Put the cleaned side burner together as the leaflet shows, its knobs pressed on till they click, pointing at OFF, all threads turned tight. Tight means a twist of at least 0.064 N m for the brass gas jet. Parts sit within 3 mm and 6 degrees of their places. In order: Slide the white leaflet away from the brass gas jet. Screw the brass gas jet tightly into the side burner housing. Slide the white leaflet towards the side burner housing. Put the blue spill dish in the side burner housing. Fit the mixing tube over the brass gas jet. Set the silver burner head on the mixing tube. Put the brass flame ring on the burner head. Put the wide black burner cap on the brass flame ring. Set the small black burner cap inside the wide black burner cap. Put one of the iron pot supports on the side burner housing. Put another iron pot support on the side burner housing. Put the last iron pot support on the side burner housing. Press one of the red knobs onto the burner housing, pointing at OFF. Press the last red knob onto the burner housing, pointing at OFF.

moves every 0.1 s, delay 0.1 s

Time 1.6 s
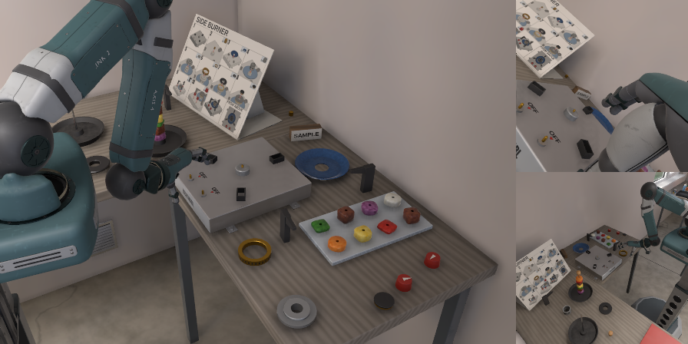C536 R460684507524588542551452572096t515488623i521606624m504606625e453568487

hold
Rm500498500
Ri498500500m500481499
Ri496500500m500456485
Ri495500500m501445462
Rm502459456
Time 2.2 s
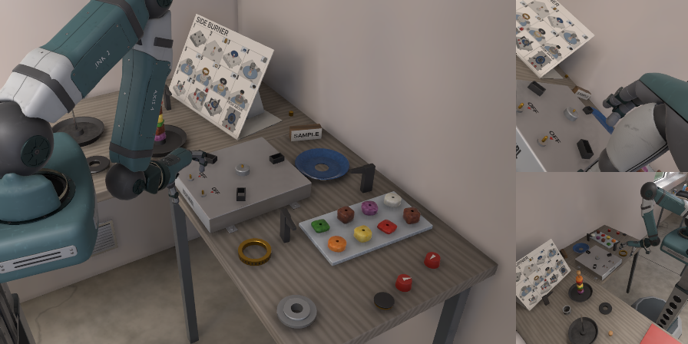C536 R460684507524588542551452572080t515488623i518606624m504561609e453568487

Ri498500500m502483469
Rm501496487
Rm500499494
Rt500501500i499499500m500500496
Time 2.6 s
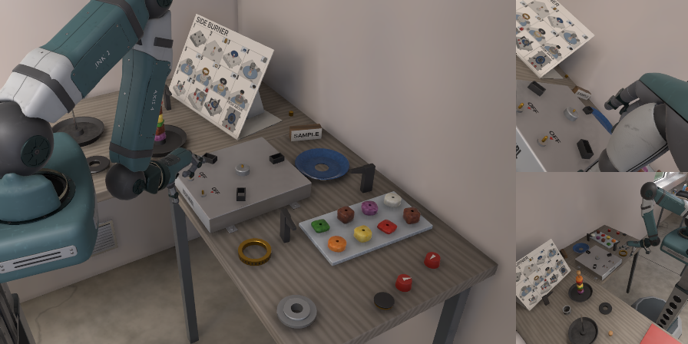C536 R460684507524588542551452572072t515488623i516605624m506544578e453568487

R507499497501503502500t500511501i499489501m500500497
R519499494502509506500t500514501
R530498490504514510500t500515501i500486501
R537497486506517511500t500513500i501487500
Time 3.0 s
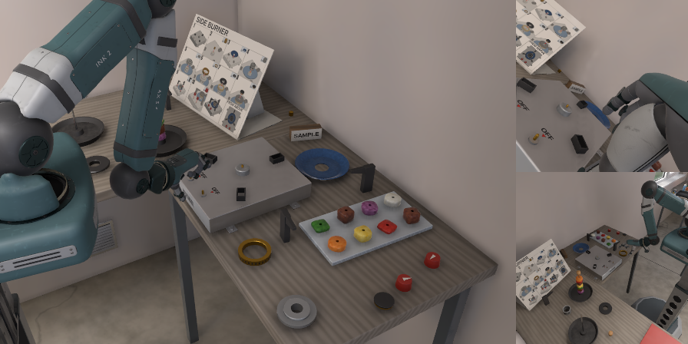C536 R467684504522588542562455564052t515501624i515593625m506544575e457566483

R545496481508522513500t500513500i501487500
R554496475509526516500t500513500i500488500
R558495468511528517500t500512500i500488500
R558495462513530516500t500510500i500488500
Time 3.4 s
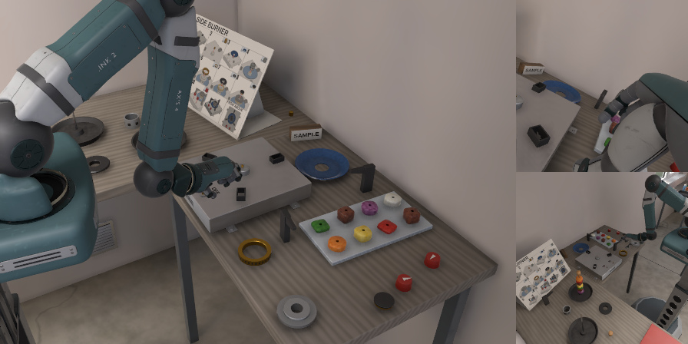C536 R488682495518587547589465530028t515517625i515576625m506544575e467561469

R555495458514530515500t500509500i500495500
R552495454514530515500t500507500i500495500
R548495450515530514500t500503500i500496500
R544495445516530512500t500503499i500495499m500500499
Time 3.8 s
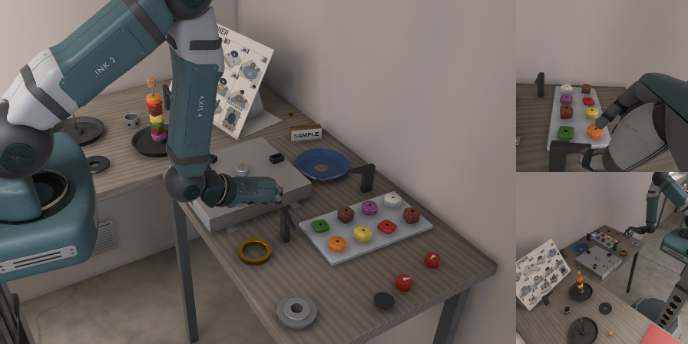C536 R510680477522579557597486483015t515526625i516569625m506544575e474556452

R537496443515529511500t501516495i502483495m500500497
R531496443515528510500t500507499i500494499m500500499
R524496446514526508500t501512497i501489497m500500497
R518497449513524506500t499491503i498509503m500500502
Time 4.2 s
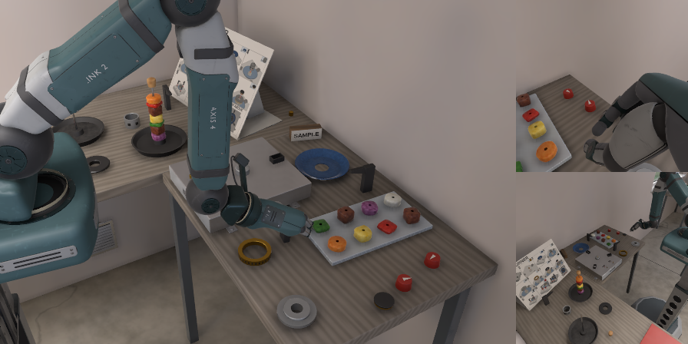C536 R524678455535570562583508444000t516536622i516558623m506544572e477553436

R511498463509517504500t499491502
R505499482m500500502
hold
hold
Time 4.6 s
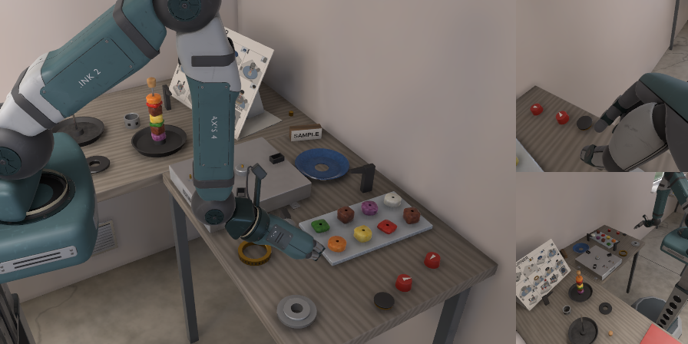C536 R527677446542566562573516434012t515528624i515566626m506544574e478552430

hold
hold
hold
B500500505
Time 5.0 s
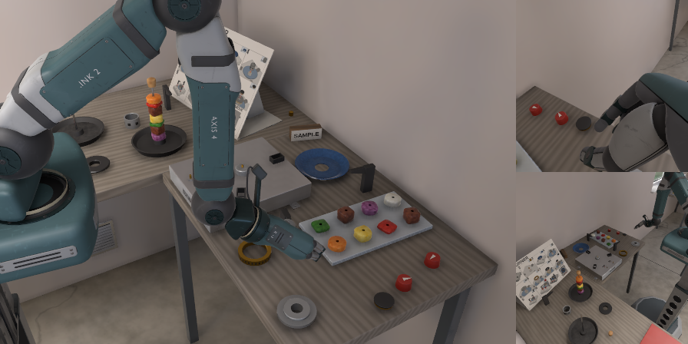C536 R527677446542566562573516434013t515527624i515566626m506544574e478552430

B500500513
B500500523
B500500531
B500500539
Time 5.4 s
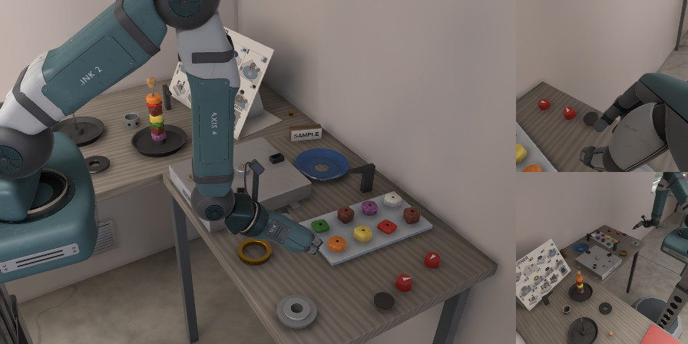C536 R525677453538566564577516438013t515527624i515566626m506544574e477552435

R500500501 B500500547
B500500554
B500500560
B500500566
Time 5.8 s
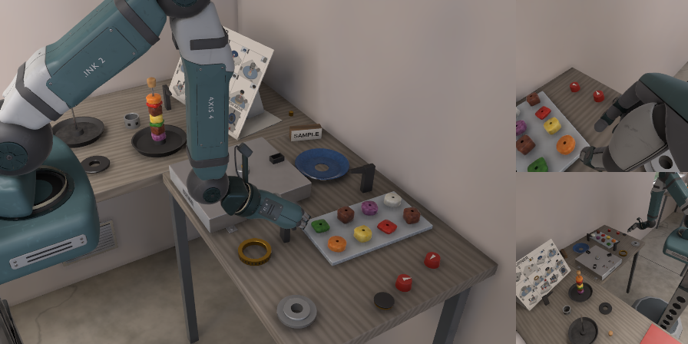C536 R518677473528566570586516451013t515527624i515566626m506544574e473552448

B500500571
B500500576
R499500500 B500500579
B500500581
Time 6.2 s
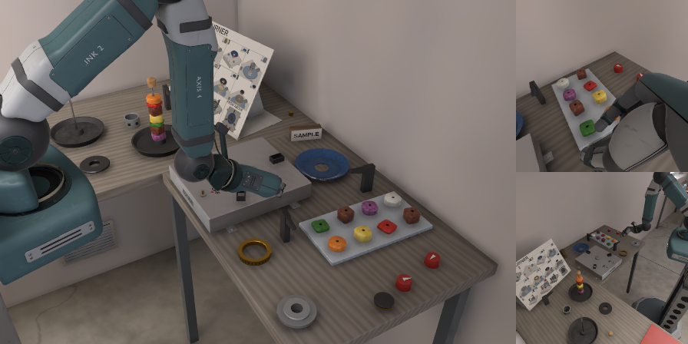C536 R502677499512566574594516471013t515527624i515566626m506544574e464552464

B500500583
B500500583
B500500583
B500500582
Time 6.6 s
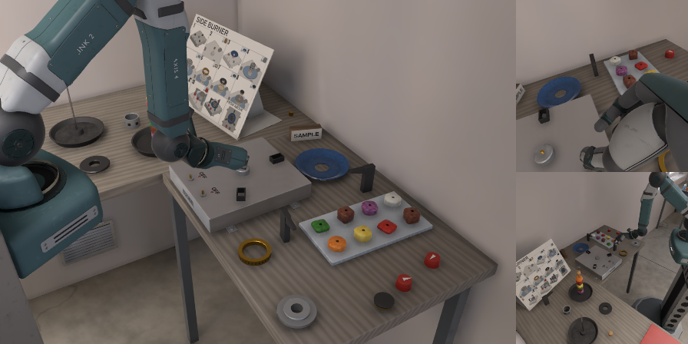C536 R478677522493566575599516495013t515527624i515566626m506544574e450552479

B500500580
B500500576
B500500572
B500500566
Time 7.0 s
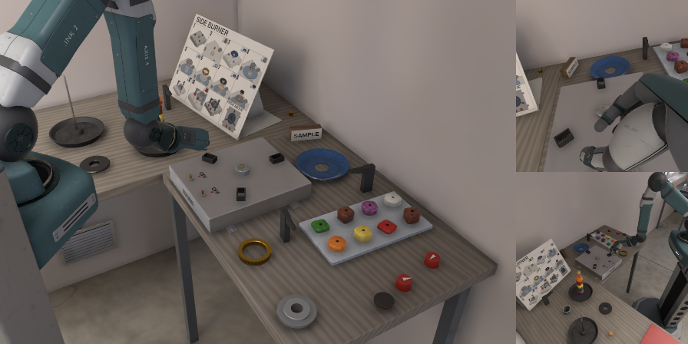C536 R449677540474566570597516521013t515527624i515566626m506544574e435552490

B500500561
B500500555
B500500548
B500500539
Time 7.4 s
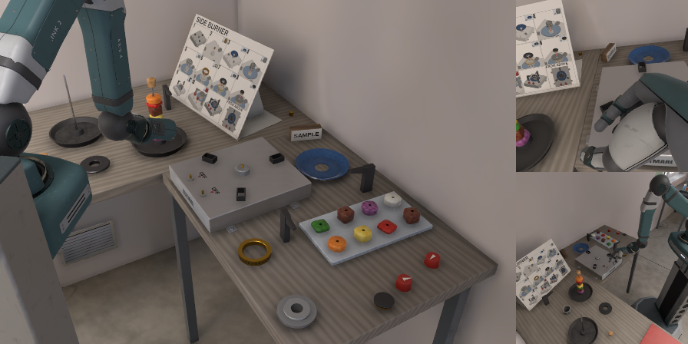C536 R431677546465566566593516534013t515527624i515566626m506544574e422552495

R501500500 B500500531
B500500523
B500500514
R501500500
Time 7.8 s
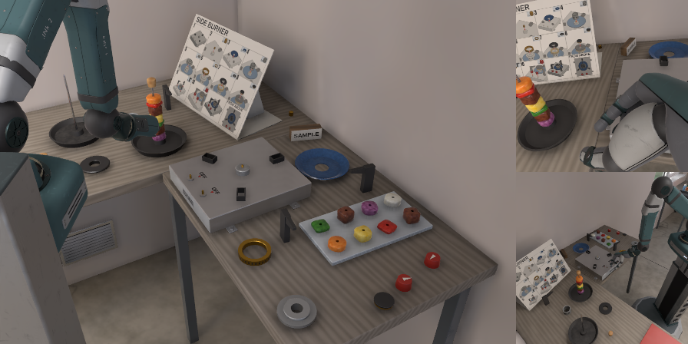C536 R422677548460566563590516541013t515527624i515566626m506544574e416552497

B506500498
B517500491
B530500484
B542499478
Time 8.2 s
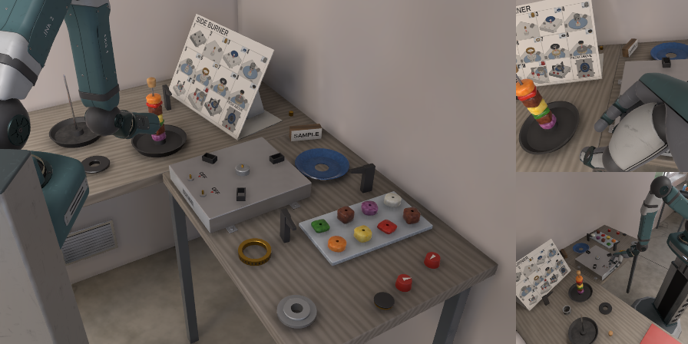C536 R425677553461566564591515539013t515527624i515566626m506544574e418552503

B551499473
B558498470
B562498468
B565498468
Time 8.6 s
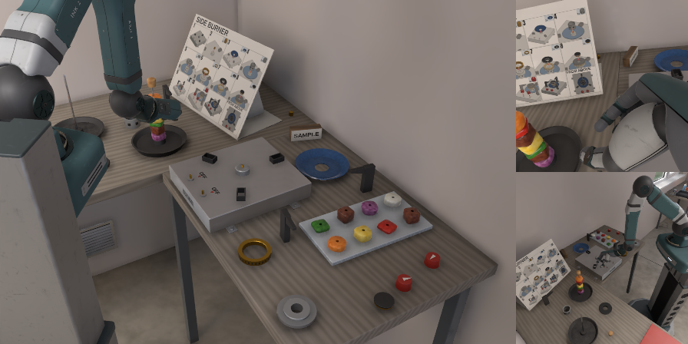C536 R439677575467566567594515530013t515527624i515566626m506544574e428552525

B565498469
R501500500 B562498469
B558498471
B550499475
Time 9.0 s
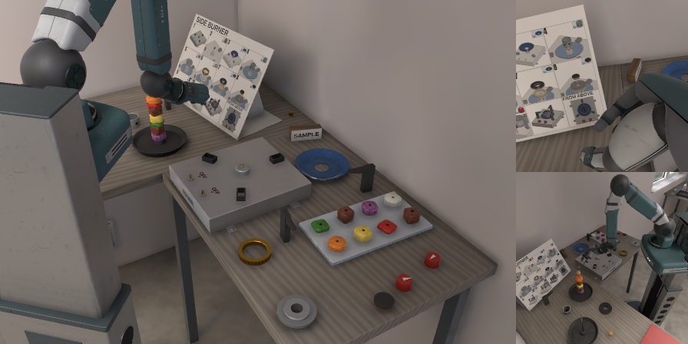C536 R456677597474566570596516521013t515527624i515566626m506544574e440552548

B540499480
B529499485
R499498498 B517500492
hold
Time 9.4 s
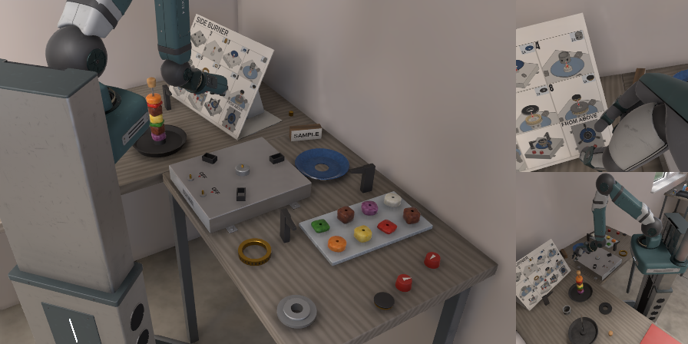C536 R466677608477566571597516517013t515527624i515566626m506544574e447552559

R499499498
hold
hold
hold
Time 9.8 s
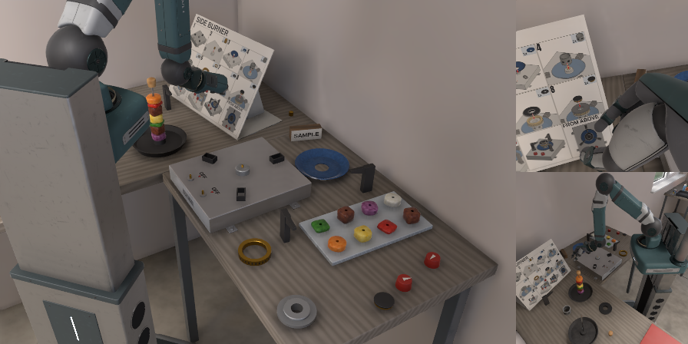C536 R465677607477566571597516517013t515527624i515566626m506544574e447552559

hold
hold
hold
hold
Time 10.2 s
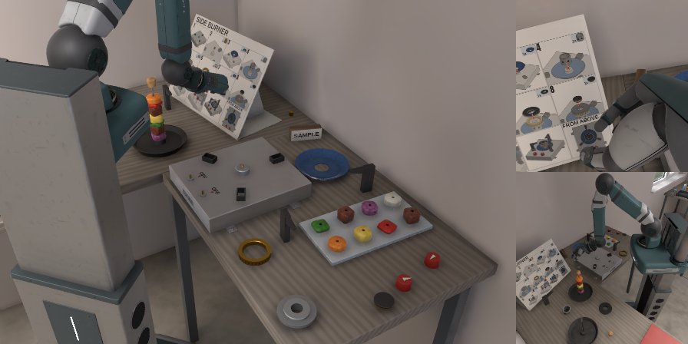C536 R465677607477566571597516517013t515527624i515566626m506544574e447552559

R512503498500503500500
R525505495500506500500
R534507493499508501500
R539508491499509501500
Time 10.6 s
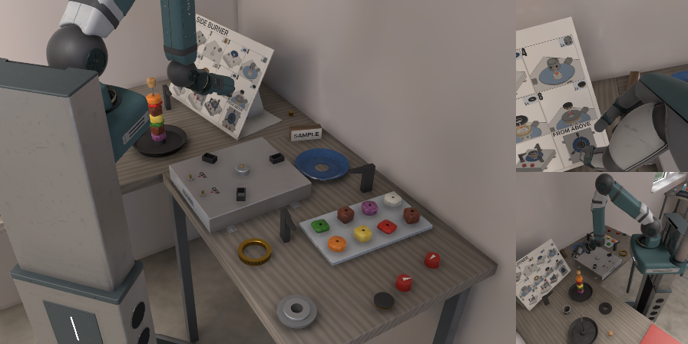C536 R474679606482566572598516510013t515527624i515566626m506544574e452554558

R547509491499510500500
R554511492499511500500
R558513494499510501500
R559514498500510500500
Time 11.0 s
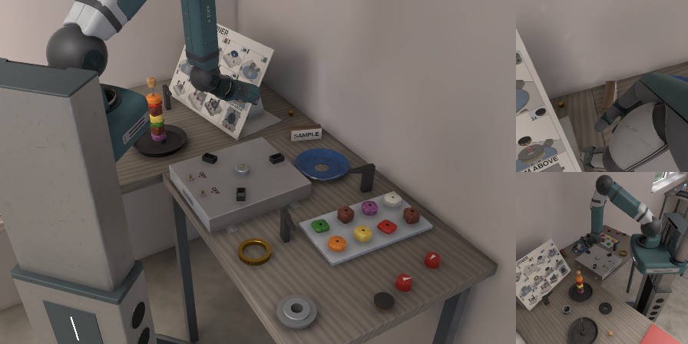C536 R496684603492567574598518495013t515527624i515566626m506544574e462559554

R558516503500508500500
R557517508499506500500
R555519517499504500500
R550520524500503500500
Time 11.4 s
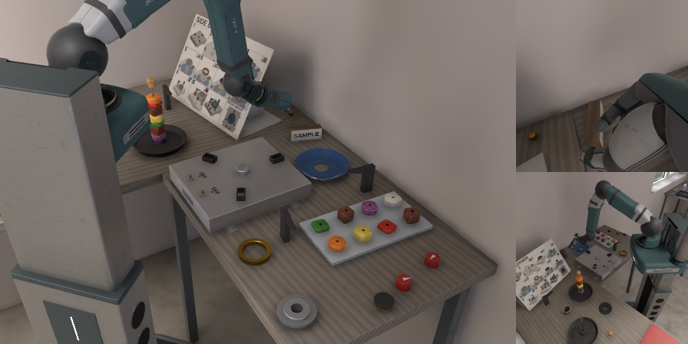C536 R520691608498567574597518486013t515527624i515566626m506544574e471569553

R543523532
R534526538500499499500
R521528541500497499500
R509527540500496499500
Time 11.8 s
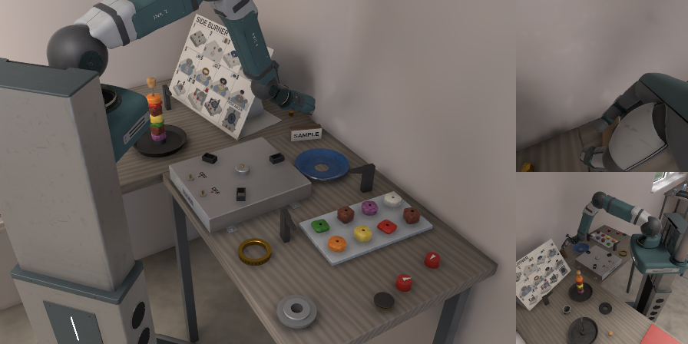C536 R534702624497567574598518487013t515527624i515566626m506544574e474587557

R500523534500496499500
R495518526500496500500
R494513520500497500500
R496510516
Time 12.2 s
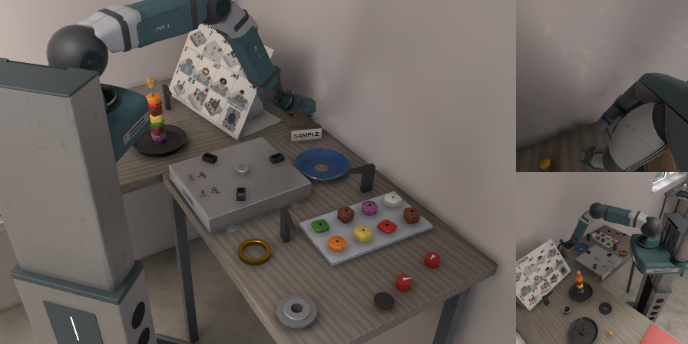C536 R533710636493568573598518493013t515527624i515566626m506544574e472600561

R498506510501499499500
hold
R500500500500500500500
hold
hold
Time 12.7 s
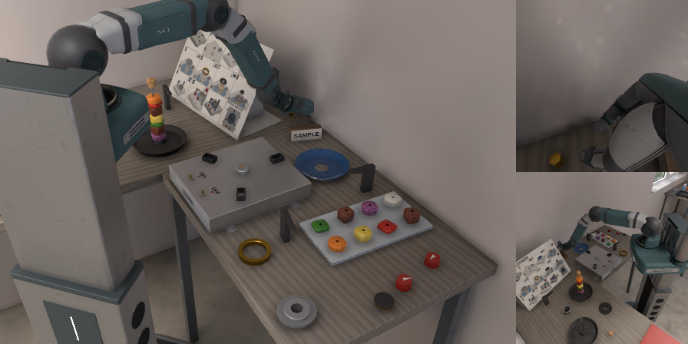C536 R533712638493567574598518494013t515527624i515566626m506544574e472603562

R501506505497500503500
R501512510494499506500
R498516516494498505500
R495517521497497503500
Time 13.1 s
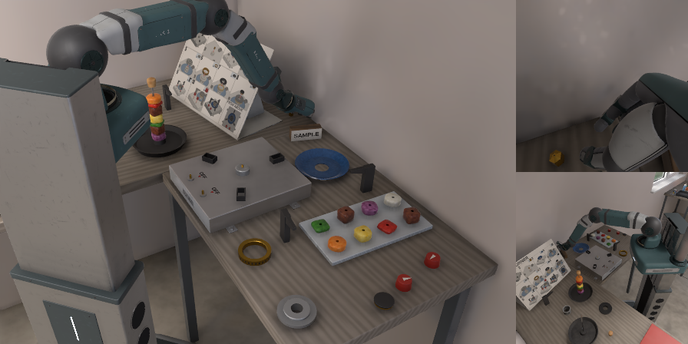C536 R533715641488570570597523493013t515527624i515566626m506544574e471608563

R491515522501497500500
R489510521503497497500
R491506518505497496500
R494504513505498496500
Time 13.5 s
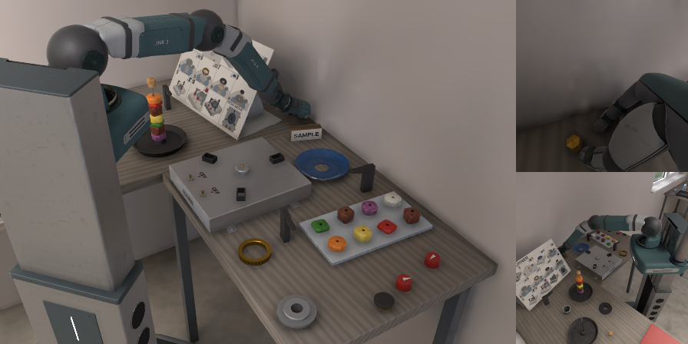C536 R529721650486570570598521498013t515527624i515566626m506544574e467618565

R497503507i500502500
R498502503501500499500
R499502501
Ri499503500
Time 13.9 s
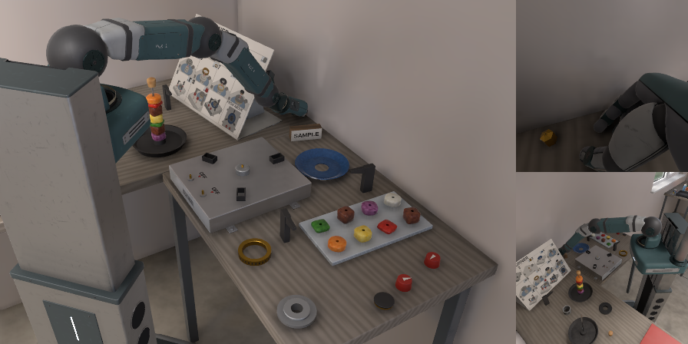C536 R528721653487567573598518500012t515527624i516565625m506544574e466620565

R500501499
R502501495497501503500i499504500
R505500489495502505500i499504501
R508497483495503505500
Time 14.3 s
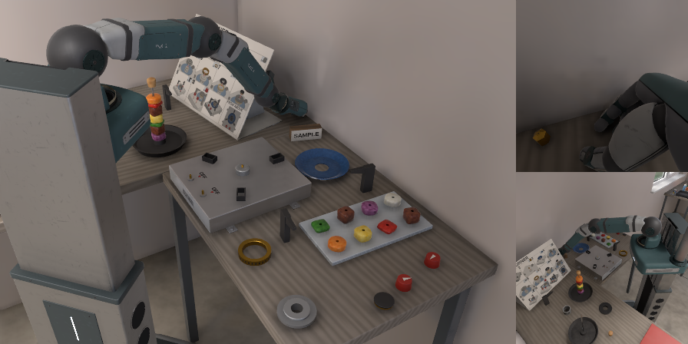C536 R529721652486569571598521499012t515527624i516566625m506544574e467619565

R509493479497503503500t500497500i499507501
R510485472498504501500i499506500
R510476466499504500500i500501500
R506469459500505500500
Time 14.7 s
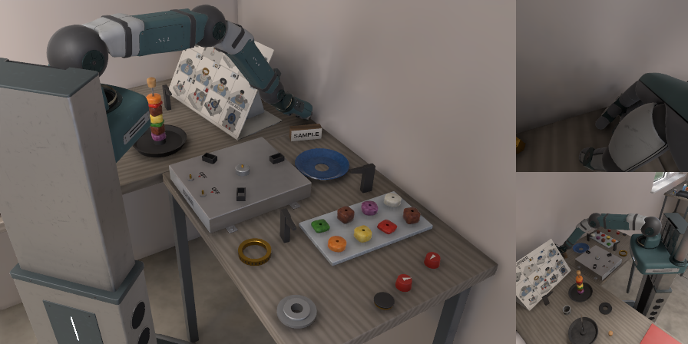C536 R532717642487571569597524493018t515525624i515572626m506544574e472605562

R500466455499505501500
R489464458493500502500
R478465466487494503500
R468469476482488505500
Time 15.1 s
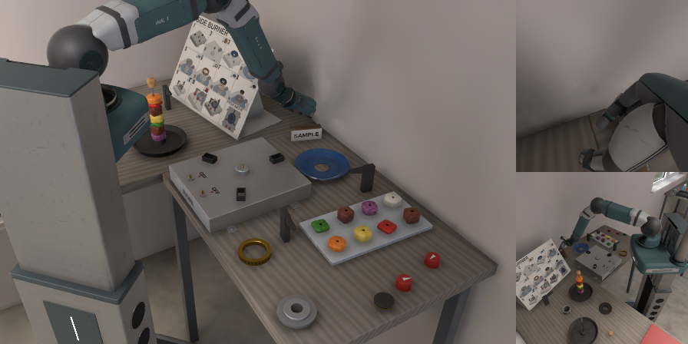C536 R530703624488575565596525489018t515524624i515571626m506543574e473581557

R462473485479483507500
R460476492478480508500
R459480498481480508500
R460489511488483505500
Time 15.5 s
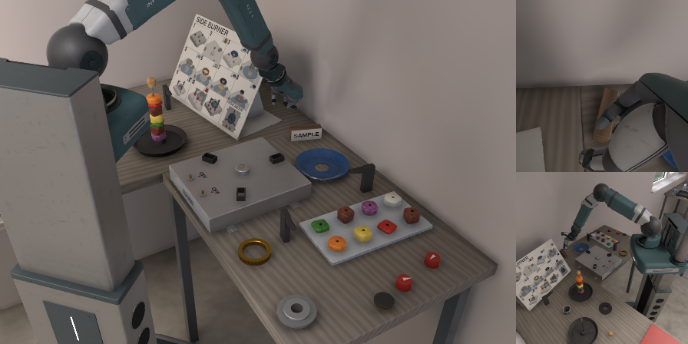C536 R514692616468588536594533504018t515524624i515571626m506543574e466566555

R463498523495488502500
R471503526499492501500
R480503522500494500500
R486502517500496500500
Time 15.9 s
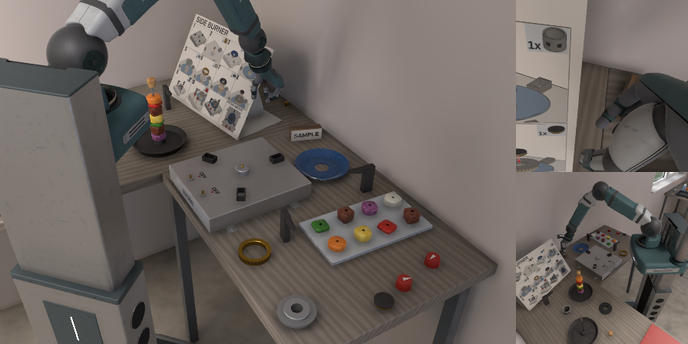C536 R500691624461589524592536517018t515524624i515571626m506543574e460566561

R489502513500497500500
R494501508
hold
hold
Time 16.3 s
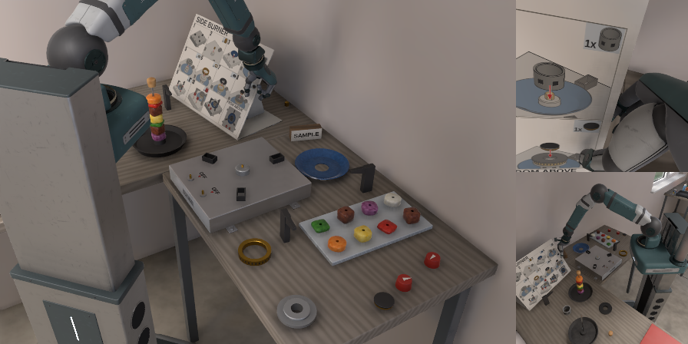C536 R497692628460589523591536520018t515524624i515571626m506543574e459567562

hold
Rt500505500i500494499
hold
Ri500494500
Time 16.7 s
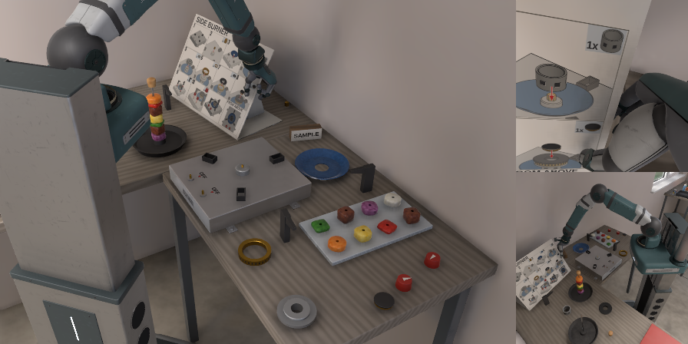C536 R497692628460589523591536520014t515526624i515568625m506543574e459567562

Rt500504500i500496500
Ri500496500
Rt500503500i500495500
Rt500503500
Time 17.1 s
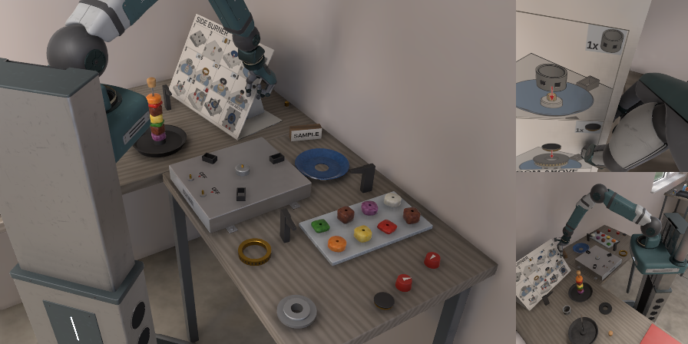C536 R497692628460589523591536520007t515531624i515562625m506543574e459567562

Rt500504500i500495500
Rt500504500i501495500
Rt500499500i501495500
Ri501495500
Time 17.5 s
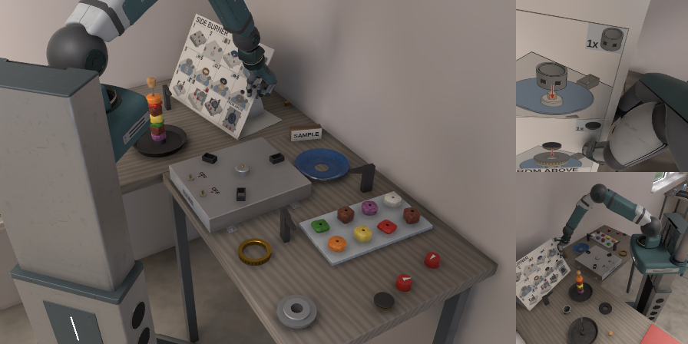C536 R497692628460589523591536520001t515534624i516557626m506543574e459567562

Ri501495500
Rt500504499i500497499
Rt501510498i501493497m500500498
Rt500505500i500498499m500500501
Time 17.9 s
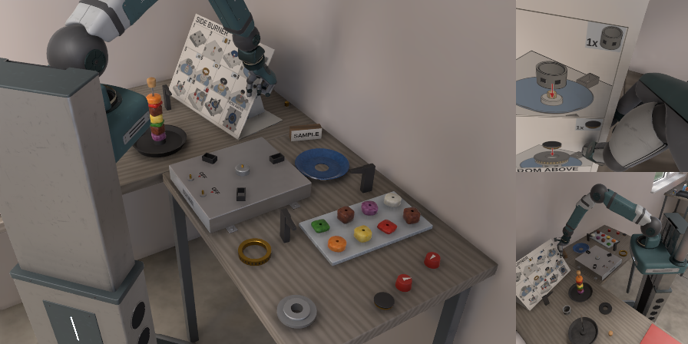C536 R497692628460589523591536520000t515534624i517552626m506543574e459567562

Rt501505499i501495499m500500501
R500500500t502511496i502490496m500500498
Rt502516494i502485494
Ri502486494m500500497
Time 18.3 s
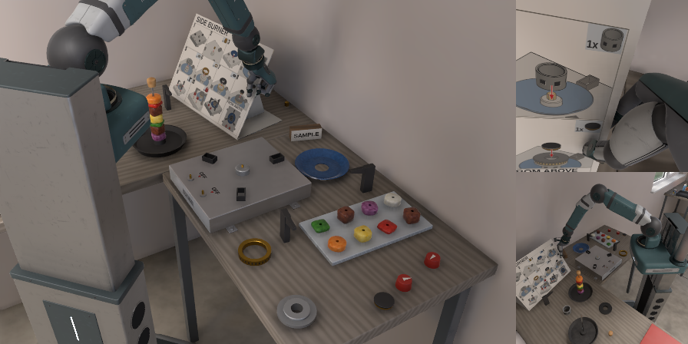C536 R497692628460589523591536520000t515535624i518549625m506543573e459567563

Rm500500497
Rt502515495m500500497
Rt504516495m500500497
hold
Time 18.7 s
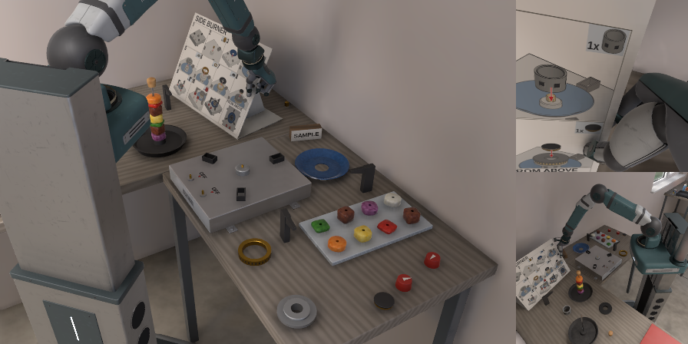C536 R496692629460589523591536520000t514534624i520546624m506544569e458567563

Ri499490496m500500497
R502500498
R503501497m500500497
hold
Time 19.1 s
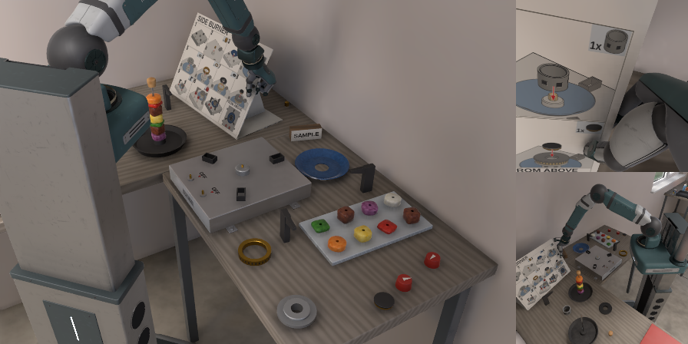C536 R496692628460589522591536520000t514535624i517547624m506544566e459567563

Rt506516495m500501498
R502500498
hold
R501500499
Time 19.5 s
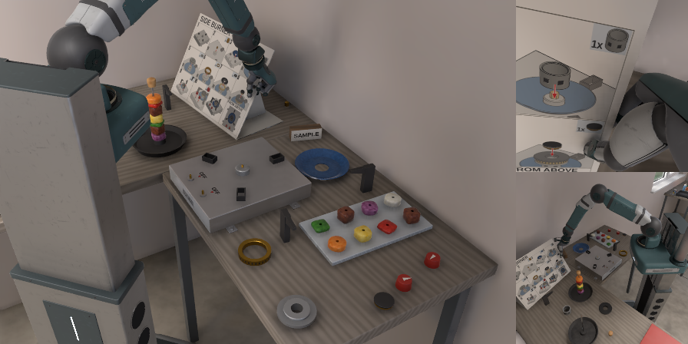C536 R497692628460589523591536520000t514535624i517547624m506545563e459567562

R497500501500499500500
R492500504500498500500
R487500507500497499500
R485500508501497499500
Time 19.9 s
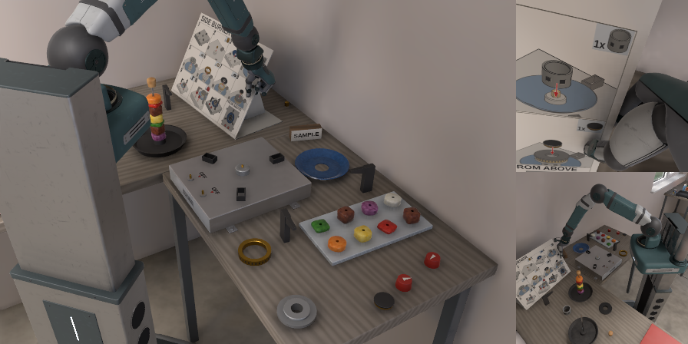C536 R494692629459589522591536522000t514535624i517548625m506545563e457567563

R484500508500497500500
R486500507500497500500
R491500504
hold
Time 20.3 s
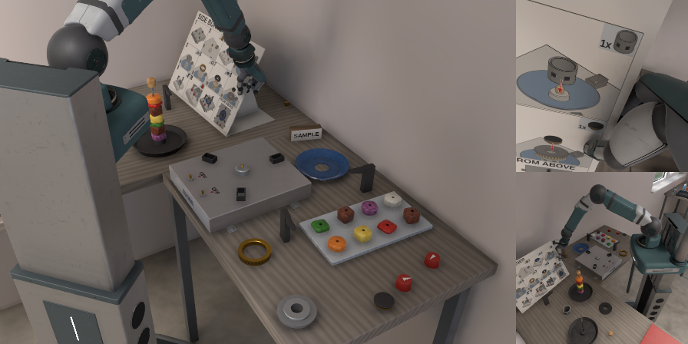C536 R488692632458589520590536526000t515535624i517548625m506545563e454567565

R500500500500499500500
hold
hold
hold
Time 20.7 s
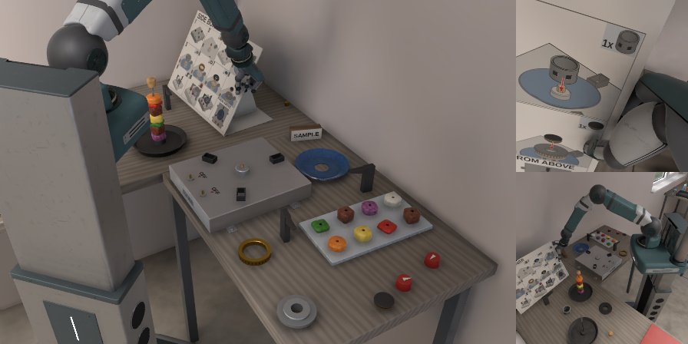C536 R487692633458589519589536527000t515535624i517548625m506545563e454567565

hold
R500500500
hold
Rt505516494i502489495m500501499
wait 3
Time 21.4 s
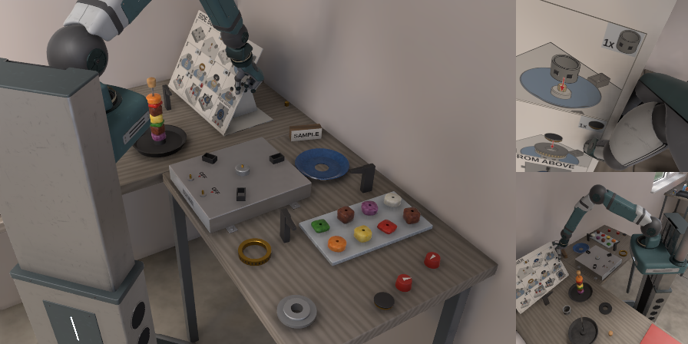C536 R487692633458589519589536527000t515537623i517549625m506546563e454567565

R495499502500499500500
R489499505500497500500
R485500508500496499500
R483500509500495500500
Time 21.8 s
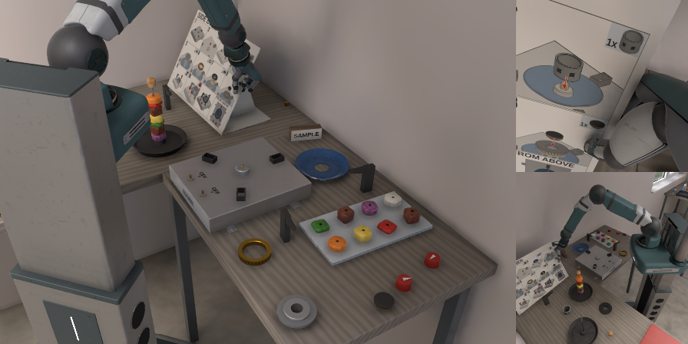C536 R483692635458589518588536530000t515537623i517549625m506546563e452566566

R481499508499495500500
R482499508499495500500
R484500508500495500500
R487500506500496500500
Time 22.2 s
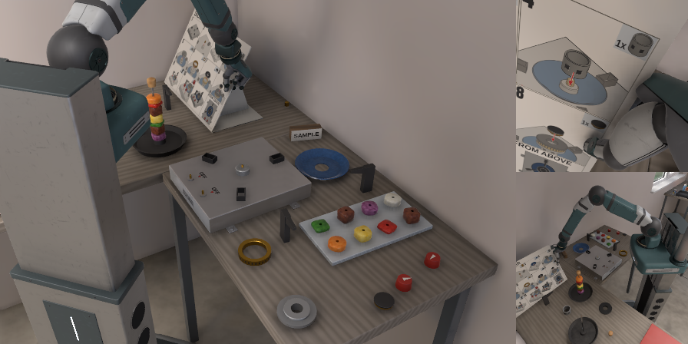C536 R476692638457589514586536536000t516537623i517549625m506546563e449566568

R492500503
hold
hold
hold
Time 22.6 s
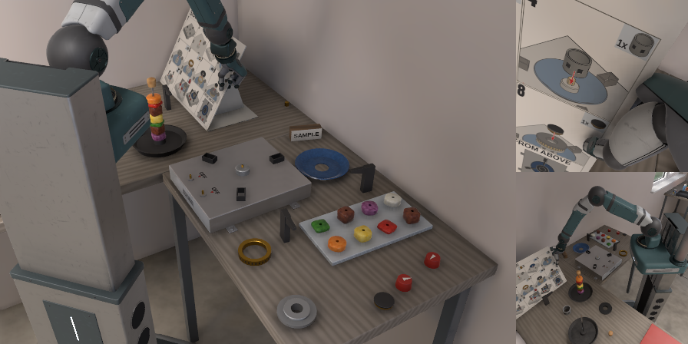C536 R474692639457589514586536537000t517537623i517549625m506546563e448566569

Rt502507498i501493498
Rt501500500i500499500
Rt500498500i500502500
Rt500496500i500504500
Rt499489500i498515500m500499503
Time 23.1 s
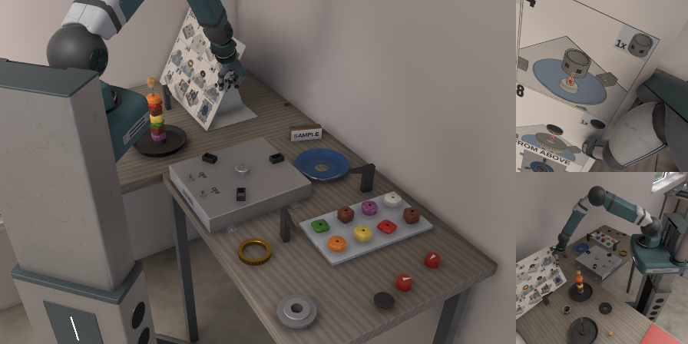C536 R474692639457589514586536537000t517534624i517550625m506546563e448566569

Rt499486500i498524499m500498507
Rt499492500i498517498m500498507
Rt499499500i499506499m500500502
Rm500499504
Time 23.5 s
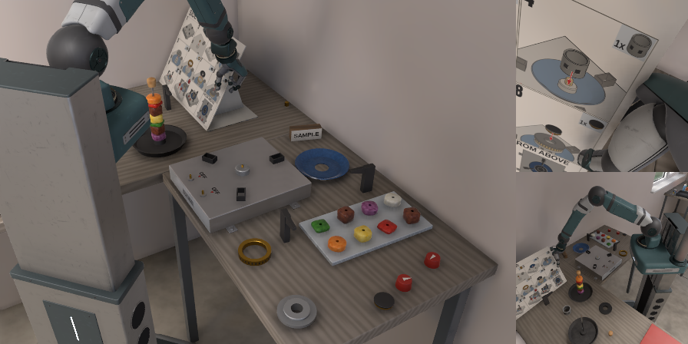C536 R474692639457589513586536537018t515524624i515570625m506544569e448566569

Rt500502501i500498501
hold
Rm500500502
Rt500501500i500499500m500501502
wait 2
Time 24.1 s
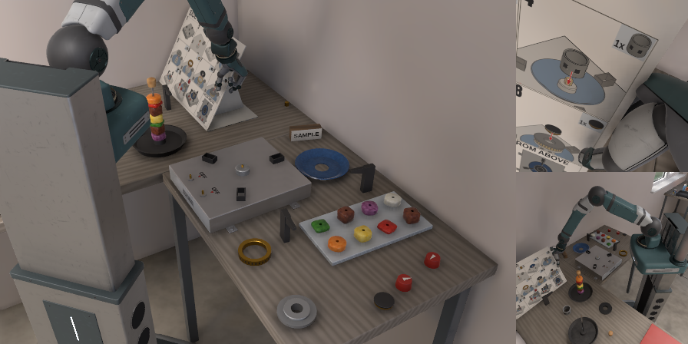C536 R474692639457589513586536537015t515526624i515568626m506543574e448566569

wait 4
R499499501
hold
R500500500
hold
R501500498
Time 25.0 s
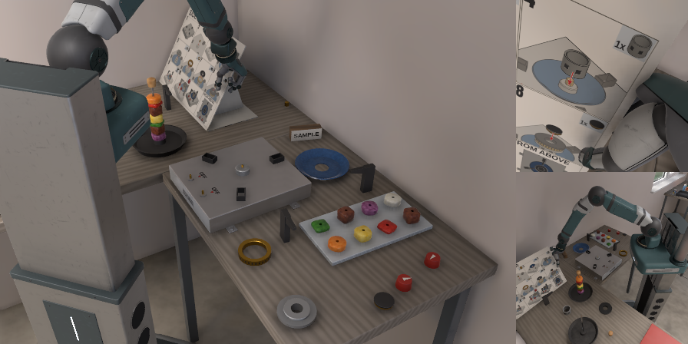C536 R474692639457589513586536537015t515526624i515568626m506543574e448566569

R505499492500501500500
R510498485500502500500
R516498480500502499500
R520498479501498496500
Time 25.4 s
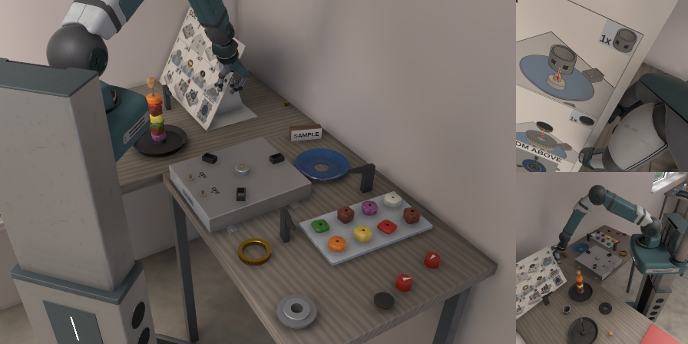C536 R477691635457589514586536536015t515526624i515568626m506543574e450564566

R526498483502486489500
R529498487502475481500
R530498490501470477500
R531498492499469475500
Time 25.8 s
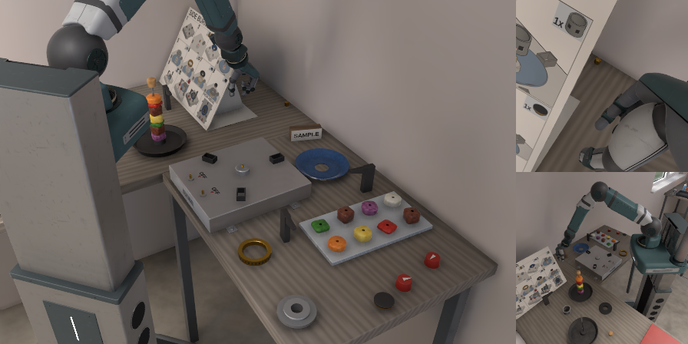C536 R488691628473596508580518557015t515526624i515568626m506543574e454563563

R530499494498470473500
R529500498497471472500t500501500i500498500
R528501503496472472500t500505499i500494499m500500499
R527502507495474471500t500501500i500499500m500500501
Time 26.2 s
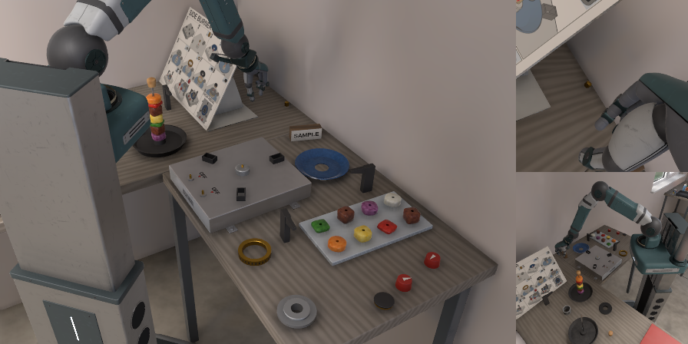C536 R504690626517599500545492589013t515527624i515566625m506543574e458565562

R524503511494474470500m500500501
R522504516494475470500
R520505519493476469500
R518505522493477469500
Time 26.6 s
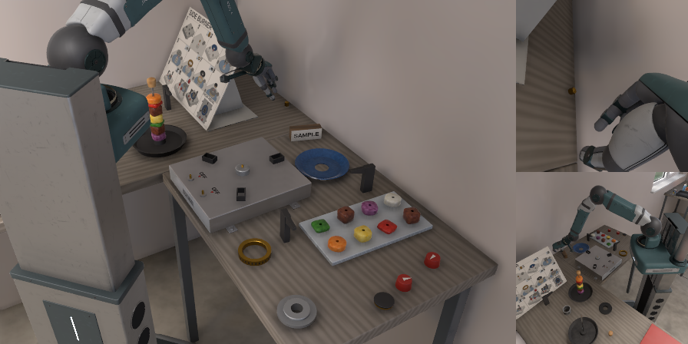C536 R514691632552585504510489599013t515527624i515567626m506543574e460573564

R517505527493481473500
R515505532495486479500
R512504536498491488500
R508503537499495496500
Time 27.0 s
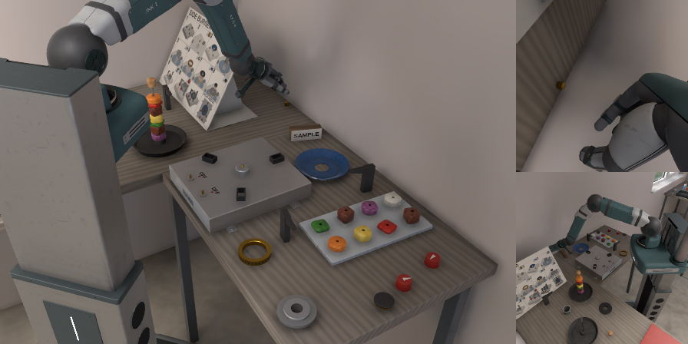C536 R522693644577563514482500598013t515527624i515567626m506543575e461585569

R505502533
R503502527500498500500
R501501516
R499500506
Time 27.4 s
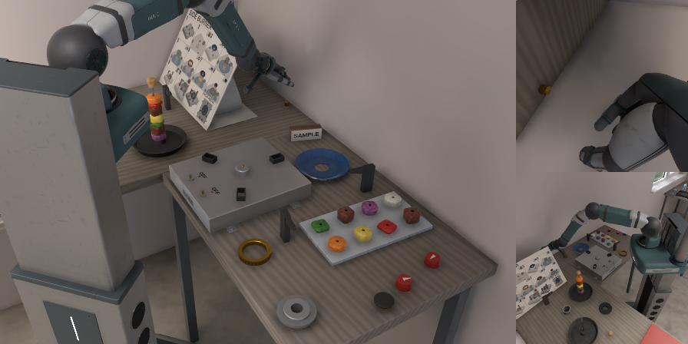C536 R525693657577561517478501598013t515527624i515567626m506543575e460593571

hold
hold
hold
hold
R500502500
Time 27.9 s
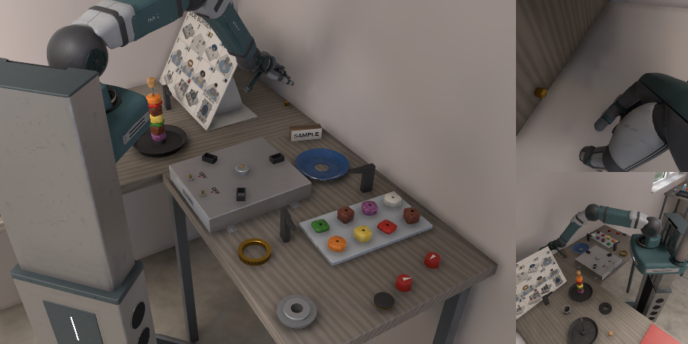C536 R525693658577562517478501598013t515527624i515567626m506543575e460593571

R500508500e500508500
R500516500e500516500
R500523500e500523500
R500526500e500526500
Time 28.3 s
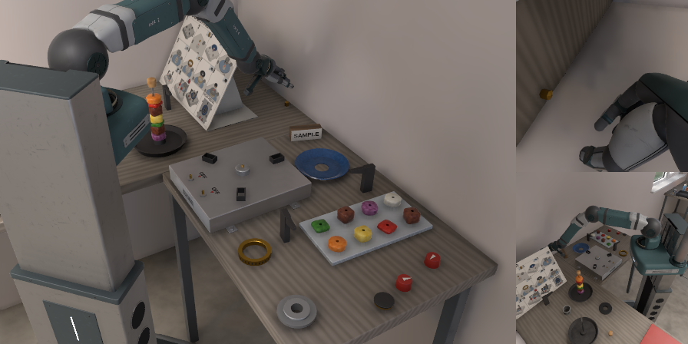C536 R525699658577562517478501598013t515527624i515567626m506543575e460600571

R500524500e500524500
R500522500e500522500
R500521500e500521500
R500519500e500519500
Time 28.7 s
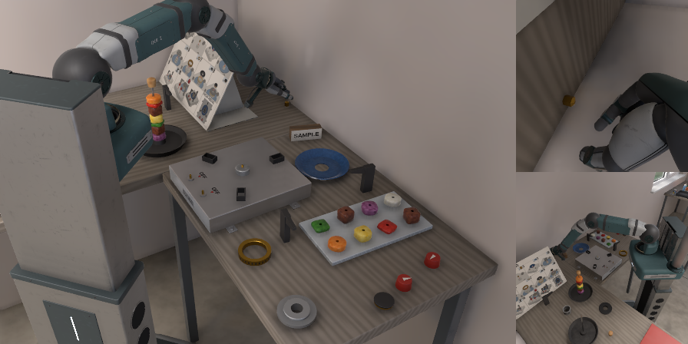C536 R525709658577562517478501598013t515527624i515567626m506543575e460610571

R500513500e499514500
hold
hold
hold
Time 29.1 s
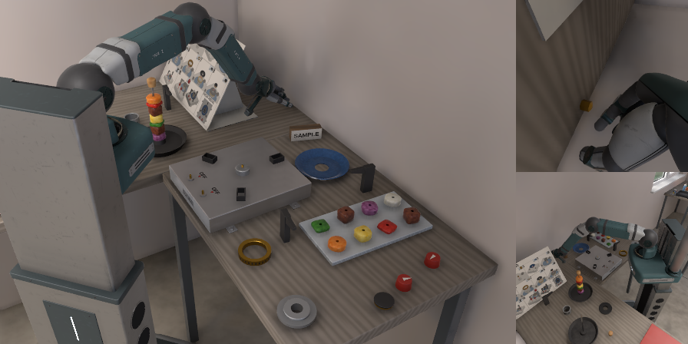C536 R525713658577561517478500598013t515527624i515567626m506543575e460613571

hold
hold
R499502508501499500500
R498504517
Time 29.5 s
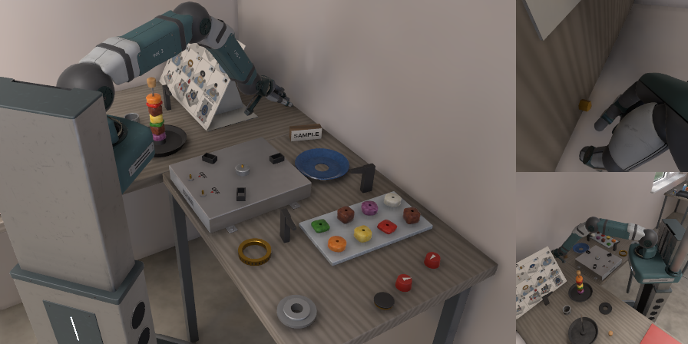C536 R525713658577562517478500598013t515527624i515567626m506543575e459615571

R497506523501498500500
R496508524500498500500
R497511520500498500500
R499513515
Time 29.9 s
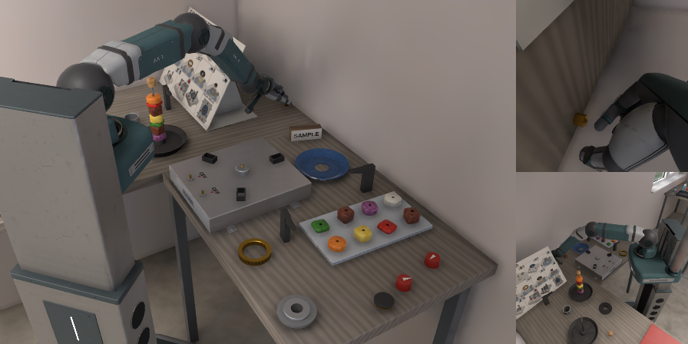C536 R524716668576562520475500597013t515527624i515567626m506543575e458625573

R499513509
R499511505
R499507502
hold
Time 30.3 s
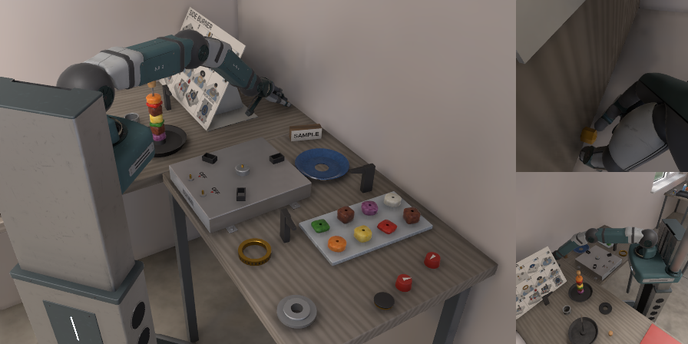C536 R524722671576562520475500597013t515527624i515567626m506543575e457633573

hold
R500499500500500500500
Rt500505500i500495500
R500500500
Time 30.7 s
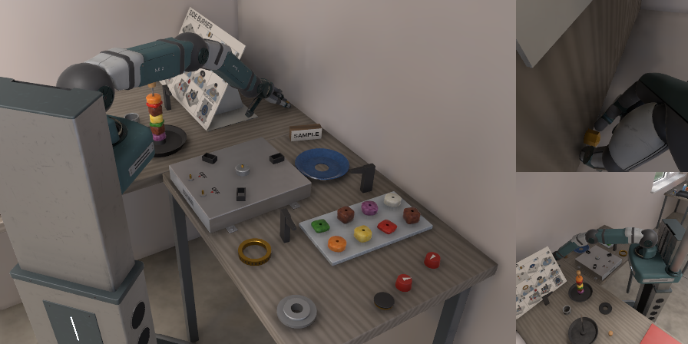C536 R524722671576562520475499597012t515528624i515566626m506543575e457633573

Rt500505500i500494500
Rt500504500i501494500
Rt500504500i501494500
Rt499500500i500498500
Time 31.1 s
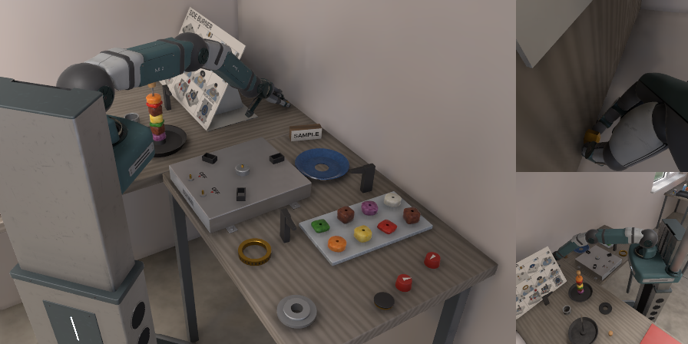C536 R524722671576562520475499597004t515533625i516560626m506543575e457633573

Rt500506498i500494498m500500499
Rt501512496i502488495m500500497
Rt502516494i503485494
Rm500500497
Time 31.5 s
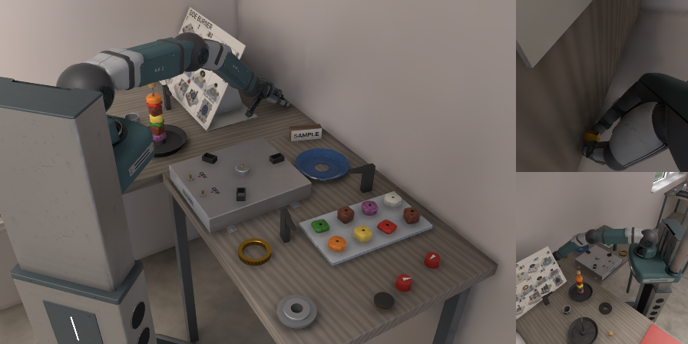C536 R524722671576562520475499597002t515534624i516558625m506543572e457633573

Rt501516495i502485495m500500497
Rt502515495i502485494m500500497
Rm500500497
R500499500
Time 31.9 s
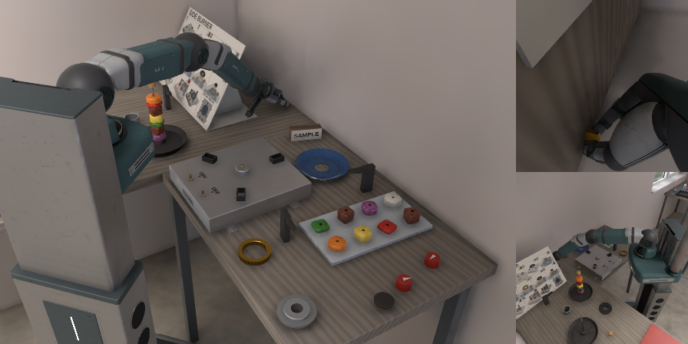C536 R524722671576562520475499597002t515534624i516558625m507543569e457633573

R500494498m500500497
R500489493
R500486485500501500500m500500497
R500485476500502500500
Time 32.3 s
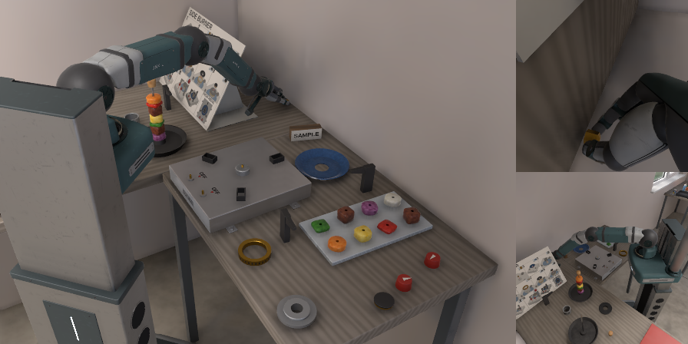C536 R523718668576561520475499597002t516534624i516558625m507544566e458625573

R499486463500503500500m500501498
R496488452500504500500
R494490449500504500500
R493492451499503500500
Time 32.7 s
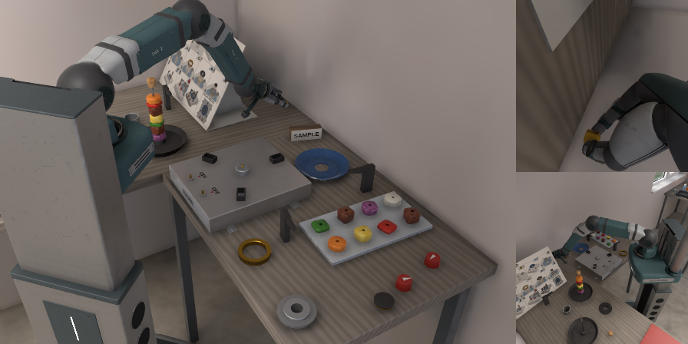C536 R521712650577561517479499598002t516534624i516558625m507545564e460607570

R495494457499503500500
R496496465500503501500
R498498479
hold
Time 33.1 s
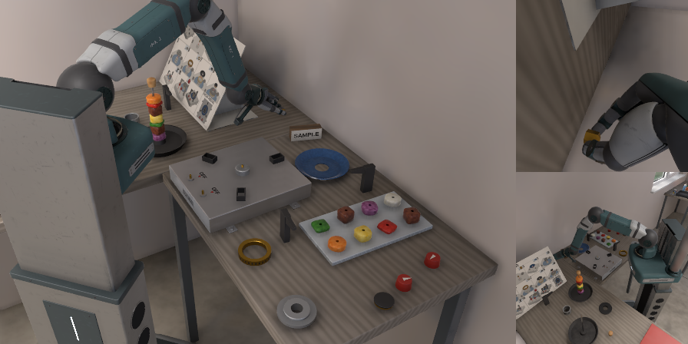C536 R519710636577562514483499599002t516534624i516558625m507545564e461598566

R502500499499500500500
hold
R501500499
hold
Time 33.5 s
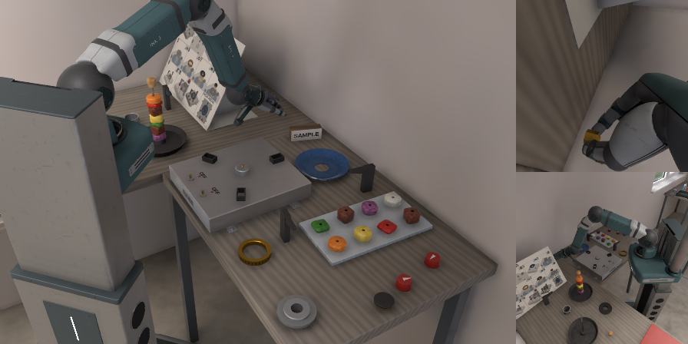C536 R519710635577562514483500599002t516534624i516558625m507545564e461598566

hold
R500498500
R500493500e500494500
R500487500e500487500
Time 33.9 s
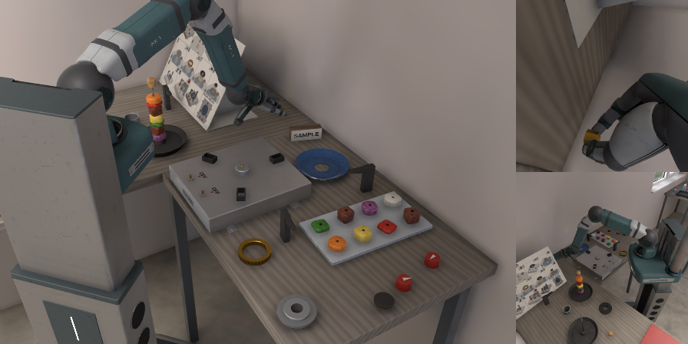C536 R519708635578562514483500599002t516534624i516558625m507545564e461596566

R500481500e500481500
R500476500e500477499
R500475500e499476499
R500478500e500479500
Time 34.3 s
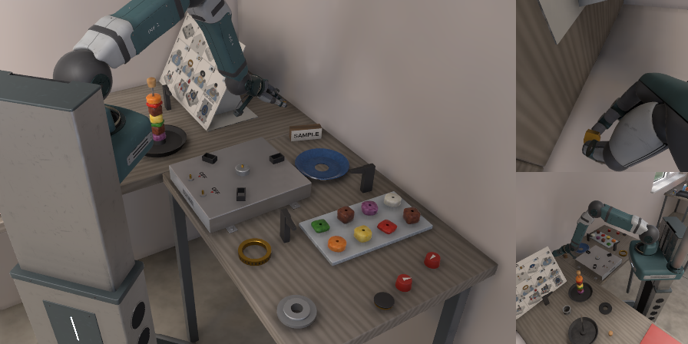C536 R519700635577562513483500599002t516534624i516558625m507545564e460587566

R500478500e500479500
R500480500e500480500
R500481500e500481500
R500481500e500481500
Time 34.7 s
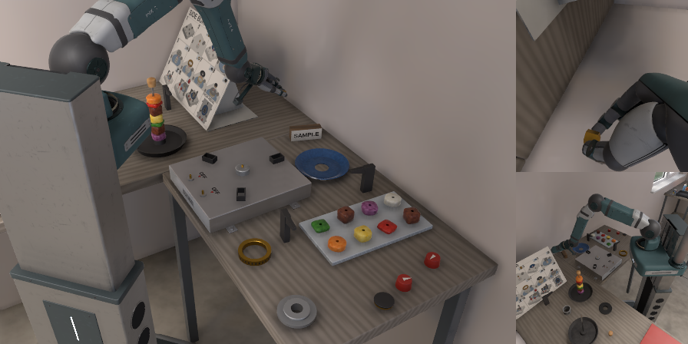C536 R519691635577562514483500599002t516534624i516558625m507545564e460578566

R500480500e500481500
R500481500e500482500
R500483500e500483500
R500484500e501484501
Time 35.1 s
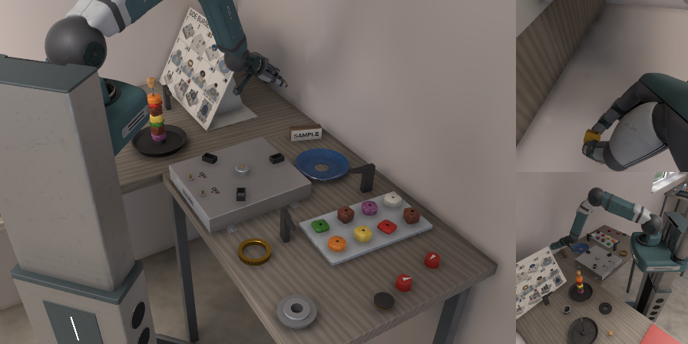C536 R519683635577562514483500599002t516534624i516558625m507545564e460570566

R500483500e501483501
R500485500e501484501
R500491499e501490501
hold
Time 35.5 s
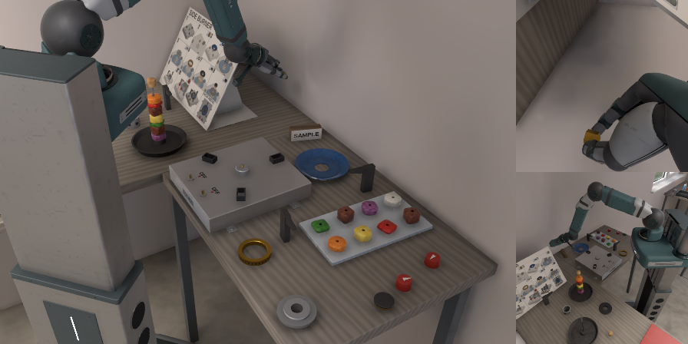C536 R519677635577562514483500599002t516534624i516558625m507545564e461564566

hold
hold
hold
R500499500
R498500495
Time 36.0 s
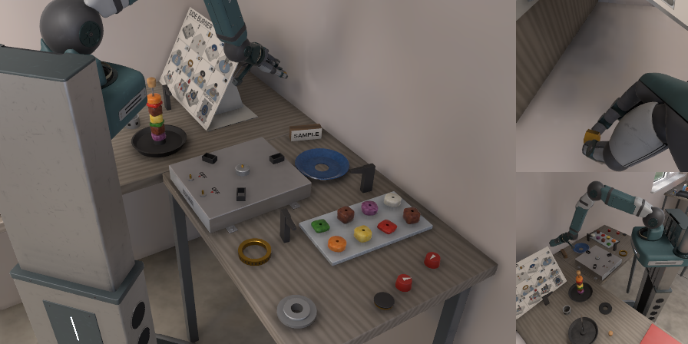C536 R519677635577562513483500599002t516534624i516558625m507545564e461564566

R494502485500501500500
R491504475
R488505468500502500500
R486507460500502500500
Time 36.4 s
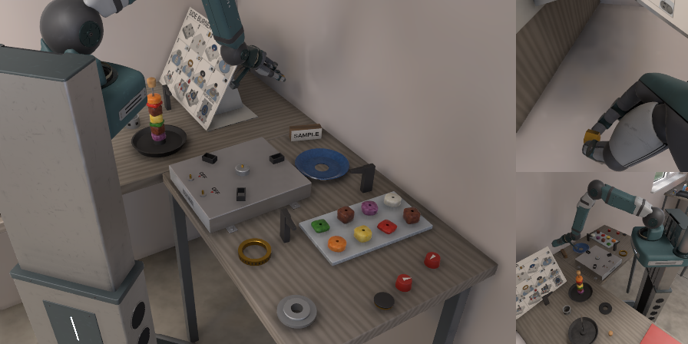C536 R516678628578562513484500599002t516534624i516558625m507545564e461561565

R483509451500503500500
R481510445500504500500
R479509442500504500500
R479510441500504500500
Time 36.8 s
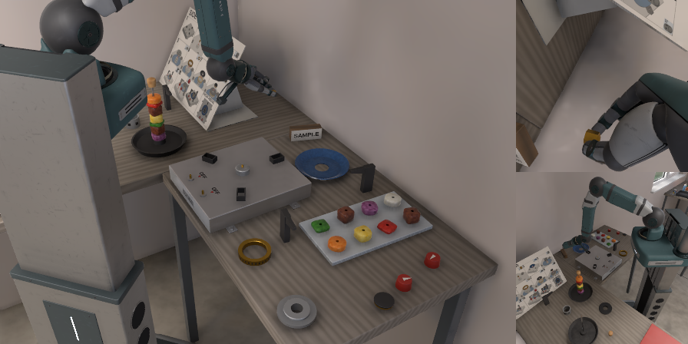C536 R508682606578562509489499599002t516534624i516558625m507545564e464559562

R480511441500505499500
R480511441500506500500
R480511441500506500500t503515495i502485495m500501499
R480512442499506500500
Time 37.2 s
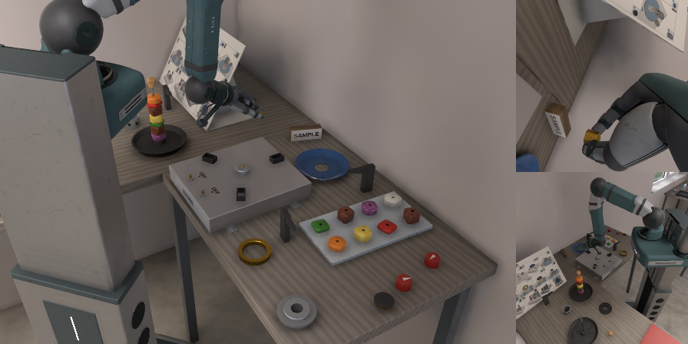C536 R497687578579562503498499600002t516534624i516558625m507545564e470564559

R481515445499507500500
R484516452500507500500
R488515463500506499500
R492516475500504499500
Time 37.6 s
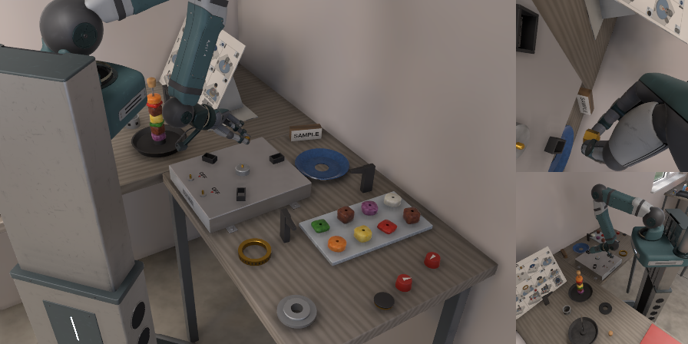C536 R490692560578562496506499600003t517534624i516558626m507546563e477577555

R495518485
R498515493499501500500
R500507497
hold
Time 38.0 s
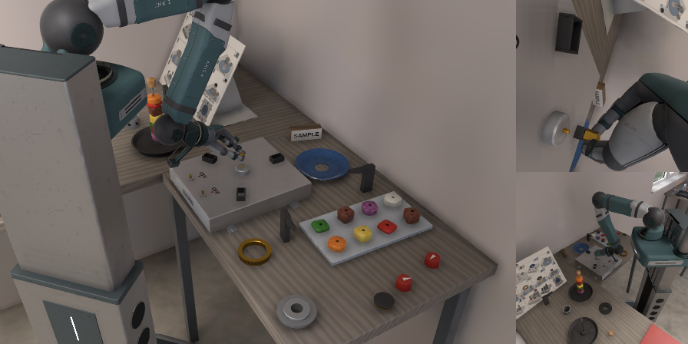C536 R488699554579561493509500600003t517534624i516558626m507546563e479585554

hold
hold
R501505501499500500500
R501509501498499499500t500515495
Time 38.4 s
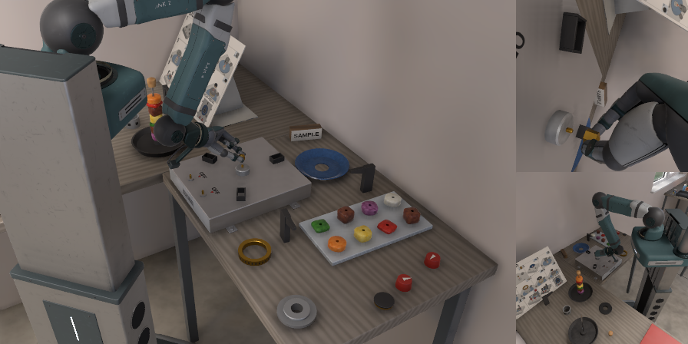C536 R489700554579561493509500600003t517534624i516558626m507546563e479585554

R500510500
R500509500
R500508500
R500506501
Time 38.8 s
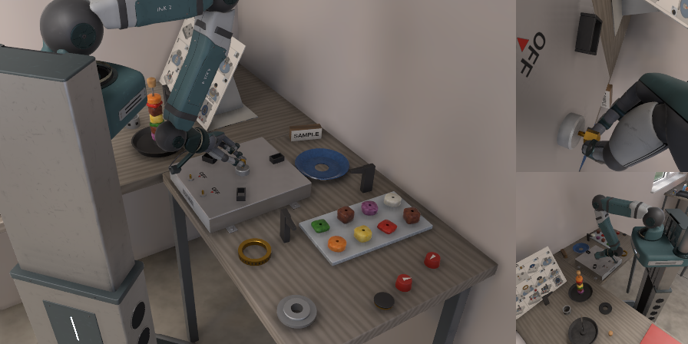C536 R489704554579560493508501600003t516534624i516558626m507546563e479589554

R500504501
hold
hold
R502499500508507508500
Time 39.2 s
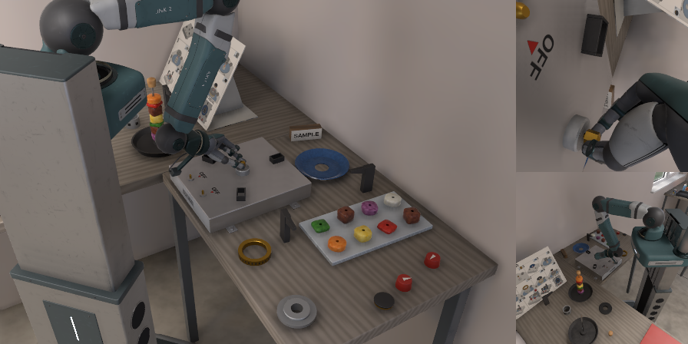C536 R489705554579561493508501600003t516534624i516558626m507546563e479590554

R503498500516515515500
R503497500519518518500
R503497500519519518500
R504498500520519518500
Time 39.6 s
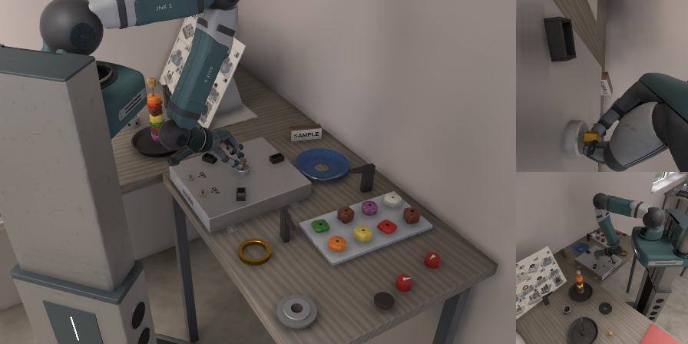C536 R489704554560580494534482592003t514534624i516558626m507546563e481585552

R504498499520520517500
R504498499520520517500
R503498499520520516500
R503499498520520516500t505515495
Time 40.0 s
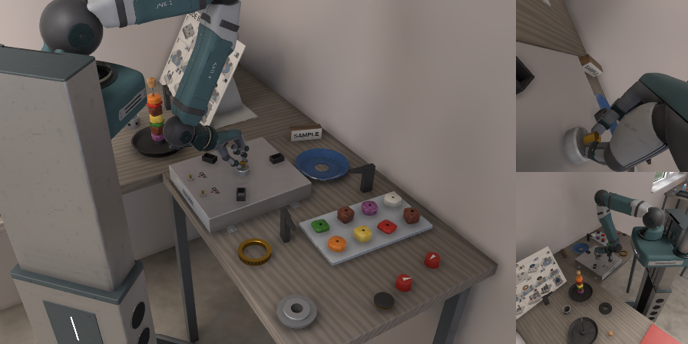C536 R489704554538592505564470570003t513534624i516558626m507546563e483582548

R503499498520521516500
R503500498520521515500
R503500497521521515500
R503500497521521515500
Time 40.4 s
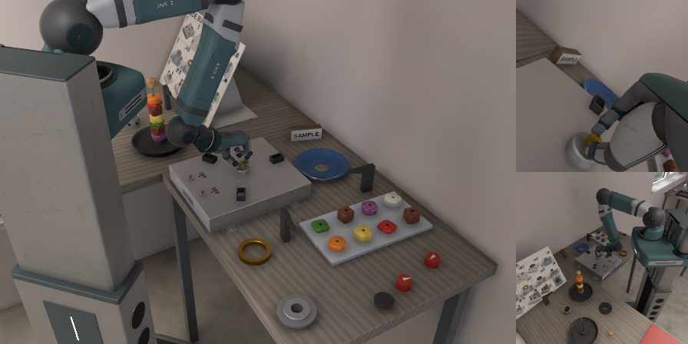C536 R489704553520595525588471537003t514534624i516558626m507546563e485582545

R502501497520521514500
R502501497520521514500
R501501497521521514500t506515495
R501502497521521514500
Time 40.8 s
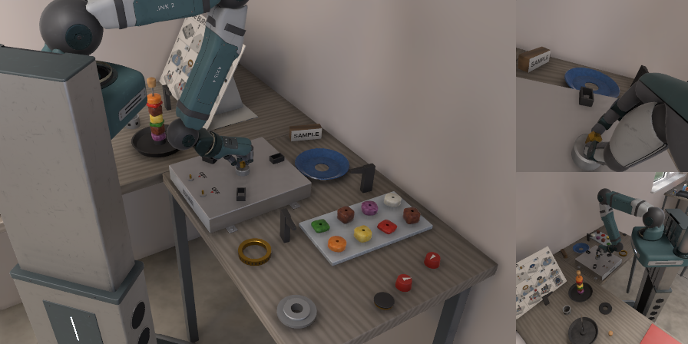C536 R490704553512587548599486501003t514534624i516558626m507546563e487583542

R501502498519519513500
R500501499512512508500
hold
R500500500501501501500
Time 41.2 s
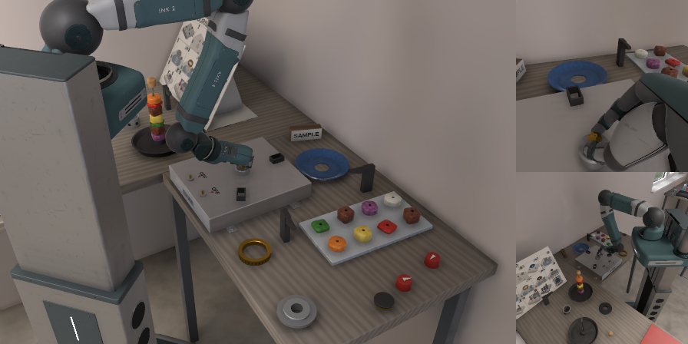C536 R490704553512578561598500481003t514534624i516558626m507546563e487585541

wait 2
Rt504512497i502489496
Rt501504499i500496499
Rt500499500i500501500
Rt500497500i499503500
Rt501495500i500505500
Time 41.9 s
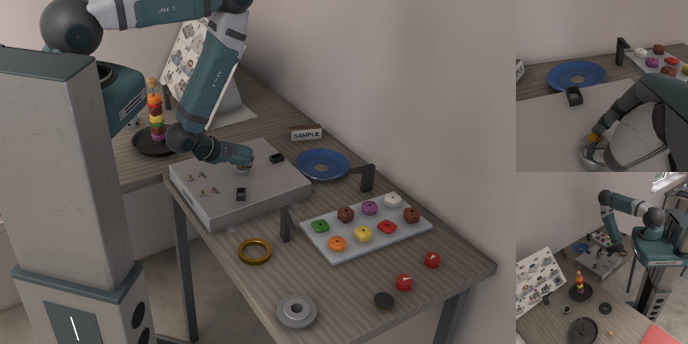C536 R490704553512578561598500481006t514531624i516560626m507546563e487585541

Rt501494500i499508500m500498503
Rt501497500i500506500m500499504
Ri500503500m500500506
Rm500500504
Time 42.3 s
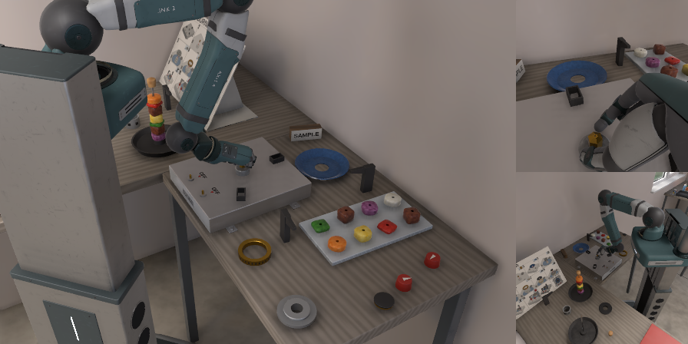C536 R490704553512578561598500481014t515527624i515567626m507544567e487585541

Rm500498505
Rm500498504
hold
Rm499500502
R500499500497497499500i500498499m499501502
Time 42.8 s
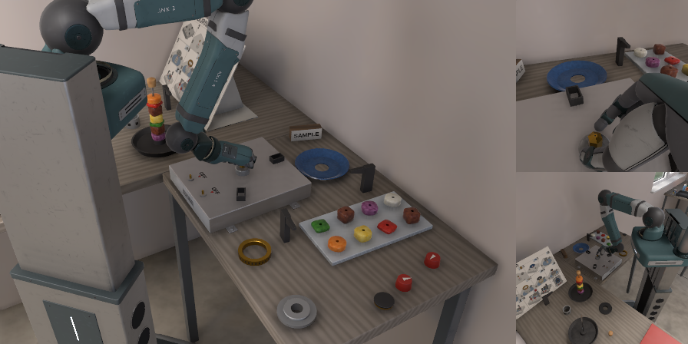C536 R490704553512578561598501481012t515527624i515567626m507542572e487585541

R501497503483485496500t500505499i500494498m500501501
R502495505468471493500t501500500i500499500m500501501
R502494507463463492500t500505499i500495499m500501500
R500495507463459492500t501510498i501491498m500500497
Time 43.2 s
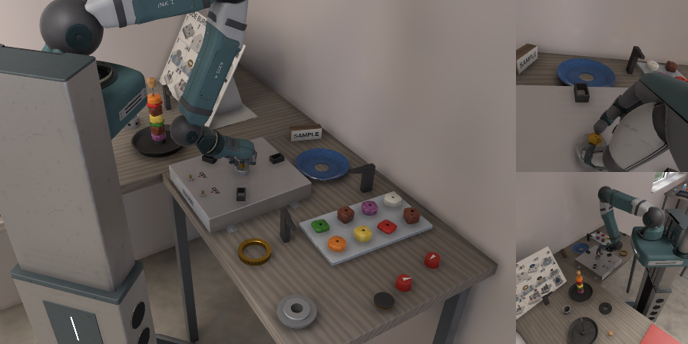C536 R490704553504593536599492511010t515529624i516564625m506543574e485573542

R498496507465457493500t501514496i502486496
R498496506467456493500t499497501i499505501m500500501
R498496506469455493500
R497498505470454494500t499494502i499507502
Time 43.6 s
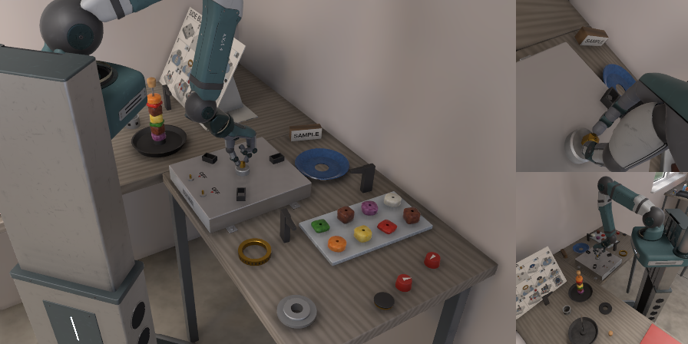C536 R490702554507599488572503570005t516532624i516562625m506543572e479561546

R496499504472452494500t500497501i500503501m500500501
R495499503474451495500t500499500i500501500
R495499502475451495500t500501499i500499499
R495499500477450496500i500499500
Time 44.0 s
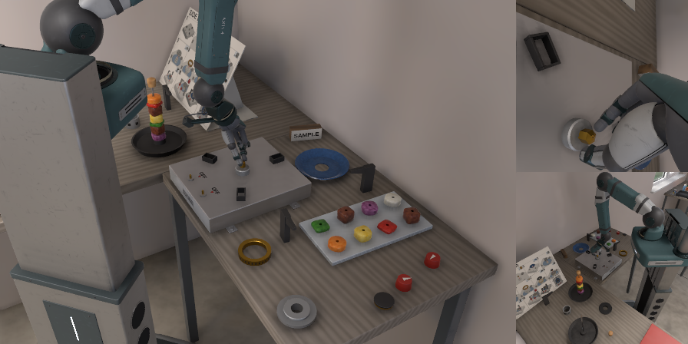C536 R489701554534587464512534593011t515528625i515565625m506544574e474556549

R495501498478450497500
R496502498479449498500
R497503497480448499500
R498503496482448501500
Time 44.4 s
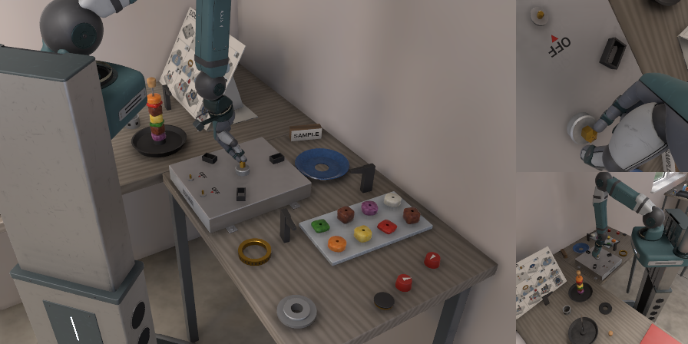C536 R488701554563574476452561563010t515529624i515565626m506543574e472556552

R499503495483448502500
R501503494485447504500
R503502494487446506500
R503502495490450507500
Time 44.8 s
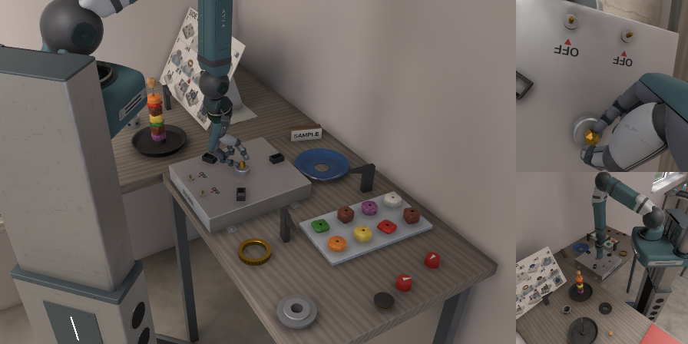C536 R488703553563576515425565487010t515529624i515564626m506543574e473556550

R502501497494468505500
hold
Ri499502500
hold
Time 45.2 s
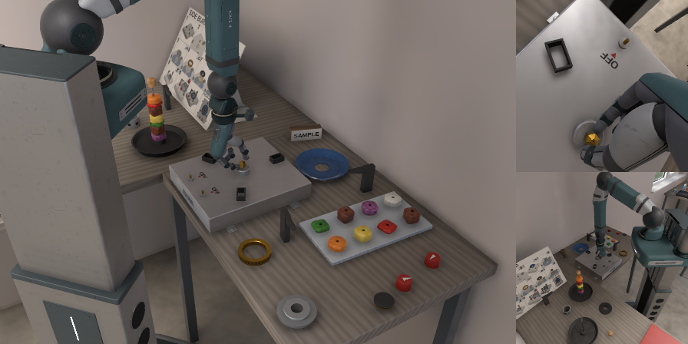C536 R488703553553580528429560463009t515529624i516563625m506543574e474556549

R500501500500500500500i499503500
hold
R500501500t500504501i500497501
hold
Rt500505500i500496500
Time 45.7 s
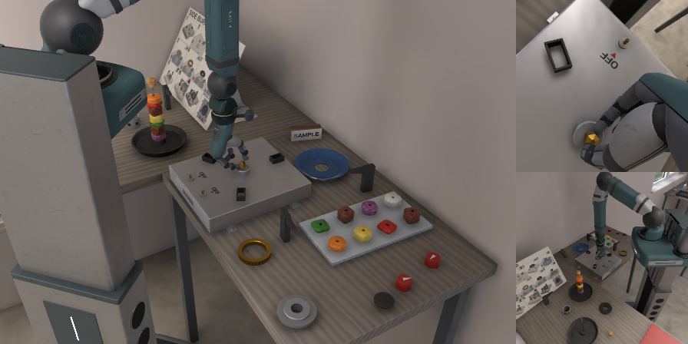C536 R488703553553580528429560463006t515531625i515561626m506543574e474556549

Rt500506500i501494500
Rt500506500i500499500
Rt500507498i501493498m500500499
R501501501500504500500i501493497m500500498
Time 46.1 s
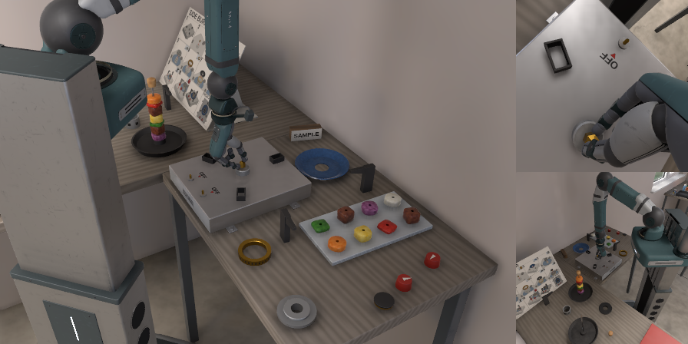C536 R488703553553580528429560463002t515534625i516559626m506544574e474556549

R500501504500524500500t501509497i502489497m500500497
R499501507500545500500i502490498m500500497
R500501509500555500500
R502501509500558500500
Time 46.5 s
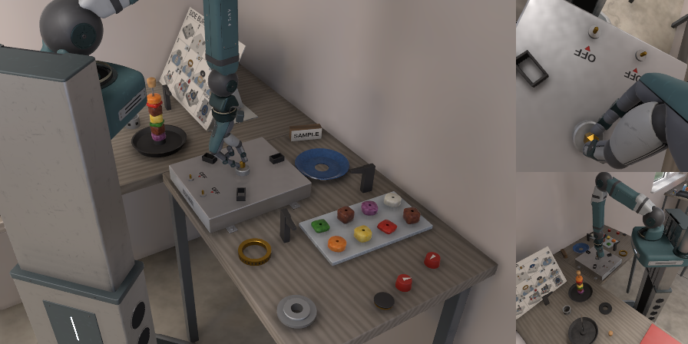C536 R488703554560580496420560505001t514534625i517558626m506544571e472557552

R504501508500558500500
R506501508500558500500
R507501506500558500500
R508501505500558499500
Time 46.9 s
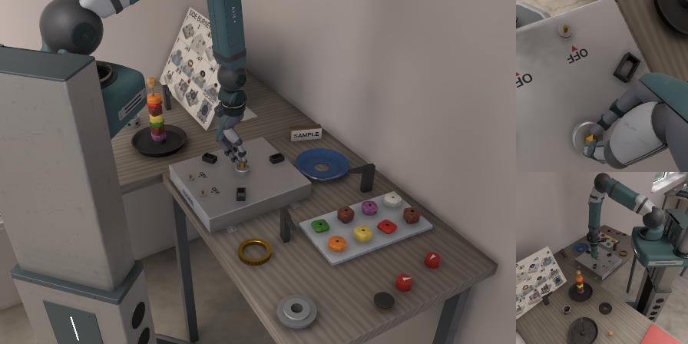C536 R488703555536580452451560563001t514534625i517557626m506544570e472558552

R509501503500558499500
R510501501500559500500t503510497i500492497m500500499
R509501499500558500500
R509501497500558499500
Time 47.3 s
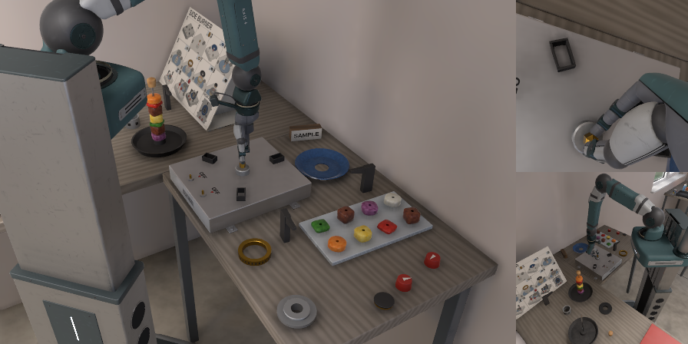C536 R490704556488580441515561578001t515534625i516557626m506544570e476559549

R508500495500558499500
R506500494500558500500
R505500493500558500500
R503500492500557500500
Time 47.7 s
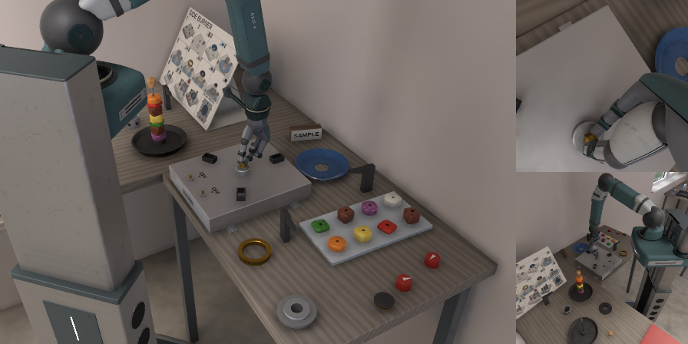C536 R491703554444580476573561531001t515534625i516557626m506544570e480559543

R501501491500557500500
R500501491500558500500
R498500492500558500500
R496500493500557500500
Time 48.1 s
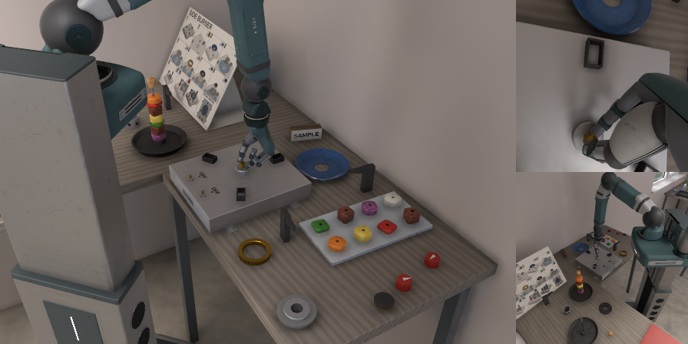C536 R492703553443580520575560473001t515535625i516557626m506544570e482558538

R494501494500557500500
R493501495500557500500
R492500496500557500500
R491500498500557500500
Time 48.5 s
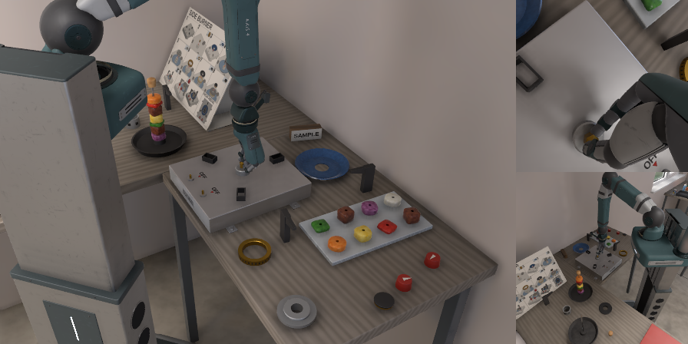C536 R490703552478580556530560426001t515535624i516557626m506544570e482556538

R491501500500558500500
R492501502500558500500
R492500504500558501500
R493501505500553501500
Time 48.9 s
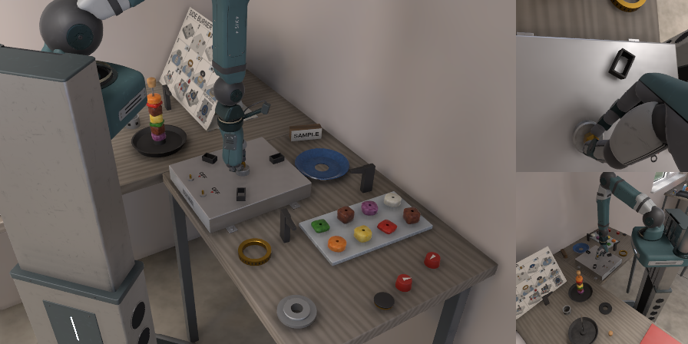C536 R489703552528580554464560429000t515535624i516557626m506544570e478556544

R496501504500534500500
hold
hold
hold
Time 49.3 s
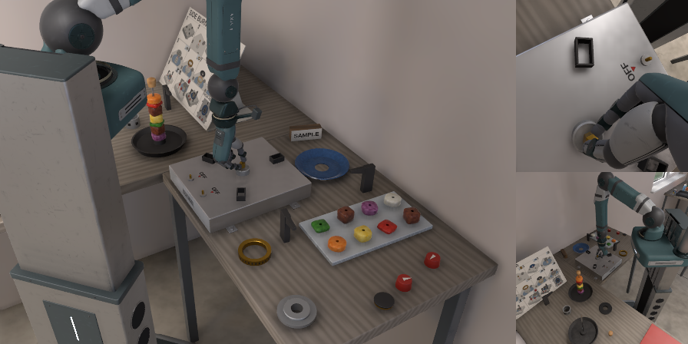C536 R488703552542580543444560443000t515535624i516557626m506544570e476556546

R501500501t501504499i500496499
R501499501t501500500i500499500
R501499501t500498500i500502500
R501499501500496500500t500495500i500503499
R503500499500477500500t500492500i499507499m500500501
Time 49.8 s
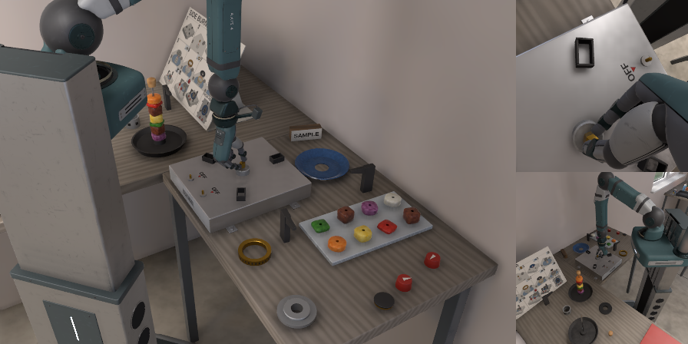C536 R488703552542580543445560442003t516534624i516560626m506544570e476556546

R506500497500455500500t500495500i499507499m500500502
R508500497500445500500t500498500m500500502
R508500498500443500500m500500502
R508501500500442500500m500500502
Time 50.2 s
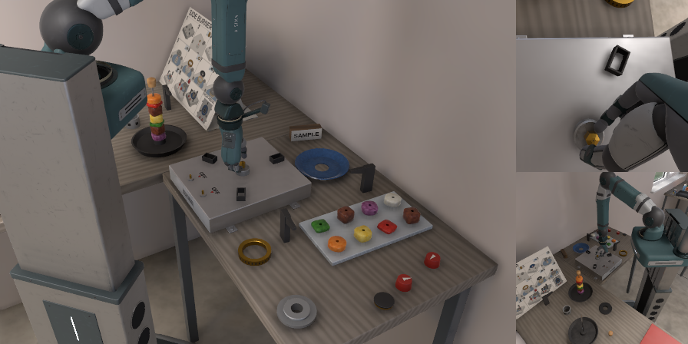C536 R490703552507580560490560421011t515528624i515565625m507544572e480556540

R508501502500442500500
R507500504500442500500m500500502
R506500505500443500500i500502501
R505501507500442500500
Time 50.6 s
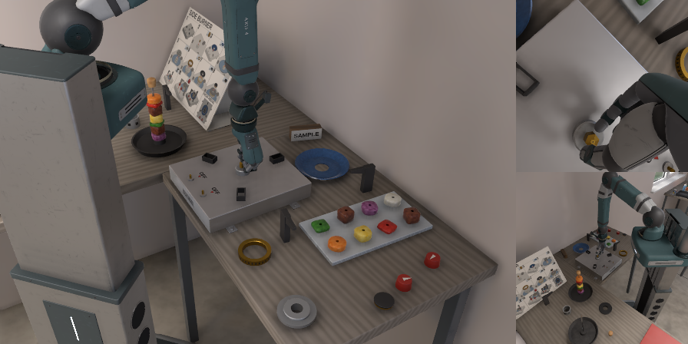C536 R491703552460580545553560441011t515528624i515565625m507544574e482557537

R503501508500442500500
R502500508500443500500
R500500509500442500500
R498501508500442500500
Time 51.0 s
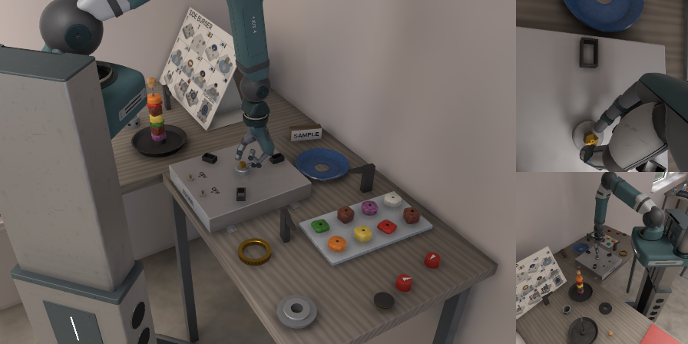C536 R491703554439580499580561501011t515528624i515565625m507544574e481558540

R496501507500443500500
R495501507500443500500i499502501
R494500506500442500500
R492500504500442500500i499503501
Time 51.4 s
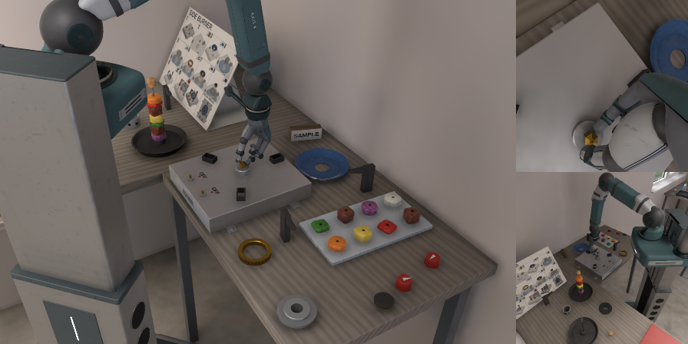C536 R491703555461580454551560561010t515528624i515564625m507544574e478559546

R491501502500443500500
R491501501500443500500
R491501499500442500500
R492501497500443500500
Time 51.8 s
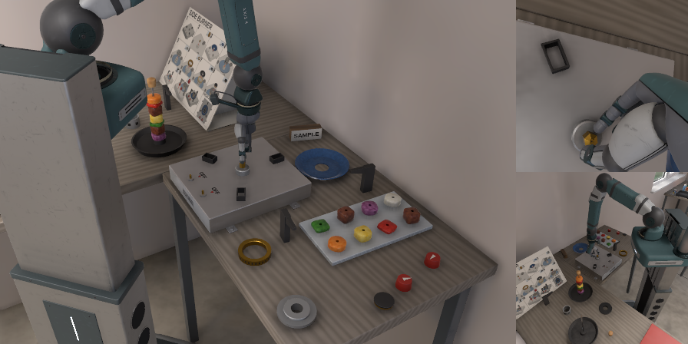C536 R489703556509580441488560579010t515528624i515564625m507544574e474558551

R492501495500443500500i500504501
R493501493500442500500
R495500492499442501500
R497501491499443501500
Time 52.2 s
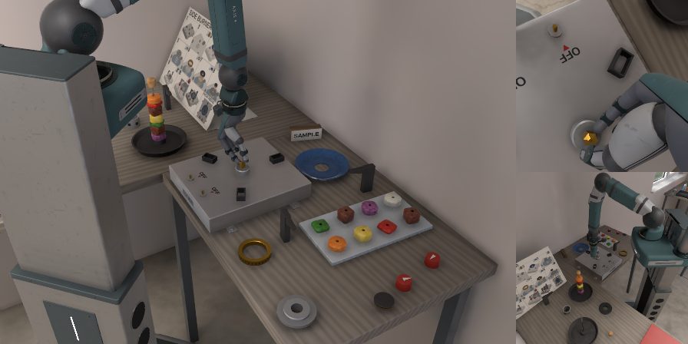C536 R488703555551580468433560543010t515528624i515564626m507544574e472556552

R498501491500443500500
R499502491500443500500
R501503491500447500500
R501502494500466500500i499505500
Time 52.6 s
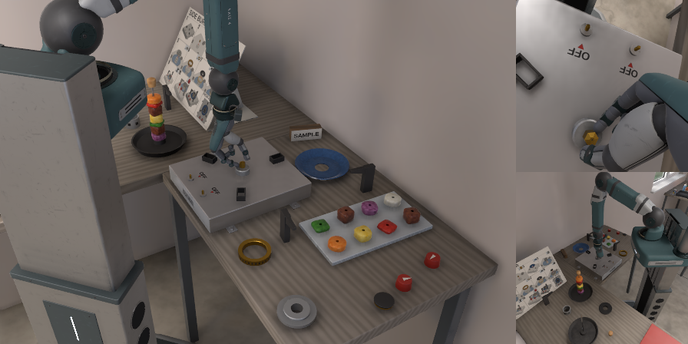C536 R488703554558580516423560478010t515528624i516563625m507544574e474556550

R501502497500487500500
Ri499507501
Ri499507501
Rt500505500i500501501
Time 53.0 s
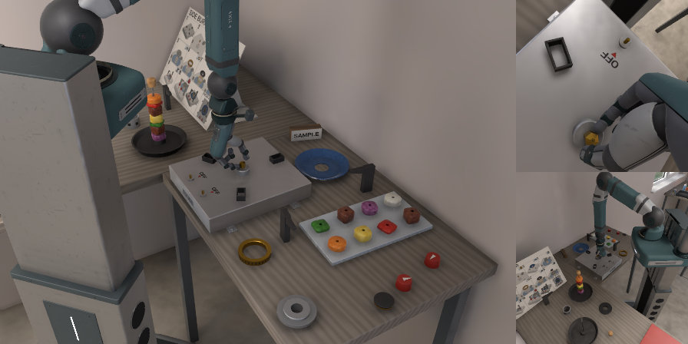C536 R488703553553580528430560462010t515528624i515563625m507544575e474556549

Ri500499501
R500502499500502500500t500505500i500498501
Rt499505500i500497501
R500501500500505500500t500502500i500502500
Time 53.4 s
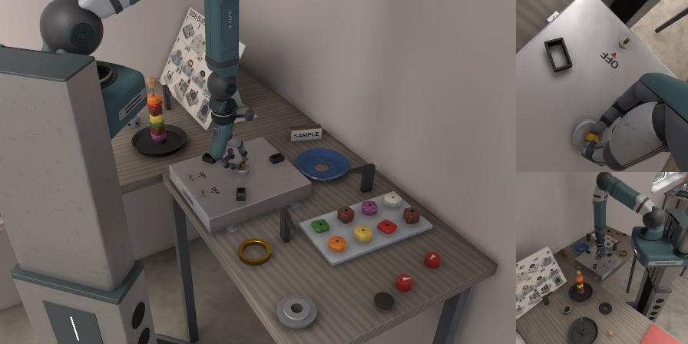C536 R488704553553580528429560463004t516533625i516560625m507544574e474556549

R499501503500524500500t501507498i501495498m500500499
R499501506500546500500m500500497
R500501508500556500500t501507498i501493499
R501501508500558500500t501507498m500500497
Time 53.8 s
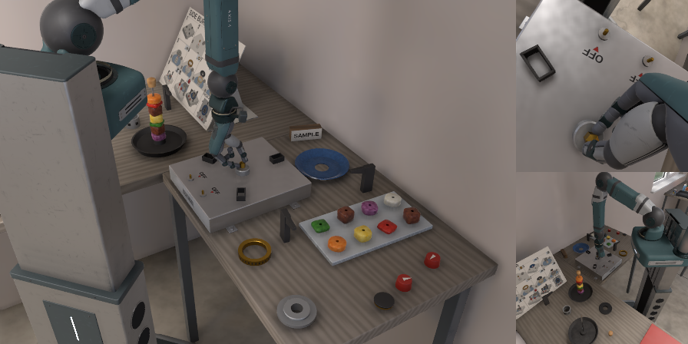C536 R488704553560580502420560497002t515534624i516559625m507544573e472557552

R503500507500558500500
R505501507500559500500m500500498
R507501506500558500500
R508501504500558500500
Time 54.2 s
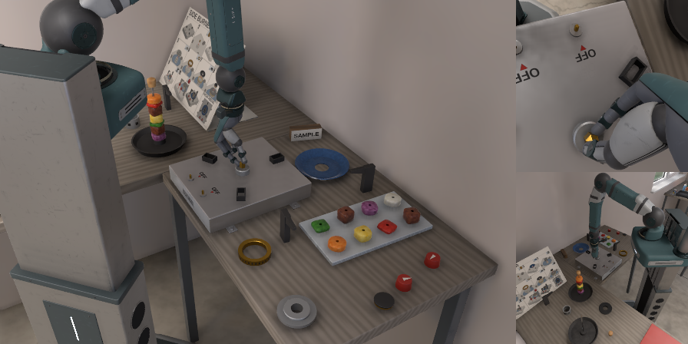C536 R488704555541580456445560558002t515534624i516558625m507544570e473558552

R509501502500558500500
R509501500500558500500
R509501498500558500500
R508500497500558499500
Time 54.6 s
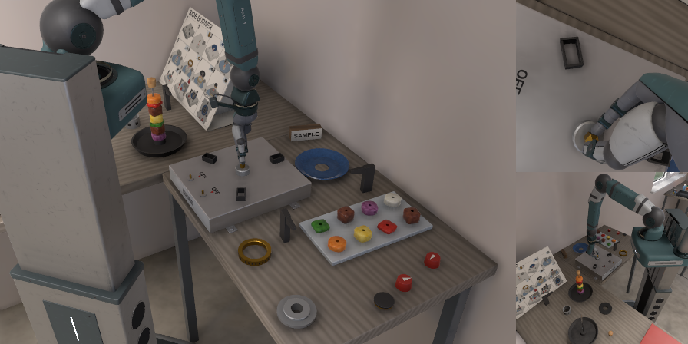C536 R490704556494580440507561579002t515534624i516558626m507544570e476560549

R507500495500558499500
R507501493500558500500
R505501492500558500500
R503501491500558500500
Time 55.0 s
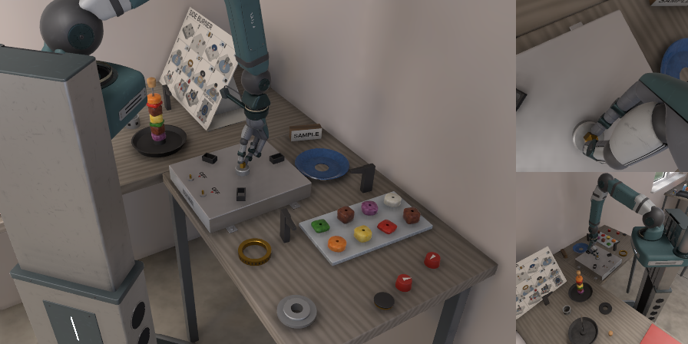C536 R491704555450580465565561546002t515534624i516558626m507544570e480559543

R501501491500557500500
R499500491500557500500
R497500491500557500500
R496501491500558500500
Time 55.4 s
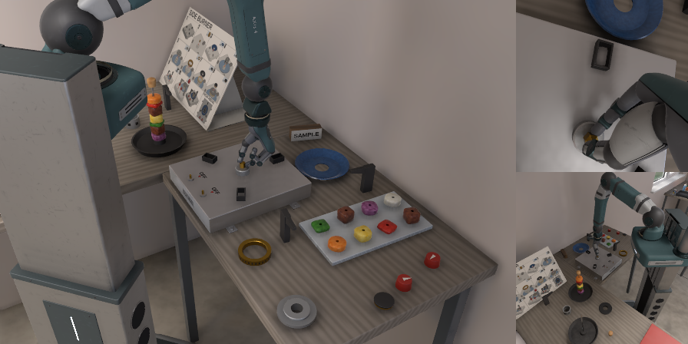C536 R492704553441580514578560481001t515535624i516558626m507544570e482558538

R494501492500558500500
R493501494500558500500t502507498i500495498
R492501496500557500500
R491500498500557500500
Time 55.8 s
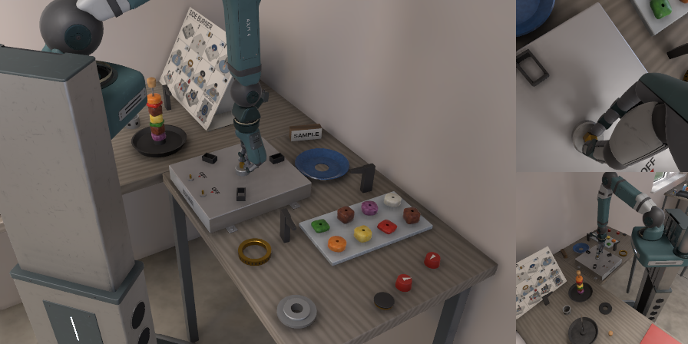C536 R491704552473580554537560429002t516534624i516558625m507544570e482557538

R491500500500557500500
R491501501500558500500
R492501503500558501500
R493501504500554501500
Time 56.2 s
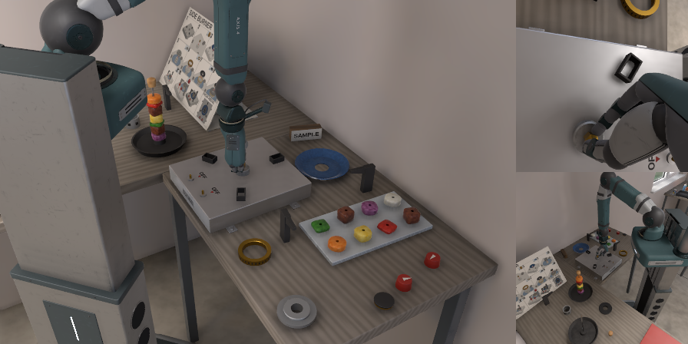C536 R489704552522580556471561426001t516535624i516558625m507544570e478556544

R496500503500534501500
hold
R500501500500502500500
hold
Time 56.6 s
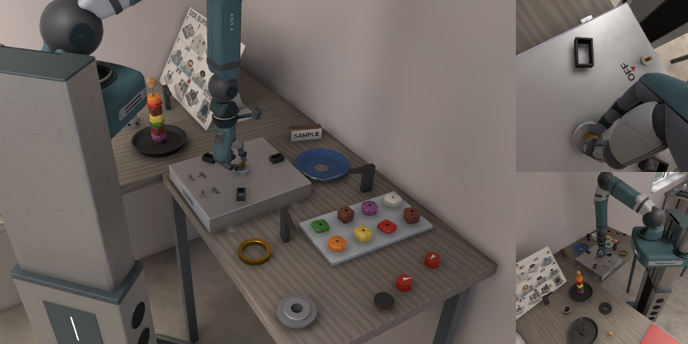C536 R488704552542580543444560443001t516535624i516558625m507544570e476556546

Rt501505499m500500499
Rt500504499i500497499
R501500500t500502500i500499500
R501499501t500499500i500501500m500500501
R500499501t500497500i500503500
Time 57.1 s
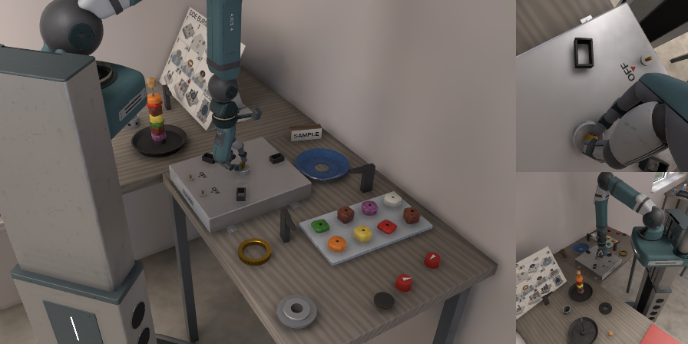C536 R488703552543580543444560444002t516535624i516559625m507544569e476556546

R501499500500496500500t500495500i500504500
R503500498500476500500
R506500497500455500500
R507500497500444500500m500500501
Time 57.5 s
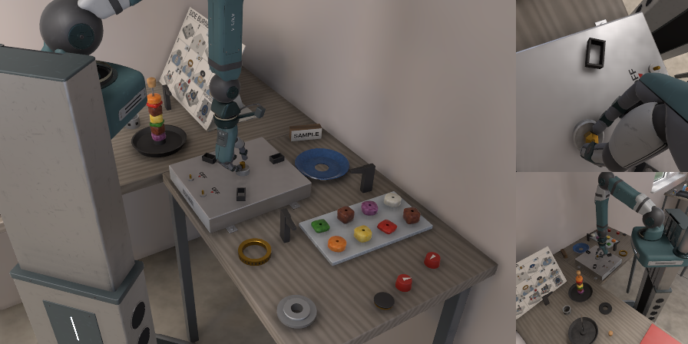C536 R489703552526580554465560428008t516530624i516562625m507544570e478556543

R508500498500442500500i499502500
R508500500500442500500
R508500502500443500500
R507500504500442500500
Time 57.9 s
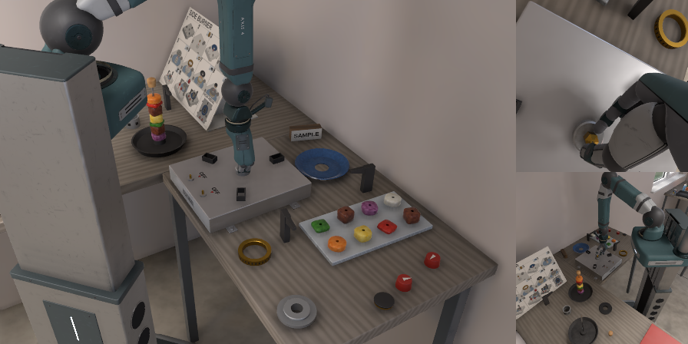C536 R490703552476580555531560427009t516530624i515563625m507544571e481556538

R506500505500442500500i500501500
R505500506500442500500
R504500507500443500500
R502500508500443500500
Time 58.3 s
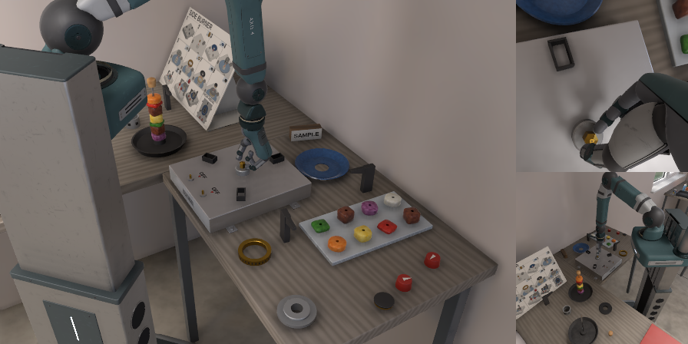C536 R491703553442580518576561475009t516530624i515563625m507544571e482558538

R500500509500442500500
R498500508500442500500
R496500507500443500500
R496500506500443500500
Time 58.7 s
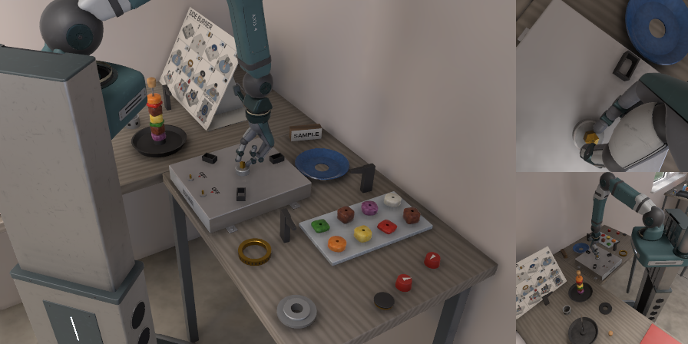C536 R491703554448580469568561541009t516530624i515563625m507544571e480559543

R494500505500442500500
R493500504500443500500i500501501
R492500503500443500500
R492500501500442500500
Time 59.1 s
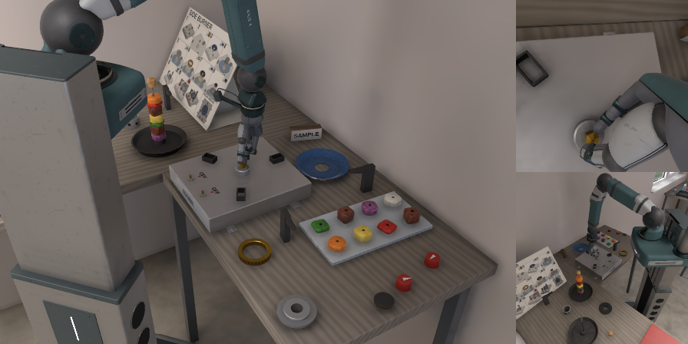C536 R490703555489580441514560579009t516530624i516563625m507544571e476559549

R492501499500442500500
R492501497500443500500i499502500
R493501495500443500500
R494500494500443500500
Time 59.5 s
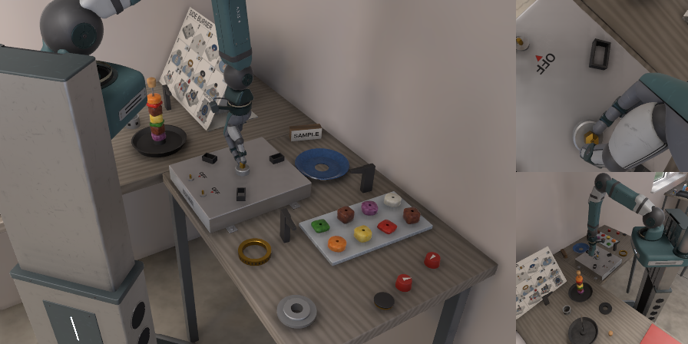C536 R488703555538580453450560562008t516530624i515562625m507544571e472558552

R496500493500442500500
R497500493500442500500i500503500
R499501492500443500500
R500501492500443500500
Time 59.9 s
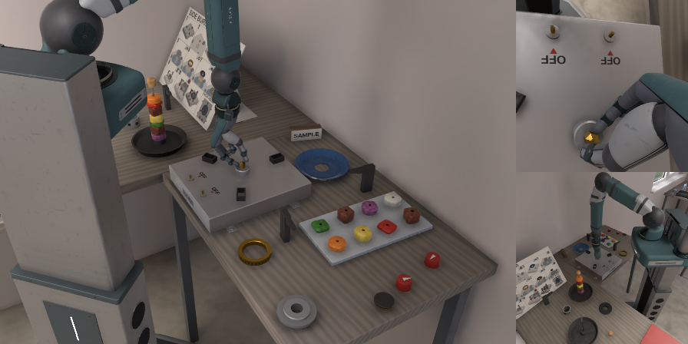C536 R488703554560580498420560503009t516530624i515563625m507544571e472556551

R501502492500446501500
R502502495500466501500i499503501
R501501499500488500500
R501501501500498500500
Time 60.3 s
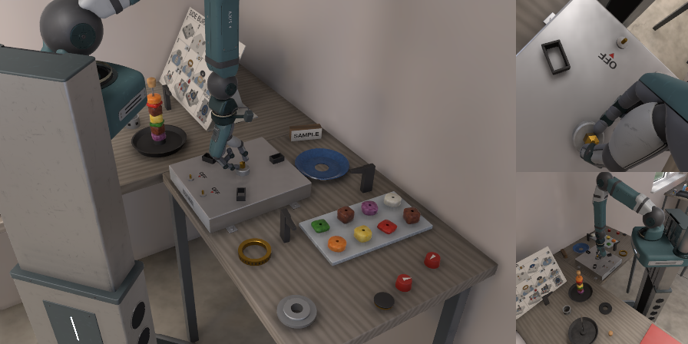C536 R488703552553580527429560463008t516530624i515562625m507544571e474556549

Ri499505501
hold
Rt499505500i500500501m499499503
Ri500499501
Rt499505500i500498501
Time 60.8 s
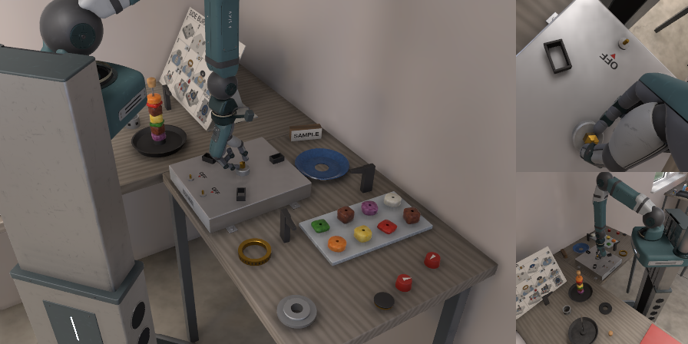C536 R488703553553580528429560463005t516532624i516561625m506543572e474556549

Rt499505500i500497501
R501501502500504500500t500501500i499500500
R500501505500524499500t501507498i501495498m500500499
R500501508500546499500m500500498
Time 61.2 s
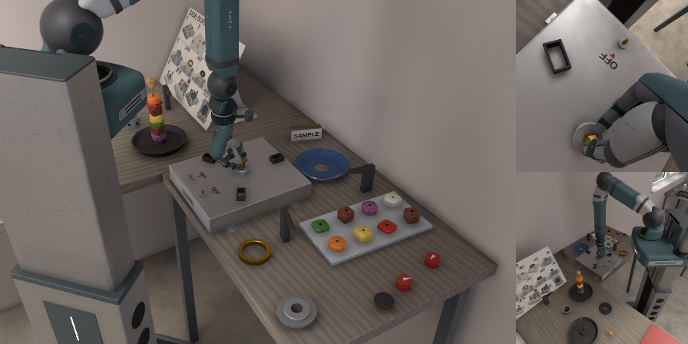C536 R488704553555580524427560467002t515534625i516559626m506543574e474556550

R500501509500556500500t501508498i501493498m500500497
R502501509500558500500
R504501508500558500500m500500498
R506501507500558500500t501508498
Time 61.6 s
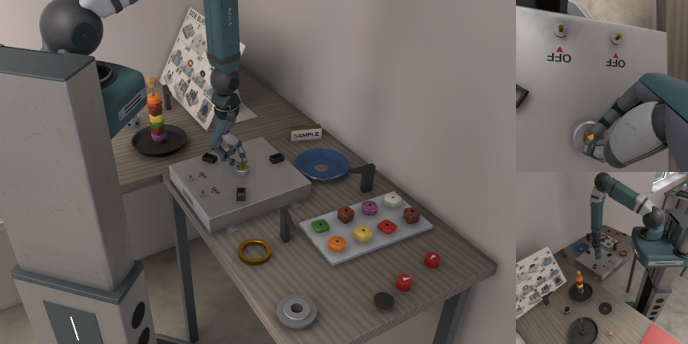C536 R488704554556580477426560530000t515535625i516558625m506543571e472557553

R507501506500558500500
R508501505500558500500
R509501503500558500500
R509501501500558500500
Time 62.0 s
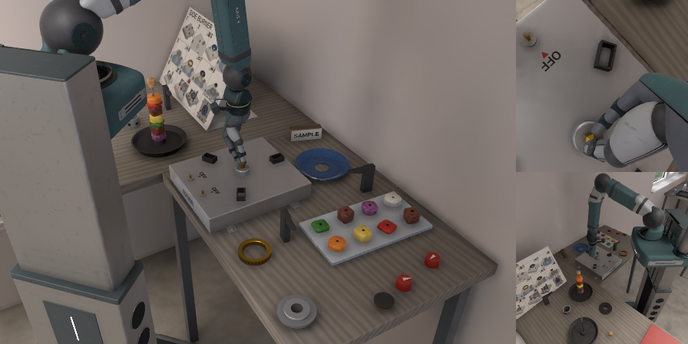C536 R489704555519580443474560575000t515535625i516558625m506543570e474559551

R509501499500558499500
R509501498500558499500
R508501496500558500500
R507501494500558500500
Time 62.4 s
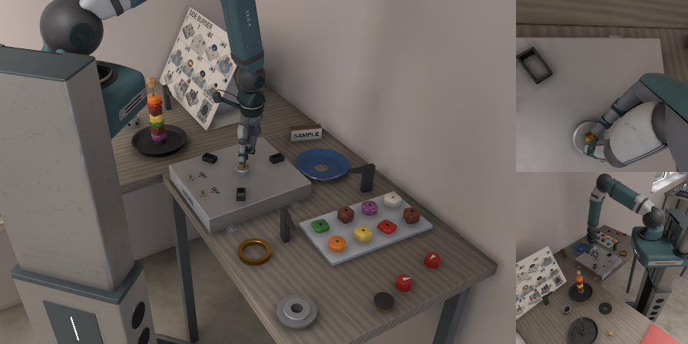C536 R490704555470580448540560569000t515535625i516557625m506543570e478560546

R506500493500558500500
R504500492500558499500
R502501491500558499500
R500501491500557500500
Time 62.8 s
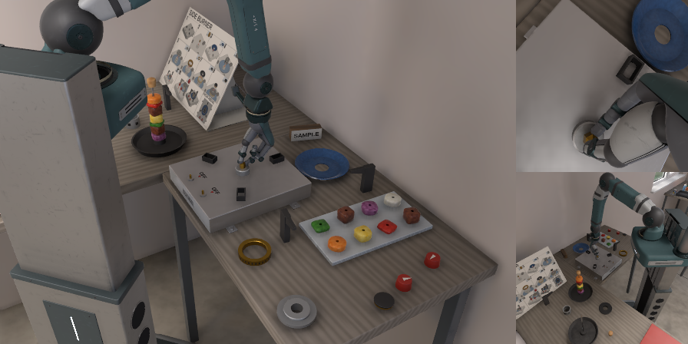C536 R492704554441580489578560515000t515535625i516557625m506543570e481559540

R498501492500557500500
R496501492500558500500
R495501493500558500500t503508498i501496499m500500499
R493501495500557500500
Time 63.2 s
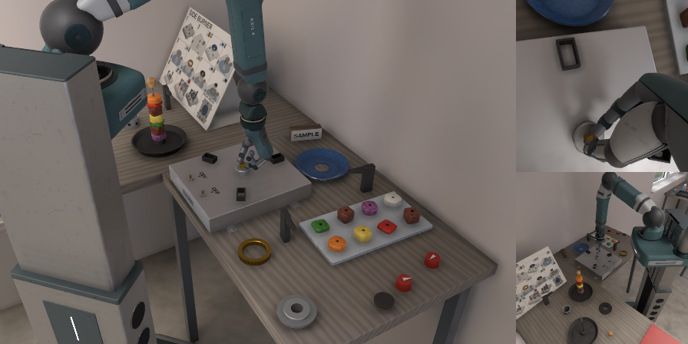C536 R491704552453580537563560451000t514536625i516557625m506543570e482557537

R492501496500558500500
R492501498500558500500
R492501500500557500500
R492501502500558500500
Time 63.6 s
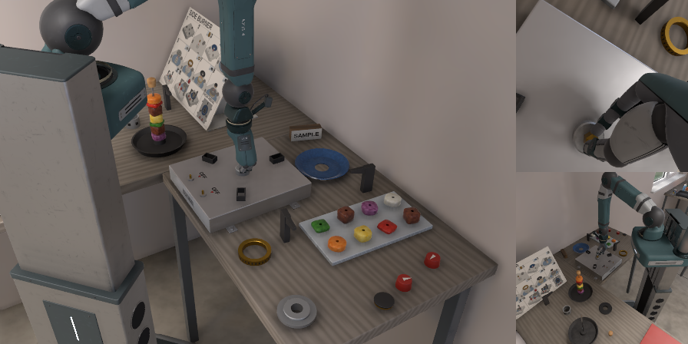C536 R490704552497580560505560420000t515536625i516557625m506543570e480556540

R492501504500558501500
R493501505500554501500
R496501504500534500500
hold
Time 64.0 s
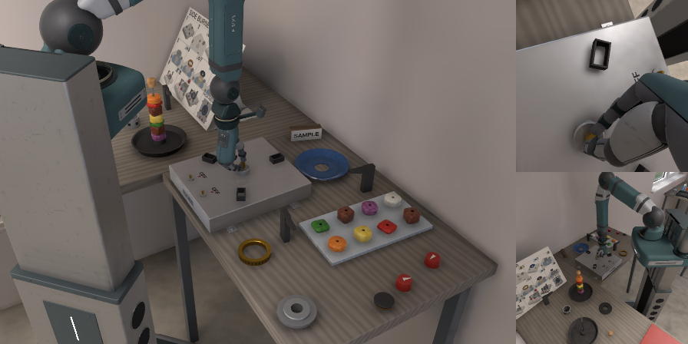C536 R488704552541580545446560441000t515536625i516558625m506543570e476556546

hold
hold
R501500501t502505499i500496499
R501499501t501502500i500499500
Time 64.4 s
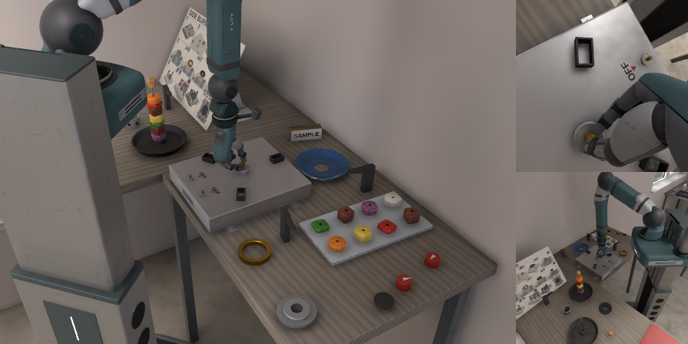C536 R488704552543580543444560444000t515536625i516558625m506543570e476556546

Rt500499500i500501500
R501500501500496500500
R502500499502479496500t500497500i500502500
R503500498504460491500t500495500i500503500
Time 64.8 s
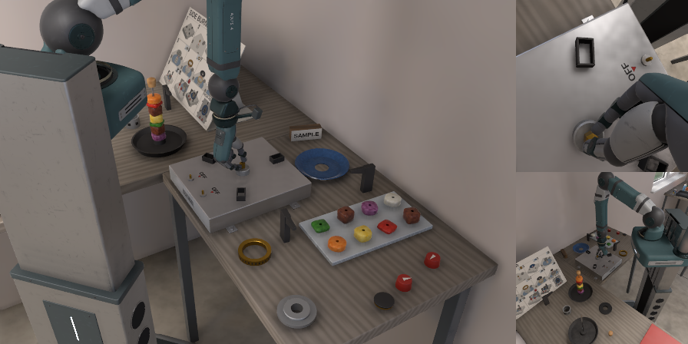C536 R489703552540579546448561440001t515536625i516560626m506543570e477556545

R504499498503451488500t500490500i499509499m500500502
R505498498500450487500i499509499
R505498499498449486500i499508499m500500502
R505498500496450484500i499505500m500500502
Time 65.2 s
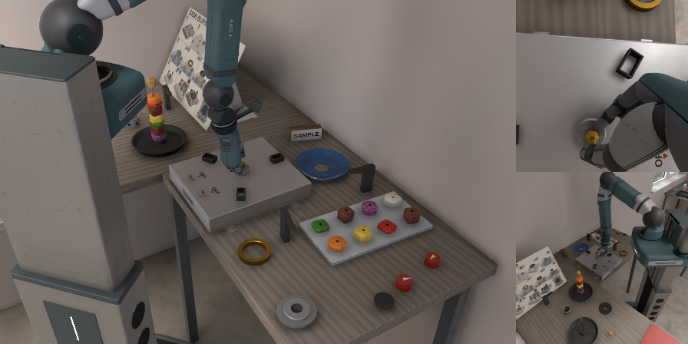C536 R489702552512573567509566426014t515527625i516569625m506543571e481557540

R504497501494450483500m500500502
R503497502492451483500i499501500m500500502
R503497503490451483500i500497501
R502497504488452482500i500496501
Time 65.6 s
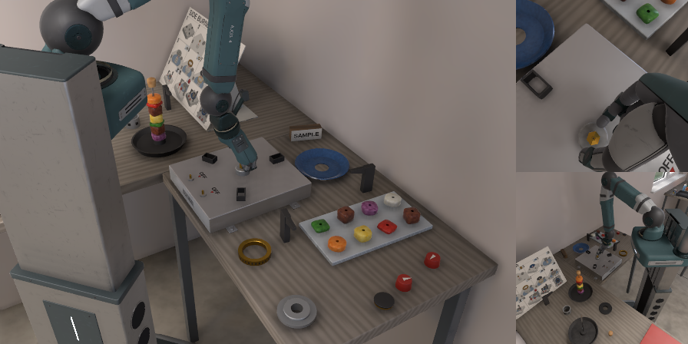C536 R490701552483580557571550451017t515526625i515572625m506543573e482558538

R500496505487452481500i500496500
R499496505486453481500
R498497506485454480500
R498499506484455480500
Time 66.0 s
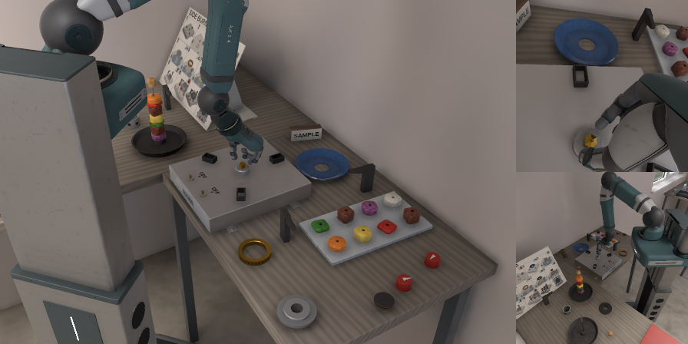C536 R490700553478595524598521506015t515525625i515568625m506543574e481558540

R497500506483455479500
R495501505483456478500
R494503504482457477500
R494503503482460477500
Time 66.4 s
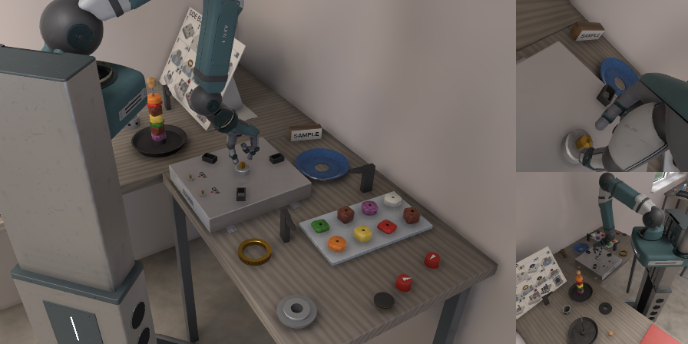C536 R490701554505600492577501564015t515525625i515568625m506543574e480561545

R496502502489475485500
R499501501496491495500
hold
hold
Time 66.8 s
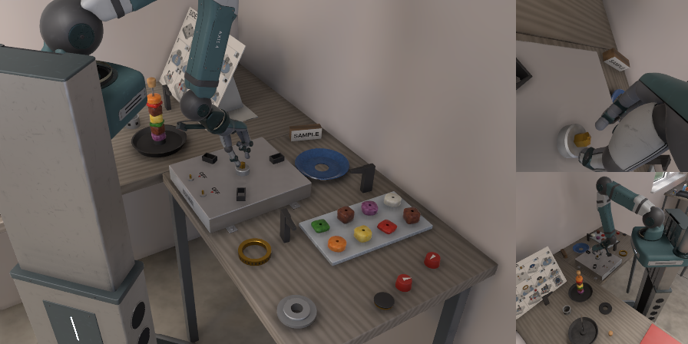C536 R490701554526595483554500584015t515525625i515568625m506543574e479564547

hold
hold
hold
R499500500
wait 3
R501503500502505503500
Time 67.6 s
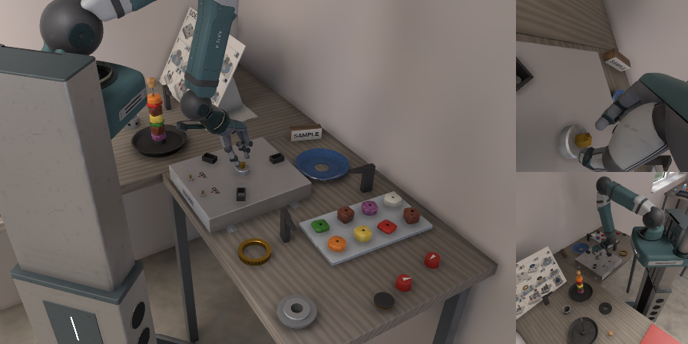C536 R489701554526595484554500584015t515525625i515568625m506543574e479564547

R502506500504509506500
R501508500503507504500
R501507500t500506500i500495500
R500504500
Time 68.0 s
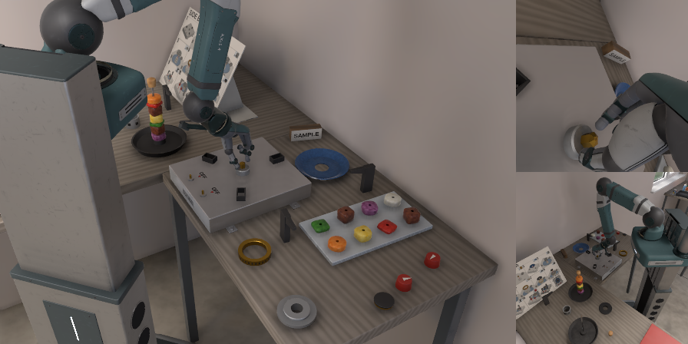C536 R490704554519597485561500579014t515527625i515568625m506543574e480566547

Ri500495500
Rt500505500i501495500
R500500500t500505500i501495500
Rt500505500i501495500
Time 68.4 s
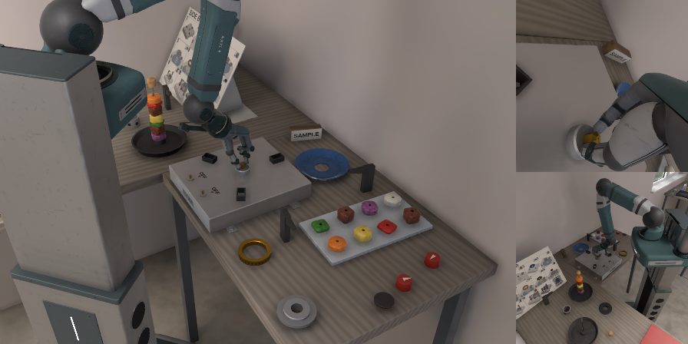C536 R489705554519597485561500579005t515533625i516561626m506543574e480566547

Rt500500499i500495500
Rt500506498i500495499
Rt501516495i502487495m500500498
Rt502525491i504479491m500500497
R500500500501502501500t503527489i504478489m500500497
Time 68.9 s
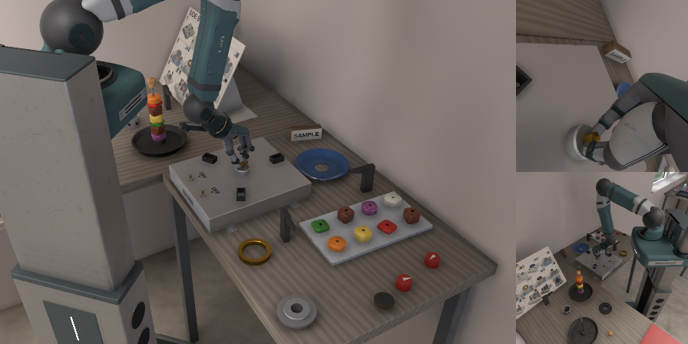C536 R489705554519597485561500579002t515534625i516558625m506543573e480566547

R501500499506510504500i504477489m500500497
R502499499511518507500m500500497
R502499498513522509500t506526490i502478490m500500497
R503499497514523509500m500500497
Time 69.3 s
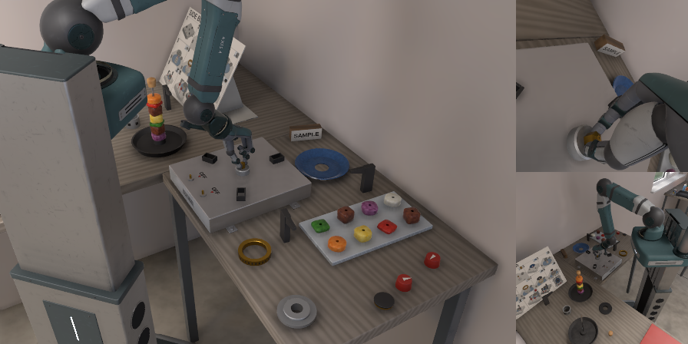C536 R489705554510599493575497567001t513535624i516558625m506544569e481567545

R502499497514523509500
R502500497514523509500m500500497
R502500497515523509500
R502500497514522508500t508526490m500500497
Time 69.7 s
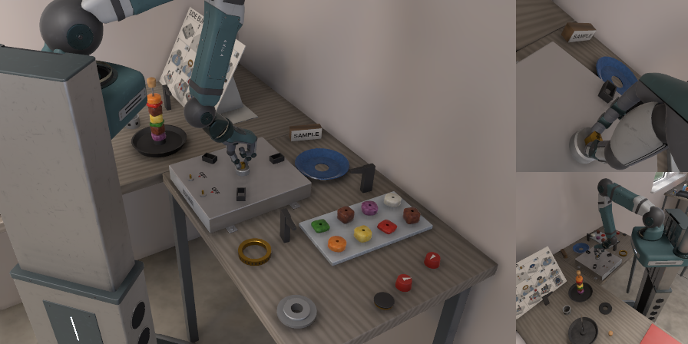C536 R490705554497599513593498537001t512535624i517558625m506544566e483568543

R501500498509514505500
Rt508520493i502483493m500501499
R501500499t503507498i501494498m500500501
Rt500499500i500501500
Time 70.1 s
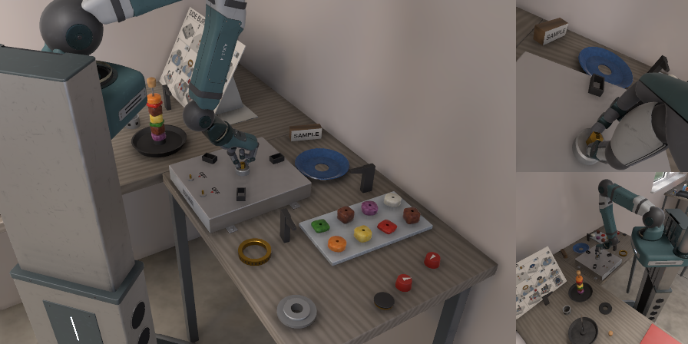C536 R490705554495597524598500521001t511535624i517558625m506544564e484569542

Rt500497500i499503500
Rt500495500i499505500
Rt503492500i499509500m500499503
Rt504493500i499507500m500498504
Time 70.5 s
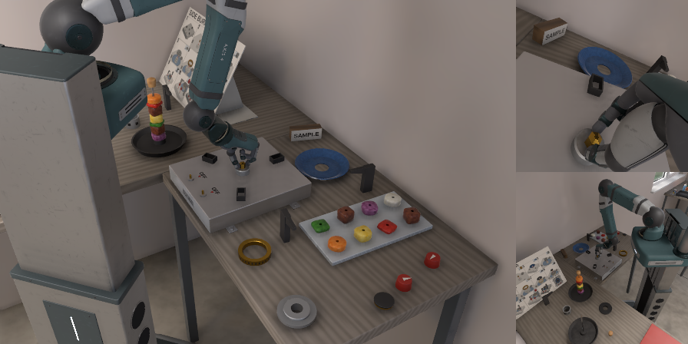C536 R490705553495597524598500521009t511529624i516564625m506543565e484569542

Rt504496500i499503500m500500507
Rt502500500m500501506
hold
Rm500500502
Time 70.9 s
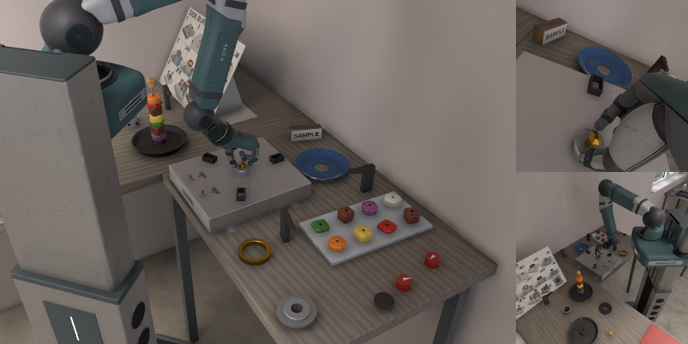C536 R490705553495597524598500521014t515526624i515567625m506543573e484569542

Rm500500502
hold
R500500500499498499500
R500500502493489497500
R499499503486479494500
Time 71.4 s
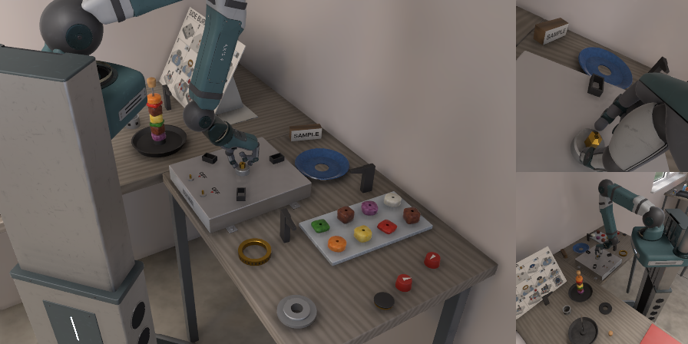C536 R490705554496599517595499531014t515526624i515567625m506543574e484568543

R499499503483474493500
R499500503484475493500t501505500i500495500
R499500502490485496500
Ri500495500
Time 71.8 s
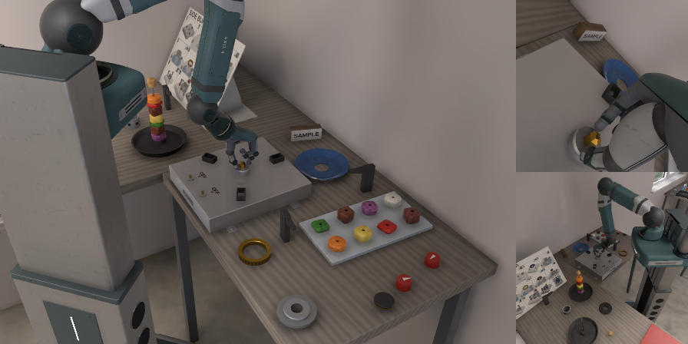C536 R490705554502600498583500556009t515530624i516564625m506543574e482565544

R499500500500499500500t500504500i500495500
Rt500504500i500495500
R500500500500500500500t500504500i501495500
Rt500501500i500498500
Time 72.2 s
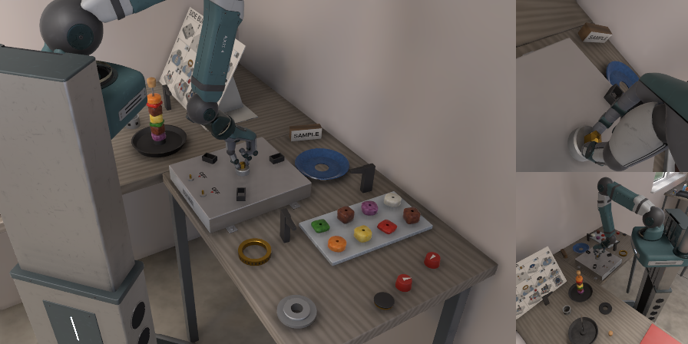C536 R490705554502600497582500557004t515533625i516560626m506543574e481565545

Rt501509497i502490496m500500498
Rt502518493i503481492m500500497
Rt502524490i504476489m500500497
R500500500501501500500m500500497
R500499499506509501500m500500497
R500499499512516503500m500500497
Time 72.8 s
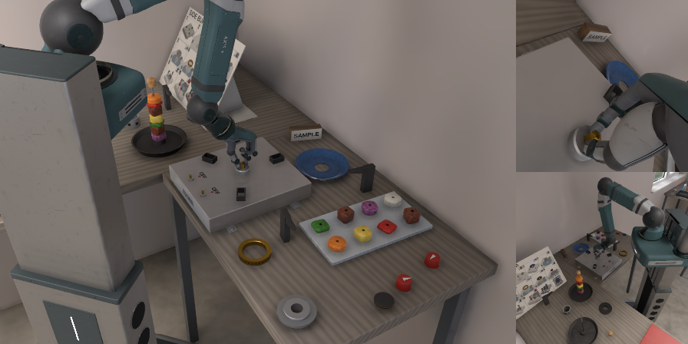C536 R490705553501600503587498550001t515535624i519558625m506543569e482566544

R500500498515520503500i501476489m500500497
R500500498516520503500
R500500498516520503500t505522491m500500497
R500500497516519504500
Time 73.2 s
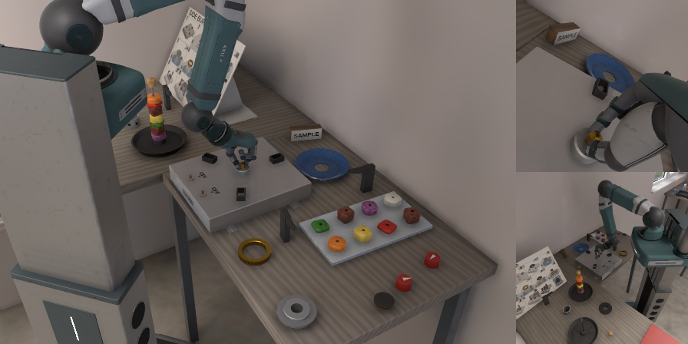C536 R489705553500597524597494525000t512536623i519558625m506543567e484571543

R500500497517519504500t508522491m500500497
R500501497518519503500
R500501496518518503500t511521492m500501498
R500502497517517503500
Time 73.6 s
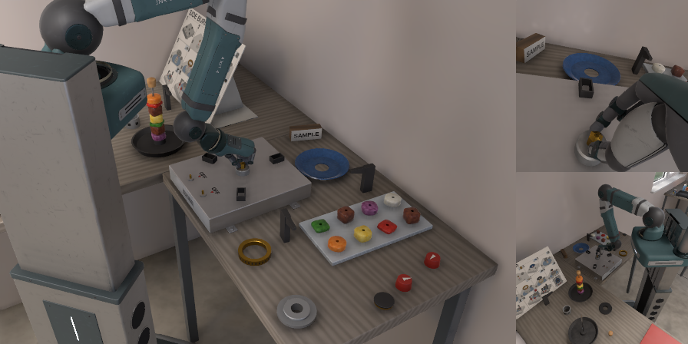C536 R489705553504588547600497497000t510537623i519559626m507544564e486578542

R501502498511511502500
Rt510515495i501480492
R501501499t503505499i499493498
Rt500499500i499501500
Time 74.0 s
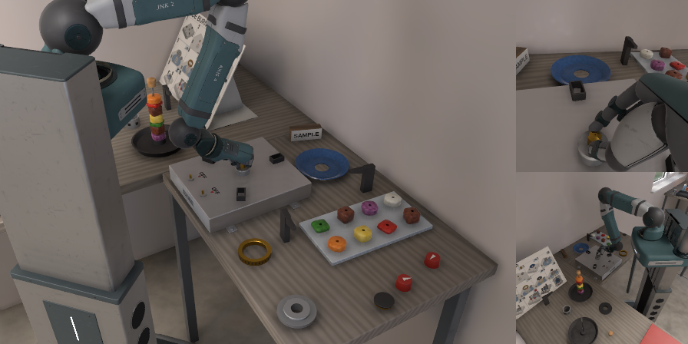C536 R489705553507583555599500487000t511537623i521559626m506544563e487581541

Rt499497500i499503500
Rt500495500i500505500
Rt503491501i499508499m500499505
Rt505489501i497506499m500498507
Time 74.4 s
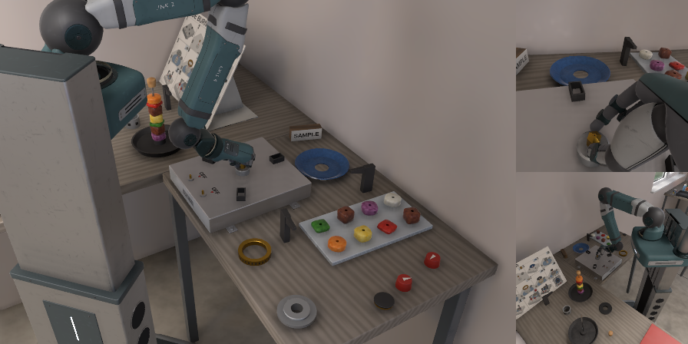C536 R490705553507583555599500487010t512530623i519566626m506544566e487581541

Rt505490502m500499508
Rt503497501i497500500m500500506
Rt501501500m500501504
Rt500503500
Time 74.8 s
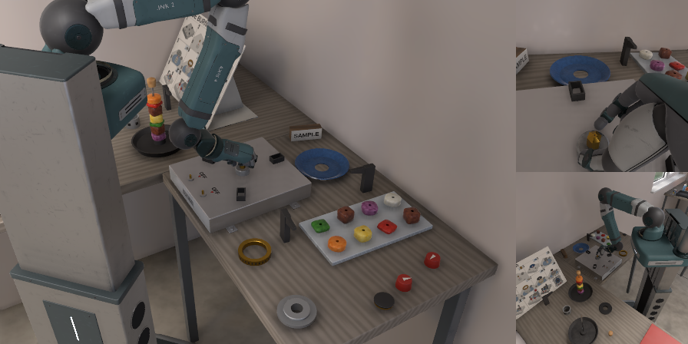C536 R490705553507583555599500487015t516525624i516568625m507543573e487582541

hold
Rm500500501
R500498500
R500490500
R500481502
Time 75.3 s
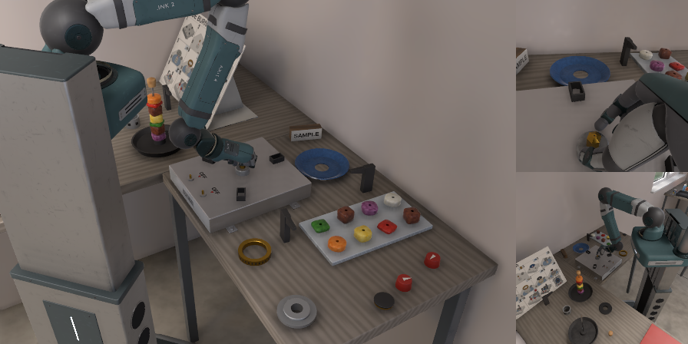C536 R490702553507583555599500487014t515526624i515567625m507543574e487580541

R500476509500498500500
R500476519500495501500t500497500i500502500
R500480536499492505500
R499486551497490509500
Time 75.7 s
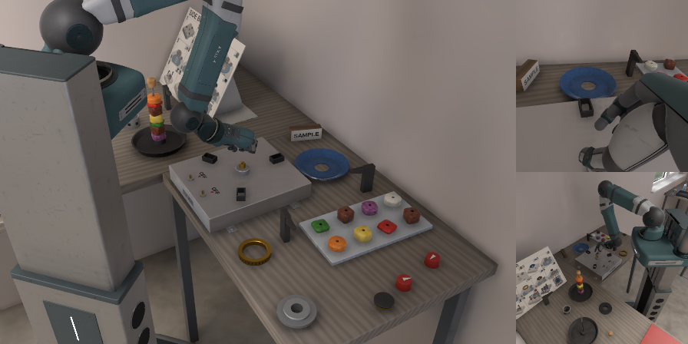C536 R490694561501584554600503493017t515524624i516569625m507543574e481566545

R499492559496490511500t500499500
R499495563495491512500
R498496565494492512500
R498496565494493512500
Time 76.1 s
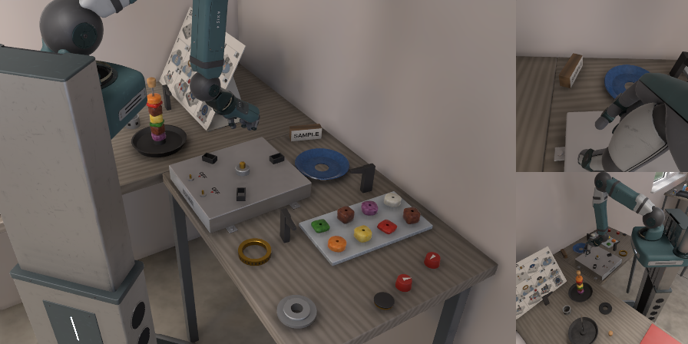C536 R488691587480586547598520506018t515524624i516569625m507543574e468554555

R497497564493494511500
R495498563492494510500
R492498563494494508500
R488499560496493505500
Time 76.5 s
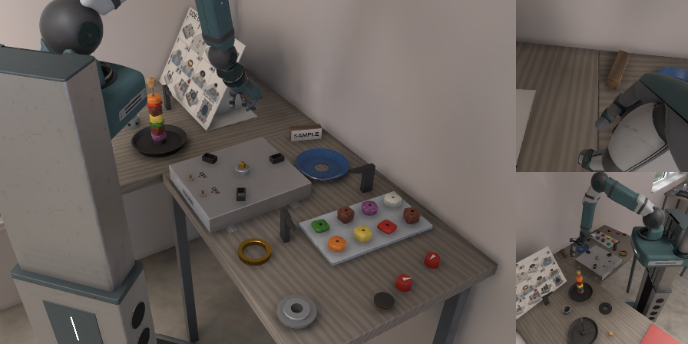C536 R486690614464586536593534512018t515524624i516569625m507543574e459554563

R482501554498492502500
R478502546499491500500
R480503536500493500500
R484503526501495500500
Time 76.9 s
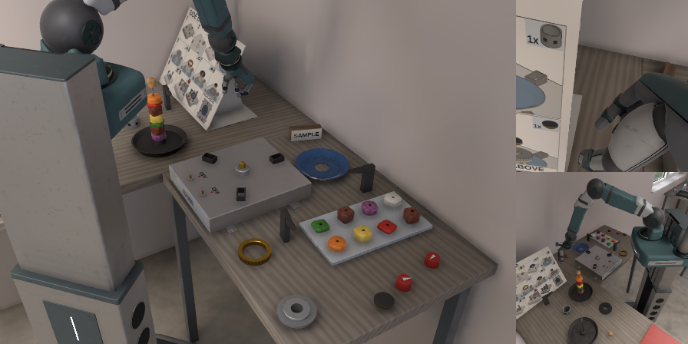C536 R478691634458586529590537522018t515524624i516569625m507543574e452560570

R488502519501497500500
R491502514500498500500
R495501508500498500500
hold
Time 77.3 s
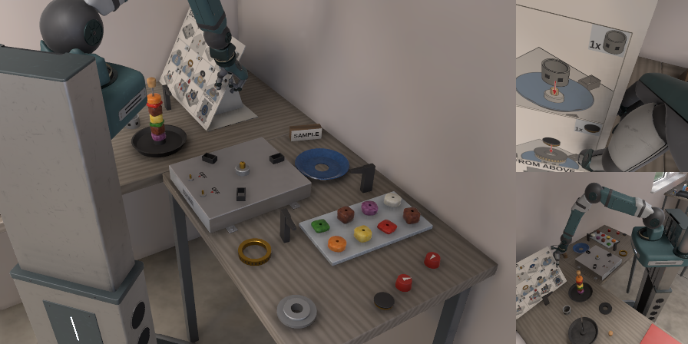C536 R474692640457586528589537526018t515524624i516569625m507543574e450563573

hold
hold
hold
Rt500505500i500495500
hold
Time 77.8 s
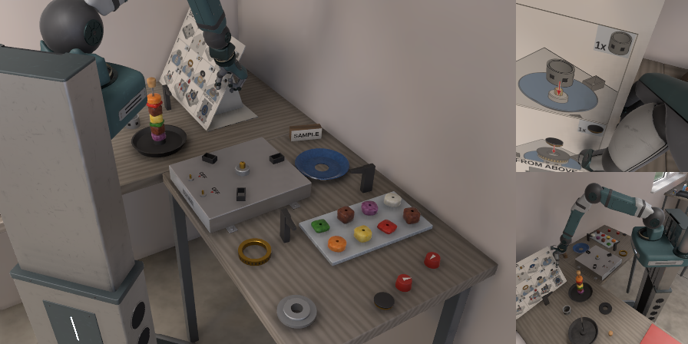C536 R474692640457586528589536526016t515524624i516568626m507543574e450563573

Rt500505500i500495500
Rt500504500i500495500
Rt500504500i500495500
Rt499504500i500494500
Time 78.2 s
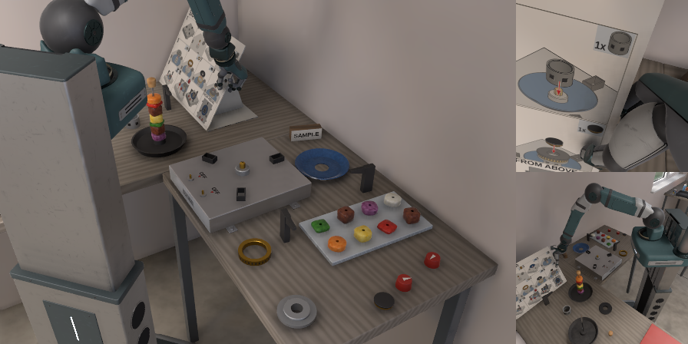C536 R474692640457586528589536526008t515530624i516562626m507543574e450563573

Rt500499500i501494500
Ri501494500
Ri501494500
Ri501494500
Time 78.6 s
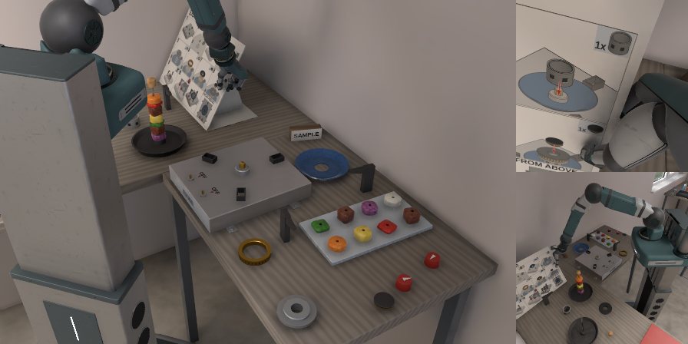C536 R474692640457586528589536526005t515529625i516555626m507543574e450563573

Rt500506499i500495498
Rt500506500i500497499
Rt500502500i500498500
Rt500506498i501495498m500500499
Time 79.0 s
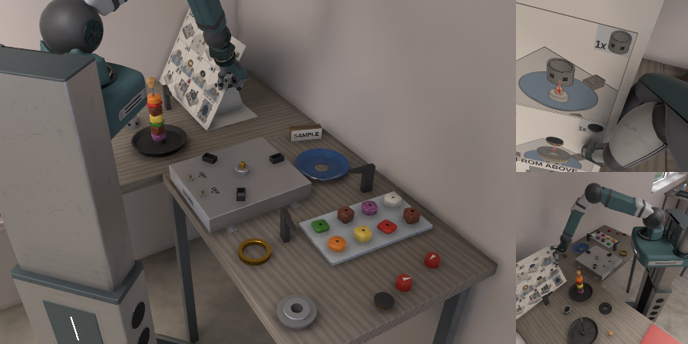C536 R474692640457586528589536526000t515532625i517548625m507543574e450563573

Rt501512496i502489495m500500497
Rt502516495i503486494
Rt501514496m500500497
Rm500500497
Rm500500497
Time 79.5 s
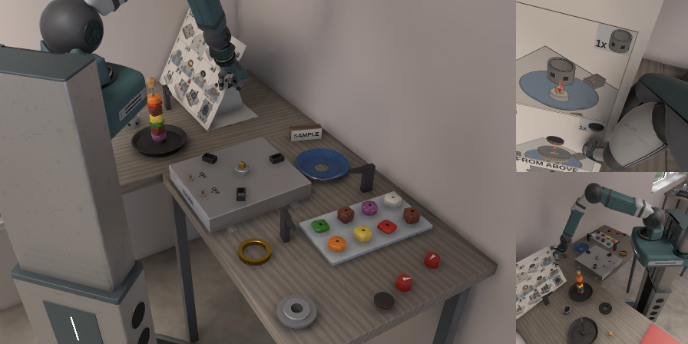C536 R474692640457586528589536526000t515534624i517547624m507543571e450563573

Ri503486494m500500497
hold
Rm500500497
hold
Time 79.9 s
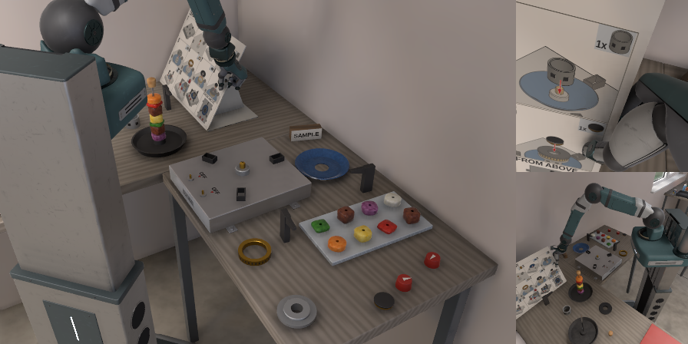C536 R474692640457586528589537526000t515533624i517546624m507544566e450563573

Rt502514495m500500497
R502500499
hold
Ri502488494m500501499
hold
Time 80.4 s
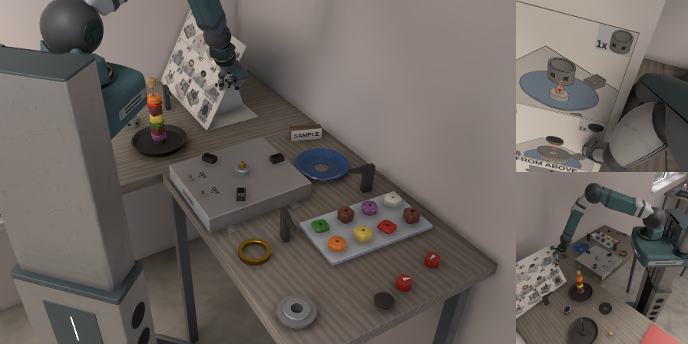C536 R474692640457586528589536526000t515533624i518546624m507544564e450563573

hold
R505500497
R510500494499500499500
R514499492
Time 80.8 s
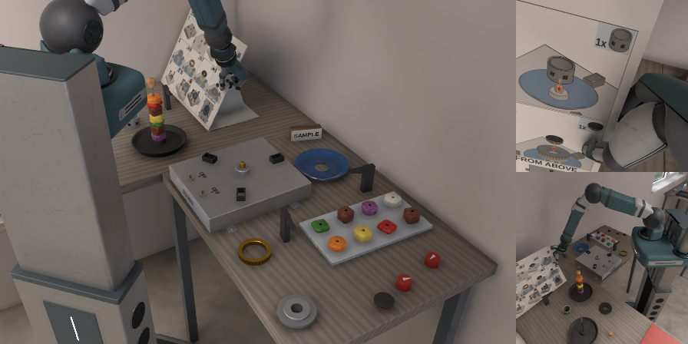C536 R476692639457586527590536526000t516534624i519546624m507544563e451563572

R517499490498500499500
R520500489498500499500
R522499488498500499500
R523499487497500499500
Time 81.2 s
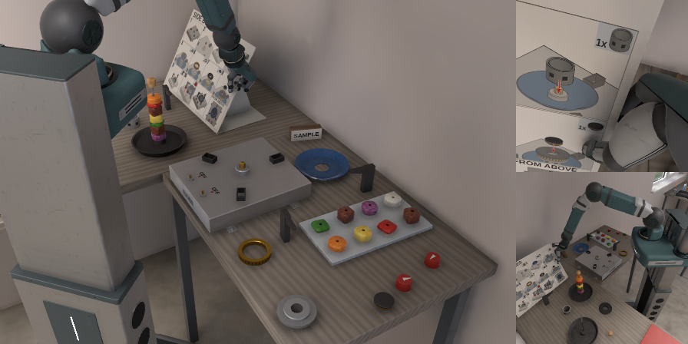C536 R484692634459588525590536525000t516534624i519546624m507544563e455563570

R523500487
R522500488498500499500
R519500489498500499500
R516500491498500500500
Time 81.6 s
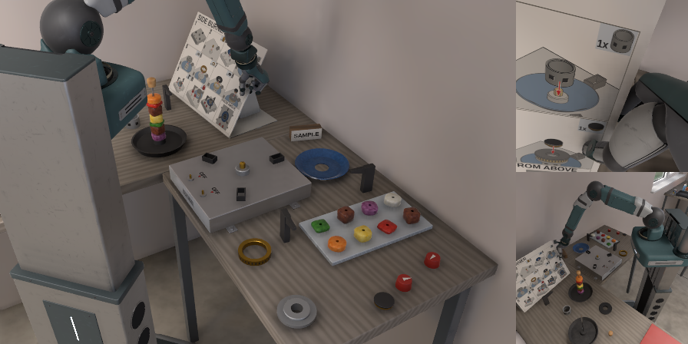C536 R493692629460589522591535523000t516534623i519546624m507544563e460563567

R513500493498500500500
R508500496
R503500498
Rt503513496i501486494m500501499
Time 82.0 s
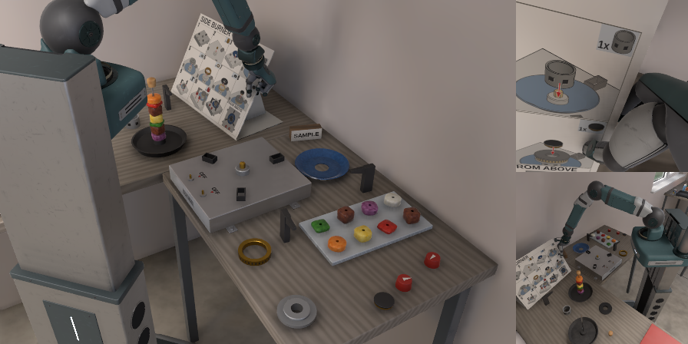C536 R496692627460589520591536523000t516534623i519546624m507544563e461564566

hold
Rt502510497i501489495
Rt501504499i501497499m500499501
Rt501500500i501501500
Rt500498500i501503500
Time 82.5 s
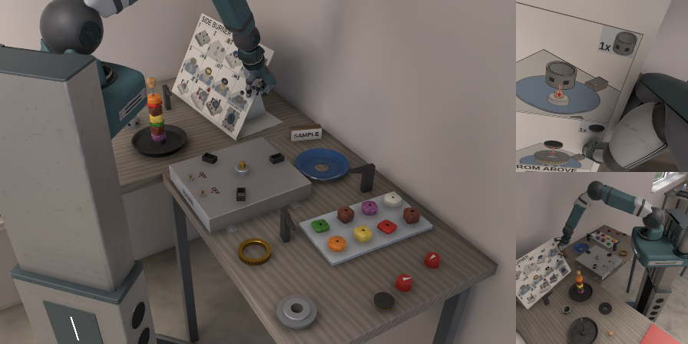C536 R496692627460589520591536523000t515533624i518547624m507545563e461564566

Rt501496500i501505500
Rt501488500i500525501m500499505
Rt500487500i498525501m500500506
Rt499494500i497516500m500500506
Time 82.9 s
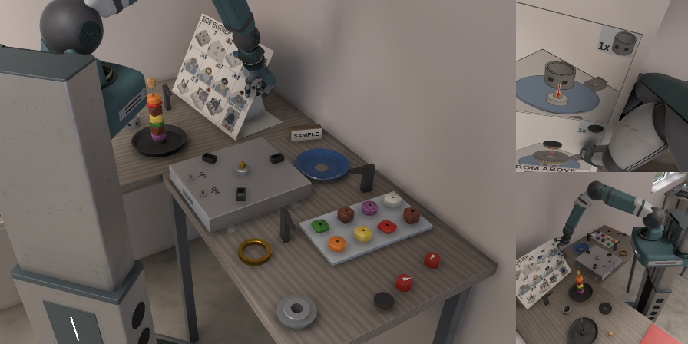C536 R496692627460589520591536523013t516524624i518560625m507544566e461564566

Rt499503500i497503500m500500506
Rt500505500
hold
Rm500500502
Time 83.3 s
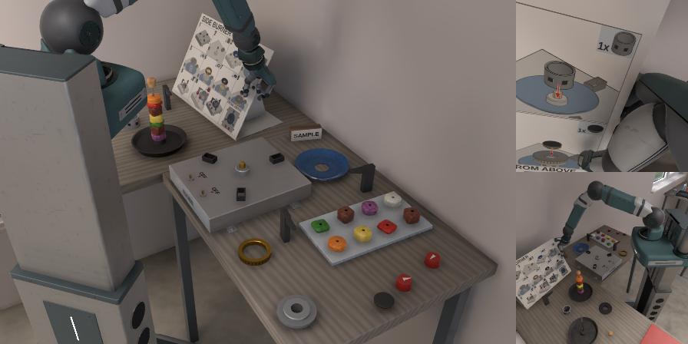C536 R497692627460589520591536523017t515524624i515569626m507543573e461564566

hold
hold
R507499490500502500500
R514498481500504500500
R518498474500506500500
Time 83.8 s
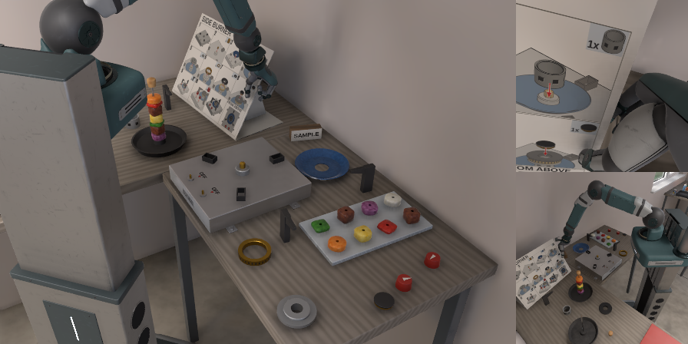C536 R499692624460589521591536520017t515524624i515569626m507543574e463563564

R519496473500506500500
R514487481500504500500
R507479490500502500500
R503483495500501500500
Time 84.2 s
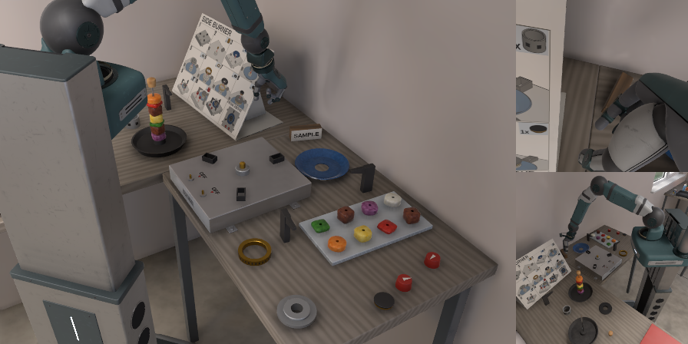C536 R505687616462589524592536514017t515524624i515569626m507543574e465557559

hold
R501500500
hold
hold
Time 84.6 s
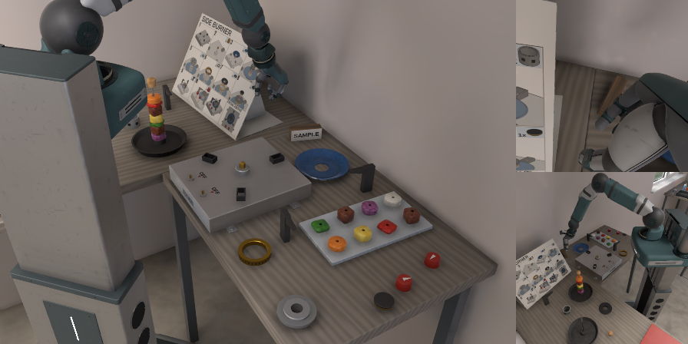C536 R506685615462589524592536514017t515524624i515569626m507543574e465556558

Rt500497501i500506501m499500504
Rt500486502i500518502m498505522
Rt500473501i501528500m497528543
Rt500469498i502527497m499552543
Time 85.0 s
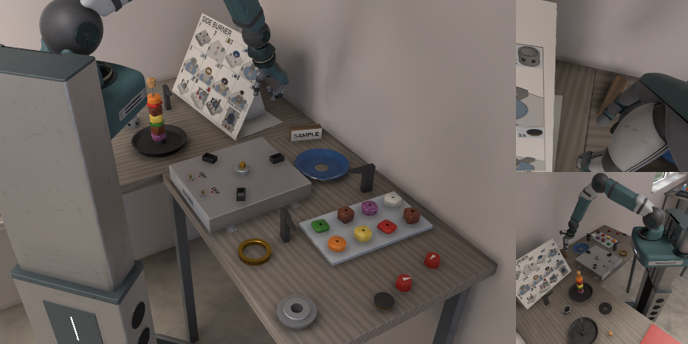C536 R505685615462589524592536514042t515511626i516587627m505549599e465556558

Rt500477497i505519497m501552527
Rm500532509
Rm500518501
Rm499509499
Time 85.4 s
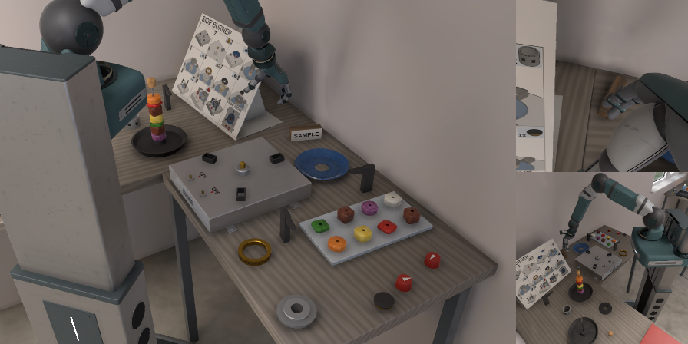C536 R505685615462589524592536514096t515488623i521606624m505601627e465556558

R500500499499498500500t500505501i500492501m499496498
R504501498495488498500t500511501i500484501m500490499
R509503497491476496500t500515501i500485501m500488500
R511504496489470495500t500513500i500488500m500487500
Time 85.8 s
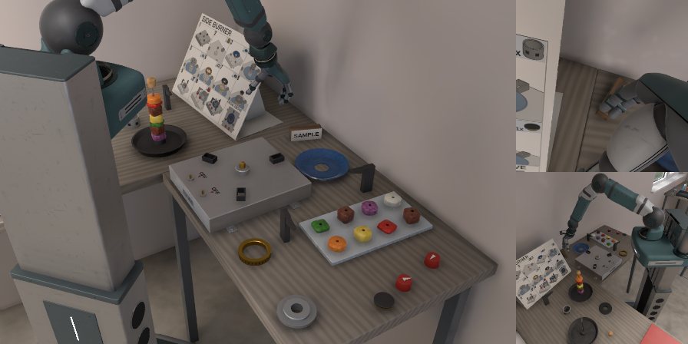C536 R507686614462592511590534528080t515499625i521591625m504595625e466558558

R510504495489469495500t500512500i500488500m500488500
R509504494490469496500t500512500i500488500m500488500
R509504494490469496500t500512500i500488500m500488500
R509504495490469497500t500511500i500488500m500488500
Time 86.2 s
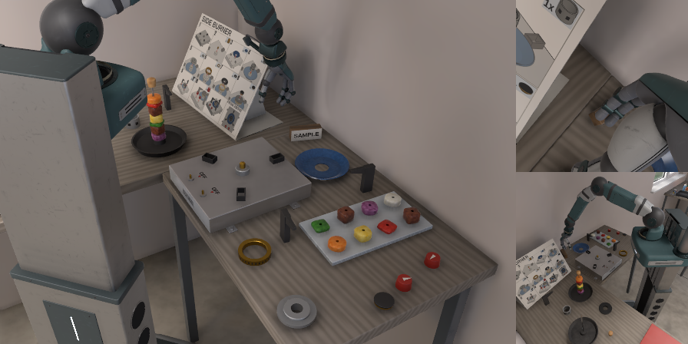C536 R512688610470593480571536560050t515514625i521577625m504580625e469562559

R508505495491469497500t500510500i500488500m500488500
R508505494491468498500t500509500i500488500m500488500
R507505493491468498500t500510500i500494500m500489500
R507505493492468499500t500510500i500495500m500495500
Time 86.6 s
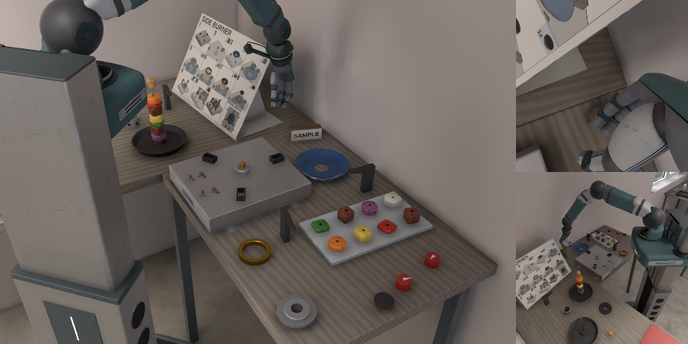C536 R516690607489590457539544581024t515525625i521563626m504564625e470567560

R507505493493468499500t500504500m500496500
R507506493493468499500t500504500
R507506492493468500500t500503499i500496499
R508506491493468500500t500501500i500499500
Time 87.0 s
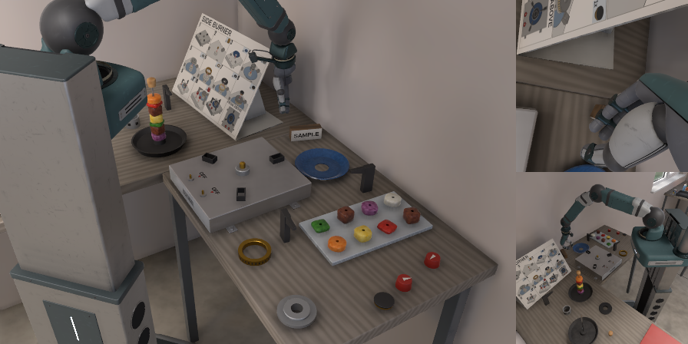C536 R520692603513584448499553585014t515532624i521560625m504561625e471572560

R508506491494468501500t500501500
R507507491494468501500
R507507490495467502500t500501500i500501500
R508507490495467502500
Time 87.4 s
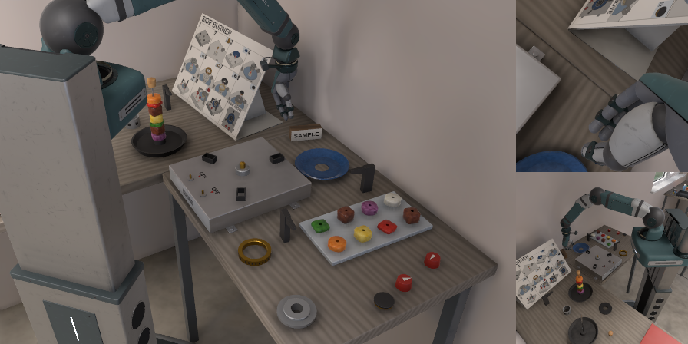C536 R524695600536580453460559570013t515533624i521560626m504561625e473576560

R508508489496469503500
R511511488497477502500
R514514487498486502500
R514517487
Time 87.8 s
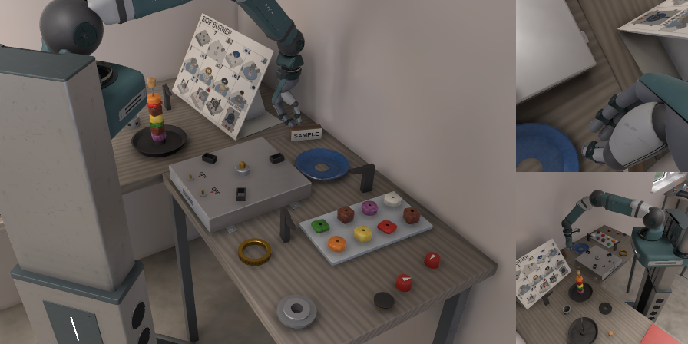C536 R529699595548580463437560549013t515533624i521561626m504561625e475582558

R513518490500500500500
R509520493500502500500
R505521495500502500500
R502513498
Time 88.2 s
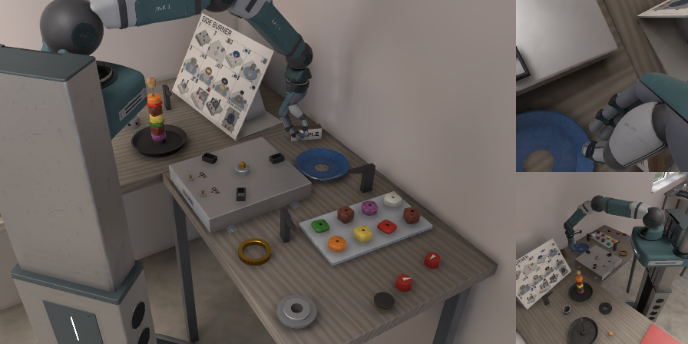C536 R533708591547580463437560549013t515533624i521561626m504561625e477591556

R501504500
hold
hold
R495507499
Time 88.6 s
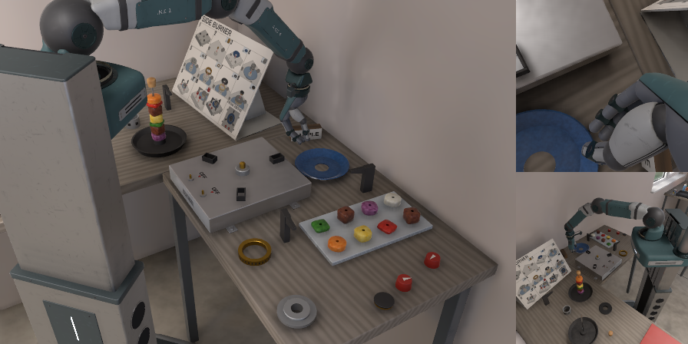C536 R533709591547580463437560549013t515533624i521561626m504561625e478592556

R490514499501499499500
R487519498
R489519498
R498517496
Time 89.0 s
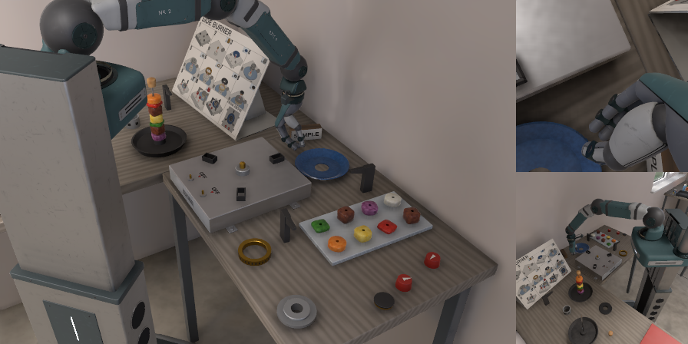C536 R529716591548580464437560549013t515533624i521561626m504561625e477595557

R506513494500501500500
R509509492500502500500
R508505493500502500500
R505502496
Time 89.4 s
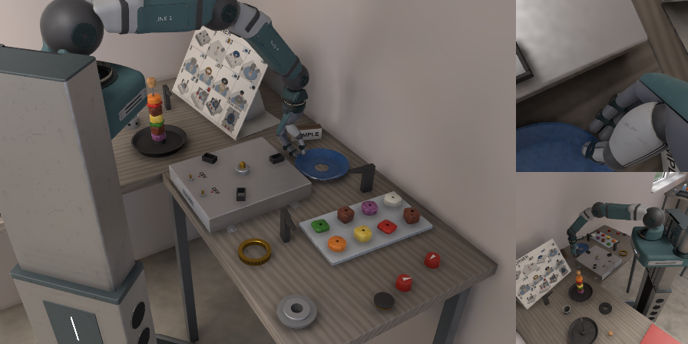C536 R532720588547580463438560550012t515533624i521561626m504559625e478600555

R503502498500501500500
Rm500502501
R500501499t500505500i500495500m500497501
R500501499
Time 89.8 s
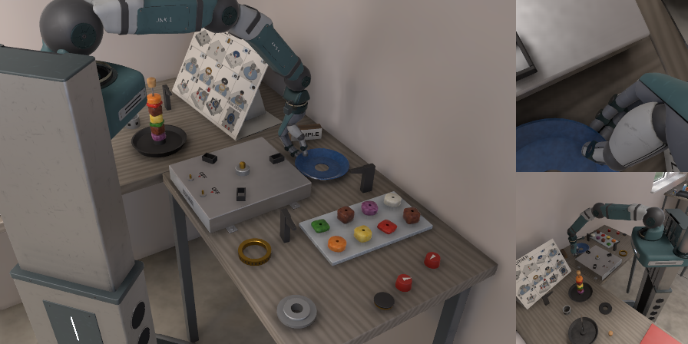C536 R532720588547580462439560551010t515534624i521560626m504558625e478600555

Rt500505500i500494500m500495500
Rt500505500i500494500m500495500
Rt500505500i500494500m500495500
Ri500497499m500499499
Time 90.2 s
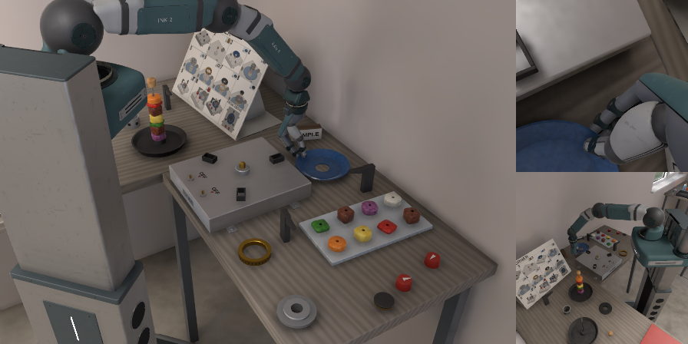C536 R532720587547580462439560551000t515539625i521554626m504553626e478600554

Rt501514494i499490495m500496497
Rt503527486i498482490m500491494
Rt505536479i498475486m501487493
R500498500t505534480i497476487
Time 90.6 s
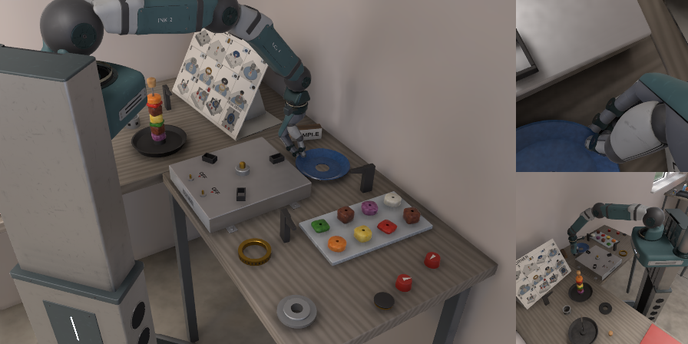C536 R532720587547580462439560551000t516542624i523552625m504553625e478600554

R500488500
R500477500t504533481
R500468500
R498462500
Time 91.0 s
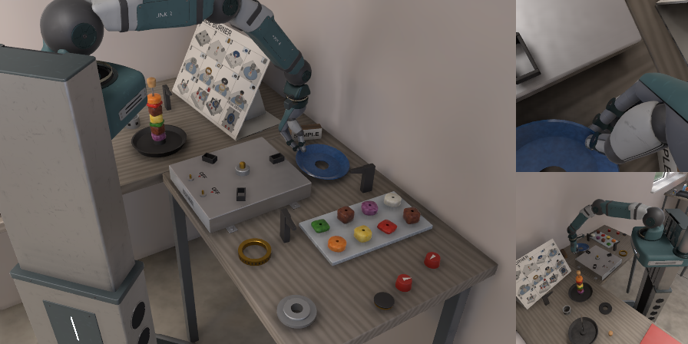C536 R532712587547580462439560551000t516542624i521552625m508553625e478591555

R493455499500502500500
R486450498500506500500
R475456496500515500500
R465466494500524501500
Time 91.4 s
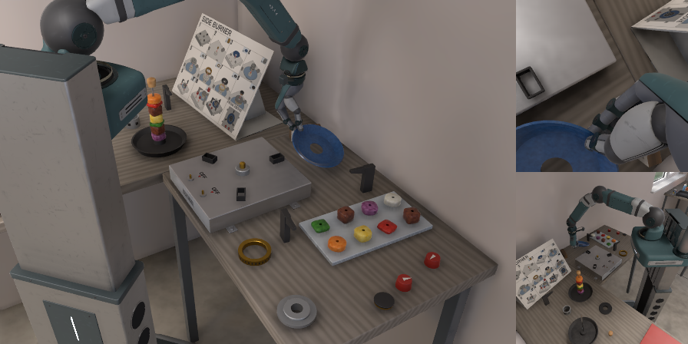C536 R526693586543580458445560558000t516541624i521551625m507552625e475570555

R461475491500529501500
R462481487500530501500
R462484483500530501500t505535480
R463486481500530501500
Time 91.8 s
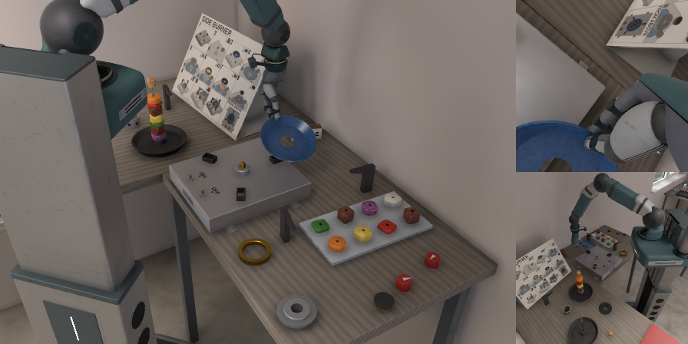C536 R509684580521580444474560576000t516541624i521551625m508552625e469554553

R466489480500529501500
R469493479500527501500
R473499482499518501500
R477504487
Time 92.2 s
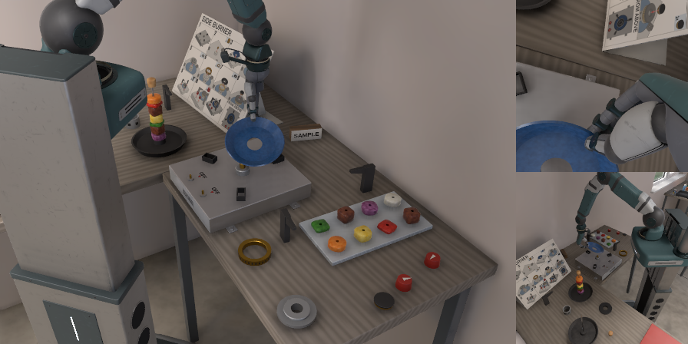C536 R494681572499580440502560580000t516541624i521551625m508552625e466545550

R484510492
R491514496
R497511499
Rt506535480i498478488m497487493
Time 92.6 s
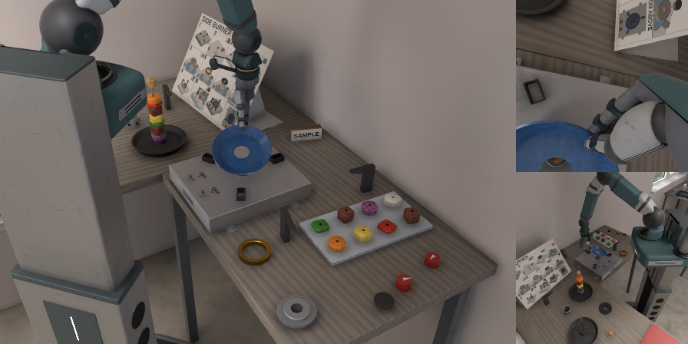C536 R490686570498580440503560580000t516541624i521551625m508552625e466547551

hold
hold
R500504500
R501510500
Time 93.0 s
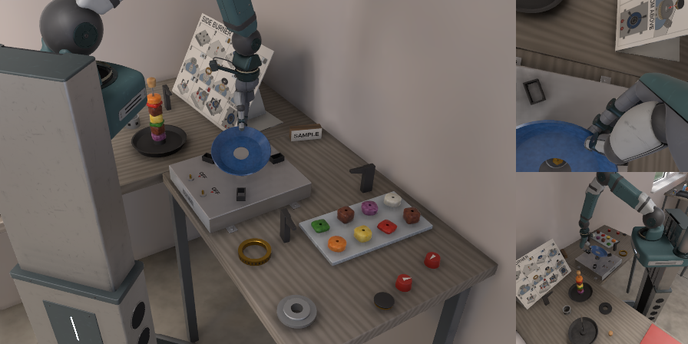C536 R489687570498580440503560580000t516541624i521551625m509552625e466547552

R502513500
R501514500
R500514500t507536480m497486492
R500513501
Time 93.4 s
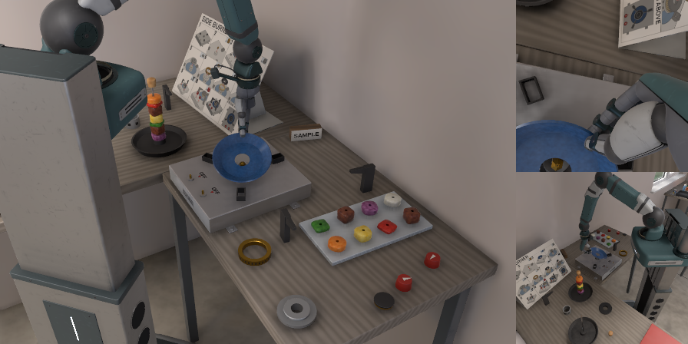C536 R490693570498580440503560580000t516541624i521551625m506552625e468552553

R500513502m498488493
R499514503t507536479m502494497
R500514504m503496498
R500514504500499500500
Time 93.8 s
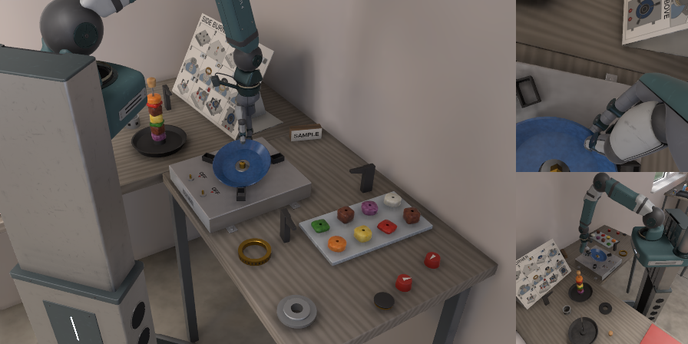C536 R490699571498580440502560580000t516541624i521552625m503551624e469558556

R500513504t506535480i498477488m501492496
R499513503m500490495
R499513503
R499513502500499500500
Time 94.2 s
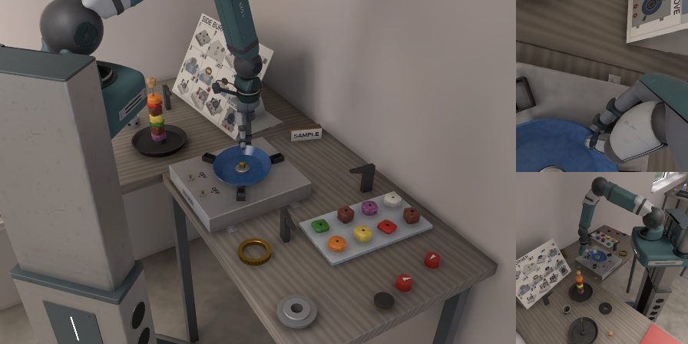C536 R490704572499580440502560580000t516542623i522552625m502552625e470563558

R500511502
R500508501
R500504501
hold
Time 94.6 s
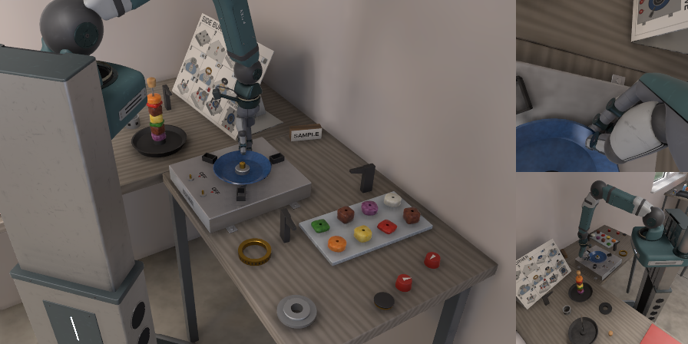C536 R490708573499580440501560580000t516542623i522552625m502552625e471567559

hold
Rt504526487i498482491m502492496
Rt501509497i499494498m501497499
Rt500499500i500501500m500501500
Rt500497500i501503500m499503500
Rt501496500i501505500m499505500
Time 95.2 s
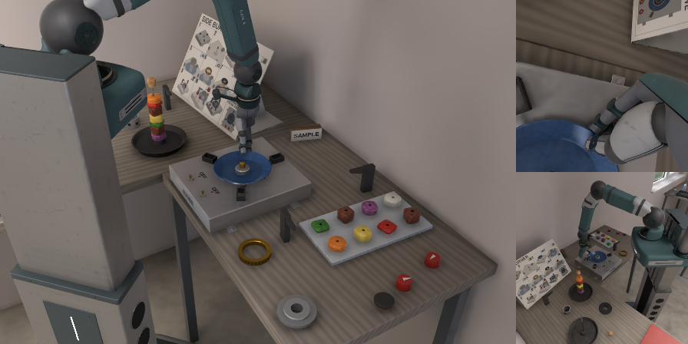C536 R490708573499580440501560580000t515539624i521554626m502554625e471567559

Rt500493500i500507500m501508500
Rt500493500
Rt500497501i499503500
Rm501506501
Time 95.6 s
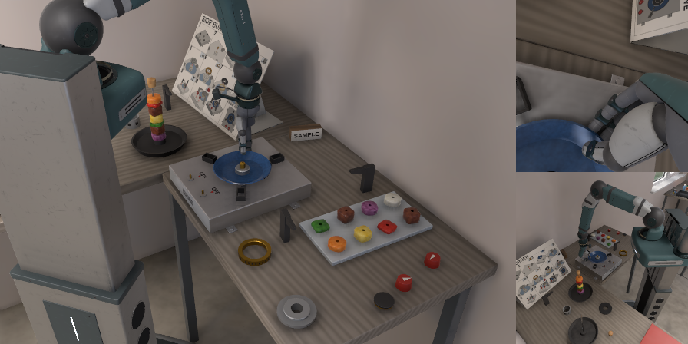C536 R490708573499580440501560580012t515532624i521560625m503558624e471566559

Rt500501500i500501500m501506501
Rm502506502
Rm502507503
R499502499
R499501500m501507503
R499497507499498501500
R499492514499497501500
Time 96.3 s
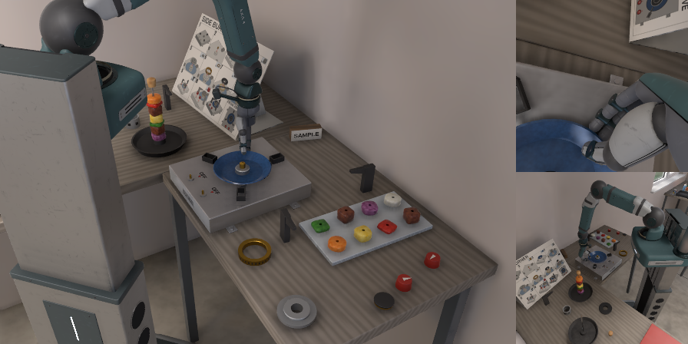C536 R490707573500580440501560580012t515533624i521561625m505560625e470566559

R499485513500498500500
R500478508500499500500m499498499
R500474503500499500500m499496499
R500475501m499496499
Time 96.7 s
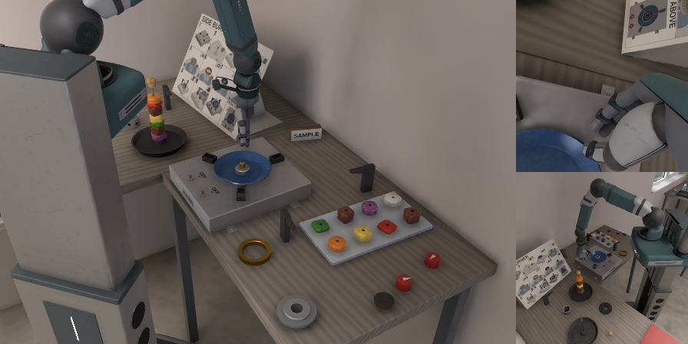C536 R490700578501580440499560580014t515533624i521561625m505564626e467560559

R500485500
R500495500
hold
hold
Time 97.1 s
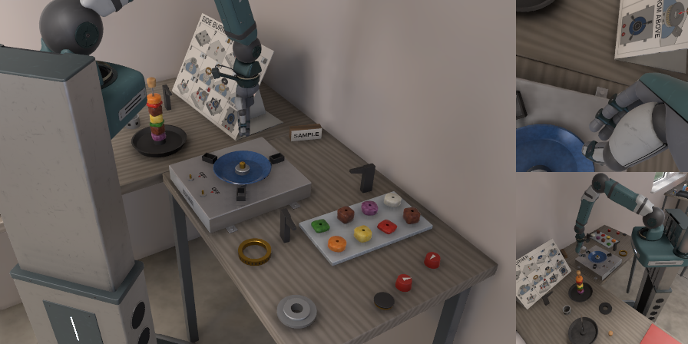C536 R490695578502580440498560580013t515533624i521561625m504561626e466556558

Rt500498501i500502501m500499499
Rt499489503i499513503m500493494
Rt499474502i497529502m501482475
Rt500463499i496537498m501485461
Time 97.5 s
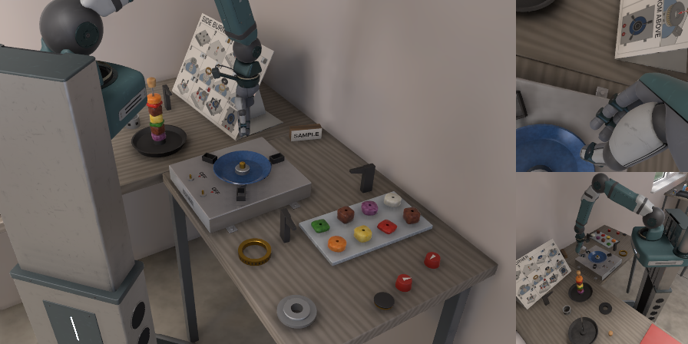C536 R490695578501580440498560580026t515522627i520575628m505551616e466556558

Rt500466496i495530495m501493462
Rt501478496m501499478
Ri498507498m501499491
Rm501500494
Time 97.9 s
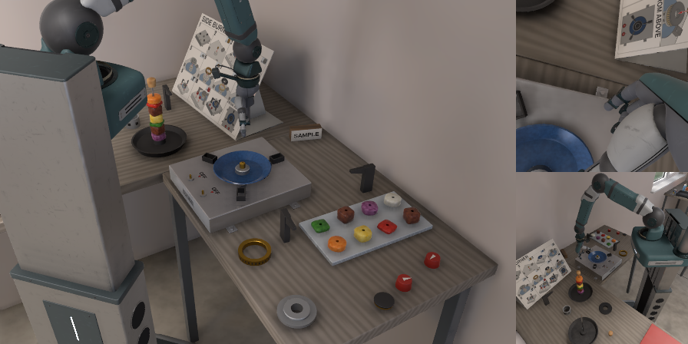C536 R490695578501580440498560580070t515489623i515605624m506543578e466556558

Rt500499500
hold
R498495502501500499500t500517502i500488502
R495485505502499498500t500514502
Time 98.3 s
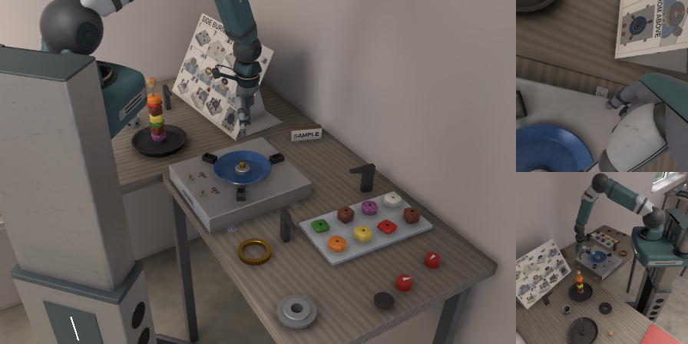C536 R490694579502580440499560580067t515491624i515603625m507544574e466556558

R490480512503498497500t500513501i500487501
R484481520504496496500t500509499i500489500
R477484529506494496500t500503500i500498500
R469488537507491495500t500508500i500491500m500500499
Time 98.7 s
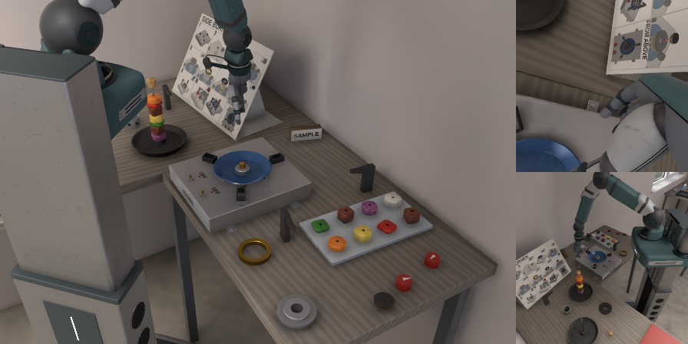C536 R484686587510584446497554584044t515507625i515588626m507544574e458548559

R464492543508490495500t500504500i500496500m499500500
R461495547509490495500t500502500i500497500
R460498547510491496500t500505500i500494500
R458499546510491496500t501519498i502480498m500500498
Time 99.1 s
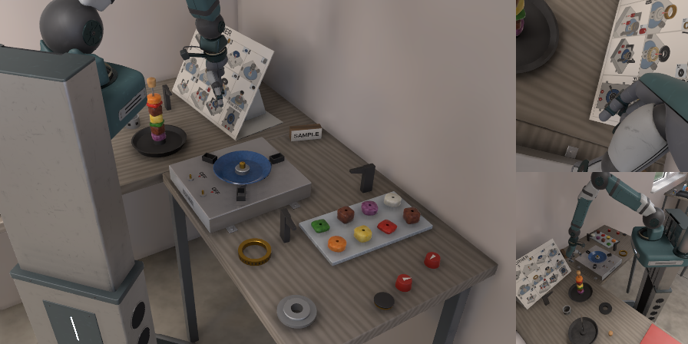C536 R468684607523589460488544589038t515511625i515583626m506544574e445546566

R456500543511491497500t500504499i500495499m501500500
R453500540511491497500t499494500i499507500
R449500536511491498500
R446500532511491499500t500493500m500500501
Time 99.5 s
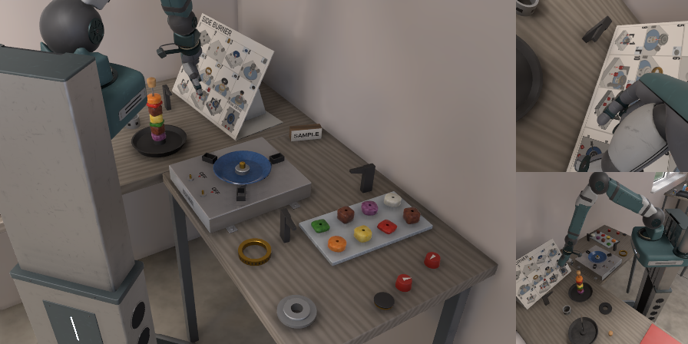C536 R449684624531592477477530592035t515513625i515581626m507544574e433547572

R443500526511491499500
R440500519512490500500
R438500514512490501500
R438502508511491502500
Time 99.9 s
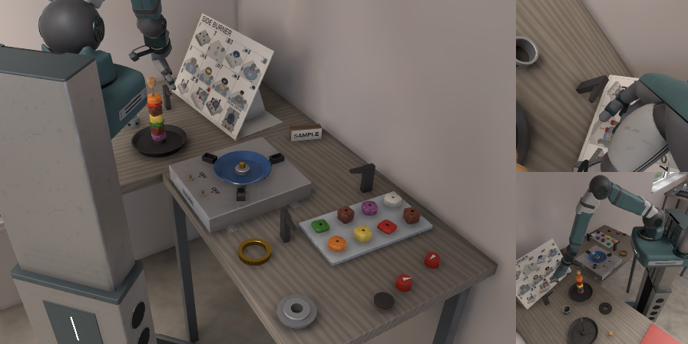C536 R425684634533594498464515592038t515510624i515583626m507544574e419548575

R439508505511491502500
R441517504510491503500
R450525503507492502500
R464531502504494501500
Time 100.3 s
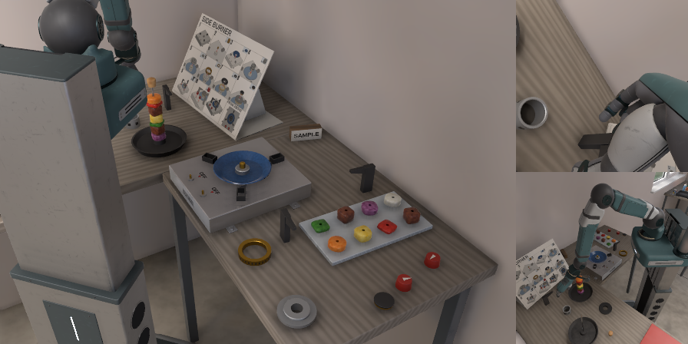C536 R401690637529594515452502588038t515510624i515583626m507544574e406555578

R477534501501496501500
R487534501500498500500
R494525500500499500500
R497512499
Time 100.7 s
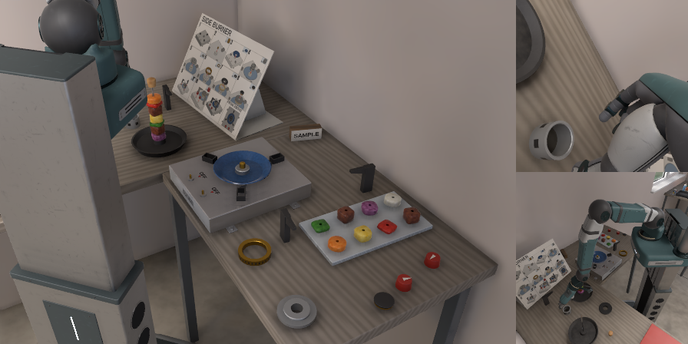C536 R395704638528594516448501585038t515510624i515583626m507544574e402568582

hold
hold
hold
R500510500501500500500
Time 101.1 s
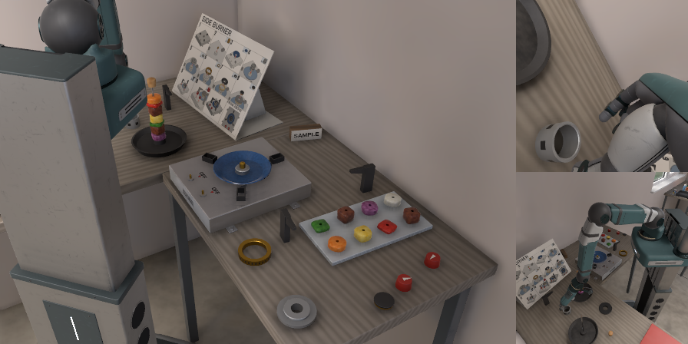C536 R395704637528595517448500585038t515510624i515583626m507544574e401568582

R500520500
R501524500
R500523500
R500520500
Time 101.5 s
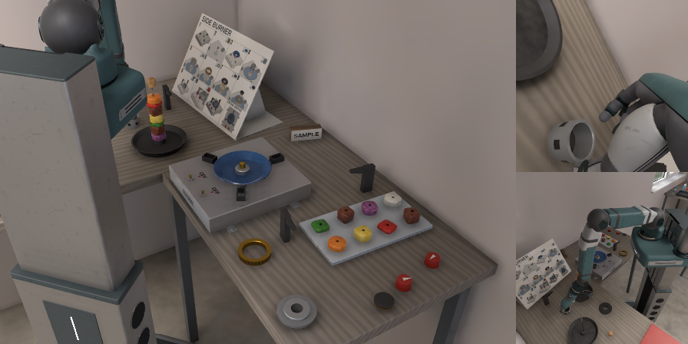C536 R395713638528594517448500585038t515510624i515583626m507544574e401577584

R500515499
R500508500
R500503500
R500500500
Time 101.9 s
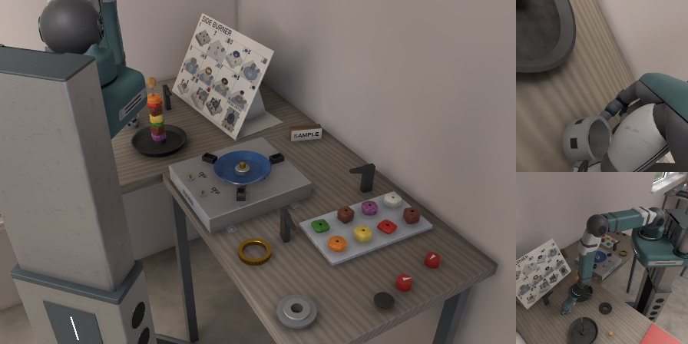C536 R395718638528594517448500585038t515510624i515583626m507544574e401581585

Rt500506500i500495500
hold
Ri500495500
Rt500504500i500495500
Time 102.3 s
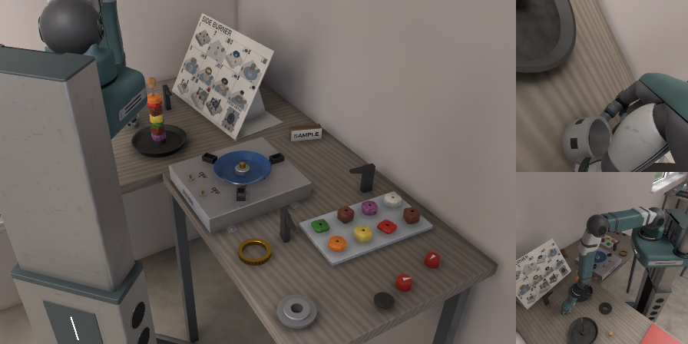C536 R395718638528594517448500585031t515515624i515578626m507544574e401581585

Rt500499500i500494500
Rt500504500i501494499m500500499
Rt501511499i502490498m500500497
Rt501518497i502486497
Rm500500497
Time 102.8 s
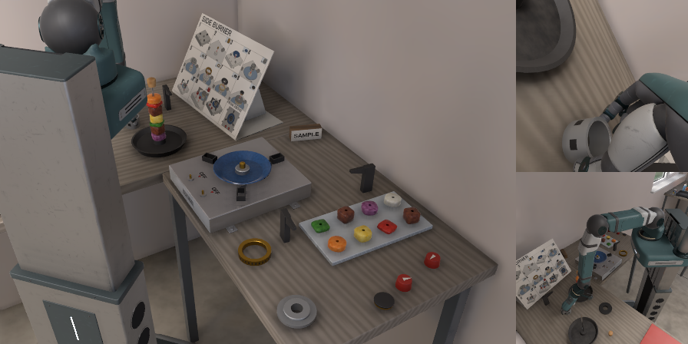C536 R395718638528594517448500585029t515515624i516575625m507544572e401581585

Rt501517497i501485497m500500497
Ri501484497m500500497
Rm500500497
hold
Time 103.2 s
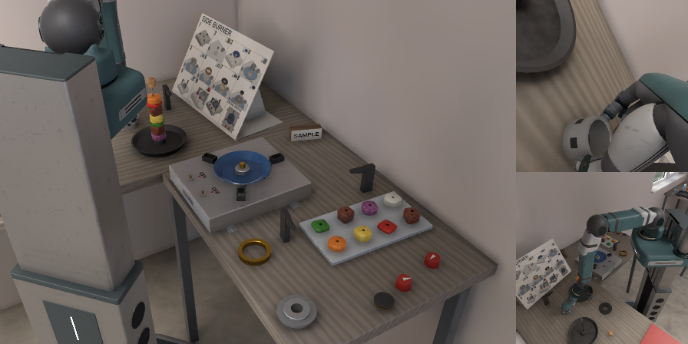C536 R395718638528594517448500585028t515517624i515575625m507544569e401581585

R500498500m500500497
R500488500
R501476500m500500497
R502466500
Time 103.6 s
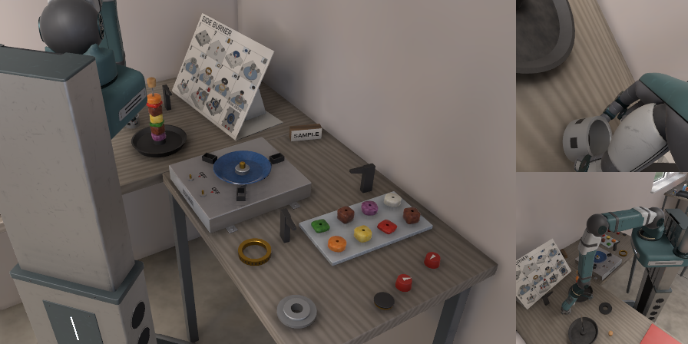C536 R395714638528594518448500585028t516517624i515575625m507544566e401576584

R505459499500501500500
R511451499500502500500m500501498
R520446500500504500500
R532448500500507500500
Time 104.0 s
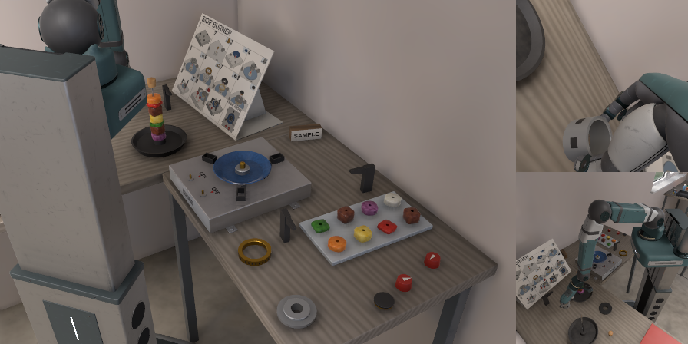C536 R398696637529594517450499587028t516517624i515575625m507544563e404558579

R544455499499509500500
R555469500499511500500
R562482499500513500500
R565492496500513500500
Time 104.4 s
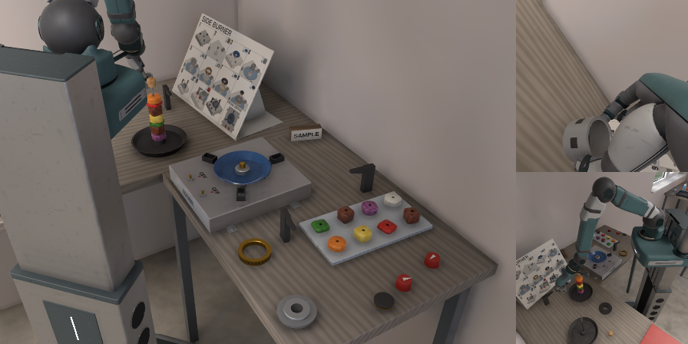C536 R417679637530594513463500593029t516517624i515575625m507545562e416545573

R565497491500513500500
R564500481500514500500
R560500471500513500500
R555500462500513499500
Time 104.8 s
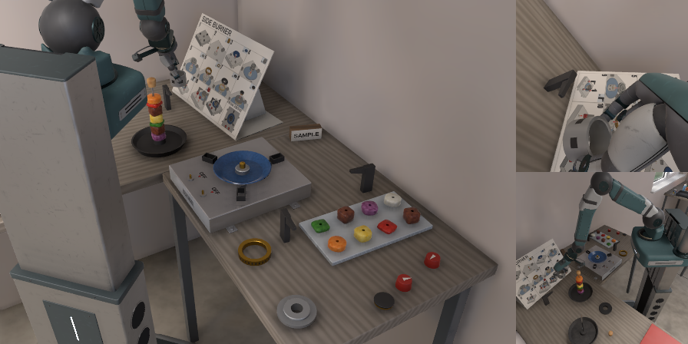C536 R446678629532595506485499599029t516517624i515575625m507545562e430544570

R550500455500513499500
R544500450500513500500
R539501446499513500500
R534501443499513500500
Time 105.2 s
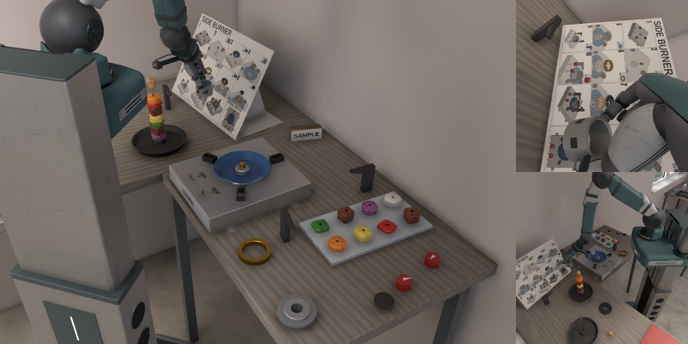C536 R463678611533595500501499600029t516517624i515575625m507545562e442541564

R531500441500513499500
R529500440500514499500
R528501439499515500500
R528504439499516500500
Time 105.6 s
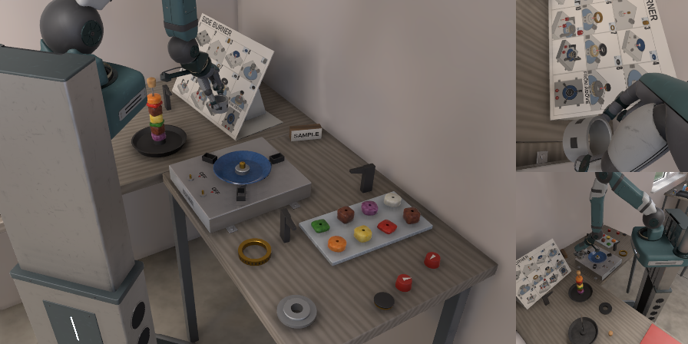C536 R475678586532595494521499598029t516517624i515575625m507545562e454539555

R528508440500516500500
R526516444500516500500
R523523450499515500500
R517528463499511500500
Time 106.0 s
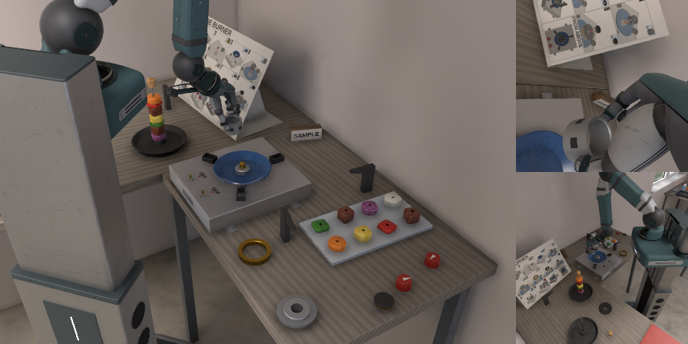C536 R485683563529595486544500590029t516517624i515575625m507545562e469545547

R510529478499506499500
R505526489500503499500
R502521495
R501512498
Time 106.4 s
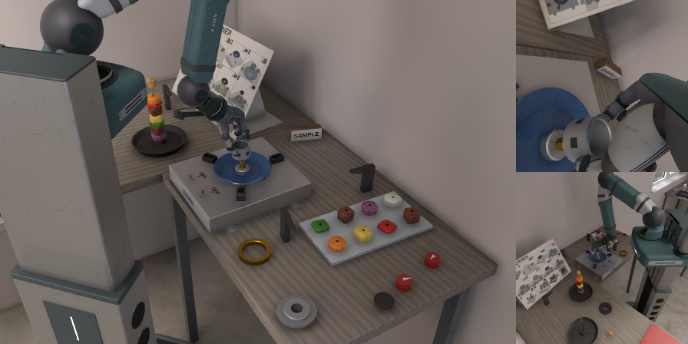C536 R489694554528594484551499586029t516517624i515575625m507545562e477558547

hold
hold
hold
R500506499
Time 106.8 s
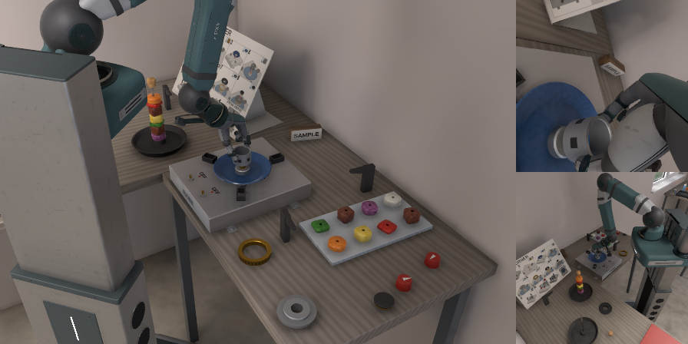C536 R489696554529594483552499586029t516517624i515575625m507545562e477559547

R500512499
R501514500
R500514500
R500513500
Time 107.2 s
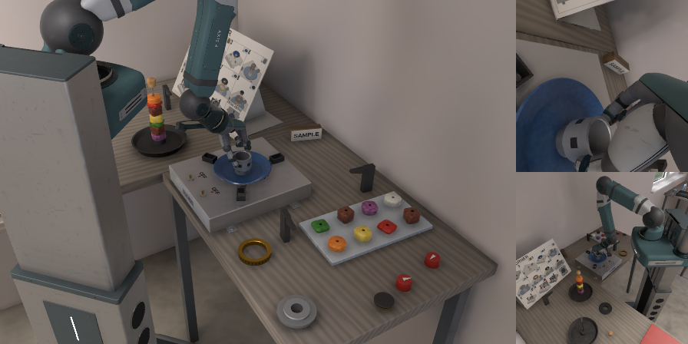C536 R489702554529594483552500586029t516517624i515575625m507545562e479565548

R500510500500500500500
hold
R500501500
hold
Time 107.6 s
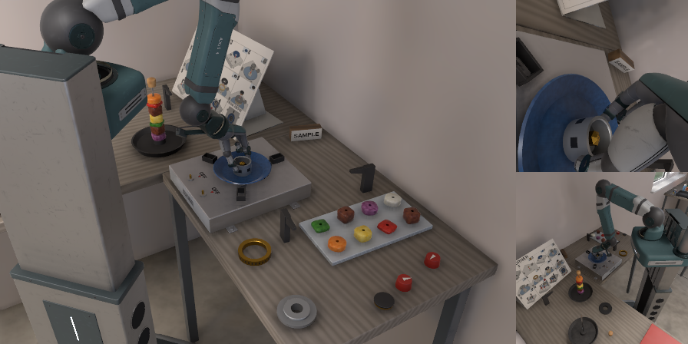C536 R489704554529594483552500586028t516517624i515576625m507545562e480568548

hold
R500500500t500508499i501492499
Rt500501500i500499500
Rt500498500i500502500
Rt500496500i500504500
hold
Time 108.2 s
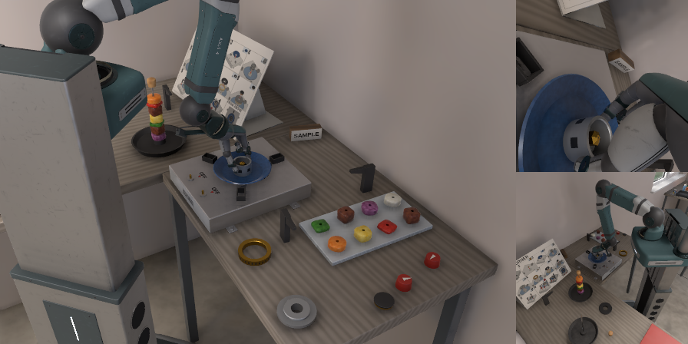C536 R489704554529594483552500586033t515514624i515579625m507545562e480568548

hold
Ri500501500m500499505
Ri500501500m500499506
Rm500501507
Rm500500506
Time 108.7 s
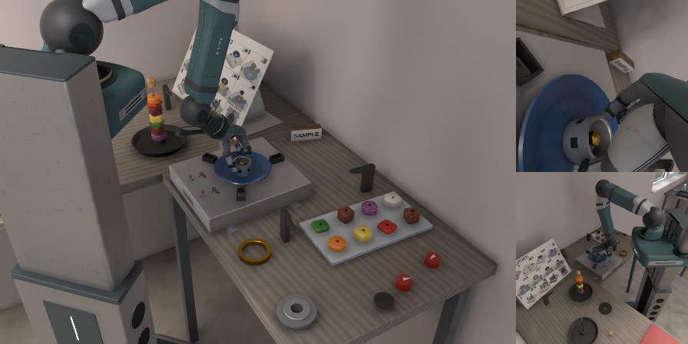C536 R489704554529594483552500586035t515512624i515581625m507544568e480568548

Rm500500505
Rm500499504
hold
R500494500
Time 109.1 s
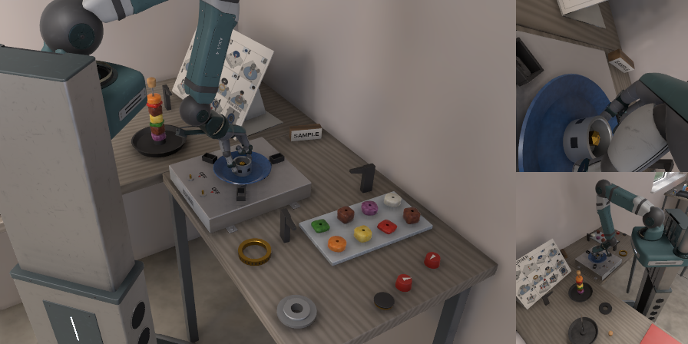C536 R489704554529594483552500586035t515512624i515581625m507544574e480568548

R500483500
R502476492500502500500
R506476479500507500500
R511482464500512501500t500489500i501512500
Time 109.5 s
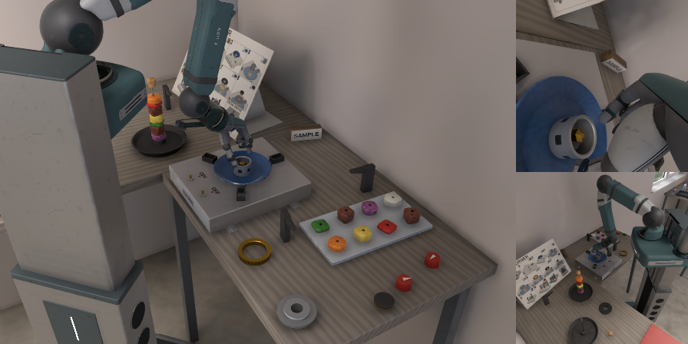C536 R490696550528594482555499583035t515512624i515581625m507543574e479559544

R516489450500516501500t500480500i501521500
R518495441500519500500i500517500
R519499437500521500500i500508499
R519501436500521500500
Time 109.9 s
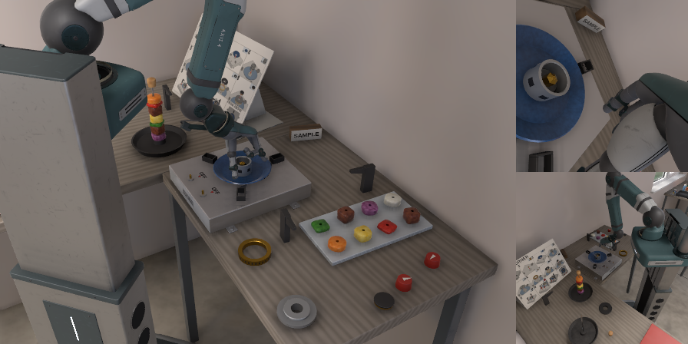C536 R497693527521595476575500566064t515493624i515601625m507543574e487556525

R519502435499521500500i500501500
R519503434499521500500
R519503434500521500500
R519503434500520500500
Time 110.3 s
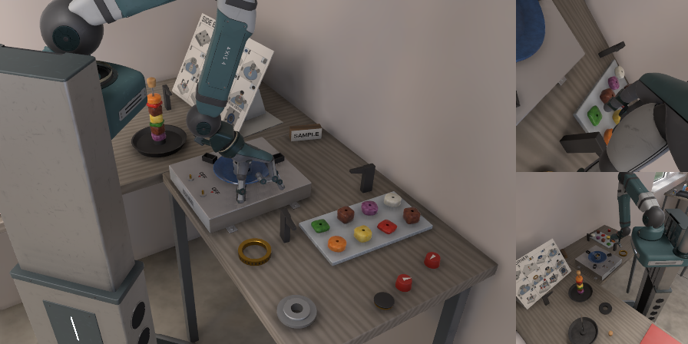C536 R505694500513595471592500540066t515492624i515602625m507543574e491556501

R519503434499519500500
R519503434499518500500
R519503434499517500500
R519504434499516500500
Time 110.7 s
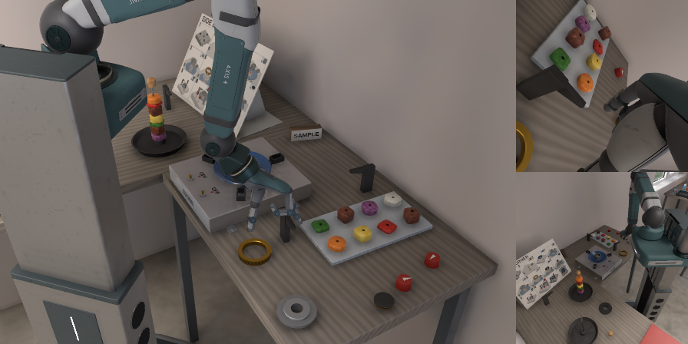C536 R512695473504595469599500514066t515492624i515602625m507543574e488556481

R518507435500514500500
R516510440500512500500
R513514449500510500500
R510519460499507500500
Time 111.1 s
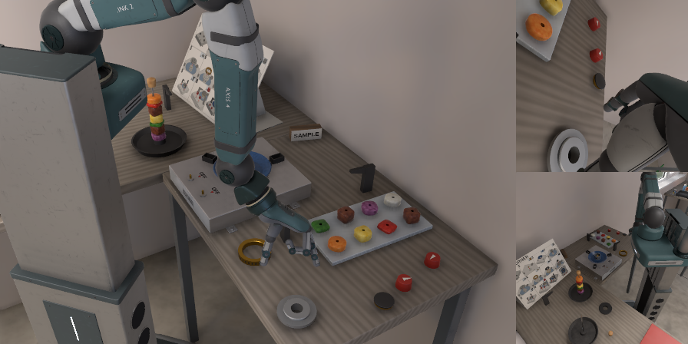C536 R519700449498595469600501495066t515492624i515602625m507543574e485560466

R507524473499505499500
R503521485
R501511494
R500502499500500500500
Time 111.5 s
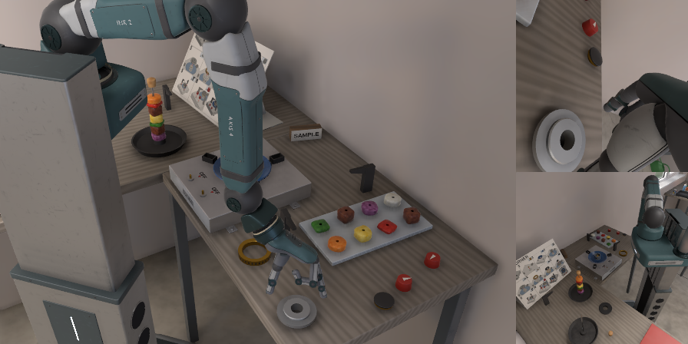C536 R521708441497595468600500491066t515492624i515602625m507543574e485569461

hold
R500500500
R501505500
R501515500
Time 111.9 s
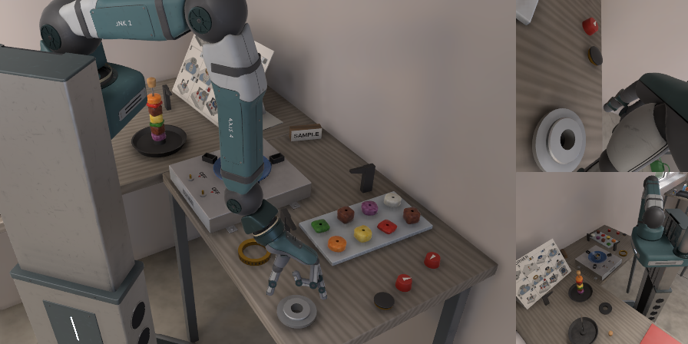C536 R521708441497595468600500491066t515492624i515602625m507543574e485569461

R501522501
R501524501
R501521500
R500517500
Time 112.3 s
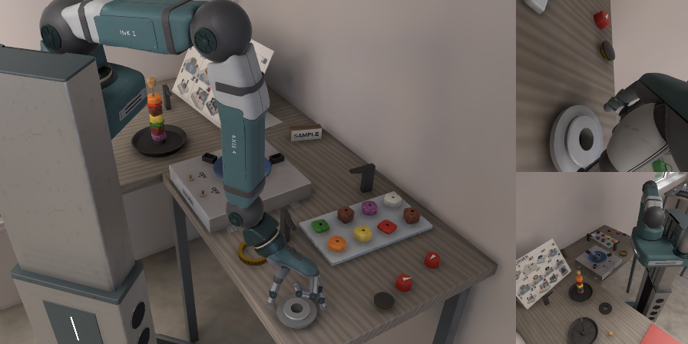C536 R521718441497595468600501491066t515492624i515602625m507543574e487579461

R500511500
R500505501
hold
hold
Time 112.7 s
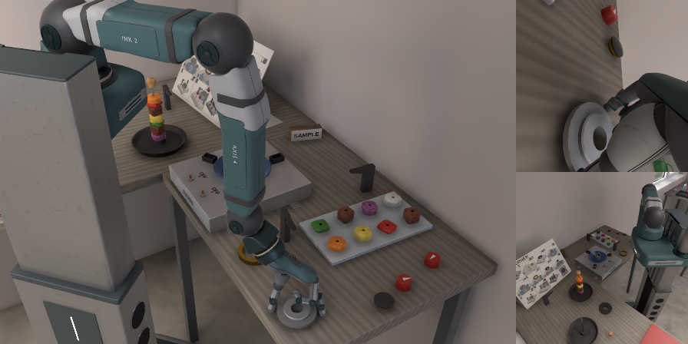C536 R521721441497595468600500491066t515492624i515602625m507543574e487582461

Rt500506500i500495500
hold
Rt500505500i500495500
Rt500505500i500495500
Rt500505500i500494500
Rt500501500i500498500
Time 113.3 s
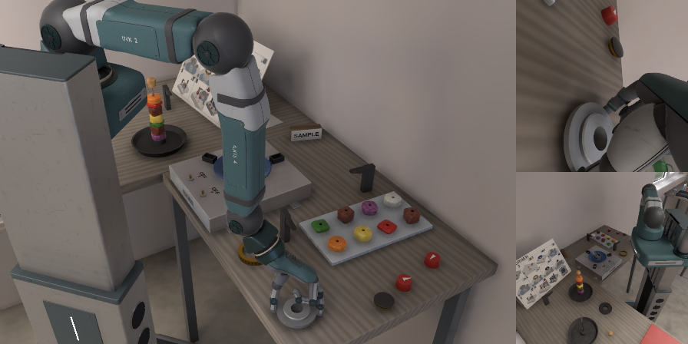C536 R521721441497595468600500491054t516499624i515594625m507543574e487582461

Rt500506501i500494501m500500499
Rt500513501i501488501m500500497
Rt500518501i501483501
Rm500500497
Rt500518500i500483500m500500497
Rm500500497
Rm500500497
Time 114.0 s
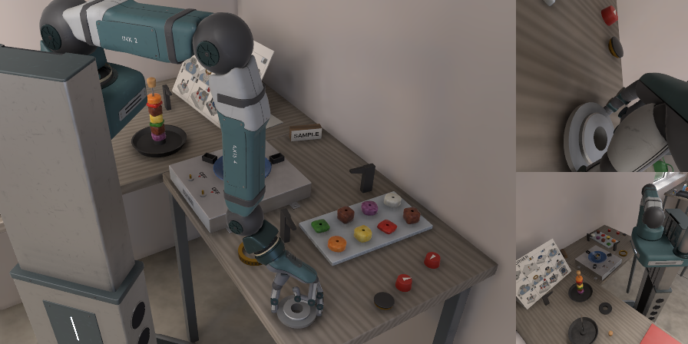C536 R521721441497595468600500491052t515501625i515593625m507544569e487582461

hold
Rt501517500i501483501m500500497
R500493500
R500482501m500500497
R499471503
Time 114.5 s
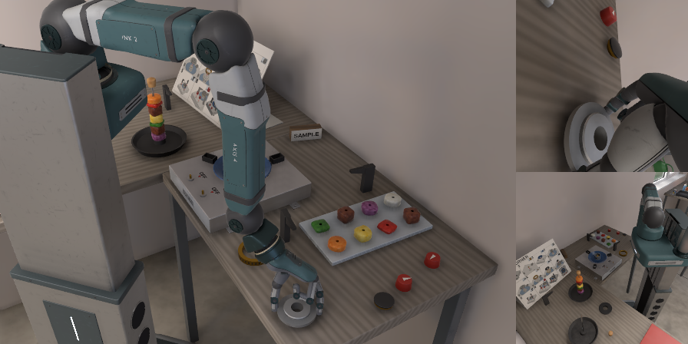C536 R521718441497595468600500491052t515501624i515593625m507544565e487578461

R498463507500499499500
R495459517500497500500m500501499
R491457530500494500500
R487461543500491500500
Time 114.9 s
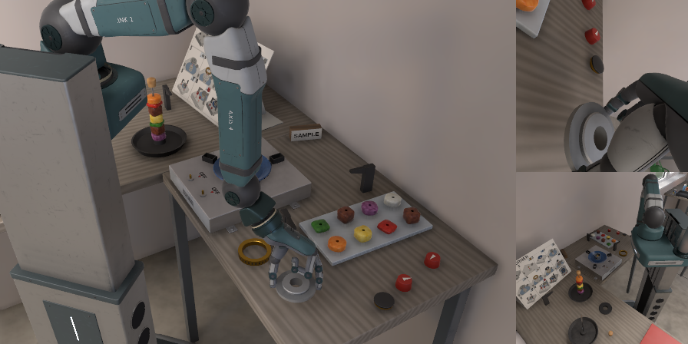C536 R519701449499595468600500495053t515501624i515593625m507544563e485562466

R484471554500489500500
R482482560500487500500
R482490563500485500500
R482495564500484500500
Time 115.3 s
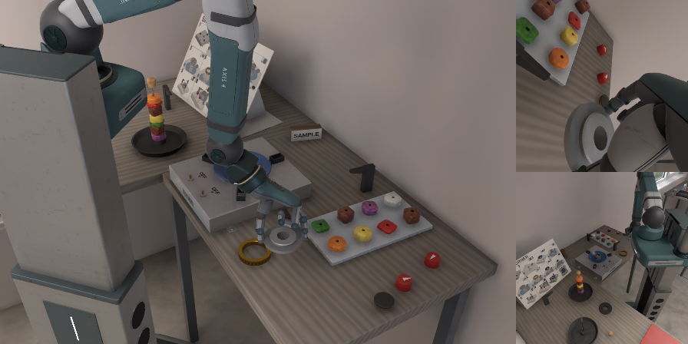C536 R511691476506594468598499517053t516501624i515593625m507545563e486552481

R482496564500483500500
R481497565501482501500
R481497566501481501500
R481497566501480500500
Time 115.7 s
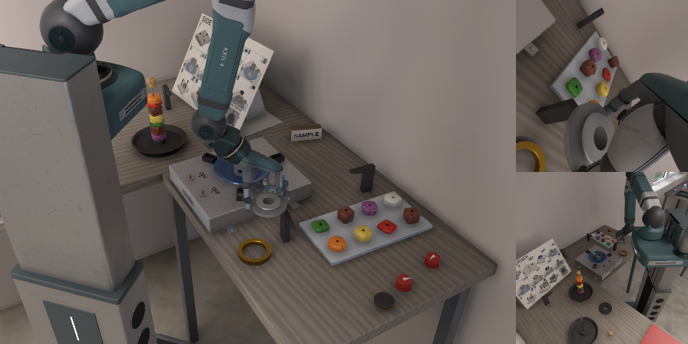C536 R505690500513595470592500539053t516501624i515593625m507545563e489552500

R481497566501479500500
R481497566501479500500
R481497566501478500500
R481499565500479500500
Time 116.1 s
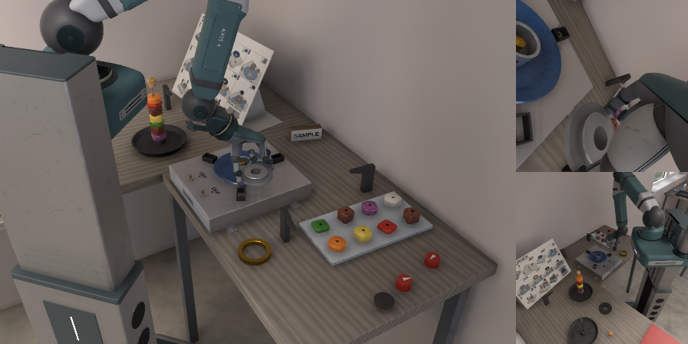C536 R497688526522595475576500565053t516501624i515593625m507545563e485551523

R481502562500480500500
R484504555501483500500
R487507545501486500500
R490511532500491500500
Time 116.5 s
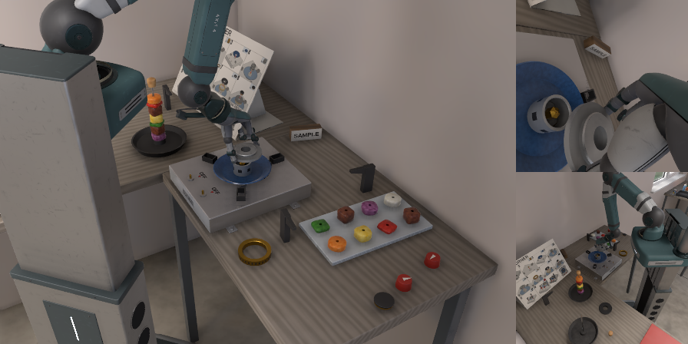C536 R491690549527594482557500582053t516501624i515593625m507545563e477552541

R494515519500495500500
R497513510501498500500
R498507504
R499501501500500500500
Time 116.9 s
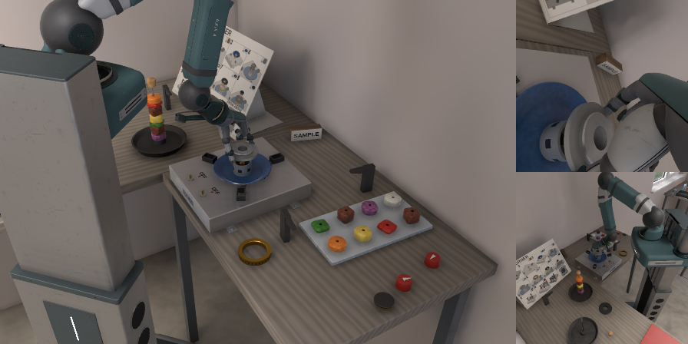C536 R489695554528595483553499585053t516501624i515593625m507545563e477557546

hold
hold
R499505501
R499510501
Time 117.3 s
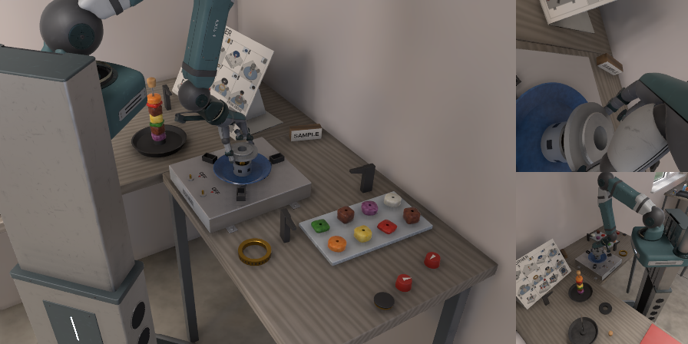C536 R489695554528595483553499585053t516501624i515593625m507545563e477558546

R499511500500500500500
R500510500
R500509500
R500508500
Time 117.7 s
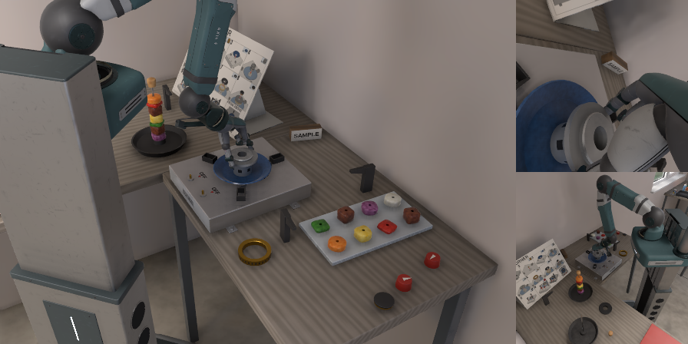C536 R489700554528595483553499585053t516501624i515593625m507545563e479563547

R500504500
hold
hold
Rt500508501i501491501
R500500500t499500500i500500501
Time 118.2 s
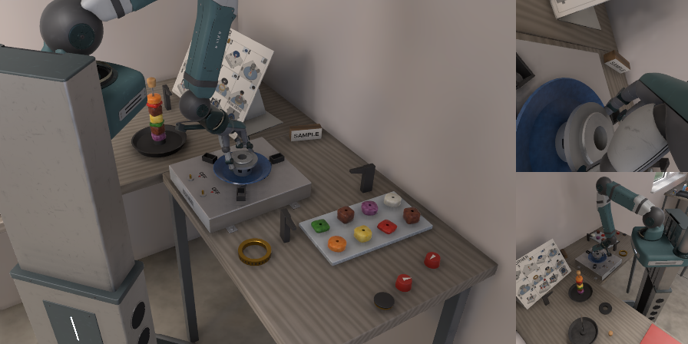C536 R489701554528595483553499585053t515501624i515593625m507545563e479564548

Rt500498500i500502500
Rt500496500i499504500
Ri500504500
Rt500497500i500502500m500500501
Rm500499505
Rm500500506
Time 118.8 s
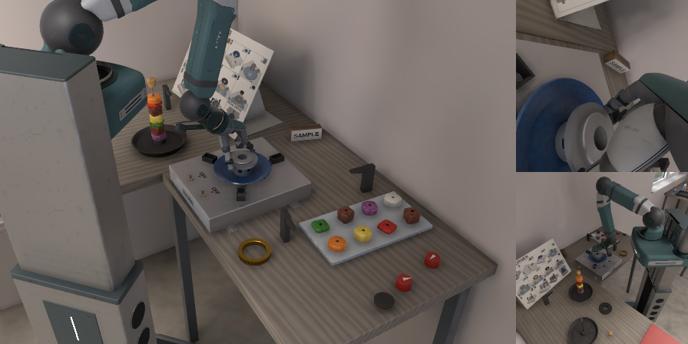C536 R489701554528595483553499585061t515496624i515598626m507544565e479564548

Rm500500506
Rm500500506
hold
hold
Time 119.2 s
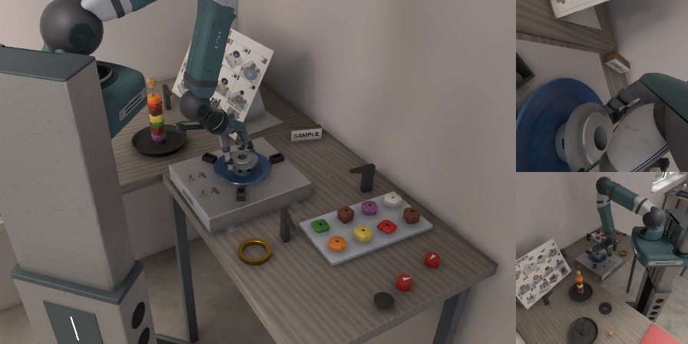C536 R489701554528595483553499585061t515495624i515598626m507544573e479564548

R500488500m500500501
R500477497
R502475485500504500500
R505479470500509500500t500499500i500501500
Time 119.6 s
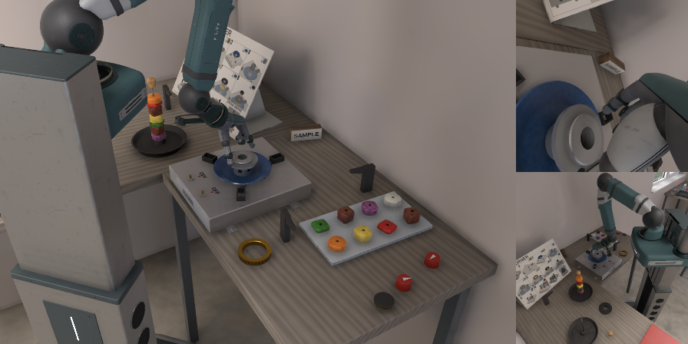C536 R490693550527595482556499583061t515495624i515598626m507544574e478556544

R508485454500514500500
R510491443500518501500m500500501
R511496436500521501500
R511499434500523500500
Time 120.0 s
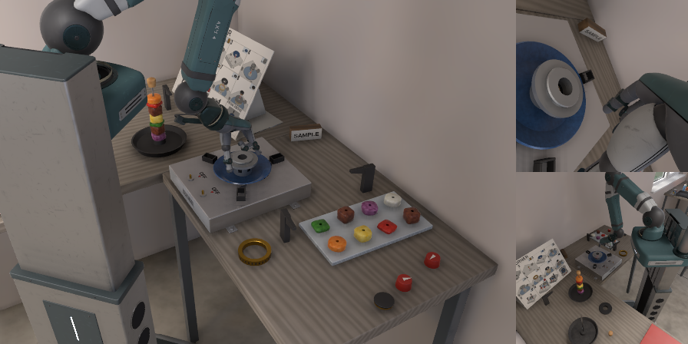C536 R493689529521595477574500568062t515494624i515599626m507544574e485553527

R511502433500524500500
R512505433500524500500
R511511433500523501500
R510518436500522501500
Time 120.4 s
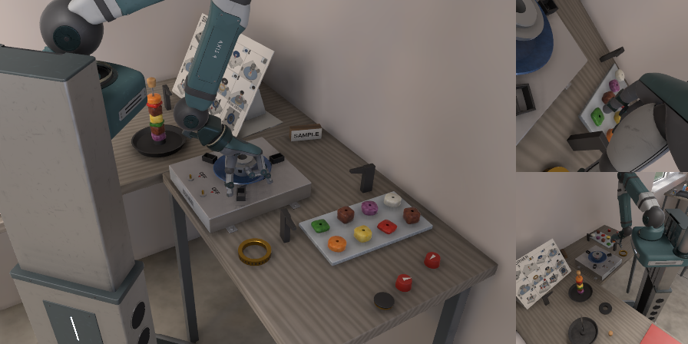C536 R497691502512595473592500539062t515494624i515599626m507544574e490555502

R508525447500518500500
R506532460499512500500
R503534475499507500500
R501532486499504500500
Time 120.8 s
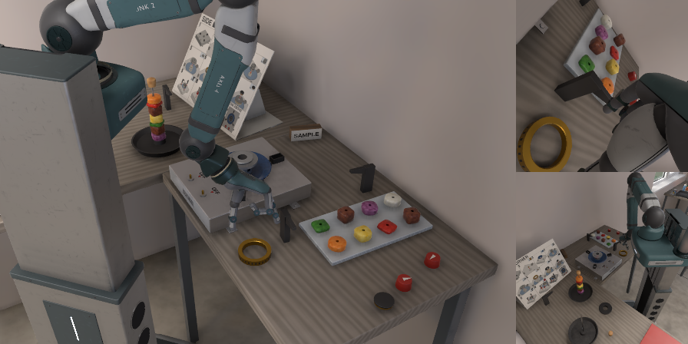C536 R499704485506596471598500520062t515494624i515599626m507544574e494568487

R500520494
hold
hold
hold
hold
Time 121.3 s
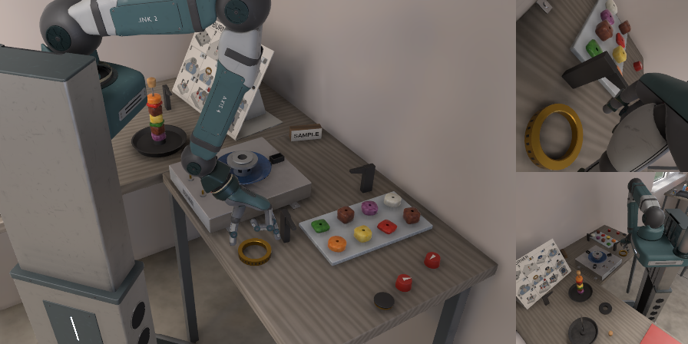C536 R499709484505595471598500519062t515494624i515599626m507544574e495573485

R500509505500499500500
R499518509500498499500
R498522509500498500500
R499522506
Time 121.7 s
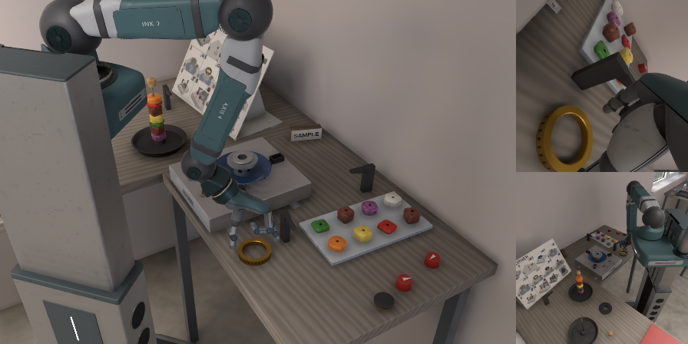C536 R499715486506595471598500521062t515494624i515599626m507544574e496580487

R499519503500499500500
R500514501
R500508501
hold
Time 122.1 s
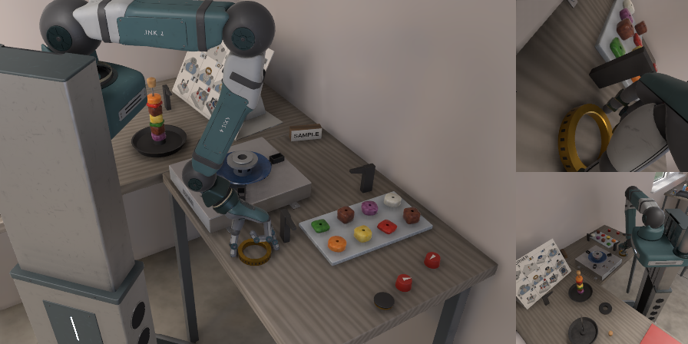C536 R499721487507595471598500522062t515494624i515599626m507544574e497587488

hold
R500500500t500505500i500496500
hold
Rt500505500i500497500
Rt500505500i500497500
Rt500505500i500497500
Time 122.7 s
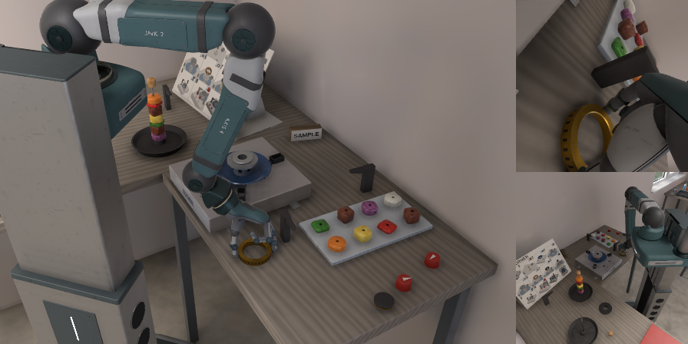C536 R499722487507595471598500522054t515500624i515594626m507544574e497587488

Rt500499500i500497500
Rt500502500i500499500
Rt500509501i500493501m500500498
Rt500516500i500487501m500500497
Rt501517500i501485501m500500497
Ri501485501m500500497
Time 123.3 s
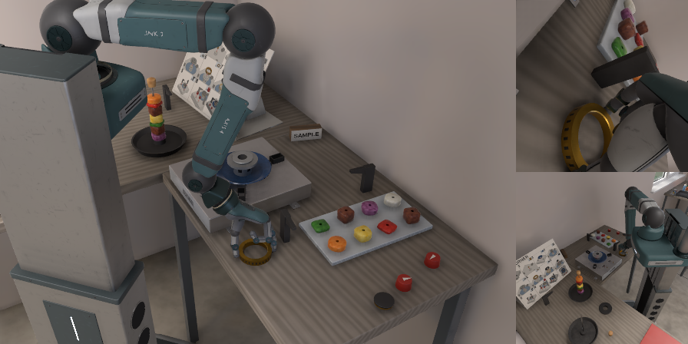C536 R499722487507595471598500522050t515503625i515592626m507544572e497587488

Ri501484500m500500497
Rt500516500m500500497
Rm500500497
hold
Rm500500497
hold
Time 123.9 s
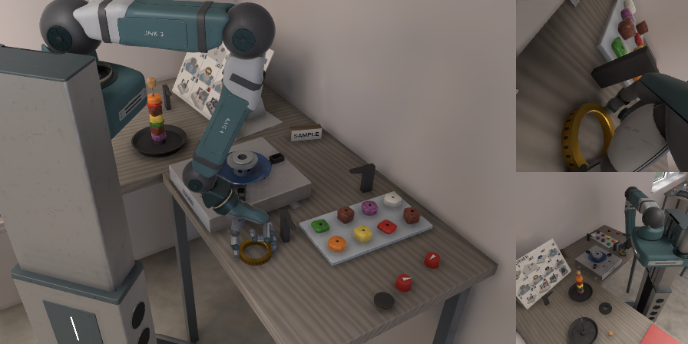C536 R499722487507595471598500522049t515503625i515592626m507544566e497587488

Rm500500497
R500500501
hold
Rm500501498
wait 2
R500488501
R500476501
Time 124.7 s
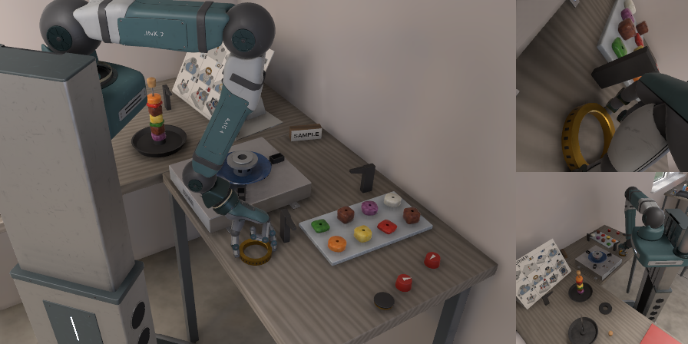C536 R499721487507596471598500522050t515503625i515592626m507545562e497585488

R499468504500499500500
R498463509500498500500
R497457520500494500500
R496456531500490500500
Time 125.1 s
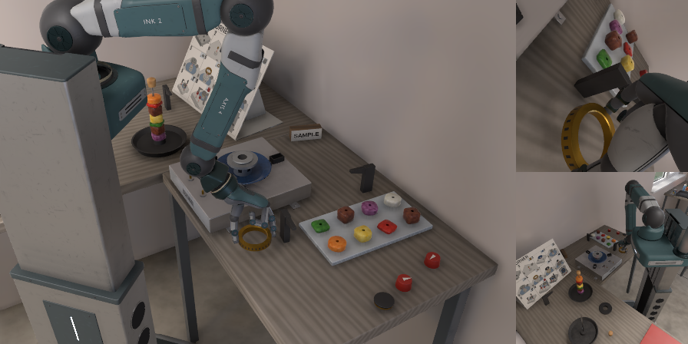C536 R498707490508596472597500525050t515503625i515592626m507545562e495569492

R494461543500485500500
R492469552500482500500
R491478558500480500500
R491485561500480500500
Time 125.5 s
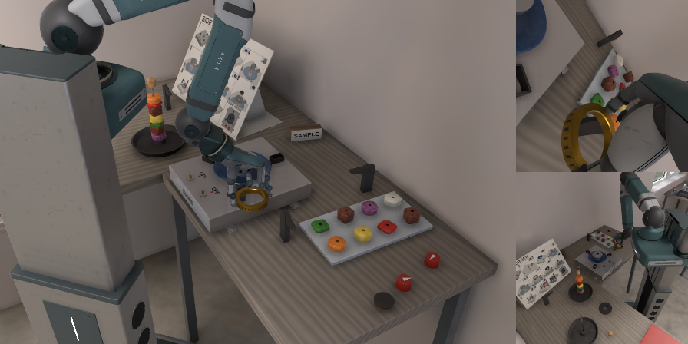C536 R496691509514595474589500546050t515503625i515592626m507545562e489554512

R491490562501479500500
R491493563501480500500
R492495561501481500500
R492498557500483500500
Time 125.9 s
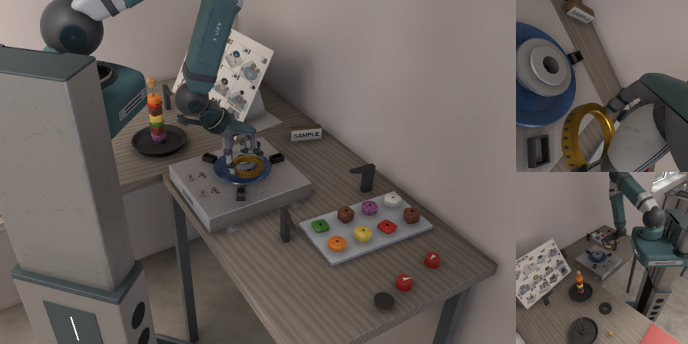C536 R493687534521595479571500570050t515503625i515592626m507545562e481549532

R493501548500486500500
R494505537501490500500
R496511523501494500500
R497514512500497500500
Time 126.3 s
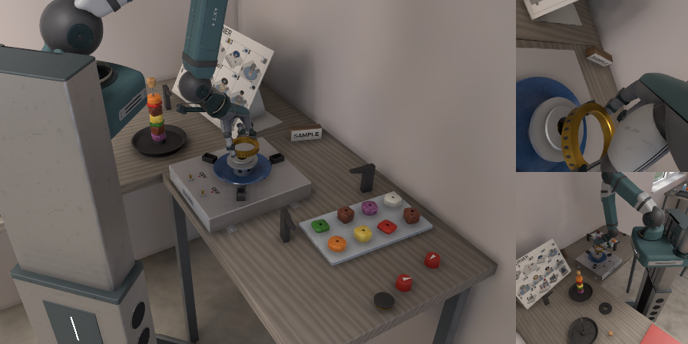C536 R490690553525595483557500582050t515503625i515592626m507545562e475551543

R499509506
hold
hold
R499499500500500500500
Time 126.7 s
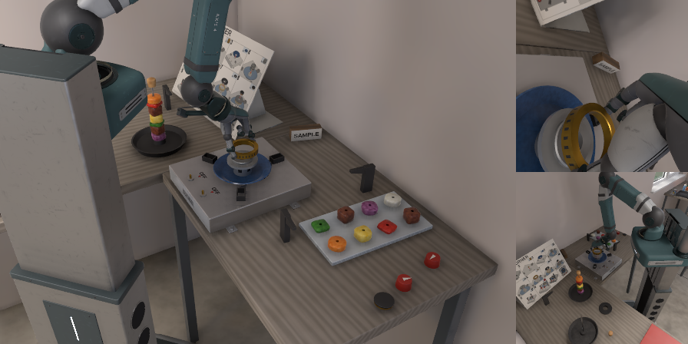C536 R490692554525596484556500583050t515503625i515592626m507545562e476553545

hold
Rt501516500
R499502500
R499507499
R499510499
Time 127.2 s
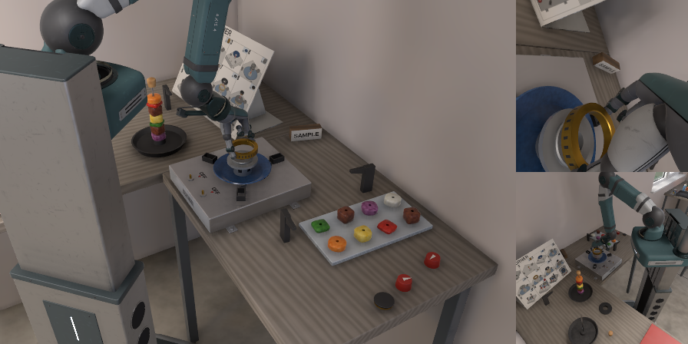C536 R490693554525596484555500583050t516503625i515592626m507545562e476555545

R499510499
R498509499
R499507499
R500505500
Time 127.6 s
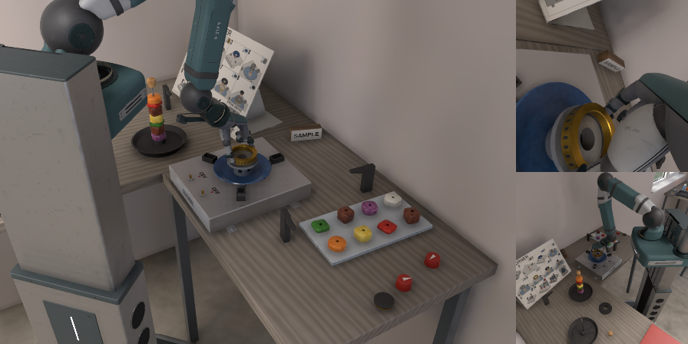C536 R489697554525596484555500583050t516503625i515592626m507545562e478560546

R500502500
hold
hold
hold
R500501500t500508500i500492500
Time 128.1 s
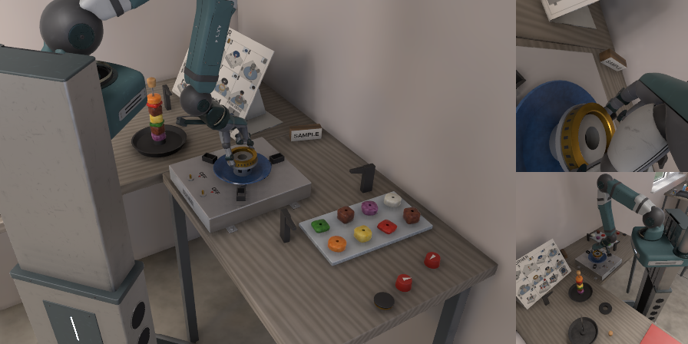C536 R489698554525596484555500583050t516503625i515592626m507545562e478560546

Rt500501500i500500501
Rt500498500i500502500
Rt500496500i500503500
hold
Rt500497500m500500501
Rm500499505
Rm500499506
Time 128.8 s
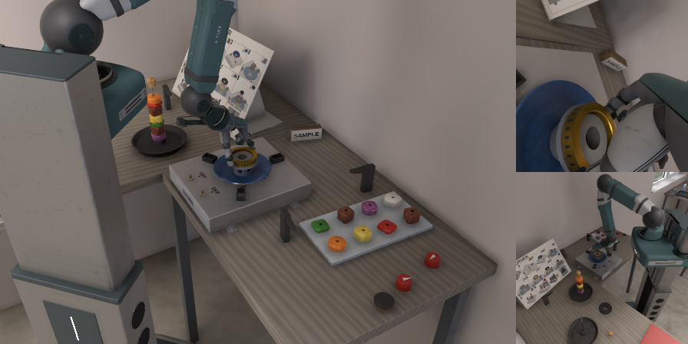C536 R489698554525596484556500583057t515498624i515596626m507545563e478561546

Rm500500506
Rm500500506
Rm500500505
R500494500m500499504
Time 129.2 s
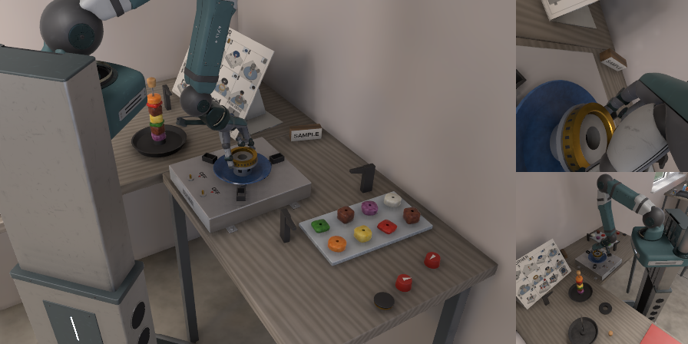C536 R489698554525596484556500583057t515498624i515596626m507544571e478561546

R499483501
R492479504500497500500t500492499i500508499
R480483510500494500500
R467491516500490500500
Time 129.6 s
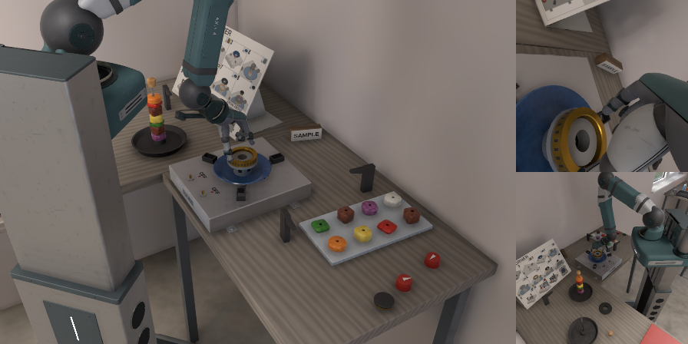C536 R487692555525595484553500585064t515493624i515601625m507543574e474553547

R457499522500485500500
R450505526500482500500
R446509527500481500500
R444511525500480500500
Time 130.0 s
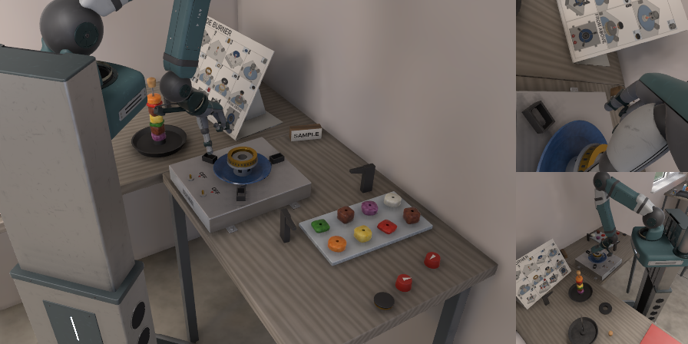C536 R469692564528595490533500594069t515490623i515604624m507543574e462557562

R442512522500480501500
R441513520500479501500
R439513517500478501500
R438513514501478501500
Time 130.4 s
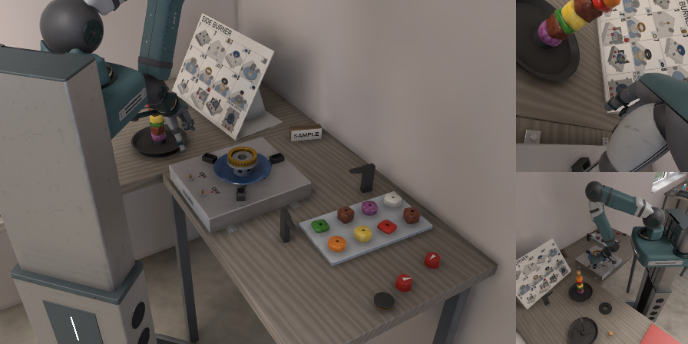C536 R445697573530595498503501600069t515490623i515604624m507543574e442564576

R438513511501478501500
R438512509500478501500
R438512508500477501500
R438512507500478501500
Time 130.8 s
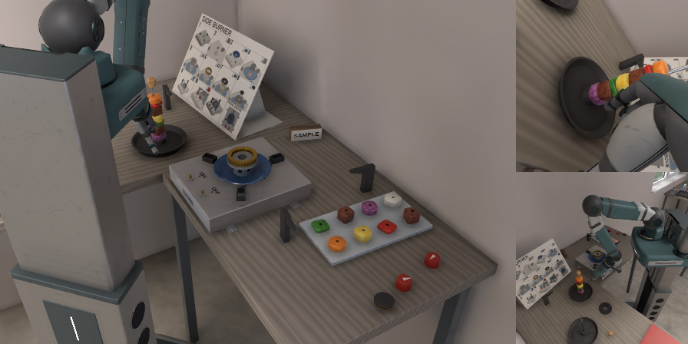C536 R420702578529595508471501596069t515490623i515604624m507543574e416571584

R438512505500478501500
R442512503500480501500
R449510502500483501500
R457508502500486501500
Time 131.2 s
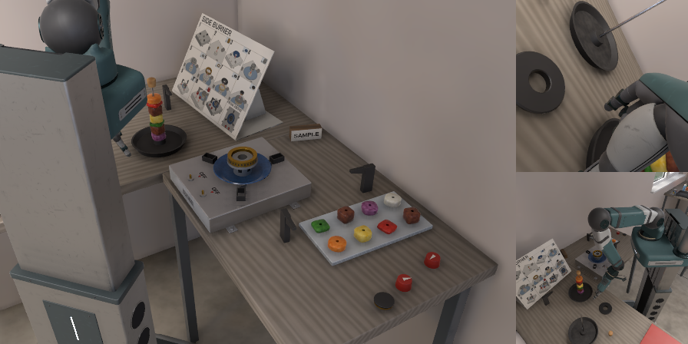C536 R395707580525595516444501583069t515490623i515604624m507543574e392574582

R462507501500488501500
R473505500500492501500
R486502499
hold
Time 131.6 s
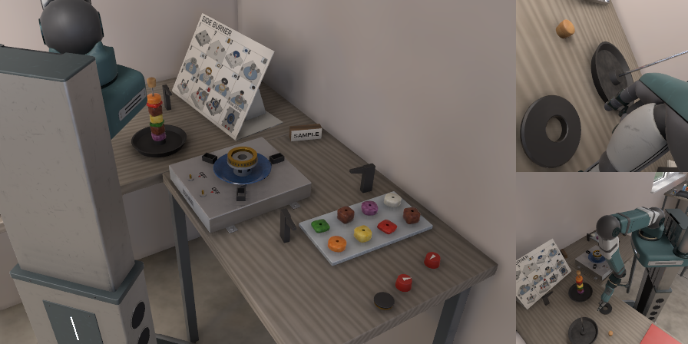C536 R382710581522595520432501574069t515490623i515604624m507543574e382575579

hold
hold
hold
hold
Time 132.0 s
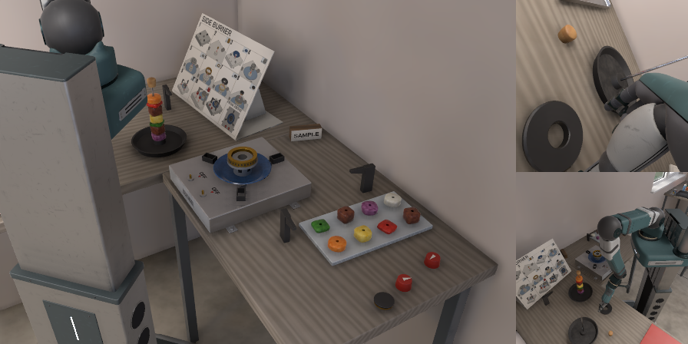C536 R381710581522596520432500573069t515490623i515604624m507543574e382575579

hold
hold
R497508495500498500500
R494516491500496500500
R494521491
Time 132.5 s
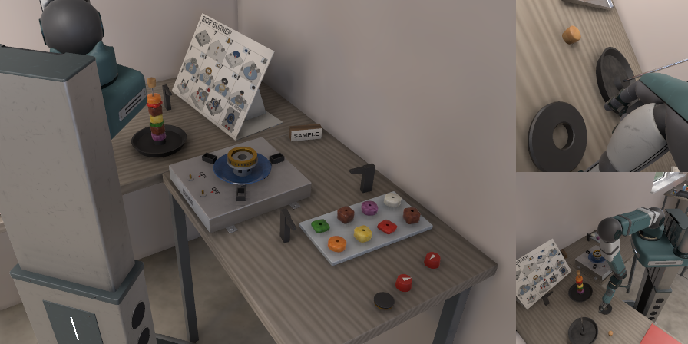C536 R380713579521596520430500572069t515490623i515604624m507543574e380579579

R495521494501498500500
R498518497
R499514499
R500508500500500500500
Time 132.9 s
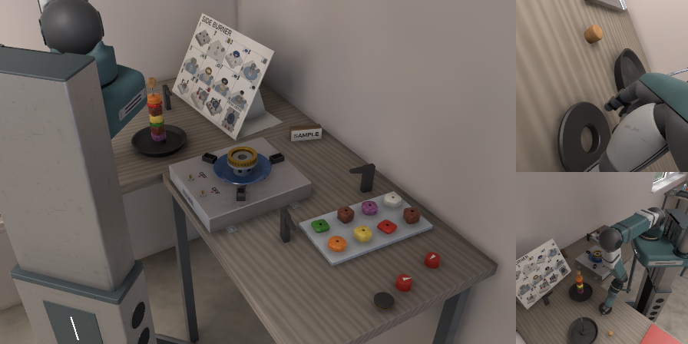C536 R379721577521595521429500570069t515490623i515604624m507543574e378588579

hold
hold
Rt500509501i500495501
hold
Ri500494501
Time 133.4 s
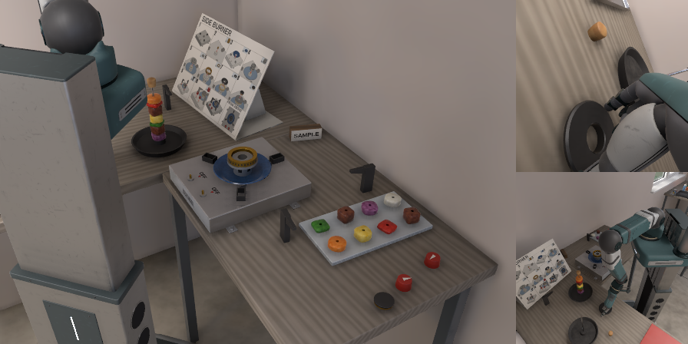C536 R379722577521595521429500570062t515494624i515600625m507543574e378588579

Rt500505500i500495500
Rt500499500
Rt500506501i500496501
Rt500513501i500490502m500500497
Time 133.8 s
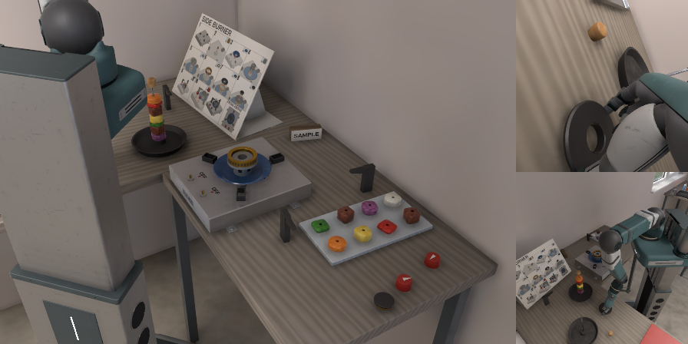C536 R379722578521595521429500570058t515497624i515596625m507543574e378588579

Rt500520501i500485502
Ri501485502m500500497
Ri501484502m500500497
Rm500500497
Rm500500497
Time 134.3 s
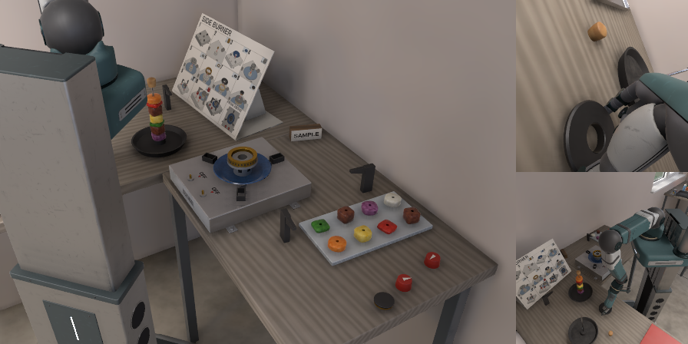C536 R379722577521595521429500570055t515499625i515596626m507543569e378588579

hold
R500498500t501517501m500500497
R501489500
R505479500500502500500m500500497
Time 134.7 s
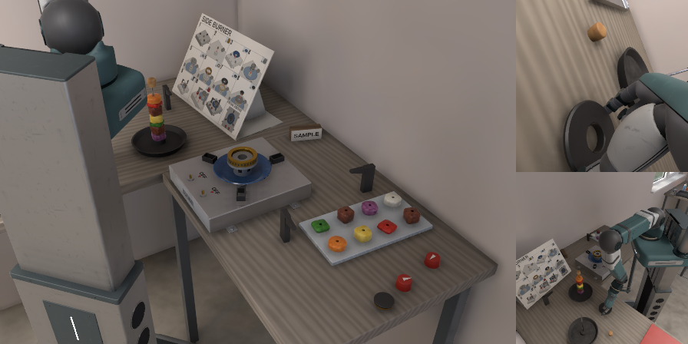C536 R379720578521595521429500570055t515500625i515596626m507543566e378587579

R515475500500505500500
R526475500500509500500
R539477500500513500500m500501499
R550479501500517500500
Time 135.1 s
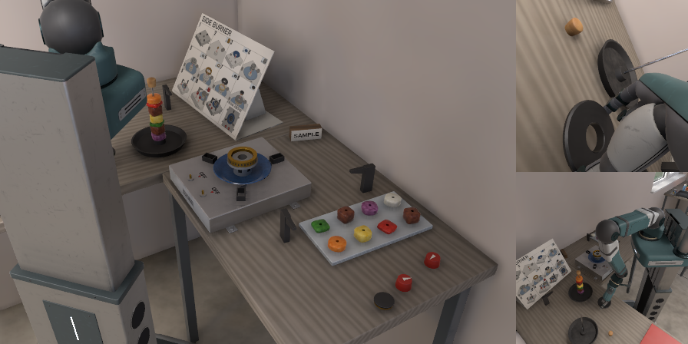C536 R389710577523596518438500579055t516500625i515596626m507543564e388577581

R557481501500520500500
R560483500500521500500
R561484499500522499500
R562484498500522499500
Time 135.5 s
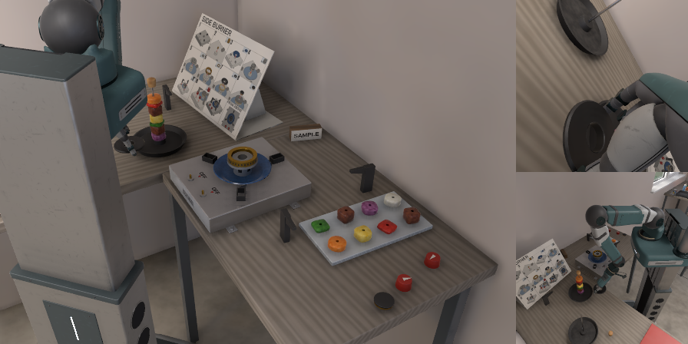C536 R417702577528596509469500595055t516500625i515596626m507544563e413571584

R562484495500523499500
R562484492500523499500
R561484489500522499500
R561484486500522499500
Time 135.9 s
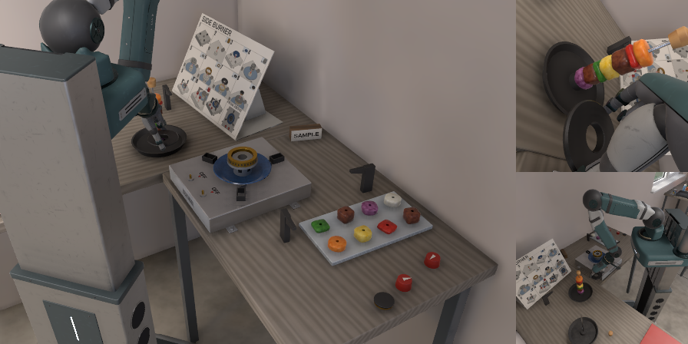C536 R439696574529596501497500600055t516500625i515596626m507544563e439563577

R560484483500522499500
R559484480500521499500
R558485477500521499500
R557485476500520499500
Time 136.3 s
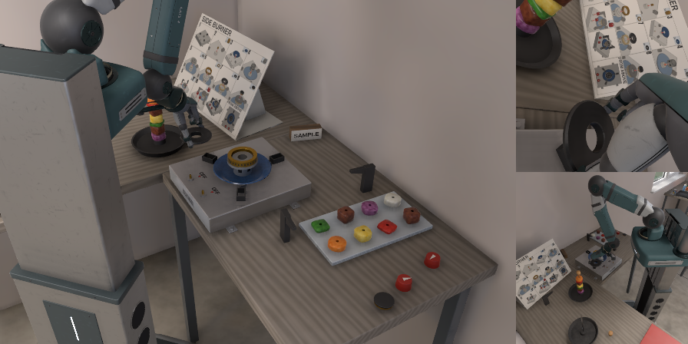C536 R463689566528596492529499596055t516500625i515596626m507544563e460554562

R555487476500518500500
R551491477499516500500
R542496481500513499500
R532501485500509499500
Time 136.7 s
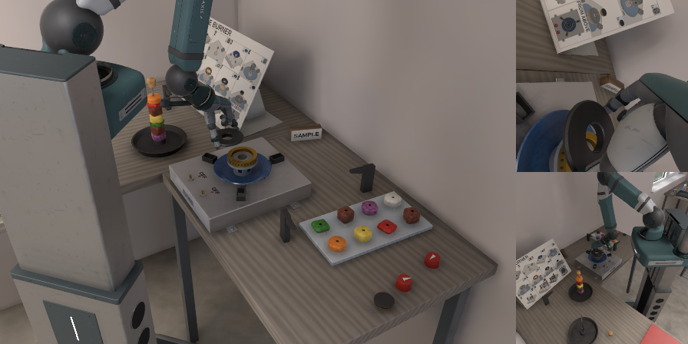C536 R483686557525596486551499586055t516500625i515596626m507544563e470548547

R520508490500506500500
R510512495500503500500
R505509498
R502503499
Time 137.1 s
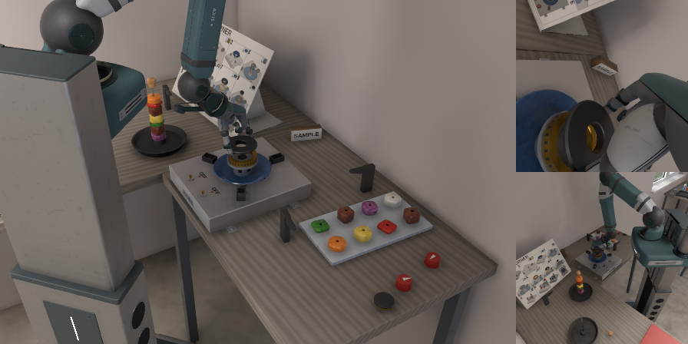C536 R489690554525596484555500583055t516500625i515596626m507544563e475551544

hold
hold
R500503499500500500500
R500508499
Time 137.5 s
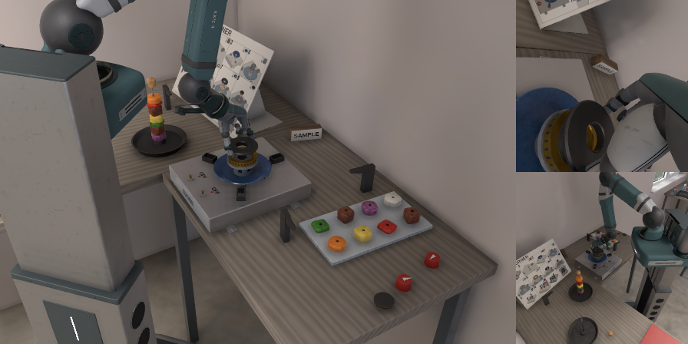C536 R489691554525596484556500583055t516500625i515596626m507544563e475552544

R500510499
R499510499
R499508499
R500506500
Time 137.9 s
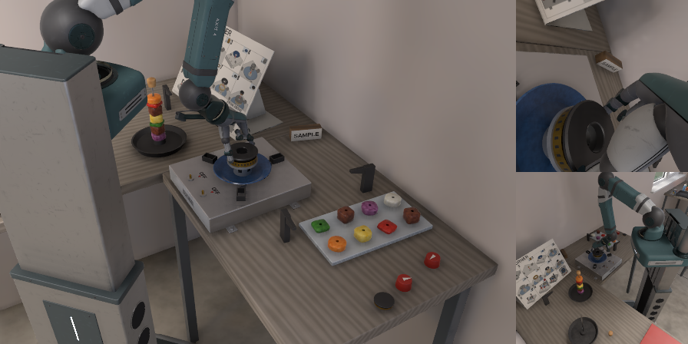C536 R489695553525595484556500583055t516500625i515596626m507544563e477557546

R500503500
hold
hold
R500500500t501512501i500488502m500501500
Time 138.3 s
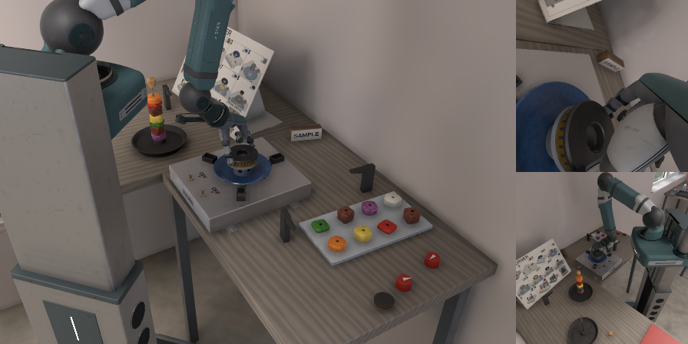C536 R489696553525595484556500583055t516500625i515596626m507544563e478558546

Rt500504501i500496501m500501500
Rt500499500i500501500m500499500
Rt499497500i500503500m500499500
Rt500498500
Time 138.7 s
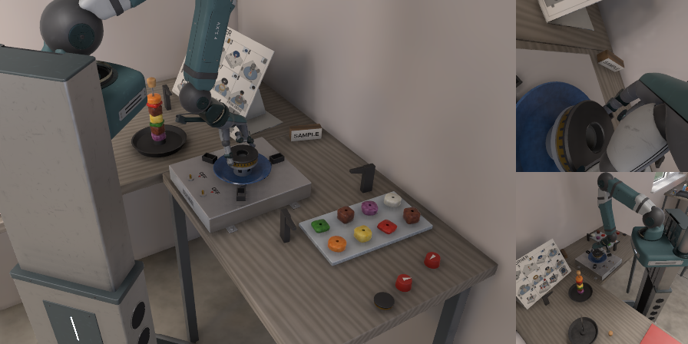C536 R489696553525595484556500583059t516498625i515599626m507544563e478558546

hold
Rt500497500i500499500m500500502
hold
hold
Ri500502499
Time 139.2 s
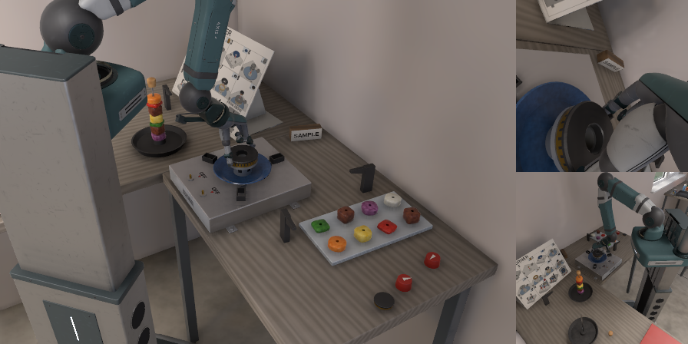C536 R489696554525595484556500583062t515494625i515597626m507544565e477558546

Ri500503499
R500498499
R501489498500501500500i500504499
R503480495500502500500t500504500i500506498m499500509
R511479485500506500500t500510500
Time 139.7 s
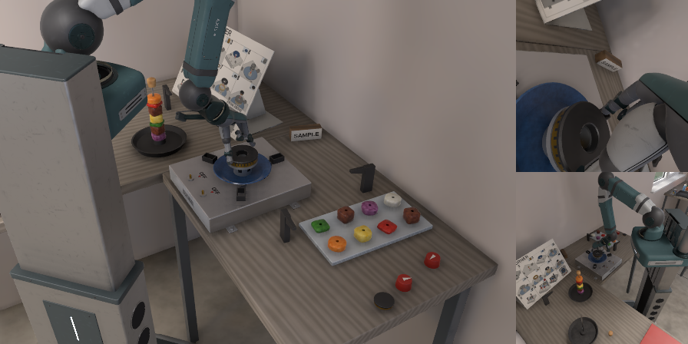C536 R490692553525596484557500582061t515495625i515599626m506544567e476553544

R520484473500510500500t500510500m500500507
R531491462500514500500t500509499i500503499
R537497453499516499500t500509499
R539502449499517499500t500499500i500501500
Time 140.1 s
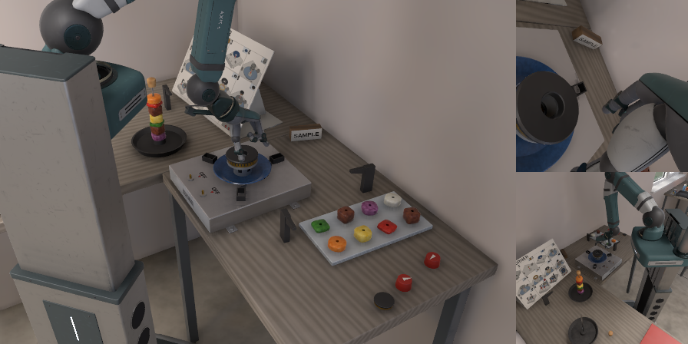C536 R501687538521595479571500570049t516508624i515599626m506544574e481548530

R540504447499517499500t500503500i500494501m500500499
R540505446499516500500t500504500i500493499m500500501
R540506445499515500500t500503500i500492499
R540506445499514499500t500503500i500494499m500500501
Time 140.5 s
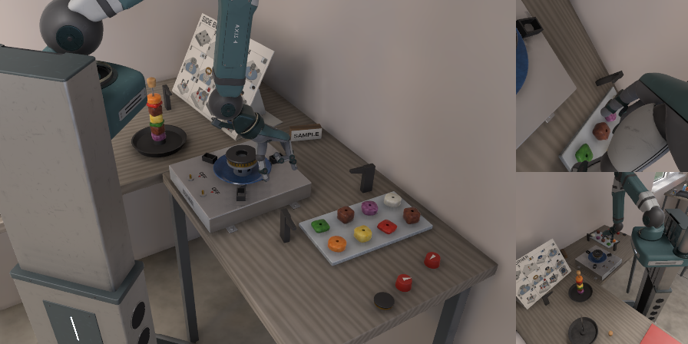C536 R518689516516595474586500551041t516511624i515590626m506543575e487550512

R541505445499513499500i500490500
R540505446499512499500t500506499i500496500m500500499
R539506446499511500500t500501500i500497500
R540506446499510500500t500502500i500497500
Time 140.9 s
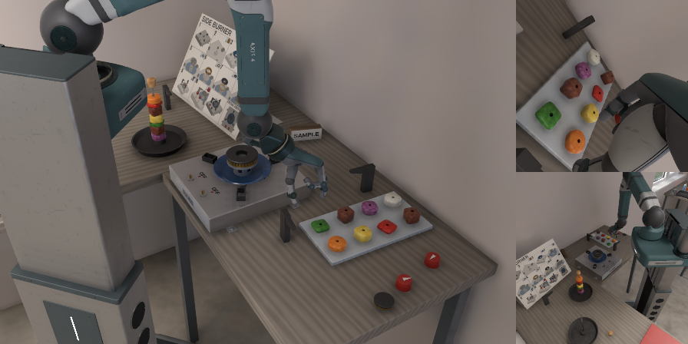C536 R534692493511595470594500534034t516514624i515584626m506544574e490554497

R540506446499510499500t500507499i500490499m500500498
R539505446499509499500t500501500i500498500m499500500
R538506447499508499500t500497500m500500501
R539509447499507499500
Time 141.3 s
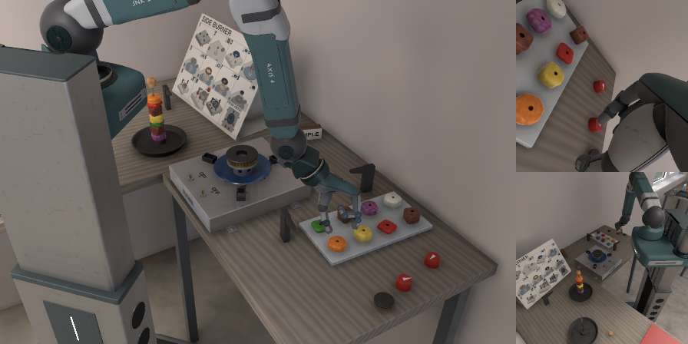C536 R551694471507594467598500521031t515516624i515579626m506543574e491561484

R537513449499506500500
R532517456499505500500
R526521465499504499500
R518525476499503499500
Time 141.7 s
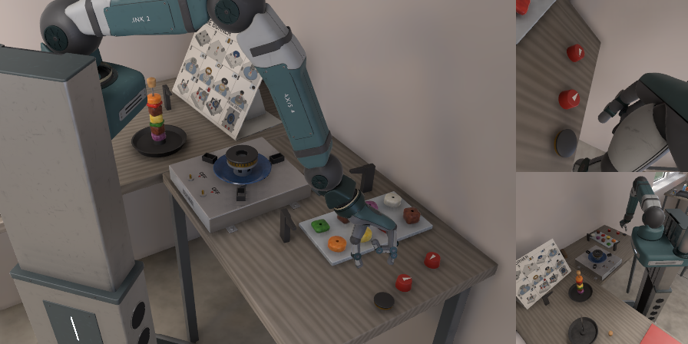C536 R565702452504594466599501513034t515513624i515581626m506544574e493574476

R511526486500502499500
R505517493
R502506498
hold
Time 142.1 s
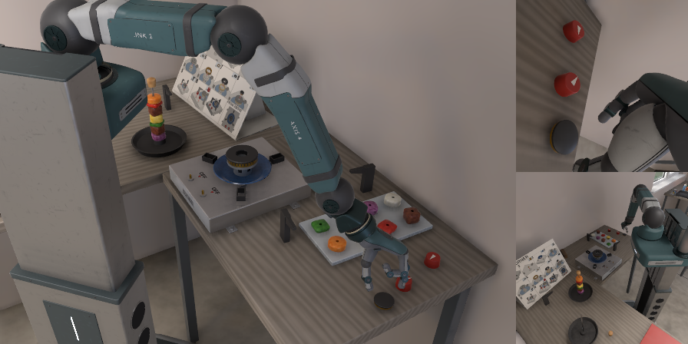C536 R568709448503594466599500511034t515513624i515581626m506544574e493583474

hold
hold
hold
R501509502
R501519502
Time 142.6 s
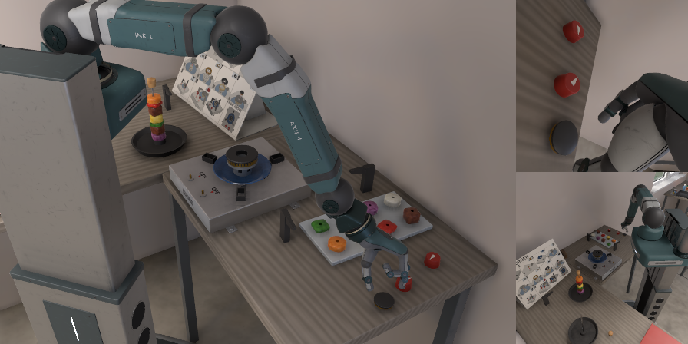C536 R568709448504594466599500511034t515513624i515581626m506544574e493585474

R501523502
R502520502
R501517501
R500513501
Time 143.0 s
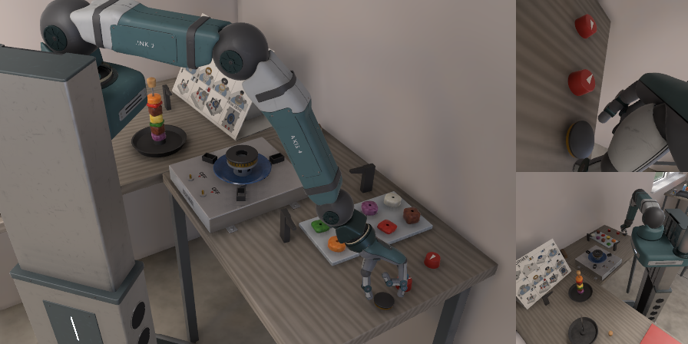C536 R569719449504594466599500511034t515513624i515581626m506544574e494594474

R499508500
hold
R500500500
Rt500505501i500495500
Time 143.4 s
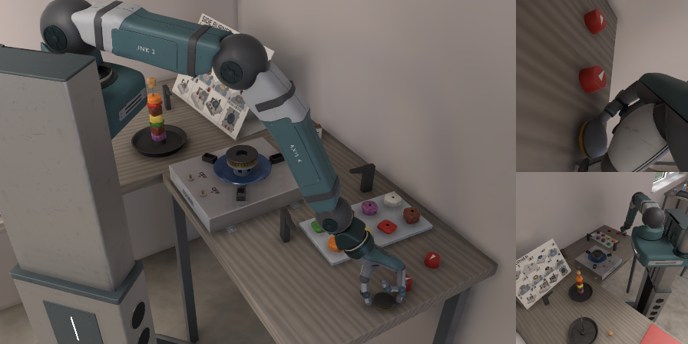C536 R569721449504594466599500511034t515513624i515581626m506544574e493596474

hold
Rt500505500i500495500
Rt500505500i500494500
Rt500504500i500494500
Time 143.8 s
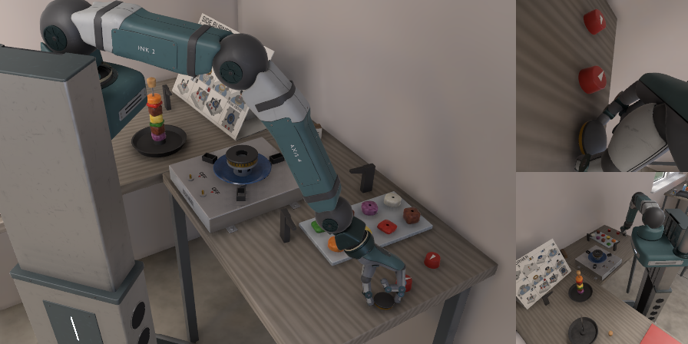C536 R569721449504594466599500511026t516518625i515575626m506544574e493596474

Rt500501500i500498500
Rt500505499i501494499m500500499
Rt500511498i501489498m500500497
Rt500514497i501487497
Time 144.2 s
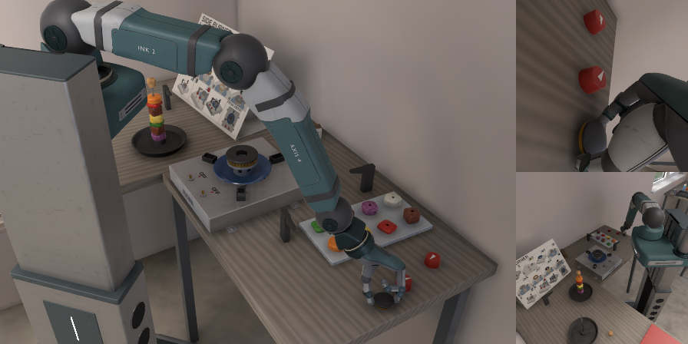C536 R569721449504594466599500511024t516519625i516573626m506544573e493596474

Rm500500497
Rt501515497i501485497m500500497
Ri501486497m500500497
Rm500500497
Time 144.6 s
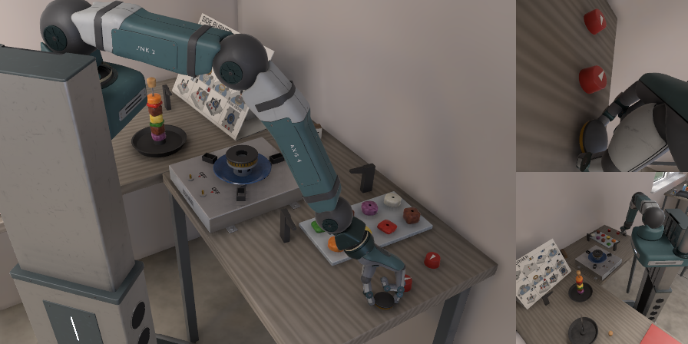C536 R569721449504594466599500511023t515520624i515572625m507544569e493596474

hold
Rt501514497m500500497
hold
R500499500m500500497
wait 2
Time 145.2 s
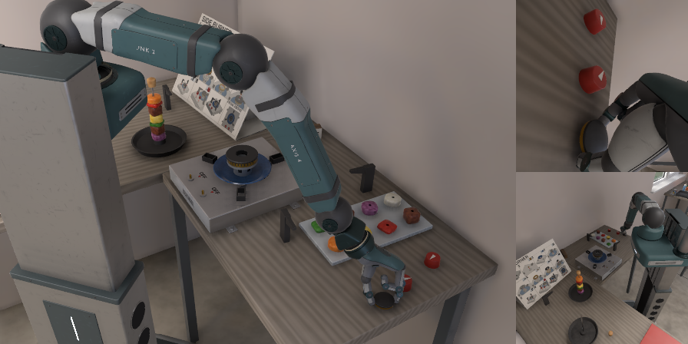C536 R569721449504594466599500511023t515520624i515572625m507544565e493596474

Rm500501498
hold
R500493501499499500500
R498483503
R493476509500499500500
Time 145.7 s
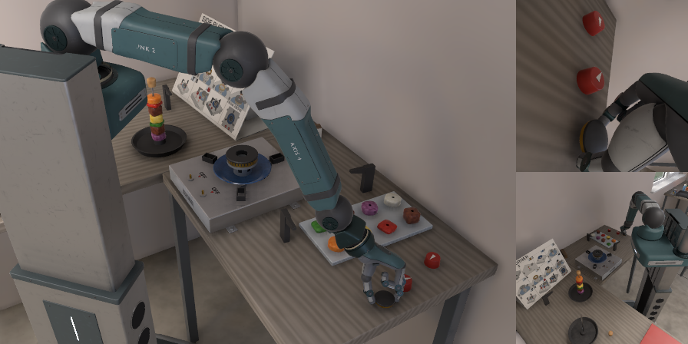C536 R568716449504594465599500512024t515520624i515572625m507545562e494592475

R487475517500498500500
R479477528500496500500
R471479538500495500500
R466481544500494500500
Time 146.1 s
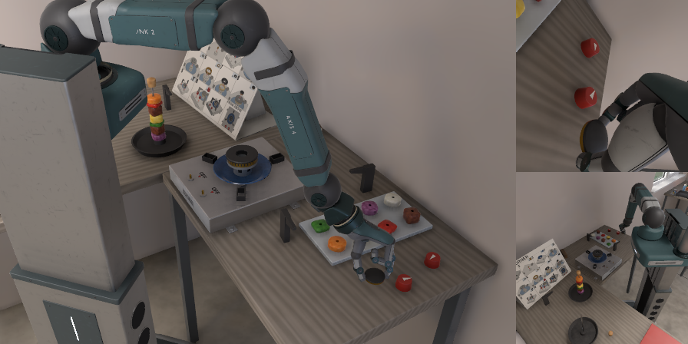C536 R560708460507594466598499517024t515520624i515572625m507545562e494577479

R464483548500493501500
R463484549500492501500
R462486549500491501500
R462487550500490500500
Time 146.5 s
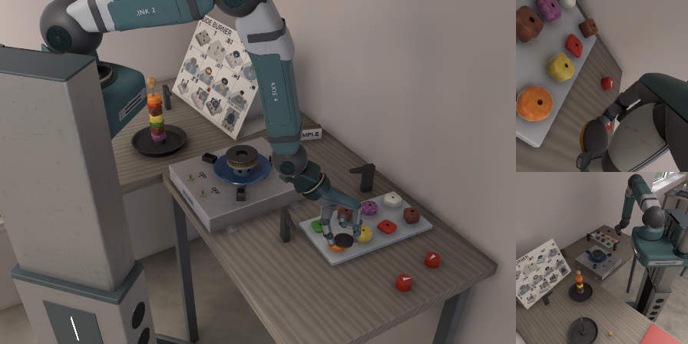C536 R545701480511594466596500529024t515520624i515572625m507545562e493564489

R462487550500490500500
R463486550500489501500
R462486551500488501500
R462487551501488501500
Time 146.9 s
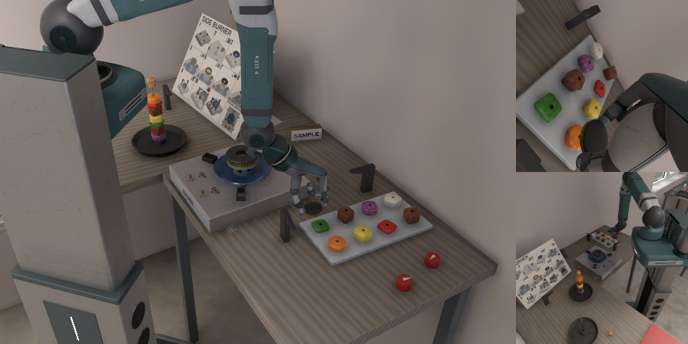C536 R529695501516593468590500544024t515520624i515572625m507545562e491556502

R462487551501487500500
R462487551500486500500
R462487550500485501500
R462486551500484501500
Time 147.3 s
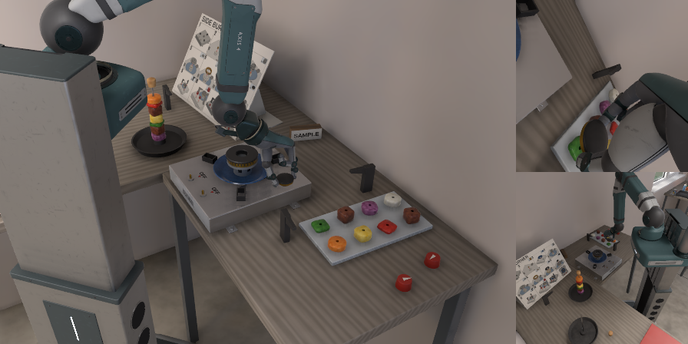C536 R513689522522594472579500561024t515520624i515572625m507545562e486550517

R462487551500483500500t499514497
R463489550500483500500
R464492548500483500500
R468496543501485500500
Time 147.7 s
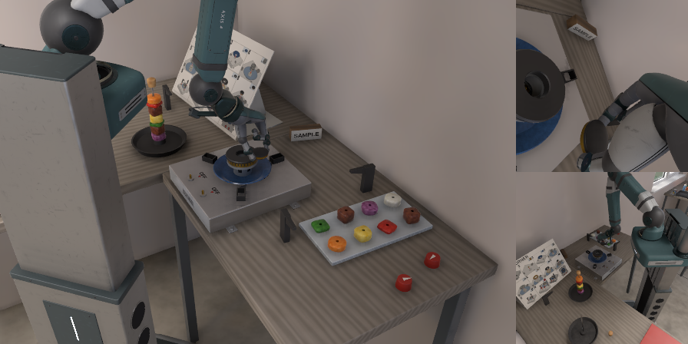C536 R498684542528593478561500579023t514520624i515572625m507545562e478546534

R474500534501488501500
R482506524500491501500
R489512515500495500500t502514498
R495512508501497500500
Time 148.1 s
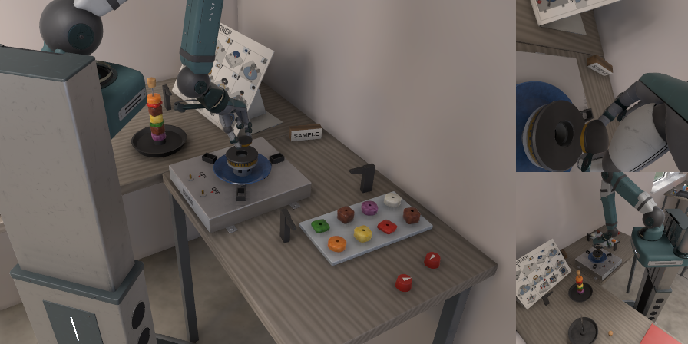C536 R489687553531594483550500587024t514520624i515572625m507545562e474549543

R498506504
hold
hold
R500500500
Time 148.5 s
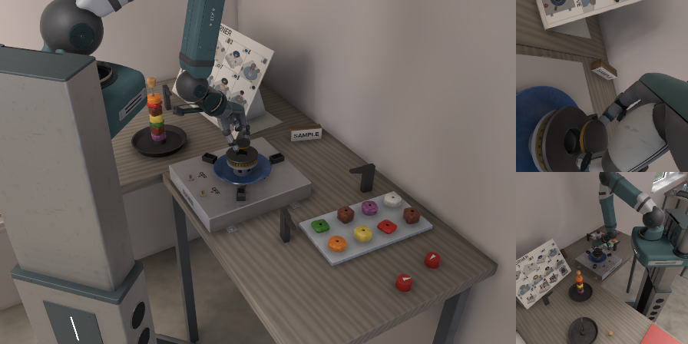C536 R489688554531594483549500587024t515520624i515572625m507545562e474550545

R500502500499500501500
R500506500498499501500
R499509500498498501500
R499510500498499501500
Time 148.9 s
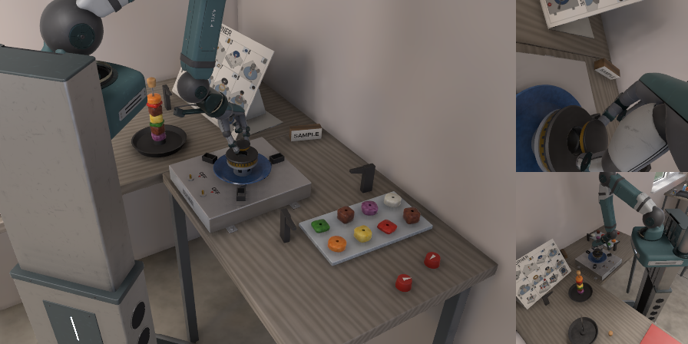C536 R489690554530594481548502588024t515520624i515572625m507545562e475552545

R500508500499499501500
R500507500
R500505500
R500502500500500500500
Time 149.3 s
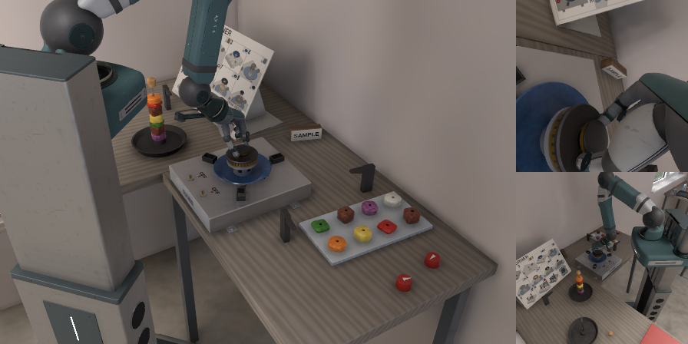C536 R489693554530594481547503588024t515520625i514572625m507545562e476555546

hold
hold
R500502499t500507499i501493499
Rt500501500i500500501
Rt500498500i500502500
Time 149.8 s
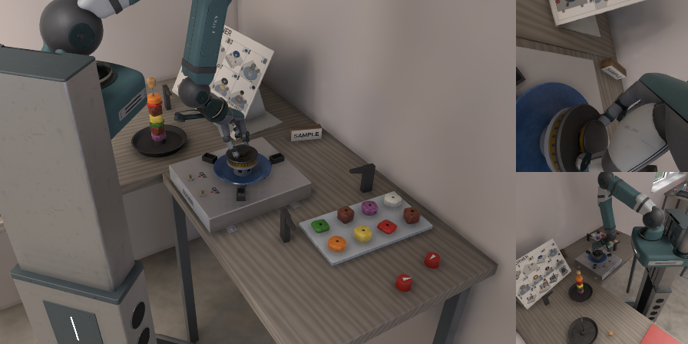C536 R489693554530594481547503588025t515519625i514572625m507545562e476555546

Rt500496500i500504500
Ri500505500
Ri500505500
Ri500506500
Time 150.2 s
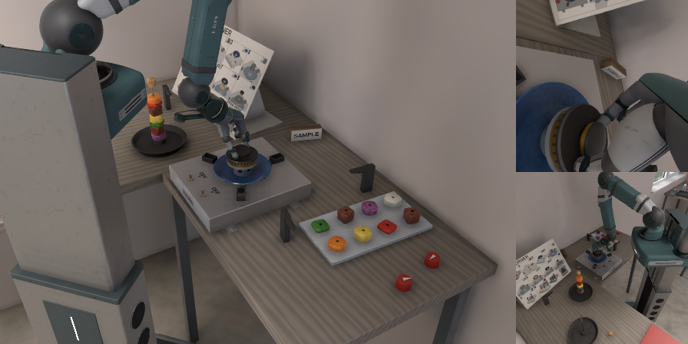C536 R489693554530594481547503588029t515515625i514573625m507545562e476555546

hold
Ri500506501
Ri500506501
hold
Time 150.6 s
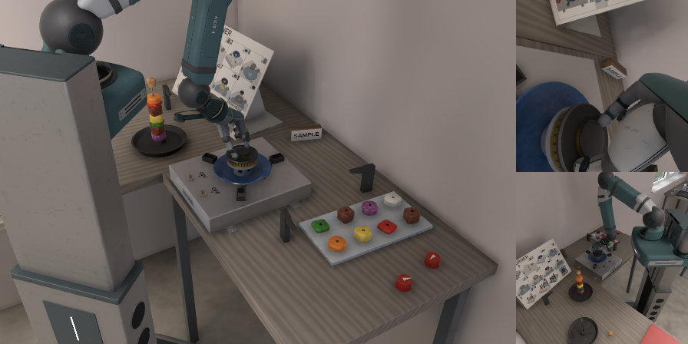C536 R489693554530594481547503588031t515514625i514576625m507545562e476555546

Ri500506501
Ri501506501
hold
Ri501506500
hold
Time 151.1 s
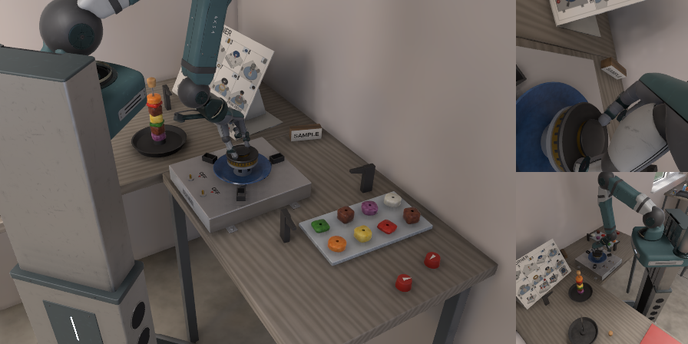C536 R489693554530594481547503588032t515514625i514577625m507545562e476555546

R502496500
R503485500
R512479499500502500500t500488500i500512500m500499505
R526481498500505501500t500483500i500514500m500499506
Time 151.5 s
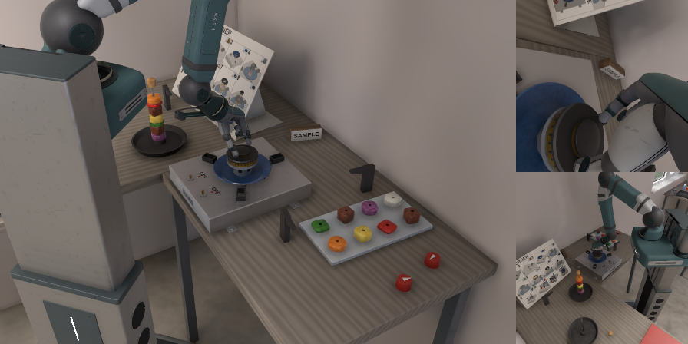C536 R490689554530593480548503588035t515514625i515583625m507545563e474549544

R542489497501510502500m500501507
R556497496502515505500m500500506
R564502494503518506500m500500505
R567504493504518506500m500499504
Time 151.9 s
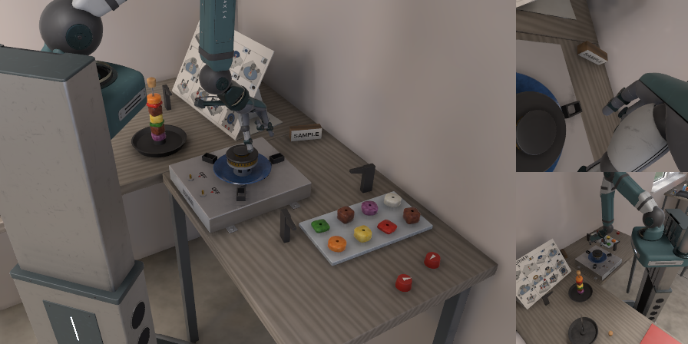C536 R509686553521595478562504578057t515498625i514596625m507544571e477546535

R566506493504518506500
R566507494505517506500i501500500
R566508494505516505500
R566508493504515505500
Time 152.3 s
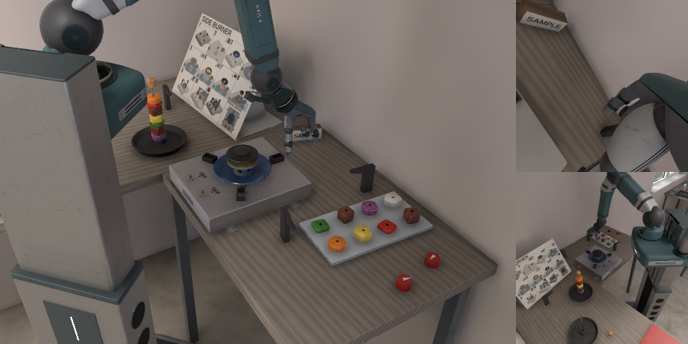C536 R537689550506598481580507560057t515497625i515596625m507543574e485554528

R561508493504514505500
R554507494504513504500
R546506495503510503500
R539505496503508502500
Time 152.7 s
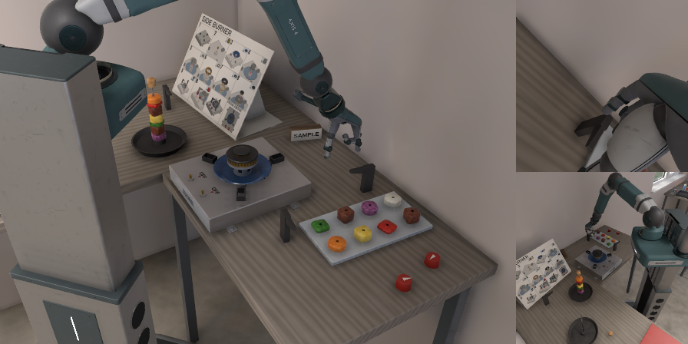C536 R561692548495599486590510543057t515497625i515596625m507543574e491566524

R527504497502506501500
R513502498
hold
hold
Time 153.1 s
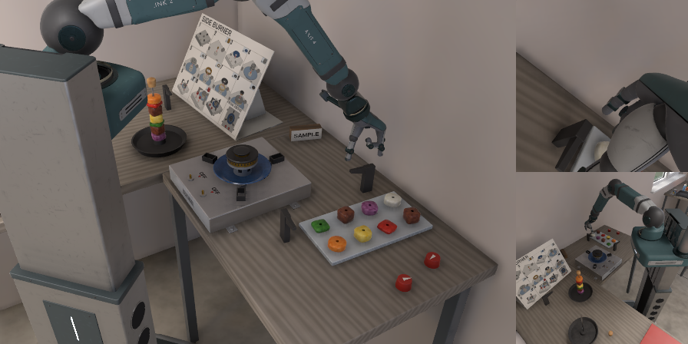C536 R571693547492599489592511537057t515497625i515596625m507543574e493572523

hold
R500500500500500500500
R500502500
R499509500501501500500
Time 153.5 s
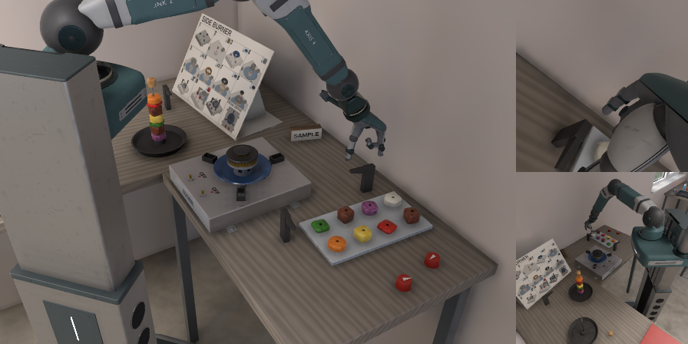C536 R571694547492599489592511537057t515497625i515596625m507543574e493572523

R498517500501501499500
R498520500
R499520500
R500516501
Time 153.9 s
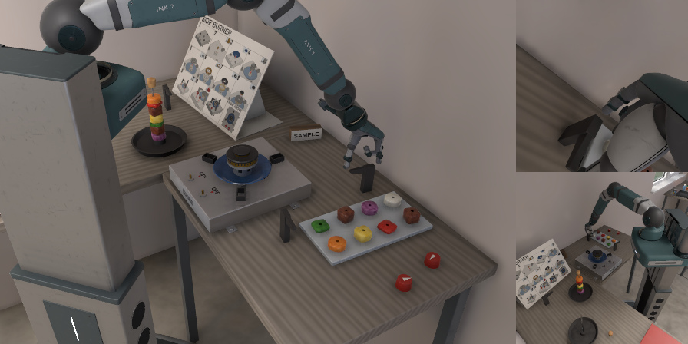C536 R570701547493599490593510536057t515497625i515596625m507543574e494578523

R500513500
R500507500
R500502500
hold
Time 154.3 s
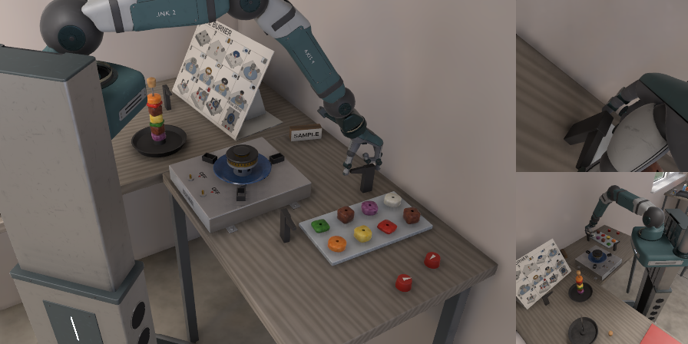C536 R570705547493599490593510536057t515497625i515596625m507543574e494582523

Rt501504500i500494500
hold
Rt500503500i499495500
Rt500503500i500494500
Rt500503500
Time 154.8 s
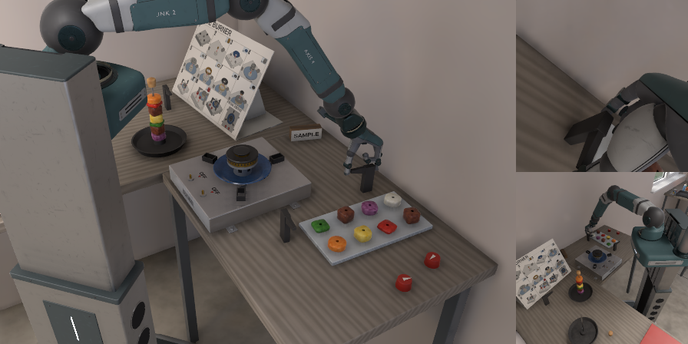C536 R570705547493599490593510536050t515502625i515589625m507543574e494582523

Rt500503500i500500501
Rt500503500i500495500
Rt501511501i501486500m500500497
Rt501519500i502478498
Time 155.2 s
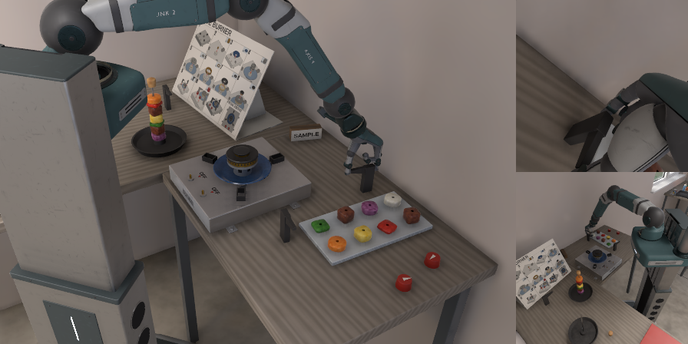C536 R570705547493599490593510536047t515503625i515587625m507543574e494582523

Rt501521499i502478498m500500497
Rt500522499i501478498m500500497
Rm500500497
Rm500500497
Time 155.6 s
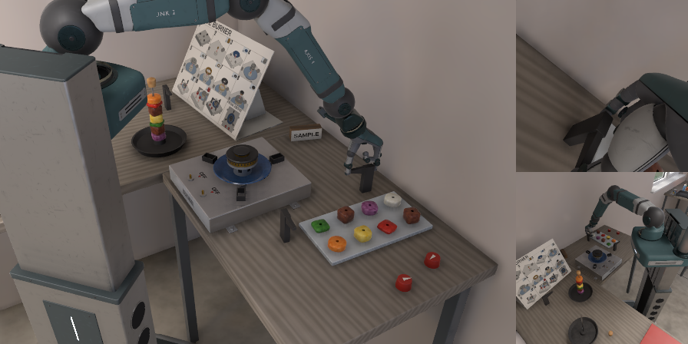C536 R570705547493599490593510536046t515504625i515586625m507543569e494582523

Rm500500497
hold
R499494500t501518500i501481499m500500497
R498484501t501516500i501483499m500500497
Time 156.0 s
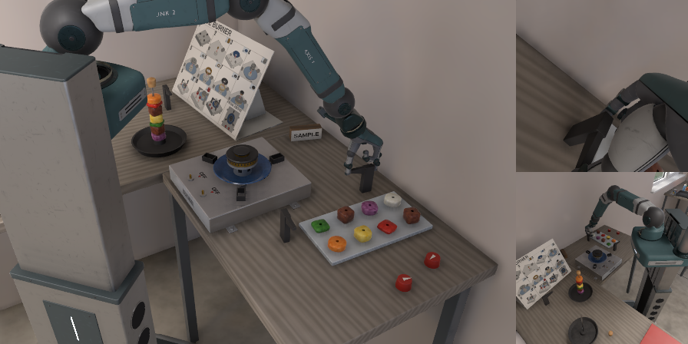C536 R570704547493599490593510536046t515504625i515586625m507544566e494581523

R492476503t501515500i501484499
R483473505500499500500t501514500i501485499m500501498
R471474508502501500500t501513500i501486499
R461475511506506500500m500501499
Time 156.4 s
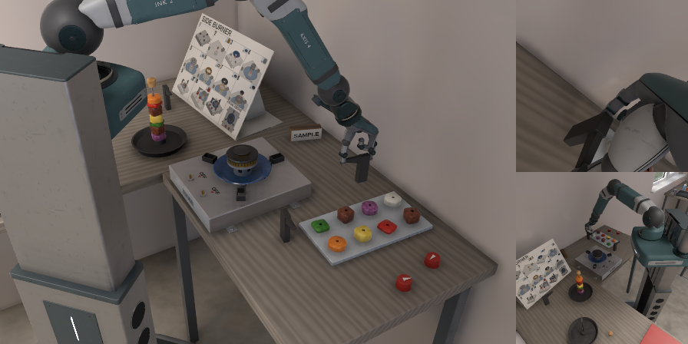C536 R563694549493599491593510537047t515504625i515586625m507544563e491568524

R452476512510511501500t500512500
R448477513511513502500i501487500
R446478513512513502500
R445480514512513503500i501488500
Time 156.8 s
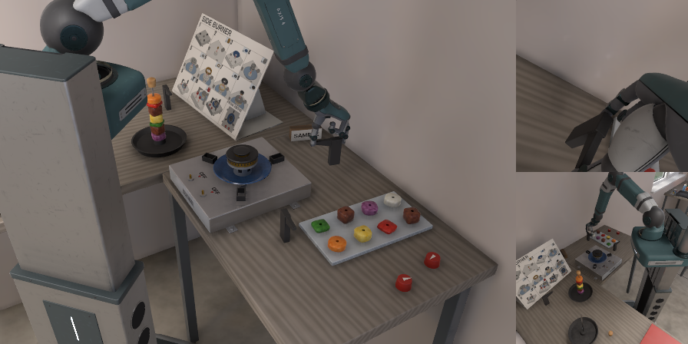C536 R542684555492599509598506521047t515503625i515586626m507545563e484551527

R446482514512512503500
R449483514512511503500
R455485513511509503500
R462488511509507503500
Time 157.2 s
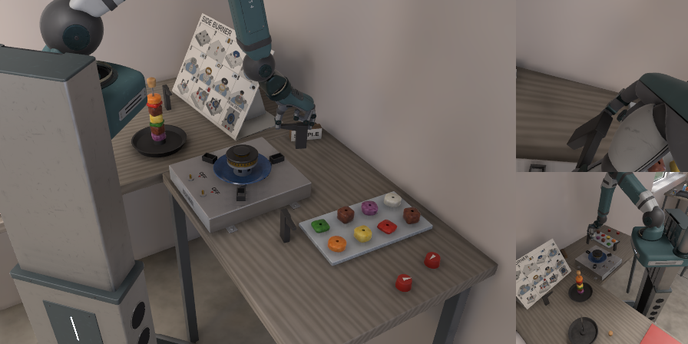C536 R520677561491596527600507506047t515503625i515587626m507545563e475541531

R470490509507505503500
R475492508506504502500
R483494506504503502500
R492497503
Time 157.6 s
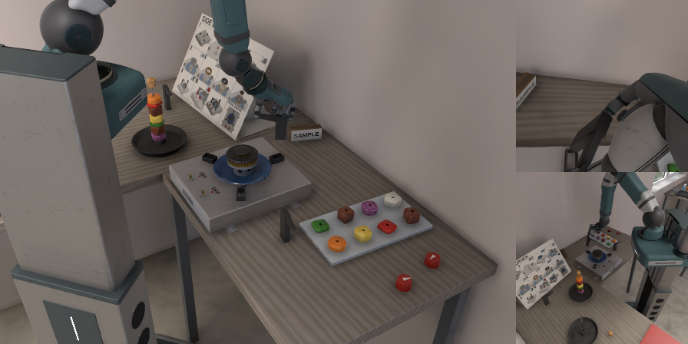C536 R510674564490593536599510500047t515503625i515587626m507545563e471537533

R498499501
hold
hold
hold
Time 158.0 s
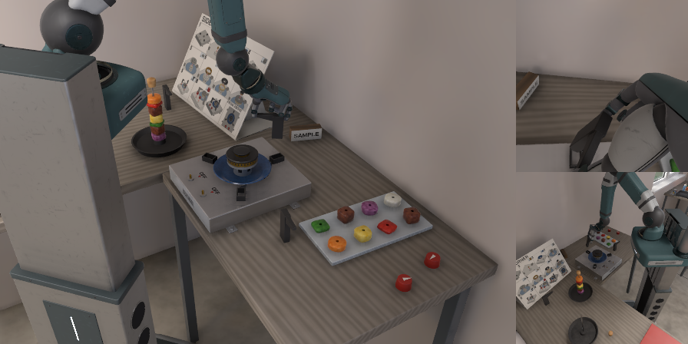C536 R509674564490593536599511500047t514503625i515587626m507545563e471537533

hold
hold
R499499500
hold
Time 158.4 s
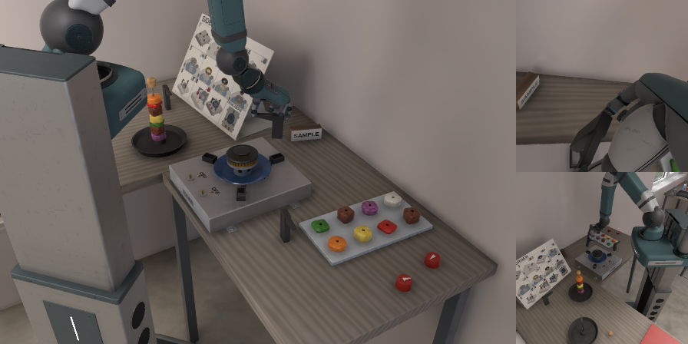C536 R509674564490593536599511500047t514503625i515587626m507545563e471537533

hold
R500499500t502511500
R500500500500499499500t502514500i501485499
R501502502495491497500t502520499i502479498
R501504504490483495500t502521499i502478498
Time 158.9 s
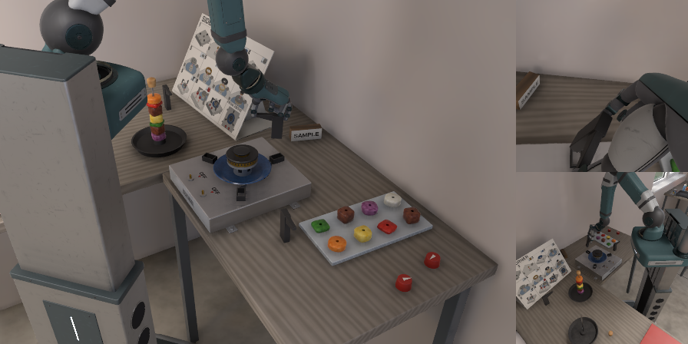C536 R509674564490593535599510502047t515504625i515586625m507545563e471537534

R501505504487480495500t501523499i502478498
R500505504487479495500
R500506504488479494500
R499506503488480494500
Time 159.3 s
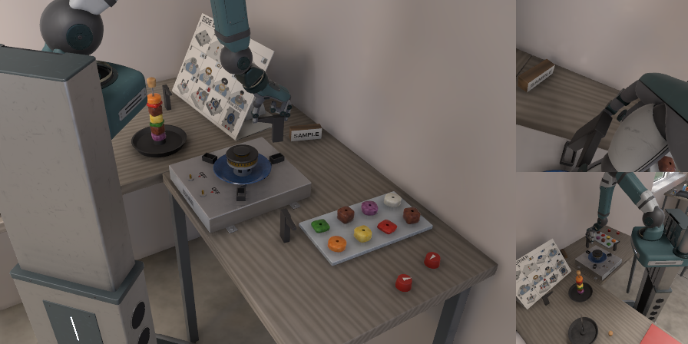C536 R509678565491599511594505534047t515504625i515586626m507545563e471539536

R499508502490483496500
R499510500492487497500
R499513499496493498500
R500513499
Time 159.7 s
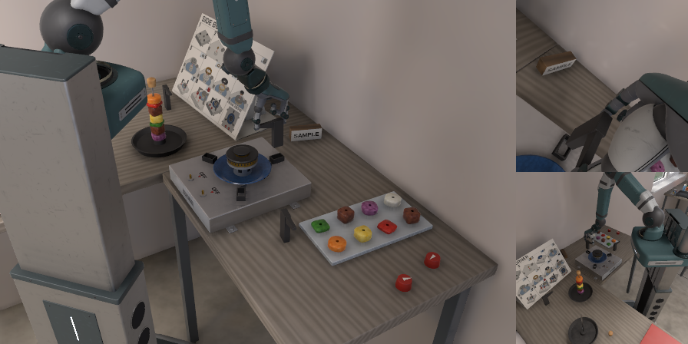C536 R509682565494600498586506551047t515504625i515586626m507545563e473542538

R500508499
hold
hold
hold
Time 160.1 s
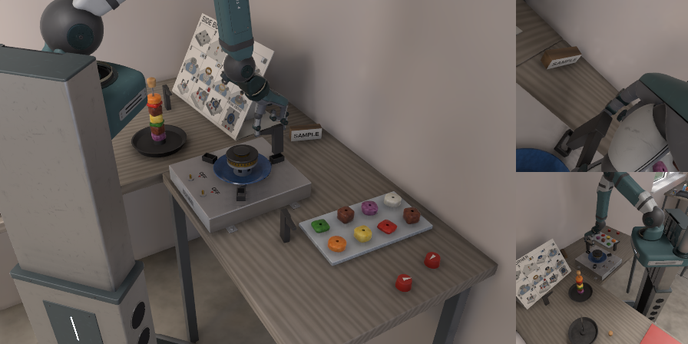C536 R509685565495600498586506551047t515504625i515586626m507545563e474544538

hold
hold
R500504500500501501500
R500509500501502502500
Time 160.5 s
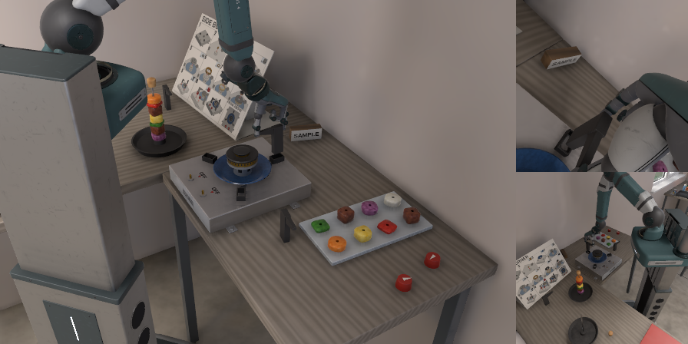C536 R509685565494600498586506551047t515504625i515586626m507545563e474545539

R500512500
R500512500
R500511500500500500500
R500508500
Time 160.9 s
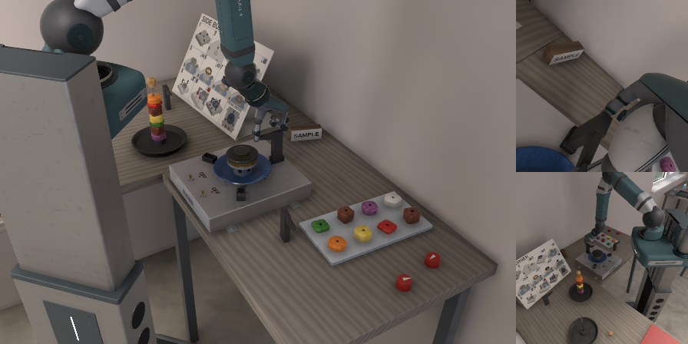C536 R509690565493600499587507549047t515504625i515586626m507545563e477550540

R500504500
hold
hold
R499500500t501517500i501483499
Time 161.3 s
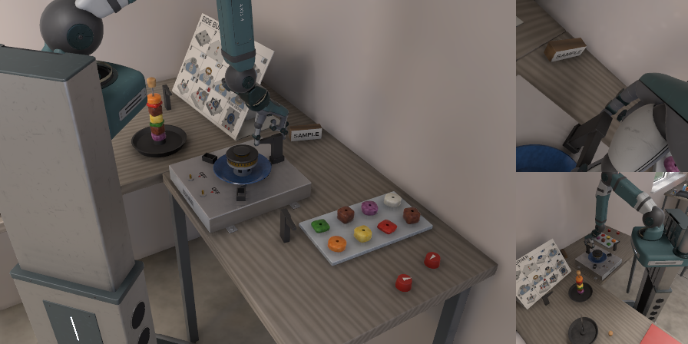C536 R509692565493600499587507549047t515504625i515586626m507545563e477551540

Rt500506500i500494500
Rt500499500i500501500
R500500499t500497500i500503500
Rt500496500i500503500
R500500500
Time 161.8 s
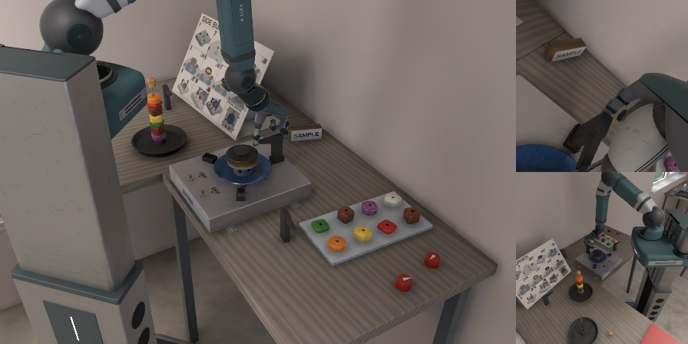C536 R509692565493600499587507549052t515501624i515590625m507545563e477551540

Rt501500500
Rt500501500i500503500m500499502
Rm500499506
Rm500498507
Rm500499507
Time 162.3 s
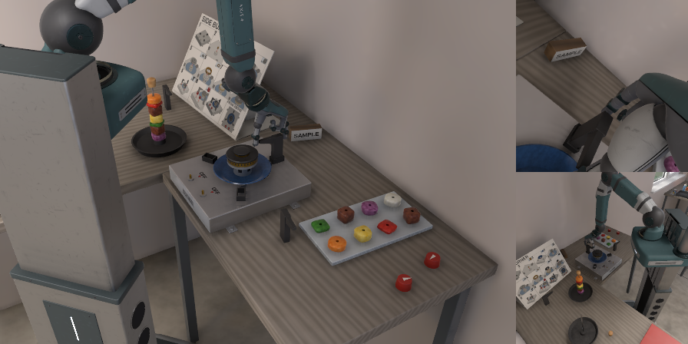C536 R509692565493600499587507549053t515501624i515593625m507544567e477551540

Rm500500506
hold
R500498500
R500488500
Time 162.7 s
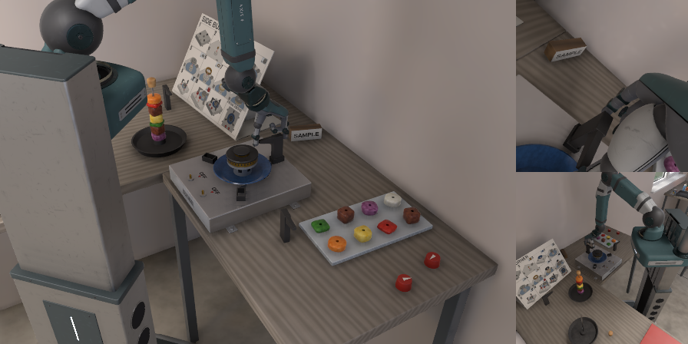C536 R509692565493600499587507549052t515501624i515593625m507543574e477551540

R499478502
R493475510500497500500
R486478522500493500500t500497500i500503500
R477485537498486499500
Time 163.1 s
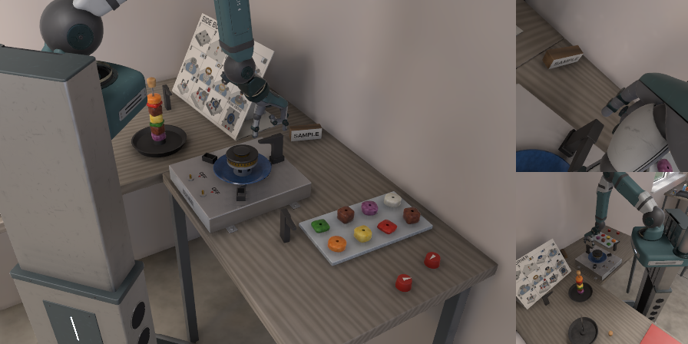C536 R507684568493600498585507552053t515501624i515593625m507543574e471542541

R470493548497480497500
R466499554497477496500
R464502556497476496500
R463503556497476496500
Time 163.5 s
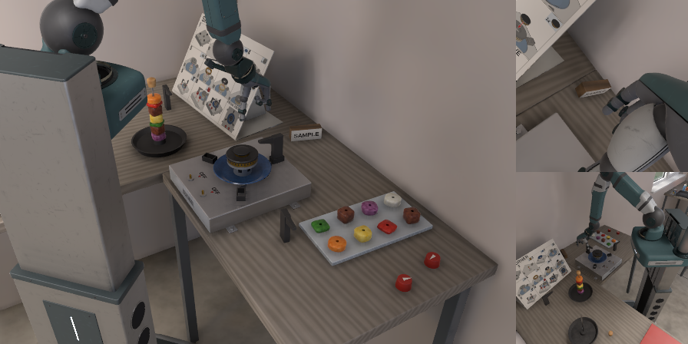C536 R495681587499600493567506574057t515498624i515596625m507543574e461542552

R461505555497477495500
R460505554498477495500
R458505553498477495500
R456506552498478495500
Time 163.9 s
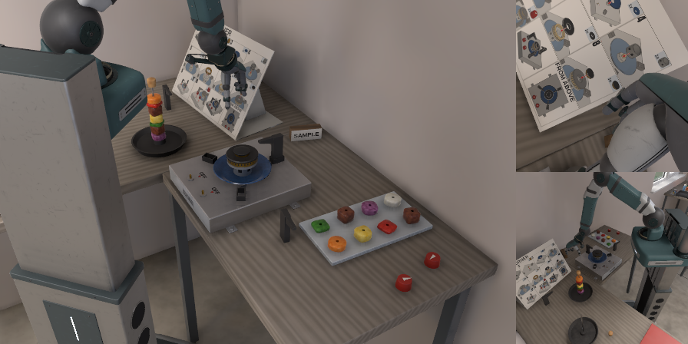C536 R480683610509599489538506592057t515498624i515596625m507543574e450546563

R455506550499478495500
R453506548499478494500
R451505546499479494500
R450505543499479495500
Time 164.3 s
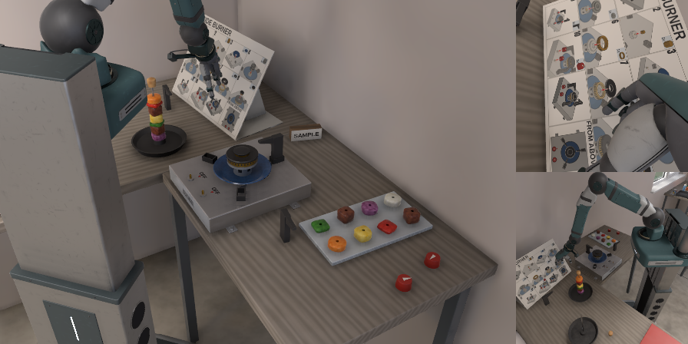C536 R462685631521597491506507600057t515498624i515596625m507543574e438552573

R448506541500480494500
R447506540501480494500
R448507538500481494500
R453507533500483495500
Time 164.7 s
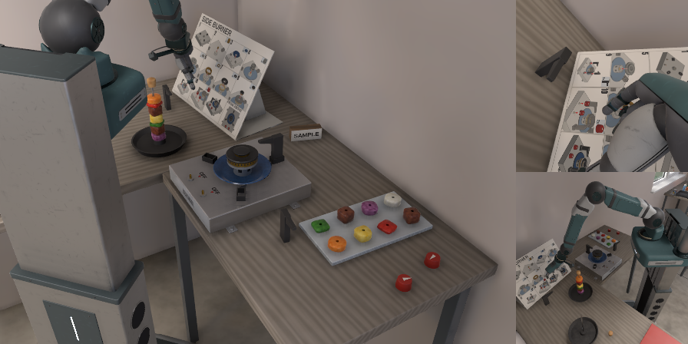C536 R441688648531595499477509597057t515498624i515596625m507543574e426559579

R459507528500487496500
R466507523501491498500
R473508519501494500500
R484506511
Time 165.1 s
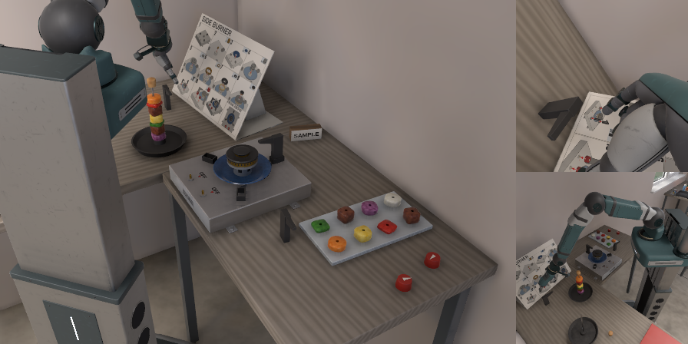C536 R426691660535594504460511591057t515498624i515596625m507543574e418566583

hold
hold
hold
hold
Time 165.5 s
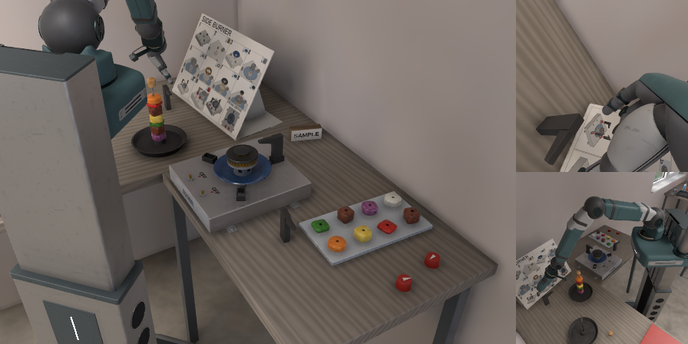C536 R423692662535594505459510591057t515498624i515596625m507543574e417567583

R498510499
R498520499500499500500
R499524499
R499522500
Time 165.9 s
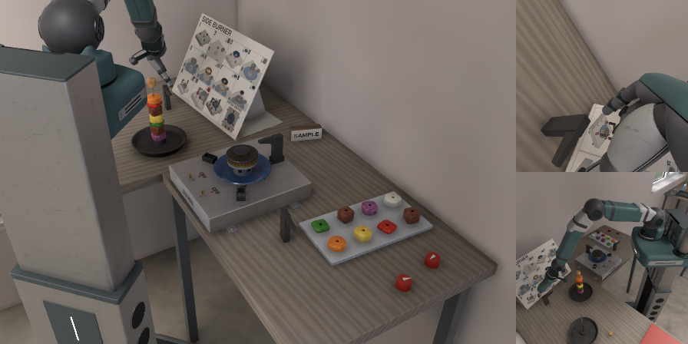C536 R422697662535594505459510591057t515498624i515596625m507543574e417573584

R499519499
R500515499
R500508500
hold
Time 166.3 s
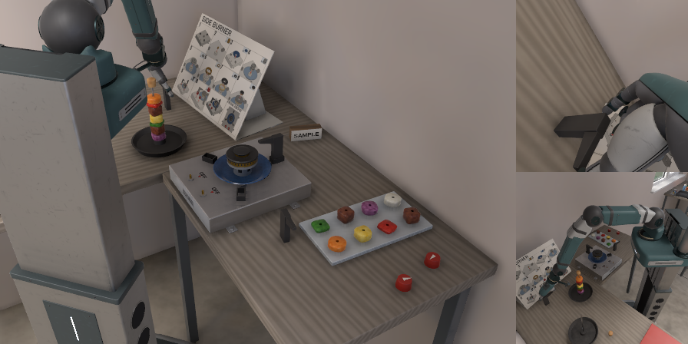C536 R422705661535594505459510590057t515498624i515596625m507543574e417578585

R500500500
Rt500505500i500495500
hold
Rt500505500i500496500
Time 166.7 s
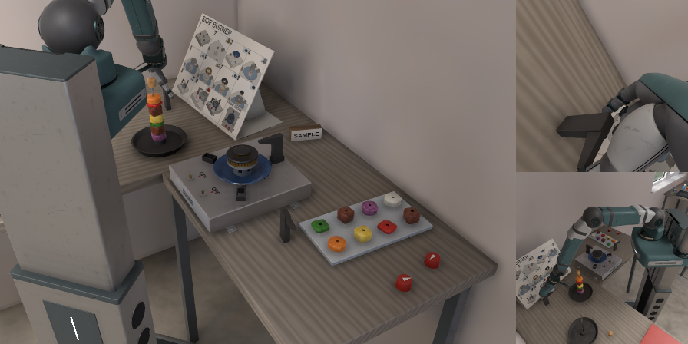C536 R422705662535594505459510590051t515501625i515592625m507543574e417578585

Rt500504500i500496500
Rt500504500i500496500
Rt500499500i500496500
Rt500504500
Rt500513500i501489500m500500498
Rt501522499i502481499m500500497
Rt501523499i501479499m500500497
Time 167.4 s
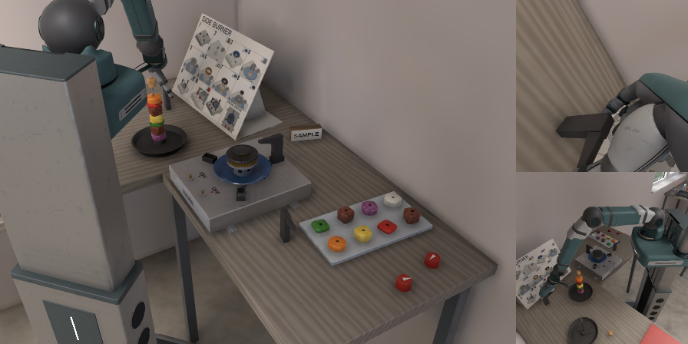C536 R422705662535594505459510591046t515504624i515588625m507543573e417578585

Rt501524498i501478498m500500497
Rm500500497
Ri502478498m500500497
Rm500500497
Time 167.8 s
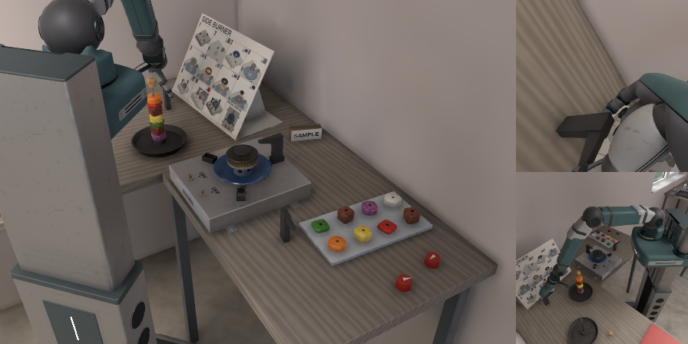C536 R422705662535594505459510590045t515505624i515588625m507543568e417578585

hold
R500498500m500500497
R500491500
R500482500
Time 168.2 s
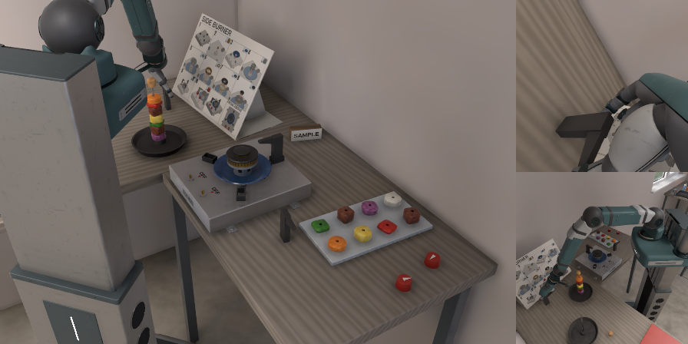C536 R422704662535594505459510590045t515505624i516588625m507543565e417577585

R500474500t502523498m500501498
R499468499
R499459500
R500451500
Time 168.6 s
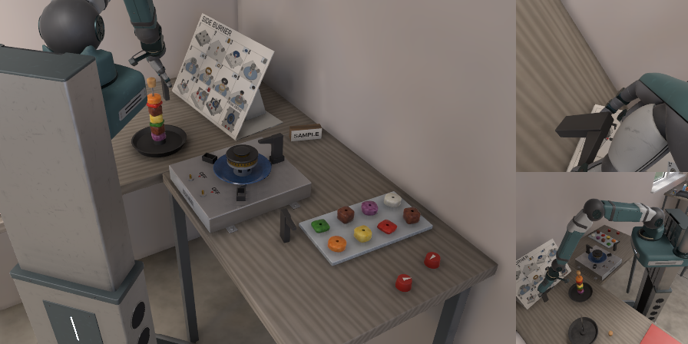C536 R422688662535594506459510590046t516506624i516588625m507544563e416566582

R501444500
R501441499500500500500
R500441499
R500442500
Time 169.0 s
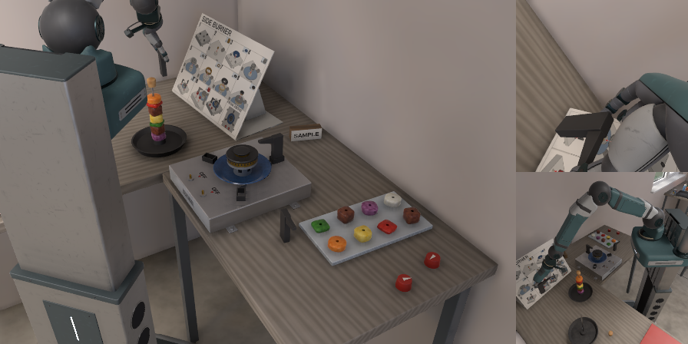C536 R422666661535594506459510590046t516506624i516588625m507544563e416548575

R500448500500500500500
R500455499
R500462500
R500469500
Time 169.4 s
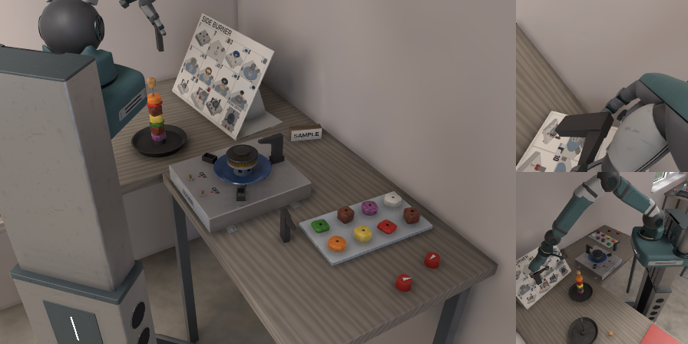C536 R422647661535594506458510590046t516506624i516588625m507544563e416536567

R500481500
hold
hold
hold
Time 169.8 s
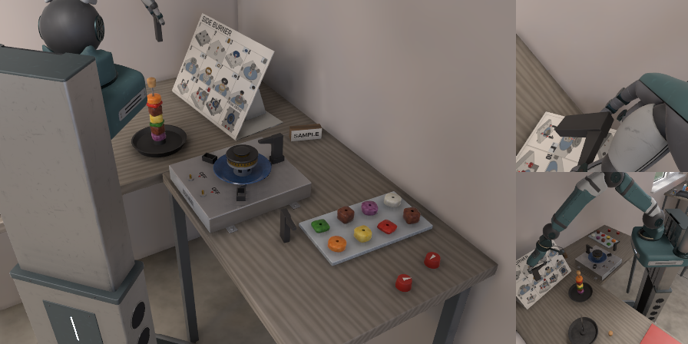C536 R422642661535594506458510590046t516506624i516588625m507544563e416534565

hold
hold
R500499499
R500499499
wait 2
B497500500
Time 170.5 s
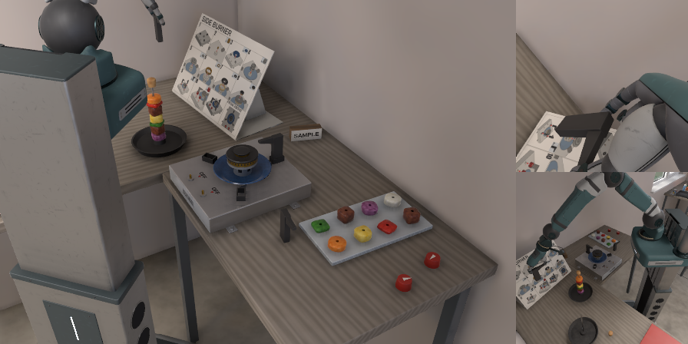C536 R422642661535594506459510590046t516506624i516588625m507544563e416534565

B490500500
B479500500
B468500501
B458500503
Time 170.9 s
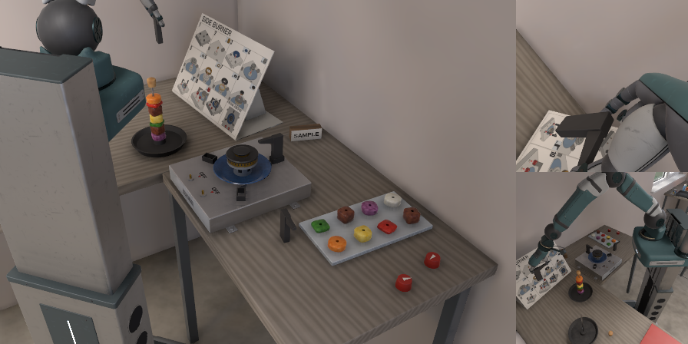C536 R422643656535594505459510591046t516506624i516588625m507544563e414534557

B450500503
B442500502
B437500501
B434500501
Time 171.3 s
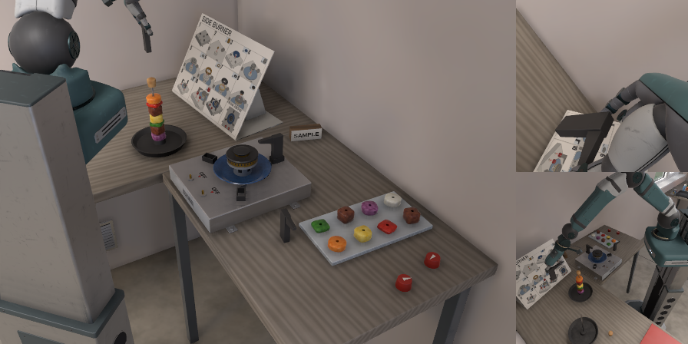C536 R414643634535594505459510591046t516506624i516588625m507544563e406534534

B433499500
B433499500
B435500498
B440500498
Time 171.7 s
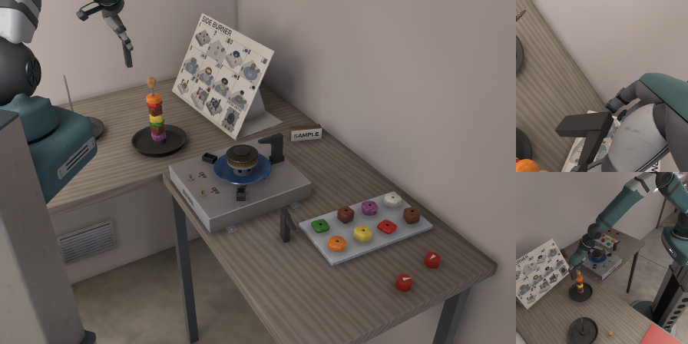C536 R405642606535594506459510590046t516506624i516588625m507544563e398534507

B446500499
B453500500
B463500499
B473500500
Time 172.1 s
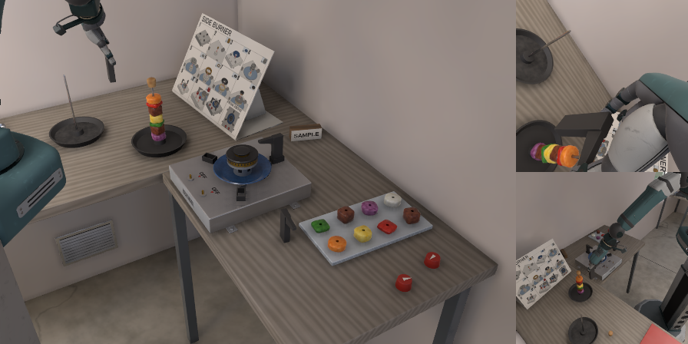C536 R399642585535594506459510591046t516506624i516588625m507544563e392534487

B484500500
B494500499
B503500492
B507500481
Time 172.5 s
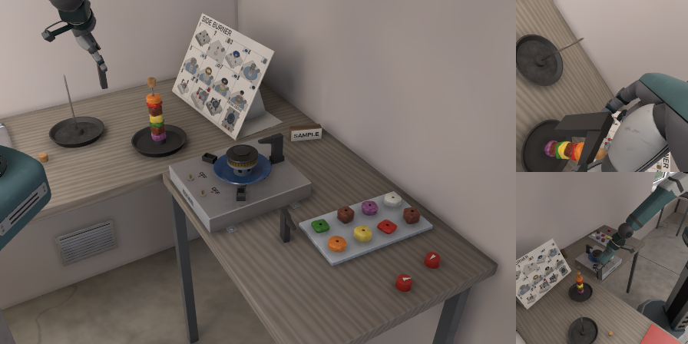C536 R398642580535594505459510591046t516506624i516588625m507544563e391534484

R502499501 B511499469
B514499458
R501499499 B518499450
B521499442
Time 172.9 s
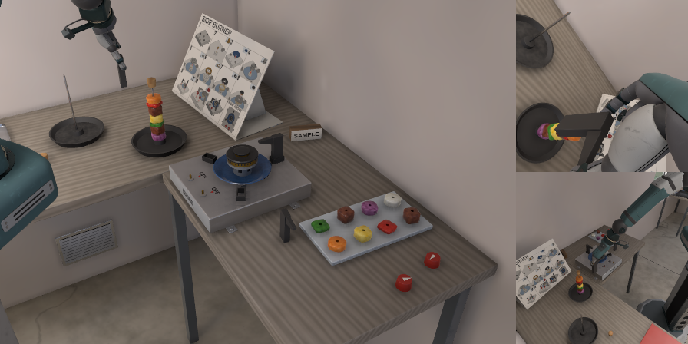C536 R417642582535593502468510594046t516506624i516588625m507544563e402534488

R501499500 B524498434
B526498428
B527498425
B529498423
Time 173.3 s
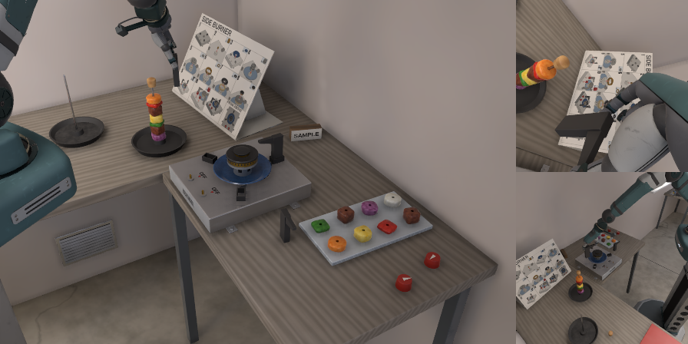C536 R456642581535593495488510599046t516506624i516588625m507544563e424534492

B529497421
B529497420
R501499499 B528497423
B527498428
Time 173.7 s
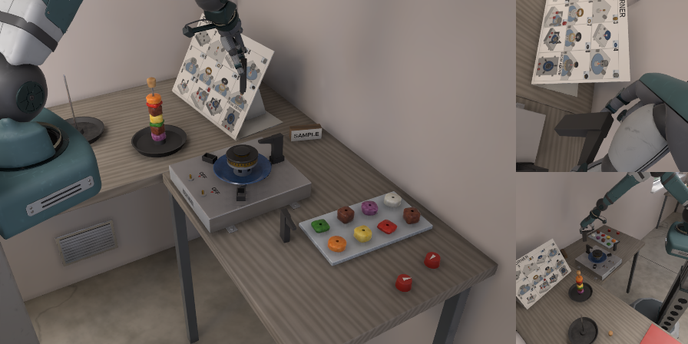C536 R501642570533593486512510599046t516506624i516588625m507544563e448534491

B525498433
B523498439
R499499500 B520498445
B517499454
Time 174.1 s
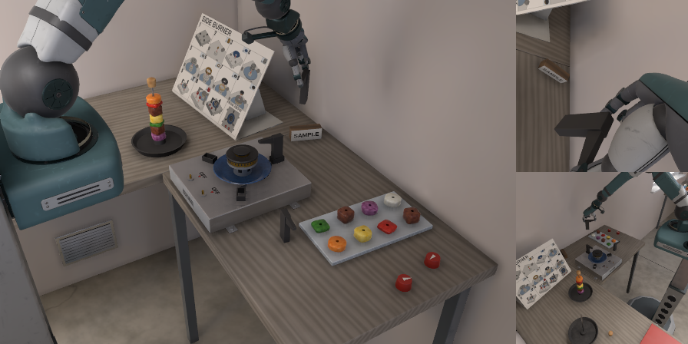C536 R536642553529593480531510595046t516506624i516588625m507544563e467534486

B513499464
R498497500 B509499474
B505499484
R497498501
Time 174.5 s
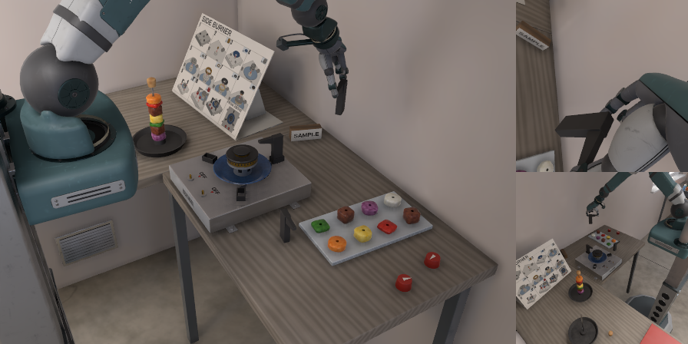C536 R551642543527594478540510591046t516506624i516588625m507544563e475534483

hold
hold
hold
R501499499
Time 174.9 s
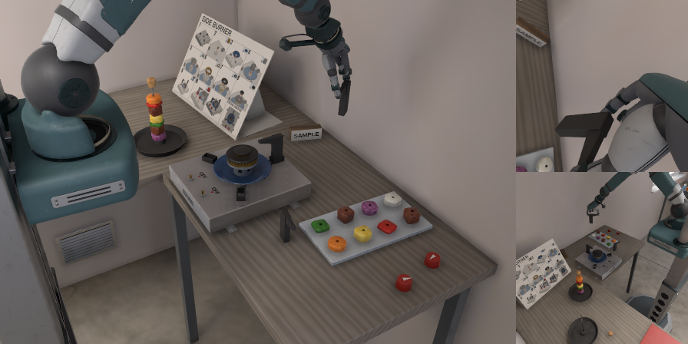C536 R551642542527594478540510591046t516506624i516588625m507544563e475534483

Rt502523498m500501499
hold
hold
R488503498500497498500t501522499i500479499 B500500500
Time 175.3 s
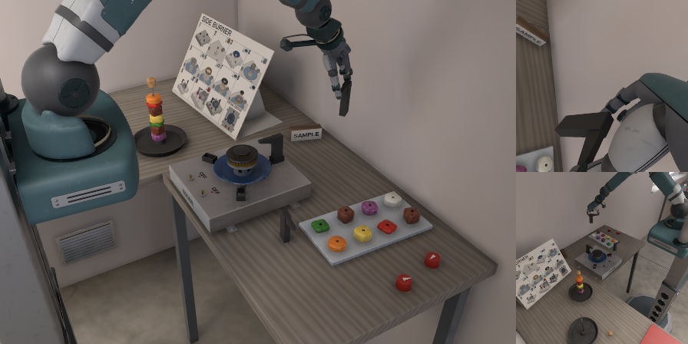C536 R552642542527594477540510591046t517506624i516588625m507545562e475534483

R476508496500493495500t501519499i500481499
R467511494499490493500t501518499i500483499
R461513493499488492500t501516499i501484499
R452518492499485490500t500515500i501484500
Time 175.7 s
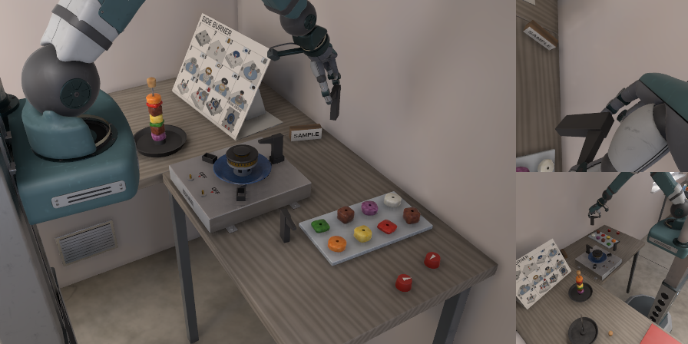C536 R541646540537591480531508595046t517506624i514588625m507545562e470530483

R444522490499483488500i501485500
R439523489499481487500t499514500
R438523489498480486500i501486500
R439524489499480486500
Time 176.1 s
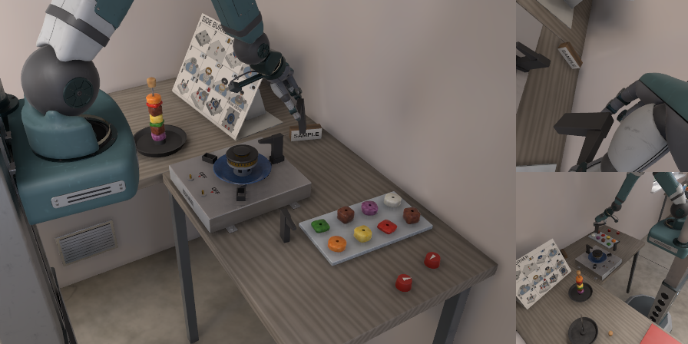C536 R518655536557582491507507600046t517505625i515588625m507545562e464528487

R443523489500482487500t499513500
R452519491500484489500
R460515493500486491500
R469512494500489492500
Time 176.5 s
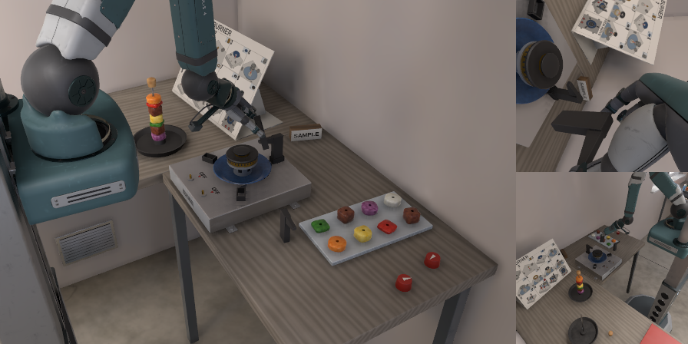C536 R496664532571570506482509598047t516505625i515588626m507545562e462535497

R476510495500491494500
R486505498
hold
R499499500501500500500
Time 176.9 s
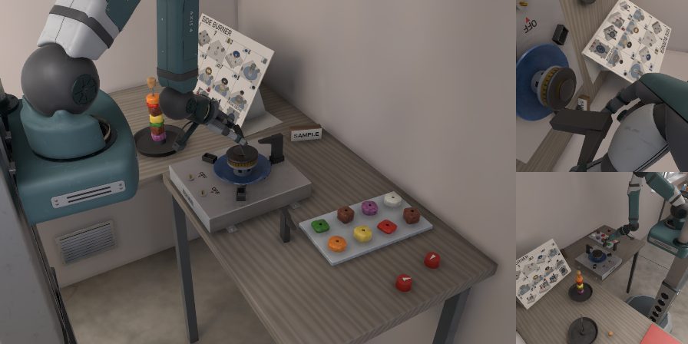C536 R488668531575565514473511596047t516505625i516588626m507545562e462539501

hold
hold
R500499500500503504500
R501498501499506509500
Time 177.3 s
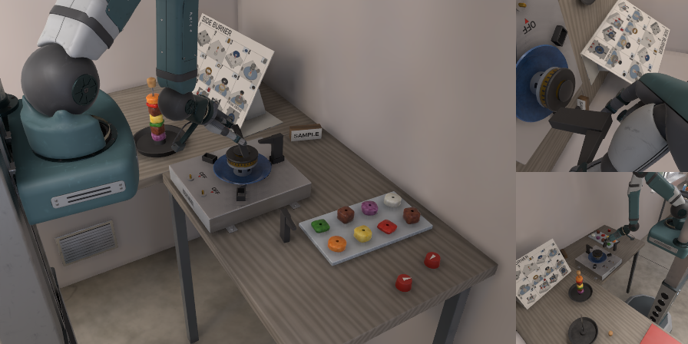C536 R488668531575565514473510596047t516505625i516588626m507545562e461539501

R502497501499508511500
R501497501499507510500
R500498500500505506500
R500499500500502503500
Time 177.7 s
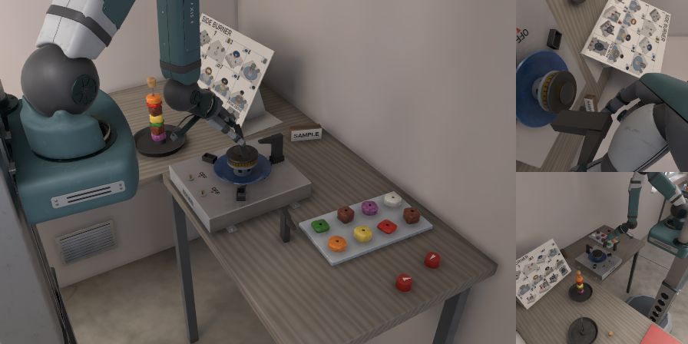C536 R488667531566575506482508598047t516505625i516588626m507545562e460535498

hold
hold
R500498500500504505500
R501497501499507509500
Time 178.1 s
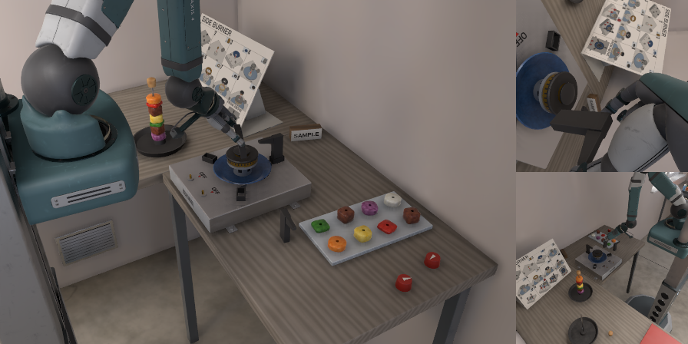C536 R488668531564577504483508598047t516505625i516588626m507545562e460534497

R501498501499506507500
hold
hold
R499499500500500500500
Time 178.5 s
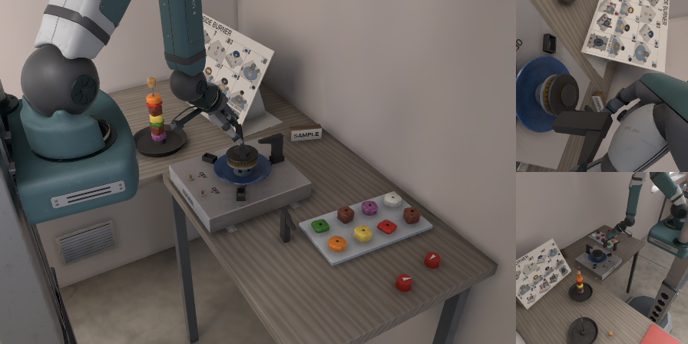C536 R489667531557582499489508599047t516505625i515588626m507545562e459532495

hold
R501499500500502502500t499516499i501484499m500500501
R507499500500512511500t499522498i501478498
R513500500500523520500t499523498i501477498
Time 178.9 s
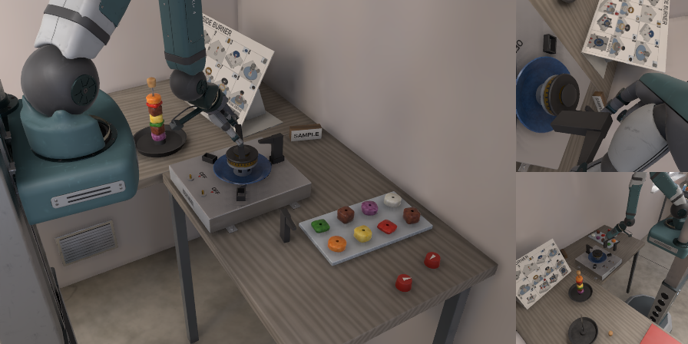C536 R489668531554584497492508599046t516505625i516588625m507545563e460531494

R515501498500529524500
R514501497500532524500
R513502496499533523500
R512504495499533522500
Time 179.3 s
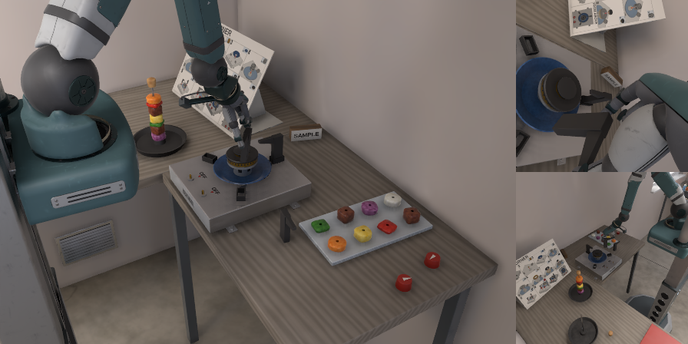C536 R493669530517597481532513594046t514506624i515588625m507545563e463530490

R511505494498534521500
R509505493497534520500
R507505492497535518500t502523498
R505505491496535517500
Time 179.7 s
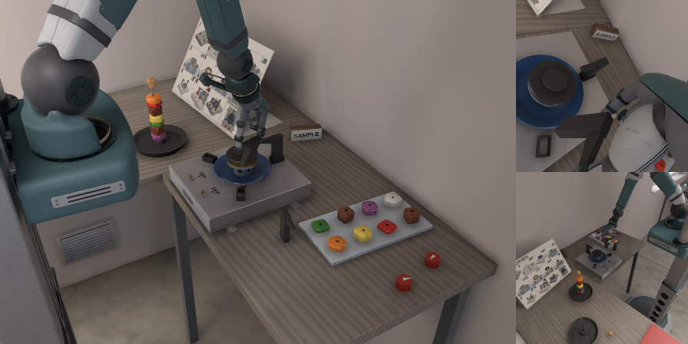C536 R496672527472594480570534562046t514506624i515588625m507545563e468533489

R504505492494535516500
R502505492493536515500
R500504494492536514500
R499503494490536513500
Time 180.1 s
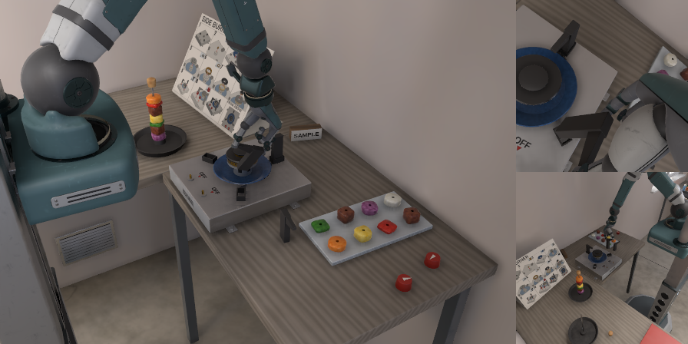C536 R496674524447584492582553522046t515506624i515588625m507545563e472537490

R498502496489536511500
R497501498487536510500
R496500501485536509500
R495500503483535507500
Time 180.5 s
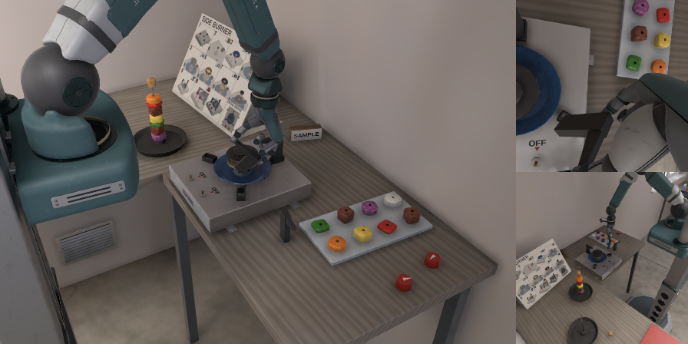C536 R494675524434574512566565463046t515506624i515588625m507545563e475541492

R495500506481534506500
R495500508479533504500
R495500510477531502500
R496500513475530500500
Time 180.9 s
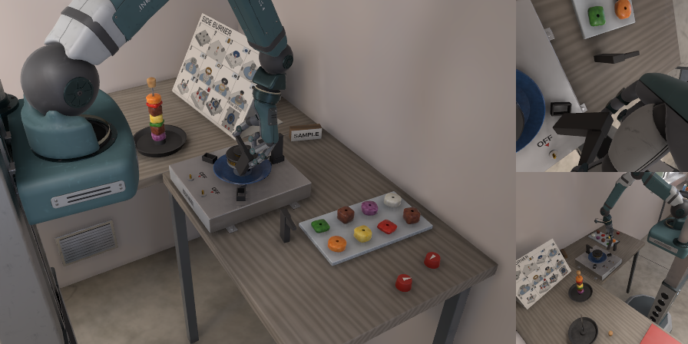C536 R492675527437575521538553424046t515506624i515588625m507545563e475549498

R496502515473529497500
R496504515473526495500
R497510507479519496500
R498515499487512497500
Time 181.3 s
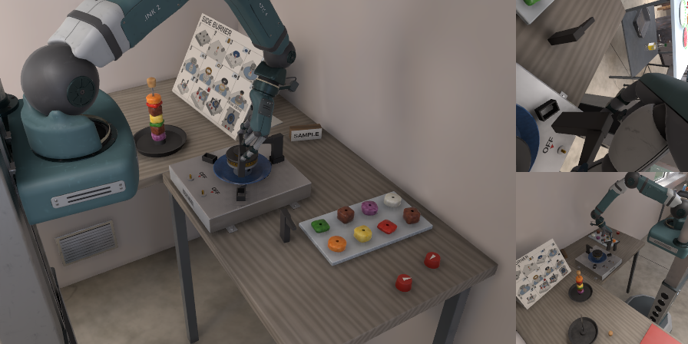C536 R491677533448585513503517402046t515506624i515588625m507545563e475563506

R499517495494506499500
R500516495
R500510497
hold
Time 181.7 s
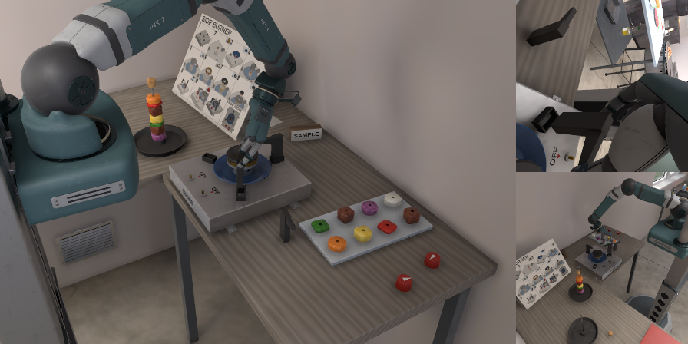C536 R491684531451586510496509400046t515506624i515588625m507545563e477569508

hold
hold
hold
R500505500499502498500
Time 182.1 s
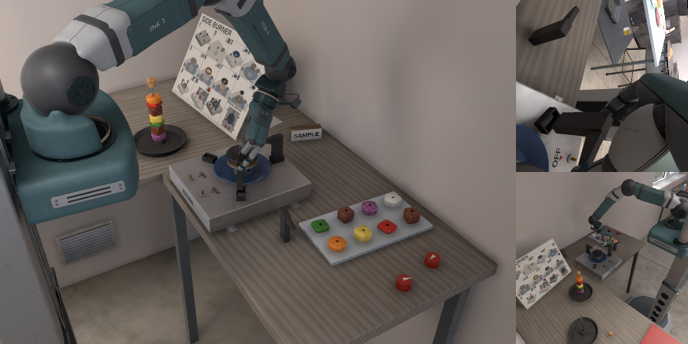C536 R491684531451586510496509400046t515506624i515588625m507545563e477569508

R500510500499504496500
R499513500499503497500
R499513500
R500512500
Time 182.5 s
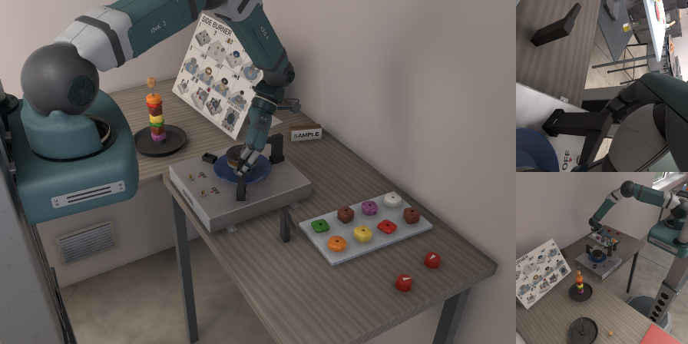C536 R491690531454588510493508401046t513506624i515588625m507545563e477572509

R500511500t505523498
R501506500
hold
hold
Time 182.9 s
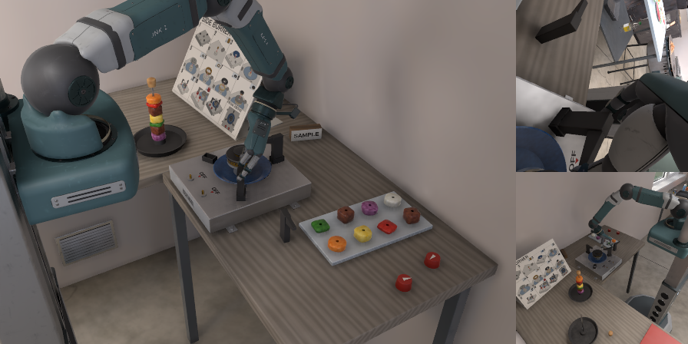C536 R490692532454588510493507401046t515506624i516588625m507545563e477575509

hold
R503501498t502517499i500482499
R503501498t501506500i500494500
Rt500499500i500501500
Rt500496500i500503500
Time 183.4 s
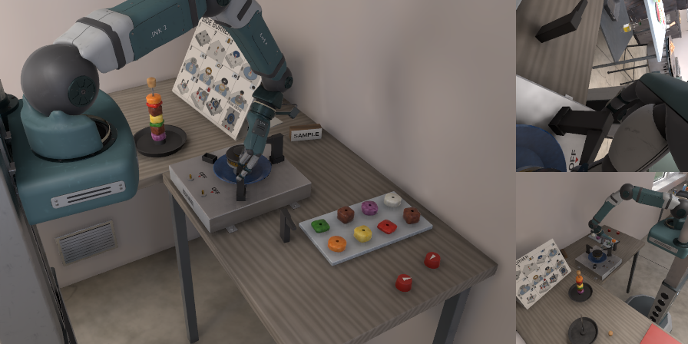C536 R490692532454588510493507401047t515506624i516590625m507545563e477575509

Rt500495500i500504500
hold
Ri500501500m500499503
Rm500498506
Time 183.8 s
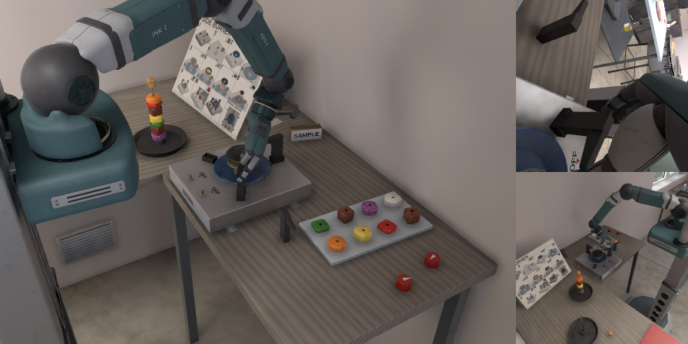C536 R491693531454588510493508401053t515501624i516594625m507545563e477575509

Rm500498507
Rm500499507
hold
Rm500501503
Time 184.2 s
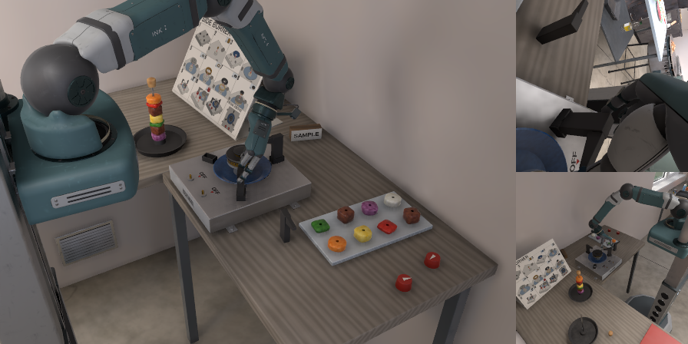C536 R491693531454588510492508401052t515501624i516594625m507543572e477575509

hold
R500498500
R500489500
R501479498m500500501
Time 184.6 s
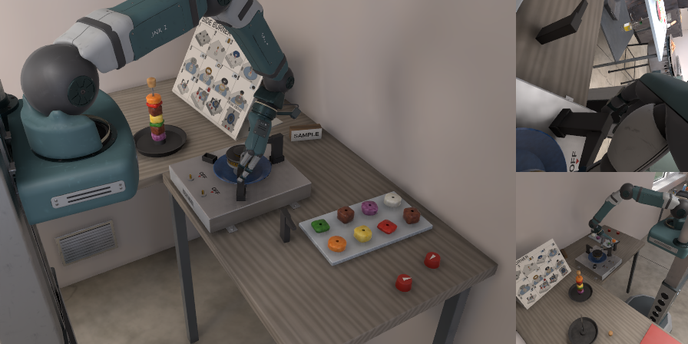C536 R491691531454588510492508401053t515501624i516594625m507544574e477573509

R507478490500503500500
R514484482502504500500t500506500i499492500
R518493477514496501500t500512500i499486500
R519501476525485500500t500512500i500487500
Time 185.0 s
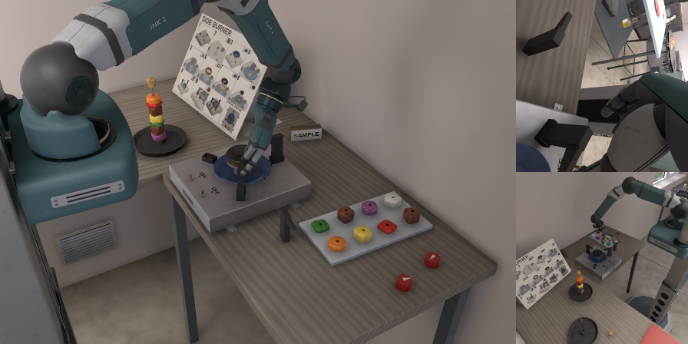C536 R496684525454587518492517402044t515506624i515586625m507544575e480563502

R517505476531477497500t500511500i500487500
R515506478532472493500t500510500i500488500
R515506481529468489500t500509500i500495500
R515507483526466485500t500508500i500495500
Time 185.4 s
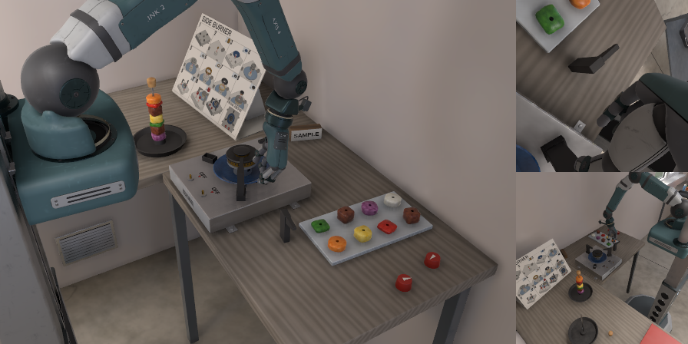C536 R503686516449578536531556423024t515519624i515572625m507544575e484551490

R514507484522465482500t501502499i501495499m500500499
R513506484518464479500t500502500i500498500m499500500
R513506484513464476500t500505499i500495499m500500499
R513507484509464474500t501513498i501489498m500500497
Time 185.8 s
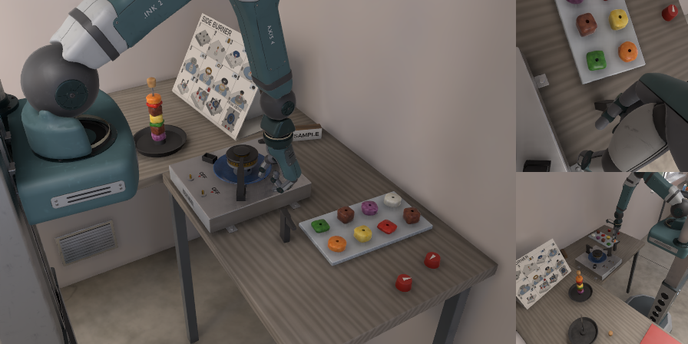C536 R510690508457585530582551475015t515525624i515567625m506544574e486546483

R513507484505465472500t500502500i500498500m500499500
R512506484501466471500t500497501i500505501m500500501
R511506484498467469500m500500502
R509506486495470470500
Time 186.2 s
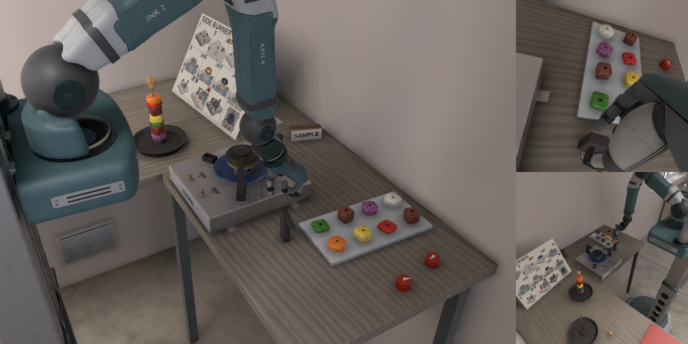C536 R515692501481597517597517517015t515526624i516568625m506543574e491550480

R505504491496482480500
Rt500499500i499500500
hold
R501500500500500500500
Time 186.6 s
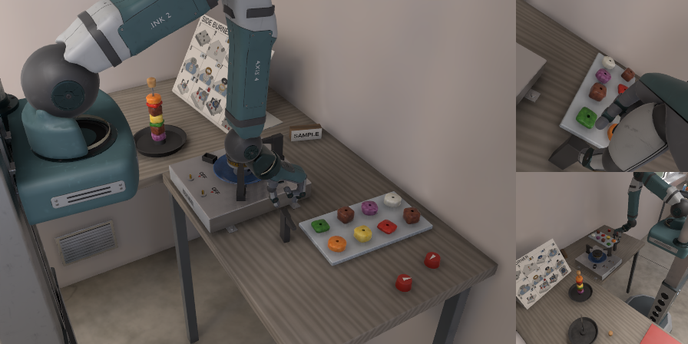C536 R517693499496599511595500532017t515525624i515569625m506543574e493553479

hold
hold
R500510501
R501520502
R501523501
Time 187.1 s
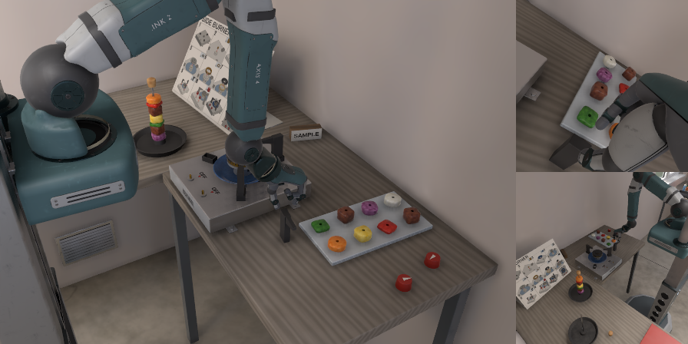C536 R517698499496599511595501532017t515524624i515569625m506543574e494557480

R501521501500500499500
R500518500
R500514500
R500508500500500500500
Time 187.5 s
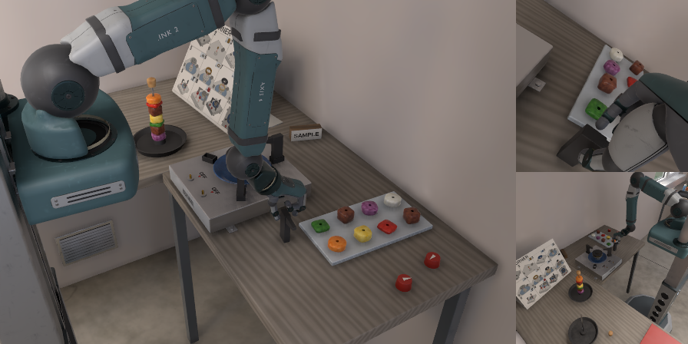C536 R518705499496599512595500533017t515524624i515569625m506543574e497566482

hold
hold
Rt500505500i500496500
hold
Rt500505500i500496500
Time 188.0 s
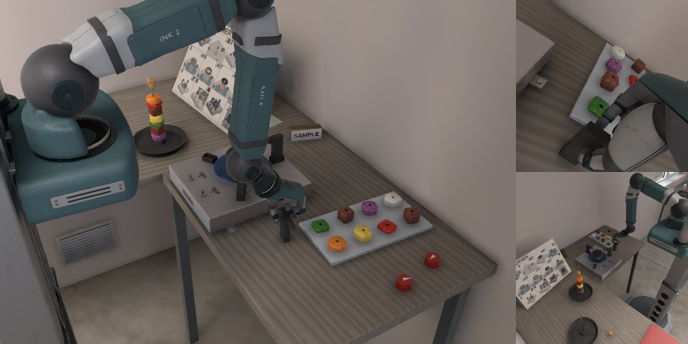C536 R518706499496599512594500533014t515527624i515567625m506543574e497566482

Rt500504500i500496500
Rt500504500i500496500
Rt500504500i501495500
Rt500504500i501495500
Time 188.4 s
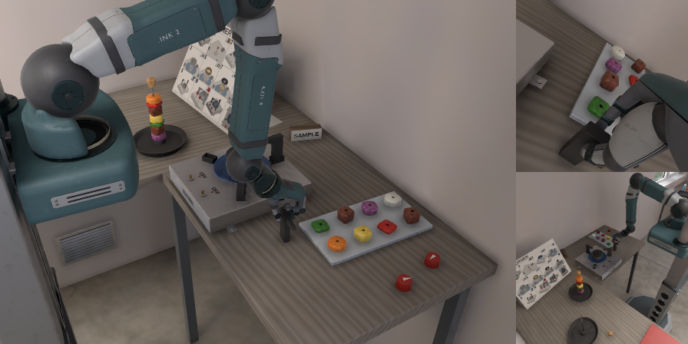C536 R518706499496599512595500533007t515532624i515563625m506543574e497566482

Rt500502500i501495500
Rt500503499i500497499
Rt501509497i501493497m500500498
Rt501515495i502488495m500500497
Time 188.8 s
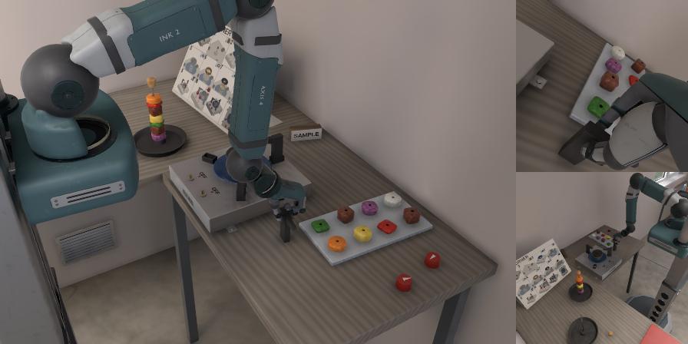C536 R518706499496599511595500533003t516533624i516560625m506544573e497566482

Rt501515495i502487495m500500497
Rm500500497
Rm500500497
Rm500500497
Rm500500497
hold
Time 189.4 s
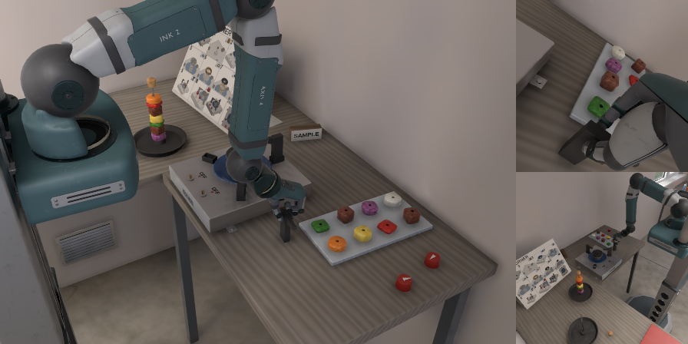C536 R518706499496599512595500533003t516534624i516560625m507544568e497566482

R500498499m500500497
R500488499
R500477500m500500497
R497467501500499500500
R493461502500498500500
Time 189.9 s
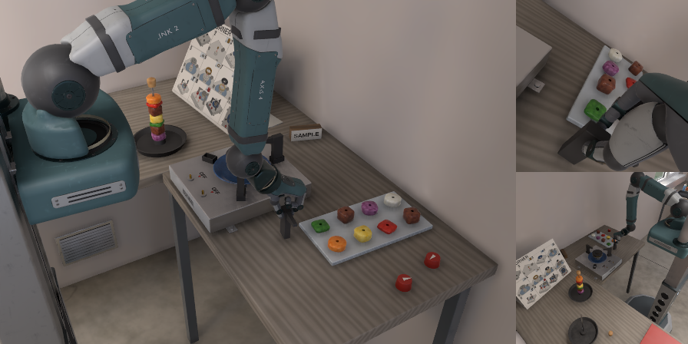C536 R517700499496599511594500533003t515534624i516560625m507544565e494558481

R483455506500496500500m500501498
R471455510500494500500
R457465515500490500500
R448478520500487500500
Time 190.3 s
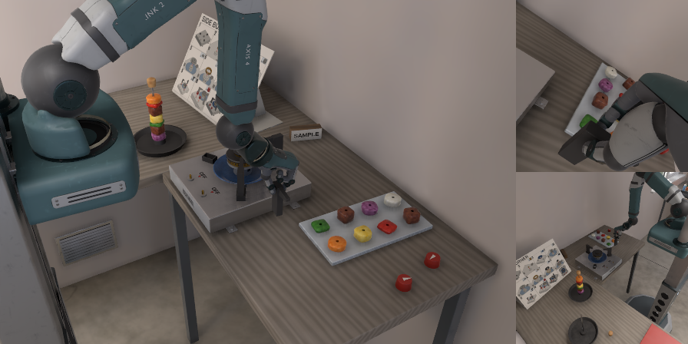C536 R508682502496599511592499539003t515534624i516560625m507545562e483541482

R445490527500484501500
R446497533500483501500
R452499542500481501500
R458499550500481500500
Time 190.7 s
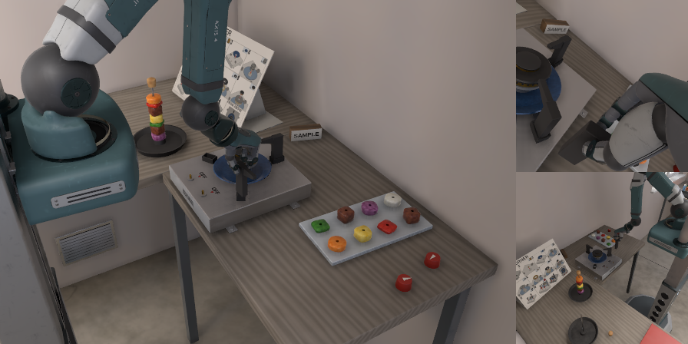C536 R486678513493599509580500560003t515534624i516560625m507545562e470538493

R466499557501483500500
R473500561501485501500
R480500563500487501500
R484500563500489500500
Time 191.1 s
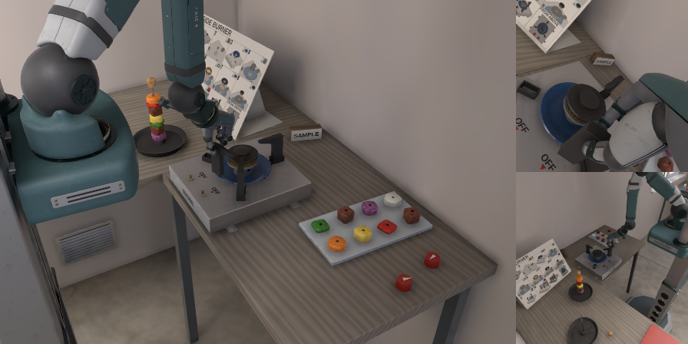C536 R474678537491599507563500577003t515534624i516560625m507545562e458539503

R486502561501491500500
R487504556501492500500
R490508544501494500500
R493511530501496500500
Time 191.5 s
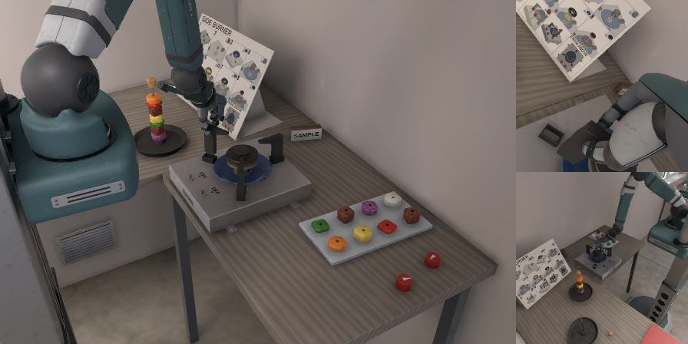C536 R468680563490599506552500586003t515534624i516560625m507545562e452544510

R496514517
R499514507
R499509502
hold
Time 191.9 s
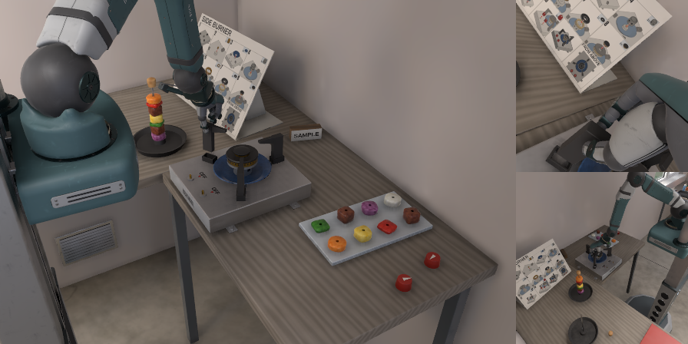C536 R467686567490599506550500586003t515534624i516560625m507545562e452550513

hold
hold
hold
R500504498500499499500
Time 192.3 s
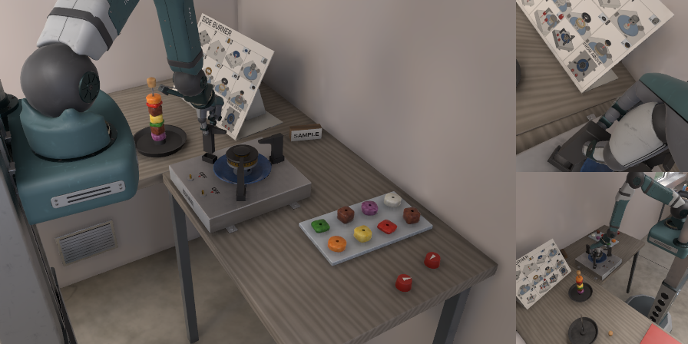C536 R467686567490599506550500586003t515534624i516560625m507545562e452550513

R499509497
R499512498
R500513499
R501511500
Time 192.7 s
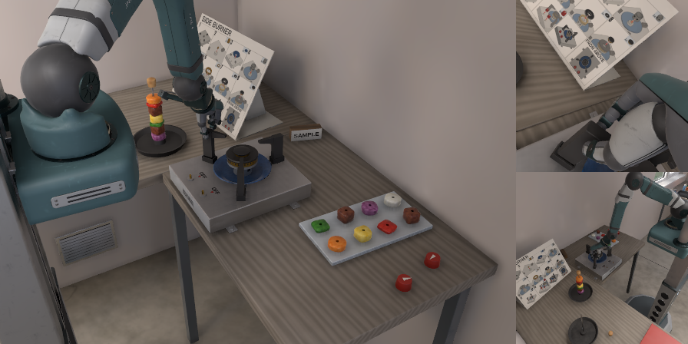C536 R467690567490599506549499587003t515534624i516560625m507545562e453554515

R500508499
R500503500
hold
hold
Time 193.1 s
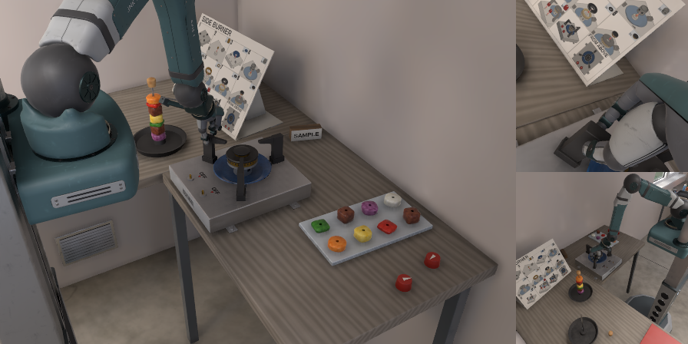C536 R467694567490599506550499587003t515534624i516560625m507545562e453556516

R500500499t502511497i502490497
Rt501504499i501497499
Rt500499500i500501500
Rt499497500i499503500
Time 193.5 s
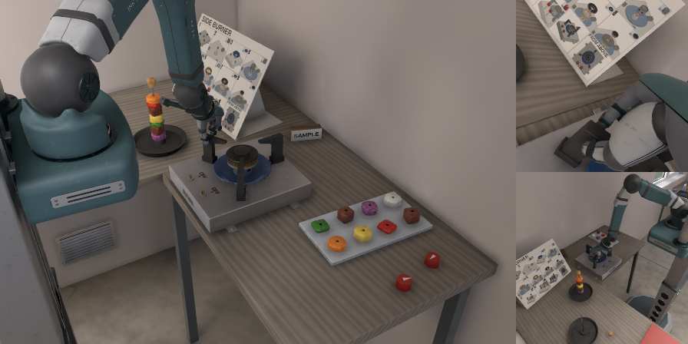C536 R467694567490599506550499587005t516533624i516561625m507545562e453557516

Rt499495500i499504500
Rt500496500
Rt500497500m500500502
Rt500498500i500501500m500499505
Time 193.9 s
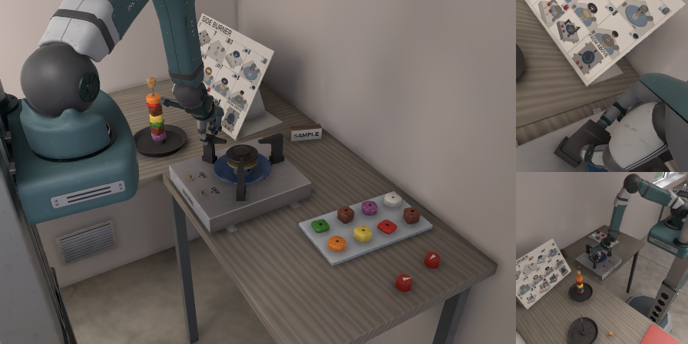C536 R467694567490599506550499587011t515529624i515565625m507545563e453556516

Ri500501500m500499508
Ri500501500m500500505
Rt500499500m500500502
Rm499500502
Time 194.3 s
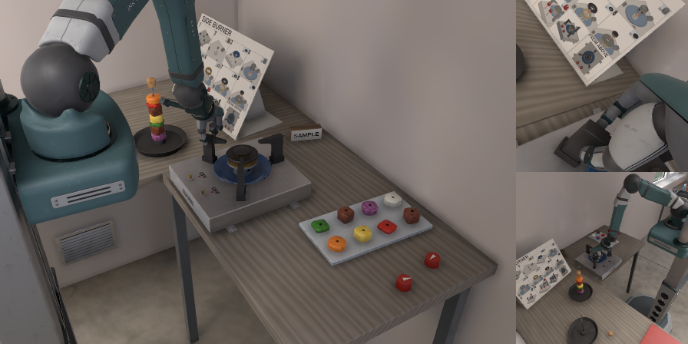C536 R467694567490599506550499587013t515527624i515567625m506544570e453556516

hold
R500498500m500500502
R500488500m500500502
R502477499m500500502
R512474493500503500500m500500502
R526478485500507500500t500493500i500506500m500500502
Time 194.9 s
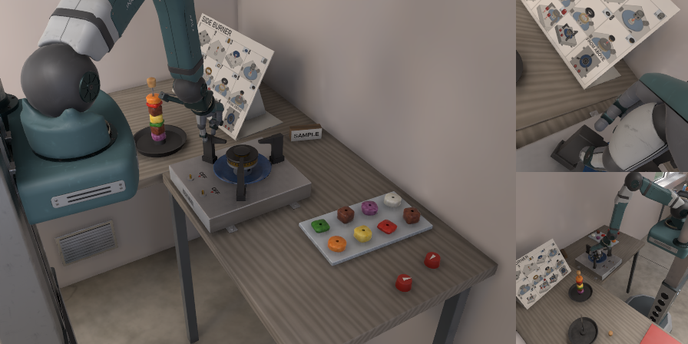C536 R468687566491599507550499587013t515527624i515567625m506543572e453550513

R542487478501512501500t500490500i500510500
R553495472502516502500
R559501469502518502500
R560504467502518502500
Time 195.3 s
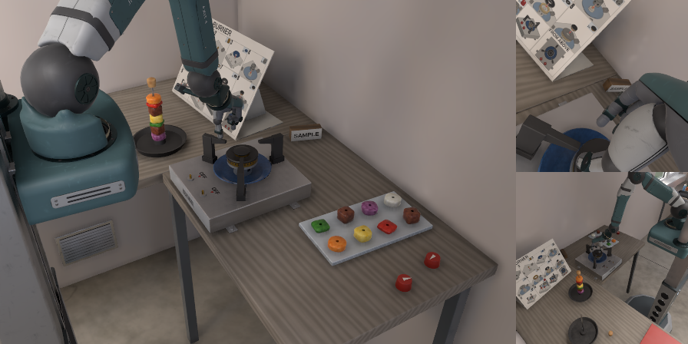C536 R486682557490599510566499575026t515518624i515576625m506543574e464547505

R560506466502518502500
R561506466502519501500
R560507465502518501500
R559507463502518501500
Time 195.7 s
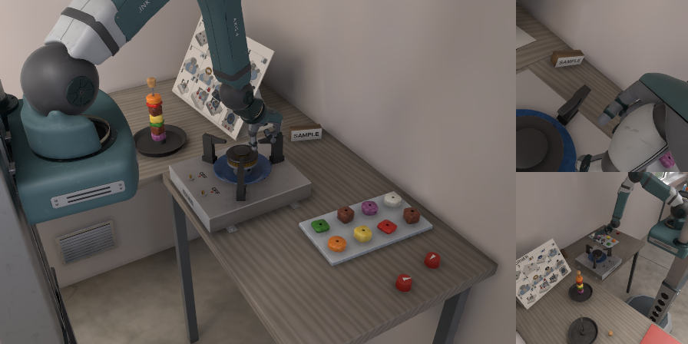C536 R511685543491598516584499555028t515517624i515577625m506543574e478550497

R558507462503518501500
R558507461503517501500
R557507460503517500500
R556507458503516500500
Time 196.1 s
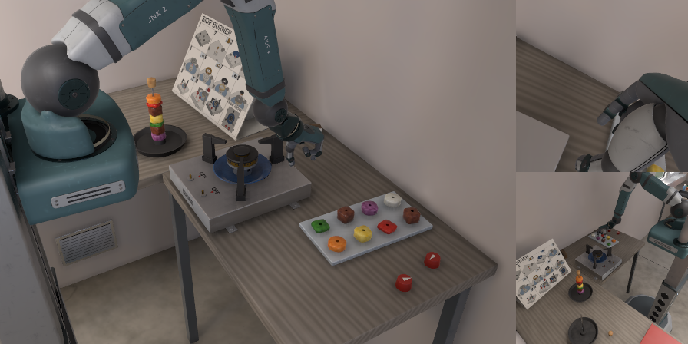C536 R535688528494597522595499531028t515517624i515577625m506543574e490555486

R555506457502516500500
R553507456503516501500
R551507455503516500500
R550507453503515500500
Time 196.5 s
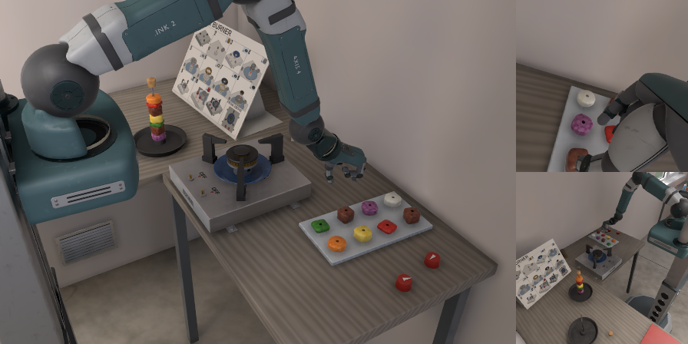C536 R558691511498596528600500508028t515517624i515577625m506543574e499562475

R549507452502514500500
R548508451503514500500
R547510451503514499500
R545512453503513499500
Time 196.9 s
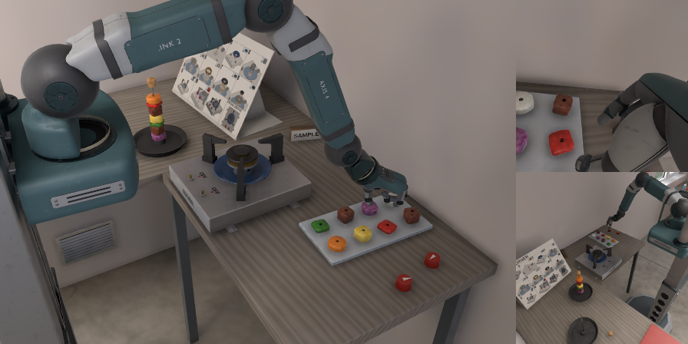C536 R579694492504595531599500486028t515517624i515577625m506543574e505570463

R540516458502511499500
R533520465501508500500
R523524474500505500500
R515525483500503499500
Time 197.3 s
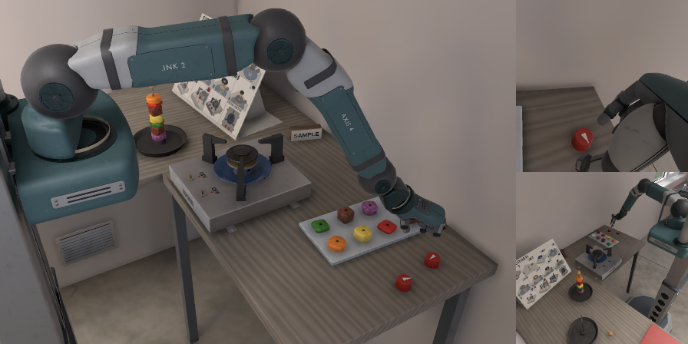C536 R595702476509594533596501472028t515517624i515577625m506543574e509584455

R507517492
R502507497
hold
hold
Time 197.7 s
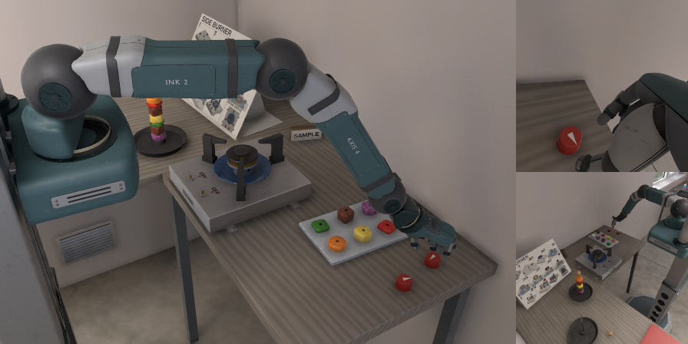C536 R597708473510594533595500470028t515517624i515577625m506543574e509590454

R505504505
R511509511500499500500
R513514514500498500500
R511517513
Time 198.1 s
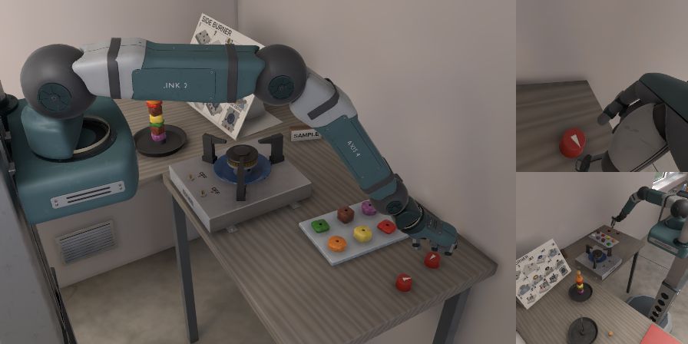C536 R600710475510594533596500471028t515517624i515577625m506543574e509597455

R507519508500499500500
R502518503
R500516500
R500513499
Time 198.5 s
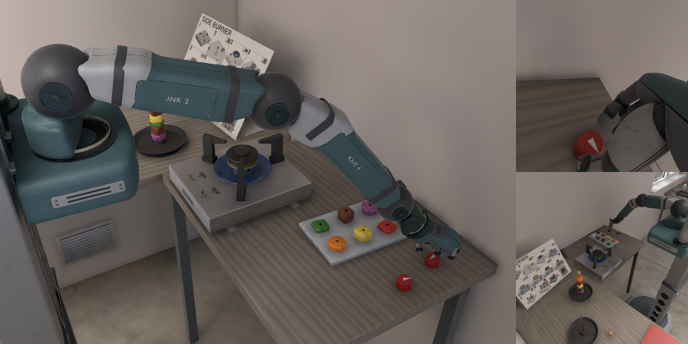C536 R603718478509594533596501473028t515517624i515577625m506543574e507609456

R500507499
R500502500
hold
Rt500505500i500495500
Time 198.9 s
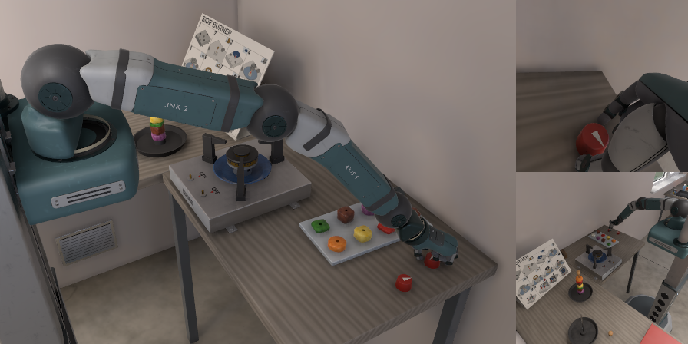C536 R603721478509594533596500473028t515517624i515577625m506543574e506611456

hold
Rt500505500i500495500
Rt500504500i500495500
Rt500503500i500495500
Rt500503500i500495500
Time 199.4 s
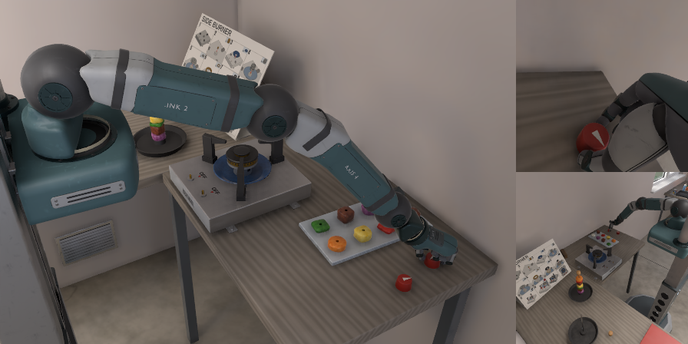C536 R603721478509594533596500473018t515523624i515570626m506543574e507611456

Ri500497499
Rt501508498i501492498m500500498
Rt501514496i502487496m500500497
Rt501515496i502486496m500500497
Rt501515496i502485496m500500497
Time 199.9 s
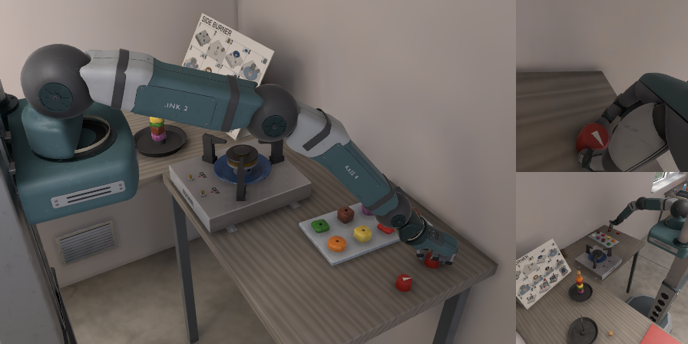C536 R603721478509594533596500473016t515525624i516568625m506544572e507611456

Rt501512497i501488497m500500497
Rt500507499i500492499m500500497
Rt500506499i500494499m500500497
Rm500500497
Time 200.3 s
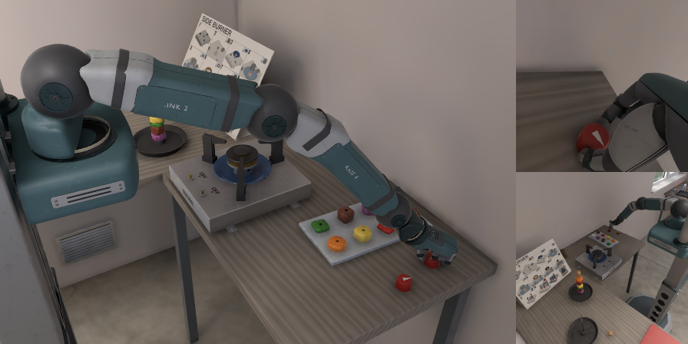C536 R603720478509594533596500473017t515524624i515568625m506544568e507611456

R500498500m500500497
R500489500
R500477500
R499468500m500501499
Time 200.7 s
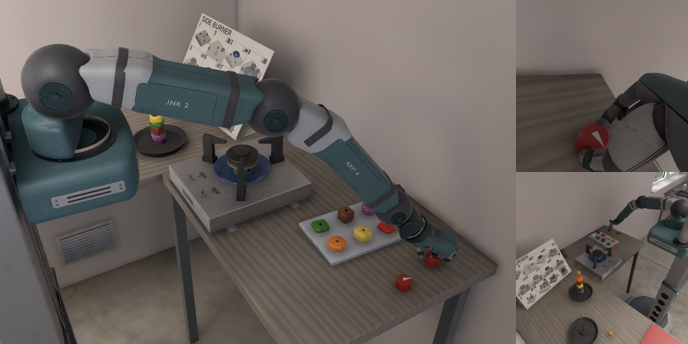C536 R603716478509594533596500473017t515524624i515568625m507544565e508605456

R496462501
R491453505500499500500
R484447508500498500500i501493499
R473449512500497501500t501509498i502491498m500500499
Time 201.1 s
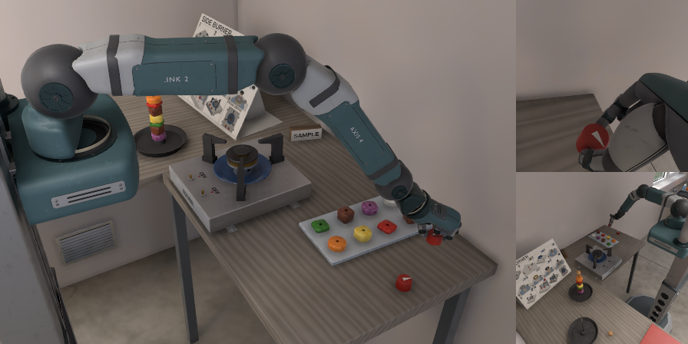C536 R598694480510594533597499474017t515524624i515568625m506545564e509582457

R463454517500496501500t501511498i502489497
R454466522500495501500t501512498i502488497
R448478525500494501500t501514497i501487497
R444489528500493501500t501516496i501486496
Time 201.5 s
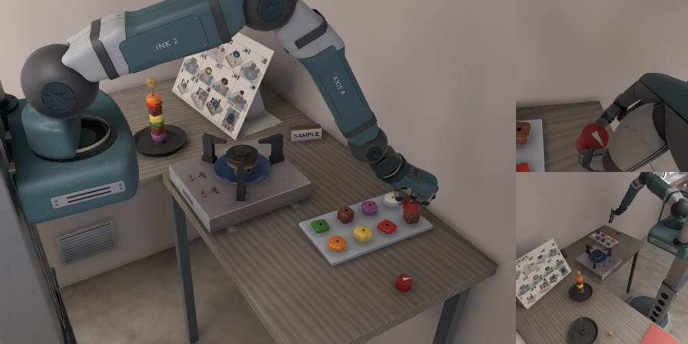C536 R581682488507594534598500480017t515524624i515568625m507545563e502559461

R443496529500492501500
R442499529500492501500i502485496
R442500529500491500500
R442500529500490500500
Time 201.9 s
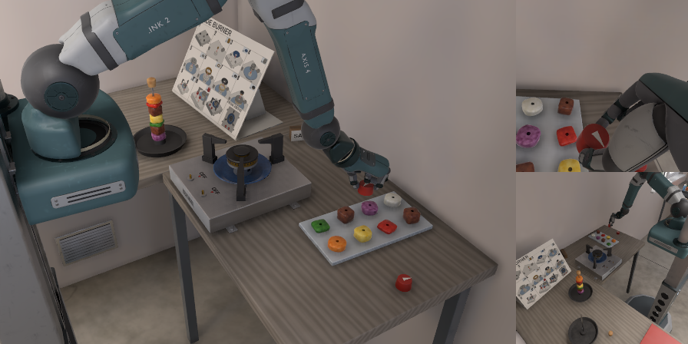C536 R556680499503594534600499492016t515525624i515568625m507545563e496550469

R442501529500490501500
R442501529500490501500
R442500529500489501500
R442500528500488500500
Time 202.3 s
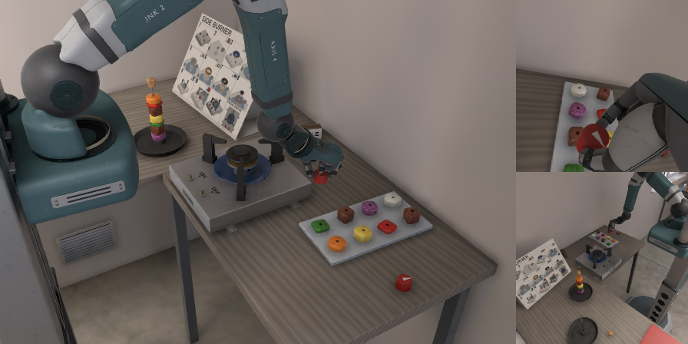C536 R532680510498594534600500507016t515525624i515568625m507545563e489546478

R442500528500487500500
R443500529500487501500
R442500529500486501500
R441500529501485500500
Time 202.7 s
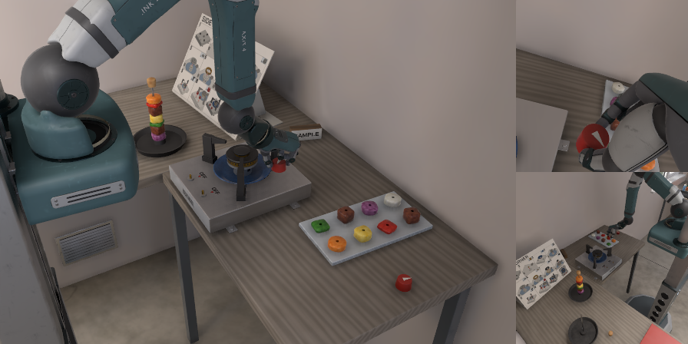C536 R507680521491594533596500526016t515525624i515568625m507545563e480544489

R441500529501485500500
R441501529500484501500
R441501529500484501500
R442504529500483501500
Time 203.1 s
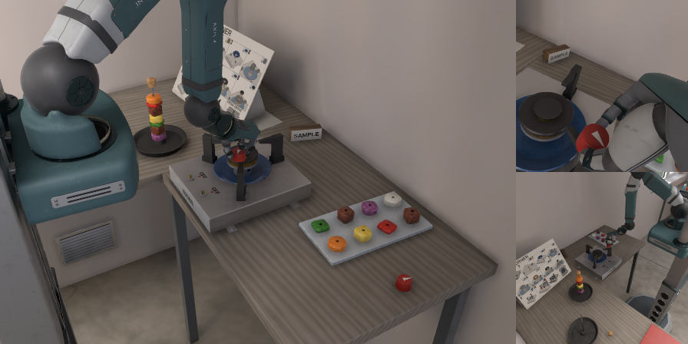C536 R483680532484594530588500548016t515525624i515568625m507545563e468544500

R442509528500483500500
R447517526501484500500
R454523523501487501500
R467527517500491501500
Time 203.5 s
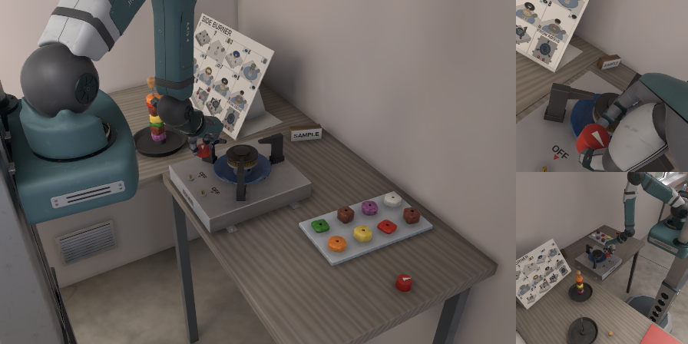C536 R461687543478594526575499566016t515525624i515568625m507545563e456551512

R479527510500494500500
R490524504
R496520501t500512497i502488497
R498512501t500507498i502492498m500501499
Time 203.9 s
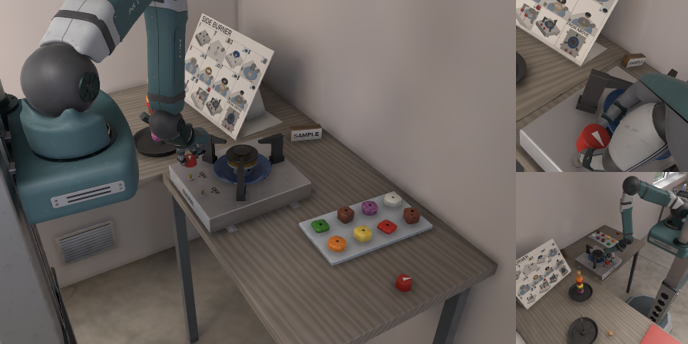C536 R456697545476594525571500570016t515525624i515568625m507545563e453561518

R499504500500500500500t500506499i502494499
Rm500500501
hold
hold
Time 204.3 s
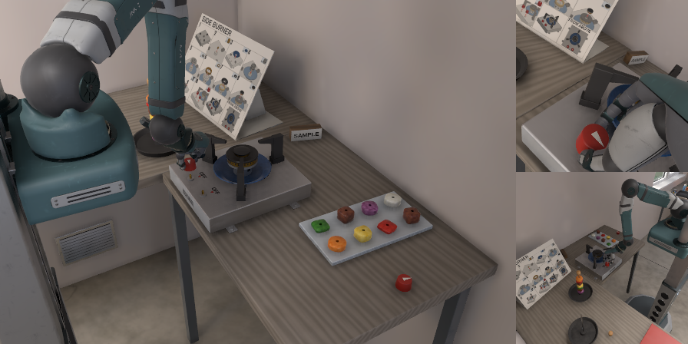C536 R455698545476594525571500570017t514524624i516568626m506545564e453562519

hold
hold
R501499501
hold
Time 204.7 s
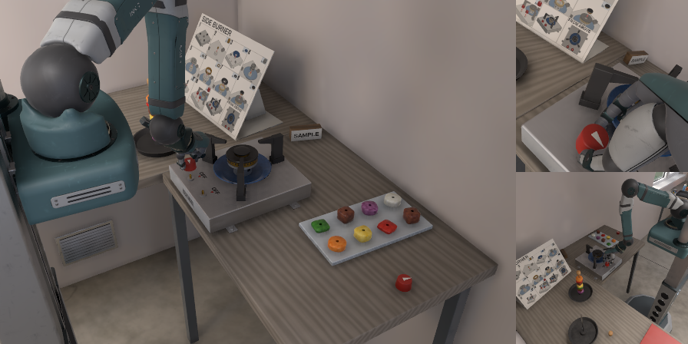C536 R455698545476594525571500570017t514524624i516568626m506545564e453562519

hold
hold
R500506499498500501500
R500512499497501502500
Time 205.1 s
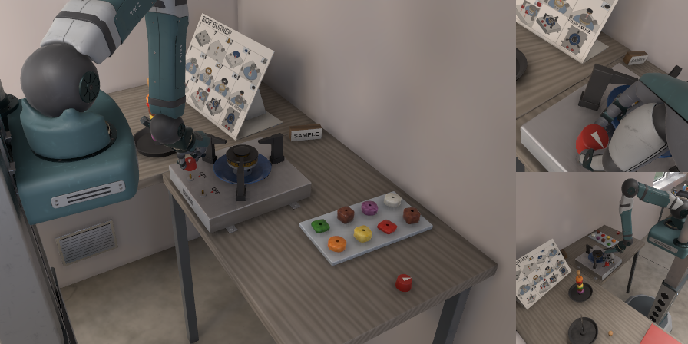C536 R455699545476594524571501570017t514525624i516568626m506545564e454563519

R500515499497501502500
R500515499
R500512499
R500509499
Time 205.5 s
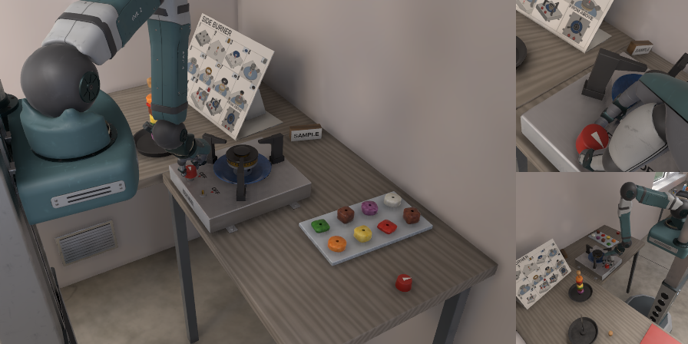C536 R455705545474594521572504570017t514524624i516568626m506545564e454568520

R500505500
hold
hold
R499500500499491493500t502506499i500494499
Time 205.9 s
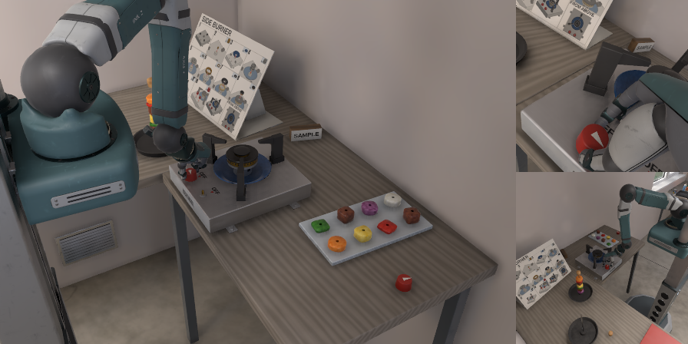C536 R455706545474594521572504570017t514524624i516568626m506545564e454569521

R498500501498483486500t502505499i500495499
R497499501498479484500m500500501
R497500501497479483500
R497500501498480483500t499506499i500494498
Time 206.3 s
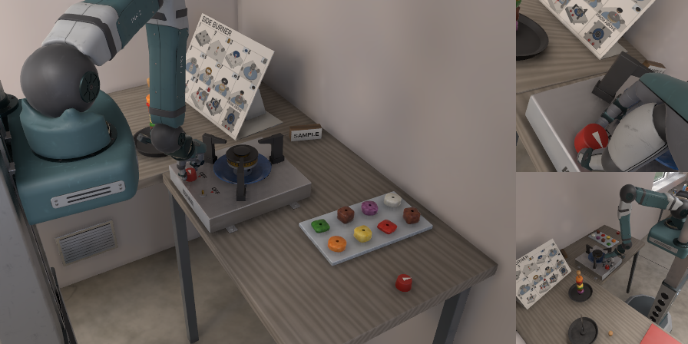C536 R455706545491599513549493587017t516524624i515568626m506545564e452569521

R497500501498480483500
R497501501498480483500t499508498i501493498m500500499
R497501501498480483500
R497501500498481483500t500509498i501492498
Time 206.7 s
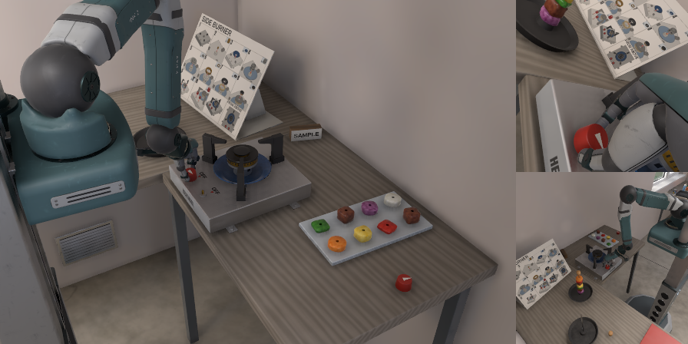C536 R455706545513599510518487597017t515525624i515568625m506545564e450570522

R497501500498481483500m500500499
R496501500499481482500
R496502499499481482500
R497502499498481482500
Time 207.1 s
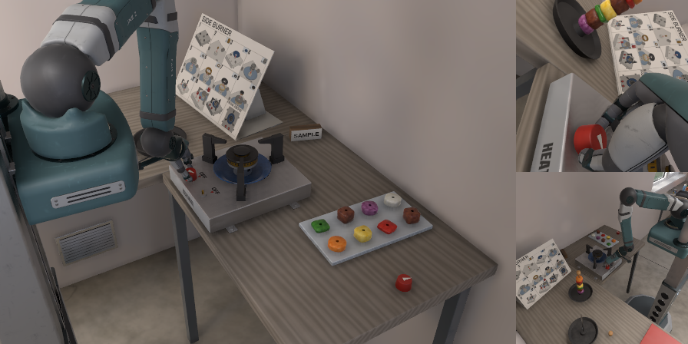C536 R454706545535593515487489599017t515525624i515568625m507545563e447572524

R497502499498481481500
R497502499499482481500
R498503498499484482500
R499502499499490489500t500507499i501494499
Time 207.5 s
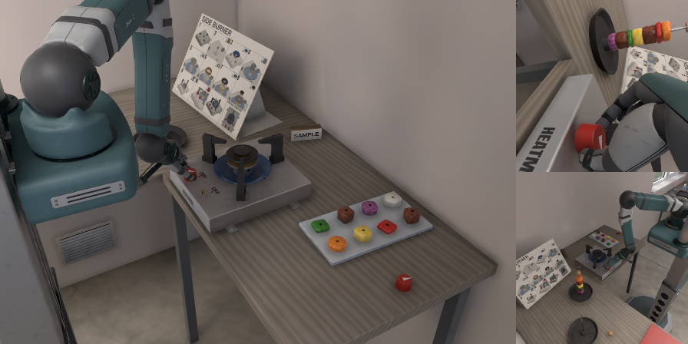C536 R454707545554581525459499591017t515525624i515568625m507545563e445576525

R499501500500496496500i502492499
Rt501508499
Rt501506499i501495499
Rt501505499i500496499
Rt500502500i500499500
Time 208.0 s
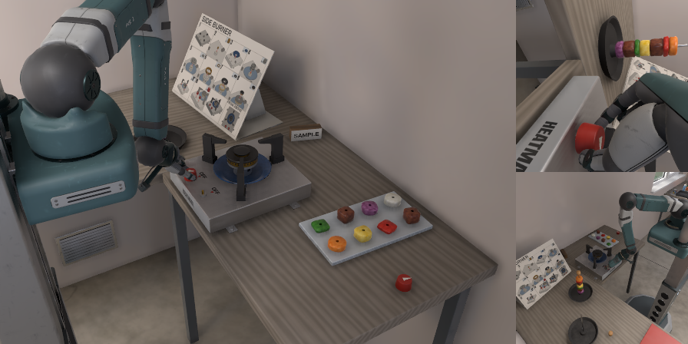C536 R454707545556579527456500590017t514524624i515568625m507545563e444576525

Rt500499500i500501500
Rt500497500i500503500
Rt500495500i500505500
Rt501493500i500507500m500499505
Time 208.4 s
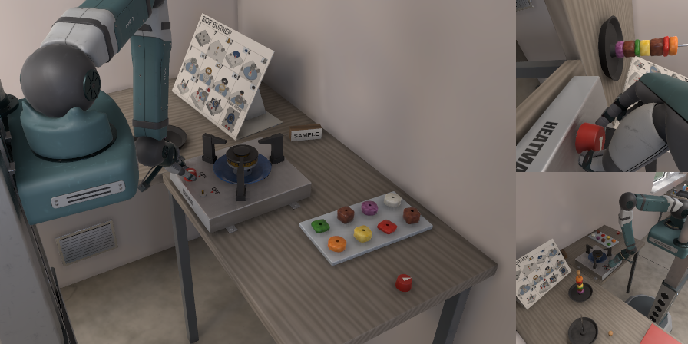C536 R453707545556579527456500590021t514522624i515570625m507545563e444577525

Rt501496500m500498507
Rm500498507
R501499500500502502500m500500506
R502498500502513514500m500501504
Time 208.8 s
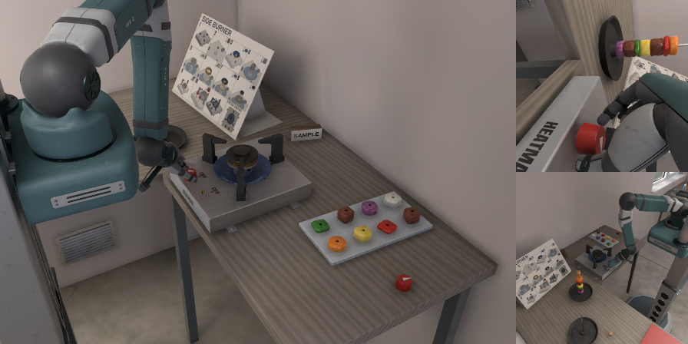C536 R454707545555579527457500590027t515517624i515577625m507543570e444576525

R503497501504525526500
R504496501506531532500m500500502
R505497501506532532500
R505498500506532532500
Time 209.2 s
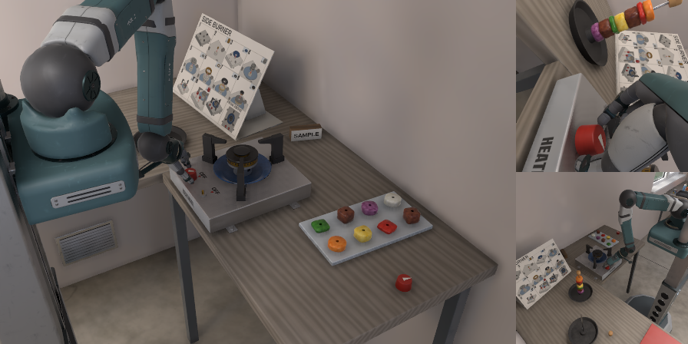C536 R454706545530594517495484599028t515517624i515577625m507543574e448573523

R506498500507533531500
R506498499507533531500
R505499498507533531500
R504500497508534530500
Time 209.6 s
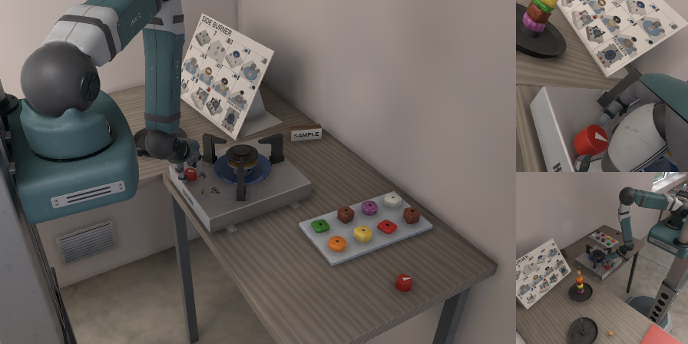C536 R455706545493598520549485586028t515517624i515577625m507543574e453572522

R504501497508532528500t500505500i500495500
R503501498505520518500
R502500499t500505500i500495500
Rt500504500i500495500
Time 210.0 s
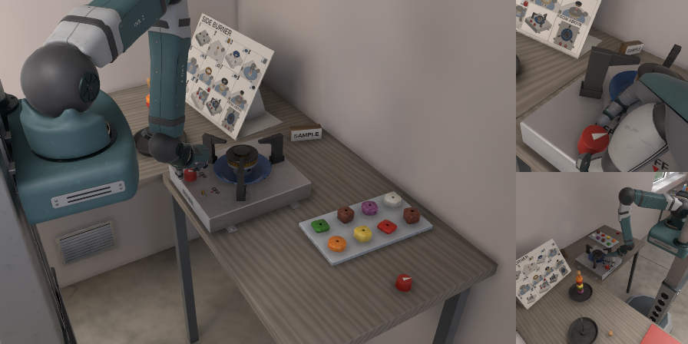C536 R455706545472589535579500562022t515521624i515573625m507543574e455573521

Rt500504500i500495500
R500500500500500500500t500504500i500495500
Rt500504500i500499500
Rt500502499i500497499
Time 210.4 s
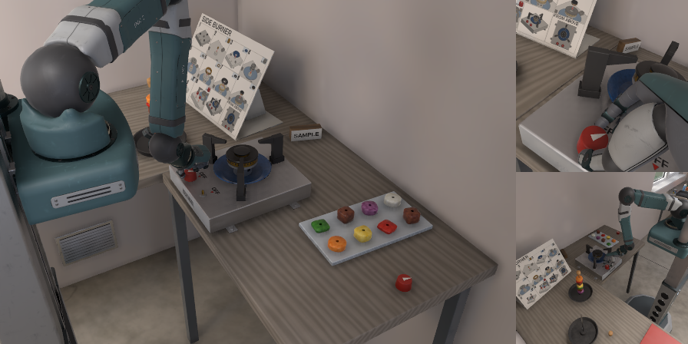C536 R455706545472589535579500562016t515525625i515569626m507543574e455573521

Rt500505499i501493499m500500498
Rt500508498i501490498m500500497
R500500500499499499500t501508498m500500497
R499499501496492494500t501509498i501490498m500500497
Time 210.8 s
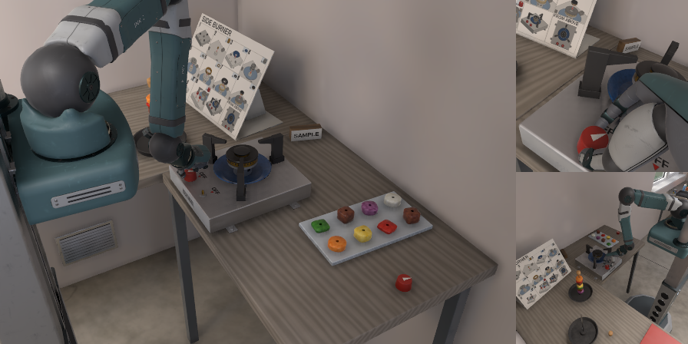C536 R455706545472590535578500562015t515525624i515567625m507543572e455573521

R499499502492485488500m500500497
R498499502490481486500m500500497
R498499502490480486500m500500497
R498499502491480487500
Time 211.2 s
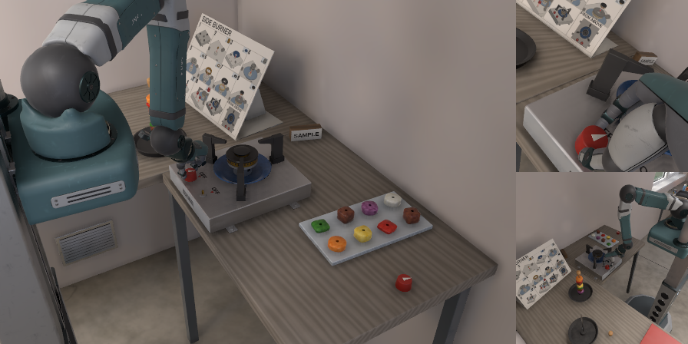C536 R455705545483597517559496580015t516526624i515567626m507543568e453569521

R498500502491480487500m500500497
R497500502491479487500
R497500501491480488500m500500497
R498500500495488493500
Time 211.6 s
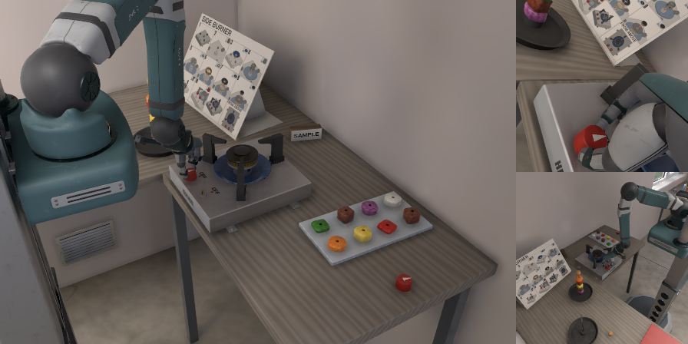C536 R454705545500600501532499595015t516526624i515567626m507543565e450565521

R500500500498496497500
Rm500501499
R500501500500500500500
Rt500512497i502486496
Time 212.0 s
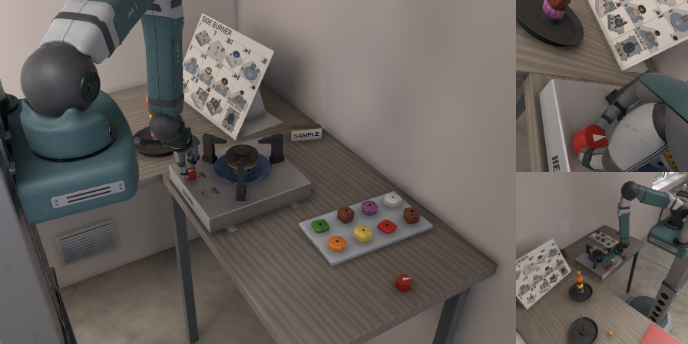C536 R454705545502600500528500596015t516526624i515567626m507544563e450565521

Rt501524493i504475491m500500501
Rt503537485i506464483
R501500499t504538484i507463482
Rm500501499
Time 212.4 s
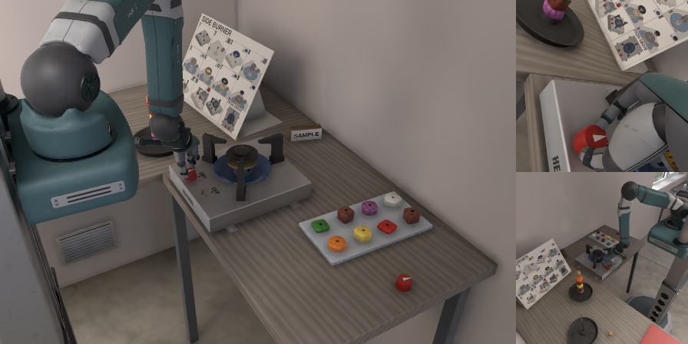C536 R454705545502600500528500596013t515527624i516566625m507544564e450564521

R500501500499496497500i506463482
R500501500498492495500
hold
hold
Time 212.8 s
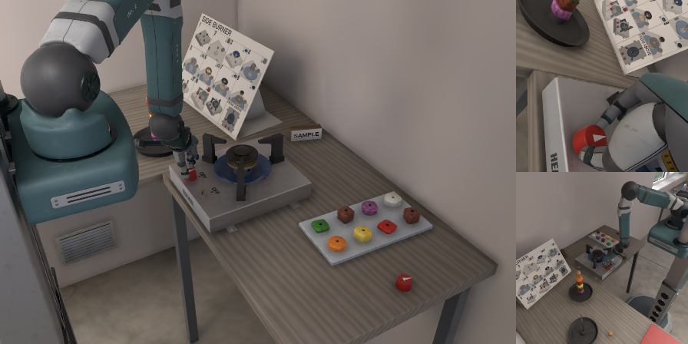C536 R454705545507600498522500598014t516527624i515566625m507545563e450564521

hold
R501503499
R501505499
R501507499
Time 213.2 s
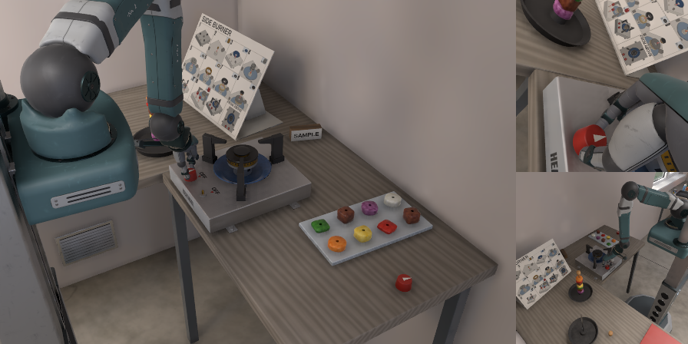C536 R455706545507600499522500598014t515527624i515566625m507545563e450565521

R500509500
R500512500
R501514499499499500500
R501516499
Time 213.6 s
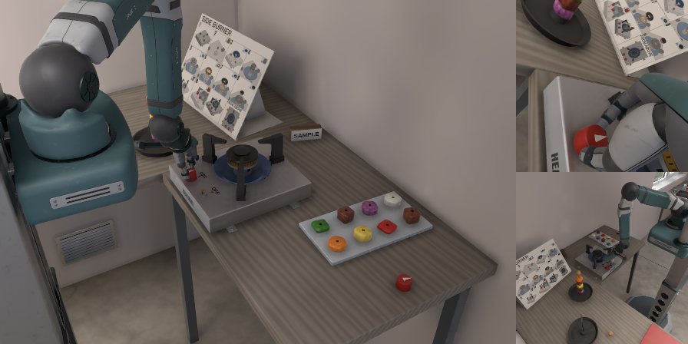C536 R454706545507600499521500598014t515526624i515566625m507545563e450566521

R501517499499500500500
R501517499
R500516499
R500509498
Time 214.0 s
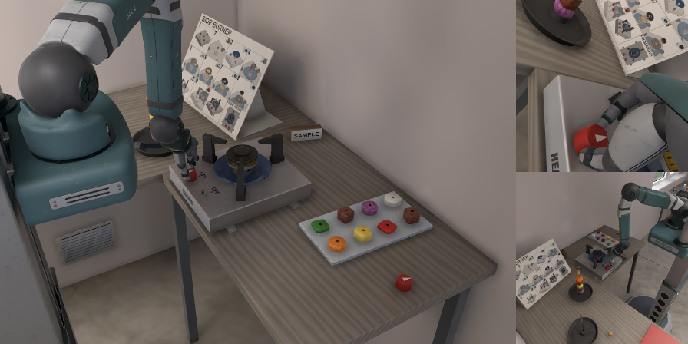C536 R454707546507600499521499598015t515525624i515565625m507545563e450566521

R500503498
R500503498
hold
hold
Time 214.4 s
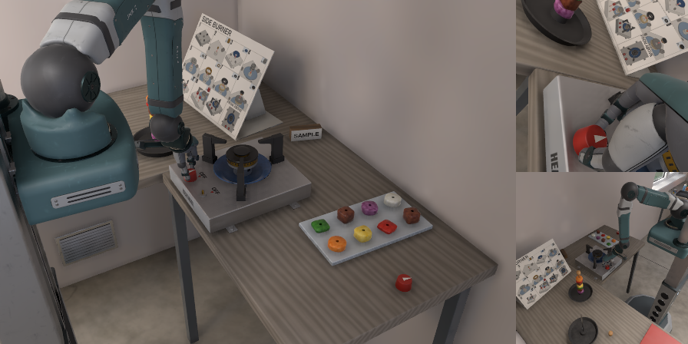C536 R455706545507600499521500598015t515526624i515566625m507545563e450565521

R500503499t503533488i505469487m500500499
R500502499t502526492i504476492
R500501498t501520495i502482495
R500500499t501516496i501485496
Rt500513497i501486496
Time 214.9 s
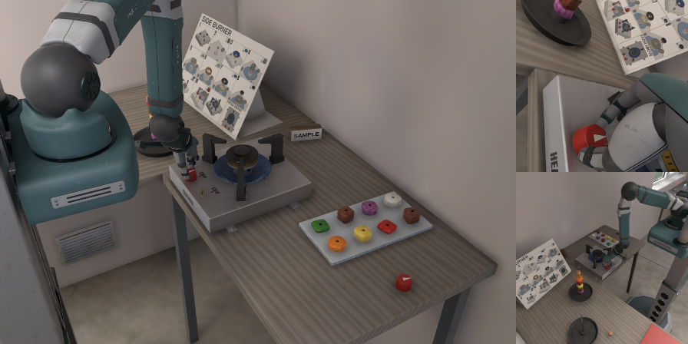C536 R455706545507600498521500598015t516526624i515567625m507545562e450565521

Rt500511497i501488497
Rt500510498i501489498
Rt500509498i501490498
Rt500507499i501493499
Rt500503499i500497499
Rt500499500i500501500
Rt500497500i500503500
Rt500495500i500505500
Rt500494500i500506500m500499505
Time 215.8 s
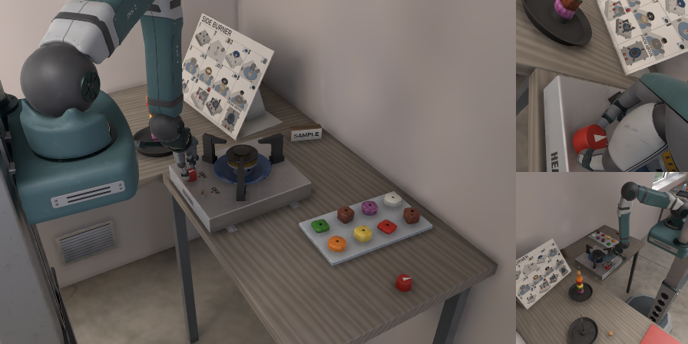C536 R455706545507600498521500598020t515523624i514570626m507545562e450565521

Rt500497500m500498507
R500500500i501502500m500498508
Rm499500506
Rm499500505
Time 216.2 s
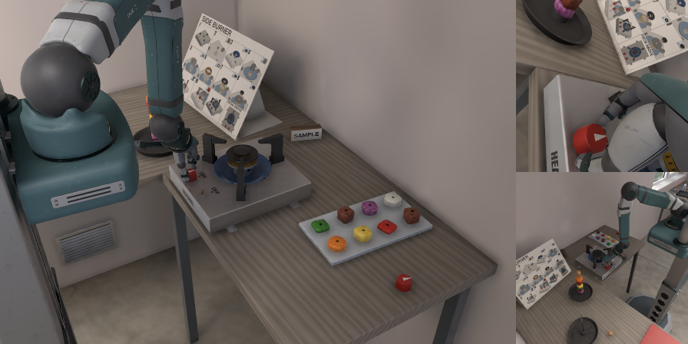C536 R455706545507600498521500598025t515519624i515575626m507543570e450565521

hold
Rm500500502
Ri500499500
R500498500
R500488499
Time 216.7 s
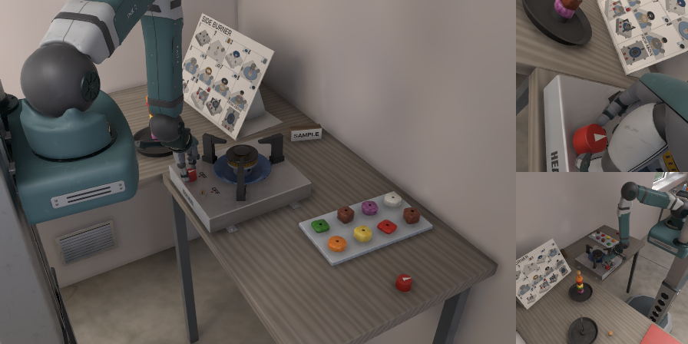C536 R455706545507600498521500598025t515519624i516575626m506543574e450565521

R501479496t500498500i500502500
R506478484500503500500
R513483471500506500500
R520490457500508499500
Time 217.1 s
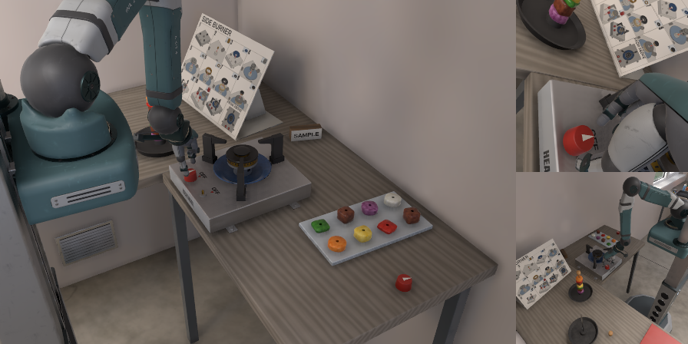C536 R456698541507600498524500597027t515518624i516576626m506543574e452557517

R524496447500509497500
R526501442499511497500
R527504441499513497500
R532506443499515497500
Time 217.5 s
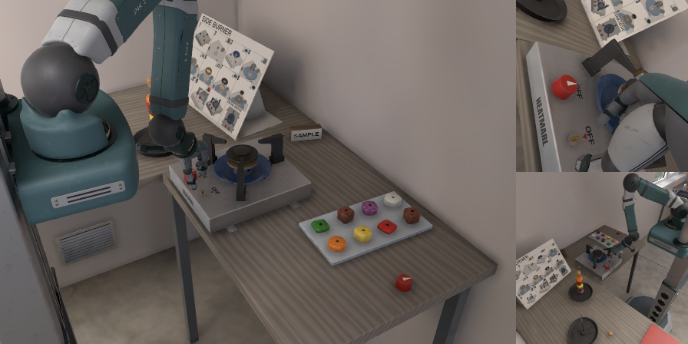C536 R466697518510599497538499592028t515517624i516576626m506543574e467560511

R537507446498517497500
R544507450498518497500
R549506454498518496500
R553506460497518497500
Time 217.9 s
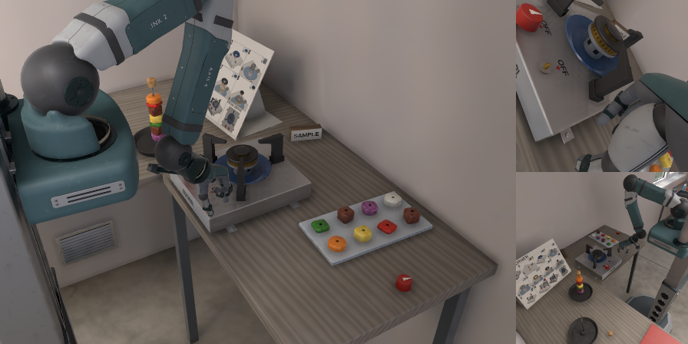C536 R482699497513599492560499580028t515517624i516576626m506543574e488565495

R557506464497516497500
R560505468497514497500
R561505470497512497500
R562504473497510497500
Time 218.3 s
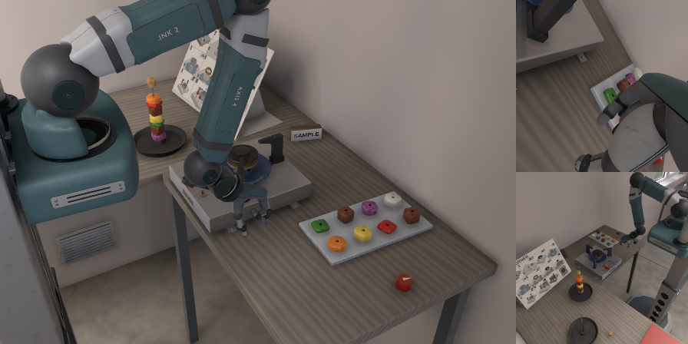C536 R505702482514598485576499564028t515517624i516576626m506543574e499564476

R562504476497508498500
R563504479497507498500
R563504481497505498500
R563504483497504498500
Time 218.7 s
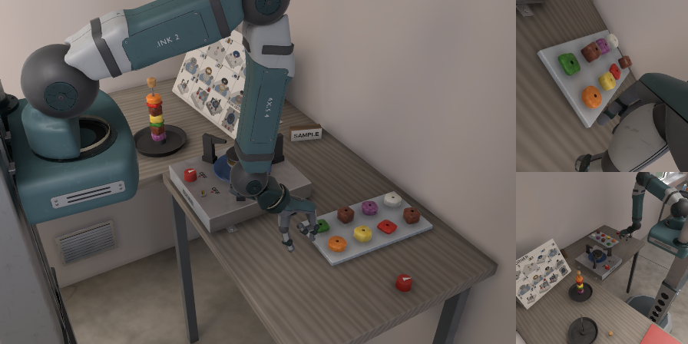C536 R532704473514597480583499555028t515517624i516576626m506543574e504564463

R563504484497502498500
R563504486497501498500
R562504488497501498500
R556503489497500498500
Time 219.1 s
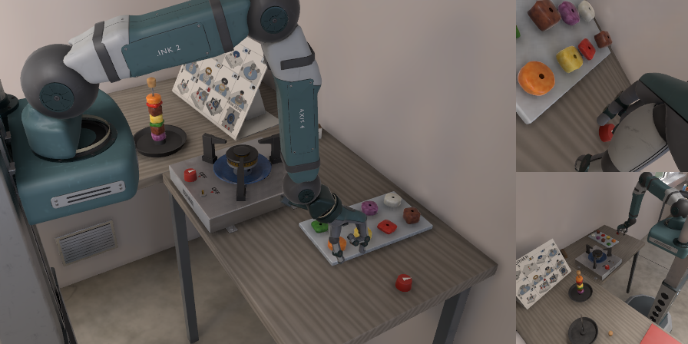C536 R559706466515595474585500552028t515517624i516576626m506543574e507570457

R548502491498500498500
R540502493498500498500
R532502494
R519501496499500499500
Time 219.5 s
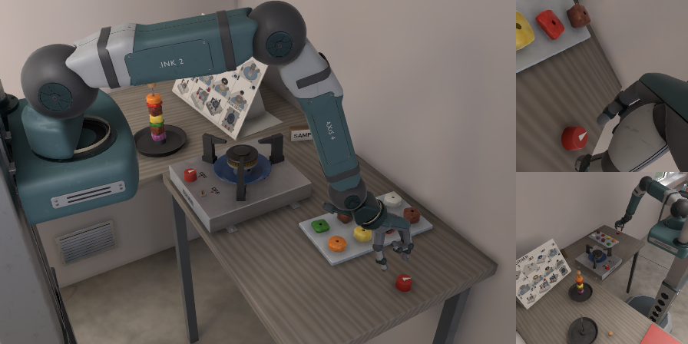C536 R579707462517594471585500552028t515517624i516576626m506543574e509578454

hold
hold
hold
R500500501
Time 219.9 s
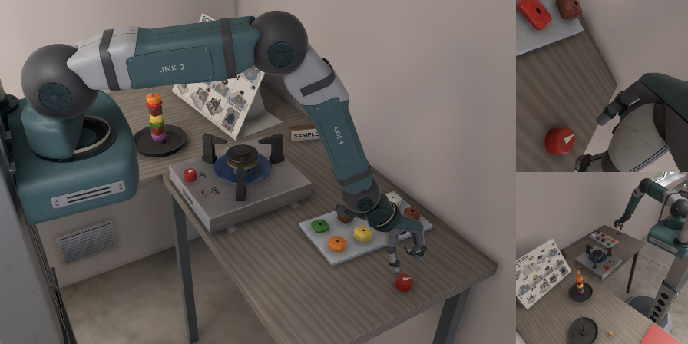C536 R582707462518594471585500552028t515517624i516576626m506543574e509579454

hold
R500505500
R500515500
R500523500
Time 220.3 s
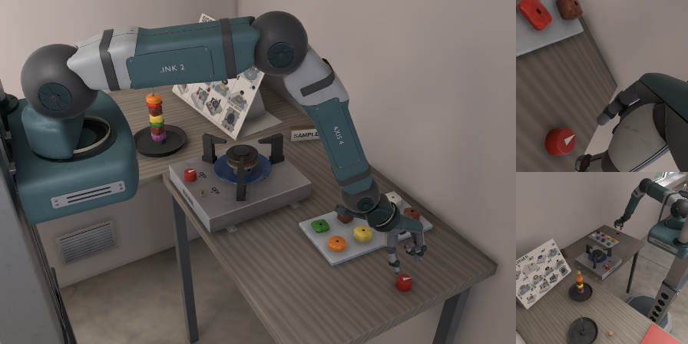C536 R582709462518594471585500552028t515517624i516576626m506543574e509581454

R501524501
R501521501
R500517500
R499512500
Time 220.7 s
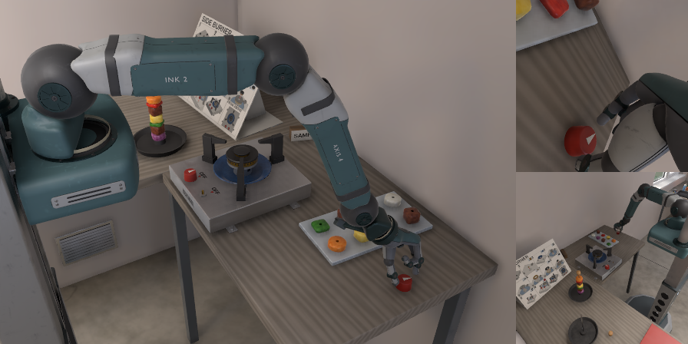C536 R582718462517594471585500552028t515517624i516576626m506543574e509590454

hold
hold
Rt500506500i500494500
hold
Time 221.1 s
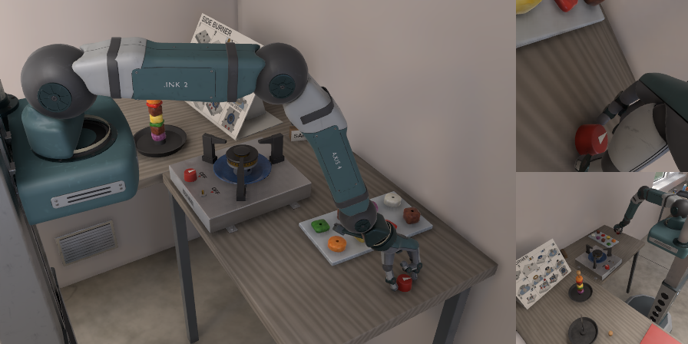C536 R582721462518594471585500552027t515517624i516576626m506543574e509592454

Ri500494500
Rt500505500i500494500
R500500500t500504500i500494500
Rt500501499i500497499
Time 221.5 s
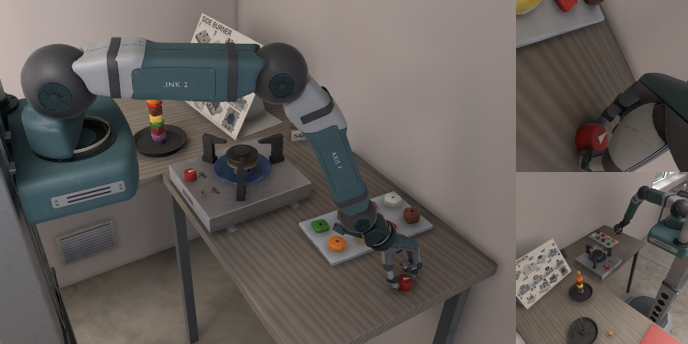C536 R582720462518594471585500552018t515523625i516570626m506543574e509592454

Rt500506499i500492498m500500499
Rt501513497i501487496m500500497
Rt501517496i502485496
Rm500500497
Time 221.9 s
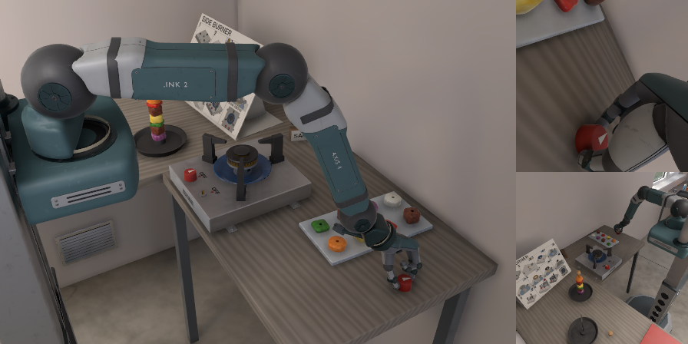C536 R582721462518594471585500552017t515524624i515567625m506543572e509592454

Rt501517496i502485496m500500497
Rm500500497
Rm500500497
R500498500
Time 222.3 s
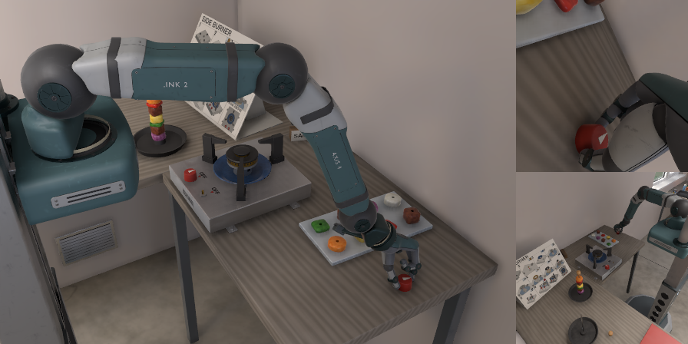C536 R582721462518594471585500552016t515524624i515567625m506543569e509592454

R498489501m500500497
R494479502
R482477504500499500500m500500497
R469479508500498500500
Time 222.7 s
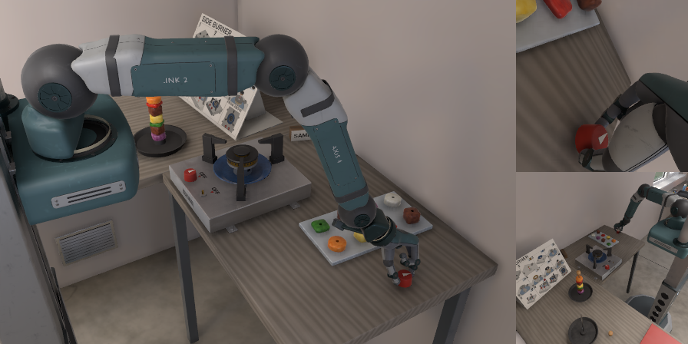C536 R580715462518594471585500553016t515524624i515567625m506543565e509583455

R455483512500496500500
R446486515500495500500m500501499
R440489516500495500500
R438491516500494501500
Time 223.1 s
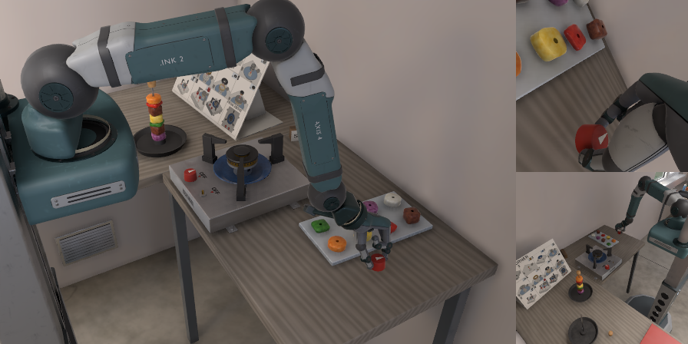C536 R560708468521594472582499557016t515524624i515567625m506544563e506571460

R437493517500493501500
R437493519500492501500
R438493521500491500500
R439493522500489500500
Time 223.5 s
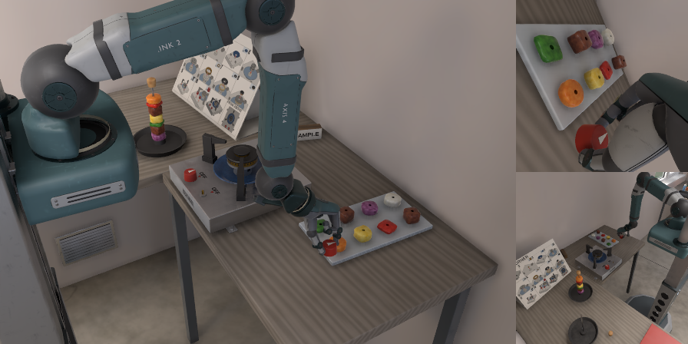C536 R534704475523594475575499566016t515524624i515567625m506544563e502565468

R440493525500488501500
R441492527500486501500
R442492530500484500500
R444492533500483500500
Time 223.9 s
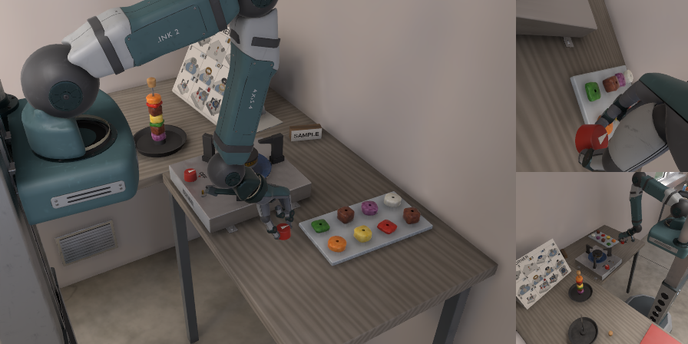C536 R509700486528594479561499579016t515524624i515567625m506544563e495564483

R446492537500481501500
R448491541500479501500
R452491545500479500500
R455491548500479500500
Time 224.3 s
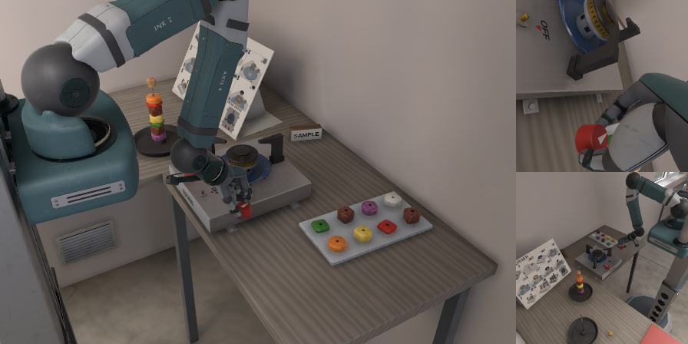C536 R487696502532594488536500593016t515524624i515567625m506544563e480561501

R458493548500480501500
R461495546500482501500
R467500539500485500500
R475505530501489500500
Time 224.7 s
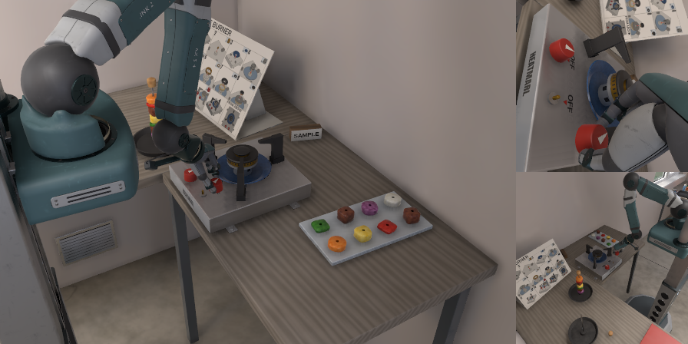C536 R470694521534594497509500600016t515524624i515567625m506544563e462557512

R484511520501493500500
R491514510
R496510504500499501500
hold
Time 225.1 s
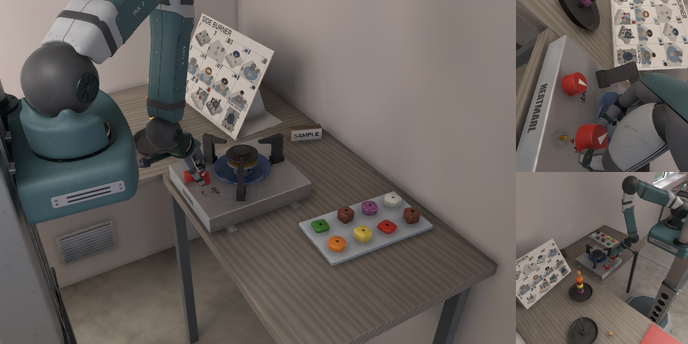C536 R465698528535594500500500600016t515524624i515567625m506544563e458562516

hold
R499500500
hold
hold
R500505499
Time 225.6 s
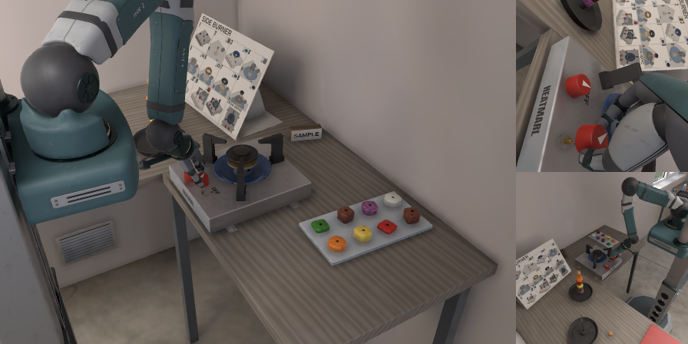C536 R464699528534594500500500600016t515524624i515567625m506544563e458562517

R499511499
R499515499
R500515500
R500512500
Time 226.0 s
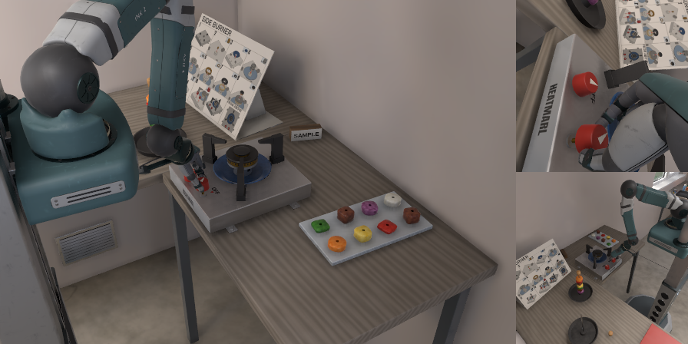C536 R464704528534594500500500600016t515524624i515567625m506544563e459568518

R500509500
R500505500
R500502500
hold
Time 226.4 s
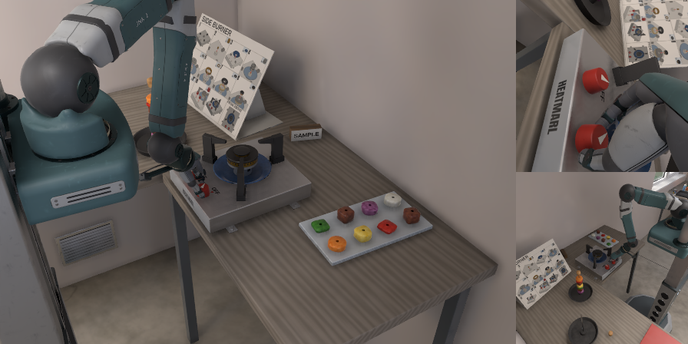C536 R464707528534594500500500600016t515524624i515567625m506544563e459571519

hold
R501500500502507505500t501514497i502486497m500501499
R502499500504515511500t501513497i502488497
R503499500504518513500t501512497
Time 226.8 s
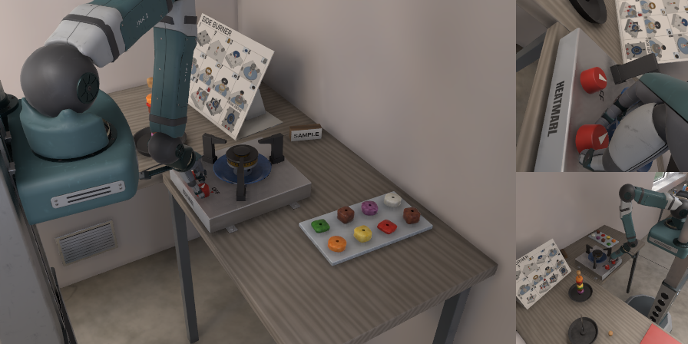C536 R464707528527596500511497599017t514524624i515568626m506545562e460570518

R503500500504518513500t501511497i501489497
R503500499505518513500t501511498
R503500499505519513500t501511498i501490498
R503500499505518513500t501510498
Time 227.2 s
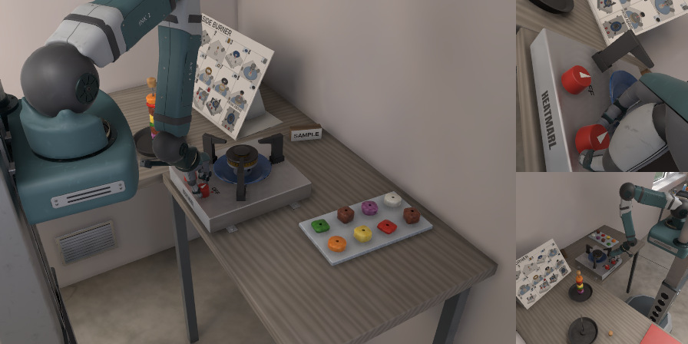C536 R464707528508600502538496592017t514524624i515568625m506545562e462569517

R503500499505518513500
R502501498505518513500
R502501498504517512500i501490498
R501501499503511507500
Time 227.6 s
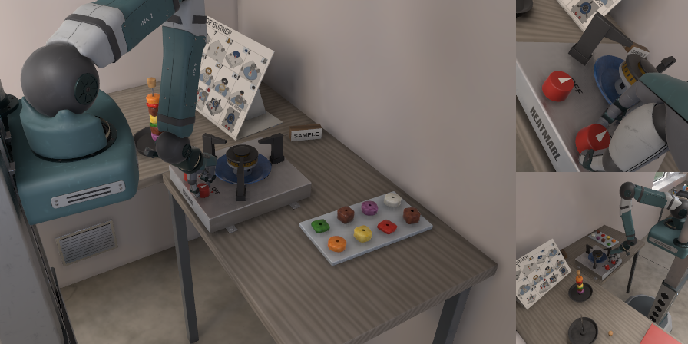C536 R465707528490599509562499579017t514524624i515568626m506545562e464569516

hold
R500501500500500500500
hold
hold
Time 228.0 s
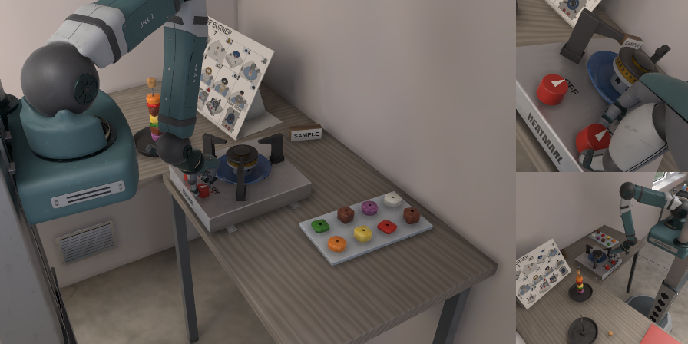C536 R465707528489599510564500577017t514524624i515568626m506545562e465569516

Rt501507499i501493499
Rt500502500i500497500
Rt500499500i500501500
Rt500497500i500503500
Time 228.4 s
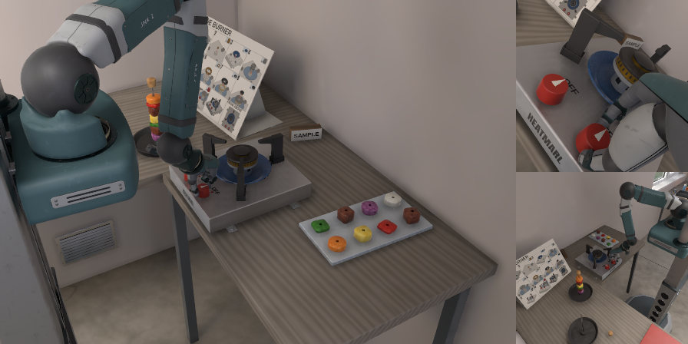C536 R465707528489599510564500577019t514523624i514570626m506545562e465569516

Rt500495500i500505500
Rt500492500i500509499m500499505
Rt501495500i501506499m500498507
Rt501498500m500499508
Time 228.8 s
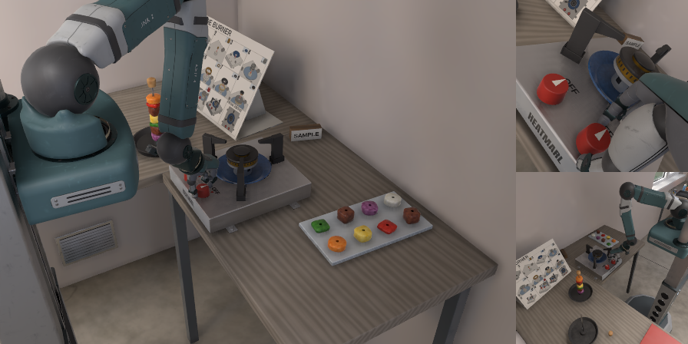C536 R465707528489599510564500577029t514517624i515577625m506544566e465570516

R500499500499498499500i501500500m500500506
R499497501494486492500i500499500m500500505
R497495502490475486500t500506500i500496500
R497496501492480489500t500505500i500496500m500500502
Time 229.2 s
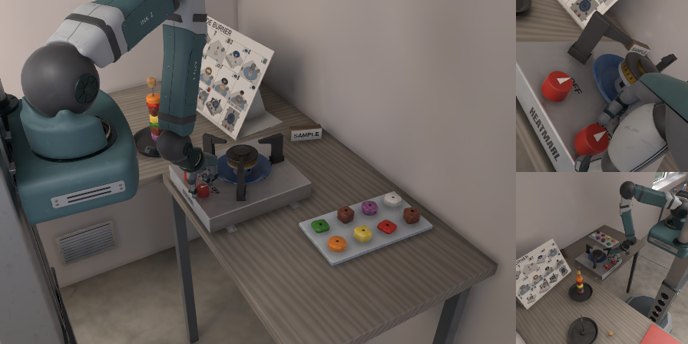C536 R465706528499600501549500587027t515518624i515576625m506543573e463567516

Rt500505500i500496500
Rt500504500i500496500
Rt500504500i500496500
Rt500504500i500496500
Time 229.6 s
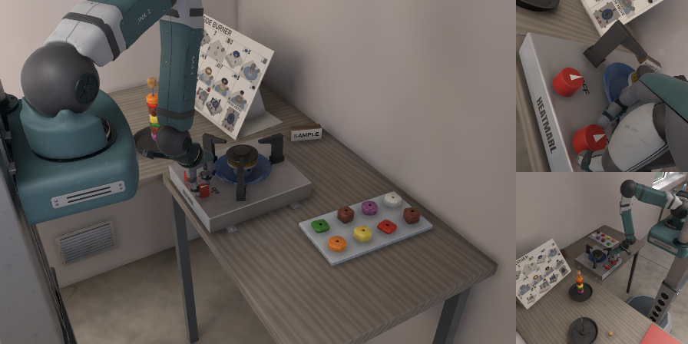C536 R465705528502600498542501591019t515524624i515571625m506544574e462566516

Rt500504500i500496500
Rt500499500i500498500
Rt501513497i502487497m500500499
Rt503528490i504473490m500500497
Rt504539483i505464483
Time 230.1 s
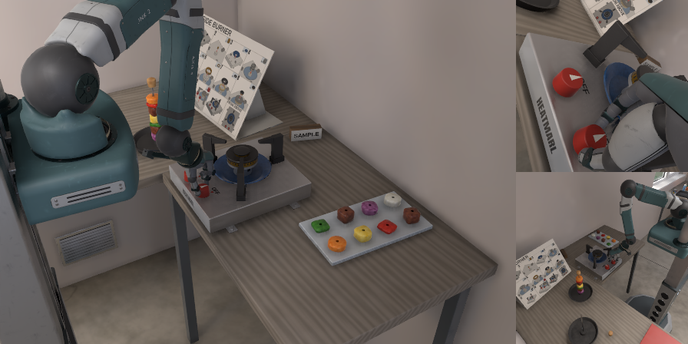C536 R464705528502600498543501591014t516527624i516568625m506544573e462566516

Rt504537484i505465484m500500497
Rt504537484i504464484m500500497
Rm500500497
Rm500500497
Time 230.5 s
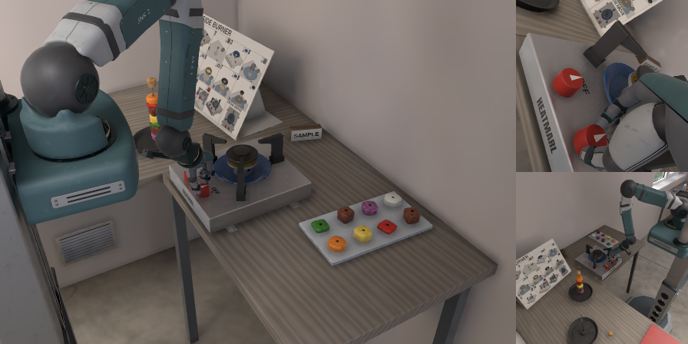C536 R464705528502600498543501590013t515528624i516567625m506544569e462566516

hold
Ri505465483m500500497
hold
R500502500t506537483m500500497
R501504500
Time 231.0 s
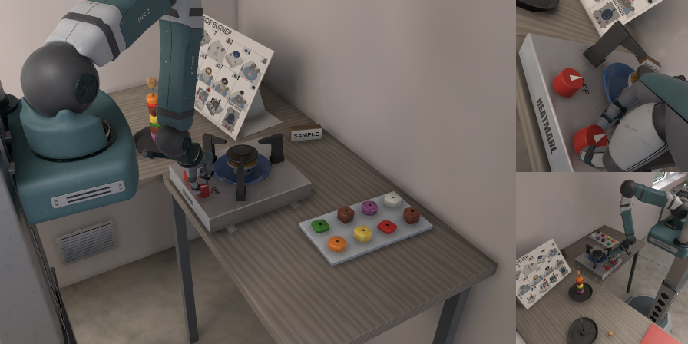C536 R464705528502600498543501590013t515527624i515567625m506544565e462566516

R501506500
R501509500i506465484m500501499
R501511500
R501514500
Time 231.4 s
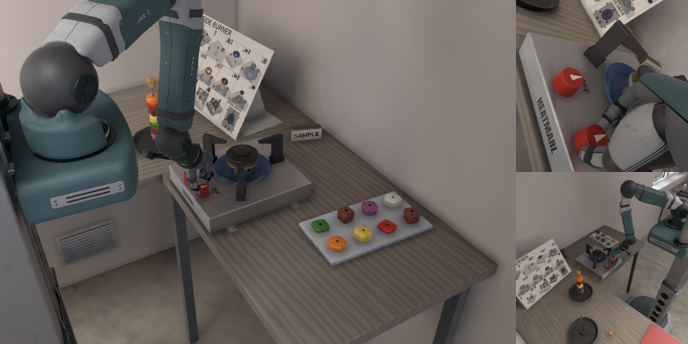C536 R464706528502600499543500591013t516527624i516567625m506544563e462567516

R501515500
R500517500
hold
R501515499
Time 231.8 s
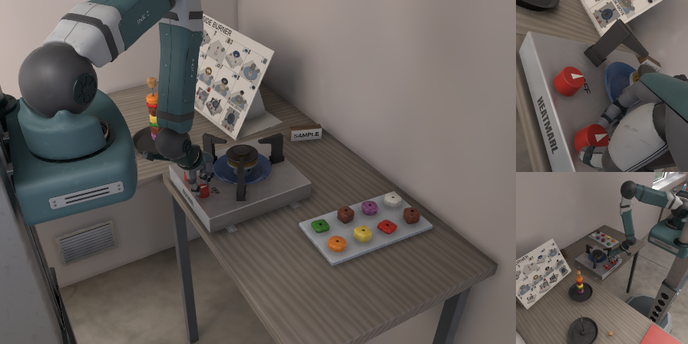C536 R464707528503600499543499590014t516526624i516566624m506545563e462568516

R501509499
R500503500
R500503499
hold
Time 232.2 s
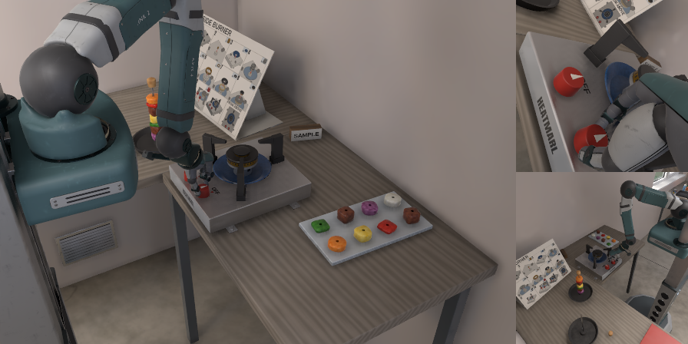C536 R464706528502600499543500590014t516526624i516566625m506545563e462567516

hold
hold
R500502499t502532488i504471488m500501499
R500501499t501525492i503478492
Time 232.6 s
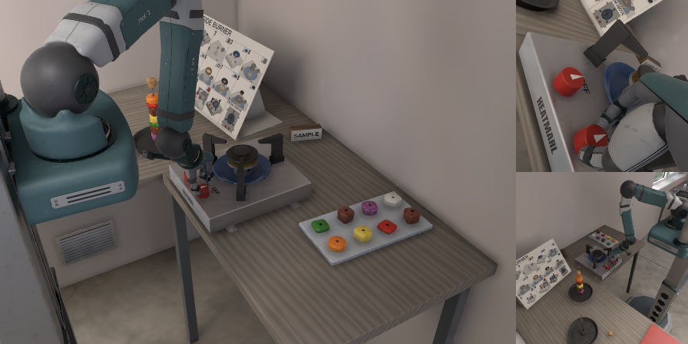C536 R464706528502600499543500590014t517527624i517566625m506545563e462567516

R500500500t500519495i501484495
R500499500t500515496i500487496
Rt500513497i501489497
Rt500511497i501491498
Rt500510498i501492498
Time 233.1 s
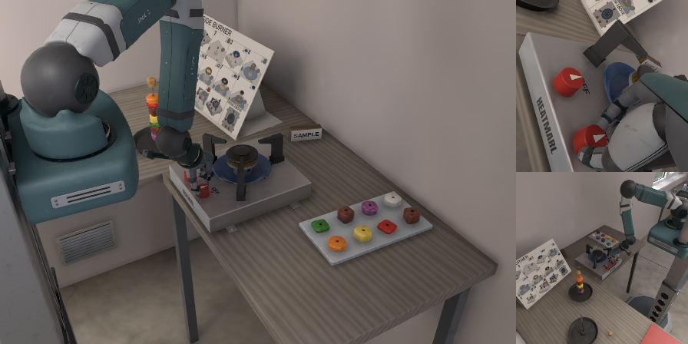C536 R464706528502600498543501590017t516525625i515568625m506546562e462566516

Rt499509498i500493498
Rt499507499i500495499
Rt500502500i500498500
Rt500499500i500501500
Rt500497500i500503500
Rt500495500i500505500
Rt499494499i500506500m500499505
Rt499496500i500504500m500499506
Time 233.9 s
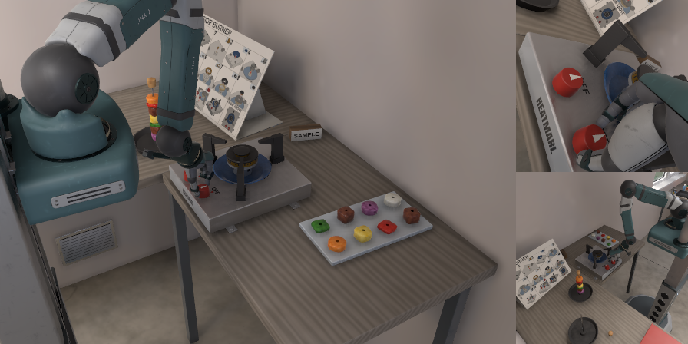C536 R465706528502600498543501590024t516520624i515573625m506545563e462566516

Rm500498508
Rm500499507
hold
Rm500500503
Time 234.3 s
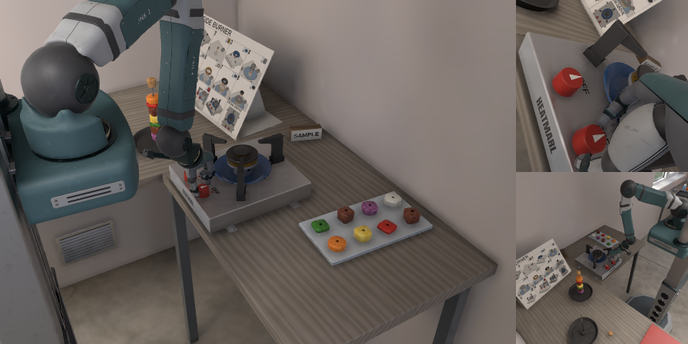C536 R465706528502600498543501590026t515518625i515575625m506543573e462566516

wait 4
R499500500
hold
hold
hold
R500495500
R500490500
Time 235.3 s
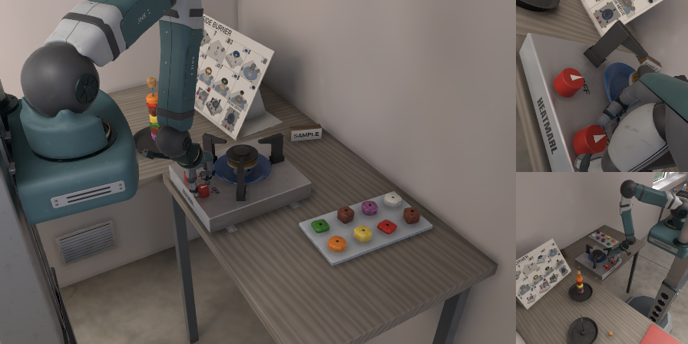C536 R464706528502600498543501591026t515518625i515575625m506543574e462565516

R500488499
R500488500
R501488501
R501488502
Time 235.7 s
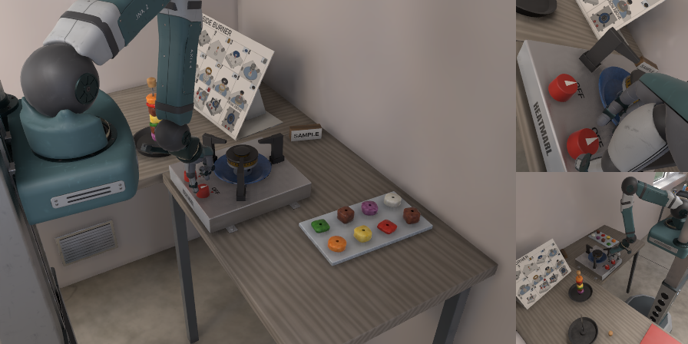C536 R464700528502600499543500591026t515518625i515575625m506543574e461560514

R502486504
R502484506t500494500i500506500
R503483507501500499500t500482500i500518500
R504481508503500498500t500471499i500528499
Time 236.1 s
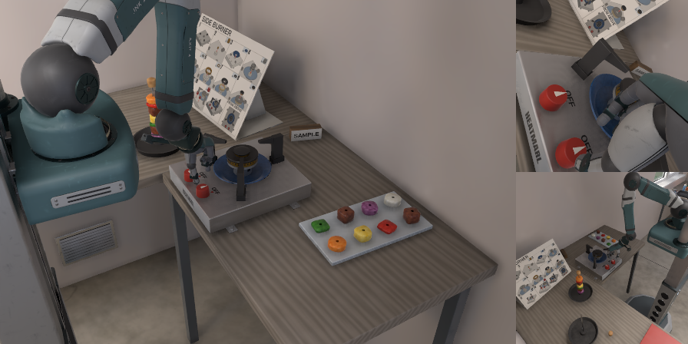C536 R465694530502600499542500591031t515515625i515579625m506543574e460553512

R504479508506500497500t500476498i500523498
R504478508509501496500
R504480508510501496500
R504482508509501497500
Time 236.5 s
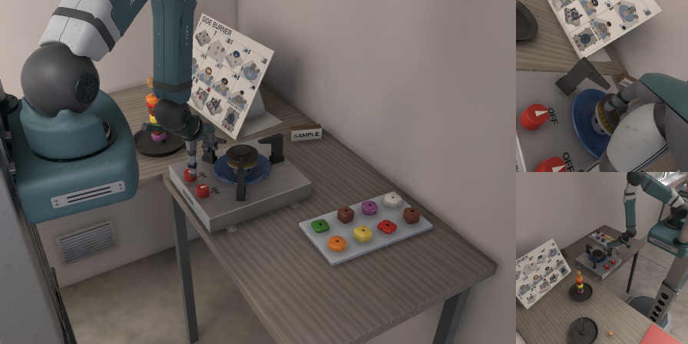C536 R467685534507599509543489590070t515489623i515605624m506543574e458548509

R503483508508501497500
R503485507507500497500
R503487505507500497500
R502489505506501498500
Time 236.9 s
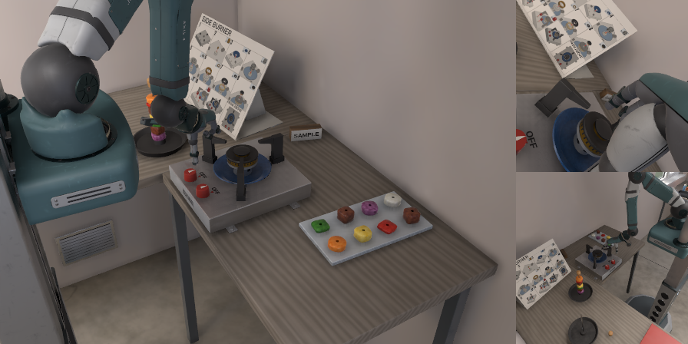C536 R469678537511597520543477588071t515488623i515605623m506543574e458545508

R502490505505501498500
R502490505505500498500
R502490504505500498500
R502491504505500498500
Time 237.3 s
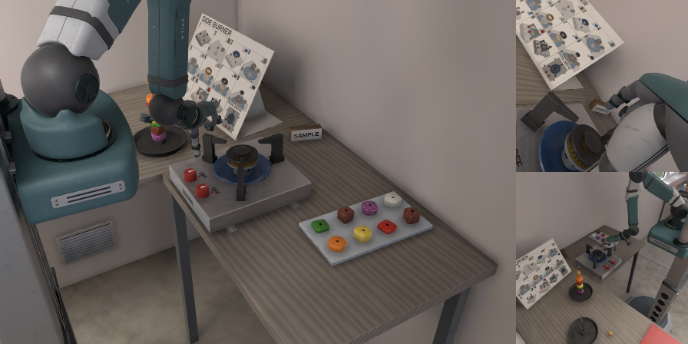C536 R470673540514595527542469585072t515488623i515605623m506543574e457544507

R502494502
hold
R500500500
hold
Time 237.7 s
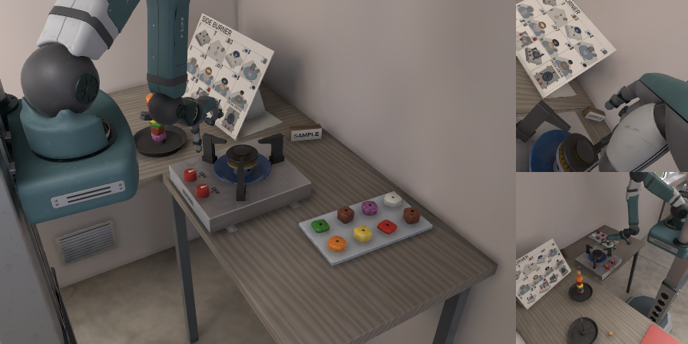C536 R470671541516594530542466584072t515488623i515605623m506543574e457544507

hold
hold
hold
hold
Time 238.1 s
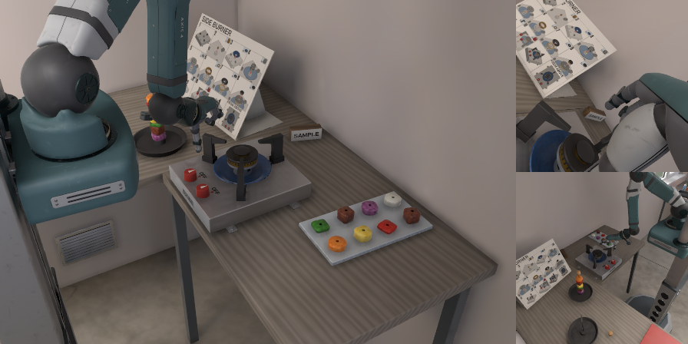C536 R470671541516594530542466584072t515488623i515605623m506543574e457544507

hold
hold
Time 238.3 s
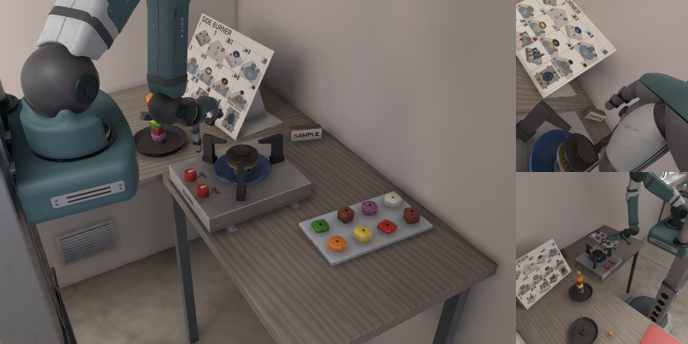C536 R470671541516594530542466584072t515488623i515605623m506543574e457544507

hold
hold
hold
hold
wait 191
done
